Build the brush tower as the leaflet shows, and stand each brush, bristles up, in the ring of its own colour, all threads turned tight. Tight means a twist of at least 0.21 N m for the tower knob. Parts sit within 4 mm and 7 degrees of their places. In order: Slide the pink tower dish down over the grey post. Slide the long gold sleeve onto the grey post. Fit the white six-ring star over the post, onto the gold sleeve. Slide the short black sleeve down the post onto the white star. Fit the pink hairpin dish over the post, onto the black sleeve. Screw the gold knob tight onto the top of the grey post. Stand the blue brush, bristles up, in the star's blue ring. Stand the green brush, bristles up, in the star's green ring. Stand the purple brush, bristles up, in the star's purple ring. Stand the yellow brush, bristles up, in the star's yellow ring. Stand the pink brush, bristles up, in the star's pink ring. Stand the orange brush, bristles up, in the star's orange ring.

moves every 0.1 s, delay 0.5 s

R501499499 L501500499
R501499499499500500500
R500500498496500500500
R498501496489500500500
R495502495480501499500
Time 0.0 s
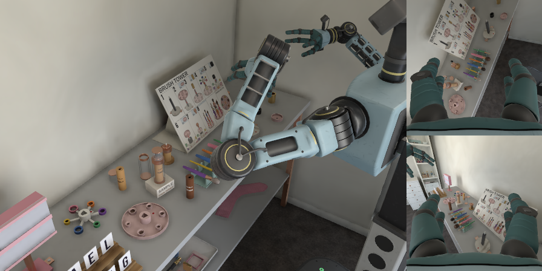C535 R595642613405508469469496595112t519434631i519566631m481566631r481434631e697675585 L541637522487573567593532482112t519566631i519434631m481434631r481566631e521641430

R493503493470501499500
R491504493461500498500
R491505492451500498500
R490507493442499497500
R490510495433497497500
R490513497425495496500
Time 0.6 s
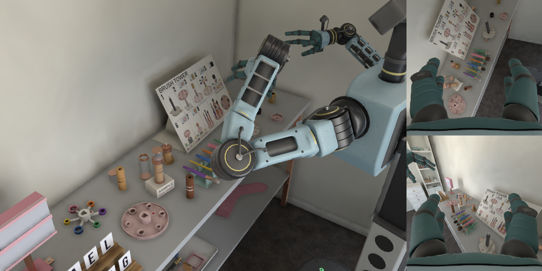C535 R594643612405504469469510595112t519434631i519566631m481566631r481434631e697677584 L541637523487573567593532482112t519566631i519434631m481434631r481566631e521641430

R490517500417493496500
R491523502410492496500e505516479
R492530505404490497500e505518476
R493538507399488498500e505518473
R495546508395487501500e506517472
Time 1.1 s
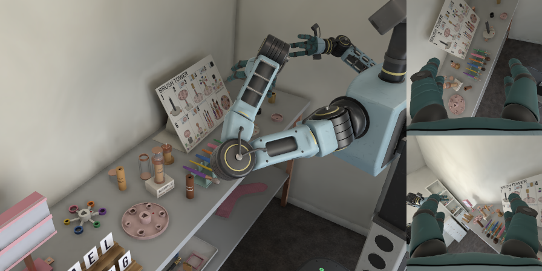C535 R590645610405484472470575559112t519434631i519566631m481566631r481434631e697682578 L541637522487573567593532482112t519566631i519434631m481434631r481566631e521641430

R496555506391487504500e507515470
R498564504389488506500e508514469
R500572499389490509500e508512468
R503578493390493512500e509510468
R505582485392497513500e509508468
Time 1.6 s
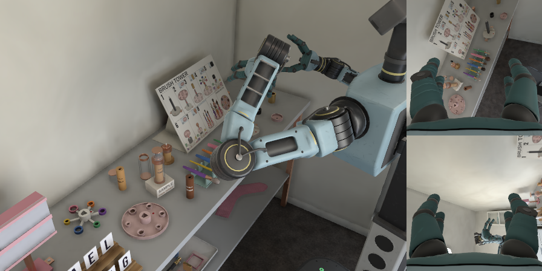C535 R586658613407465501475563426112t519434631i519566631m481566631r481434631e699689569 L541637522487573567593532482112t519566631i519434631m481434631r481566631e521641430

R507584477395500514500
R508583469400504514500
R510580462405508513500e508503471
R511575455412511511500e508502472
R513567452419514509500e508501474
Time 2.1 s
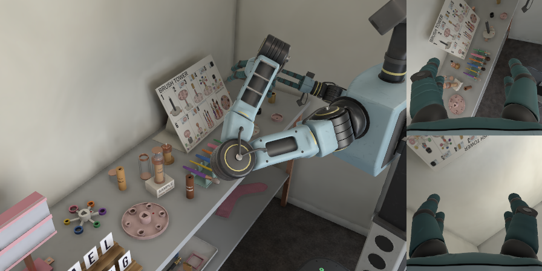C535 R586688613408484536490422438112t519434631i519566631m481566631r481434631e703694555 L541637522487573567593532482112t519566631i519434631m481434631r481566631e521641430

R513558451427515507500e507500477 L501499499
R512549453436515505500e506499480
R511540456446514504500e505498484
R510532462456512502500
R508523469466510501500
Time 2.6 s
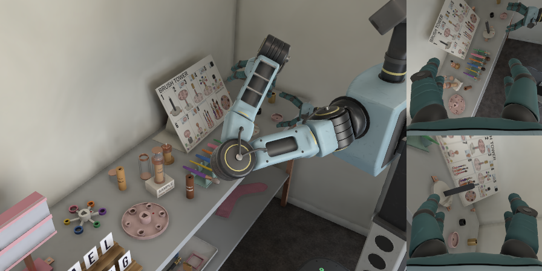C535 R589719600412520542507416554112t519434631i519566631m481566631r481434631e706695543 L541637522487573567593532482112t519566631i519434631m481434631r481566631e521641430

R506515478476507500500
R504508487486504500500
hold
R501501498
hold
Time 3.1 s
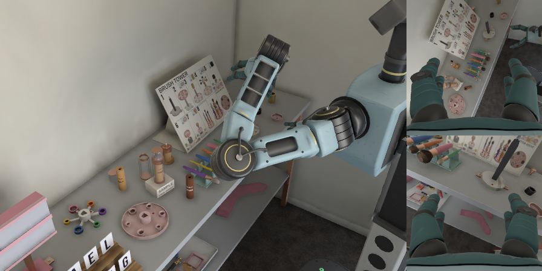C535 R594738582417546532527484595112t519434631i519566631m481566631r481434631e708695535 L541637522487573567593532482112t519566631i519434631m481434631r481566631e521641430

hold
hold
hold
hold
R502499500
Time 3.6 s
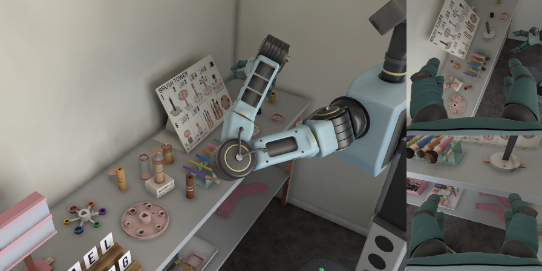C535 R595742577419551528532500595112t519434631i519566631m481566631r481434631e708695533 L541637522487573567593532482112t519566631i519434631m481434631r481566631e521641430

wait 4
L503500501501500498500
L508500503502499493500
L516501507504498484500
L525500511505497473500
L534497514506496460500
L541492516506494447500
L546484517505491435500e502524505
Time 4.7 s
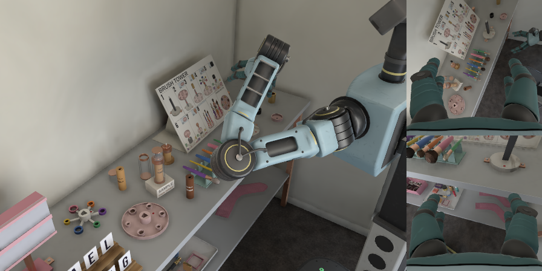C535 R595741577419551528532500595112t519434631i519566631m481566631r481434631e708695533 L542637523490573568594528483112t519566631i519434631m481434631r481566631e521642430

L545473516502489422500
L539460514497488410500
L525447511491488398500
L503437509484490388500
L473433507479494379500e517541496
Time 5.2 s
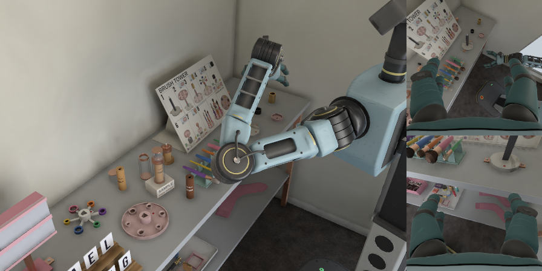C535 R595741577419551528532500595112t519434631i519566631m481566631r481434631e708695533 L558635529530561574593464492112t519566631i519434631m481434631r481566631e521647432

L440438504477499371500e523545493
L406453501478504365500e529546489
L376479495481509361500e534543485
L354513487489512360500e538539481
L344551477498512360500e541535478
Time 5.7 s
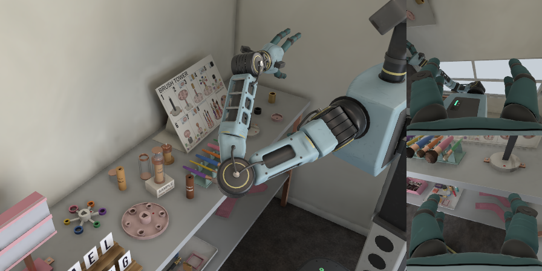C535 R595741577418551528532500595112t519434631i519566631m481566631r481434631e708695534 L563610534563493577470406516112t519566631i519434631m481434631r481566631e525660432

L345587465508507363500e543530476
L353617452517497369500
L371638439522485379500e536520484
L397650428524475390500e532516488
L430653422524468402500e529513490
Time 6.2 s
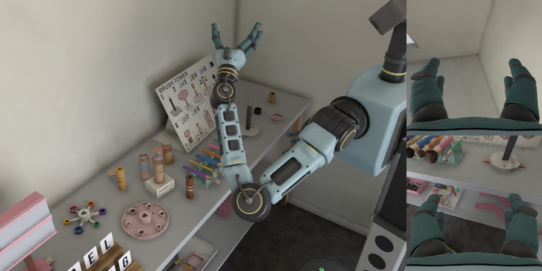C535 R595741577418551528532500595112t519434631i519566631m481566631r481434631e708695534 L515605532501443582420549535112t519566631i519434631m481434631r481566631e538676425

L462647421522464414500e526511492
L488633425519463426500e523508493
L506613432516464438500e519506494
L516591442512468450500e515504495
L520569455508474461500e511503496
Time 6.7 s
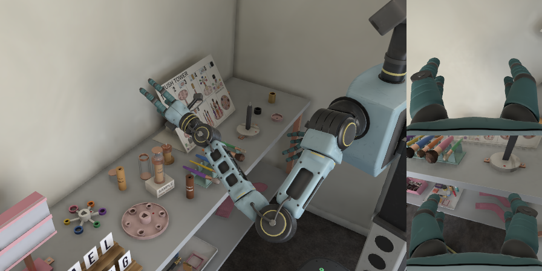C535 R595741577419551528532500595112t519434631i519566631m481566631r481434631e708695534 L460666504419506558550560563112t519566631i519434631m481434631r481566631e552684418

L518547468505481473500e507502498
L513526482503488484500e503501499
L507512491501494492500e501500500
hold
hold
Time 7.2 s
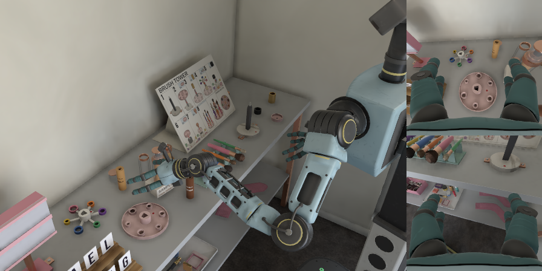C535 R595741577418551528532500595112t519434631i519566631m481566631r481434631e708695534 L462709479427561529540505591112t519566631i519434631m481434631r481566631e560686415

hold
hold
hold
hold
L502498500
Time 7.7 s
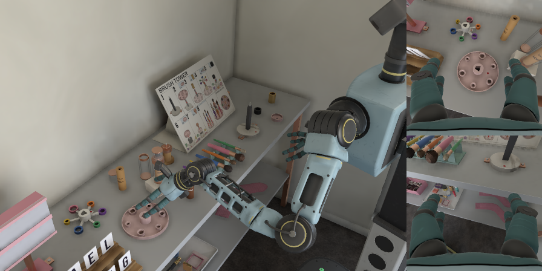C535 R595741577419551528532500595112t519434631i519566631m481566631r481434631e708695533 L464714475431568525533500594112t519566631i519434631m481434631r481566631e561687415

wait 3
L495504505t500495500i500505500m500505500r500495500
L487510511500501499500t500488500i500512500m500512500r500488500
L476520518t500488500i500512500m500512500r500488500
L469528522500500500500t500489500i500511500m500511500r500489500
L471529520t500489500i500511500m500511500r500489500
L479524515t500489500i500511500m500511500r500489500
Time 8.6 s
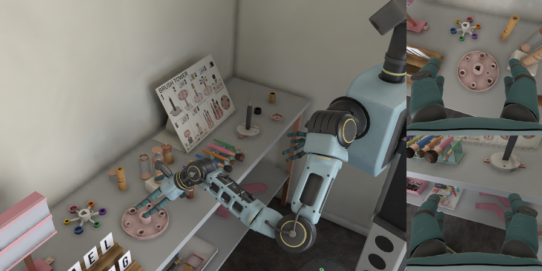C535 R595741577418551528532500595112t519434631i519566631m481566631r481434631e708695533 L464715476431568525533500594111t519563631i519436631m481436631r481564631e561687415

L489514508500500502500t500489500i500511500m500511500r500489500
Lt500489500i500511500m500511500r500489500
L500501501500500501500t500496500i500510500m500510500r500490500
Lt500495500i500504500m500504500r500496500
Lt500500499i500500499m500500499r500500499
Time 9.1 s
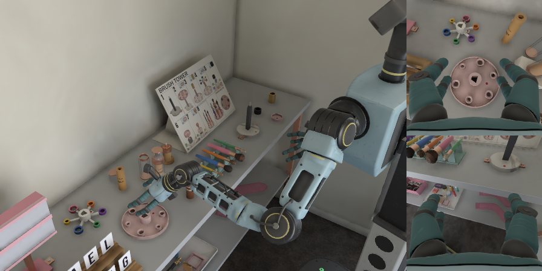C535 R595742577419551528532500595112t519434631i519566631m481566631r481434631e708695533 L453725483432569524534500594076t519545631i519453631m481453631r481547631e553689425

Lt500493499i500507499m500507499r500493499
L502504499t500497499i500505499m500505499r500495499e500499498
L503513499t500492499i500514498m500514498r500486498e502501500
L503524498t500502500i500499500m500499500r500501500e504504503
L503533499t500503501e505507507
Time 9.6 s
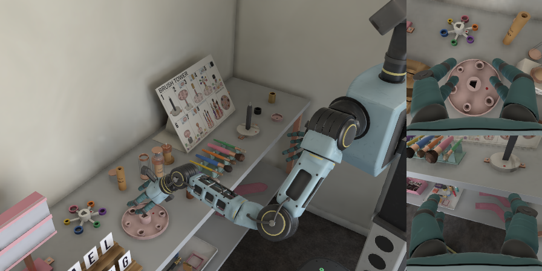C535 R595741577419551528532500595112t519434631i519566631m481566631r481434631e708695533 L452726484431568524534500594059t519537631i519462631m481462631r481538631e552689426

L502533499e504507508
L502528500e503506508
L502519500e502504506
Le501502503
hold
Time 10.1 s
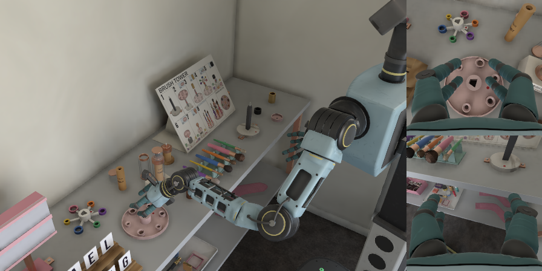C535 R595741577419551528532500595112t519434631i519566631m481566631r481434631e708695533 L453733483431568524534500594050t519534631i519468630m481468630r481532630e553690427

hold
hold
Lt500488499i500512500m500512500r500488500
Lt500488499
Lt500488500i500512500m500512500r500488500
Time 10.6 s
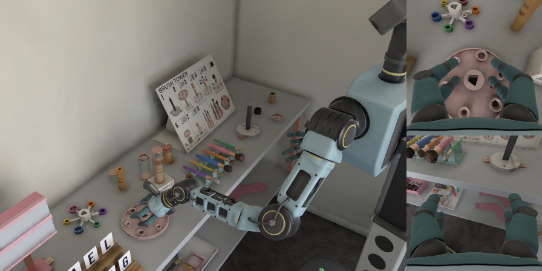C535 R595741577419551528532500595112t519434631i519566631m481566631r481434631e708695533 L453741483431568524534500594055t519536631i519465631m481465631r481535631e554692429

Lt500498500i500504500m500504500r500496500
Lt500495499i500509498m500510498r500490498
Lt500491497i500516495m500518494r500482494
Lt500488496i500519493m500522492r500478492
hold
Lt500497499i500505498m500519494r500482494
Lt500508504i500486506m500503501r500497501
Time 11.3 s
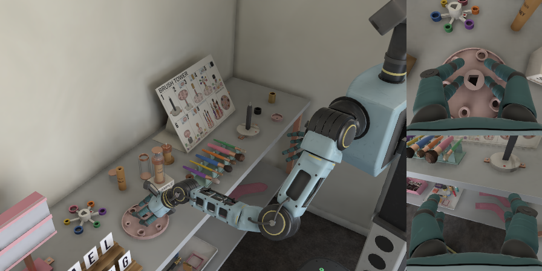C535 R595741577419551528532500595112t519434631i519566631m481566631r481434631e708695533 L453741483431568524534500594031t519524631i519477631m481474631r481525631e554692429

Lm500504500
Lm500505500r500496500
L501495500r500494500
L501486500m500507499r500493499
L505473502500502500500
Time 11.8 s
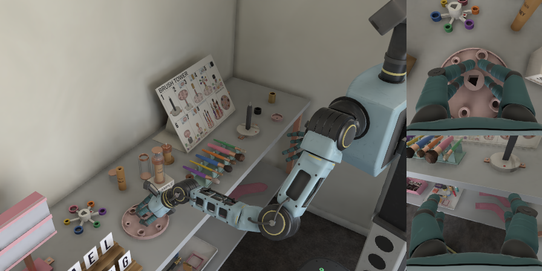C535 R595741577419551528532500595112t519434631i519566631m481566631r481434631e708695533 L453741483431568524534500594006t519514628i519492626m481475631r481524631e554692429

L513461505500505500500i500499500m500508499r500492498
L525453510500510500500m500509498r500491498e502486473
L536448516500516500500r500491497
L544445522500521500500m500510498r500490497
L548446527500524500500m500511497
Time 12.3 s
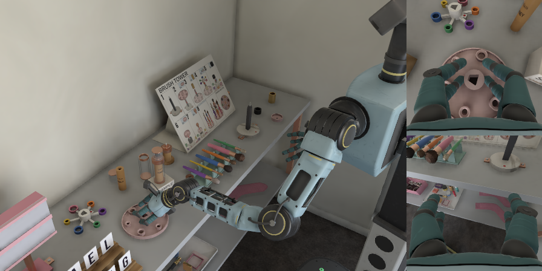C535 R595742577419551528532500595112t519434631i519566631m481566631r481434631e708695533 L453738484431568525534500594026t519521631i519479631m481475632r481525632e554691428

L551448531500526500500r500489497
L552451534500527500500m500512497e494476479
L553454536500528500500r500488497e490476484
L553457538500530500500m500513496r500488496
L554461540500532500500r500487496
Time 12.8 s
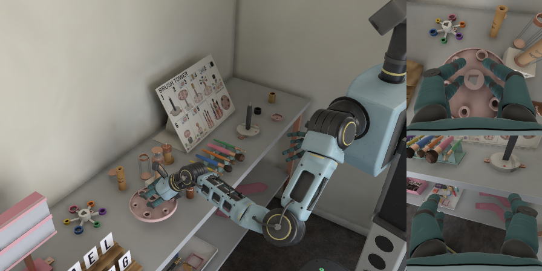C535 R595741577418551528532500595112t519434631i519566631m481566631r481434631e708695534 L465719489437568537550500586027t519521631i519478631m481475632r481525632e555685416

L555464542500534499500m500514496
L555469543500536499500m500514496r500486496
L556474543500539499500m500515495r500485495
L551484539500538500500
L543495532501535500500m500516495r500484495e474481512
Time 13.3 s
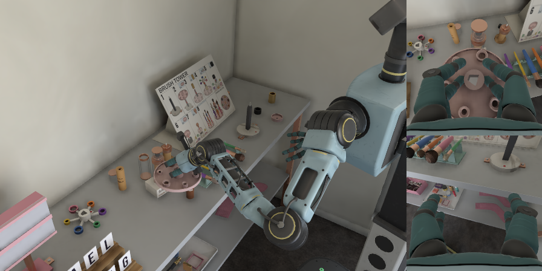C535 R595741577419551528532500595112t519434631i519566631m481566631r481434631e708695534 L488699506457568559582501558027t519521631i519478631m481475632r481525632e552676410

L532505522501529499500m500516494
L520513513501522499500m500517494r500483495
L511513506501514499500
Lm500518494r500482494
L502503500500503500500
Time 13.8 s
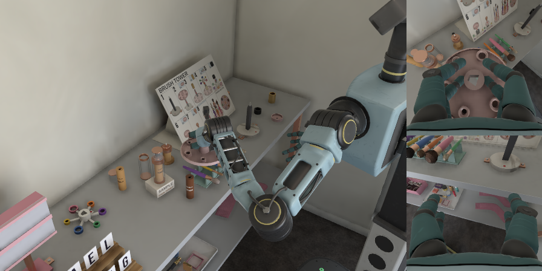C535 R595741577419551528532500595112t519434631i519566631m481566631r481434631e708695533 L508690521489569572599501515027t519521631i519478631m481476632r481524631e540667413

Lm500519494r500481494
hold
Lm500520494r500480494
R501499500
R501494500e501494504 L501494500m500521493r500479493e500495500
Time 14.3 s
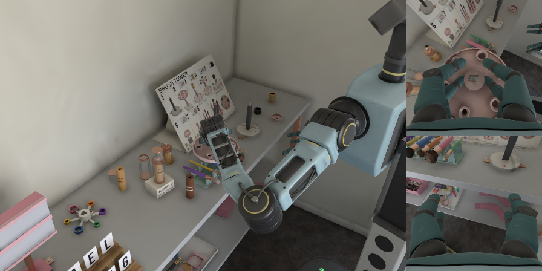C535 R595741577419551528532500595112t519434631i519566631m481566631r481434631e708695533 L515694526508568573599500490027t519521631i519478631m481476631r481524631e538667415

R501487500e501487504 L502487500e500488500
R501480499e501480503 L502480500m500522493e500481500
R501480499e500480501 L502480499r500478493e501480499
R501486499e500485500 L501485499e501485499
R501493500e500493500 Lm500523492r500477492
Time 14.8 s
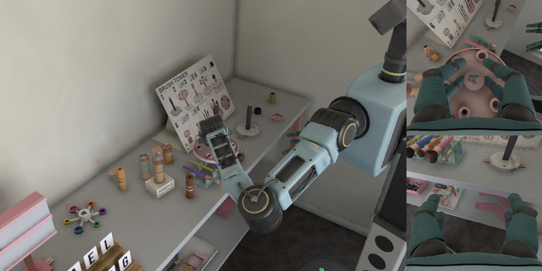C535 R595741577419551528532500595112t519434631i519566631m481566631r481434631e708695534 L515693526508568572599500489027t519521631i519478631m481476631r481524631e538666415

Re500498500
Lm500524492r500476492
hold
Lm500525491
Lr500475491
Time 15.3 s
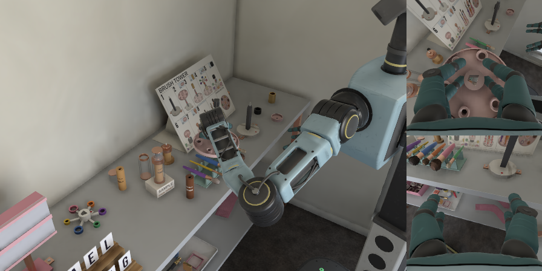C535 R595735577419551528532500595112t519434631i519566631m481566631r481434631e709688534 L515688526508568572599500489027t519521631i519478631m481476631r481524631e538660415

Lm500526491 B501498499
Lm500526490r500474491 B504492497
B510483493
Lm500527490r500473490 B516472488
B522462483
B526453480
Lm500528489r500472489 B529447478
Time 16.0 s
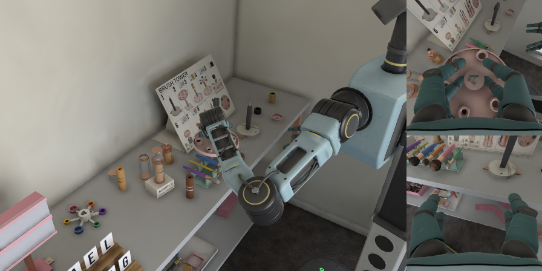C535 R595734578419551528532499595112t519434631i519566631m481566631r481434631e709688535 L516688527508568573599500489027t519521631i519478631m481476632r481524632e538660417

B531443476
Lm500529489 B533441474
Lr500471489 B533441474
Lm500530488r500471488 B532443475
B529446477
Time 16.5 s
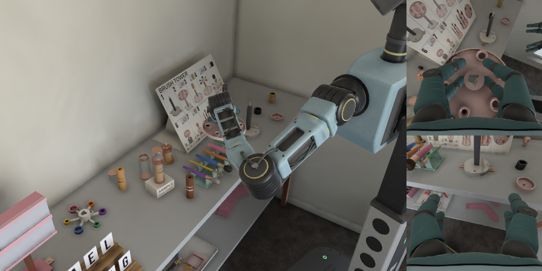C535 R612735607421551534539500592112t519434631i519566631m481566631r481434631e721688554 L529688562513569572598500482027t519521631i519478631m481476632r481524632e542660446

Lr500470488 B526452480
Lm500531487 B522460483
Lr500469487 B518469487
B512479491
B506489495
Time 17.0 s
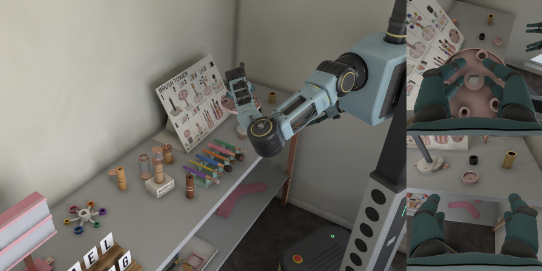C535 R635735641424551540547500588112t519434631i519566631m481566631r481434631e739688578 L548688604519569570596500473027t519521631i519478631m481476632r481524632e551660487

Lm500532486r500468486
hold
Lm500533486
Lr500467486
Lm500533485r500467485
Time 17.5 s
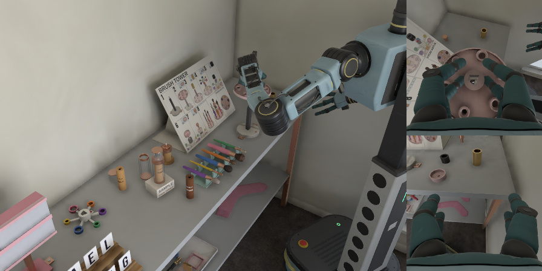C535 R646735654425551543550500587112t519434631i519566631m481566631r481434631e749688589 L558688620522569569595500470027t519521631i519478631m481476632r481524632e557660506

hold
L502499499m500534485r500466485
Lm500534484r500466484
hold
Lm500535484r500465484
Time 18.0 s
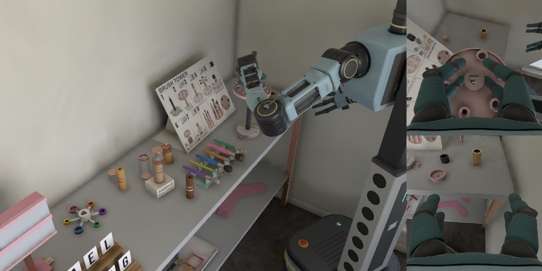C535 R645735654426551543550500587112t519434631i519566631m481566631r481434631e748688589 L557688620522568570595500470027t519521631i519478631m481476632r481524632e557660507

hold
Lm500535483r500465483
Lr500464483
L500503499m500536483
L497509499501499500500m500536482r500464482
L497518499r500463482
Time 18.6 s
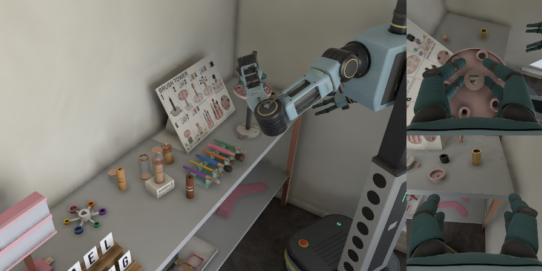C535 R645735654426551543550500587112t519434631i519566631m481566631r481434631e748688589 L557688620522569569595500470027t519521631i519478631m481476632r481524632e557660507

L499527499501498500500m500537482
L501528499
L502525499m500537481r500462481
L502516499500499500500
Lm500538481
hold
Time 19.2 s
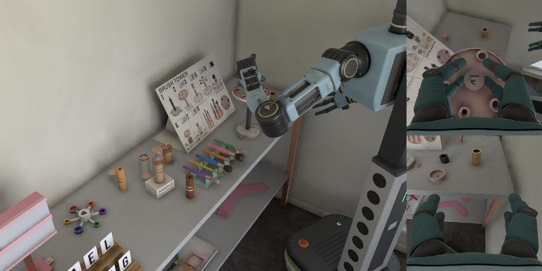C535 R645735654426551543550500587112t519434631i519566631m481566631r481434631e748688589 L556693620521568570596500471027t519521631i519478631m481476632r481524632e559662506

hold
Lm500538480r500461480
hold
L501499500m500539480
L501501502
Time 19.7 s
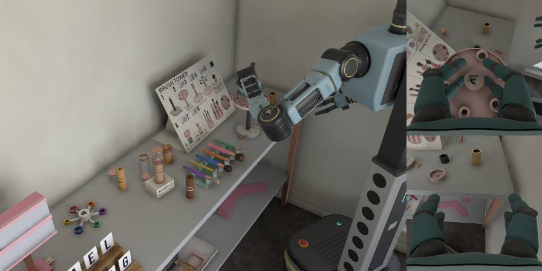C535 R645735654426551543550500587112t519434631i519566631m481566631r481434631e748688589 L556700620520568571596500472027t519521631i519478631m481476632r481524632e561665506

L501505504
L501510504
L501514502
L501517500
L501518499
L502517499
L501517499
L501520499
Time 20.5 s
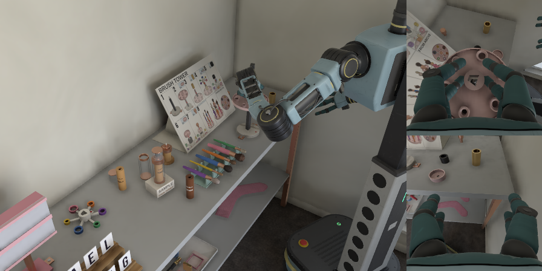C535 R645735654426551543550500587112t519434631i519566631m481566631r481434631e748688589 L556702621521568571596500472027t519521631i519478631m481476632r481524632e561666507

L501526500
L501533500
L501540500
L501544500
L501544499
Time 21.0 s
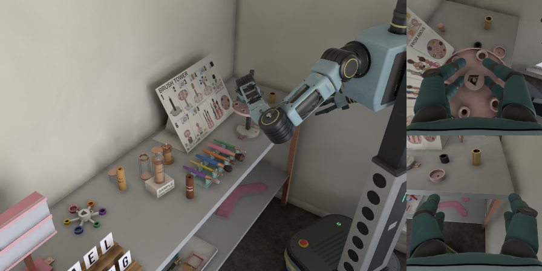C535 R645735654426551543550500587112t519434631i519566631m481566631r481434631e748688589 L556710621521568571596500472027t519521631i519478631m481476632r481524632e563669508

L501539499
L501532499
L501524500
L501516500
L501509499
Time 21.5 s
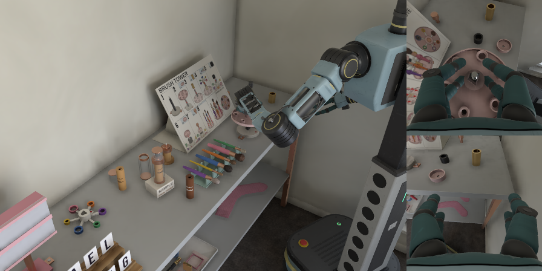C535 R645735654426551543550500587112t519434631i519566631m481566631r481434631e748688589 L556725621521568571596500472027t519521631i519478631m481477632r481524632e567675510

hold
hold
hold
L501500500
Lt500502500i500498500m500537481r500463481
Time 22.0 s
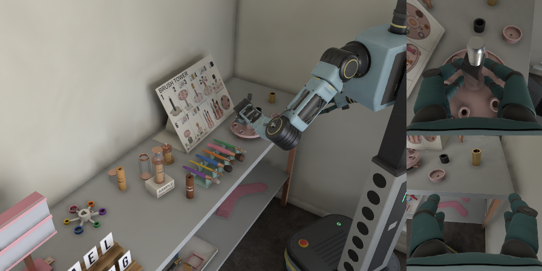C535 R645735654426551543550500587112t519434631i519566631m481566631r481434631e748688589 L556737621521568571596500472027t519521631i519478631m481476632r481524632e570679513

Lt500514500i500486500m500526487r500474487
Lm500524488r500476488
Lm500522489r500478489
L500499499m500520490r500479490
Lm500518492r500481492
Lm500517493r500483493
Lm500515494r500485494
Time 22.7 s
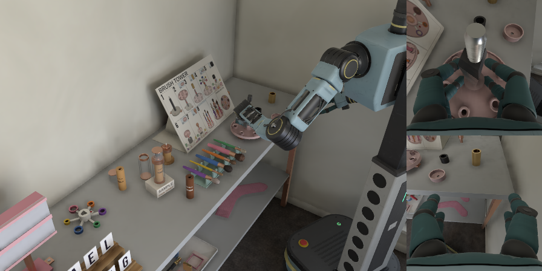C535 R645735654426551543550500587112t519434631i519566631m481566631r481434631e748688589 L557738621520568571596500472049t519533631i519468631m481476630r481524630e570679513

Lm500513495r500487495
Lm500511496r500489496
Lm500509497r500491497
Lm500507498r500493498
Lm500506499r500495499
Lm500504500r500497500
Lm500502500r500499500
Lm500500501r500501501
Lm500498501r500502501
Lm500496501r500504501
Lm500494501r500505501
Lm500493501r500507501
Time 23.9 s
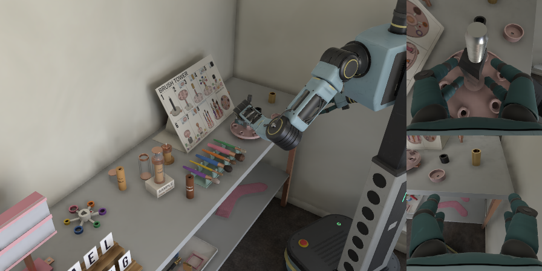C535 R645735654426551543550500587112t519434631i519566631m481566631r481434631e748688589 L556738621520568571596500472054t519535631i519465631m481474630r481527630e570679513

Lm500493500r500506500
Lr500505500
hold
hold
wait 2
L501499499
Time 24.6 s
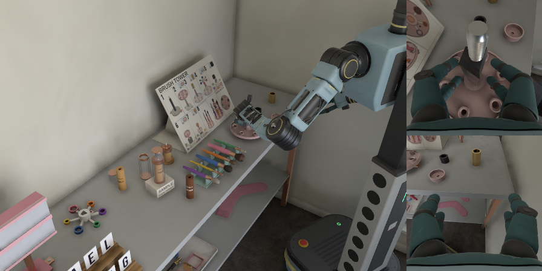C535 R645735654426551543550500587112t519434631i519566631m481566631r481434631e748688589 L556738621520568571596500472054t519535631i519465631m481466631r481533631e570679513

L500494496
L499487491
L498477489
L499469491499499501500
L504464507498499501500
L511462529497499501500
L516464549497498501500
L520468561497498501500
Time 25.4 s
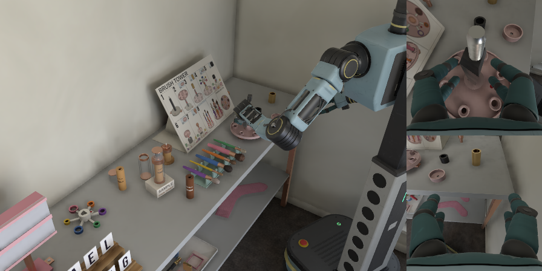C535 R645735654426551543550500587112t519434631i519566631m481566631r481434631e748688589 L556735619520568571596500472054t519535631i519465631m481464631r481535631e569677510

L522473566497497501500
L524476568497497501500
L526480569496496501500
L528483569496495501500
L530487569496494501500
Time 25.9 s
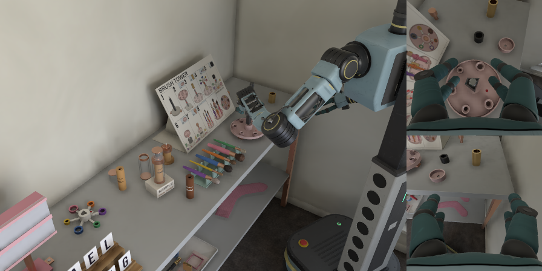C535 R645735654426551543550500586112t519434631i519566631m481566631r481434631e748688589 L560720631518571568597500475054t519535631i519465631m481464631r481535631e565677518

L532491569495493501500
L536497567495492501500
L539503565494491501500
L543512558495492502500
L545521550495493502500
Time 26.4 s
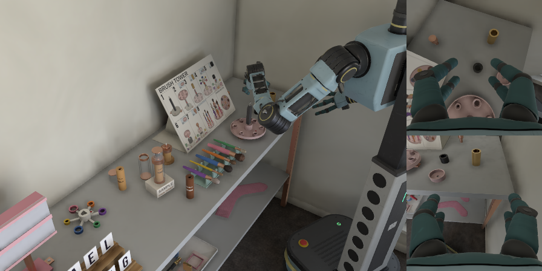C535 R645735654426551543550500586112t519434631i519566631m481566631r481434631e748688589 L570713659513575565598500480054t519535631i519465631m481464631r481535631e569682548

L540526535497495501500
L530527521
L518520508
L508513501
hold
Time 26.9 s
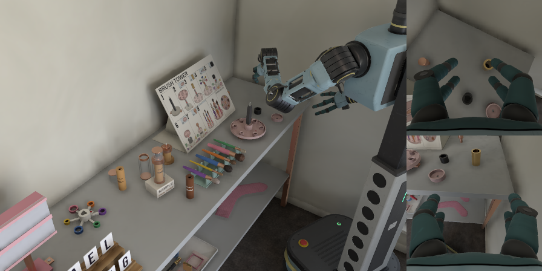C535 R646735654426551543550500586112t519434631i519566631m481566631r481434631e748688589 L583714683506580560600500490054t519535631i519465631m481464631r481535631e583677576

L501502499
hold
hold
L501509497t500499500i500501500m500501500r500499500
L501519495
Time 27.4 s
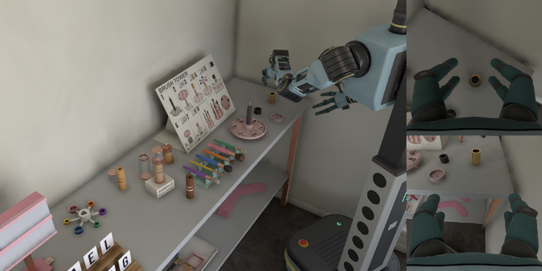C535 R646735654426551543550500587112t519434631i519566631m481566631r481434631e749688589 L593722691504581558600500494054t519535631i519465631m481464631r481535631e590675582

L501531495
L501535496
L501532497
L501525498
L500515498
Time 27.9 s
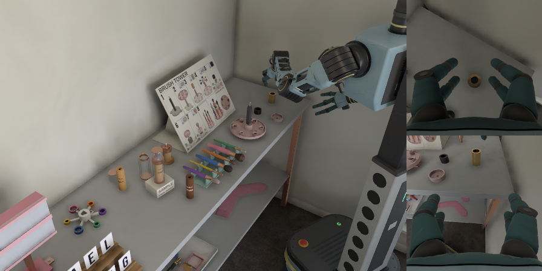C535 R646735654426551543550500587112t519434631i519566631m481566631r481434631e749688589 L594724691504581558600500494054t519535631i519465631m481465631r481535631e591676582

hold
hold
hold
hold
hold
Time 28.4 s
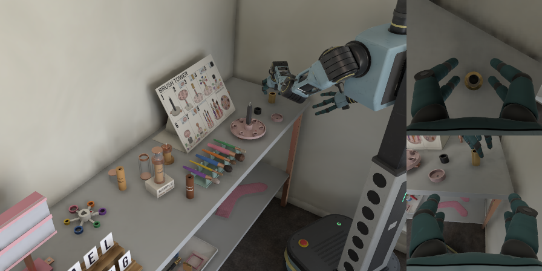C535 R646735654426551543550500587112t519434631i519566631m481566631r481434631e749688589 L594737690504581558600500494053t519534631i519465631m481465631r481535631e594676583

hold
L499499498
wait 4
Lt500488500i500512500m500512500r500488500
hold
Lt500488500i500512500m500512500r500488500
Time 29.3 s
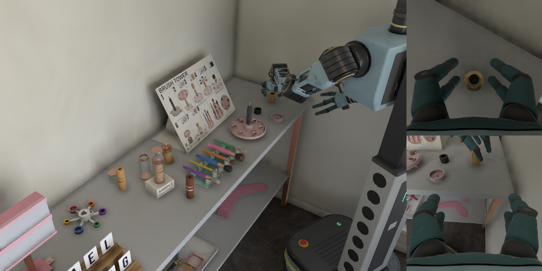C535 R646735654426551543550500587112t519434631i519566631m481566631r481434631e749688589 L594738690504581559600500494053t519534631i519465631m481465631r481535631e594676583

Lt500497499i500505499m500504499r500496499
Lt500493498i500511497m500511497r500489497
Lt500489496i500518494m500518494r500481494
Lt500487495i500520492m500522492r500478492
Li500514494
Lt500508503i500489504m500503500r500498500
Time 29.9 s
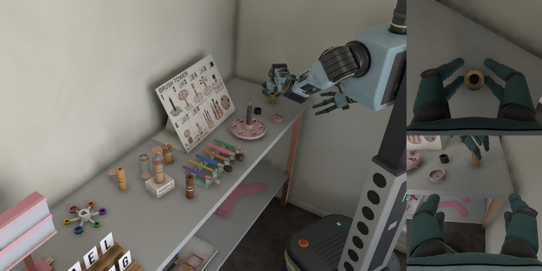C535 R646735654426551543550500587112t519434631i519566631m481566631r481434631e749688589 L594738690504581559600500494029t519522631i519477631m481475631r481525631e594676583

Lm500504501r500498501
L500494499r500497501
L500485499m500506500e492499497
L498474496500504500500m500507500r500494500
L494466491500510500500m500507499r500493499
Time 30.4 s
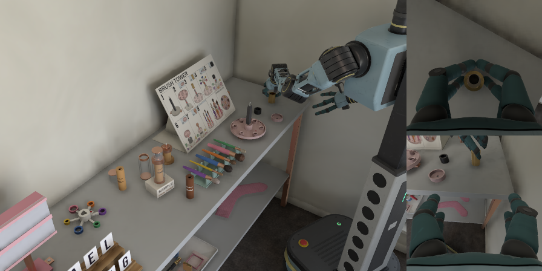C535 R646735654426551543550500587112t519434631i519566631m481566631r481434631e749688589 L594738690504581559600500494001t519511627i519494625m481476631r481523631e594676583

L486461480500517500500m500507498
L477459465500522500500m500508498r500492498
L470459452500522500500m500508497r500491497
L468461442500517500500m500509497
L468463437500508499500r500490497
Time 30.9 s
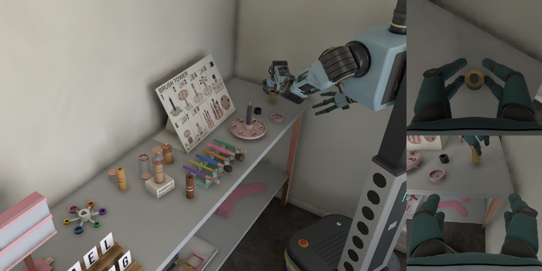C535 R646735654426551543550500587112t519434631i519566631m481566631r481434631e749688589 L593731689506581558600500490025t519521631i519480631m481476633r481524633e590677581

L470464434500498499500m500510497r500490497
L471465433499490499500
L471466433499484500500m500511496r500489496e475497438
L470468433499482500500
L470469432499482500500m500512496r500488496
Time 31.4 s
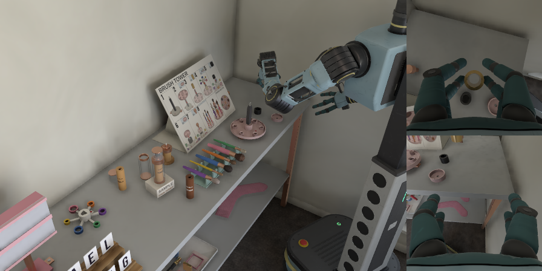C535 R645735654426551543550500587112t519434631i519566631m481566631r481434631e749688589 L582715671519581556594501467025t519521631i519480631m481477632r481524632e574680564

L468473432499485500500m500513496
L466477434r500487496
L468485443m500514496
L474494456r500486496
L482501472m500515496
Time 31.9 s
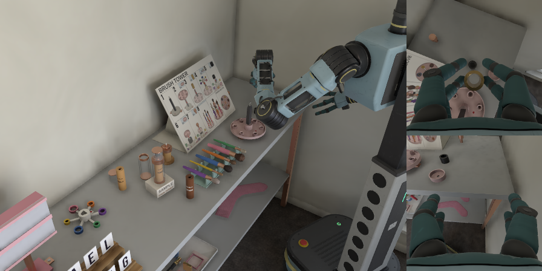C535 R645735654425551543550500587112t519434631i519566631m481566631r481434631e749688589 L568700641507581559599500488025t519521631i519480631m481477631r481523631e564679538

hold
Lm500516495r500485496
hold
Lm500517495r500484496
hold
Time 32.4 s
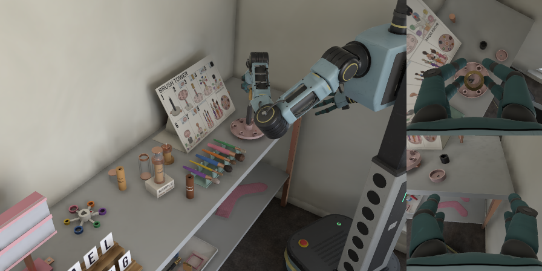C535 R645735654426551543550500587112t519434631i519566631m481566631r481434631e749688590 L557696621504581559600500493025t519521631i519480631m481477631r481523631e560670516

L501500499r500483495
L501503501m500518494
L501508503r500482494
L500513503
L500517502499500500500m500519494r500481494
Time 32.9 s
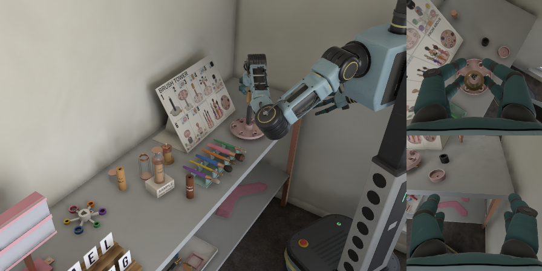C535 R645735654426551543550500587112t519434631i519566631m481566631r481434631e748688589 L556697621504581558600500494025t519521631i519480631m481477631r481523632e560670515

L501518500
L501517499m500520494r500480494
L502516499r500480493
L501517499m500521493
L501521499r500479493
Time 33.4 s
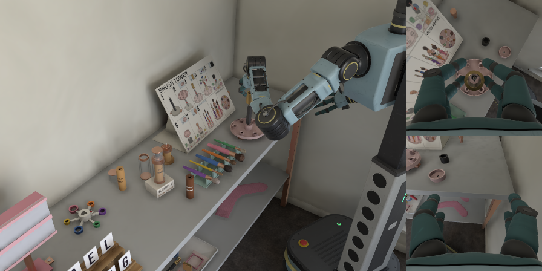C535 R645735654426551543550500587112t519434631i519566631m481566631r481434631e748688589 L556701622504581558600500494025t519521631i519480631m481477631r481523632e561671515

L501527500
L501534500m500522492
L500538499r500478492
L500536499
L501530499m500523492r500477492
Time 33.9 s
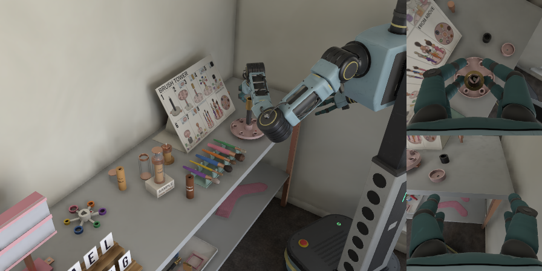C535 R645735654426551543550500587112t519434631i519566631m481566631r481434631e748688589 L556708622504582557600500494025t519521631i519480631m481477632r481523632e563673515

L500522499r500477491
L501516499m500523491
L500510499m500524491r500476491
hold
Lr500475490
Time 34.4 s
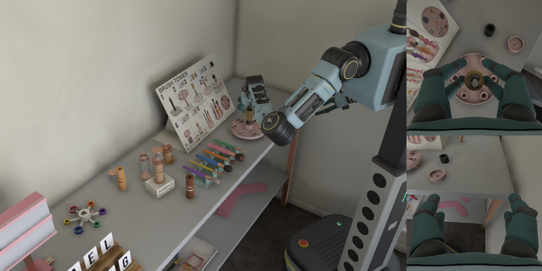C535 R646735654426551543550500587112t519434631i519566631m481566631r481434631e748688589 L556723622504582557600500494025t519521631i519480631m481477632r481523632e567677515

Lm500524490
Lm500525490
Lr500474490
R502500496 Lt500512500i500487500m500513493r500487493
R505502489 Lt500514500i500486500m500509494r500490494
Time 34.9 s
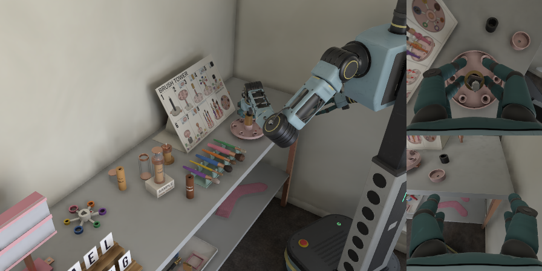C535 R646735654426551543550500587112t519434631i519566631m481566631r481434631e748688589 L556727622504582558600500494025t519521631i519480631m481477632r481523632e568678515

R509507478500498500500 Lm500507495r500492495
R513514465499496500500 Lm500505496r500493496
R513517455499495500500 L501499498m500502498r500495497
R512519450500494500500 Lm500500499r500496498
R508516453 Lm500498500r500498499
R505512463501496500500 Lm500497501r500501500
R502507475 Lm500495501r500502500
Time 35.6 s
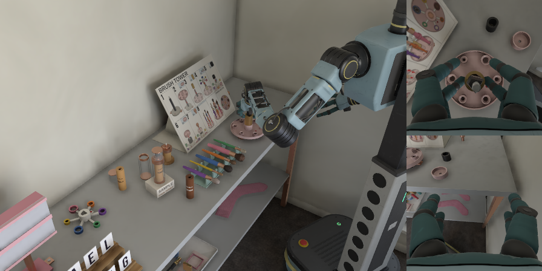C535 R648737646425551541548500588112t519434631i519566631m481566631r481434631e751686586 L556727622504582557600500494052t519534631i519467631m481477629r481525629e568678515

R501504487 Lm500493502r500504501
Lm500492502r500505502
L501499500r500507502
L501494498m500496501r500506502
L501487494r500505501
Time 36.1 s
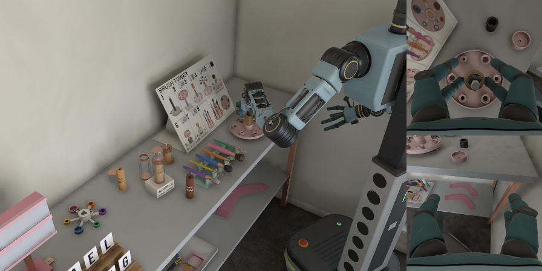C535 R651743630422551537543500590112t519434631i519566631m481566631r481434631e754682578 L556727622504582557600500494052t519535631i519466631m481473629r481526629e568678515

L500479489
L499471485m500499500
L495462481500497501500
L490453477500492501500
L479449473500485502500
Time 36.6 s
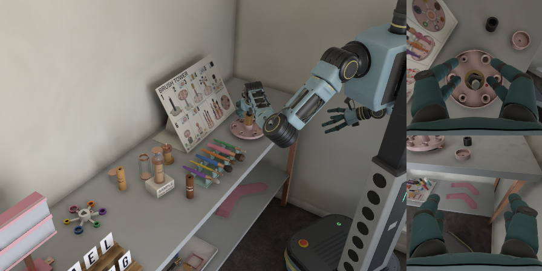C535 R651743630422551537543500590112t519434631i519566631m481566631r481434631e754681578 L556725621503582557600500494052t519535631i519466631m481466631r481533631e568678514

L466450471500478502500
L454458471500473503500
L444468471500469503500
L438478471501468503500
L435486471501468502500e504501496
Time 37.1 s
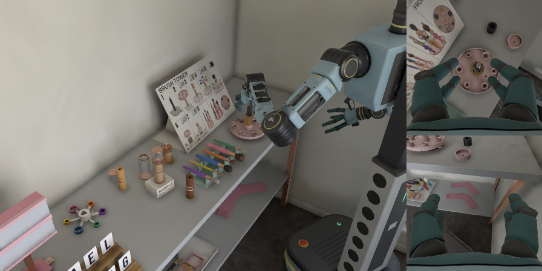C535 R651743630422551537543500590112t519434631i519566631m481566631r481434631e754681578 L552710613498582558600501501052t519535631i519466631m481466631r481534631e565670506

L433492470501470502500e501501499
L433496469501472502500e499500501
L433498468501476502500e498500502
L435500468501482502500e497498503
L444504471500489501500
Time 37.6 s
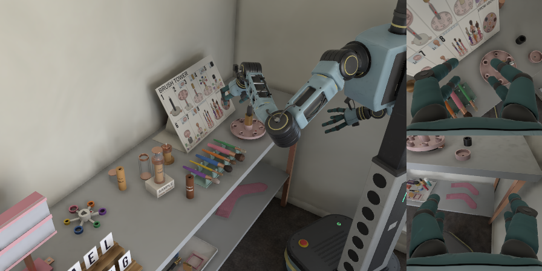C535 R651743630422551537543500590112t519434631i519566631m481566631r481434631e754681578 L529697601473581552591504541053t519535631i519466631m481466631r481534631e566667501

L458508477
L474509485
L487506492
L496502497500499501500
hold
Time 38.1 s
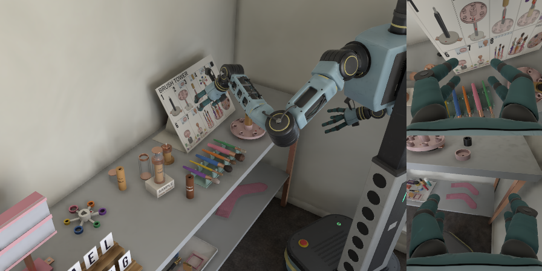C535 R651743630422551537543500590112t519434631i519566631m481566631r481434631e754681578 L502696589458580543575504566053t519535631i519466631m481466631r481534631e565667501

hold
hold
hold
hold
L502500501
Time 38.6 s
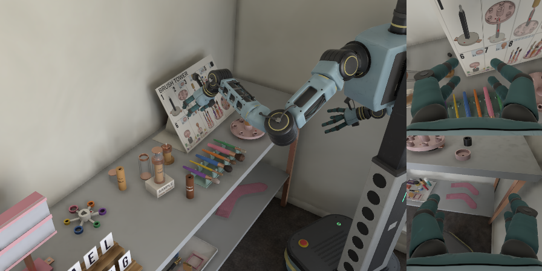C535 R651743630422551537543500590112t519434631i519566631m481566631r481434631e754681578 L495699585456580542573505568053t519535631i519466631m481466631r481534631e565667502

hold
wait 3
B500502500
B499509500
B497520500
R499499498 B495531500
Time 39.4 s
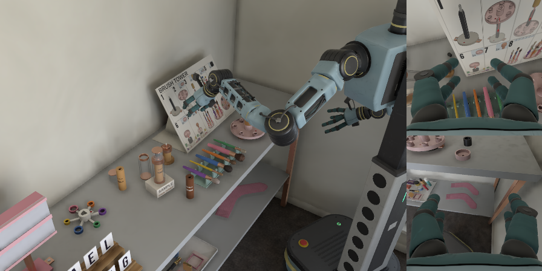C535 R651743630422551537543500590112t519434631i519566631m481566631r481434631e754681578 L495699585456580542573505568053t519535631i519466631m481466631r481534631e565667502

B494540500
B493548500
B492555500
B491559500
B491562500
B491563500
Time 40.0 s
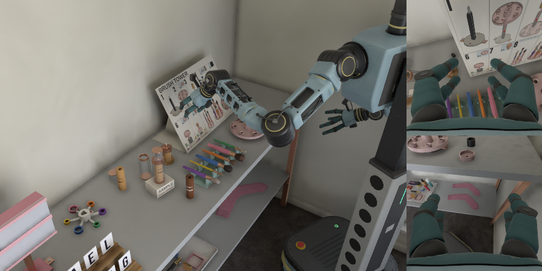C535 R642743622422551537543500590112t519434631i519566631m481566631r481434631e745681570 L487699578456580541573505568053t519535631i519466631m481466631r481534631e556667494

B491562501
B491558501
B492554500
B493548500
B494540500
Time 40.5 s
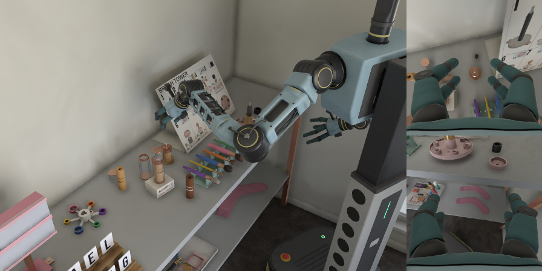C535 R617743603422551537543500590112t519434631i519566631m481566631r481434631e721681551 L462699558456580542573505568053t519535631i519466631m481466631r481534631e531667475

B496530500
L502498501 B497520500
hold
hold
hold
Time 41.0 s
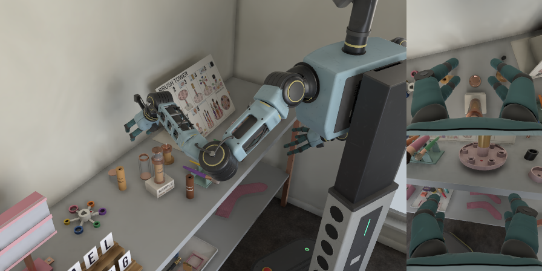C535 R596743585422551537543499590112t519434631i519566631m481566631r481434631e699681534 L440699540456580542573505568053t519535631i519466631m481466631r481534631e510667458

hold
hold
hold
hold
hold
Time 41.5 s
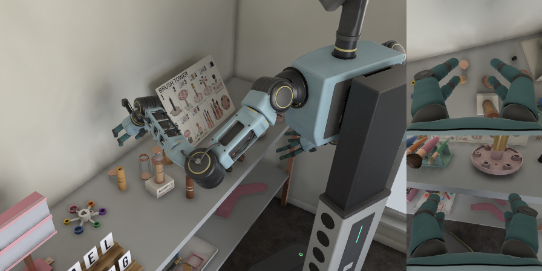C535 R592743582422551537543500590112t519434631i519566631m481566631r481434631e696681531 L437699538456580542573505568053t519535631i519466631m481466631r481534631e506667454

hold
L498502495500497499500t500501500i500499500m500499500r500501500
L493506489500492497500
L485512480501484495500
L477516473501477492500i500499500r500501500
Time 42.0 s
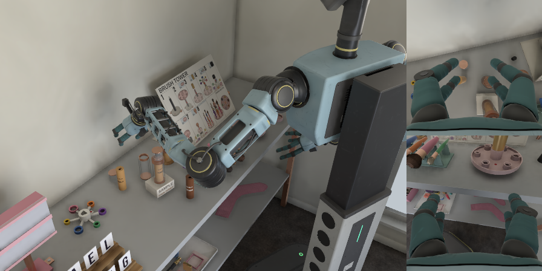C535 R592743582422551537543500590112t519434631i519566631m481566631r481434631e695681530 L436699537456580542573505568053t519535631i519466631m481466631r481534631e506667454

L466521463500471491500
L458524455499468491500e491499512
L454526448499469493500e490497511
L453526445499472496500e490496511
L454526442498476500500e493497509
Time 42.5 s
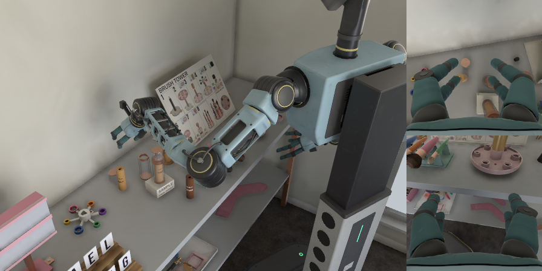C535 R592743582422551537543500590112t519434631i519566631m481566631r481434631e695681530 L432702532455582536563501578054t519535631i519465631m481465631r481535631e507668455

L457526440498480503500e495498507
L462528439498485506500
L468529440498488508500
L477529451498491508500
L486525465499493507500
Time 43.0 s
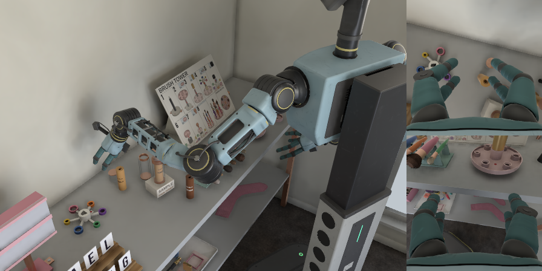C535 R592743582422551537543500590112t519434631i519566631m481566631r481434631e695681530 L415712514453586518529496596054t519535631i519465631m481465631r481535631e503667460

L493516481499496505500
hold
hold
hold
hold
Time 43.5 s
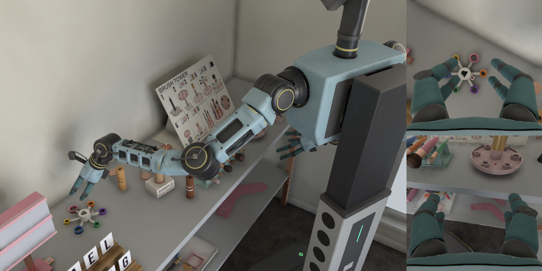C535 R592743582422551537543500590112t519434631i519566631m481566631r481434631e696681530 L401724490445583506510499600054t519535631i519465631m481465631r481535631e503668462

L501509500
L501519500
L501530500
L500534500
L501532500
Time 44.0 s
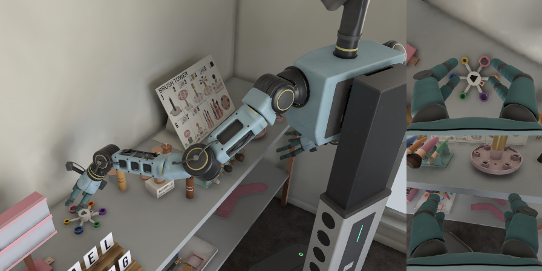C535 R592743582422551537543500590112t519434631i519566631m481566631r481434631e695681530 L399727487442581504507500600054t519535631i519465631m481465631r481535631e503669462

L501525500
L501514500
hold
hold
hold
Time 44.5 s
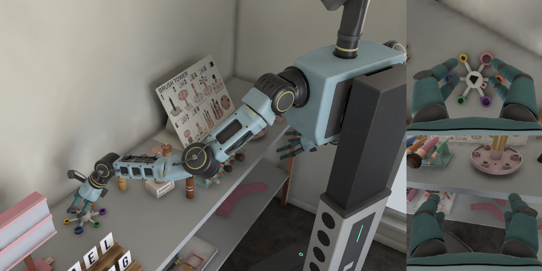C535 R592743582422551537543500590112t519434631i519566631m481566631r481434631e695681530 L399739487442581504507500600054t519535631i519465631m481465631r481535631e503672468

hold
Lt500488500i500512500m500512500r500488500
hold
Lt500488500i500512500m500512500r500488500
Lt500497499i500505499m500505499r500495499
Lt500494498i500510497m500511497r500489497
Lt500490496i500517494m500519493r500481493
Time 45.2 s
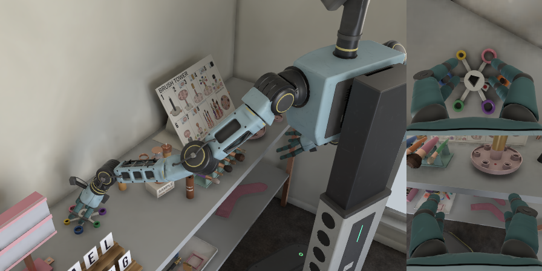C535 R592743582422551537543500590112t519434631i519566631m481566631r481434631e695681530 L399743487442581504508500600054t519535631i519465631m481465631r481535631e502672471

Lt500487496i500520493m500523492r500477492
Lt500491497i500515494
Lt500497499i500506498m500520493r500480493
Lt500510504i500484506m500503500r500497500
Li500483507m500503501r500497501
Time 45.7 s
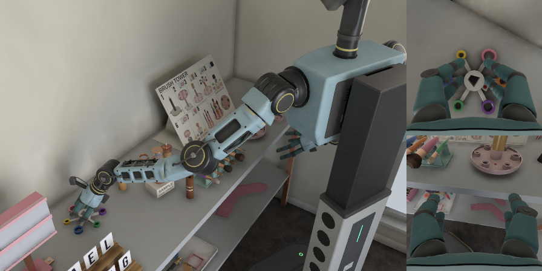C535 R592743582422551537543500590112t519434631i519566631m481566631r481434631e695681530 L399743487442581504508500600026t519522630i519480630m481475631r481525631e502672471

Lm500504501r500496501
L502493500r500494500
L502484500m500506499
L502471503m500507499r500493499
L505458507m500508498r500492498e504492475
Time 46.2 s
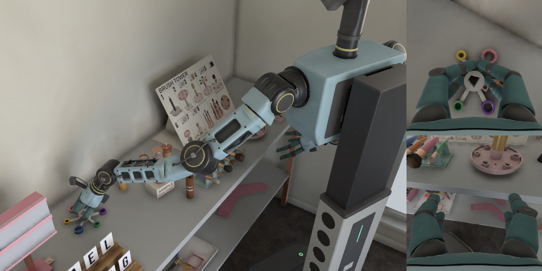C535 R592743582422551537543500590112t519434631i519566631m481566631r481434631e695681530 L399743487442581504508500600017t519518630i519486629m481475631r481525631e502672471

L510448518500501500500
L517443531500504500500m500509498r500491498
L525444544500507500500m500510497r500491497
L530448552500511500500r500490497
L535454557500514500500m500511497e502495490
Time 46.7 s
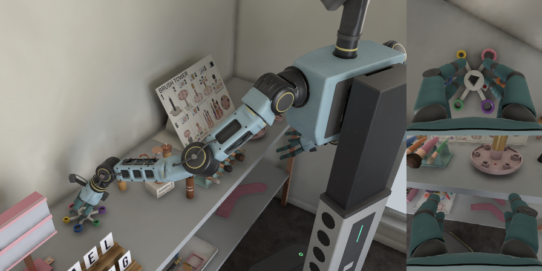C535 R592743582422551537543500590112t519434631i519566631m481566631r481434631e695681530 L399737487442581504507500600026t519522631i519479631m481475632r481525632e503671466

L538459559500517500500m500511497r500489497e500494494
L541464561500518500500e498495497
L544468561501519499500m500512496r500488496e497496501
L547472561501519499500m500513496r500487496e495497503
L549475561501519499500e494497506
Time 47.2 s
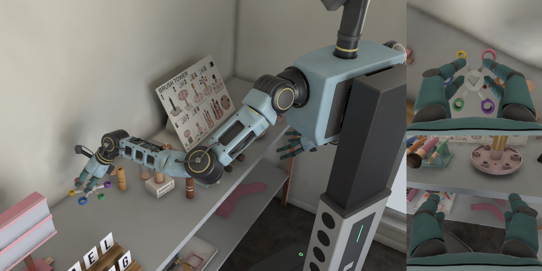C535 R592743582422551537543500590112t519434631i519566631m481566631r481434631e695681530 L407715502442581509516501599026t519522631i519479631m481475632r481525632e505669458

L552478560500519500500m500514496r500486496e493497508
L554480559500520500500e492497511
L556482558500520499500m500515495e491498513
L557484557501520499500r500485495e490499517
L558486556501520499500m500516495r500484495
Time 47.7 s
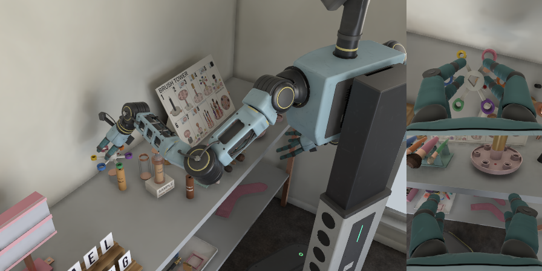C535 R592743582422551537543500590112t519434631i519566631m481566631r481434631e695681530 L424701527446581523540501592026t519522631i519479631m481476632r481524632e504667458

L560488554501520499500
L562490553500520499500m500517495r500483495
L563491552500519499500
L564492551500519500500r500482494
L565493550501519500500m500518494
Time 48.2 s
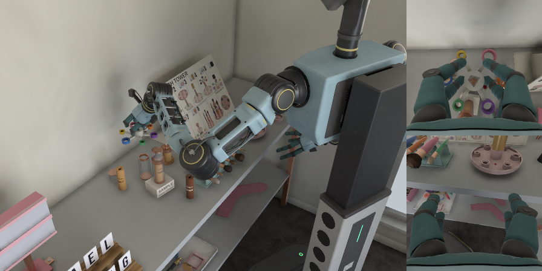C535 R592743582422551537543500590112t519434631i519566631m481566631r481434631e695681530 L447694552454581536563501578026t519522631i519479631m481476631r481524632e500666464

L567495549501520500500r500481494e503512539
L568497547501519499500m500519494
L569498546501519499500r500480494
L569499545501519499500m500520494
L570500544500518500500
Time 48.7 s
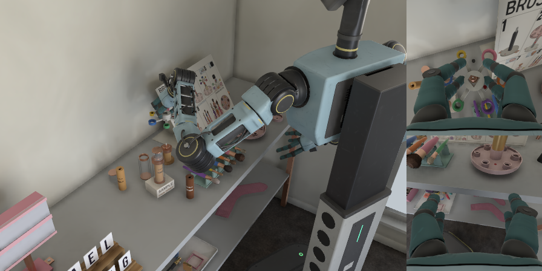C535 R592743582422551537543500590112t519434631i519566631m481566631r481434631e695681530 L472691573465581546581501559026t519522631i519479631m481476631r481524631e499671477

L571501542500518500500m500521493r500479493
L571503541500517500500e518507544
L571504539501517500500m500522493r500478493e520505542
L572507538501517500500e523504541
L572509537501517499500r500477492e526504540
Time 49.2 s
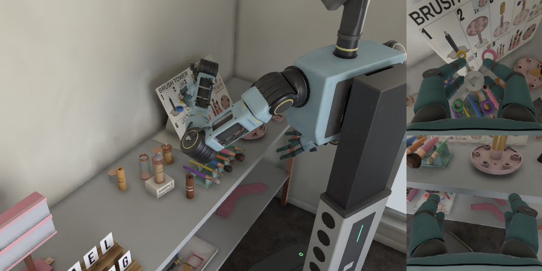C535 R592743582422551537543500590112t519434631i519566631m481566631r481434631e695681530 L502690594480581555594501534026t519522631i519479631m481476631r481524631e503676495

L572512535500515499500m500523492e529503538
L570515533500513500500m500524492e531502536
L561518527500509500500r500476492
L546520519501506500500
L529518511m500525491r500475491
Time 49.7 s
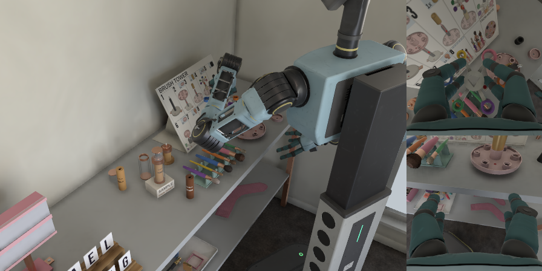C535 R592743582422551537543500590112t519434631i519566631m481566631r481434631e695681530 L529692609492581558599501513026t519522631i519479631m481476631r481524631e512679513

hold
Lm500526491
L501501499r500474490
hold
Lm500527490r500473490
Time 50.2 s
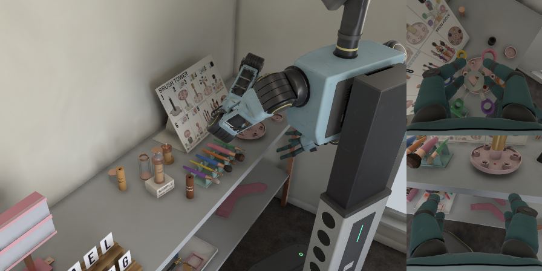C535 R592743582422551537543500590112t519434631i519566631m481566631r481434631e695681530 L554699621500582558600501498026t519522631i519479631m481476632r481524632e524680524

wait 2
Lm500528489r500472489
L499499498
Lr500471489
Lm500529488
hold
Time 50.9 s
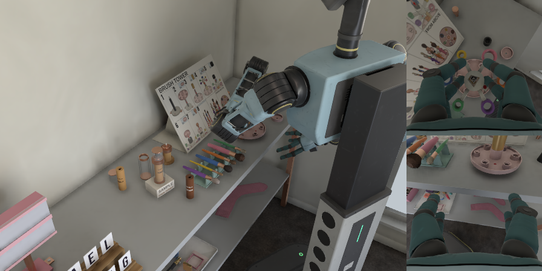C535 R592743582422551537543500590112t519434631i519566631m481566631r481434631e695681530 L556702622501581558600500498026t519522631i519479631m481476632r481524632e525680524

Lm500530488r500470488
hold
L500500499m500530487
L500504499m500531487
L500510500r500469487
L500516500499499500500
L500519500m500532486
L500518499r500468486
L500518498500500500500
L500517498m500533485
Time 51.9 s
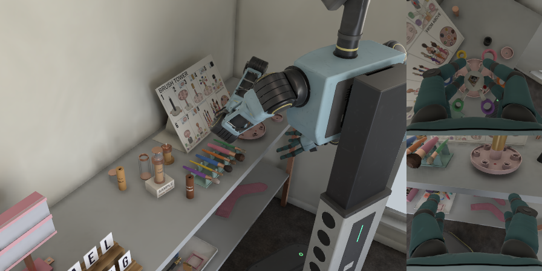C535 R592743582422551537543500590112t519434631i519566631m481566631r481434631e695681530 L556702622501581558600500498026t519522631i519479631m481476632r481524632e525681524

L500517499r500467485
L500518499
L499520499
L499519499m500534484r500466485e500502496
L499516499e499501497
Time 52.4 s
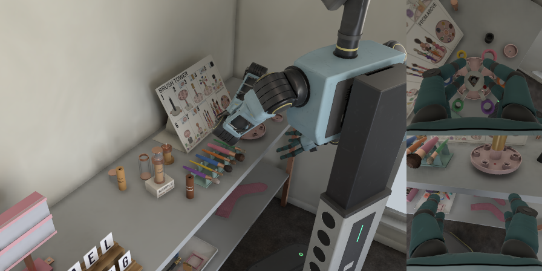C535 R592743582422551537543500590112t519434631i519566631m481566631r481434631e695681530 L556710622501582558600500498026t519522631i519479631m481476632r481524632e526683522

L500510499r500466484
Lr500465484
Lm500535483
Lr500465483
Lr500464483
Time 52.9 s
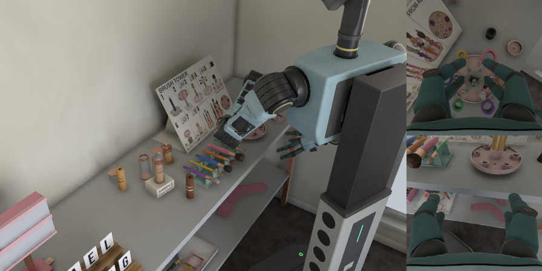C535 R592743582422551537543500590112t519434631i519566631m481566631r481434631e695681530 L556718622501582558600500498026t519522631i519479631m481476632r481524632e527684520

hold
Rt500512500i500488500m500488500r500512500 Lt500513500i500487500m500524488r500476488
Lt500514500i500485500m500521489r500479489
Rt500511500i500489500m500489500r500511500 Li500487500m500519490r500481490
Rt500510499i500490499m500490499r500510499 Lt500505500m500517492r500483492
Rt500511500i500489500m500489500r500511500 Lm500515493r500484494
Rt500511500i500489500m500489500r500511500 L500499498m500513494r500486495
Rt500512500i500489500m500489500r500511500 Lm500511496r500488496
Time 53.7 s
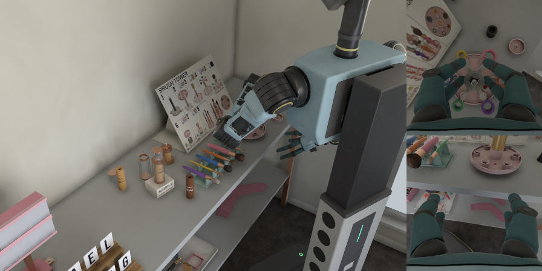C535 R592743582422551537543500590105t519440632i519561632m481561632r481439632e695681530 L556720622501582558600500498036t519527631i519474631m481476631r481524631e526684520

Rt500510500i500489500m500489500r500511500 Lm500510497r500490497
Rt500503500i500496500m500496500r500504500 Lm500508498r500492498
Rt500512499i500481498m500481498r500519498 Lm500506499r500494499
Rt500503499i500496499m500496499r500504499 Lm500504500r500496499
Rt500514497i500481496m500481496r500519496 Lm500502500r500498500
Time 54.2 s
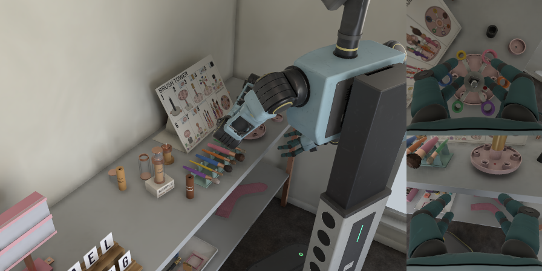C535 R592743582422551537543500590069t519458631i519544631m481544631r481456631e695681530 L556720622501582558600500498054t519535631i519465631m481475629r481524629e527684520

Rt500497500i500504500m500504500r500496500 Lm500500501r500500501
Rt500496501 Lm500499501r500502501
Lm500497501r500503501
Rm500505501r500495501 Lm500495501r500505501
Lm500493501r500507501
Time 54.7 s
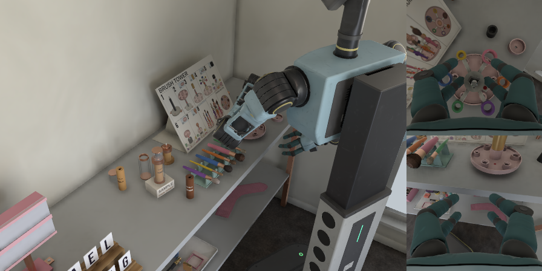C535 R592743582422551537543500590046t519469631i519530631m481530631r481469631e695681530 L556720622501582558600500498054t519535631i519465631m481475629r481525629e526684520

Lm500493500r500508500
Lm500494500r500507500
Lr500504500
hold
hold
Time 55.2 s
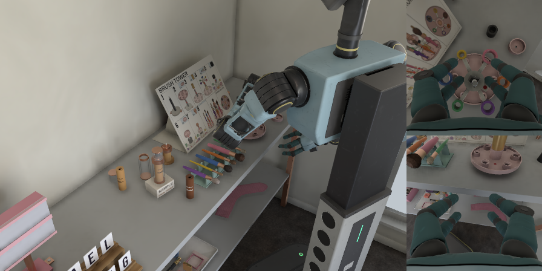C535 R592743582422551537543500590052t519466631i519534631m481534631r481466631e695681530 L556720622501582558600500498054t519535631i519465631m481470631r481529631e526684520

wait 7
L500499499
R500494502 L500494496
R500484507499501499500 L500486492
R498473519497502498500 L498477487501500499500
R496464536495504497500 L496469483502500498500
R494461552494506495500 L484466478504500496500
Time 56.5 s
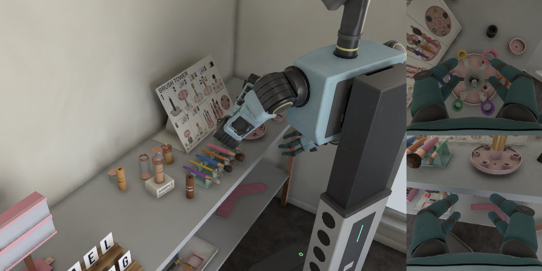C535 R592743582422551537543500590052t519466631i519534631m481535631r481465631e695681530 L556720622501582558600500498054t519535631i519465631m481465631r481536631e526684520

R492463563493507494500 L467465472507499493500e469498464
R490467568493507494500 L448471467510498490500
R488471570493508493500 L436480464512498489500
R487475570494508493500e465520556 L431491463513498491500
R485480570494509492500e459516557 L430501463514498495500
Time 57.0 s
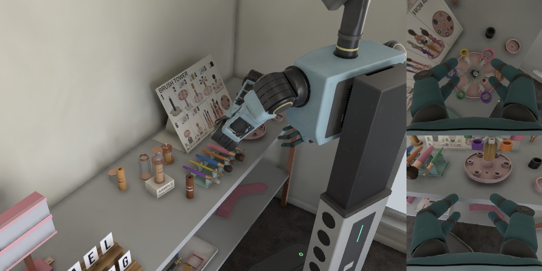C535 R591733593425555537546503589052t519466631i519534631m481535631r481465631e695683534 L555711617502580559600498498054t519535631i519465631m481465631r481536631e523684517

R484484570494510492500 L432510461515497501500
R482488570494511491500 L437518458515497508500
R480492568495512491500 L448521460513498512500
R477497566496513490500 L464521467510500513500
R475505561496513489500 L479516478506500510500
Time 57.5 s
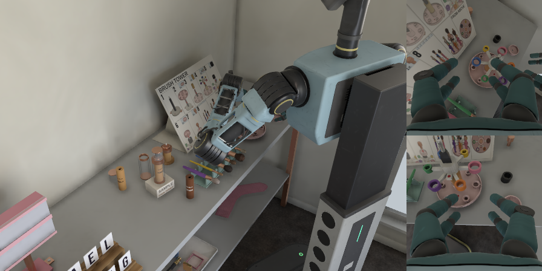C535 R586722625437567539557506582052t519466631i519534631m481535631r481465631e683691555 L527704602510568573599485500054t519535631i519465631m481464631r481536631e508681492

R473512555497513490500
R475519542498510492500
R479523526
R487520511
R493513503
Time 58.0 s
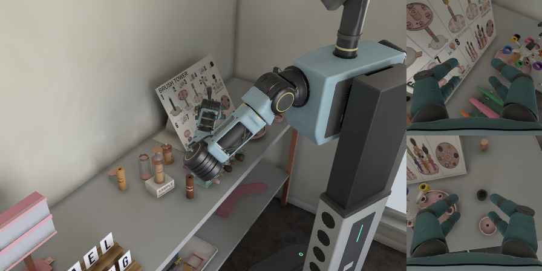C535 R577721653454578543571504570052t519466631i519534631m481535631r481465631e660692576 L510711589501556583600499500054t519535631i519465631m481464631r481536631e504673468

hold
R500503499
R501501499500500500500
hold
hold
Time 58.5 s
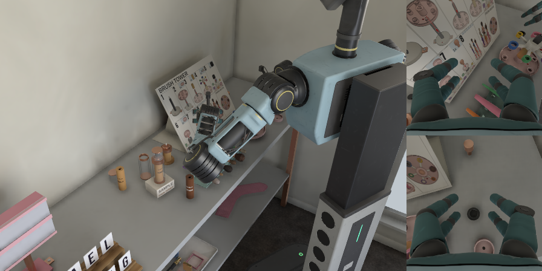C535 R571728662461581544576500565052t519466631i519534631m481535631r481465631e646687584 L509712589500556583600500500054t519535631i519465631m481464631r481536631e505673467

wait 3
L501499500
hold
hold
R501509499
R501520498
R501531498e498500499
R501535498e497500499
R502532499
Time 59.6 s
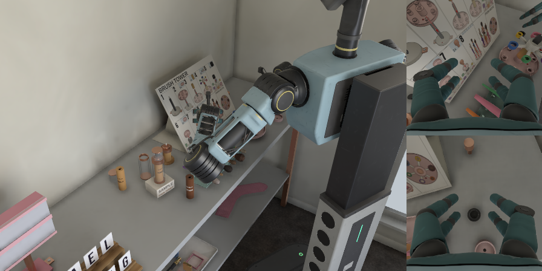C535 R570728662461581544576500565052t519466631i519534631m481535631r481465631e646687584 L509712589500556583600500500054t519535631i519465631m481464631r481536631e505673467

R501525499
R501514499
R501506499
hold
hold
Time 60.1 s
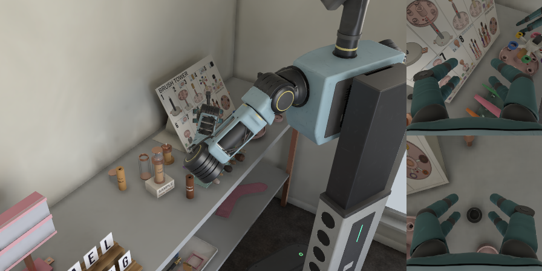C535 R570740662461581544576500565052t519466631i519534631m481535631r481465631e645688583 L509712589500556583600500500054t519535631i519465631m481464631r481536631e505673467

hold
Rt500512500i500488500m500488500r500512500
hold
Rt500512500i500488500m500488500r500512500
Rt500503499i500495499m500495499r500505499
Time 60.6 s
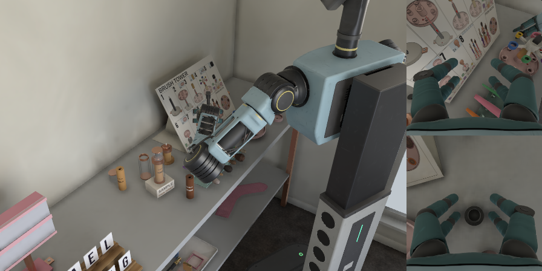C535 R571743662461581544576500565052t519466631i519534631m481535631r481465631e644688583 L509712589500556583600500500054t519535631i519465631m481464631r481536631e505673467

Rt500507498i500489497m500488497r500512497
Rt500511496i500483494m500481493r500519493
Rt500513496i500480493m500477492r500523492
Ri500486495m500479492r500521492
Rt500492503i500511504m500498500r500502500
Rm500497500r500503500
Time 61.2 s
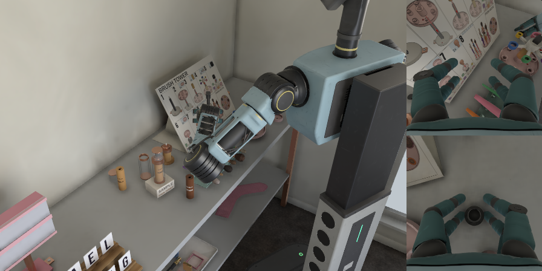C535 R571743662461581544576500565027t519478631i519521630m481524631r481476631e644688583 L509712589500556583600500500054t519535631i519465631m481464631r481536631e505673467

R501495500
R501486500m500495500r500505500
R498474497r500506500
R493462491500499500500m500494499
R487452484500497500500m500493499r500507499
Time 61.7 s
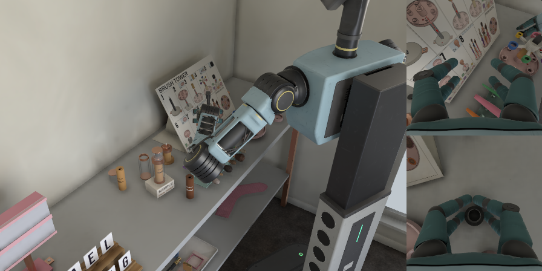C535 R571743662461581544576500565014t519483630i519513629m481524631r481476631e644688583 L509712589500556583600500500054t519535631i519465631m481464631r481536631e505673467

R481443478500495500500r500507498
R478439471500493500500m500492498r500508498e496498503
R477438464500492500500m500492498e495498503
R479443456500491500500m500491497r500509497
R481450447499490500500
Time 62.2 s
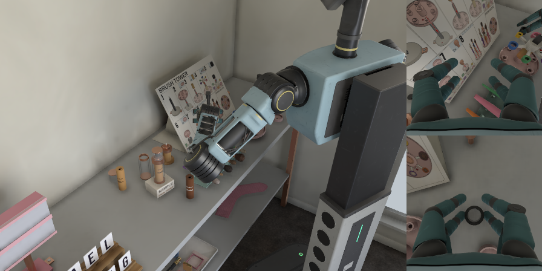C535 R568730659461581544575500567025t519479631i519520631m481524632r481476632e645688582 L509712589500556583600500500054t519535631i519465631m481464631r481536631e505673467

R483461440499489500500m500490497r500510497
R485473435499488500500r500510497
R488485439500490500500m500489497r500511497
R492494450500492501500
R495499466499495501500m500488496r500511496
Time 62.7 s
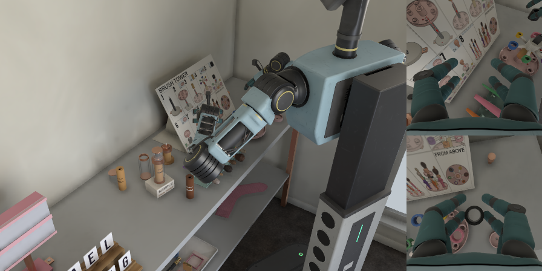C535 R559707642456581539566500575025t519479631i519520631m481523632r481477632e644688582 L509712589500556583600500500054t519535631i519465631m481464631r481536631e505674467

R498500481r500512496
Rm500487496 L502500500
Rr500513496
Rm500487496
Rm500486496r500514495
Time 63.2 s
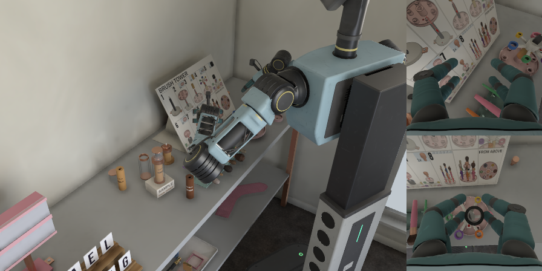C535 R554702622451580534557500582025t519479631i519520631m481523632r481477632e644691575 L509712589500556583600500500054t519535631i519465631m481464631r481536631e505674467

R501500500
R501505500m500485496r500515495
R501511501
R502517500r500516495
R502521500m500484495
R502521499e507501498
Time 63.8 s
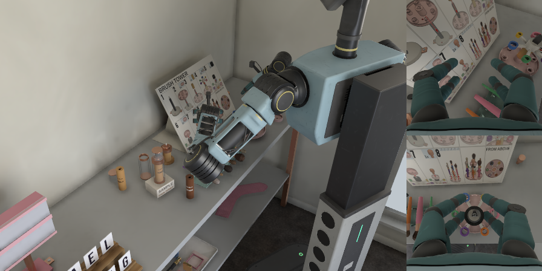C535 R554702620451581533557501582025t519479631i519520631m481523631r481477631e643692575 L509712589500556583600500500054t519535631i519465631m481464631r481536631e505674467

R501519500m500483495r500517495
R501517500
R501515500m500482495r500518495
R502511500
Rm500482494
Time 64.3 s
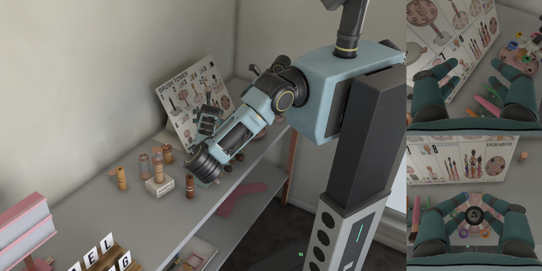C535 R554708621451581533557501582025t519479631i519520631m481523632r481477631e645693573 L509712589500556583600500500054t519535631i519465631m481464631r481536631e505674467

Rm500482494r500519494
R501500500m500482494r500520494
Rm500481494
Rr500521493
Rt500488500i500513500m500494496r500508496
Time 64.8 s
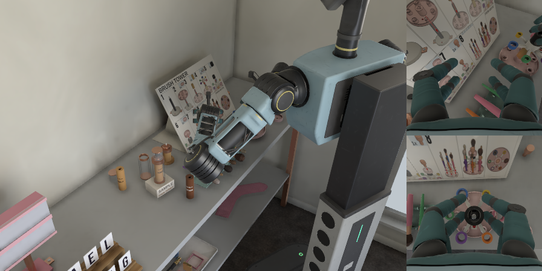C535 R554714621451581533557501582025t519479631i519520631m481522632r481477632e647693572 L509712589500556583600500500054t519535631i519465631m481464631r481536631e505674467

Rt500476500i500524501m500508499r500494499
Rm500513499r500490499
Rm500516500r500487500
Rm500516500r500485500
Rm500512500r500487500
hold
Rr500494500
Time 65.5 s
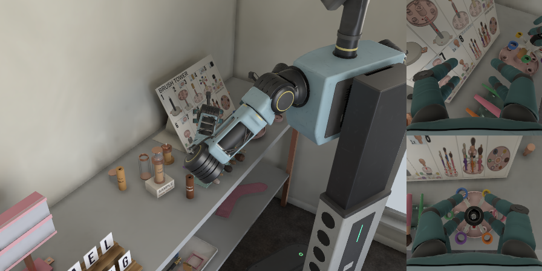C535 R554715621451581533557501582061t519460631i519537632m481527631r481473631e647693572 L509712589500556583600500500054t519535631i519465631m481464631r481536631e505674467

hold
hold
R502499499
hold
R503495498
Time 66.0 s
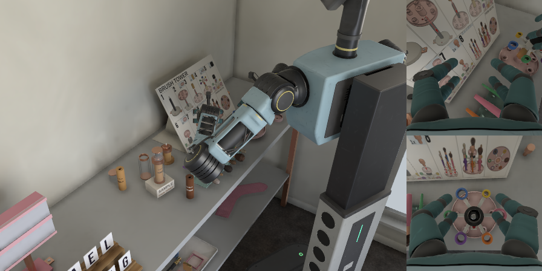C535 R554715621451581533557501582072t519455631i519544632m481543631r481458631e647693572 L509712589500556583600500500054t519535631i519465631m481464631r481536631e505674467

R506487496
R511480496
R518475497499500500500
R529478506497502502500
R542488518495505503500
R553502530494507504500
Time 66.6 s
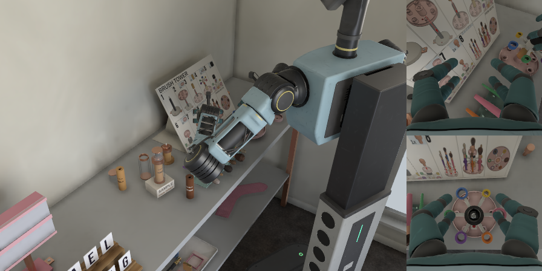C535 R554713620451581533557501582072t519455631i519544632m481544631r481456631e647693572 L509712589500556583600500500054t519535631i519465631m481464631r481536631e505674467

R558513538495509503500e539500498
R558522541497511501500e538498497 L501499500
R556528542501513498500e532498496
R549535541504513496500e524498495
R540541541506513495500
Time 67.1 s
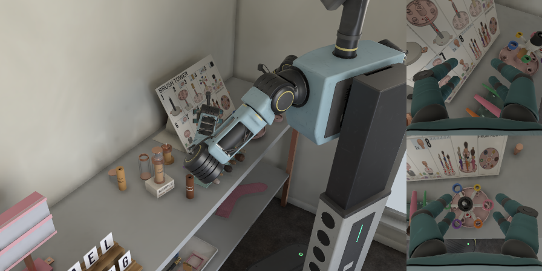C535 R567707624450581531560506580072t519455631i519544632m481544631r481455631e655694572 L509712589500556583600500500054t519535631i519465631m481464631r481536631e505674467

R528542535506510495500
R515538524
R507528512
hold
R501506501
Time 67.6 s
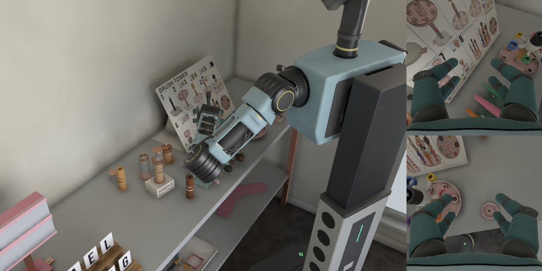C535 R590721643458581541573504568072t519455631i519544632m481544631r481455631e667693570 L509712589500556583600500500054t519535631i519465631m481464631r481536631e505674467

hold
hold
hold
R499509499
R498519498
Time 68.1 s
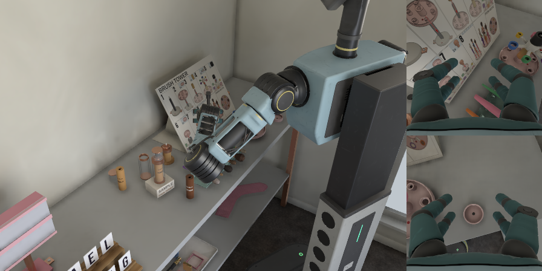C535 R593730648461581544576500565072t519455631i519544632m481544631r481455631e667693570 L509712589500556583600500500054t519535631i519465631m481464631r481536631e505674467

R498530498
R499535498
R500532498
R501525498
R501515499
R501507499
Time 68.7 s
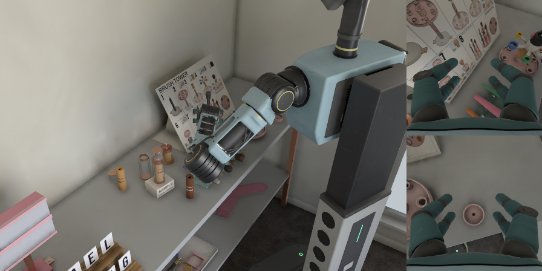C535 R592736648461581544576500565072t519455631i519544632m481544631r481455631e666694569 L509712589500556583600500500054t519535631i519465631m481464631r481536631e505674467

hold
hold
Rt500506500i500495499m500493500r500506500
Rt500512500i500489499m500487500r500512500
Rt500512500r500512500
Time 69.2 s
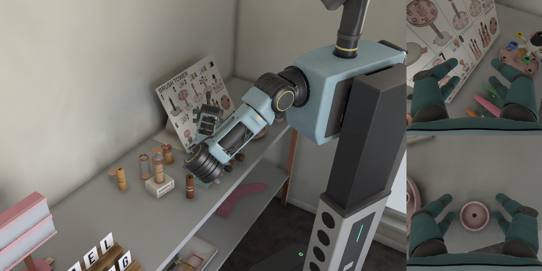C535 R592745648461581544576500565072t519455631i519544632m481544631r481455631e665694567 L509712589500556583600500500054t519535631i519465631m481464631r481536631e505674467

Rt500502500i500498500m500497500r500503500
Rt500506499i500490499m500490499r500510499
Rt500511498i500482497m500482497r500518497
Rt500516497i500476495m500475494r500525494
hold
Rt500494502i500509502m500498500r500504500
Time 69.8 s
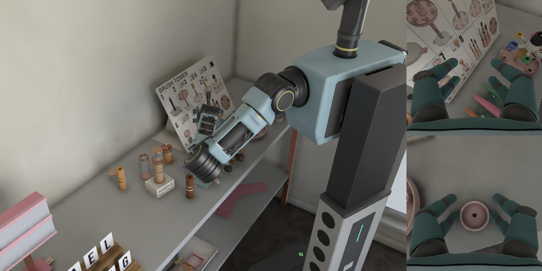C535 R592745648461581544576500565053t519466631i519535631m481534631r481465631e665694567 L509712589500556583600500500054t519535631i519465631m481464631r481536631e505674467

Rm500497501
R501498500m500497500r500505500
R501490500m500495500r500506500
R500480499r500507500e504498504
R494466493500501500500m500494500r500507500e502499502
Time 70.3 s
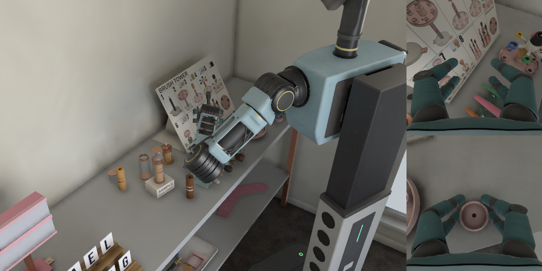C535 R592745648461581544576500565018t519480628i519514627m481533631r481467631e665694567 L509712589500556583600500500054t519535631i519465631m481464631r481536631e505674467

R487456486500502500500m500493499r500508499e497501500
R478446480500501500500m500492499r500508499e489502501
R470440477500499500500m500491499r500509499e482501506
R463437476500495500500m500491499
R458438476500492500500m500490499r500510499
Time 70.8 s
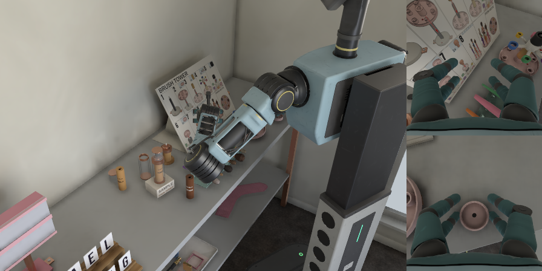C535 R592741648462581544576500565045t519469631i519530631m481534632r481466632e666694568 L509712589500556583600500500054t519535631i519465631m481464631r481536631e505674467

R453444473500489501500m500489498r500510498
R449451469500486501500r500511498
R447463463500484500500m500488498
R448476460500484500500m500488498r500512498
R457491464500487500500m500487498e476496502
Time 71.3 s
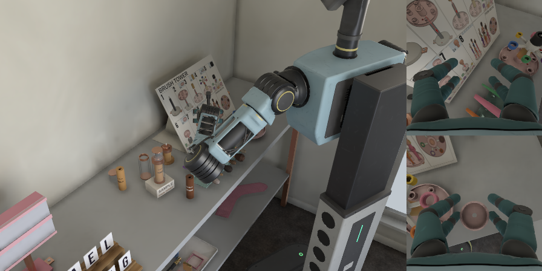C535 R581718640461581544575500566045t519469631i519531631m481534632r481467632e659694570 L509712589500556583600500500054t519535631i519465631m481464631r481536631e505674467

R470502472
R484505483500496501500m500486497r500513497
Rr500514497
Rm500485497
Rm500485497r500515497
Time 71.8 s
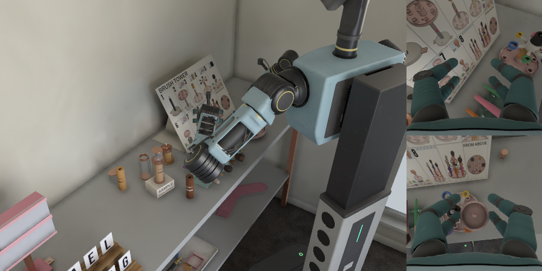C535 R559702626453581536561500580045t519469631i519531631m481534631r481467632e644692574 L509712589500556583600500500054t519535631i519465631m481464631r481536631e505674467

R501500499m500484497
Rr500516497
Rm500483497
Rr500517496
R502502500m500482496
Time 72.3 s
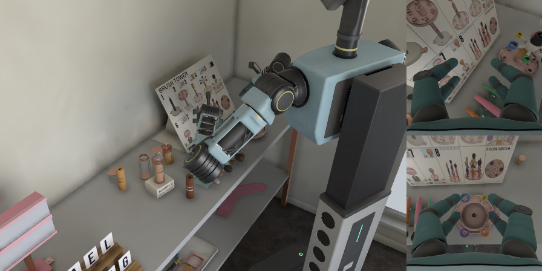C535 R553703620451581533556500583045t519469631i519531631m481533631r481467631e643692574 L509712589500556583600500500054t519535631i519465631m481464631r481536631e505674467

R503504500r500518496
R503505501
R502505500m500481496r500518496
R502506500r500519496
R502506500m500480496
R501506500r500520496
R501505500m500479495
R501506500r500521495
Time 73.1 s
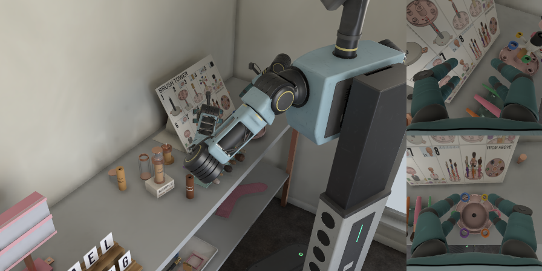C535 R554705621451581533556500583045t519469631i519531631m481533631r481467631e644692573 L509712589500556583600500500054t519535631i519465631m481464631r481536631e505674467

R501506499m500478495
R501506499r500522495
R501506499
R501506500m500477495
R501505500r500523495
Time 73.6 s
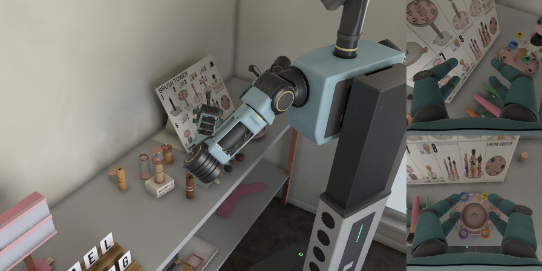C535 R554707621451581533557500583045t519469631i519531631m481533631r481467631e644693572 L509712589500556583600500500054t519535631i519465631m481464631r481536631e505674467

R501503500m500476494
Rr500524494
hold
R501501500m500475494r500525494
hold
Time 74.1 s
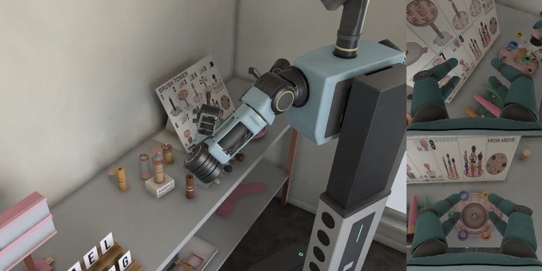C535 R554710621451581533556500583045t519469631i519531631m481533631r481467631e645693572 L509712589500556583600500500054t519535631i519465631m481464631r481536631e505674467

R501500500
Rm500474493r500526493
hold
Rm500473493r500527493
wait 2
Rt500492500i500508500m500480495r500520495
Rt500486500i500514500m500487498r500513498
Rm500490498r500511498
Rm500492499r500509499
Rm500494499r500507499
Rm500496499r500505499
Rm500498500r500503500
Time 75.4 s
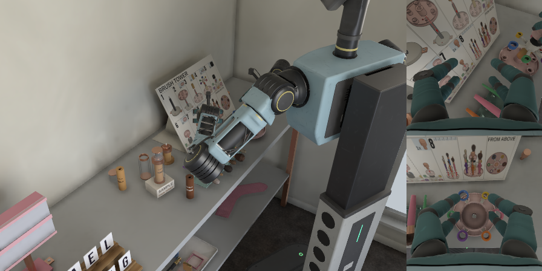C535 R554710621451581533556500583051t519466631i519533631m481533631r481467631e645693572 L509712589500556583600500500054t519535631i519465631m481464631r481536631e505674467

Rm500499500r500501500
Rm500501500r500499500
Rm500503500r500497500
Rm500505500r500495500
R501499499m500506500r500494500
Rm500507500r500493500
Rm500506500r500494500
hold
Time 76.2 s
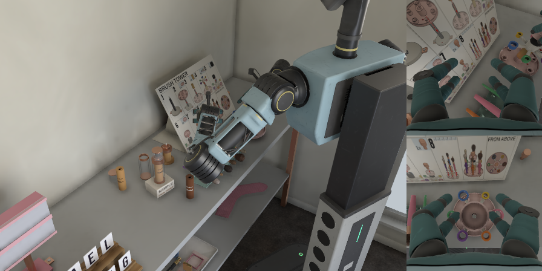C535 R554710621451581533556500583072t519456631i519544631m481536631r481464631e645693571 L509712589500556583600500500054t519535631i519465631m481464631r481536631e505674467

R502499500
hold
Rr500499500
R502497499
R505490497
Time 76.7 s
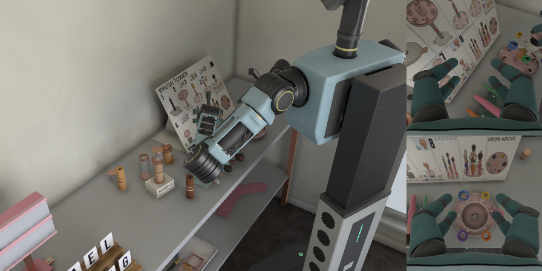C535 R554710621451581533556500583072t519456631i519544631m481543631r481457631e645693571 L509712589500556583600500500054t519535631i519465631m481464631r481536631e505674467

R508483495500499500500
R512477495500497499500
R518476496500493497500
R529478502502487492500
R541481508503482488500
R551482512504481483500
R554482514505483481500
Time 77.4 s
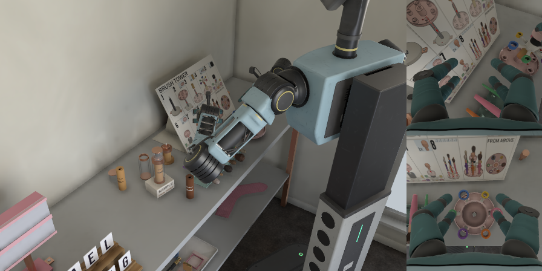C535 R555707620451581533556500583072t519456631i519544631m481544631r481456631e646693572 L509712589500556583600500500054t519535631i519465631m481464631r481536631e505674467

R545484511505488483500
R531488507504492486500
R517493504
R508497502
hold
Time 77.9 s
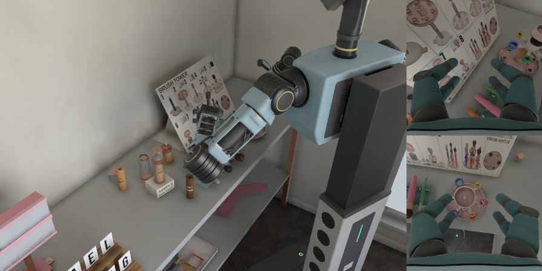C535 R572698622459587527535488593073t519456631i519544631m481544631r481456631e653690580 L509712589500556583600500500054t519535631i519465631m481464631r481536631e505674467

hold
hold
hold
B500499502
B499497508
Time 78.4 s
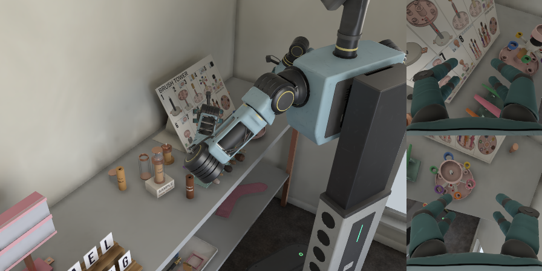C535 R580695624467591527527481594073t519456631i519544631m481544631r481456631e656688584 L509712589500556583600500500054t519535631i519465631m481464631r481536631e505674467

B498493516
B497490525
B497486533
B496483541
B496480548
B495477555
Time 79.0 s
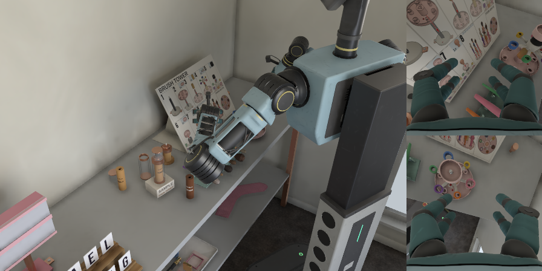C535 R578695624467591527526481595073t519456631i519544631m481544631r481456631e655688586 L509712588499556583600500502054t519535631i519465631m481464631r481536631e507674465

B495474561
B494472566
B494470571
B493469576
B494467580
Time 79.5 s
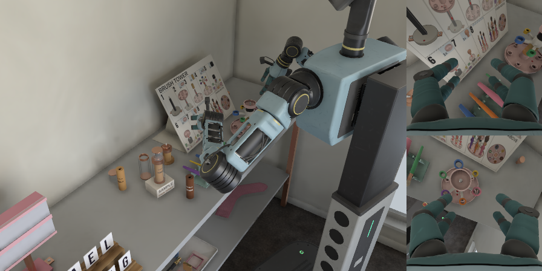C535 R570695621464591522512481598073t519456631i519544631m481544631r481456631e651688595 L506712575487556582599500516054t519535631i519465631m481464631r481536631e523674453

B494466583
R501500500 B493464585
B493464586
B493464586
B493464586
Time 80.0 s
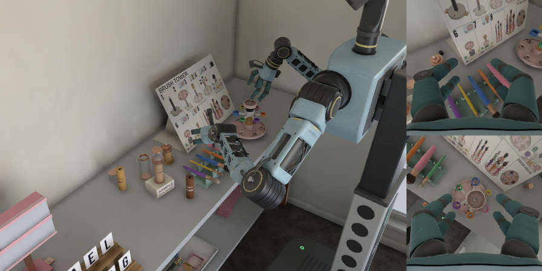C535 R556695612460591512487481597073t519456631i519544631m481544631r481456631e640688608 L506712552467556576592500540054t519535631i519465631m481464631r481536631e554674437

B493465584
B494465582
B494467579
B494468576
B494470572
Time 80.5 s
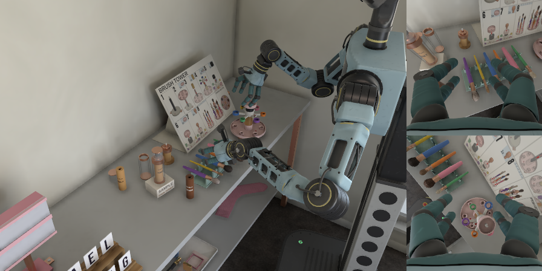C535 R543695597458591499458481589073t519456631i519544631m481544631r481456631e624688619 L513712524445556562575500566054t519535631i519465631m481464631r481536631e595674430

B494472566
B495475560
B495478554
B496481548
B496484540
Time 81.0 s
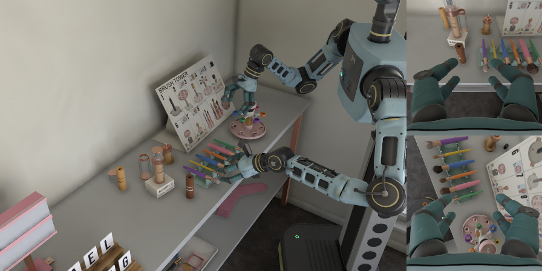C535 R535695581460591487434481573073t519456631i519544631m481544631r481456631e607688625 L528712502429556543552500585054t519535631i519465631m481464631r481536631e632674435

B497487532
B497490524
B498493515
B499497507
hold
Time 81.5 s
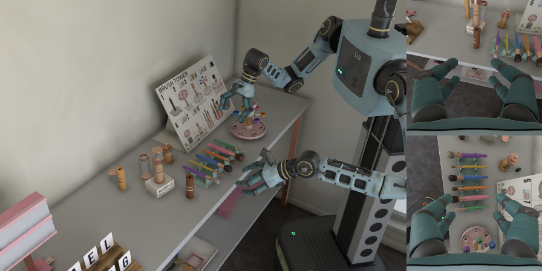C535 R532695567464591479420481557073t519456631i519544631m481544631r481456631e595688625 L542712489422556527533500594054t519535631i519465631m481464631r481536631e655674444

hold
hold
hold
hold
R501495504501496500500t500509500i500490500m500491500r500509500
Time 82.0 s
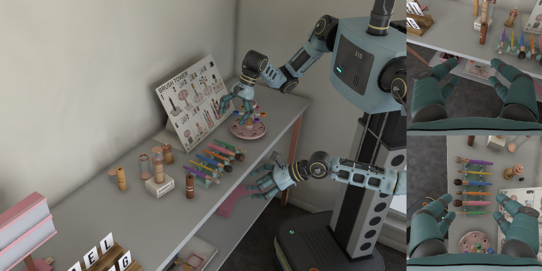C535 R532695564465591477417482553073t519456631i519544631m481544631r481456631e592688625 L546712486421556523528500596054t519535631i519465631m481464631r481536631e661674447

R502491507502492501500t500511500i500488500m500488500r500512500
R503489515504485501500t500511500i500488500m500488500
R504489524506478501500t500512500i500488500m500488500r500512500e492487529
R505492539508469501500t500502500i500497500m500497500r500503500e491475553
R506495553510463501500t500507498i500489498m500489498r500511498e496466568
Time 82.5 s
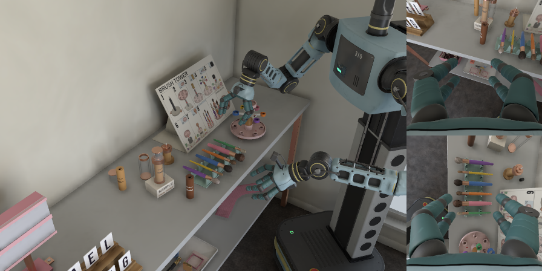C535 R532695564465591477417481552070t519457631i519543631m481543631r481457631e592688625 L546712486421556523528500596054t519535631i519465631m481464631r481536631e661674447

R507499566511458501500t500502500i500498500m500498500r500503500
R507501573512456501500t500508498i500491498m500490498r500510498
R507503576512455501500t500503501i500499501m500499501r500501501
R506505576512456501500t500504499i500493499m500492499r500508499
R506507576511458501500t500499501i500501501m500501501r500499501
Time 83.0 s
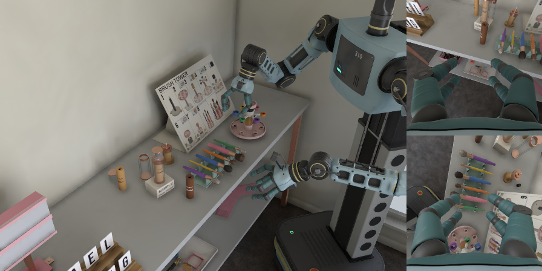C535 R534691575472592475405476520043t519470631i519529631m481529631r481470631e589681640 L546712486421556523528500596054t519535631i519465631m481464631r481536631e661674447

R505508576511459501500m500502500r500498500e528467537
R504508577510460501500i500503501e526471529
R503509577510461500500e523476522
R503510577510462500500e521481517
R503510576510463501500
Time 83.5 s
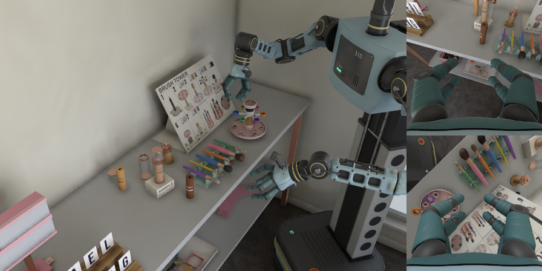C535 R536693602484596476410476463030t519476630i519522630m481522631r481478631e599666665 L546712486421556523528500596054t519535631i519465631m481464631r481536631e661673447

R502511576510464501500
R502512576509465501500
R501514576509466500500
R501516576509467501500
R500518575509469501500
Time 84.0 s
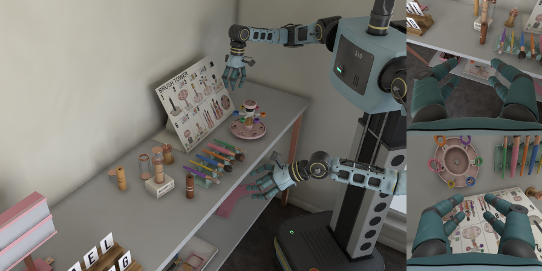C535 R538697637496599484450484415034t519475631i519525631m481525631r481475631e610657674 L546712486421556523528500596054t519535631i519465631m481464631r481536631e661674447

R500522574508472501500
R499528572507478501500
R499535567505484500500
R499544558504491500500e488502496
R500551546
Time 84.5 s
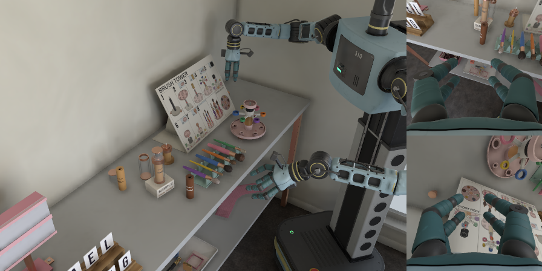C535 R538702665499600492491492401034t519475631i519525631m481525631r481475631e614654677 L546712486421556523528500596054t519535631i519465631m481464631r481536631e661674447

R500548530
R501540516
R501524506
R502512502501500501500
hold
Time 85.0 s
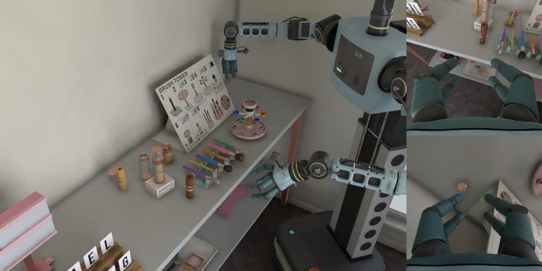C535 R537718694501600498518498402034t519475631i519525631m481525631r481475631e610653676 L546712486421556523528500596054t519535631i519465631m481464631r481536631e661674447

hold
hold
hold
hold
R501499499
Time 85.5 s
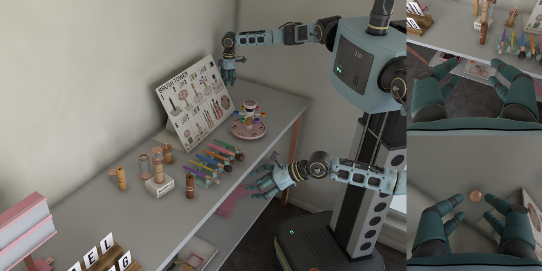C535 R537728698500600499518499402034t519475631i519525631m481525631r481475631e608657674 L546712486421556523528500596054t519535631i519465631m481464631r481536631e661674447

R502499498
hold
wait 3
R500508498
R498518497
R498530496
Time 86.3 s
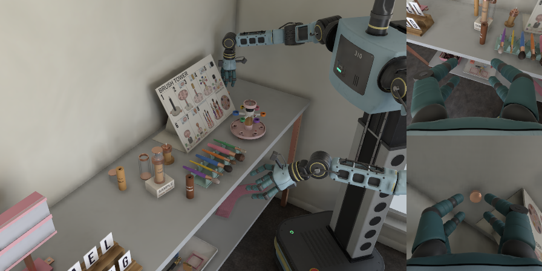C535 R537728698500600500518500402034t519475631i519525631m481525631r481475631e608657674 L546712486421556523528500596054t519535631i519465631m481464631r481536631e661674447

R499534496
R500531498
R501524499
R501514499
R501506499
hold
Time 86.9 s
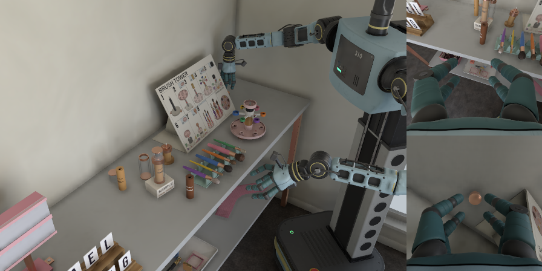C535 R536735697500600499518499402034t519475631i519525631m481525631r481475631e605661671 L546712486421556523528500596054t519535631i519465631m481464631r481536631e661674447

hold
hold
Rt500505500i500495500m500496500r500504500
hold
Rt500505500i500495500r500504500
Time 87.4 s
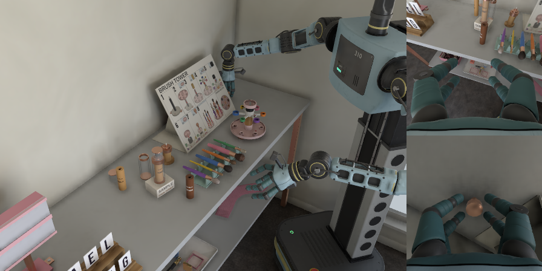C535 R536743697500600500518500402034t519475631i519525631m481525631r481475631e603664669 L546712486421556523528500596054t519535631i519465631m481464631r481536631e661674447

Rt500505500i500495500m500496500r500504500
Rt500505500i500495500m500496500r500504500
Rt500505500i500495500m500496500r500504500
Rt500505500i500495500m500496500r500504500
Rt500505500i500495500m500496500r500504500
Rt500505500i500495500m500496500r500504500
Rt500505500i500495500m500496500r500504500
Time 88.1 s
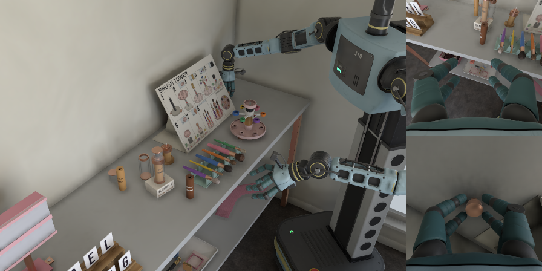C535 R536743697500600500518500402020t519482631i519518631m481520631r481480631e603664669 L546712486421556523528500596054t519535631i519465631m481464631r481536631e661674447

Rt500505500i500495500m500496500r500504500
Rt500506500i500495500m500496501r500504501
Rt500500499i500495500m500501501r500504501
Rt500503498i500496498m500497499r500503499
Rt500508496i500488494m500488495r500511495
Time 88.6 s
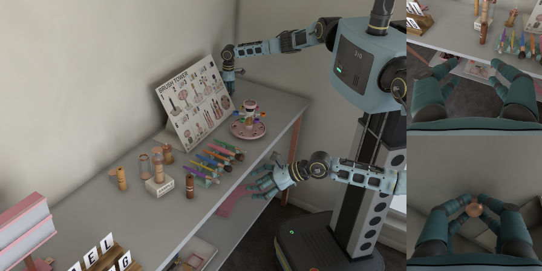C535 R536743697500600500518500402006t519489631i519511631m481515631r481485631e603664669 L546712486421556523528500596054t519535631i519465631m481464631r481536631e661674447

Rt500514494i500481489m500480490r500519490
Rt500514493i500479488m500478489r500521489
Rt500511495i500483491m500483492r500517492
R501494500t499508496i500486493m500488494r500513494
R501486500
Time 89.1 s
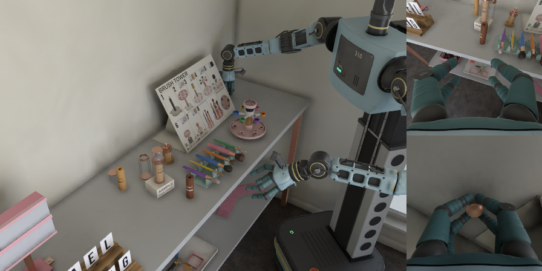C535 R536743697500600500518500402000t519493630i519507631m481513631r481488631e603664669 L546712486421556523528500596054t519535631i519465631m481464631r481536631e661674447

R501474499500498500500m500489495
R501462496500495500500
R502450491500491500500
R502440485500488500500t499509496i500484492m500487494r500514493
R503435477500485500500t499511494i500482490m500485492r500516491
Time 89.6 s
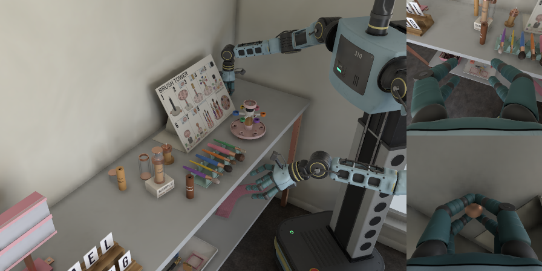C535 R536742697500600500518500402000t520495630i519507630m481509629r481490630e604663669 L546712486421556523528500596054t519535631i519465631m481464631r481536631e661674447

R503434468500484500500t499512494i500480489m500483491r500518490
R504439458499483500500
R504447449499484499500t499512494m500482491r500518491
R503460442499485499500
R501475437500486499500
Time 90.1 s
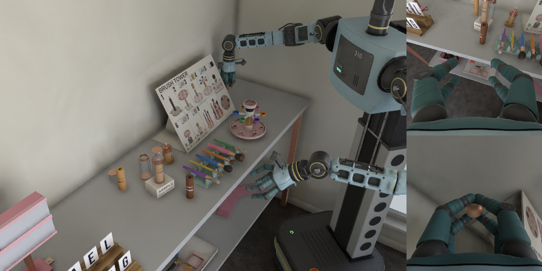C535 R536722693499600500530500405000t519495630i519507630m481509629r481491630e610654676 L546712486421556523528500596054t519535631i519465631m481464631r481536631e661674447

R499490442499488500500
R499503455499492500500
R500508472499495500500
hold
R501503494
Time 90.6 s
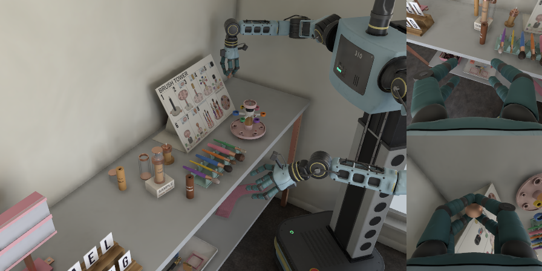C535 R537703675500600500549500413000t519495630i519507630m481508629r481491630e613650678 L546712486421556523528500596054t519535631i519465631m481464631r481536631e661674447

R501500498t499508497i500486493m500489495r500512495
hold
Rt499508496
hold
R501494500e500494500 L501495500e499496500
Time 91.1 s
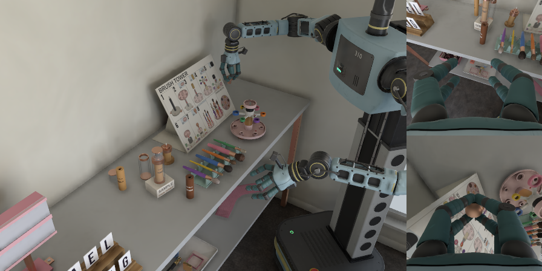C535 R536704661500600500557500418000t519495630i519507630m481508629r481491630e611648678 L546712486421556523528500596054t519535631i519465631m481464631r481536631e661674447

R501487500e499486500 L501487500e499488500
R502477500e499478500 L501478500e499479500
R502470499e500473500 L501470499e500473499
R502466499e500471500 L501466499e500471499
R501467499e499471500 L501467499e500471499
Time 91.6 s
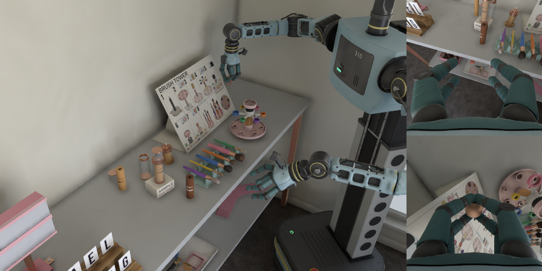C535 R536704660500600500557500418000t520495630i519507630m481508629r481490630e611648678 L546712486421556523528500596054t519535631i519465631m481464631r481536631e661673447

R501469500e499471500 L501469500e500472499
R501472500e499472500 L501473500e500473500
R501474500e500472500 L501475500e500474501
R502480500e500474500 L501481500e500476502
L502488500
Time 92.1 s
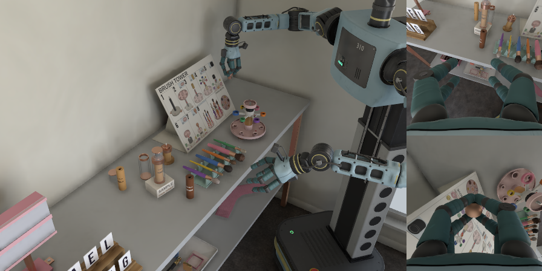C535 R536692660500600500557500418000t520495630i519507630m481508629r481490630e611638678 L546700486421556523528500596054t519535631i519465631m481464631r481536631e661663447

hold
R501498499
L501499499
hold
hold
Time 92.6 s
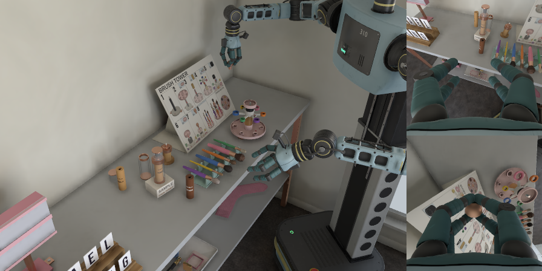C535 R536683660500600500557500418000t520495630i519507630m481508629r481490630e611627678 L546691486420556523528500596054t519535631i519465631m481464631r481536631e661653447

hold
B501502498
B503508493
B506515485
B510523476
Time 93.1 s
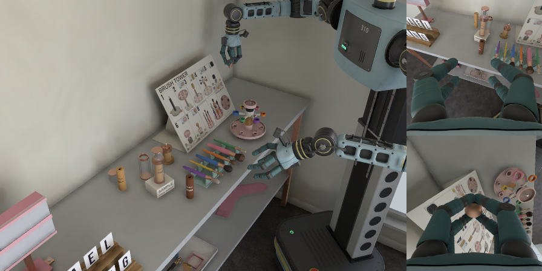C535 R536683660500600500557500418000t520495630i519507630m481508629r481490630e611627678 L546690486421556523528500596054t519535631i519465631m481464631r481536631e661652447

B513531469
B517538462
B520544456
B522550450
B524555445
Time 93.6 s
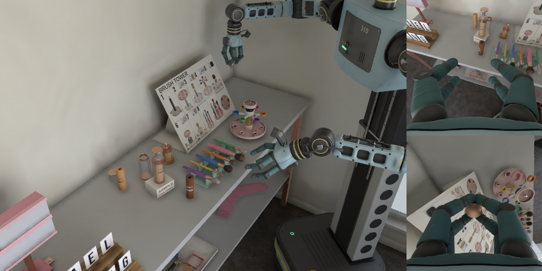C535 R539683660500600499554500416000t520495630i519507630m481508629r481490630e614626674 L542690486421556526532501595054t519535631i519465631m481464631r481536631e656652441

B527558440
B529561437
B530564434
B531566432
B532567432
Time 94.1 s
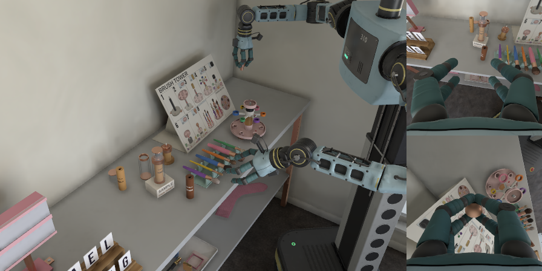C535 R552683652500600500539500408000t520495630i519507630m481508629r481490630e628626654 L526690480427556539547501588054t519535631i519465631m481464631r481536631e630652418

B531566433
B530565434
B529563435
B528560438
B526556442
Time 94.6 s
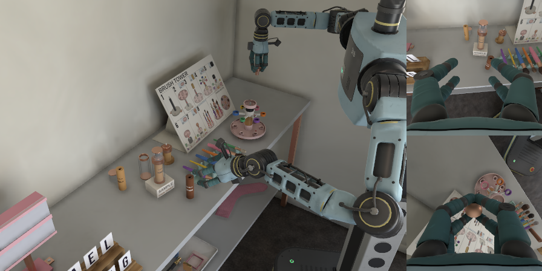C535 R567683639500600500516500401000t520495630i519507630m481508629r481490630e642626623 L501690478438556555567500574054t519535631i519465631m481464631r481536631e588652393

B524552447
B521547453
B518541459
B515534466
B512527473
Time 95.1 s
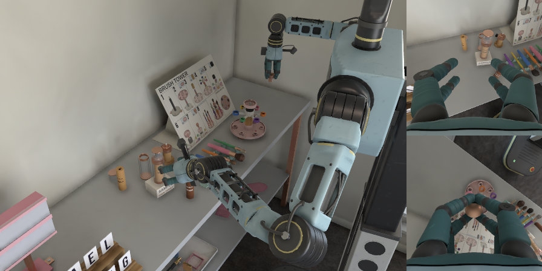C535 R578683622500600500493500400000t520495630i519507630m481508629r481490630e648626590 L477690481453556568582500557054t519535631i519465631m481464631r481536631e542652378

B508519481
B505511488
hold
hold
hold
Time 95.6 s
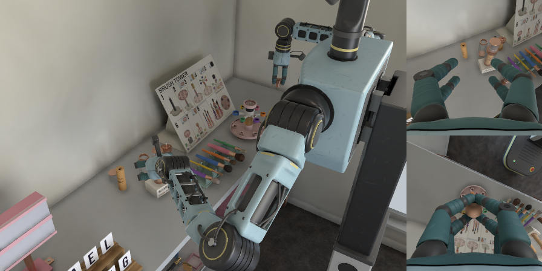C535 R583682611500600500479500402000t520495630i519507630m481508629r481490630e647627569 L462691485463556574589500545054t519535631i519465631m481464631r481536631e513652375

hold
hold
hold
hold
hold
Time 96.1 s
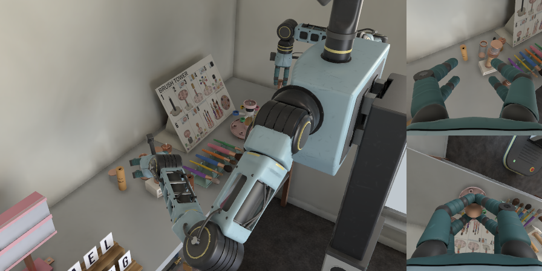C535 R584683610500600500477500403000t520495630i519507630m481508629r481490630e647627566 L461690487464556575590501543054t519535631i519465631m481464631r481536631e509652375

R495501504
R489503508
R485505510500499500500
R487507509500498500500t499510495i500483491m500487493r500515492
R487510508500495500500t499511494i500481490m500485492r500517491
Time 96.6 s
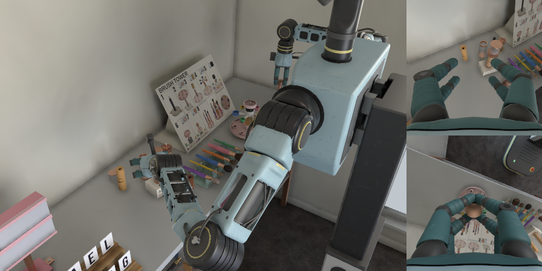C535 R584683610500600500477500403000t520495630i519507630m481508629r481490630e647627567 L461690487464556575590500543054t519535631i519465631m481464631r481536631e509652375

R483514507500492501500t499512494i500479489m500483491r500519490
R474520506501486501500t499510495i500483491m500486493r500515493
R464525505501481501500t499509496i500485492m500488494r500513494
R452527504501476500500t499510495i500483490m500486493r500515492
R444525503501475500500t499512494i500480489m500484492r500517491
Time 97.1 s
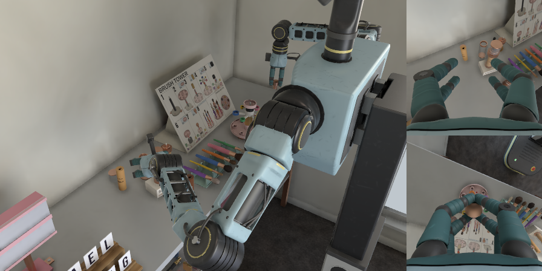C535 R579686614500600499479499402000t520495630i519507630m481508629r481491630e642622571 L461690487464556575590500543054t519535631i519465631m481464631r481536631e509652375

R447519503501480500500m500483491r500518491
R458512504501487500500
R475506503
hold
R498500499
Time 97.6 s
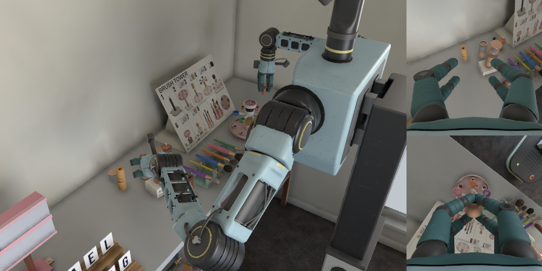C535 R564696617500600499505499400000t520495630i519507630m481508629r481491630e626637572 L461690487464556575590501543054t519535631i519465631m481464631r481536631e509652375

Rt499508496i500486493m500489495r500512494
hold
hold
R501500499
R503502499
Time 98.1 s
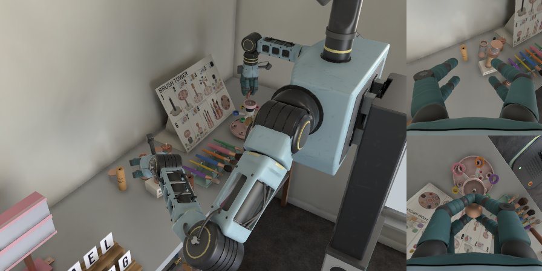C535 R553699618500600499516499401000t520495630i519507630m481508629r481491630e614641572 L461690487464556575590500543054t519535631i519465631m481464631r481536631e509652375

R505503500
R506504500
R505504500
R505505500
R505505500
R506505500
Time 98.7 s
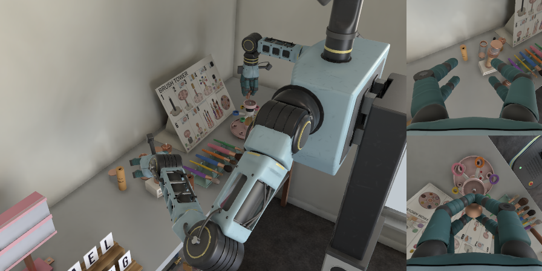C535 R554700618500600499516499401000t520495630i519507630m481508629r481491630e615641572 L461690487464556575590500543054t519535631i519465631m481464631r481536631e509652375

R505505500
R504505500
R502506499
R501506499501500500500
R501506499
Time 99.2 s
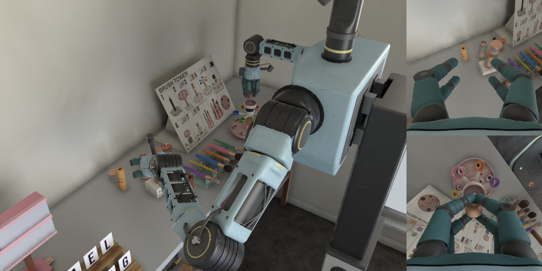C535 R555702619500600499516499401000t520495630i519507630m481508629r481491630e616642572 L461690487464556575590500543054t519535631i519465631m481464631r481536631e509652375

R501506499
R501506498
R501507499
R500505499
R500503499
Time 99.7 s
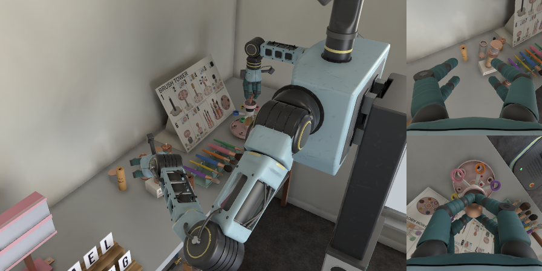C535 R556705619500600500516500401000t520495630i519507630m481508629r481491630e616642571 L461690487464556575590500543054t519535631i519465631m481464631r481536631e509652375

R501499499t499510495i500483491m500487493r500515493
Ri500482491m500486493
hold
hold
hold
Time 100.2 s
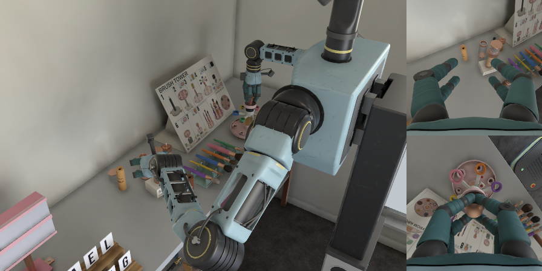C535 R557707619500600500516500401000t520495630i519507630m481508629r481491630e616643571 L461690487464556575590500543054t519535631i519465631m481464631r481536631e509652375

hold
R501499500500508500500i500483491
R501499500500517500500t499506497i500488494m500490496r500511495
R501500499500530500500t499499500i500497498m500497499r500504499
R501500499500542501500t499495501i500503500m500501501r500500501
R501500499500555501500t499495501m500501501r500500501
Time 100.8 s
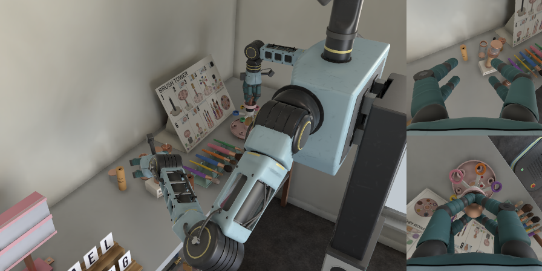C535 R557707619500600500516500401000t520495630i519507630m481508629r481491630e616643571 L461690487464556575590500543054t519535631i519465631m481464631r481536631e509652375

R501500500500564500500t499495501i500503501m500501501r500500501
R501500500499569500500t499496501i500503501m500500501
R501500499499571500500t499497501
R501501499500572500500
R501501499500572500500t500502500i500497499m500496499r500504499
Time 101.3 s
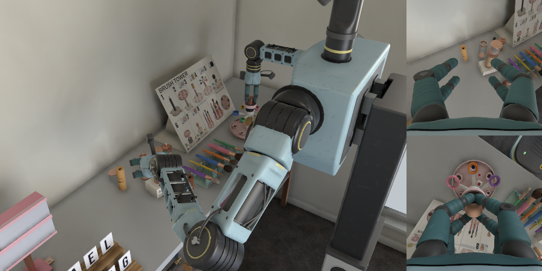C535 R556707619500600500464500407001t519492630i519509630m481510631r481490631e616644570 L461690487464556575590500543054t519535631i519465631m481464631r481536631e509652375

R501501499500572500500t500506497i500491496m500491496r500509496
R501501499499572500500t500507497
R501500499499572500500t500505498i500492497m500492497r500507497
R501500499499572500500
R501500499500572500500i500492497m500491497r500508497
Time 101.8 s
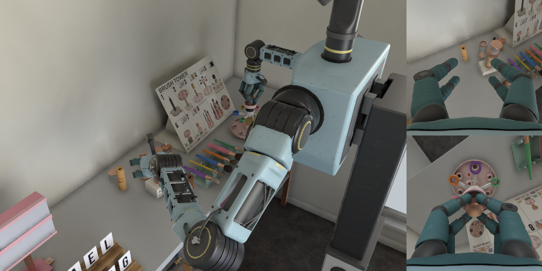C535 R556707619500600500404500472006t519488631i519510631m481511631r481490631e614648568 L461690487464556575590500543054t519535631i519465631m481464631r481536631e509652375

R501500499500572500500m500492497
R501500499500572500500i500493497r500507497
R501500499500572500500t500503499i500494498m500494497r500506498
R501500499500572500500
R501500499500572500500t500502499i500495498m500495498r500505498
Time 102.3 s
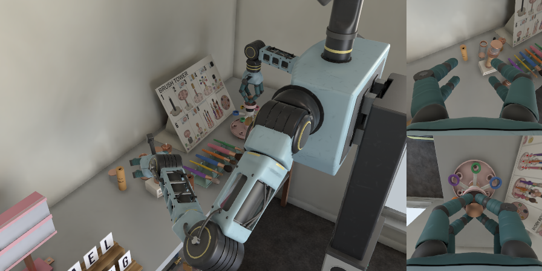C535 R556707619500600500426500567002t519491630i519509630m481509631r481492630e611652565 L461690487464556575590500543054t519535631i519465631m481464631r481536631e509652375

R501500499500572500500
R501500499500572500500
R501500499500572500500m500495498
R501500499500572500500t499503499r500506498
R501500499500572500500i500494498m500494498
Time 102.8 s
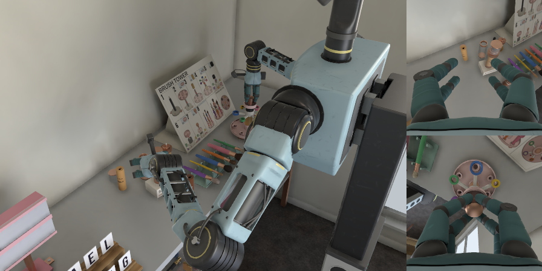C535 R556707619500600500520500598002t519491630i519509631m481509631r481491631e606657561 L461690487464556575590500543054t519535631i519465631m481464631r481536631e509652375

R501500499500572500500r500507497
R501500499500572500500
R501501499499572499500
R501501499499572499500i500495498r500506498e481501491
R501500499500568499500i500496498m500495498e476500489
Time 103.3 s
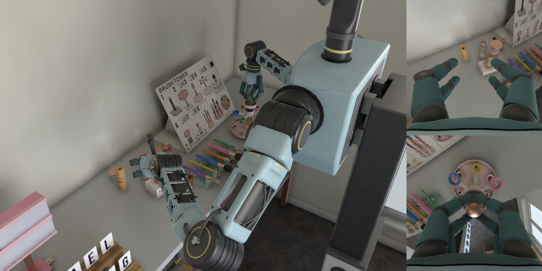C535 R556707619499600500597501523002t519490631i519508630m481509631r481491631e599660556 L461690487464556575590500543054t519535631i519465631m481464631r481536631e509652375

R501500499500549499500t500503499
R501501499500527500500
Ri500497499m500496499r500506498
hold
hold
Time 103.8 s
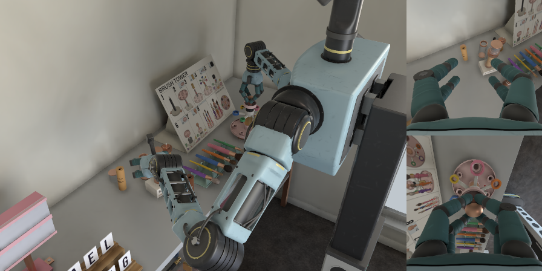C535 R556707619500600500577500437002t519490631i519508630m481509631r481491631e591661551 L461690487464556575590500543054t519535631i519465631m481464631r481536631e509652375

hold
R501500500500500500500t499502500
hold
hold
R501500499m500496498
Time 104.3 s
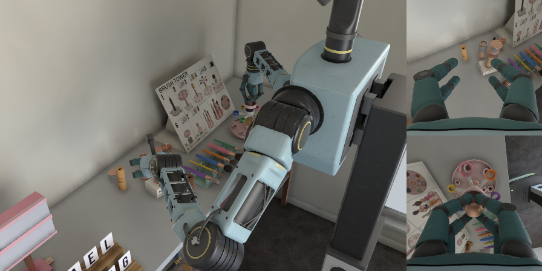C535 R556707619500600500560500420002t519490631i519509631m481509631r481491631e588661550 L461690487464556575590500543054t519535631i519465631m481464631r481536631e509652375

R501500500500500500500
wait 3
R501500499500498500500t500501499i500497499m500497499r500504498
R501501499500494500500t500501500i500499500m500499500r500501500e497500498
R501501498500485500500t500499500i500501500m500501500r500499500
R501501499500474500500t500496500i500504500m500504500r500497500
R501501499500458500500t500494500i500506500m500506500r500494500
R501500499500444500500t499492500i500507500m500508500r500493500
R501499499501435500500i500507500r500494499
R501499499501432501500t500498500i500503500m500503500r500497500
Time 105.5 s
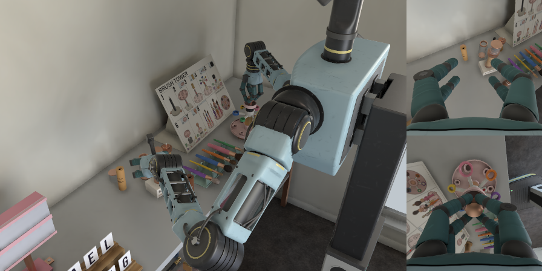C535 R556707619500600500562500422003t519490631i519509631m481510631r481490631e587661549 L461690487464556575590500543054t519535631i519465631m481464631r481536631e509652375

R501500499500431501500r500499500
R501499500500431501500i500499500m500499500r500501500e520495513
R502499500500431500500t500501500
R502499499500431500500
R501499499500431500500
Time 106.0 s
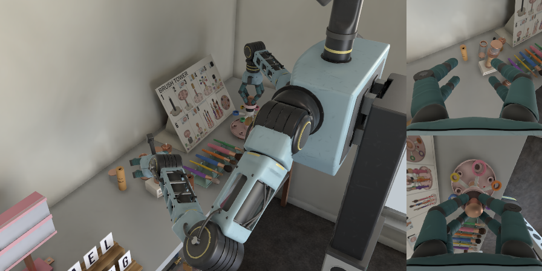C535 R556707619500600500599500488019t518482631i519517631m481517631r481483631e593662552 L461690487464556575590500543054t519535631i519465631m481464631r481536631e509652375

R501499499500430501500
R501500500500430501500
R501500500500431500500
R501499499500431500500
R501499499500431500500
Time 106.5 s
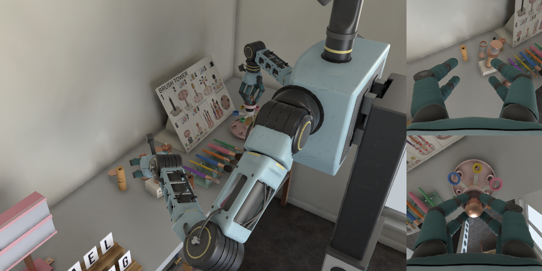C535 R557707619501600500571499570017t519483631i519517631m481517631r481483631e601660557 L461690487464556575590500543054t519535631i519465631m481464631r481536631e509652375

R501499499499431500500
R501499499499431500500
R501499499500431500500
R501499499500430501500
R501499500500430501500
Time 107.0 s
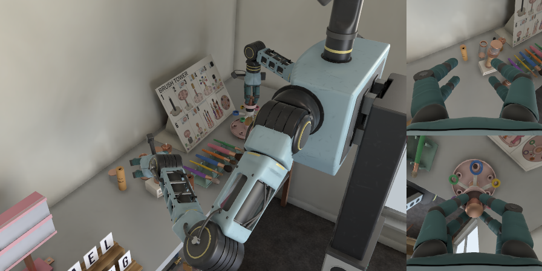C535 R557707619500600501470500595017t519483631i519516631m481517631r481483631e607656561 L461690487464556575590500543054t519535631i519465631m481464631r481536631e509652375

R500499500500431500500
R500499499500431500500
R501499499500431500500
R501499499500431500500
R501499499500431500500
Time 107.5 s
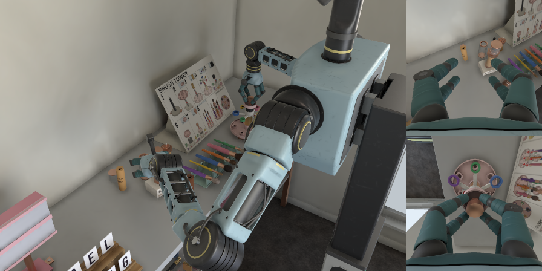C535 R557707619500600500404500527017t519483631i519516631m481517631r481483631e611652565 L461690487464556575590500543054t519535631i519465631m481464631r481536631e509652375

R501499499500430500500
R501499499500430500500
R501499499500430500500
R500499499500431500500
R501499499500431501500
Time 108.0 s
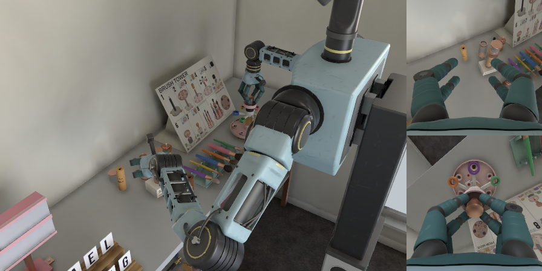C535 R557707619500600500425500434017t519483631i519516631m481517631r481483631e614648568 L461690487464556575590500543054t519535631i519465631m481464631r481536631e509652375

R501499499500434500500
R501499499500453501500
R500499499500474500500
hold
hold
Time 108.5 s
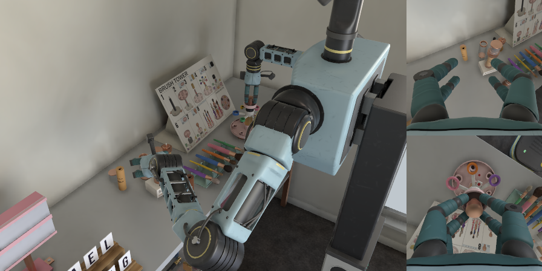C535 R556707619500600500505500400017t519483631i519516631m481517631r481483631e615644570 L461690487464556575590500543054t519535631i519465631m481464631r481536631e509652375

hold
hold
R501499499500501500500t500505500i500495500m500495500r500505500
R501499499500503500500
R501499499500509500500t500505500m500495500r500505500
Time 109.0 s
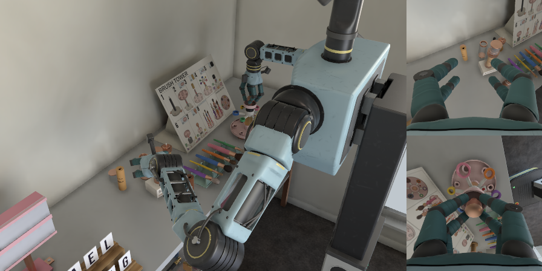C535 R557707619500600500554500416017t519483631i519516631m481517631r481483631e616643571 L461690487464556575590500543054t519535631i519465631m481464631r481536631e509652375

R501500499500517500500t500501500i500499500m500498500r500502500
R501500499500531500500t500505498i500492497m500491497r500509497
R501500499500546500500t500509496i500486494m500486494r500514494
R501499499500559500500t500510495i500485493m500484492r500515493
R501499499500566500500t500509496m500486493
R501499499500569500500t500509497i500487494m500485493r500515493
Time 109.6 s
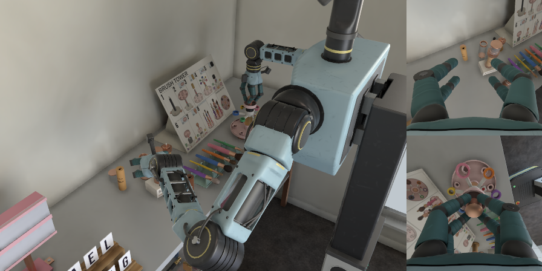C535 R557707619500600500546499411008t519488631i519512631m481512631r481487631e616643571 L461690487464556575590500543054t519535631i519465631m481464631r481536631e509652375

R501499499500571500500t499509497i500485493m500484492r500516492
R501498499500571500500t499509496i500484492m500483491r500517491
R501499499500571500500t499508496i500485493m500484492r500516492
R502499499500571500500t499507497i500487494m500486494r500514494
R502499499500571500500t499505498i500489495m500488495r500512495
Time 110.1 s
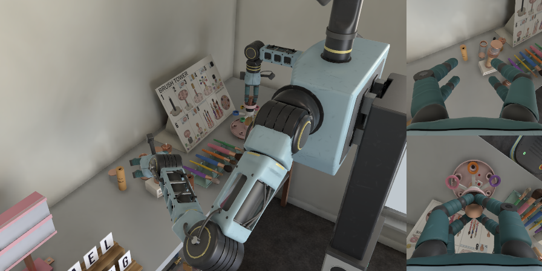C535 R556708619500600500469500405000t519493629i519508629m481508630r481491630e615645569 L461690487464556575590500543054t519535631i519465631m481464631r481536631e509652375

R502499499500572500500i500490495m500489495r500511495
R502499499500569500500i500490496r500510496
R501499499500556500500t499504499i500491497m500490496r500509496
R501499499500542500500t499503499i500492497m500491497r500508497
R502499499500530500500i500493497m500492497r500507497
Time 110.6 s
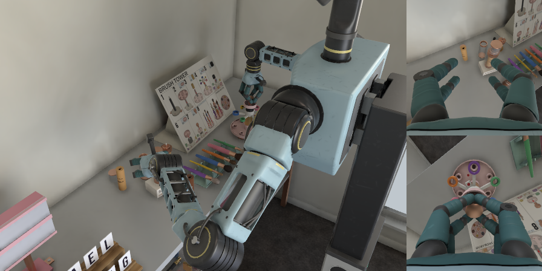C535 R556707619500600500403500476000t519494629i519508630m481508630r481492630e613649567 L461690487464556575590500543054t519535631i519465631m481464631r481536631e509652375

R502499499500526500500t499502499i500494497m500493497
R502499499500524500500t499501500i500495498m500494498r500505498
R501499499500523500500i500496499m500495498r500504499
R501499499500523500500t499500500i500497499m500496499r500503499
R502499499500523500500m500497499r500503499
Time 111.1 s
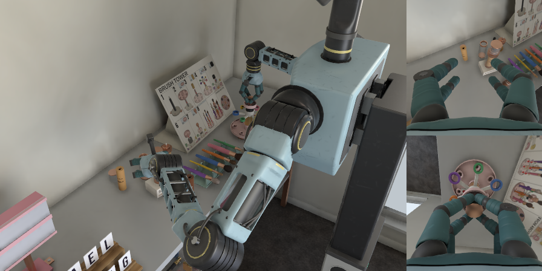C535 R556707619500600500415500553000t519493630i519508630m481509631r481491630e611652564 L461690487464556575590500543054t519535631i519465631m481464631r481536631e509652375

R502500499500523500500t499499500i500498499r500502499
R502500499500523500500m500498499
R502500499500523500500i500499500r500501500
R502500499500526500500
R502500499499539500500m500497499r500502499
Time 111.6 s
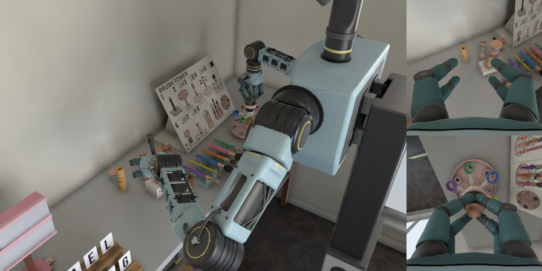C535 R556707619500600500435500576000t519493630i519509631m481509631r481491631e610654563 L461690487464556575590500543054t519535631i519465631m481464631r481536631e509652375

R501500499499553500500t499500500i500498499
R501500499499564500500
R501500499500569500500
R502500498500571500500m500497499
R501500498500571499500t499501500i500498499m500496499r500503499
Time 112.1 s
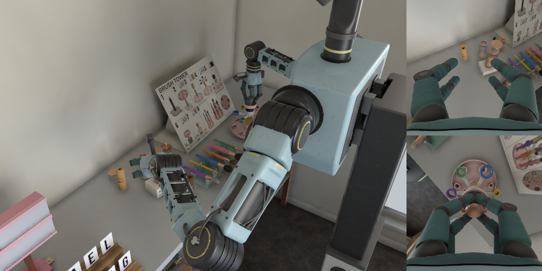C535 R556707619500600500475500597000t519492630i519509631m481510631r481491631e608656562 L461690487464556575590500543054t519535631i519465631m481464631r481536631e509652375

R501500498500571499500r500504499
R501500498500571499500
R501500498500572500500
R501500498500572500500i500499500m500498499r500503499
R501500498500571500500t499500500r500502499
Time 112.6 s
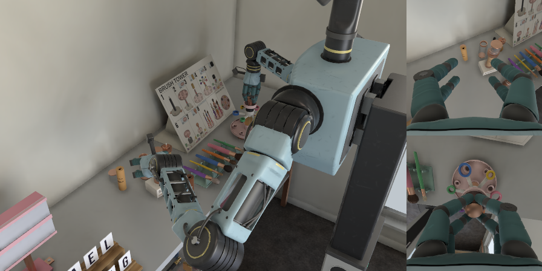C535 R556707619499600500559500581000t519492630i519508630m481509631r481490631e602659557 L461690487464556575590500543054t519535631i519465631m481464631r481536631e509652375

R501500498500571499500m500499499
R501500499500571499500i500500501r500502499
R500500499500567499500i500501500m500499500e474498489
R500500499500548500500
R501500499500527500500m500499500
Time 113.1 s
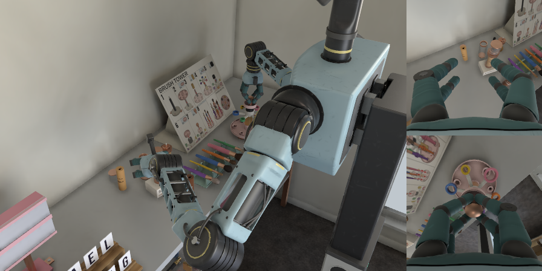C535 R557707619499600500600501491000t519492630i519508630m481509631r481490631e594661553 L461690487464556575590500543054t519535631i519465631m481464631r481536631e509652375

R501500499t499500500
hold
hold
Ri500499500m500498499
R501500499500499500500i500500501m500499499r500502499
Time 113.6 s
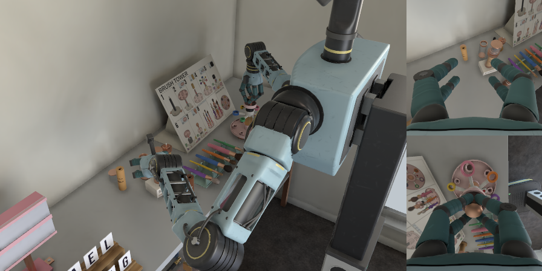C535 R557707619500600500562500422001t519492630i519508630m481509631r481490631e586661548 L461690487464556575590500543054t519535631i519465631m481464631r481536631e509652375

R501500499500497500500t499497501i500503501m500502500r500499500e495498499
R501500499500491500500t499493501i500507501m500506500r500495500e493498498
R501500499500481500500t499492500i500508500m500507500r500494500
R501500500500466500500t499492500i500508500m500507500r500494500
R501499500500451500500t500495500i500504500m500504500
R501499500500439500500t500498500r500498500
R501499499500433500500t500501500r500501500e521501510
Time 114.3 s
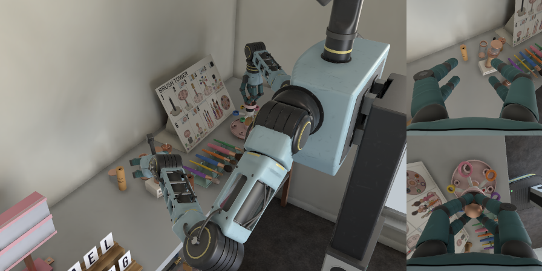C535 R557707619500600500563500422004t519490631i519510631m481511631r481488631e585661548 L461690487464556575590500543054t519535631i519465631m481464631r481536631e509652375

R501500499500431501500r500501500
R501500499500431501500
R501499500500431501500
R501499500500431501500
R501499500500431501500
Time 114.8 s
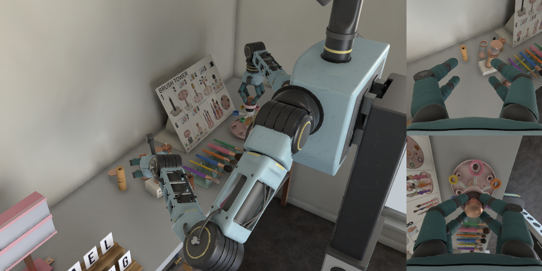C535 R556707619501600500598499479019t518482631i519517631m481517631r481483631e589661550 L461690487464556575590500543054t519535631i519465631m481464631r481536631e509652375

R501500499500431501500
R501499499500431500500
R501499499500431500500
R501499499500431500500
R501500499500431501500
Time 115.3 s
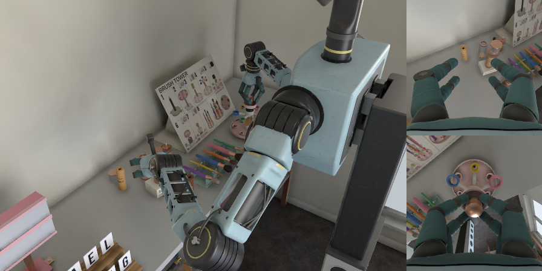C535 R556707619500600500578500563017t518484631i519517631m481517631r481483631e597661554 L461690487464556575590500543054t519535631i519465631m481464631r481536631e509652375

R501499499500430501500
R501499500500430501500
R501499500500431500500
R501499500500431500500
R501499499500431500500
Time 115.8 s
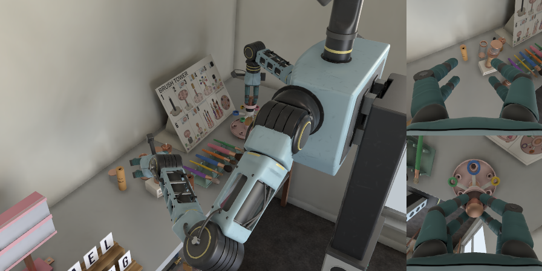C535 R556708619501600500480500598017t518484631i519517631m481517631r481484631e604658559 L461690487464556575590500543054t519535631i519465631m481464631r481536631e509652375

R501499499500431500500
R501499499500431500500
R501499499500431500500
R501499499500430500500
R501499499500430500500
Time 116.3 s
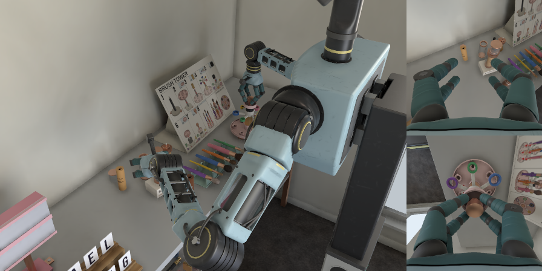C535 R557708619500600500411500546017t518484631i519517631m481517631r481484631e609654563 L461690487464556575590500543054t519535631i519465631m481464631r481536631e509652375

R500499499500430500500
R500499499500431500500
R501499499500431500500
R501500499500431500500
R501499499500431500500
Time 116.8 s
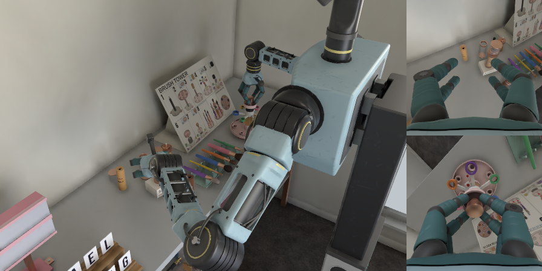C535 R557708619500600500413500450017t518484631i519517631m481517631r481484631e613650567 L461690487464556575590500543054t519535631i519465631m481464631r481536631e509652375

R501499499500430500500
R501499500500442500500
R501499499500463500500
hold
R500499499
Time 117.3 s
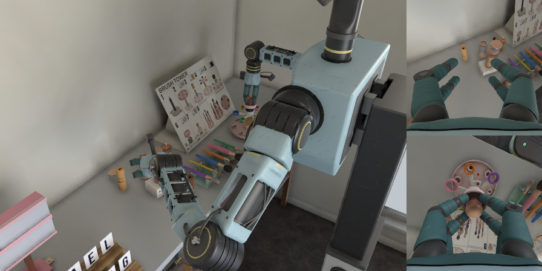C535 R557708619500600500504500400017t518484631i519517631m481517631r481484631e615646569 L461690487464556575590500543054t519535631i519465631m481464631r481536631e509652375

hold
hold
R501499499500502501500t500504500i500495500m500496500r500505500
R501499499500504501500
R501499499500509500500t500504500i500495500m500496500r500505500
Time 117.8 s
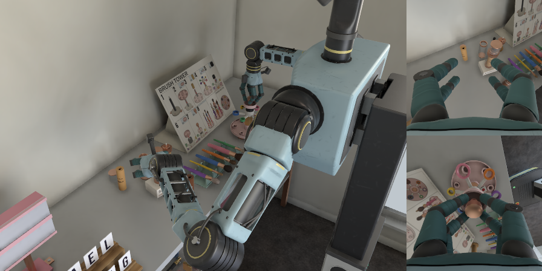C535 R557707619500600500553500415017t518484631i519517631m481517631r481484631e615644571 L461690487464556575590500543054t519535631i519465631m481464631r481536631e509652375

R501499499500516500500t500504500i500496500m500495500r500501500
R501499499500531500500t500502500i500496499m500497499r500504499
R501499499500546500500t500506498i500490496m500491497r500511496
R501500499500559500500t500509496i500486494m500487494r500515494
R501500499500566500500i500487494m500486494r500515494
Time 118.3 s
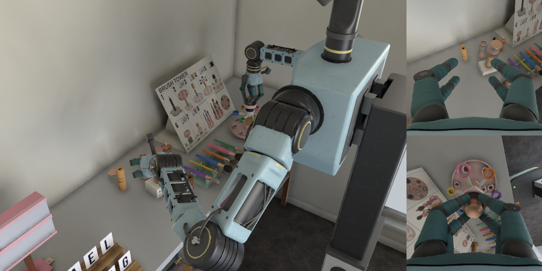C535 R557708619500600500548500412009t518487631i519512631m481513631r481487631e616644570 L461690487464556575590500543054t519535631i519465631m481464631r481536631e509652375

R501499499500569500500t500509496i500486493m500485493r500515493
R501499499500571500500
R501499499500571500500r500515493
R501499499499571500500i500488494m500487494r500514493
R501499499499571500500t500506498i500488495m500488495r500513494
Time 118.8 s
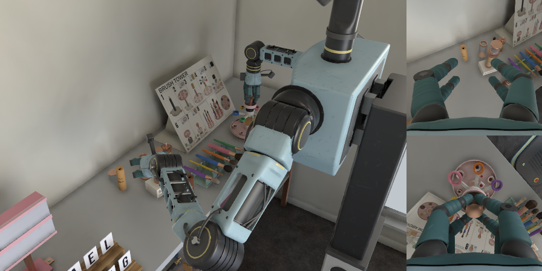C535 R556708619500600500489500401000t519492630i519507630m481510630r481491630e615646569 L461690487464556575590500543054t519535631i519465631m481464631r481536631e509652375

R501499499500571500500t500505498i500489495m500489495r500512495
R501499499500572500500i500490496m500490496r500511495
R501499499500572500500t499504498r500510496
R501499499500572500500t499504499i500491497m500491497r500509496
R501499499500569500500t499503499i500492497m500492497
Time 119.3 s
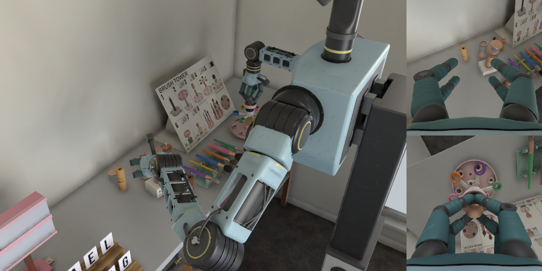C535 R556708619500600500410500457000t519493629i519507630m481509630r481492630e613650567 L461690487464556575590500543054t519535631i519465631m481464631r481536631e509652375

R501499499500556500500i500493497r500508497
R501499499500541500500t500503499i500494497m500493497r500507497
R502499499500530500500t500502499i500495498m500495498r500505498
R502500499500525500500t500501500i500497499m500496499r500504499
R502500499500524500500m500497499
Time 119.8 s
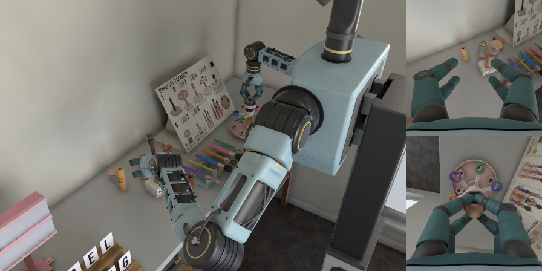C535 R556708619500600500421500562000t519492630i519508630m481510630r481492630e609654563 L461690487464556575590500543054t519535631i519465631m481464631r481536631e509652375

R501500499500523500500t499500500i500497499r500503499
R501500499500523500500i500498499m500497499r500502499
R501500499500523500500m500498499
R502500499500524500500i500499499r500501499
R502500499500524500500t500500501i500499500m500498500
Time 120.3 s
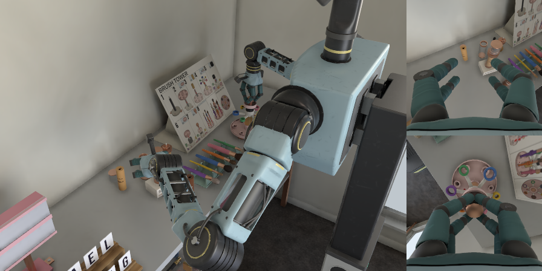C535 R556708619500600500452500588000t519492630i519508631m481510631r481491631e607656561 L461690487464556575590500543054t519535631i519465631m481464631r481536631e509652375

R502500499500524500500
R502500499500526500500t500501500i500497499m500497499r500503499
R502500499500538500500i500498499
R502500499500553500500t499500499m500497499r500502499
R502500499500564500500t499499500i500499500m500498500r500501500
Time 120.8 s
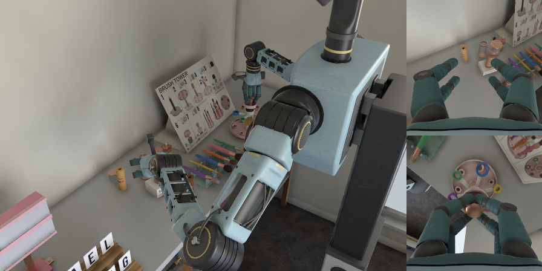C535 R556708619500600500488500599001t519492631i519509631m481510631r481491631e605658560 L461690487464556575590500543054t519535631i519465631m481464631r481536631e509652375

R502500499500569500500
R501500499500571500500
R501500498500571500500
R501500498500571500500
R501500498499571499500m500499500
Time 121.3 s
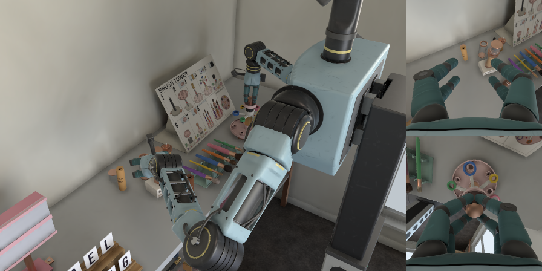C535 R556708619500600500542500591001t519491630i519509631m481510631r481491631e601660557 L461690487464556575590500543054t519535631i519465631m481464631r481536631e509652375

R501500498499572499500
R501500498500572499500i500501500
R501501499500571499500
R501500499500567500500
R501500499500548500500
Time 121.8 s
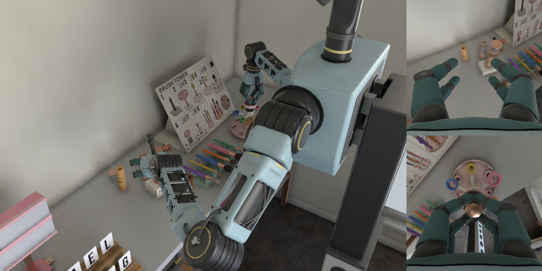C535 R557708619499600500599501512001t519491631i519508631m481509631r481490631e593662552 L461690487464556575590500543054t519535631i519465631m481464631r481536631e509652375

R501500499500527500500m500500499r500501499
hold
hold
hold
R501500499i500499500m500498500r500503500
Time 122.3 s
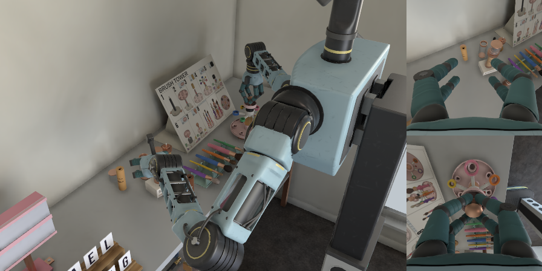C535 R557708619499600500567500426002t519490631i519509631m481509631r481490631e585661548 L461690487464556575590500543054t519535631i519465631m481464631r481536631e509652375

R501500499500499500500m500499500r500502500e496498499
R501500499500497500500t500498500i500503500m500502500r500499500e494498499
R501500499500491500500t500494500i500507500m500506500r500495500e493497498
R501500499500481500500t500493500i500508500m500507500r500494499
R501500500500467500500t499494500i500507500m500507500r500494499
R501500500501451500500t499496500i500504500m500503500r500496500
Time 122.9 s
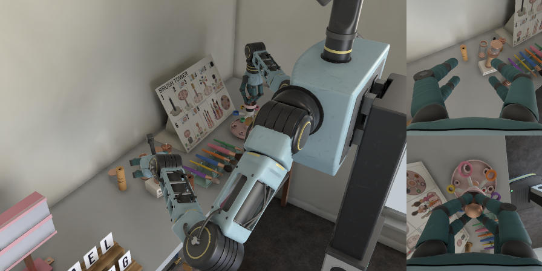C535 R557708619500600500560500420002t519490631i519509631m481509631r481490631e584661548 L461690487464556575590500543054t519535631i519465631m481464631r481536631e509652375

R501499500501439500500t500499500i500501500r500498500
R501499499500433500500
R501499499500431500500t500501500e522501512
R501500499500431500500
R501500499500431501500
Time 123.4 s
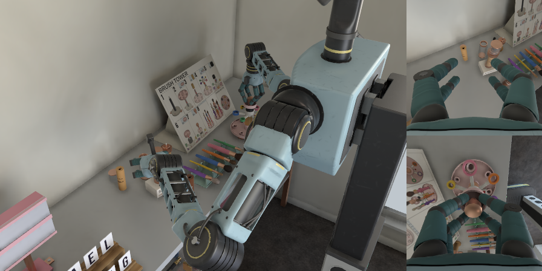C535 R557708619500600500583500444017t519483631i519517631m481517631r481484631e584661548 L461690487464556575590500543054t519535631i519465631m481464631r481536631e509652375

R501499500500431501500
R501499500500431501500
R501499499500431500500
R501500499500431500500r500501500
R501499499500431500500
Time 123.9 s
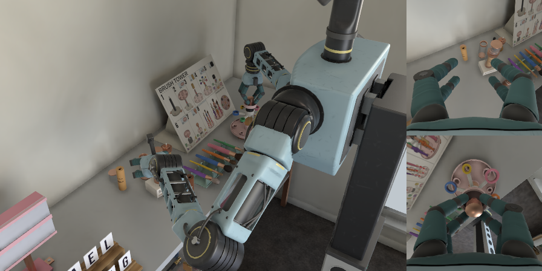C535 R556708619501600500593499537017t518483631i519517631m481517631r481483631e592662552 L461690487464556575590500543054t519535631i519465631m481464631r481536631e509652375

R501499500499431500500
R501499499499430500500
R501500499499430500500
R501500499500431501500
R501499500500431501500
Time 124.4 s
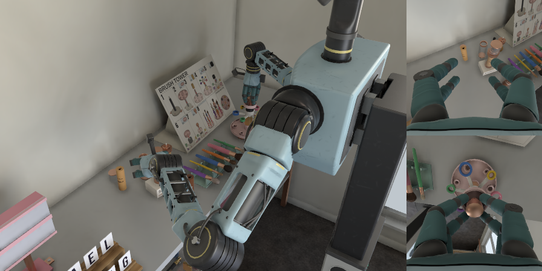C535 R556708619500600501520499598017t518483631i519517631m481517631r481483631e600660556 L461690487464556575590500543054t519535631i519465631m481464631r481536631e509652375

R501499500500431501500
R501499500500431500500
R501499499500431500500
R501499499500431500500
R501499499500430500500
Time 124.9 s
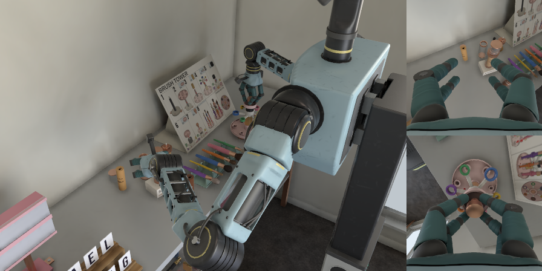C535 R557708619500600500422500562017t518483631i519517631m481517631r481484631e606657560 L461690487464556575590500543054t519535631i519465631m481464631r481536631e509652375

R501499499500430500500
R501499499500431500500
R501499499500431500500
R501499499500431500500
R501499499500430500500
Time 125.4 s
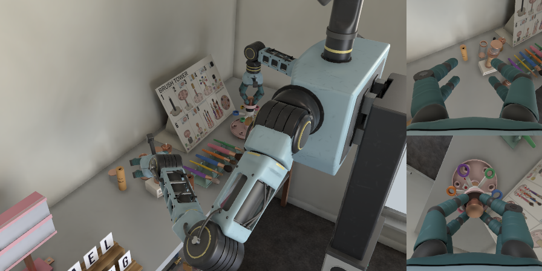C535 R557708619500600500402500478017t518483631i519517631m481517631r481484631e611652564 L461690487464556575590500543054t519535631i519465631m481464631r481536631e509652375

R500499499500430500500
R500499499500431500500
R501499499500431500500
R501499499500443501500
R501499499500463501500
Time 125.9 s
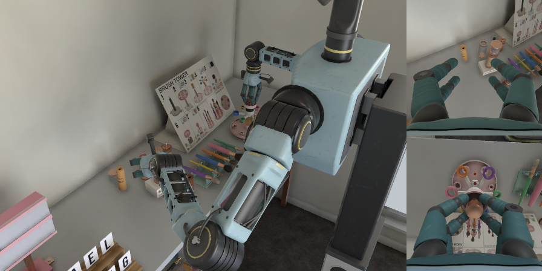C535 R557708619500600500465500406017t518483631i519517631m481517631r481484631e614648568 L461690487464556575590500543054t519535631i519465631m481464631r481536631e509652375

hold
R501499499500495500500
hold
hold
R500499499500501500500t500505500i500496500m500496500r500504500
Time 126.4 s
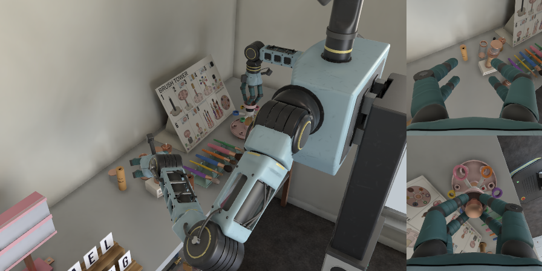C535 R557708619500600500552500414017t518483631i519517631m481517631r481484631e615645570 L461690487464556575590500543054t519535631i519465631m481464631r481536631e509652375

R500499499500503500500
R500499499500509500500t500505500i500496500m500496500r500504500
R501499499500517500500t500504500i500495500m500496500r500504500
R501500499500532500500t500503499i500496499m500496499r500504499
R501500499500546500500t500508496i500488495m500489495r500512495
R501500499500558500500t500512493i500482490m500481490r500518490
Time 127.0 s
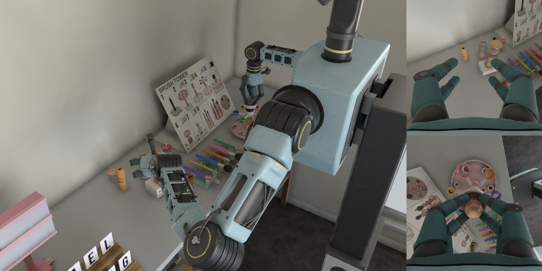C535 R557708619500600500553500415014t518485631i519515631m481515631r481485631e615644570 L461690487464556575590500543054t519535631i519465631m481464631r481536631e509652375

R501499499500566500500t500513494i500482491m500481491r500518491
R501498499500569500500r500518491
R501498499500571500500i500483491m500482491r500518491
R501498499500571500500
R501498499500572500500i500484492m500483492r500517492
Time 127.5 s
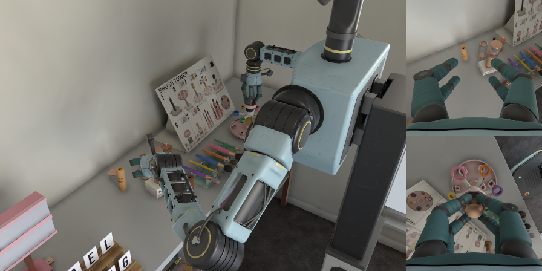C535 R556708619500600500517500401002t519491630i519509630m481510630r481491630e614646569 L461690487464556575590500543054t519535631i519465631m481464631r481536631e509652375

R501498499500571500500t499508497i500485493m500485493r500516493
R501498499500571500500t499507497i500486493m500486493r500515493e489512491
R501499499499571500500t499506497i500487493m500487493r500513493
R502499499499569500500t499505498i500489495m500488495r500511495
R502499499500557500500t499504498i500491495m500490495r500510495
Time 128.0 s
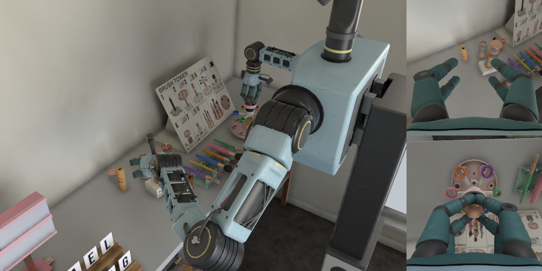C535 R556708619500600500420500440000t519494629i519507629m481508629r481492629e613650566 L461690487464556575590500543054t519535631i519465631m481464631r481536631e509652375

R502499499500542500500t499503499i500492496m500491496r500509496
R501499499500530500500m500492497r500508497
R501499499500525500500i500493497r500507497
R501499499500524500500t499502499m500492497
R501499499500524500500m500493497r500507497
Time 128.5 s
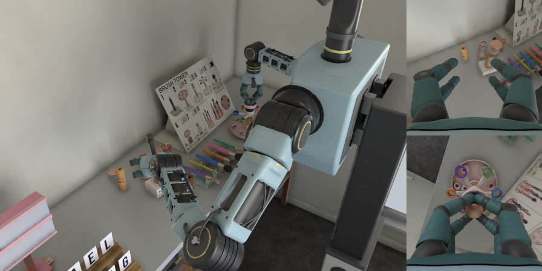C535 R556708619500600500403500525000t519494629i519508630m481509630r481492630e609654563 L461690487464556575590500543054t519535631i519465631m481464631r481536631e509652375

R501499499500523500500i500494497r500506497
R502499499500523500500t499502499m500494497
R502499499500523500500
R502499499500524500500m500493497
R501499499500497500500
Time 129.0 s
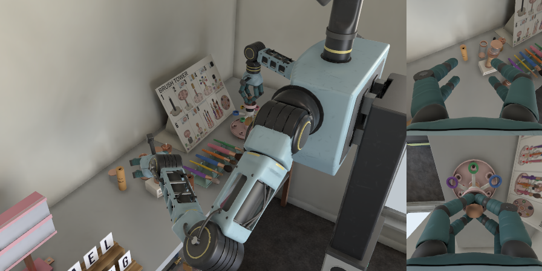C535 R556708619500600500423500564000t519494629i519508630m481509630r481492630e607656561 L461690487464556575590500543054t519535631i519465631m481464631r481536631e509652375

hold
hold
hold
hold
R502496499500497500500i500493497r500507497
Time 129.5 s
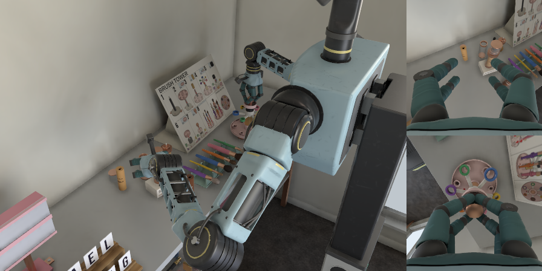C535 R556708619500600500449500586000t519494629i519508630m481509630r481492630e605657560 L461690487464556575590500543054t519535631i519465631m481464631r481536631e509652375

R502494499500494501500t499497501i500499499m500498499r500501499
R502493499500485501500t499488502i500509501m500509501r500491501
R502494499501474501500t499481502i500516501m500516501r500484501
R502495498501459500500t499482501i500517501m500517501r500483501
R501498499501446500500i500513500
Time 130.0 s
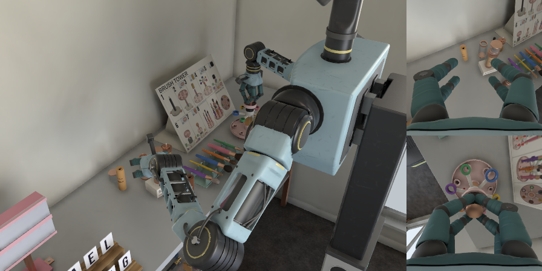C535 R556708619500600500439500579000t519494629i519509630m481509630r481492630e606657560 L461690487464556575590500543054t519535631i519465631m481464631r481536631e509652375

R500500499500438500500t500496500i500506500m500505500r500494500
R500500500500434500500
R500499499500433500500t500501500
R501499499500433500500i500499500
R501498499500433500500
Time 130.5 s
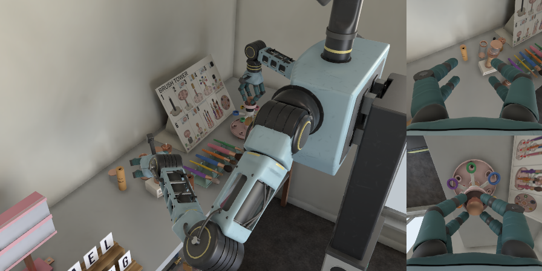C535 R557706619500600501412499548034t518474631i519525631m481525631r481476631e609655562 L461690487464556575590500543054t519535631i519465631m481464631r481536631e509652375

R501499499500433500500
R501499499501433500500
R500499499501433500500
R498499499501433500500
R494499498500433500500
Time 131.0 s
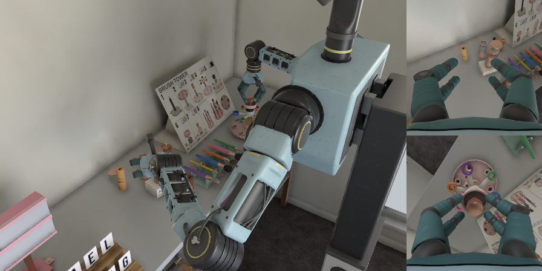C535 R557707619500600500406500465037t518474631i519526631m481526631r481474631e612651566 L461690487464556575590500543054t519535631i519465631m481464631r481536631e509652375

R493499496500433500500
R493499494500433500500
R495499491500433500500
R497499489501437500500
R498499491501455500500
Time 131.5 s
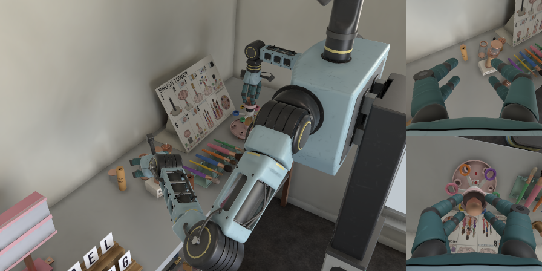C535 R556707619500600500485500401036t518474631i519526631m481526631r481474631e614647569 L461690487464556575590500543054t519535631i519465631m481464631r481536631e509652375

R500500494500475500500
hold
hold
hold
hold
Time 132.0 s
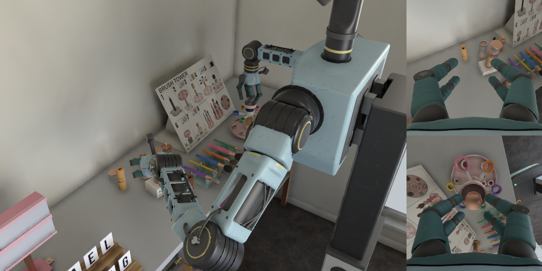C535 R553707616500600500568500426036t518474631i519526631m481526631r481474631e615644570 L461690487464556575590500543054t519535631i519465631m481464631r481536631e509652375

R501499499500502500500t500505500i500496500m500495500r500505500
R501499499500503500500
R500499499500503500500t500505500i500496500r500505500
R500499499500503500500t500501500i500496500m500495500r500505500
R500499499500503500500i500496500m500495500r500505500
R501499499500504500500i500499500r500505500
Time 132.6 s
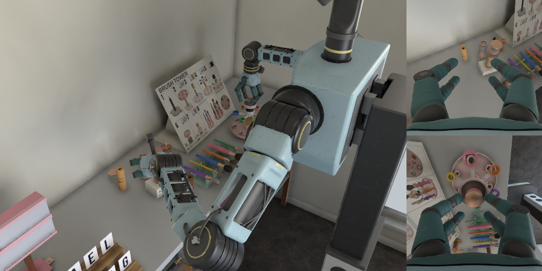C535 R553707615500600500573500432036t518474631i519526631m481526631r481474631e615644571 L461690487464556575590500543054t519535631i519465631m481464631r481536631e509652375

R501499499500504500500i500501500m500495500r500505500
R500499500500504500500m500495500r500505500
R500499500500503500500r500505500
R500499500501503500500m500495500r500505500
R501499499501504500500m500495500r500505500
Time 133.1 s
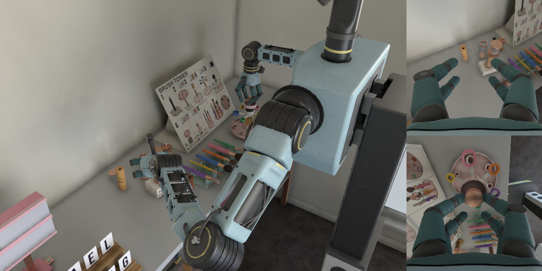C535 R553707615500600500571500429028t518477631i519521631m481519631r481481631e615644571 L461690487464556575590500543054t519535631i519465631m481464631r481536631e509652375

R501499499500505500500r500505500
R500499500500508501500m500495500r500505500
R499500501500514501500m500495500r500505500
R498500503500528500500r500505500
R498500505500543500500t500505499i500494499m500495498r500506498
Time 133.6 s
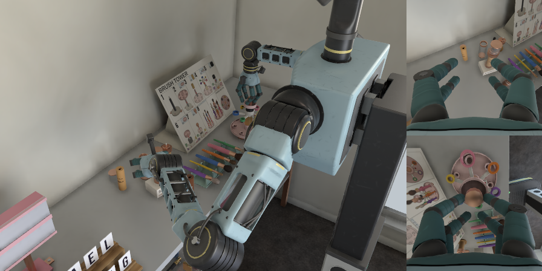C535 R553707616500600500567500426029t518477631i519523631m481513631r481488631e615644570 L461690487464556575590500543054t519535631i519465631m481464631r481536631e509652375

R498499507500553500500t500515495i500478492m500481489r500519489
R499499508500557500500t500524489i500466483m500469478r500530478
R500499508500558500500t500526487i500463479m500467474r500533474
R502499508500558500500i500463479m500467475r500533474
R503498508500558500500t500525489r500533475
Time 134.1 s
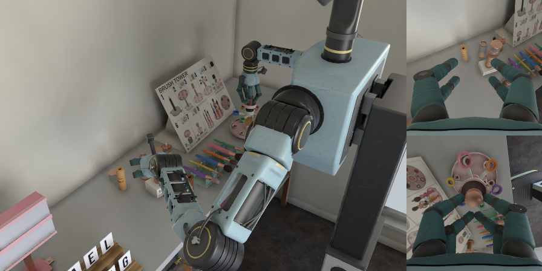C535 R552707617500600500549500413029t518477631i519522631m481507631r481493632e613645570 L461690487464556575590500543054t519535631i519465631m481464631r481536631e509652375

R505498507500559500500
R506498506500559500500
R508499506500559500500
R509499504500558500500
R509499503500558500500
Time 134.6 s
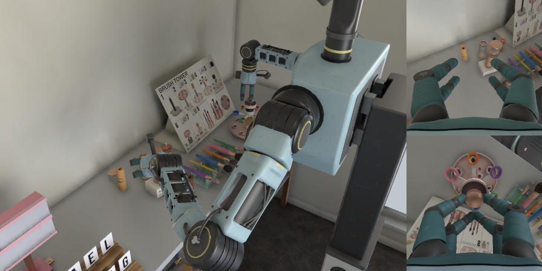C535 R552707620500600500470500405023t518481630i519520631m481505630r481496630e609647569 L461690487464556575590500543054t519535631i519465631m481464631r481536631e509652375

R510499502500558500500e497509493
R510499500500559500500
R510499499500559500500
R511499497500559500500
R510499496499558500500
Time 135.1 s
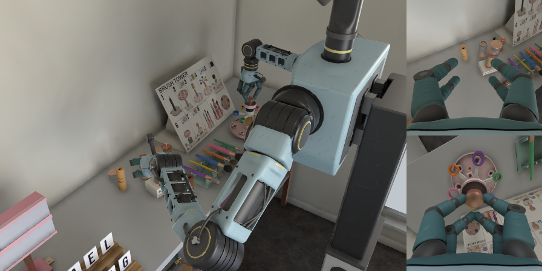C535 R555707623499600500406499466023t518481630i519520631m481505630r481496630e608649567 L461690487464556575590500543054t519535631i519465631m481464631r481536631e509652375

R510499494499558500500
R509499493499558499500
R508499492500559499500
R506499491500559499500
R505499490500559500500
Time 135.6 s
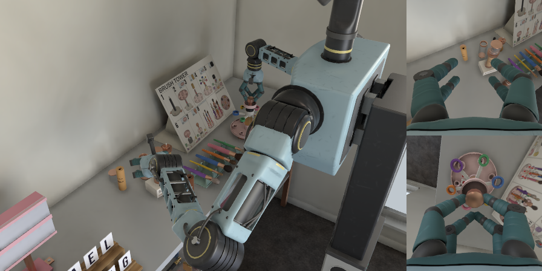C535 R558707623499600501408499540023t518481630i519520631m481505630r481496630e608653564 L461690487464556575590500543054t519535631i519465631m481464631r481536631e509652375

R503499490499558500500
R502499490499558500500
R501499490499559500500
R499499490500558500500
R499499491500551500500
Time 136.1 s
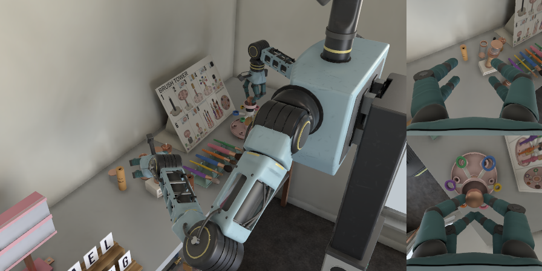C535 R561707620500600501477499597023t518481630i519520631m481505630r481496630e607658559 L461690487464556575590500543054t519535631i519465631m481464631r481536631e509652375

R498499492500544500500
R498499494499538500500
R498499494499536500500
R498499495500535500500
R497499495500535500500
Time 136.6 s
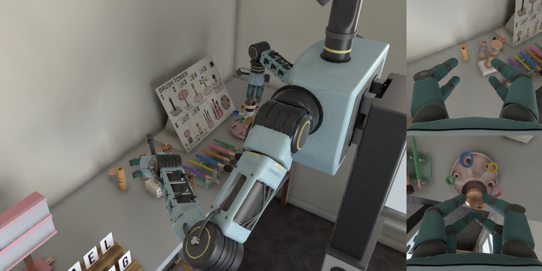C535 R560707617500600500549500587023t518481630i519520631m481505630r481496630e602663552 L461690487464556575590500543054t519535631i519465631m481464631r481536631e509652375

R497499496500535500500
R496499496500535500500
R496499496500535500500
R496499497500534500500
R497499497500528500500
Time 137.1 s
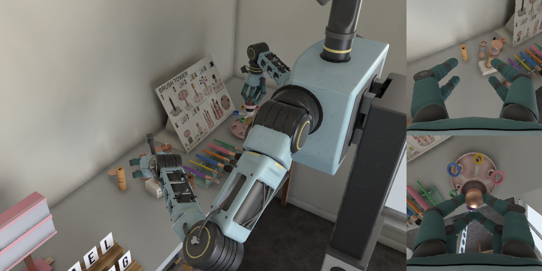C535 R559707615500600500587500548023t518480630i519519631m481505630r481496630e596665549 L461691487464556575590500543054t519535631i519465631m481464631r481536631e509652375

R498499498500521500500
R499499498500515500500
R499499498500513500500
R499499498500512500500
R499499498500512500500i499464478
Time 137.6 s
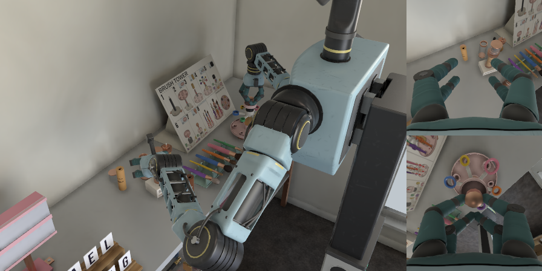C535 R556707615500600501600500497023t518480630i519519631m481505630r481496630e590664546 L461690487464556575590500543054t519535631i519465631m481464631r481536631e509652375

R501499499500498500500
hold
hold
hold
Rt501525489i499464479
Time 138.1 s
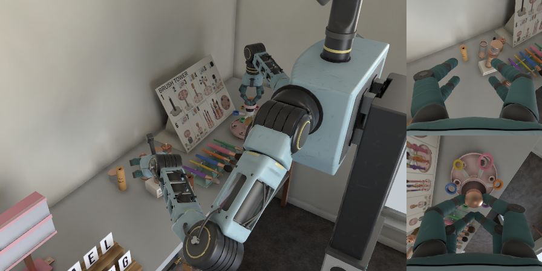C535 R556707615500600501598500480023t518480630i519519631m481505630r481496630e588664545 L461690487464556575590500543054t519535631i519465631m481464631r481536631e509652375

R501499498500500500500i499463479
R500499498500504500500i499463478
R500498497500508500500i499464478
R499498498500510500500i499464478
R499498498500511500500i499464479
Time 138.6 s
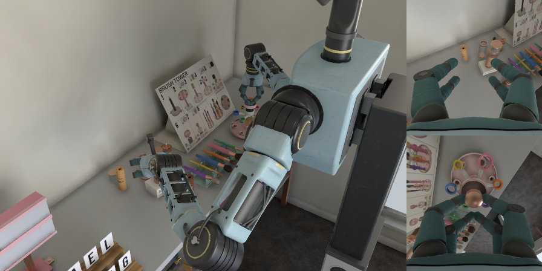C535 R556707615500600500598500482023t518480630i519519630m481505630r481496630e588664546 L461690487464556575590500543054t519535631i519465631m481464631r481536631e509652375

Ri499464479
Ri499464478
Ri499464478
Ri499464478
Ri499464479
Ri499464479
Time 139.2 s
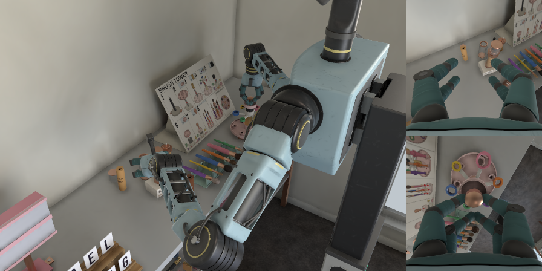C535 R555707615500600500596500472023t518480631i519519630m481505630r481496630e587664545 L461690487464556575590500543054t519535631i519465631m481464631r481536631e509652375

Ri499464478
Ri499464478
Ri499464478
Ri499464478
R500498497500503501500i499464478
R500498498500507501500i499464478
R499498498500514500500i499464478
R497498499500521500500i499464479
R497498499500521500500i499464479
Ri499464479
R500498498500507500500i498464478
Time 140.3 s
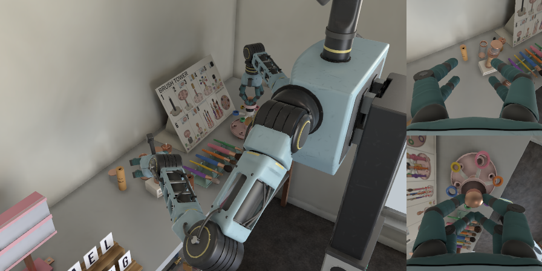C535 R555707615500600500594501467023t518480631i519519630m481505630r481496630e586664545 L461690487464556575590500543054t519535631i519465631m481464631r481536631e509652375

Ri498464478
Ri498464478
Ri498464479
Ri498464479
Ri498464478
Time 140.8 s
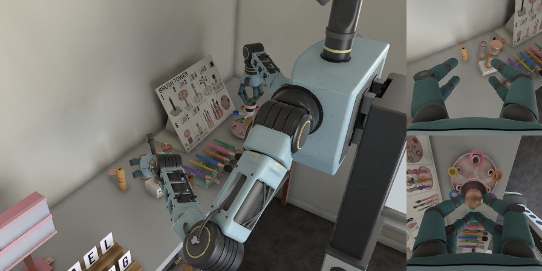C535 R554707615500600500585500448023t518480631i519519630m481505630r481496630e584663545 L461690487464556575590500543054t519535631i519465631m481464631r481536631e509652375

Ri498464478
Ri498464478
R501499498500500500500i498464479
Ri498464479
Ri498464478
Ri498464478
Rt501520492i498470484m500472482r500527481
Rt500508497i499488495m500489494r500511494
Rt500499500i500501500m500502500r500498500
Rt500497500i500503500m500504500r500496500
Rt500496500i500505500m500506500r500494500
Rt501490500i500513500m500520500r500479500
R500499500t501489500i500509501m500519501r500480501
Rt501494500i500504500
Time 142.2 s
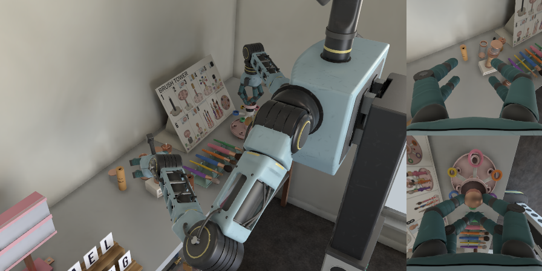C535 R554707615500600500585500447025t518478631i519519630m481506630r481495630e584663545 L461690487464556575590500543054t519535631i519465631m481464631r481536631e509652375

Rt500502500m500508500r500492500
Rt500505500i500499500
Rm500501500
hold
R501498499t500501500
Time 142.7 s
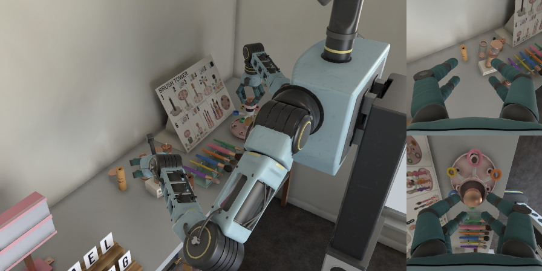C535 R554707615500600500585500447047t519467631i519529631m481525631r481475631e584663545 L461690487464556575590500543054t519535631i519465631m481464631r481536631e509652375

R501491499
R500482498
R500473498501499500500
R499470497502498499500
R495476490507492497500
R490486480511486495500
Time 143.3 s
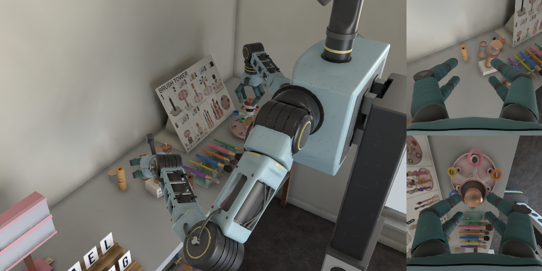C535 R554707615500600500585500447041t519471631i519528631m481528631r481472631e583663545 L461690487464556575590500543054t519535631i519465631m481464631r481536631e509652375

R482503465516478494500
R475517452519471493500
R470528442520466493500e529528446
R468533438519462494500e536524448
R469535435517460497500e542519453
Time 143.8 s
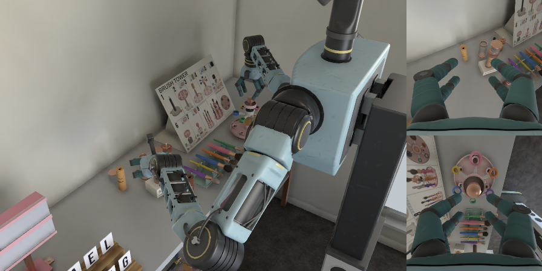C535 R553697612502600507588501453041t519472631i519528631m481528631r481472631e583664542 L461690487464556575590500543054t519535631i519465631m481464631r481536631e509652375

R470535435515457500500e546514458
R472534433514456503500e551510464
R474531432513455506500
R476527432512455508500
R477523434511457510500
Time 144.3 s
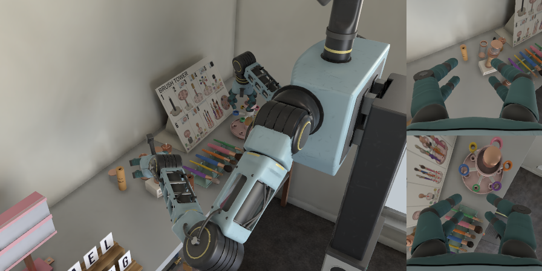C535 R542705594503594533600499494041t519472631i519528631m481528631r481472631e594674521 L461690487464556575590500543054t519535631i519465631m481464631r481536631e509652375

R481519440509461510500e544495496
R484515449508467510500e537494502
R490512463506476508500e526495505
R493509475504484506500
R497506486502491503500
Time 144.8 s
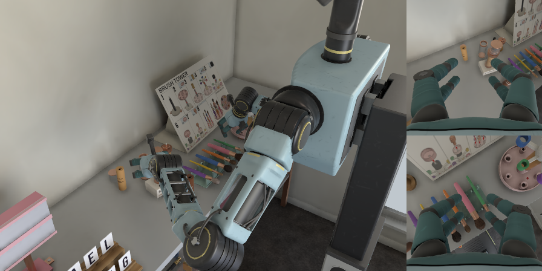C535 R529717566473585545585499553041t519472631i519528631m481528631r481472631e615676509 L461690487464556575590500543054t519535631i519465631m481464631r481536631e509652375

hold
hold
hold
hold
hold
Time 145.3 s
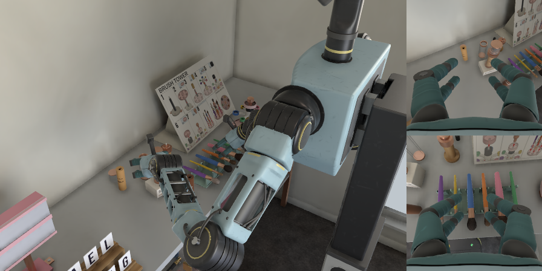C535 R522723548448577537557500582041t519472631i519528631m481528631r481472631e625675509 L461690487464556575590500543054t519535631i519465631m481464631r481536631e509652375

hold
R501500502
hold
R501500502
hold
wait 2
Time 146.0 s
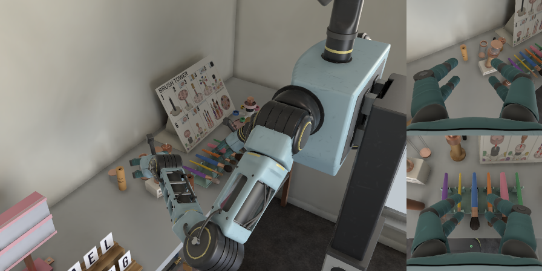C535 R522723547447577536556500583041t519472631i519528631m481528631r481472631e626675509 L461690487464556575590500543054t519535631i519465631m481464631r481536631e509652375

R502510500t500505500i500495500m500495500r500505500
R501520500
R501531500m500496500
R501535500t500505499i500492498m500492498r500508498
R501532499t500501500i500499500m500499500r500501500
R502525499500499500500
R501514499m500503501
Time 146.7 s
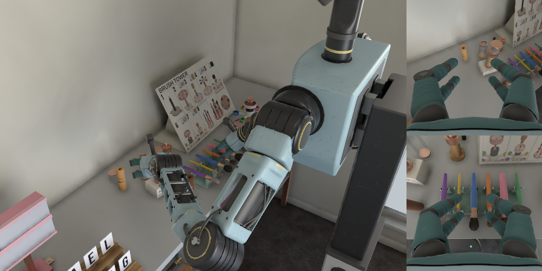C535 R522726548447577536556500583034t519475631i519526631m481525631r481475631e625675509 L461690487464556575590500543054t519535631i519465631m481464631r481536631e509652375

hold
R501502500
hold
hold
hold
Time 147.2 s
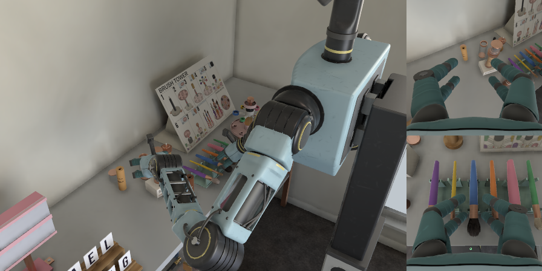C535 R522737548447577536556500583028t519478631i519522630m481522631r481478631e623675509 L461690487464556575590500543054t519535631i519465631m481464631r481536631e509652375

R501499500m500493501r500507501
Rm500486495r500514495
Rm500486495r500514495
Rm500486495r500514495
Rm500486494r500514494
hold
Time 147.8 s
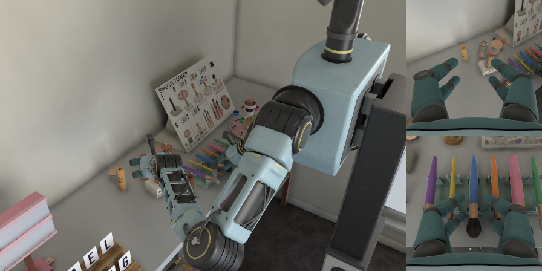C535 R522739548447577536556500583029t519477631i519523631m481523631r481477631e623675509 L461690487464556575590500543054t519535631i519465631m481464631r481536631e509652375

hold
hold
hold
hold
hold
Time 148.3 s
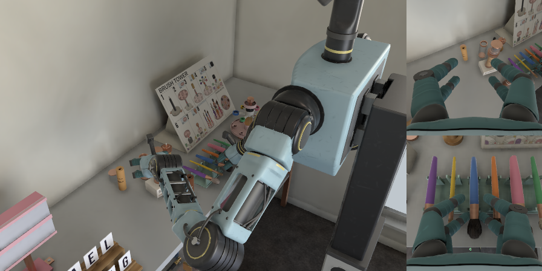C535 R522738548447577536556500583029t519477631i519523631m481515629r481486629e623675509 L461690487464556575590500543054t519535631i519465631m481464631r481536631e509652375

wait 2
R501489499e504500504
R501479500
R501469501501499499500
R501466504503497496500
R499467511506493490500
R498469521509488483500
R496472536513482475500
R496474547515478469500
R497476557516475464500e459492560
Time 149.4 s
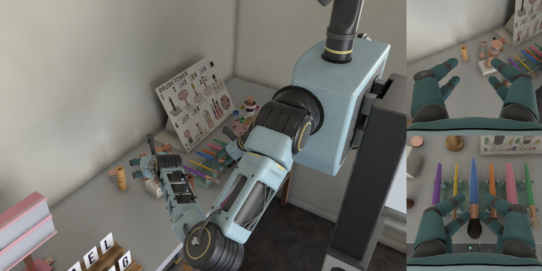C535 R522730548447577536555498584029t519477631i519523631m481515629r481486629e625675510 L461690487464556575590500543054t519535631i519465631m481464631r481536631e509652375

R500477563515474462500e457485561
R503476566514473460500e458480559
R507474567512473460500e461475554
R511469565511473459500
R515465564510474459500
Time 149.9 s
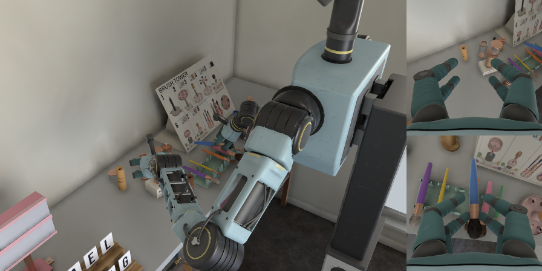C535 R521719562467585540526468591029t519477631i519523631m481515629r481486629e615675527 L461690487464556575590500543054t519535631i519465631m481464631r481536631e509652375

R520460561509475458500
R524457558508476458500
R527455552506478458500
R527456547504481459500
R524464538502485463500
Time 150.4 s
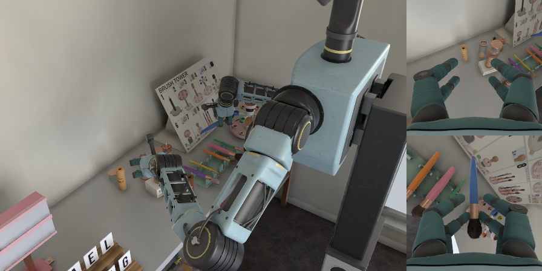C535 R526707593504586550461455580029t519477631i519523631m481515629r481486629e600665549 L461690487464556575590500543054t519535631i519465631m481464631r481536631e509652375

R520475529501489468500
R513488519500492477500
R508498511500495484500
R504502505
hold
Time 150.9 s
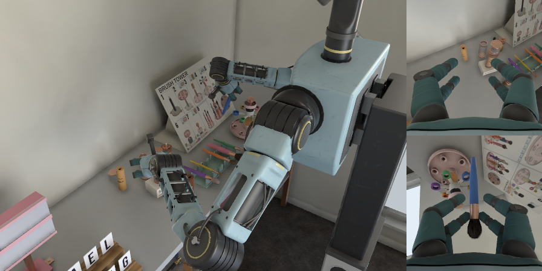C535 R536690613534572561422485561029t519477631i519523631m481515629r481486629e593652562 L461690487464556575590500543054t519535631i519465631m481464631r481536631e509652375

hold
hold
hold
hold
R501500499
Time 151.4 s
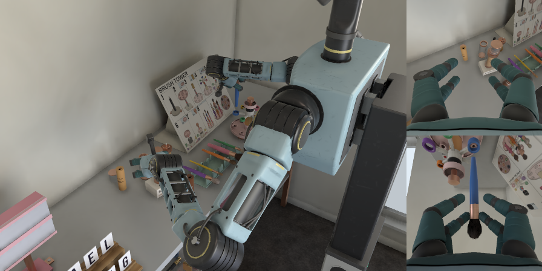C535 R539689617543564563418500557029t519477631i519523631m481515629r481486629e590649563 L461690487464556575590500543054t519535631i519465631m481464631r481536631e509652375

R501500498
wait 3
R501507500
R501515500500500501500
R502521500
R501523500
R501526499
R501530499
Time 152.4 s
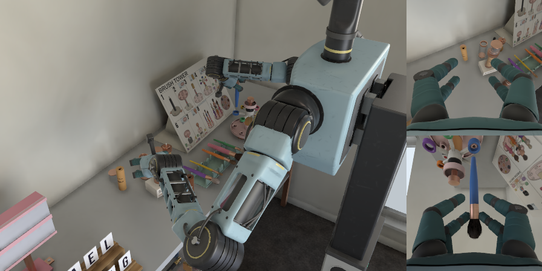C535 R539689617543564563418500557029t519477631i519523631m481515629r481486629e590649563 L461690487464556575590500543054t519535631i519465631m481464631r481536631e509652375

R501536499
R501540499
R501536499
R501529499
R501521499
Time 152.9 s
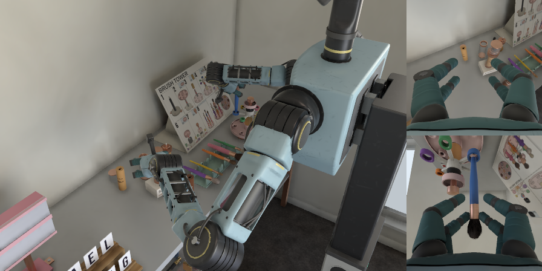C535 R539698617543565563418499557029t519477631i519523631m481515629r481486629e588652560 L461690487464556575590500543054t519535631i519465631m481464631r481536631e509652375

R501516499
R501510499
hold
hold
hold
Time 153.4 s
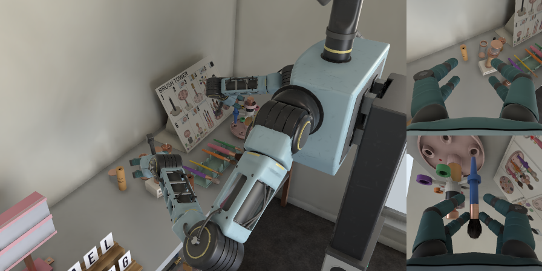C535 R539713617543565563418500557029t519477631i519523631m481515629r481486629e584654556 L461690487464556575590500543054t519535631i519465631m481464631r481536631e509652375

hold
Rm500493497r500507497
Rm500499500r500499500
Rt500498500i500502500m500502500r500498500
Rm500503500r500497500
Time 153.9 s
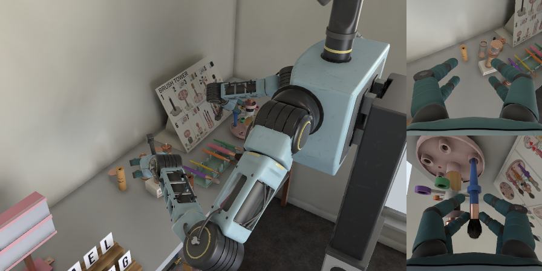C535 R539716617543565563418499557029t519477631i519523631m481515629r481484629e583654555 L461690487464556575590500543054t519535631i519465631m481464631r481536631e509652375

Rt500498500
hold
Rm500505501r500495501
Rm500506501r500494501
Rm500506501r500494501
R500499499r500495501
R498497495t500499500m500503501
R493493489
R490490483500502502500
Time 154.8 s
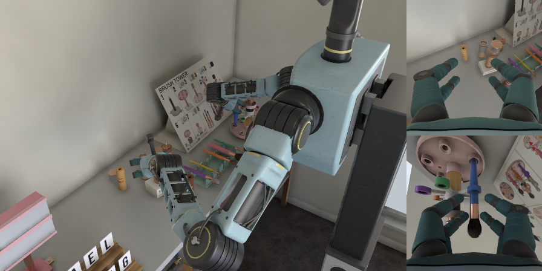C535 R539716617543565563418499557034t519475631i519525631m481522630r481479630e583654555 L461690487464556575590500543054t519535631i519465631m481464631r481536631e509652375

R489489481500504504500
R490489481500509509500
R493491481500516515500
R495492480500522522500
R498494477500527529500e515508501
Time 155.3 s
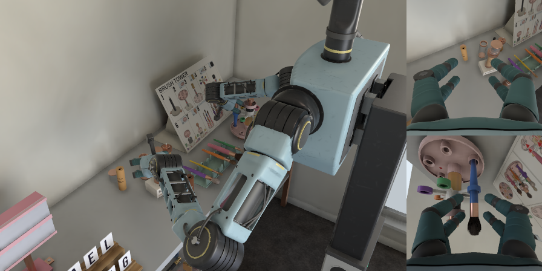C535 R537715614543565563418499557034t519474631i519525631m481525631r481475631e582654555 L461690487464556575590500543054t519535631i519465631m481464631r481536631e509652375

R502495476500530534500
R506497476499531538500
R509499477498530540500
R512501478497527541500
R514502479495525541500
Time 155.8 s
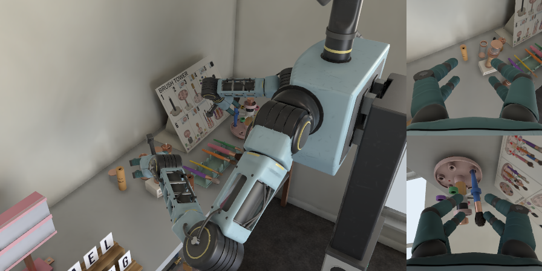C535 R533711606539575554435481574034t519474631i519525631m481525631r481475631e584656554 L461690487464556575590500543054t519535631i519465631m481464631r481536631e509652375

R515503480493523541500
R516504482491522541500
R517506482490520541500
R518507483488519540500
R518509483486518540500
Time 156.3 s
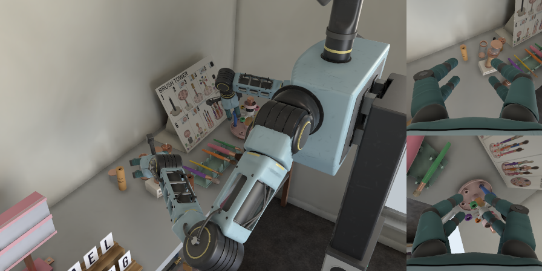C535 R536712596510591540487461591034t519474631i519525631m481525631r481475631e603665550 L461690487464556575590500543054t519535631i519465631m481464631r481536631e509652375

R517512483484518539500
R516515483482518538500
R514518485483517535500
R511520487484515530500
R507520489487513524500
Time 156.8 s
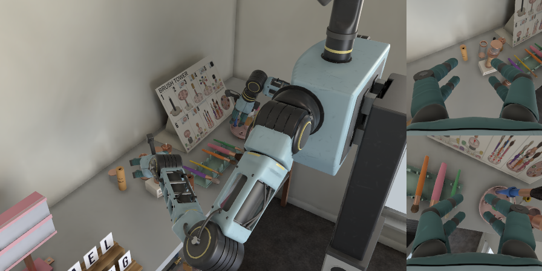C535 R541715587462588527536487592035t519474631i519525631m481525631r481475631e626671535 L461690487464556575590500543054t519535631i519465631m481464631r481536631e509652375

R504518492490509517500
R502514494494506511500
hold
hold
hold
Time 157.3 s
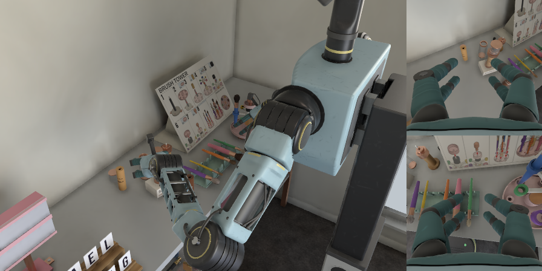C535 R545721581432571521552525582035t519474631i519525631m481525631r481475631e637671518 L461690487464556575590500543054t519535631i519465631m481464631r481536631e509652375

hold
R499509497t500505500i500496500m500495500r500504500
R497518494
R494528491i500496500m500495500r500504500
R493533489m500497499
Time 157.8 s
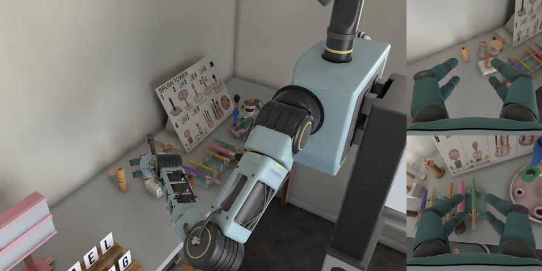C535 R545724580427565521553534578035t519474631i519525631m481525631r481475631e638671515 L461690487464556575590500543054t519535631i519465631m481464631r481536631e509652375

R494530490t500508498i500488497m500487496r500512497
R497523492t500503499i500496499m500495499r500504499
R499513495t500508498i500489497m500488497r500511497
Rt500497501i500504502m500506502r500496502
hold
Rm500509502
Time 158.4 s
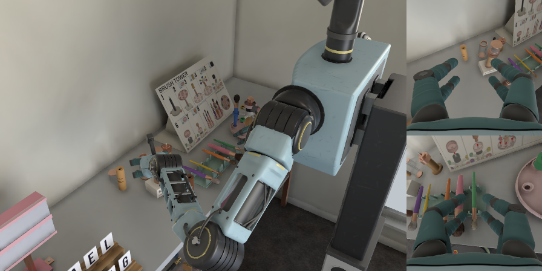C535 R543734577427565521553534578025t519479631i519521631m481520631r481479631e634672515 L461690487464556575590500543054t519535631i519465631m481464631r481536631e509652375

Rm500504501
hold
Ri500501500m500489498r500513496
Rm500486495r500514495
Rm500486495r500514495
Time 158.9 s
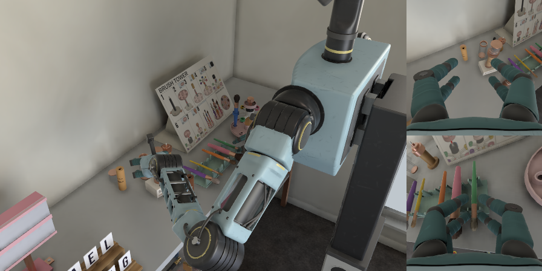C535 R542738576427565521553534578020t519481631i519518631m481518631r481482631e633673515 L461690487464556575590500543054t519535631i519465631m481464631r481536631e509652375

Rm500486494r500514494
Rm500486494r500514494
hold
Rr500513494
hold
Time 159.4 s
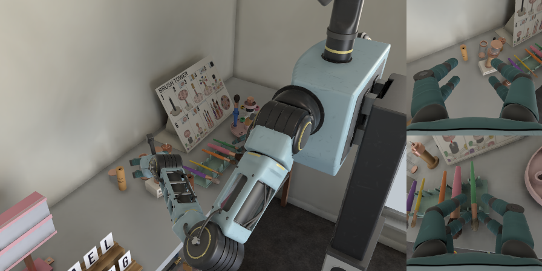C535 R542738576427565521553534578023t519481631i519519631m481512629r481489629e633673515 L461690487464556575590500543054t519535631i519465631m481464631r481536631e509652375

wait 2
R502490501
R503480503500499500500
R504472505502498499500
R504470508505497498500
R502470511511494496500
R499471513518491492500
R495471515525487486500
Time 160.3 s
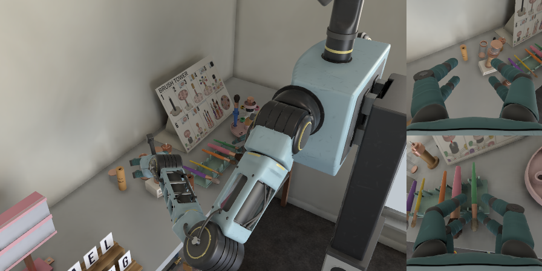C535 R542737576427565521553534578023t519481631i519519631m481511629r481489629e634672515 L461690487464556575590500543054t519535631i519465631m481464631r481536631e509652375

R491471515530484481500
R491472515532481475500
R493473516531478471500
R497474517529477467500
R500474518526475465500e493492547
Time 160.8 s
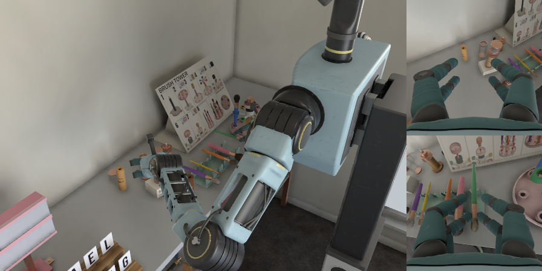C535 R543725580430567524548520585023t519481631i519519631m481511629r481489629e636671516 L461690487464556575590500543054t519535631i519465631m481464631r481536631e509652375

R504474518523474464500e492487553
R506472519520473463500
R508471519518472463500
R509469519517470462500
R509468517515469462500
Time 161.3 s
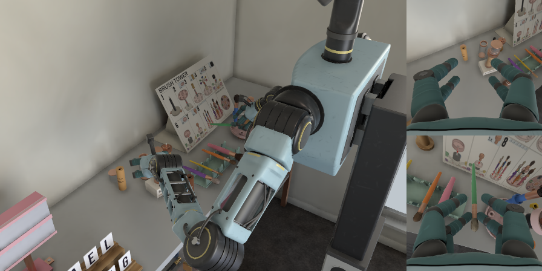C535 R540714587449577537517467593023t519481631i519519631m481511629r481489629e633671528 L461690487464556575590500543054t519535631i519465631m481464631r481536631e509652375

R509468516515469462500
R508468515514468462500
R508470513514468462500
R507473511514469464500
R505478508513472467500
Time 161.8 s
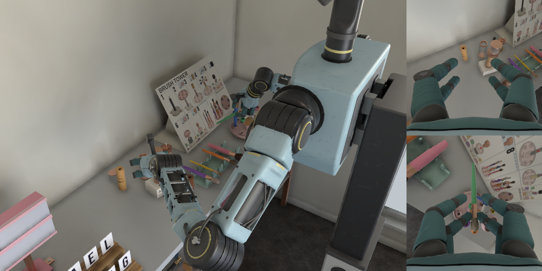C535 R543703595476586546458448574023t519481631i519519631m481511629r481489629e629663549 L461690487464556575590500543054t519535631i519465631m481464631r481536631e509652375

R503485505512476472500
R502491503510480477500
R501497501508485483500
R501500501505490488500
R501501500503495493500
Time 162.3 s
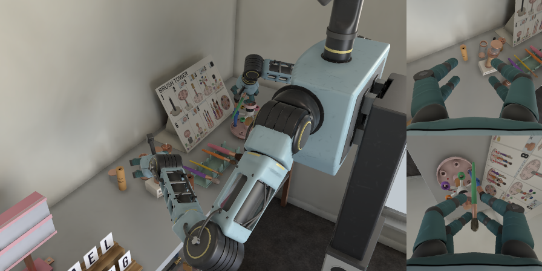C535 R547691601498581558410474534023t519481631i519519631m481511629r481489629e623653562 L461690487464556575590500543054t519535631i519465631m481464631r481536631e509652375

hold
hold
hold
R500507500
R500515500
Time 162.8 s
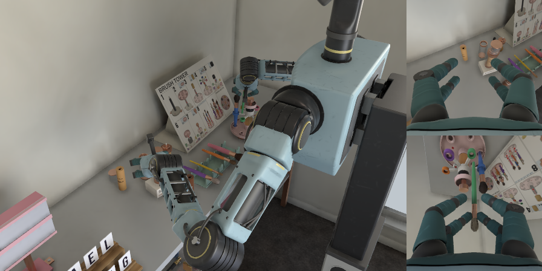C535 R547688603506573568400499509023t519481631i519519631m481511629r481489629e621650565 L461690487464556575590500543054t519535631i519465631m481464631r481536631e509652375

R500521500
R500523500
R501526499
R501530499
R501537498
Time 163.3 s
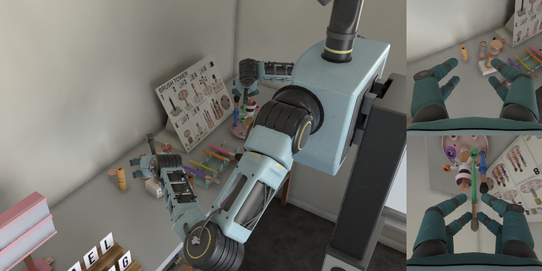C535 R547690603506573569400500508023t519481631i519519631m481511629r481489629e620651565 L461690487464556575590500543054t519535631i519465631m481464631r481536631e509652375

R501540499
R501537499
R501529499
R501521498
R501516498
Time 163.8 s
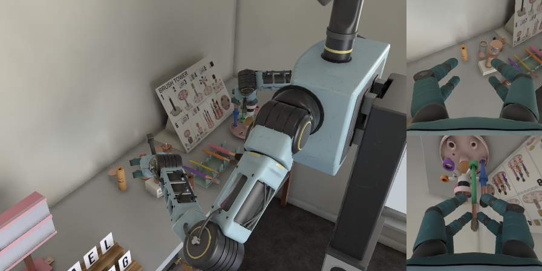C535 R547702603506573569400501509023t519481631i519519631m481511629r481489629e620654562 L461690487464556575590500543054t519535631i519465631m481464631r481536631e509652375

R502510499
hold
hold
hold
hold
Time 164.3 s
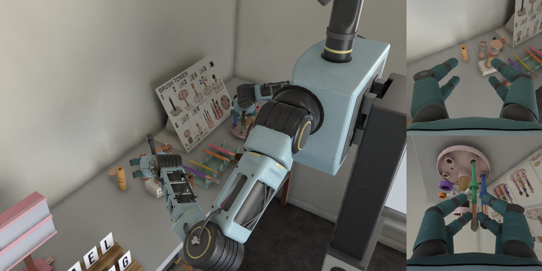C535 R547715602506573569400500508023t519481631i519519631m481511629r481489629e618657559 L461690487464556575590500543054t519535631i519465631m481464631r481536631e509652375

hold
hold
R500498500
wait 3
Rm500490496r500510496
Rm500497499r500503499
Rt500499500i500501500m500501500r500499500
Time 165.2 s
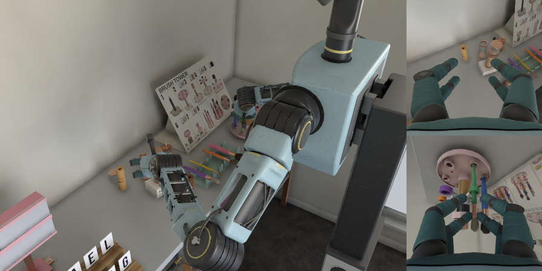C535 R547715603506573568400500508023t519481631i519519631m481511629r481489629e618658559 L461690487464556575590500543054t519535631i519465631m481464631r481536631e509652375

Rt500497500i500503500m500503500r500497500
Rt500498500
hold
Rm500504500r500495500
Rm500506501r500494501
R501499497r500493501
R500495490m500505501r500495501
R500492482500500501500m500503501
R499489479500502503500r500498501
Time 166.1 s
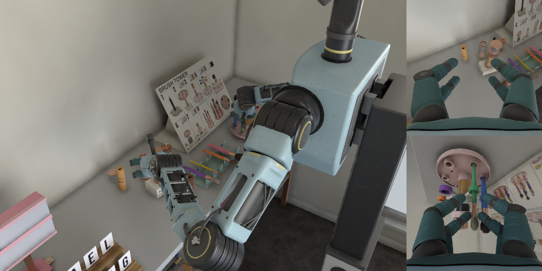C535 R547715603506573568400500508028t519478631i519522631m481514629r481486629e618658559 L461690487464556575590500543054t519535631i519465631m481464631r481536631e509652375

R498489479501505507500
R495490480501510513500
R491492478501516521500
R484496473501522529500
R475500465500527536500e490521474
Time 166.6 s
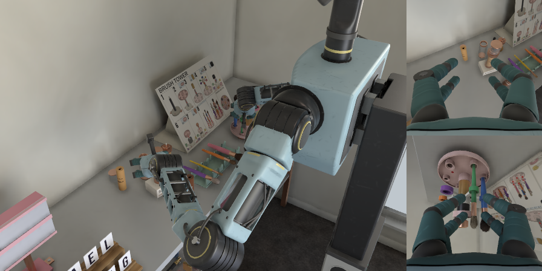C535 R547713598505573568400499509028t519478631i519522631m481521631r481479630e619658558 L461690487464556575590500543054t519535631i519465631m481464631r481536631e509652375

R467504455498530541500m500501500
R461508447496531544500
R458511440493531546500
R457512437491530546500
R459512434488528546500e485519449
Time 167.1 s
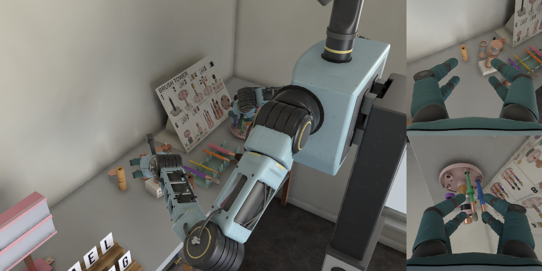C535 R542711588499572569410469531028t519478631i519522631m481521631r481478631e618663552 L461690487464556575590500543054t519535631i519465631m481464631r481536631e509652375

R462511432485527545500e488514450
R466511430482526545500e494510450
R470511430480525544500e498507450
R476511434478523542500e504504454
R482511440478521539500e508502459
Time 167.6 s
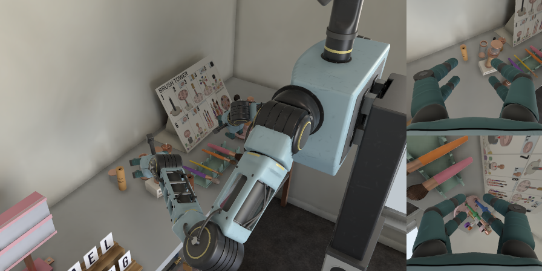C535 R524715564482573566466432565028t519478631i519522631m481522631r481478631e610674532 L461690487464556575590500543054t519535631i519465631m481464631r481536631e509652375

R489511452479518534500e512500468
R494510464481515528500e512499476
R498509478485510520500
R500507488489507514500
hold
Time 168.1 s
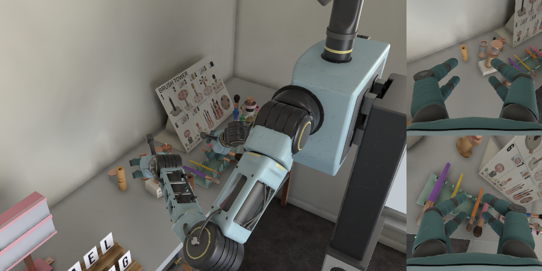C535 R510720537459572557531453582028t519478631i519522631m481522631r481478631e609677513 L461690487464556575590500543054t519535631i519465631m481464631r481536631e509652375

hold
R502500500
hold
hold
hold
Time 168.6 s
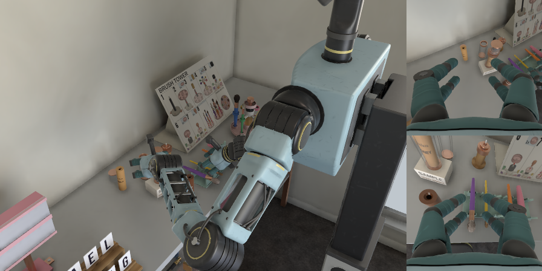C535 R508723527447569550553481582028t519478631i519522631m481522631r481478631e613676506 L461690487464556575590500543054t519535631i519465631m481464631r481536631e509652375

hold
R501500501
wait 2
R502509502
R503520503500501501500
R504530505
R505535505
R505531505
R504525504
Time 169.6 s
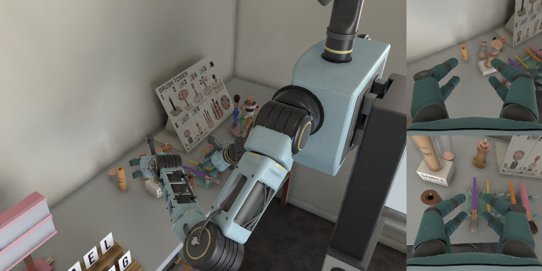C535 R508724527447569550554482582028t519478631i519522631m481522631r481478631e613676506 L461690487464556575590500543054t519535631i519465631m481464631r481536631e509652375

R503514502
R502507501
hold
hold
hold
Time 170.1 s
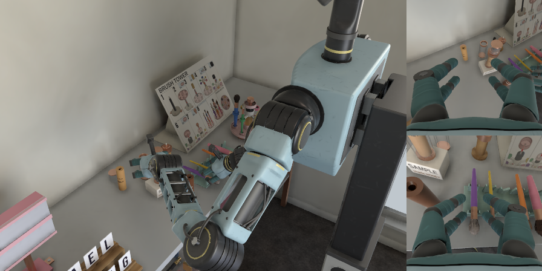C535 R510736529447568550555483582028t519478631i519522631m481522631r481478631e612676506 L461690487464556575590500543054t519535631i519465631m481464631r481536631e509652375

Rm500492500r500509500
Rm500486495r500514495
Rm500486495r500514495
Rm500486495r500514495
Rm500486494r500514494
hold
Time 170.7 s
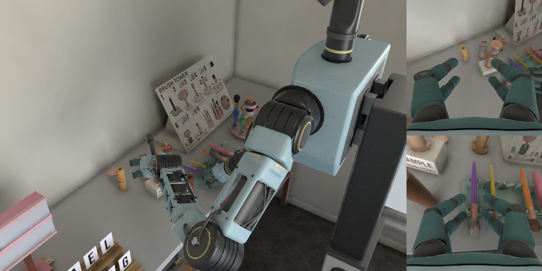C535 R510738529447568550555483582028t519478631i519522631m481521631r481479631e612676507 L461690487464556575590500543054t519535631i519465631m481464631r481536631e509652375

hold
hold
hold
R501489499e502501502
R500478499e504500502
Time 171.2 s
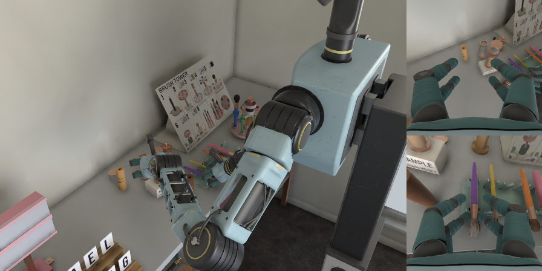C535 R510738529447568550555483582028t519478631i519522631m481513629r481486629e612676507 L461690487464556575590500543054t519535631i519465631m481464631r481536631e509652375

R500470498502499498500e504500501
R499468498504497495500
R501469501509493489500
R504469508515489483500
R510468518520486476500
R517466528524483469500
R524465538525481464500e495500529
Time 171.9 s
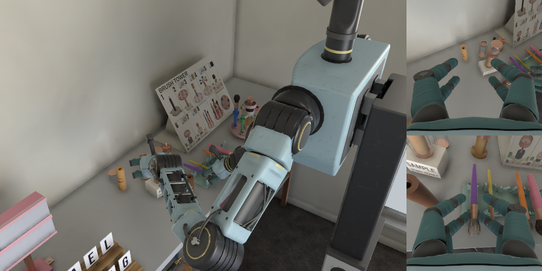C535 R510732528447568550554481582028t519478631i519522631m481513629r481486629e613676507 L461690487464556575590500543054t519535631i519465631m481464631r481536631e509652375

R529465546525480460500
R534466554523481457500
R538467558521481456500
R540469561517481456500
R542470562513481457500e508488549
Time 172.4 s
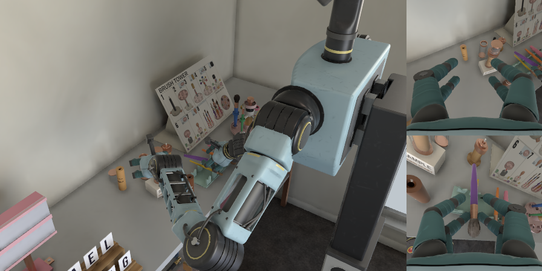C535 R514717536460570560523445580028t519478631i519522631m481513629r481486629e612677512 L461690487464556575590500543054t519535631i519465631m481464631r481536631e509652375

R544472562509481458500e512484551
R545473563506481459500e516479552
R546474563503480460500e522474551
R547475563501478461500
R547477561498476462500
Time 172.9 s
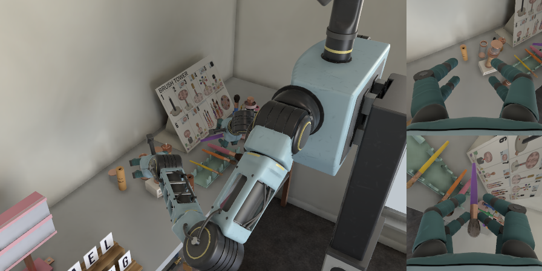C535 R528705557482569571467428561028t519478631i519522631m481513629r481486629e614674530 L461690487464556575590500543054t519535631i519465631m481464631r481536631e509652375

R546479558497475464500
R540482549496476468500
R532486539496479474500
R522491527497484481500
R514495517498489487500
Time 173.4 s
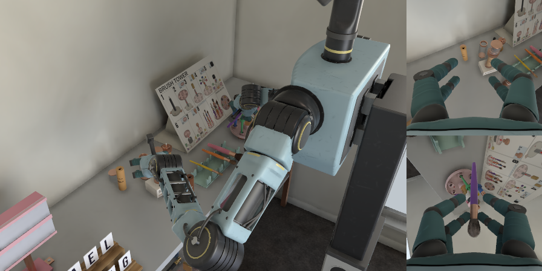C535 R547695582500569572418459539028t519478631i519522631m481513629r481486629e624663550 L461690487464556575590500543054t519535631i519465631m481464631r481536631e509652375

R508498508499494493500
R504499503
hold
hold
hold
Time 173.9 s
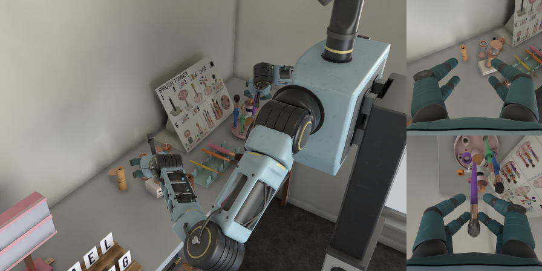C535 R561689600506572569401498511028t519478631i519522631m481513629r481486629e634649561 L461690487464556575590500543054t519535631i519465631m481464631r481536631e509652375

hold
hold
R500499498
hold
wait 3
R501507499
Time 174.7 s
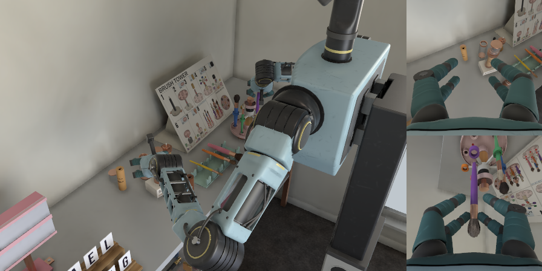C535 R562689601507572569400501508028t519478631i519522631m481513629r481486629e635648562 L461690487464556575590500543054t519535631i519465631m481464631r481536631e509652375

R501515499500500499500
R501521499
R501523499
R501526499
R501531499
R501537499
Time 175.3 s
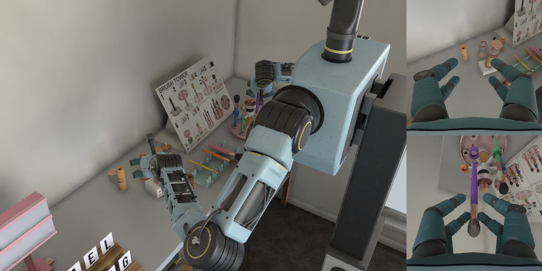C535 R562691601507572569400501509028t519478631i519522631m481513629r481486629e634649562 L461690487464556575590500543054t519535631i519465631m481464631r481536631e509652375

R501541499
R501537499
R501529499
R501521499
R501516499
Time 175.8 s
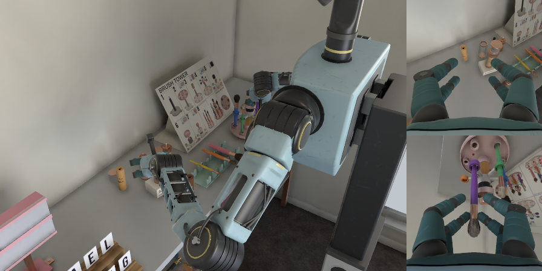C535 R562704601508572569400502509028t519478631i519522631m481513629r481486629e633652559 L461690487464556575590500543054t519535631i519465631m481464631r481536631e509652375

R501510499
hold
hold
hold
hold
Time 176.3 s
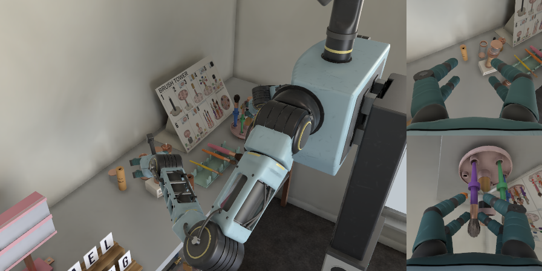C535 R562715601507572569400502508028t519478631i519522631m481513629r481486629e632656556 L461690487464556575590500543054t519535631i519465631m481464631r481536631e509652375

Rm500493497r500507497
Rm500499500r500499500
Rt500498500i500502500m500502500r500498500
Rt500497500i500503500m500503500r500497500
Rt500498500m500503500
hold
Rm500506501r500495501
Rm500507502r500494501
Rt500499500i500499500m500507502r500494501
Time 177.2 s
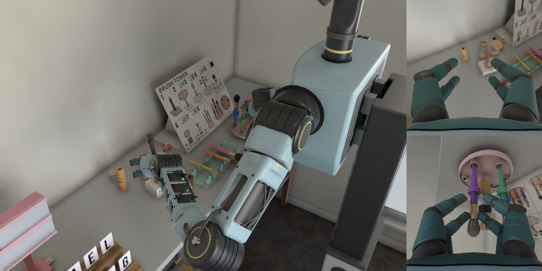C535 R562716601507572569400502508032t519476631i519525631m481515629r481483630e632657555 L461690487464556575590500543054t519535631i519465631m481464631r481536631e509652375

Rr500496501
R500497495m500503501
R499493487
R499490479500501502500r500499500
R498489476500503504500
R496490475500508509500
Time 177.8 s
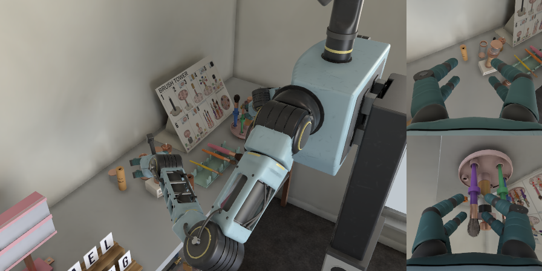C535 R562716601507572569400502508033t519476631i519525631m481523631r481477631e632657555 L461690487464556575590500543054t519535631i519465631m481464631r481536631e509652375

R493491475499513515500
R489494473498520522500
R484496470498525528500e493519477
R479499467498530534500e490523470
R475501465498534538500e487525464
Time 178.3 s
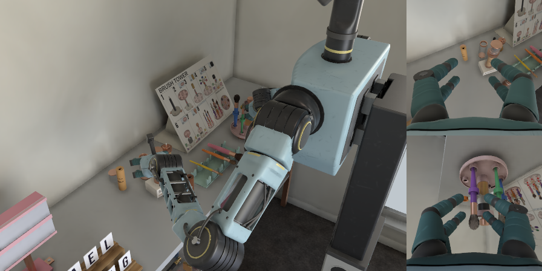C535 R561713594506572569401498511033t519475631i519524631m481524631r481476631e632658554 L461690487464556575590500543054t519535631i519465631m481464631r481536631e509652375

R472504464497536541500
R471506463497536542500
R470507463496535543500
R470508461495534544500
R470508459493532544500
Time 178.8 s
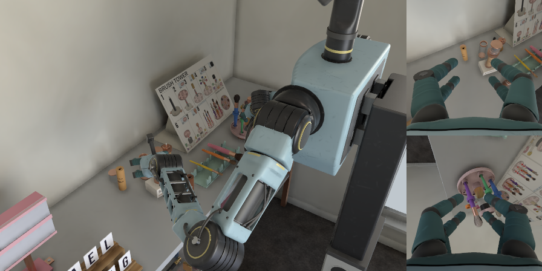C535 R552712580500576565424457549033t519475631i519524631m481524631r481476631e630666544 L461690487464556575590500543054t519535631i519465631m481464631r481536631e509652375

R469507457492529545500e495508454
R467506455489526545500e498505457
R466506454486522545500e500502460
R466506454482518543500e502499464
R467506456479513540500e504498470
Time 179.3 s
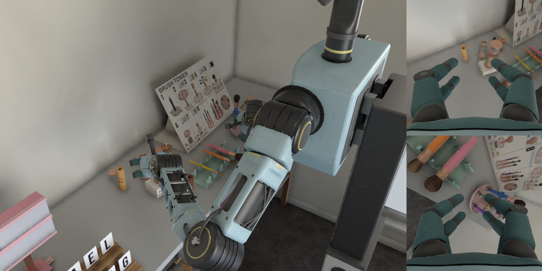C535 R539715564484575564493435575033t519475631i519524631m481524631r481476631e624674524 L461690487464556575590500543054t519535631i519465631m481464631r481536631e509652375

R470508462477509535500e504497479
R474511470477505529500e504498488
R481514480480503522500e503499496
R489515489485501514500
R495513495490500508500
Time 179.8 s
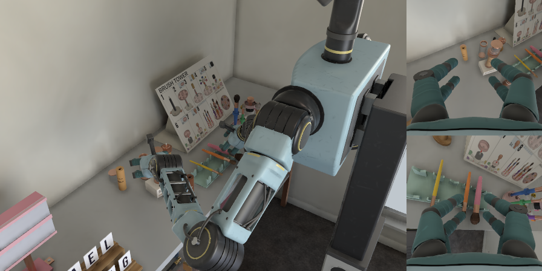C535 R525717547460572557545461580033t519475631i519524631m481524631r481476631e623675507 L461690487464556575590500543054t519535631i519465631m481464631r481536631e509652375

R499508498495500504500
hold
hold
hold
R501509500t500505500i500494500m500495500r500505500
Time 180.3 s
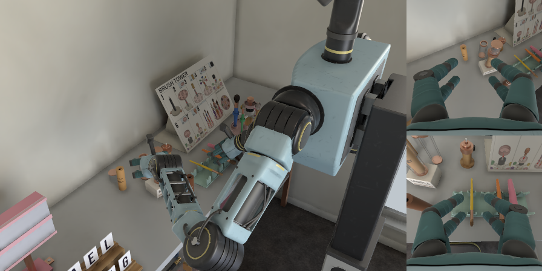C535 R517722538441570542556498583033t519475631i519524631m481524631r481476631e624675504 L461690487464556575590500543054t519535631i519465631m481464631r481536631e509652375

R501520500
R501530500m500495500
R501535500i500495499m500496499r500504500
R501532500t500507498i500488496m500488496r500512497
R501525500t500502500i500496499m500496499r500504499
R501515500i500502501m500502501r500499501
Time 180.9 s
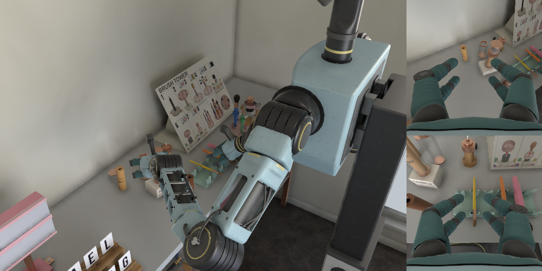C535 R517725538440569541556500583029t519477631i519522631m481522631r481477631e624675504 L461690487464556575590500543054t519535631i519465631m481464631r481536631e509652375

Rt500498501i500506502
Rr500496501
R502500500
hold
hold
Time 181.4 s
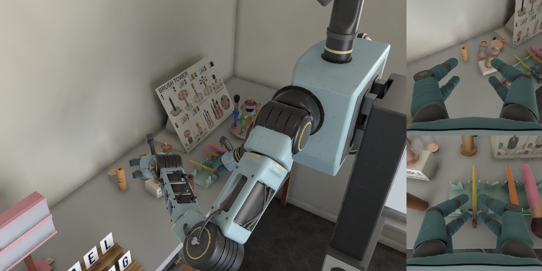C535 R516737538440569541556500583013t519483630i519513629m481513629r481486630e621675503 L461690487464556575590500543054t519535631i519465631m481464631r481536631e509652375

hold
hold
R501499501
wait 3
R501500500m500492500r500507501
Rm500486495r500514495
Rm500486495r500514495
Rm500486494r500514494
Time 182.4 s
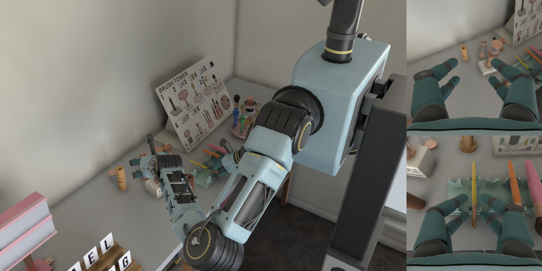C535 R517738538440569541556500583020t519482631i519518631m481519631r481482631e621675503 L461690487464556575590500543054t519535631i519465631m481464631r481536631e509652375

Rm500486494r500514494
Rr500514494
hold
hold
hold
R501491500e503500505
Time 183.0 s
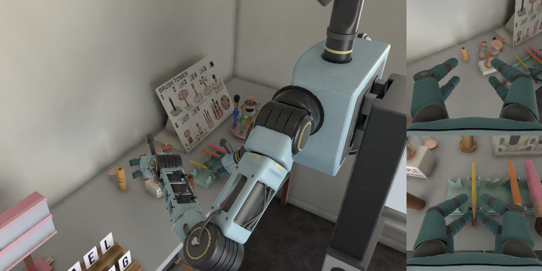C535 R517738538440569541556500583020t519482631i519518631m481510629r481490629e620675503 L461690487464556575590500543054t519535631i519465631m481464631r481536631e509652375

R501483500
R501474501
R502468501
R502461501
R503457501499499500500e509498505
R501462500e506499504
R501471500500500500500e503500502
R500483500e500500499
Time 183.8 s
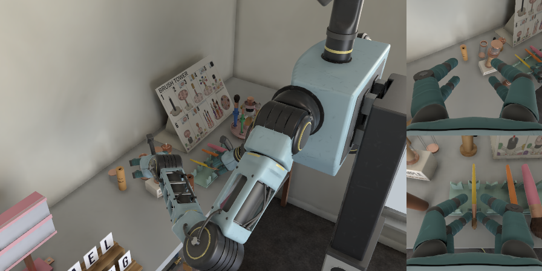C535 R517733538441569541556500583020t519482631i519518631m481510629r481490629e623675504 L461690487464556575590500543054t519535631i519465631m481464631r481536631e509652375

Re499500499
hold
hold
hold
B500497500
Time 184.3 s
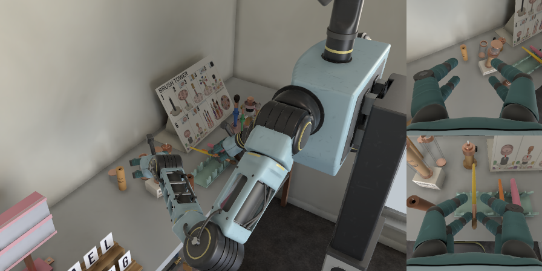C535 R517717538441570540556500583020t519482631i519518631m481510629r481490629e625675505 L461690487464556575590500543054t519535631i519465631m481464631r481536631e509652375

B501487500
B501472500
B502458500
B502447499
B502440499
B502438499
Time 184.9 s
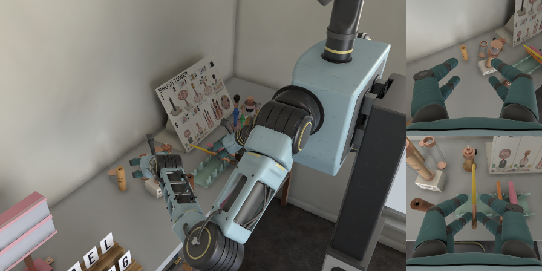C535 R517717539441570540556500583020t519482631i519518631m481510629r481490629e626674506 L461690487464556575590500543054t519535631i519465631m481464631r481536631e510652377

B502439499
B502444499
B502453500
B502465500
B501479500
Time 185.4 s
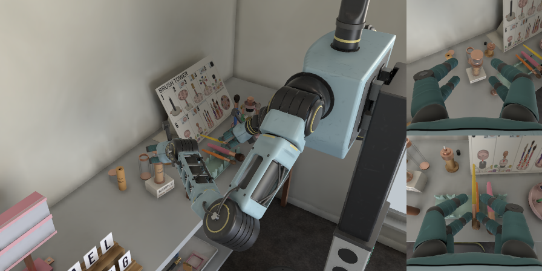C535 R533717564441570540556500583020t519482631i519518631m481510629r481490629e641674529 L477690513464556575590501543054t519535631i519465631m481464631r481536631e524653400

hold
hold
hold
hold
hold
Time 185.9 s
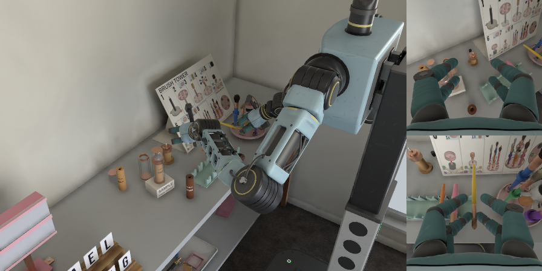C535 R544717583440570540556501583020t519482631i519518631m481510629r481490629e652674548 L488690531464556575590501543054t519535631i519465631m481464631r481536631e536652419

hold
hold
hold
hold
R501493500503498500500
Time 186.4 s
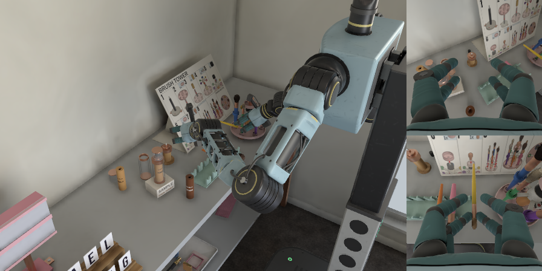C535 R544717581441570541556500583020t519482631i519518631m481510629r481490629e652674548 L488690530465556575590500543054t519535631i519465631m481464631r481536631e536652419

R501487502506495500500
R502479504513490501500
R502473506519485501500
R502467510526480502500
R502462514531475502500e523492542
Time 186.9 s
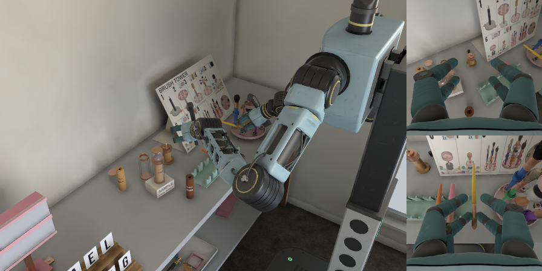C535 R544716582441569541556500583020t519482631i519518631m481510629r481490629e652674548 L488690531465556575590500543054t519535631i519465631m481464631r481536631e536652419

R502461518536472502500e526487552
R503461521538470502500e526482559
R503464522539469502500e525475562
R504466522540469502500e523469562
R505468522540468501500e520463561
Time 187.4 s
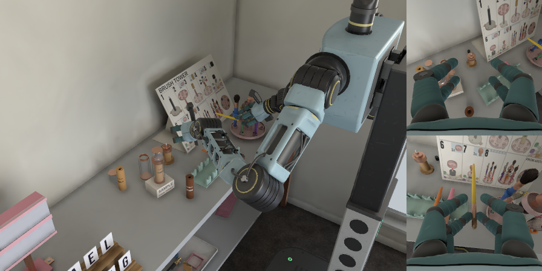C535 R544705585430557544537476590020t519482631i519518631m481510629r481490629e659673556 L488690531465556575591500543054t519535631i519465631m481464631r481536631e536652419

R505470523540468501500e517460557
R505472523539468501500e514458550
R505474523539468501500e511460541
R505476523539468501500e508465531
R505478523539468501500
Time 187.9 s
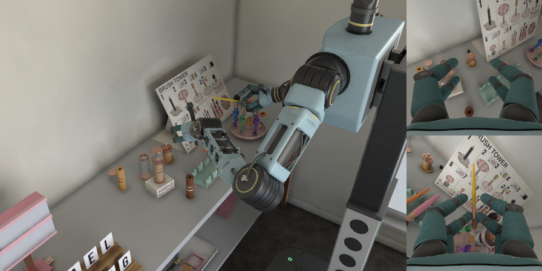C535 R545691593413535536504433575020t519482631i519518631m481510629r481490629e669663581 L488690531465556575591500543054t519535631i519465631m481464631r481536631e536652419

R506480523539468501500
R506482523538468501500
R506483523538468501500
R506484523538468501500
R506486523538468501500
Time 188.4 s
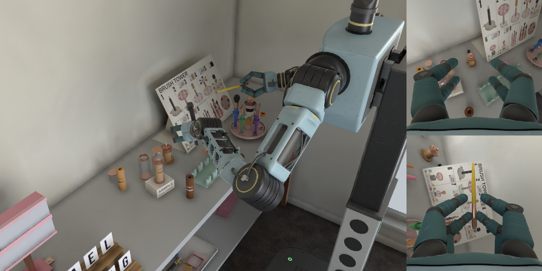C535 R546679603402521504480403517020t519482631i519518631m481510629r481490629e674647598 L488690531465556575590500543054t519535631i519465631m481464631r481536631e536652419

R505488523538468501500
R505490523538468501500
R505492523538467501500
R505494522538467501500
R505497522538467501500
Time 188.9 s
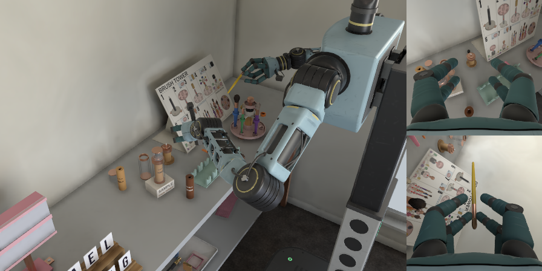C535 R548673611407525475486409461020t519482631i519518631m481510629r481490629e671643604 L488690531465556575590500543054t519535631i519465631m481464631r481536631e536652419

R505501523539468501500
R505505523538468502500
R504511522537469502500
R503517521534471502500
R503528520528477501500
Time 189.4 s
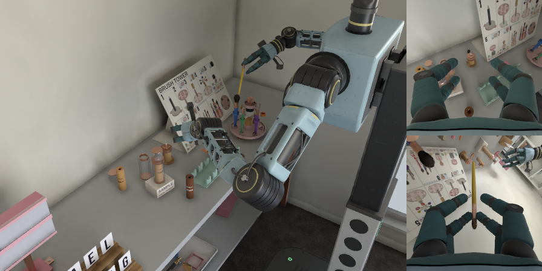C535 R551670621424544453517444419020t519482631i519518631m481510629r481490629e659641612 L488690531465556575590500543054t519535631i519465631m481464631r481536631e536652419

R503536518520484500500
R502538512511491500500
R501534507
R501522502
R501511500
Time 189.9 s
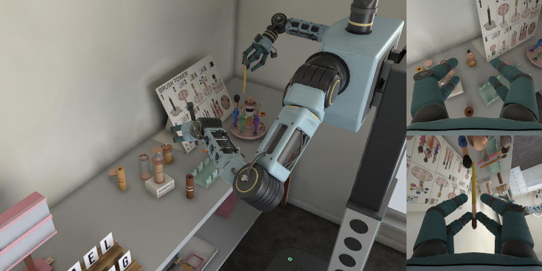C535 R553674631444568453556489418020t519482631i519518631m481510629r481490629e647639616 L488690531465556575590500543054t519535631i519465631m481464631r481536631e536652419

hold
hold
hold
hold
hold
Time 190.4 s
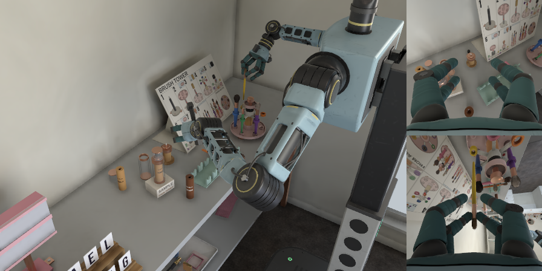C535 R553688635449574456565499424020t519482631i519518631m481510629r481490629e643642615 L488690531465556575590500543054t519535631i519465631m481464631r481536631e536652419

R501499498
R500499498
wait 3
R502506499500500501500
R503514500499500502500
R503520500
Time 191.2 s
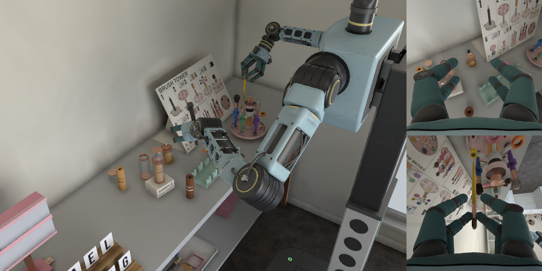C535 R553688635449574456565500424020t519482631i519518631m481510629r481490629e644642615 L488690531465556575590500543054t519535631i519465631m481464631r481536631e536652419

R502522500
R501526499
R501531499
R500537498
R500540498
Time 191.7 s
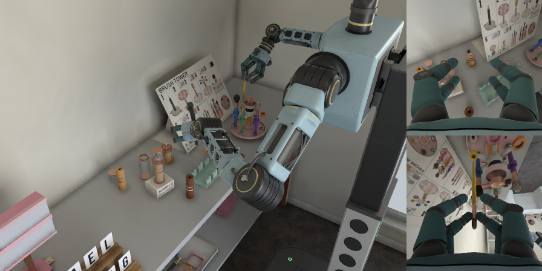C535 R554693635448572455565500424020t519482631i519518631m481510629r481490629e643644614 L488690531465556575590500543054t519535631i519465631m481464631r481536631e536652419

R500536498
R501529499
R501521499
R501516499
R501510499
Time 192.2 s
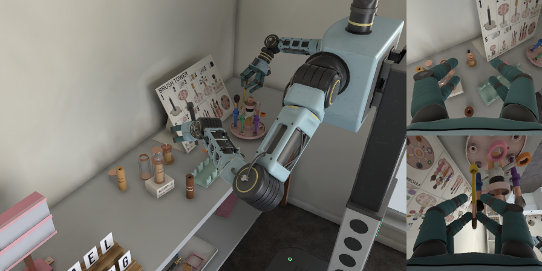C535 R553705635447572455565500424020t519482631i519518631m481510629r481490629e639648611 L488690531465556575590500543054t519535631i519465631m481464631r481536631e536652419

hold
hold
hold
hold
Rm500493497r500507497
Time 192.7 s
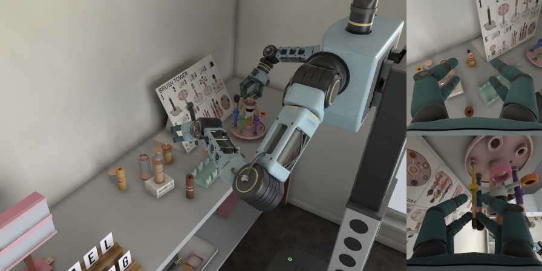C535 R553715635447572455565500424020t519482631i519518631m481510629r481490629e635650609 L488690531465556575590500543054t519535631i519465631m481464631r481536631e536652419

Rm500499500r500500501
Rt500498500i500502500m500502500r500498500
Rt500495500i500505500m500504500r500496500
Rt500493500i500507500m500512500r500489500
Rt500495500m500513501r500488501
Rm500510501
hold
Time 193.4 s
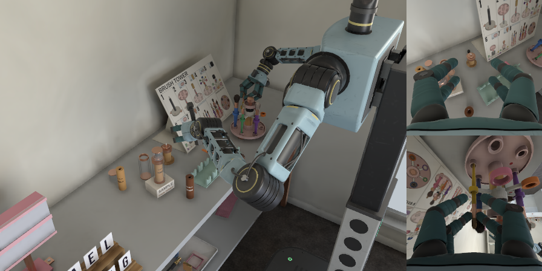C535 R553716635448573455565500424022t519481631i519519631m481512630r481488630e635650609 L488690531465556575590500543054t519535631i519465631m481464631r481536631e536652419

R501499500
Rm500503501
R504496502
R511493507r500499500
R518488513499502501500
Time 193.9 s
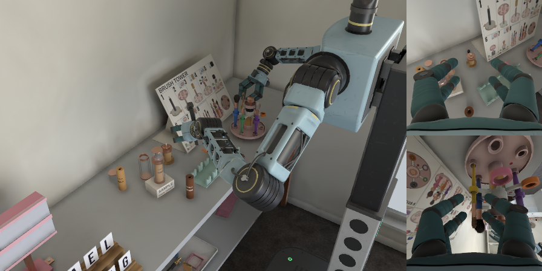C535 R553716635448573455565500424034t519475631i519525631m481523630r481477631e635650609 L488690531465556575590500543054t519535631i519465631m481464631r481536631e536652419

R523485516497505501500
R523480515493511502500
R521475509487517503500e532498497
R515469498481524505500
R506464486475530506500
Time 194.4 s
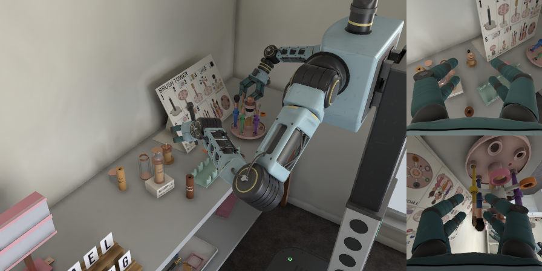C535 R557713638447572456564500423034t519475631i519525631m481525631r481475631e637649610 L488690531465556575590500543054t519535631i519465631m481464631r481536631e536652419

R495461475469533505500
R486461467464535505500
R479463462460534504500
R475466458458534504500
R473469458456533503500
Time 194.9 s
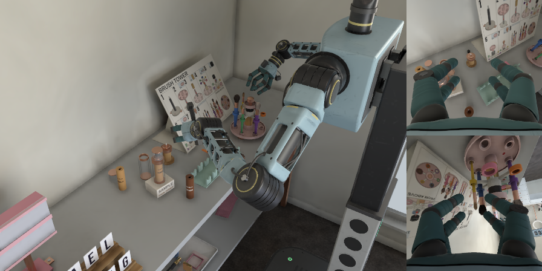C535 R563702639430559460539483409034t519475631i519525631m481525631r481475631e651648609 L488690531465556575591500543054t519535631i519465631m481464631r481536631e536652419

R472473457455532502500
R474477458454531502500
R475481459453530501500
R478485460452529501500
R480490461451529500500
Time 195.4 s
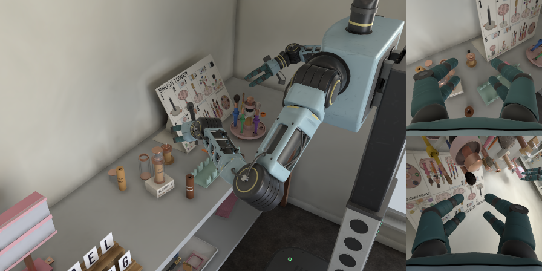C535 R554688625412538471501440420034t519475631i519525631m481525631r481475631e666648603 L488690531465556575590500543054t519535631i519465631m481464631r481536631e536652419

R484496462451529499500
R488502464451528499500
R492508464451528498500
R494514464451528497500
R496518463452528496500e488531478
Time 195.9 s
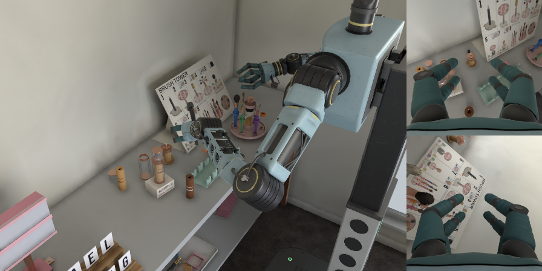C535 R543681610403524491478405479034t519475631i519525631m481525631r481475631e669646603 L488690531465556575590500543054t519535631i519465631m481464631r481536631e536652419

R498523463453528496500e488537469
R500527463454528495500
R501532463455529495500
R501535464455530494500
R501539465456531493500
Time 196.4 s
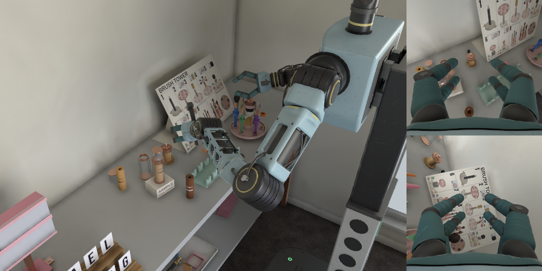C535 R539684596405529514483418554034t519475631i519525631m481525631r481475631e664652601 L488690531465556575590500543054t519535631i519465631m481464631r481536631e536652419

R500543466458531492500e480529440
R498546468461530491500e476523443
R496547473465528491500e474518449
R495546479470525492500e474513457
R496541485477520493500
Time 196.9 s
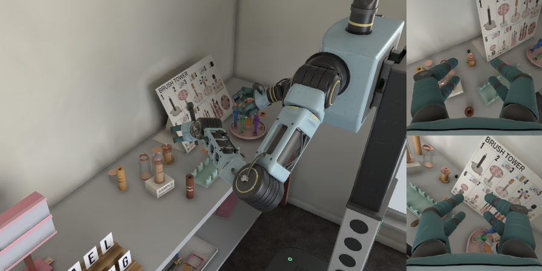C535 R539700580419552527516475596034t519475631i519525631m481525631r481475631e659668581 L488690531465556575590500543054t519535631i519465631m481464631r481536631e536652419

R497533490484514495500
R499523494490509496500
hold
hold
hold
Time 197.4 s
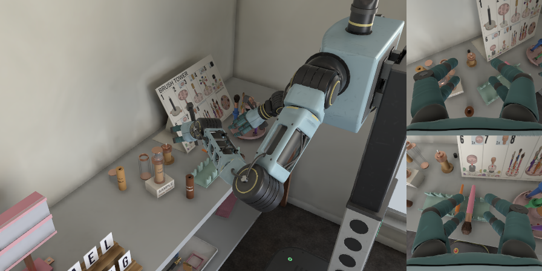C535 R537719570436572526550513586034t519475631i519525631m481525631r481475631e649675560 L488690531465556575590500543054t519535631i519465631m481464631r481536631e536652419

hold
hold
hold
R501500501
hold
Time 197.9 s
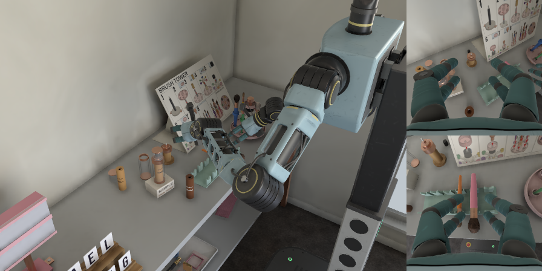C535 R536724569439576525555517582034t519475631i519525631m481525631r481475631e646676557 L488690531465556575590500543054t519535631i519465631m481464631r481536631e536652419

hold
R500509499
R498519497
R497530495
R496535495e490501497
R497532495
R499525496
R500515497
hold
Rm500501500
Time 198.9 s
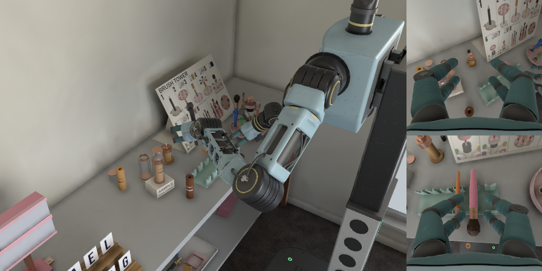C535 R535732568440576525555517581034t519475631i519525631m481525631r481475631e644676555 L488690531465556575590500543054t519535631i519465631m481464631r481536631e536652419

hold
hold
Rm500494502r500506502
Rm500485496r500514496
Rr500515496
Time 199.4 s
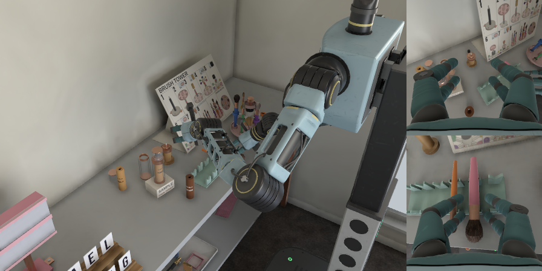C535 R534739567439576525555517582034t519475631i519525631m481525631r481475631e641677554 L488690531465556575590500543054t519535631i519465631m481464631r481536631e536652419

Rm500486495r500514495
Rm500486494r500514494
hold
hold
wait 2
R502489501
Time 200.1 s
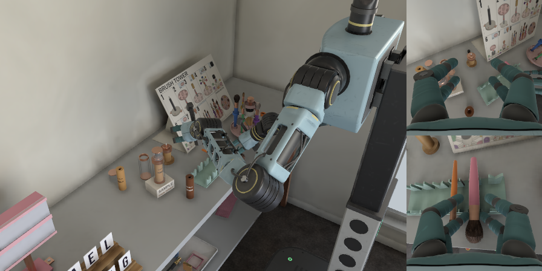C535 R535739567439576525555517582034t519475631i519525631m481516630r481484630e642677554 L488690531465556575590500543054t519535631i519465631m481464631r481536631e536652419

R503478502
R504468504500499500500
R506465507501497498500e509499512
R507468509503490494500e506498524
R509471511505482489500e501497536
R511472515507472485500e497494549
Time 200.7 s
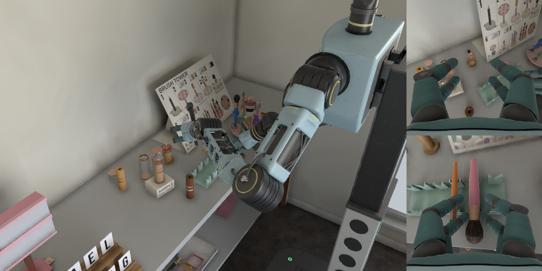C535 R535736567439576525555517581034t519475631i519525631m481516630r481484629e642676555 L488690531465556575590500543054t519535631i519465631m481464631r481536631e536652419

R513470518508465482500e494490558
R516468521508458481500
R518466524508454482500
R520465526507451485500
R521465528506449487500
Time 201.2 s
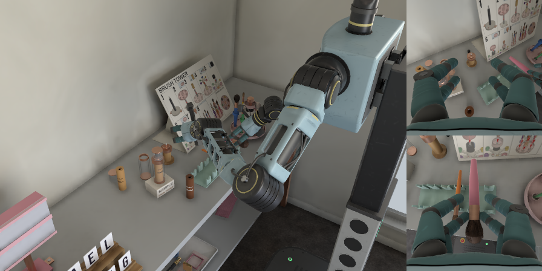C535 R538723571444580519542508590034t519475631i519525631m481516630r481484629e645676565 L488690531465556575590500543054t519535631i519465631m481464631r481536631e536652419

R521465530505448491500
R522465531505447494500
R522465532504447499500
R522466533504447503500
R522467533505449507500
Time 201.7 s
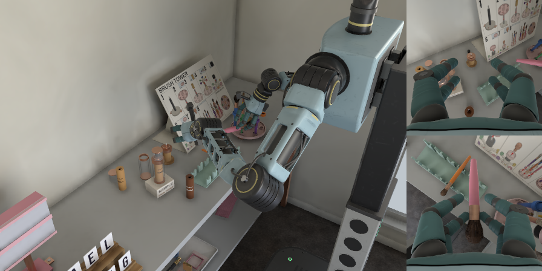C535 R546709581461592495473493596034t519475631i519525631m481516630r481484629e643667590 L488690531465556575591500543054t519535631i519465631m481464631r481536631e536652419

R521468533506450511500
R521469533507452514500
R521470533509454517500
R520472533512456520500
R519473532515458523500
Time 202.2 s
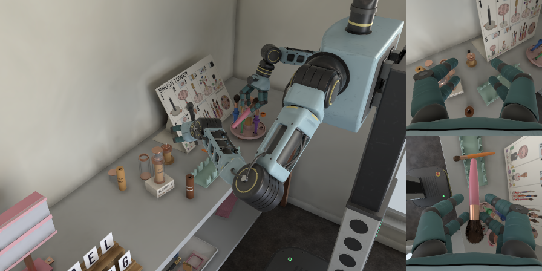C535 R555695593471593477415486551034t519475631i519525631m481516630r481484629e646653606 L488690531465556575591500543054t519535631i519465631m481464631r481536631e536652419

R518475530519460525500
R516478528522463525500
R514482525522468523500
R511485521521473521500
R509488517520478518500
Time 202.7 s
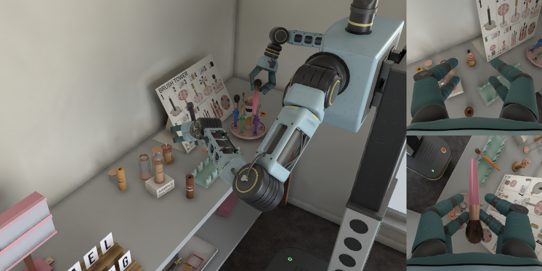C535 R563683607464588470410459488034t519475631i519525631m481516630r481484629e657640613 L488690531465556575591500543054t519535631i519465631m481464631r481536631e536652419

R507491515520481516500e520479495
R506492514522481516500e518502488
R507493516525480517500e521522479
R507495519531479519500e522531473
R508498521536479519500
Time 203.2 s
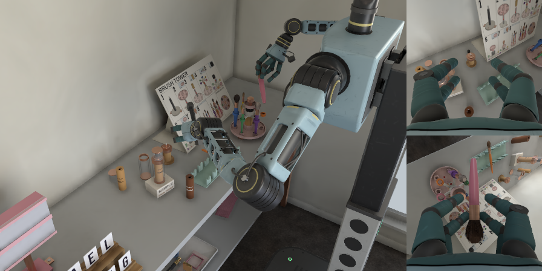C535 R567677616449583477437446444034t519475631i519525631m481516630r481484629e670625613 L488690531465556575591500543054t519535631i519465631m481464631r481536631e536652419

R506504520539481518500
R503510518538483516500
R500523515531487512500
R499534512523491508500
R498538508
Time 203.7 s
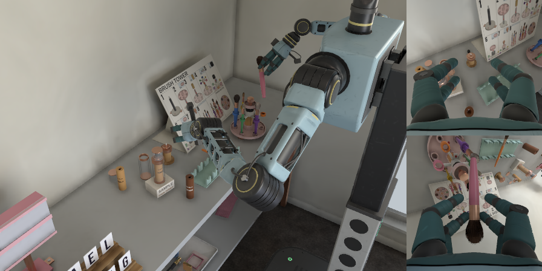C535 R569674623434575490471463412034t519475631i519525631m481516630r481484629e678631605 L488690531465556575591500543054t519535631i519465631m481464631r481536631e536652419

R499534504
R500523501502500500500
hold
hold
hold
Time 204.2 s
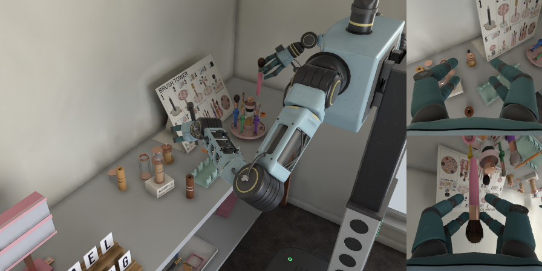C535 R569685631423564506492500400034t519475631i519525631m481516630r481484629e681639598 L488690531465556575590500543054t519535631i519465631m481464631r481536631e536652419

hold
hold
hold
R500499498
hold
hold
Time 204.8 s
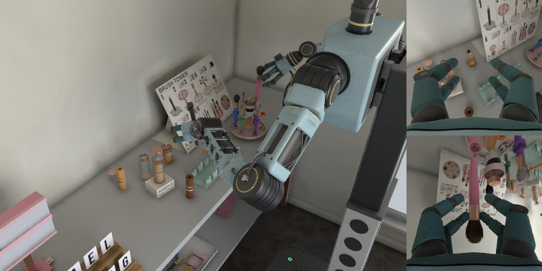C535 R569690631423564506492500400034t519475631i519525631m481516630r481484629e681640598 L488690531465556575590500543054t519535631i519465631m481464631r481536631e536652419

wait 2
R501507499
R502514499
R502520499
R501522499
R501526499
R501530499
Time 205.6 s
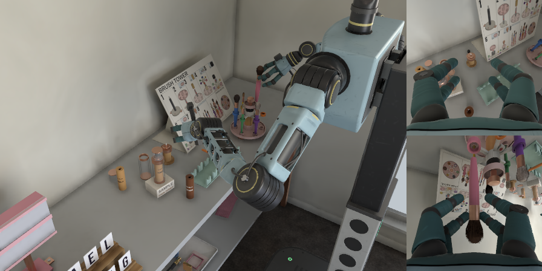C535 R569690631423564506492500400034t519475631i519525631m481516630r481484629e680641598 L488690531465556575590500543054t519535631i519465631m481464631r481536631e536652419

R500536499
R500540499
R500537499
R501530499500500500500
R501522499
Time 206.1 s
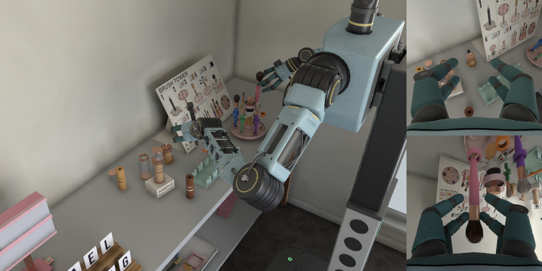C535 R569700631423564506492500400034t519475631i519525631m481516630r481484629e679644597 L488690531465556575590500543054t519535631i519465631m481464631r481536631e536652419

R501516499
R501510499
hold
hold
hold
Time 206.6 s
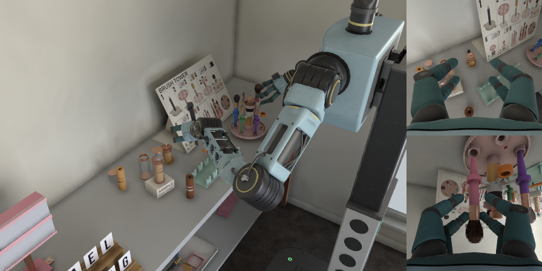C535 R569714631423563506492500400034t519475631i519525631m481516630r481484629e674651594 L488690531465556575590500543054t519535631i519465631m481464631r481536631e536652419

hold
Rm500493498r500507498
R501499500m500499500r500499500
Rt500498500i500502500m500502500r500498500
Rt500496500i500504500m500504500r500496500
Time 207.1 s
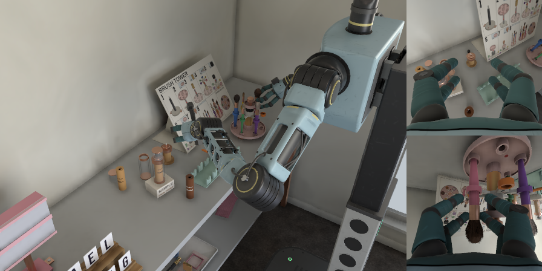C535 R569717630423564506492500400034t519475631i519525631m481516630r481484630e673652594 L488690531465556575590500543054t519535631i519465631m481464631r481536631e536652419

Rt500498500i500503500
hold
Rm500507500r500494501
R501500499m500507501r500493501
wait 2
R505497499m500502500
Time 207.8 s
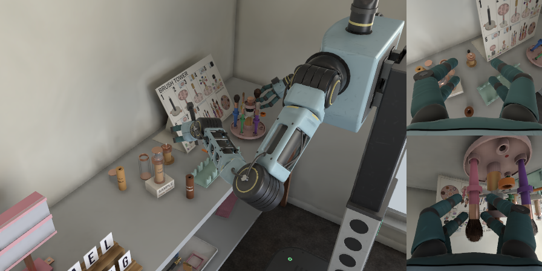C535 R569717631423564506492500400040t519473631i519528631m481520630r481480630e673652594 L488690531465556575590500543054t519535631i519465631m481464631r481536631e536652419

R513493498r500498500
R520490498498501500500
R522489497496503499500
R521487497490506498500
R518484495484511497500i500499500
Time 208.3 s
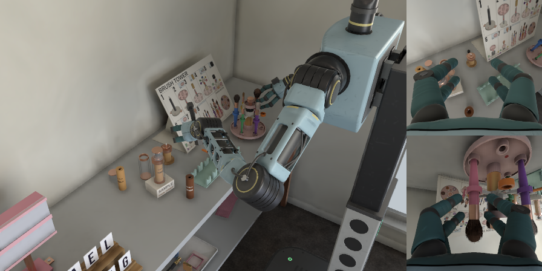C535 R569717631423564506492500400039t519473631i519528631m481527631r481474631e674652594 L488690531465556575590500543054t519535631i519465631m481464631r481536631e536652419

R517480492477516495500
R515477487472520493500
R512475483470522492500
R508475479469524491500
R505476476469525490500
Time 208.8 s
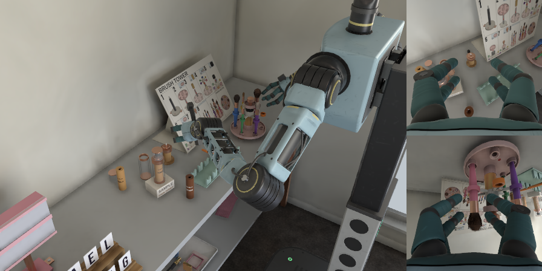C535 R578711629425566505484488402039t519473631i519528631m481527631r481472631e680645594 L488690531465556575590500543054t519535631i519465631m481464631r481536631e536652419

R502479472469527490500
R499481470470528489500
R496484468472529489500
R493486467473529488500
R490488465475530488500
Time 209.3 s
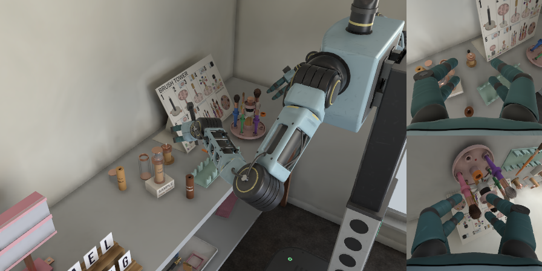C535 R582702622434575498451454426039t519473631i519527631m481527631r481472631e685636595 L488690531465556575590500543054t519535631i519465631m481464631r481536631e536652419

R487490464476531488500e485515505
R484492463477532488500
R480493462479533489500
R477494461480534489500
R473495459482537489500
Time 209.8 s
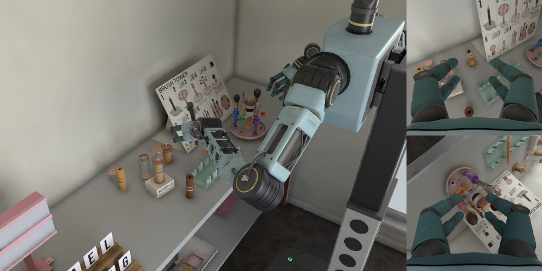C535 R580696610444582492423445469039t519473631i519527631m481527631r481472631e684637596 L488690531465556575590500543054t519535631i519465631m481464631r481536631e536652419

R468496457483540489500
R463497456485543490500
R459498457487544492500
R456500458489545495500
R454502458491547499500
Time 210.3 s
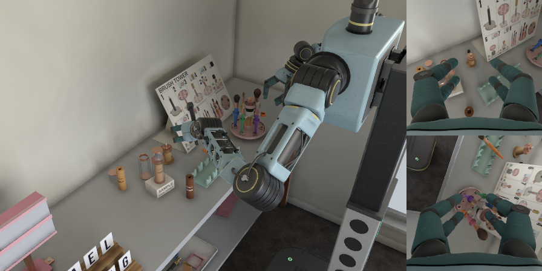C535 R571694593456589492414460530039t519473631i519527631m481528631r481472631e674649597 L488690531465556575590500543054t519535631i519465631m481464631r481536631e536652419

R452505459493548503500
R451509460495550508500
R453515462495550513500
R457523464495549518500
R464532468495546522500
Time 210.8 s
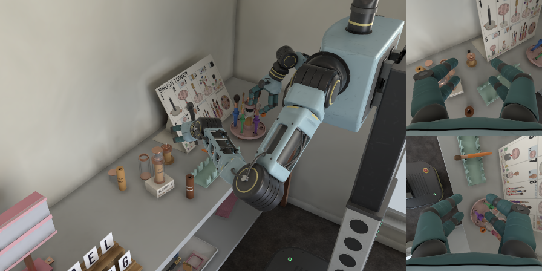C535 R555694578462592501443475578039t519473631i519527631m481528631r481472631e648669585 L488690531465556575590500543054t519535631i519465631m481464631r481536631e536652419

R472541473495542525500
R482547479495535526500e511501462
R490550485495528525500e514500473
R497547490495520521500e513500483
R501540494496514516500
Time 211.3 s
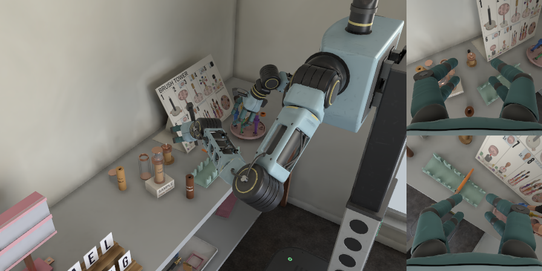C535 R534703562454585526519480596039t519473631i519527631m481528631r481472631e632676560 L488690531465556575590500543054t519535631i519465631m481464631r481536631e536652419

R503529497497508510500
R503517499
R503508500
hold
hold
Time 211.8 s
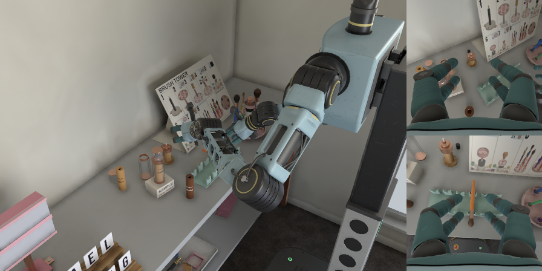C535 R529719557443572540554496584039t519473631i519527631m481528631r481472631e635676548 L488690531465556575590500543054t519535631i519465631m481464631r481536631e536652419

hold
hold
R502500500500500501500
R501505501t500505500i500494499m500495500r500504500
R501514501
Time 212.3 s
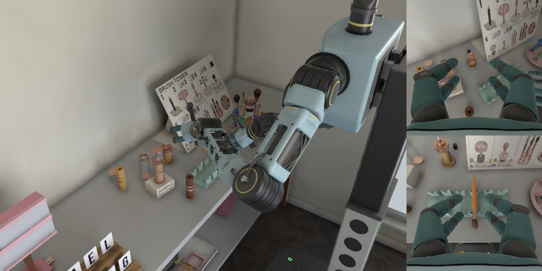C535 R529723556441570541556500583039t519473631i519527631m481528631r481472631e636676547 L488690531465556575590500543054t519535631i519465631m481464631r481536631e536652419

R500525501i500495500r500504500
R500533501t500503500i500497500m500496500r500504500
R500534501500499500500t500501500i500500501m500499500r500500501
R501529500t500505499i500493498m500493498r500507499
R502520500t500501500i500499500m500499500r500502500
Rt500504499i500493498m500493498r500507498
Rt500499501i500502501m500502501r500500501
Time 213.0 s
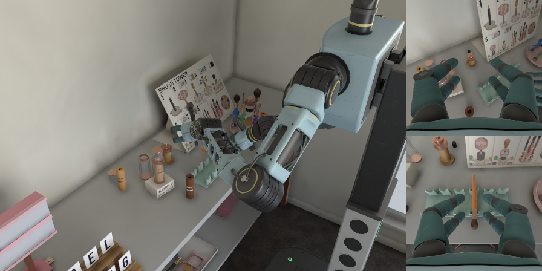C535 R529730557441569541556500583028t519478631i519522631m481523631r481476631e635676547 L488690531465556575590500543054t519535631i519465631m481464631r481536631e536652419

hold
Rr500498501
Rt500499500
hold
hold
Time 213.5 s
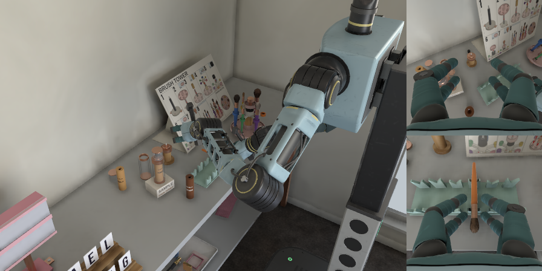C535 R529738557440569540556500583021t519481630i519518630m481518630r481481630e633676547 L488690531465556575590500543054t519535631i519465631m481464631r481536631e536652419

R501500501
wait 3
Rm500492500r500508500
Rm500486495r500514495
Rm500486495r500514495
Rm500486494r500514494
R502499501m500486494r500514494
hold
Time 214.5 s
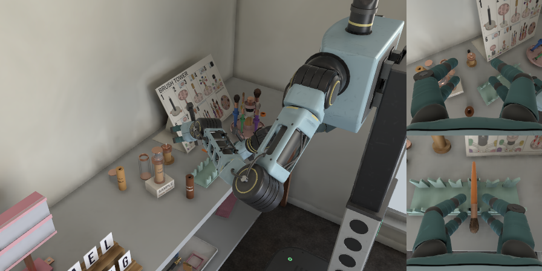C535 R529738557440569540556500583025t519479631i519521631m481520631r481480631e633676548 L488690531465556575590500543054t519535631i519465631m481464631r481536631e536652419

hold
hold
hold
R501489500e502500503
R501478501e506500503
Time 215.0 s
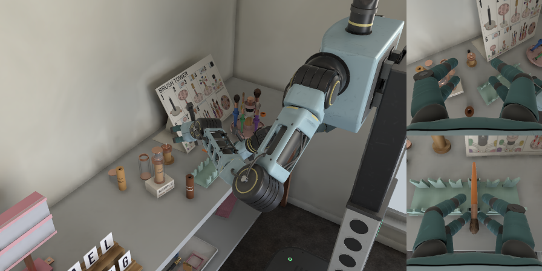C535 R529738557440569540556500583025t519479631i519521631m481512629r481488629e633676548 L488690531465556575590500543054t519535631i519465631m481464631r481536631e536652419

R503466503e510501504
R506461506500499499500e513501504
R510460511503494495500e514501511
R515462517506487489500e513501521
R518462523510477483500e511500535
R521461527512469478500e508498546
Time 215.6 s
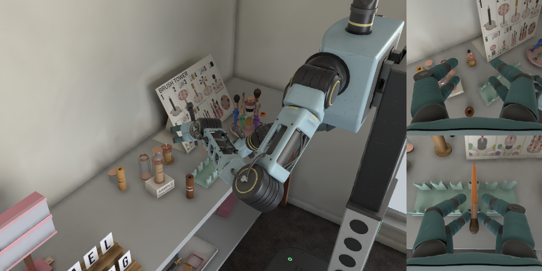C535 R529733557440569540556500583025t519479631i519521631m481512629r481488629e635676549 L488690531465556575590500543054t519535631i519465631m481464631r481536631e536652419

R523461530512462475500e505495556
R525460531512457475500e501490562
R525461532511454476500e500485565
R525462533509452479500e500479565
R525464533507451481500e502474563
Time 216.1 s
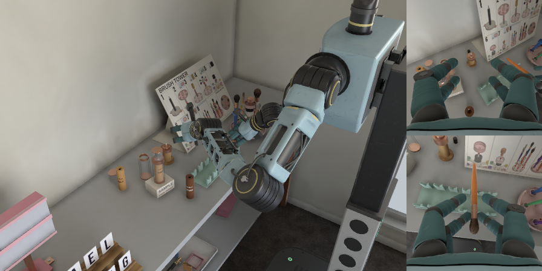C535 R536715565445577533530482594025t519479631i519521631m481512629r481488629e641676558 L488690531465556575591500543054t519535631i519465631m481464631r481536631e536652419

R525466534505450484500
R525467534504448488500
R525469534502448491500
R525471534501448495500
R524472534501448499500
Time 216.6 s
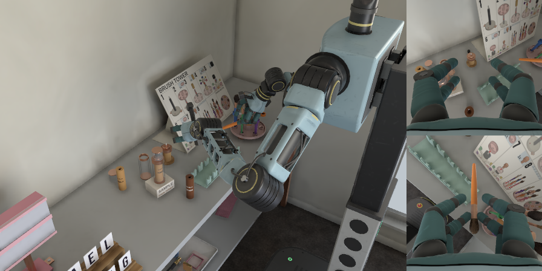C535 R546700578457589511460470586025t519479631i519521631m481512629r481488629e642670584 L488690531465556575591500543054t519535631i519465631m481464631r481536631e536652419

R523475533501450504500
R521477532502452508500
R521480530503454511500
R520482529505455514500
R519485527508457517500
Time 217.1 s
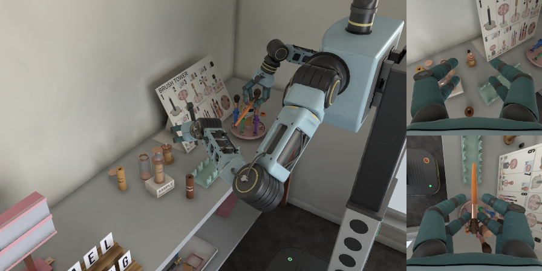C535 R556688590467593486410473534025t519479631i519521631m481512629r481488629e648655604 L488690531465556575591500543054t519535631i519465631m481464631r481536631e536652419

R519488525510458519500
R518490524513460521500e526481500
R518492523516461523500e526483497
R517495521519462525500e527487493
R516498520523463526500e529492488
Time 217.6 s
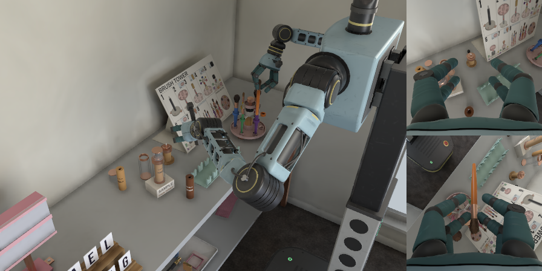C535 R565681602465589470414457472025t519479631i519521631m481512629r481488629e658643611 L488690531465556575591500543054t519535631i519465631m481464631r481536631e536652419

R515502519527465526500e527501482
R514506517530467526500
R513511515532470524500
R512515512533474522500
R509519509531479519500
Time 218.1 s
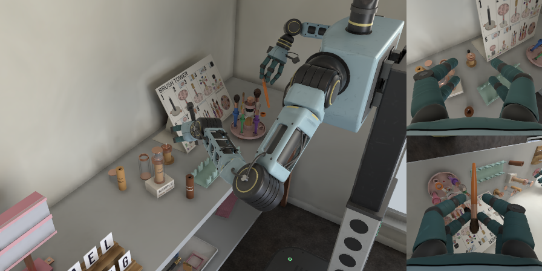C535 R571678611453583469461449423025t519479631i519521631m481512629r481488629e670636609 L488690531465556575591500542054t519535631i519465631m481464631r481536631e536652419

R507521506527484515500
R504519502520488511500
R502515500514492507500
R501510499508496504500
hold
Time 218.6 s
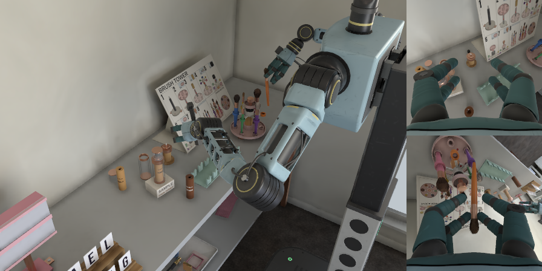C535 R575684618437575482508484402025t519479631i519521631m481512629r481488629e679642598 L488690531465556575591500543054t519535631i519465631m481464631r481536631e536652419

R501501499
hold
hold
hold
hold
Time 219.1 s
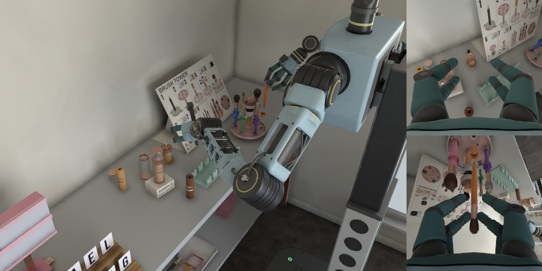C535 R576689618432572488518501402025t519479631i519521631m481512629r481488629e682645592 L488690531465556575590500543054t519535631i519465631m481464631r481536631e536652419

R500499498
hold
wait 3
R500508499501500500500
R500515499
R500521498
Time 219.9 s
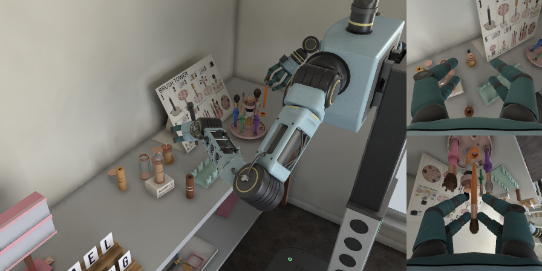C535 R576689618432572488518501402025t519479631i519521631m481512629r481488629e682645591 L488690531465556575590500543054t519535631i519465631m481464631r481536631e536652419

R500522499
R500526499
R500530499
R501536499
R501540500
R501537500
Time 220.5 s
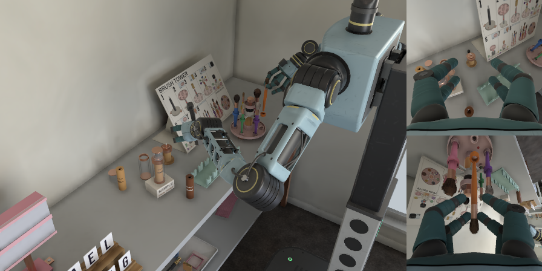C535 R575695618432572489518502402025t519479631i519521631m481512629r481488629e681647591 L488690531465556575590500543054t519535631i519465631m481464631r481536631e536652419

R501530500
R501522499
R501516499
R501510499
hold
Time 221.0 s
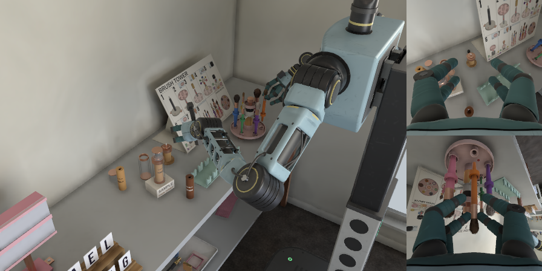C535 R575710618432572488518502402025t519479631i519521631m481512629r481488629e678651589 L488690531465556575590500543054t519535631i519465631m481464631r481536631e536652419

hold
hold
hold
Rm500493497r500507497
Rm500499500r500499500
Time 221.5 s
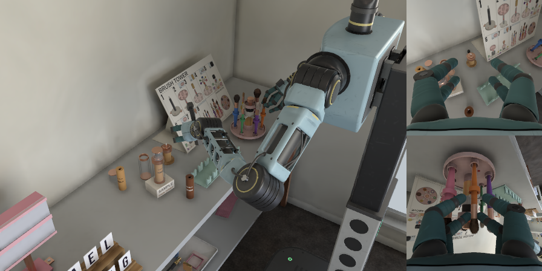C535 R575716618432572489518502402025t519479631i519521631m481512629r481488629e676654588 L488690531465556575590500543054t519535631i519465631m481464631r481536631e536652419

Rt500498500i500502500m500502500r500498500
Ri500503500m500503500r500497500
Rt500498500
hold
Rm500505501r500495501
Rm500506502r500494501
Rm500507502r500494501
Rr500496501
R505497500r500497501
R511494501m500502500
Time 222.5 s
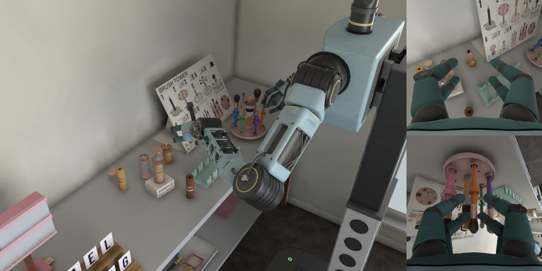C535 R575716618432572489518502402030t519477631i519523631m481516629r481484629e676654588 L488690531465556575590500543054t519535631i519465631m481464631r481536631e536652419

R519491502
R526488504m500501500
R533483505499500499500
R540476507497500499500
R546470507496499498500
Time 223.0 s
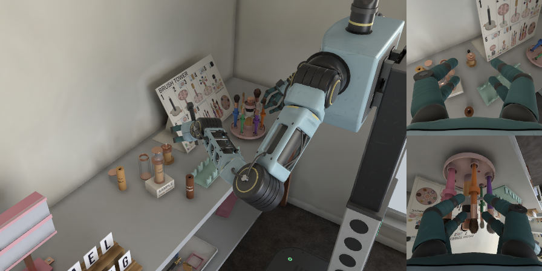C535 R576715618432572489518502402030t519477631i519524631m481522631r481478631e677653588 L488690531465556575590500543054t519535631i519465631m481464631r481536631e536652419

R549466506497499499500
R544468505500499500500e523487473
R535475504503500501500e515499469
R524484503504500502500e507506473
Re502507483
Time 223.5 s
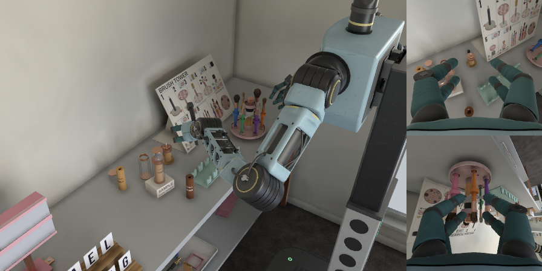C535 R588709620433573488518500402030t519477631i519524631m481523631r481477631e687645585 L488690531465556575591500543054t519535631i519465631m481464631r481536631e536652419

R506497501
hold
hold
hold
hold
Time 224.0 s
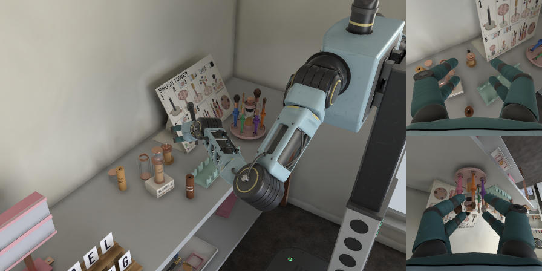C535 R604698622432573489518502402030t519477631i519524631m481523631r481477631e693643574 L488690531465556575590500543054t519535631i519465631m481464631r481536631e536652419

hold
hold
hold
hold
hold
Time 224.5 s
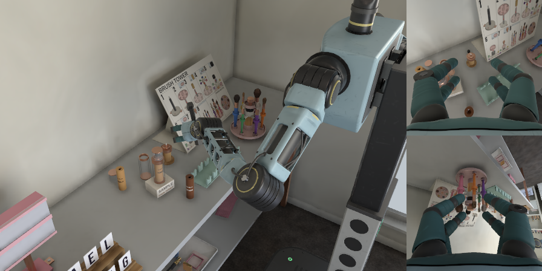C535 R604698623432572489518502402030t519477631i519524631m481523631r481477631e693644574 L488690531465556575590500543054t519535631i519465631m481464631r481536631e536652419

hold
hold
hold
hold
hold
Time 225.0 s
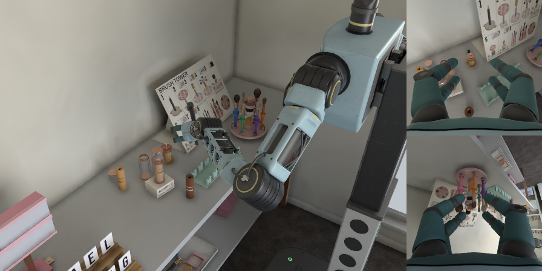C535 R604698623432572489518502402030t519477631i519524631m481523631r481477631e693644574 L488690531465556575590500543054t519535631i519465631m481464631r481536631e536652419

done
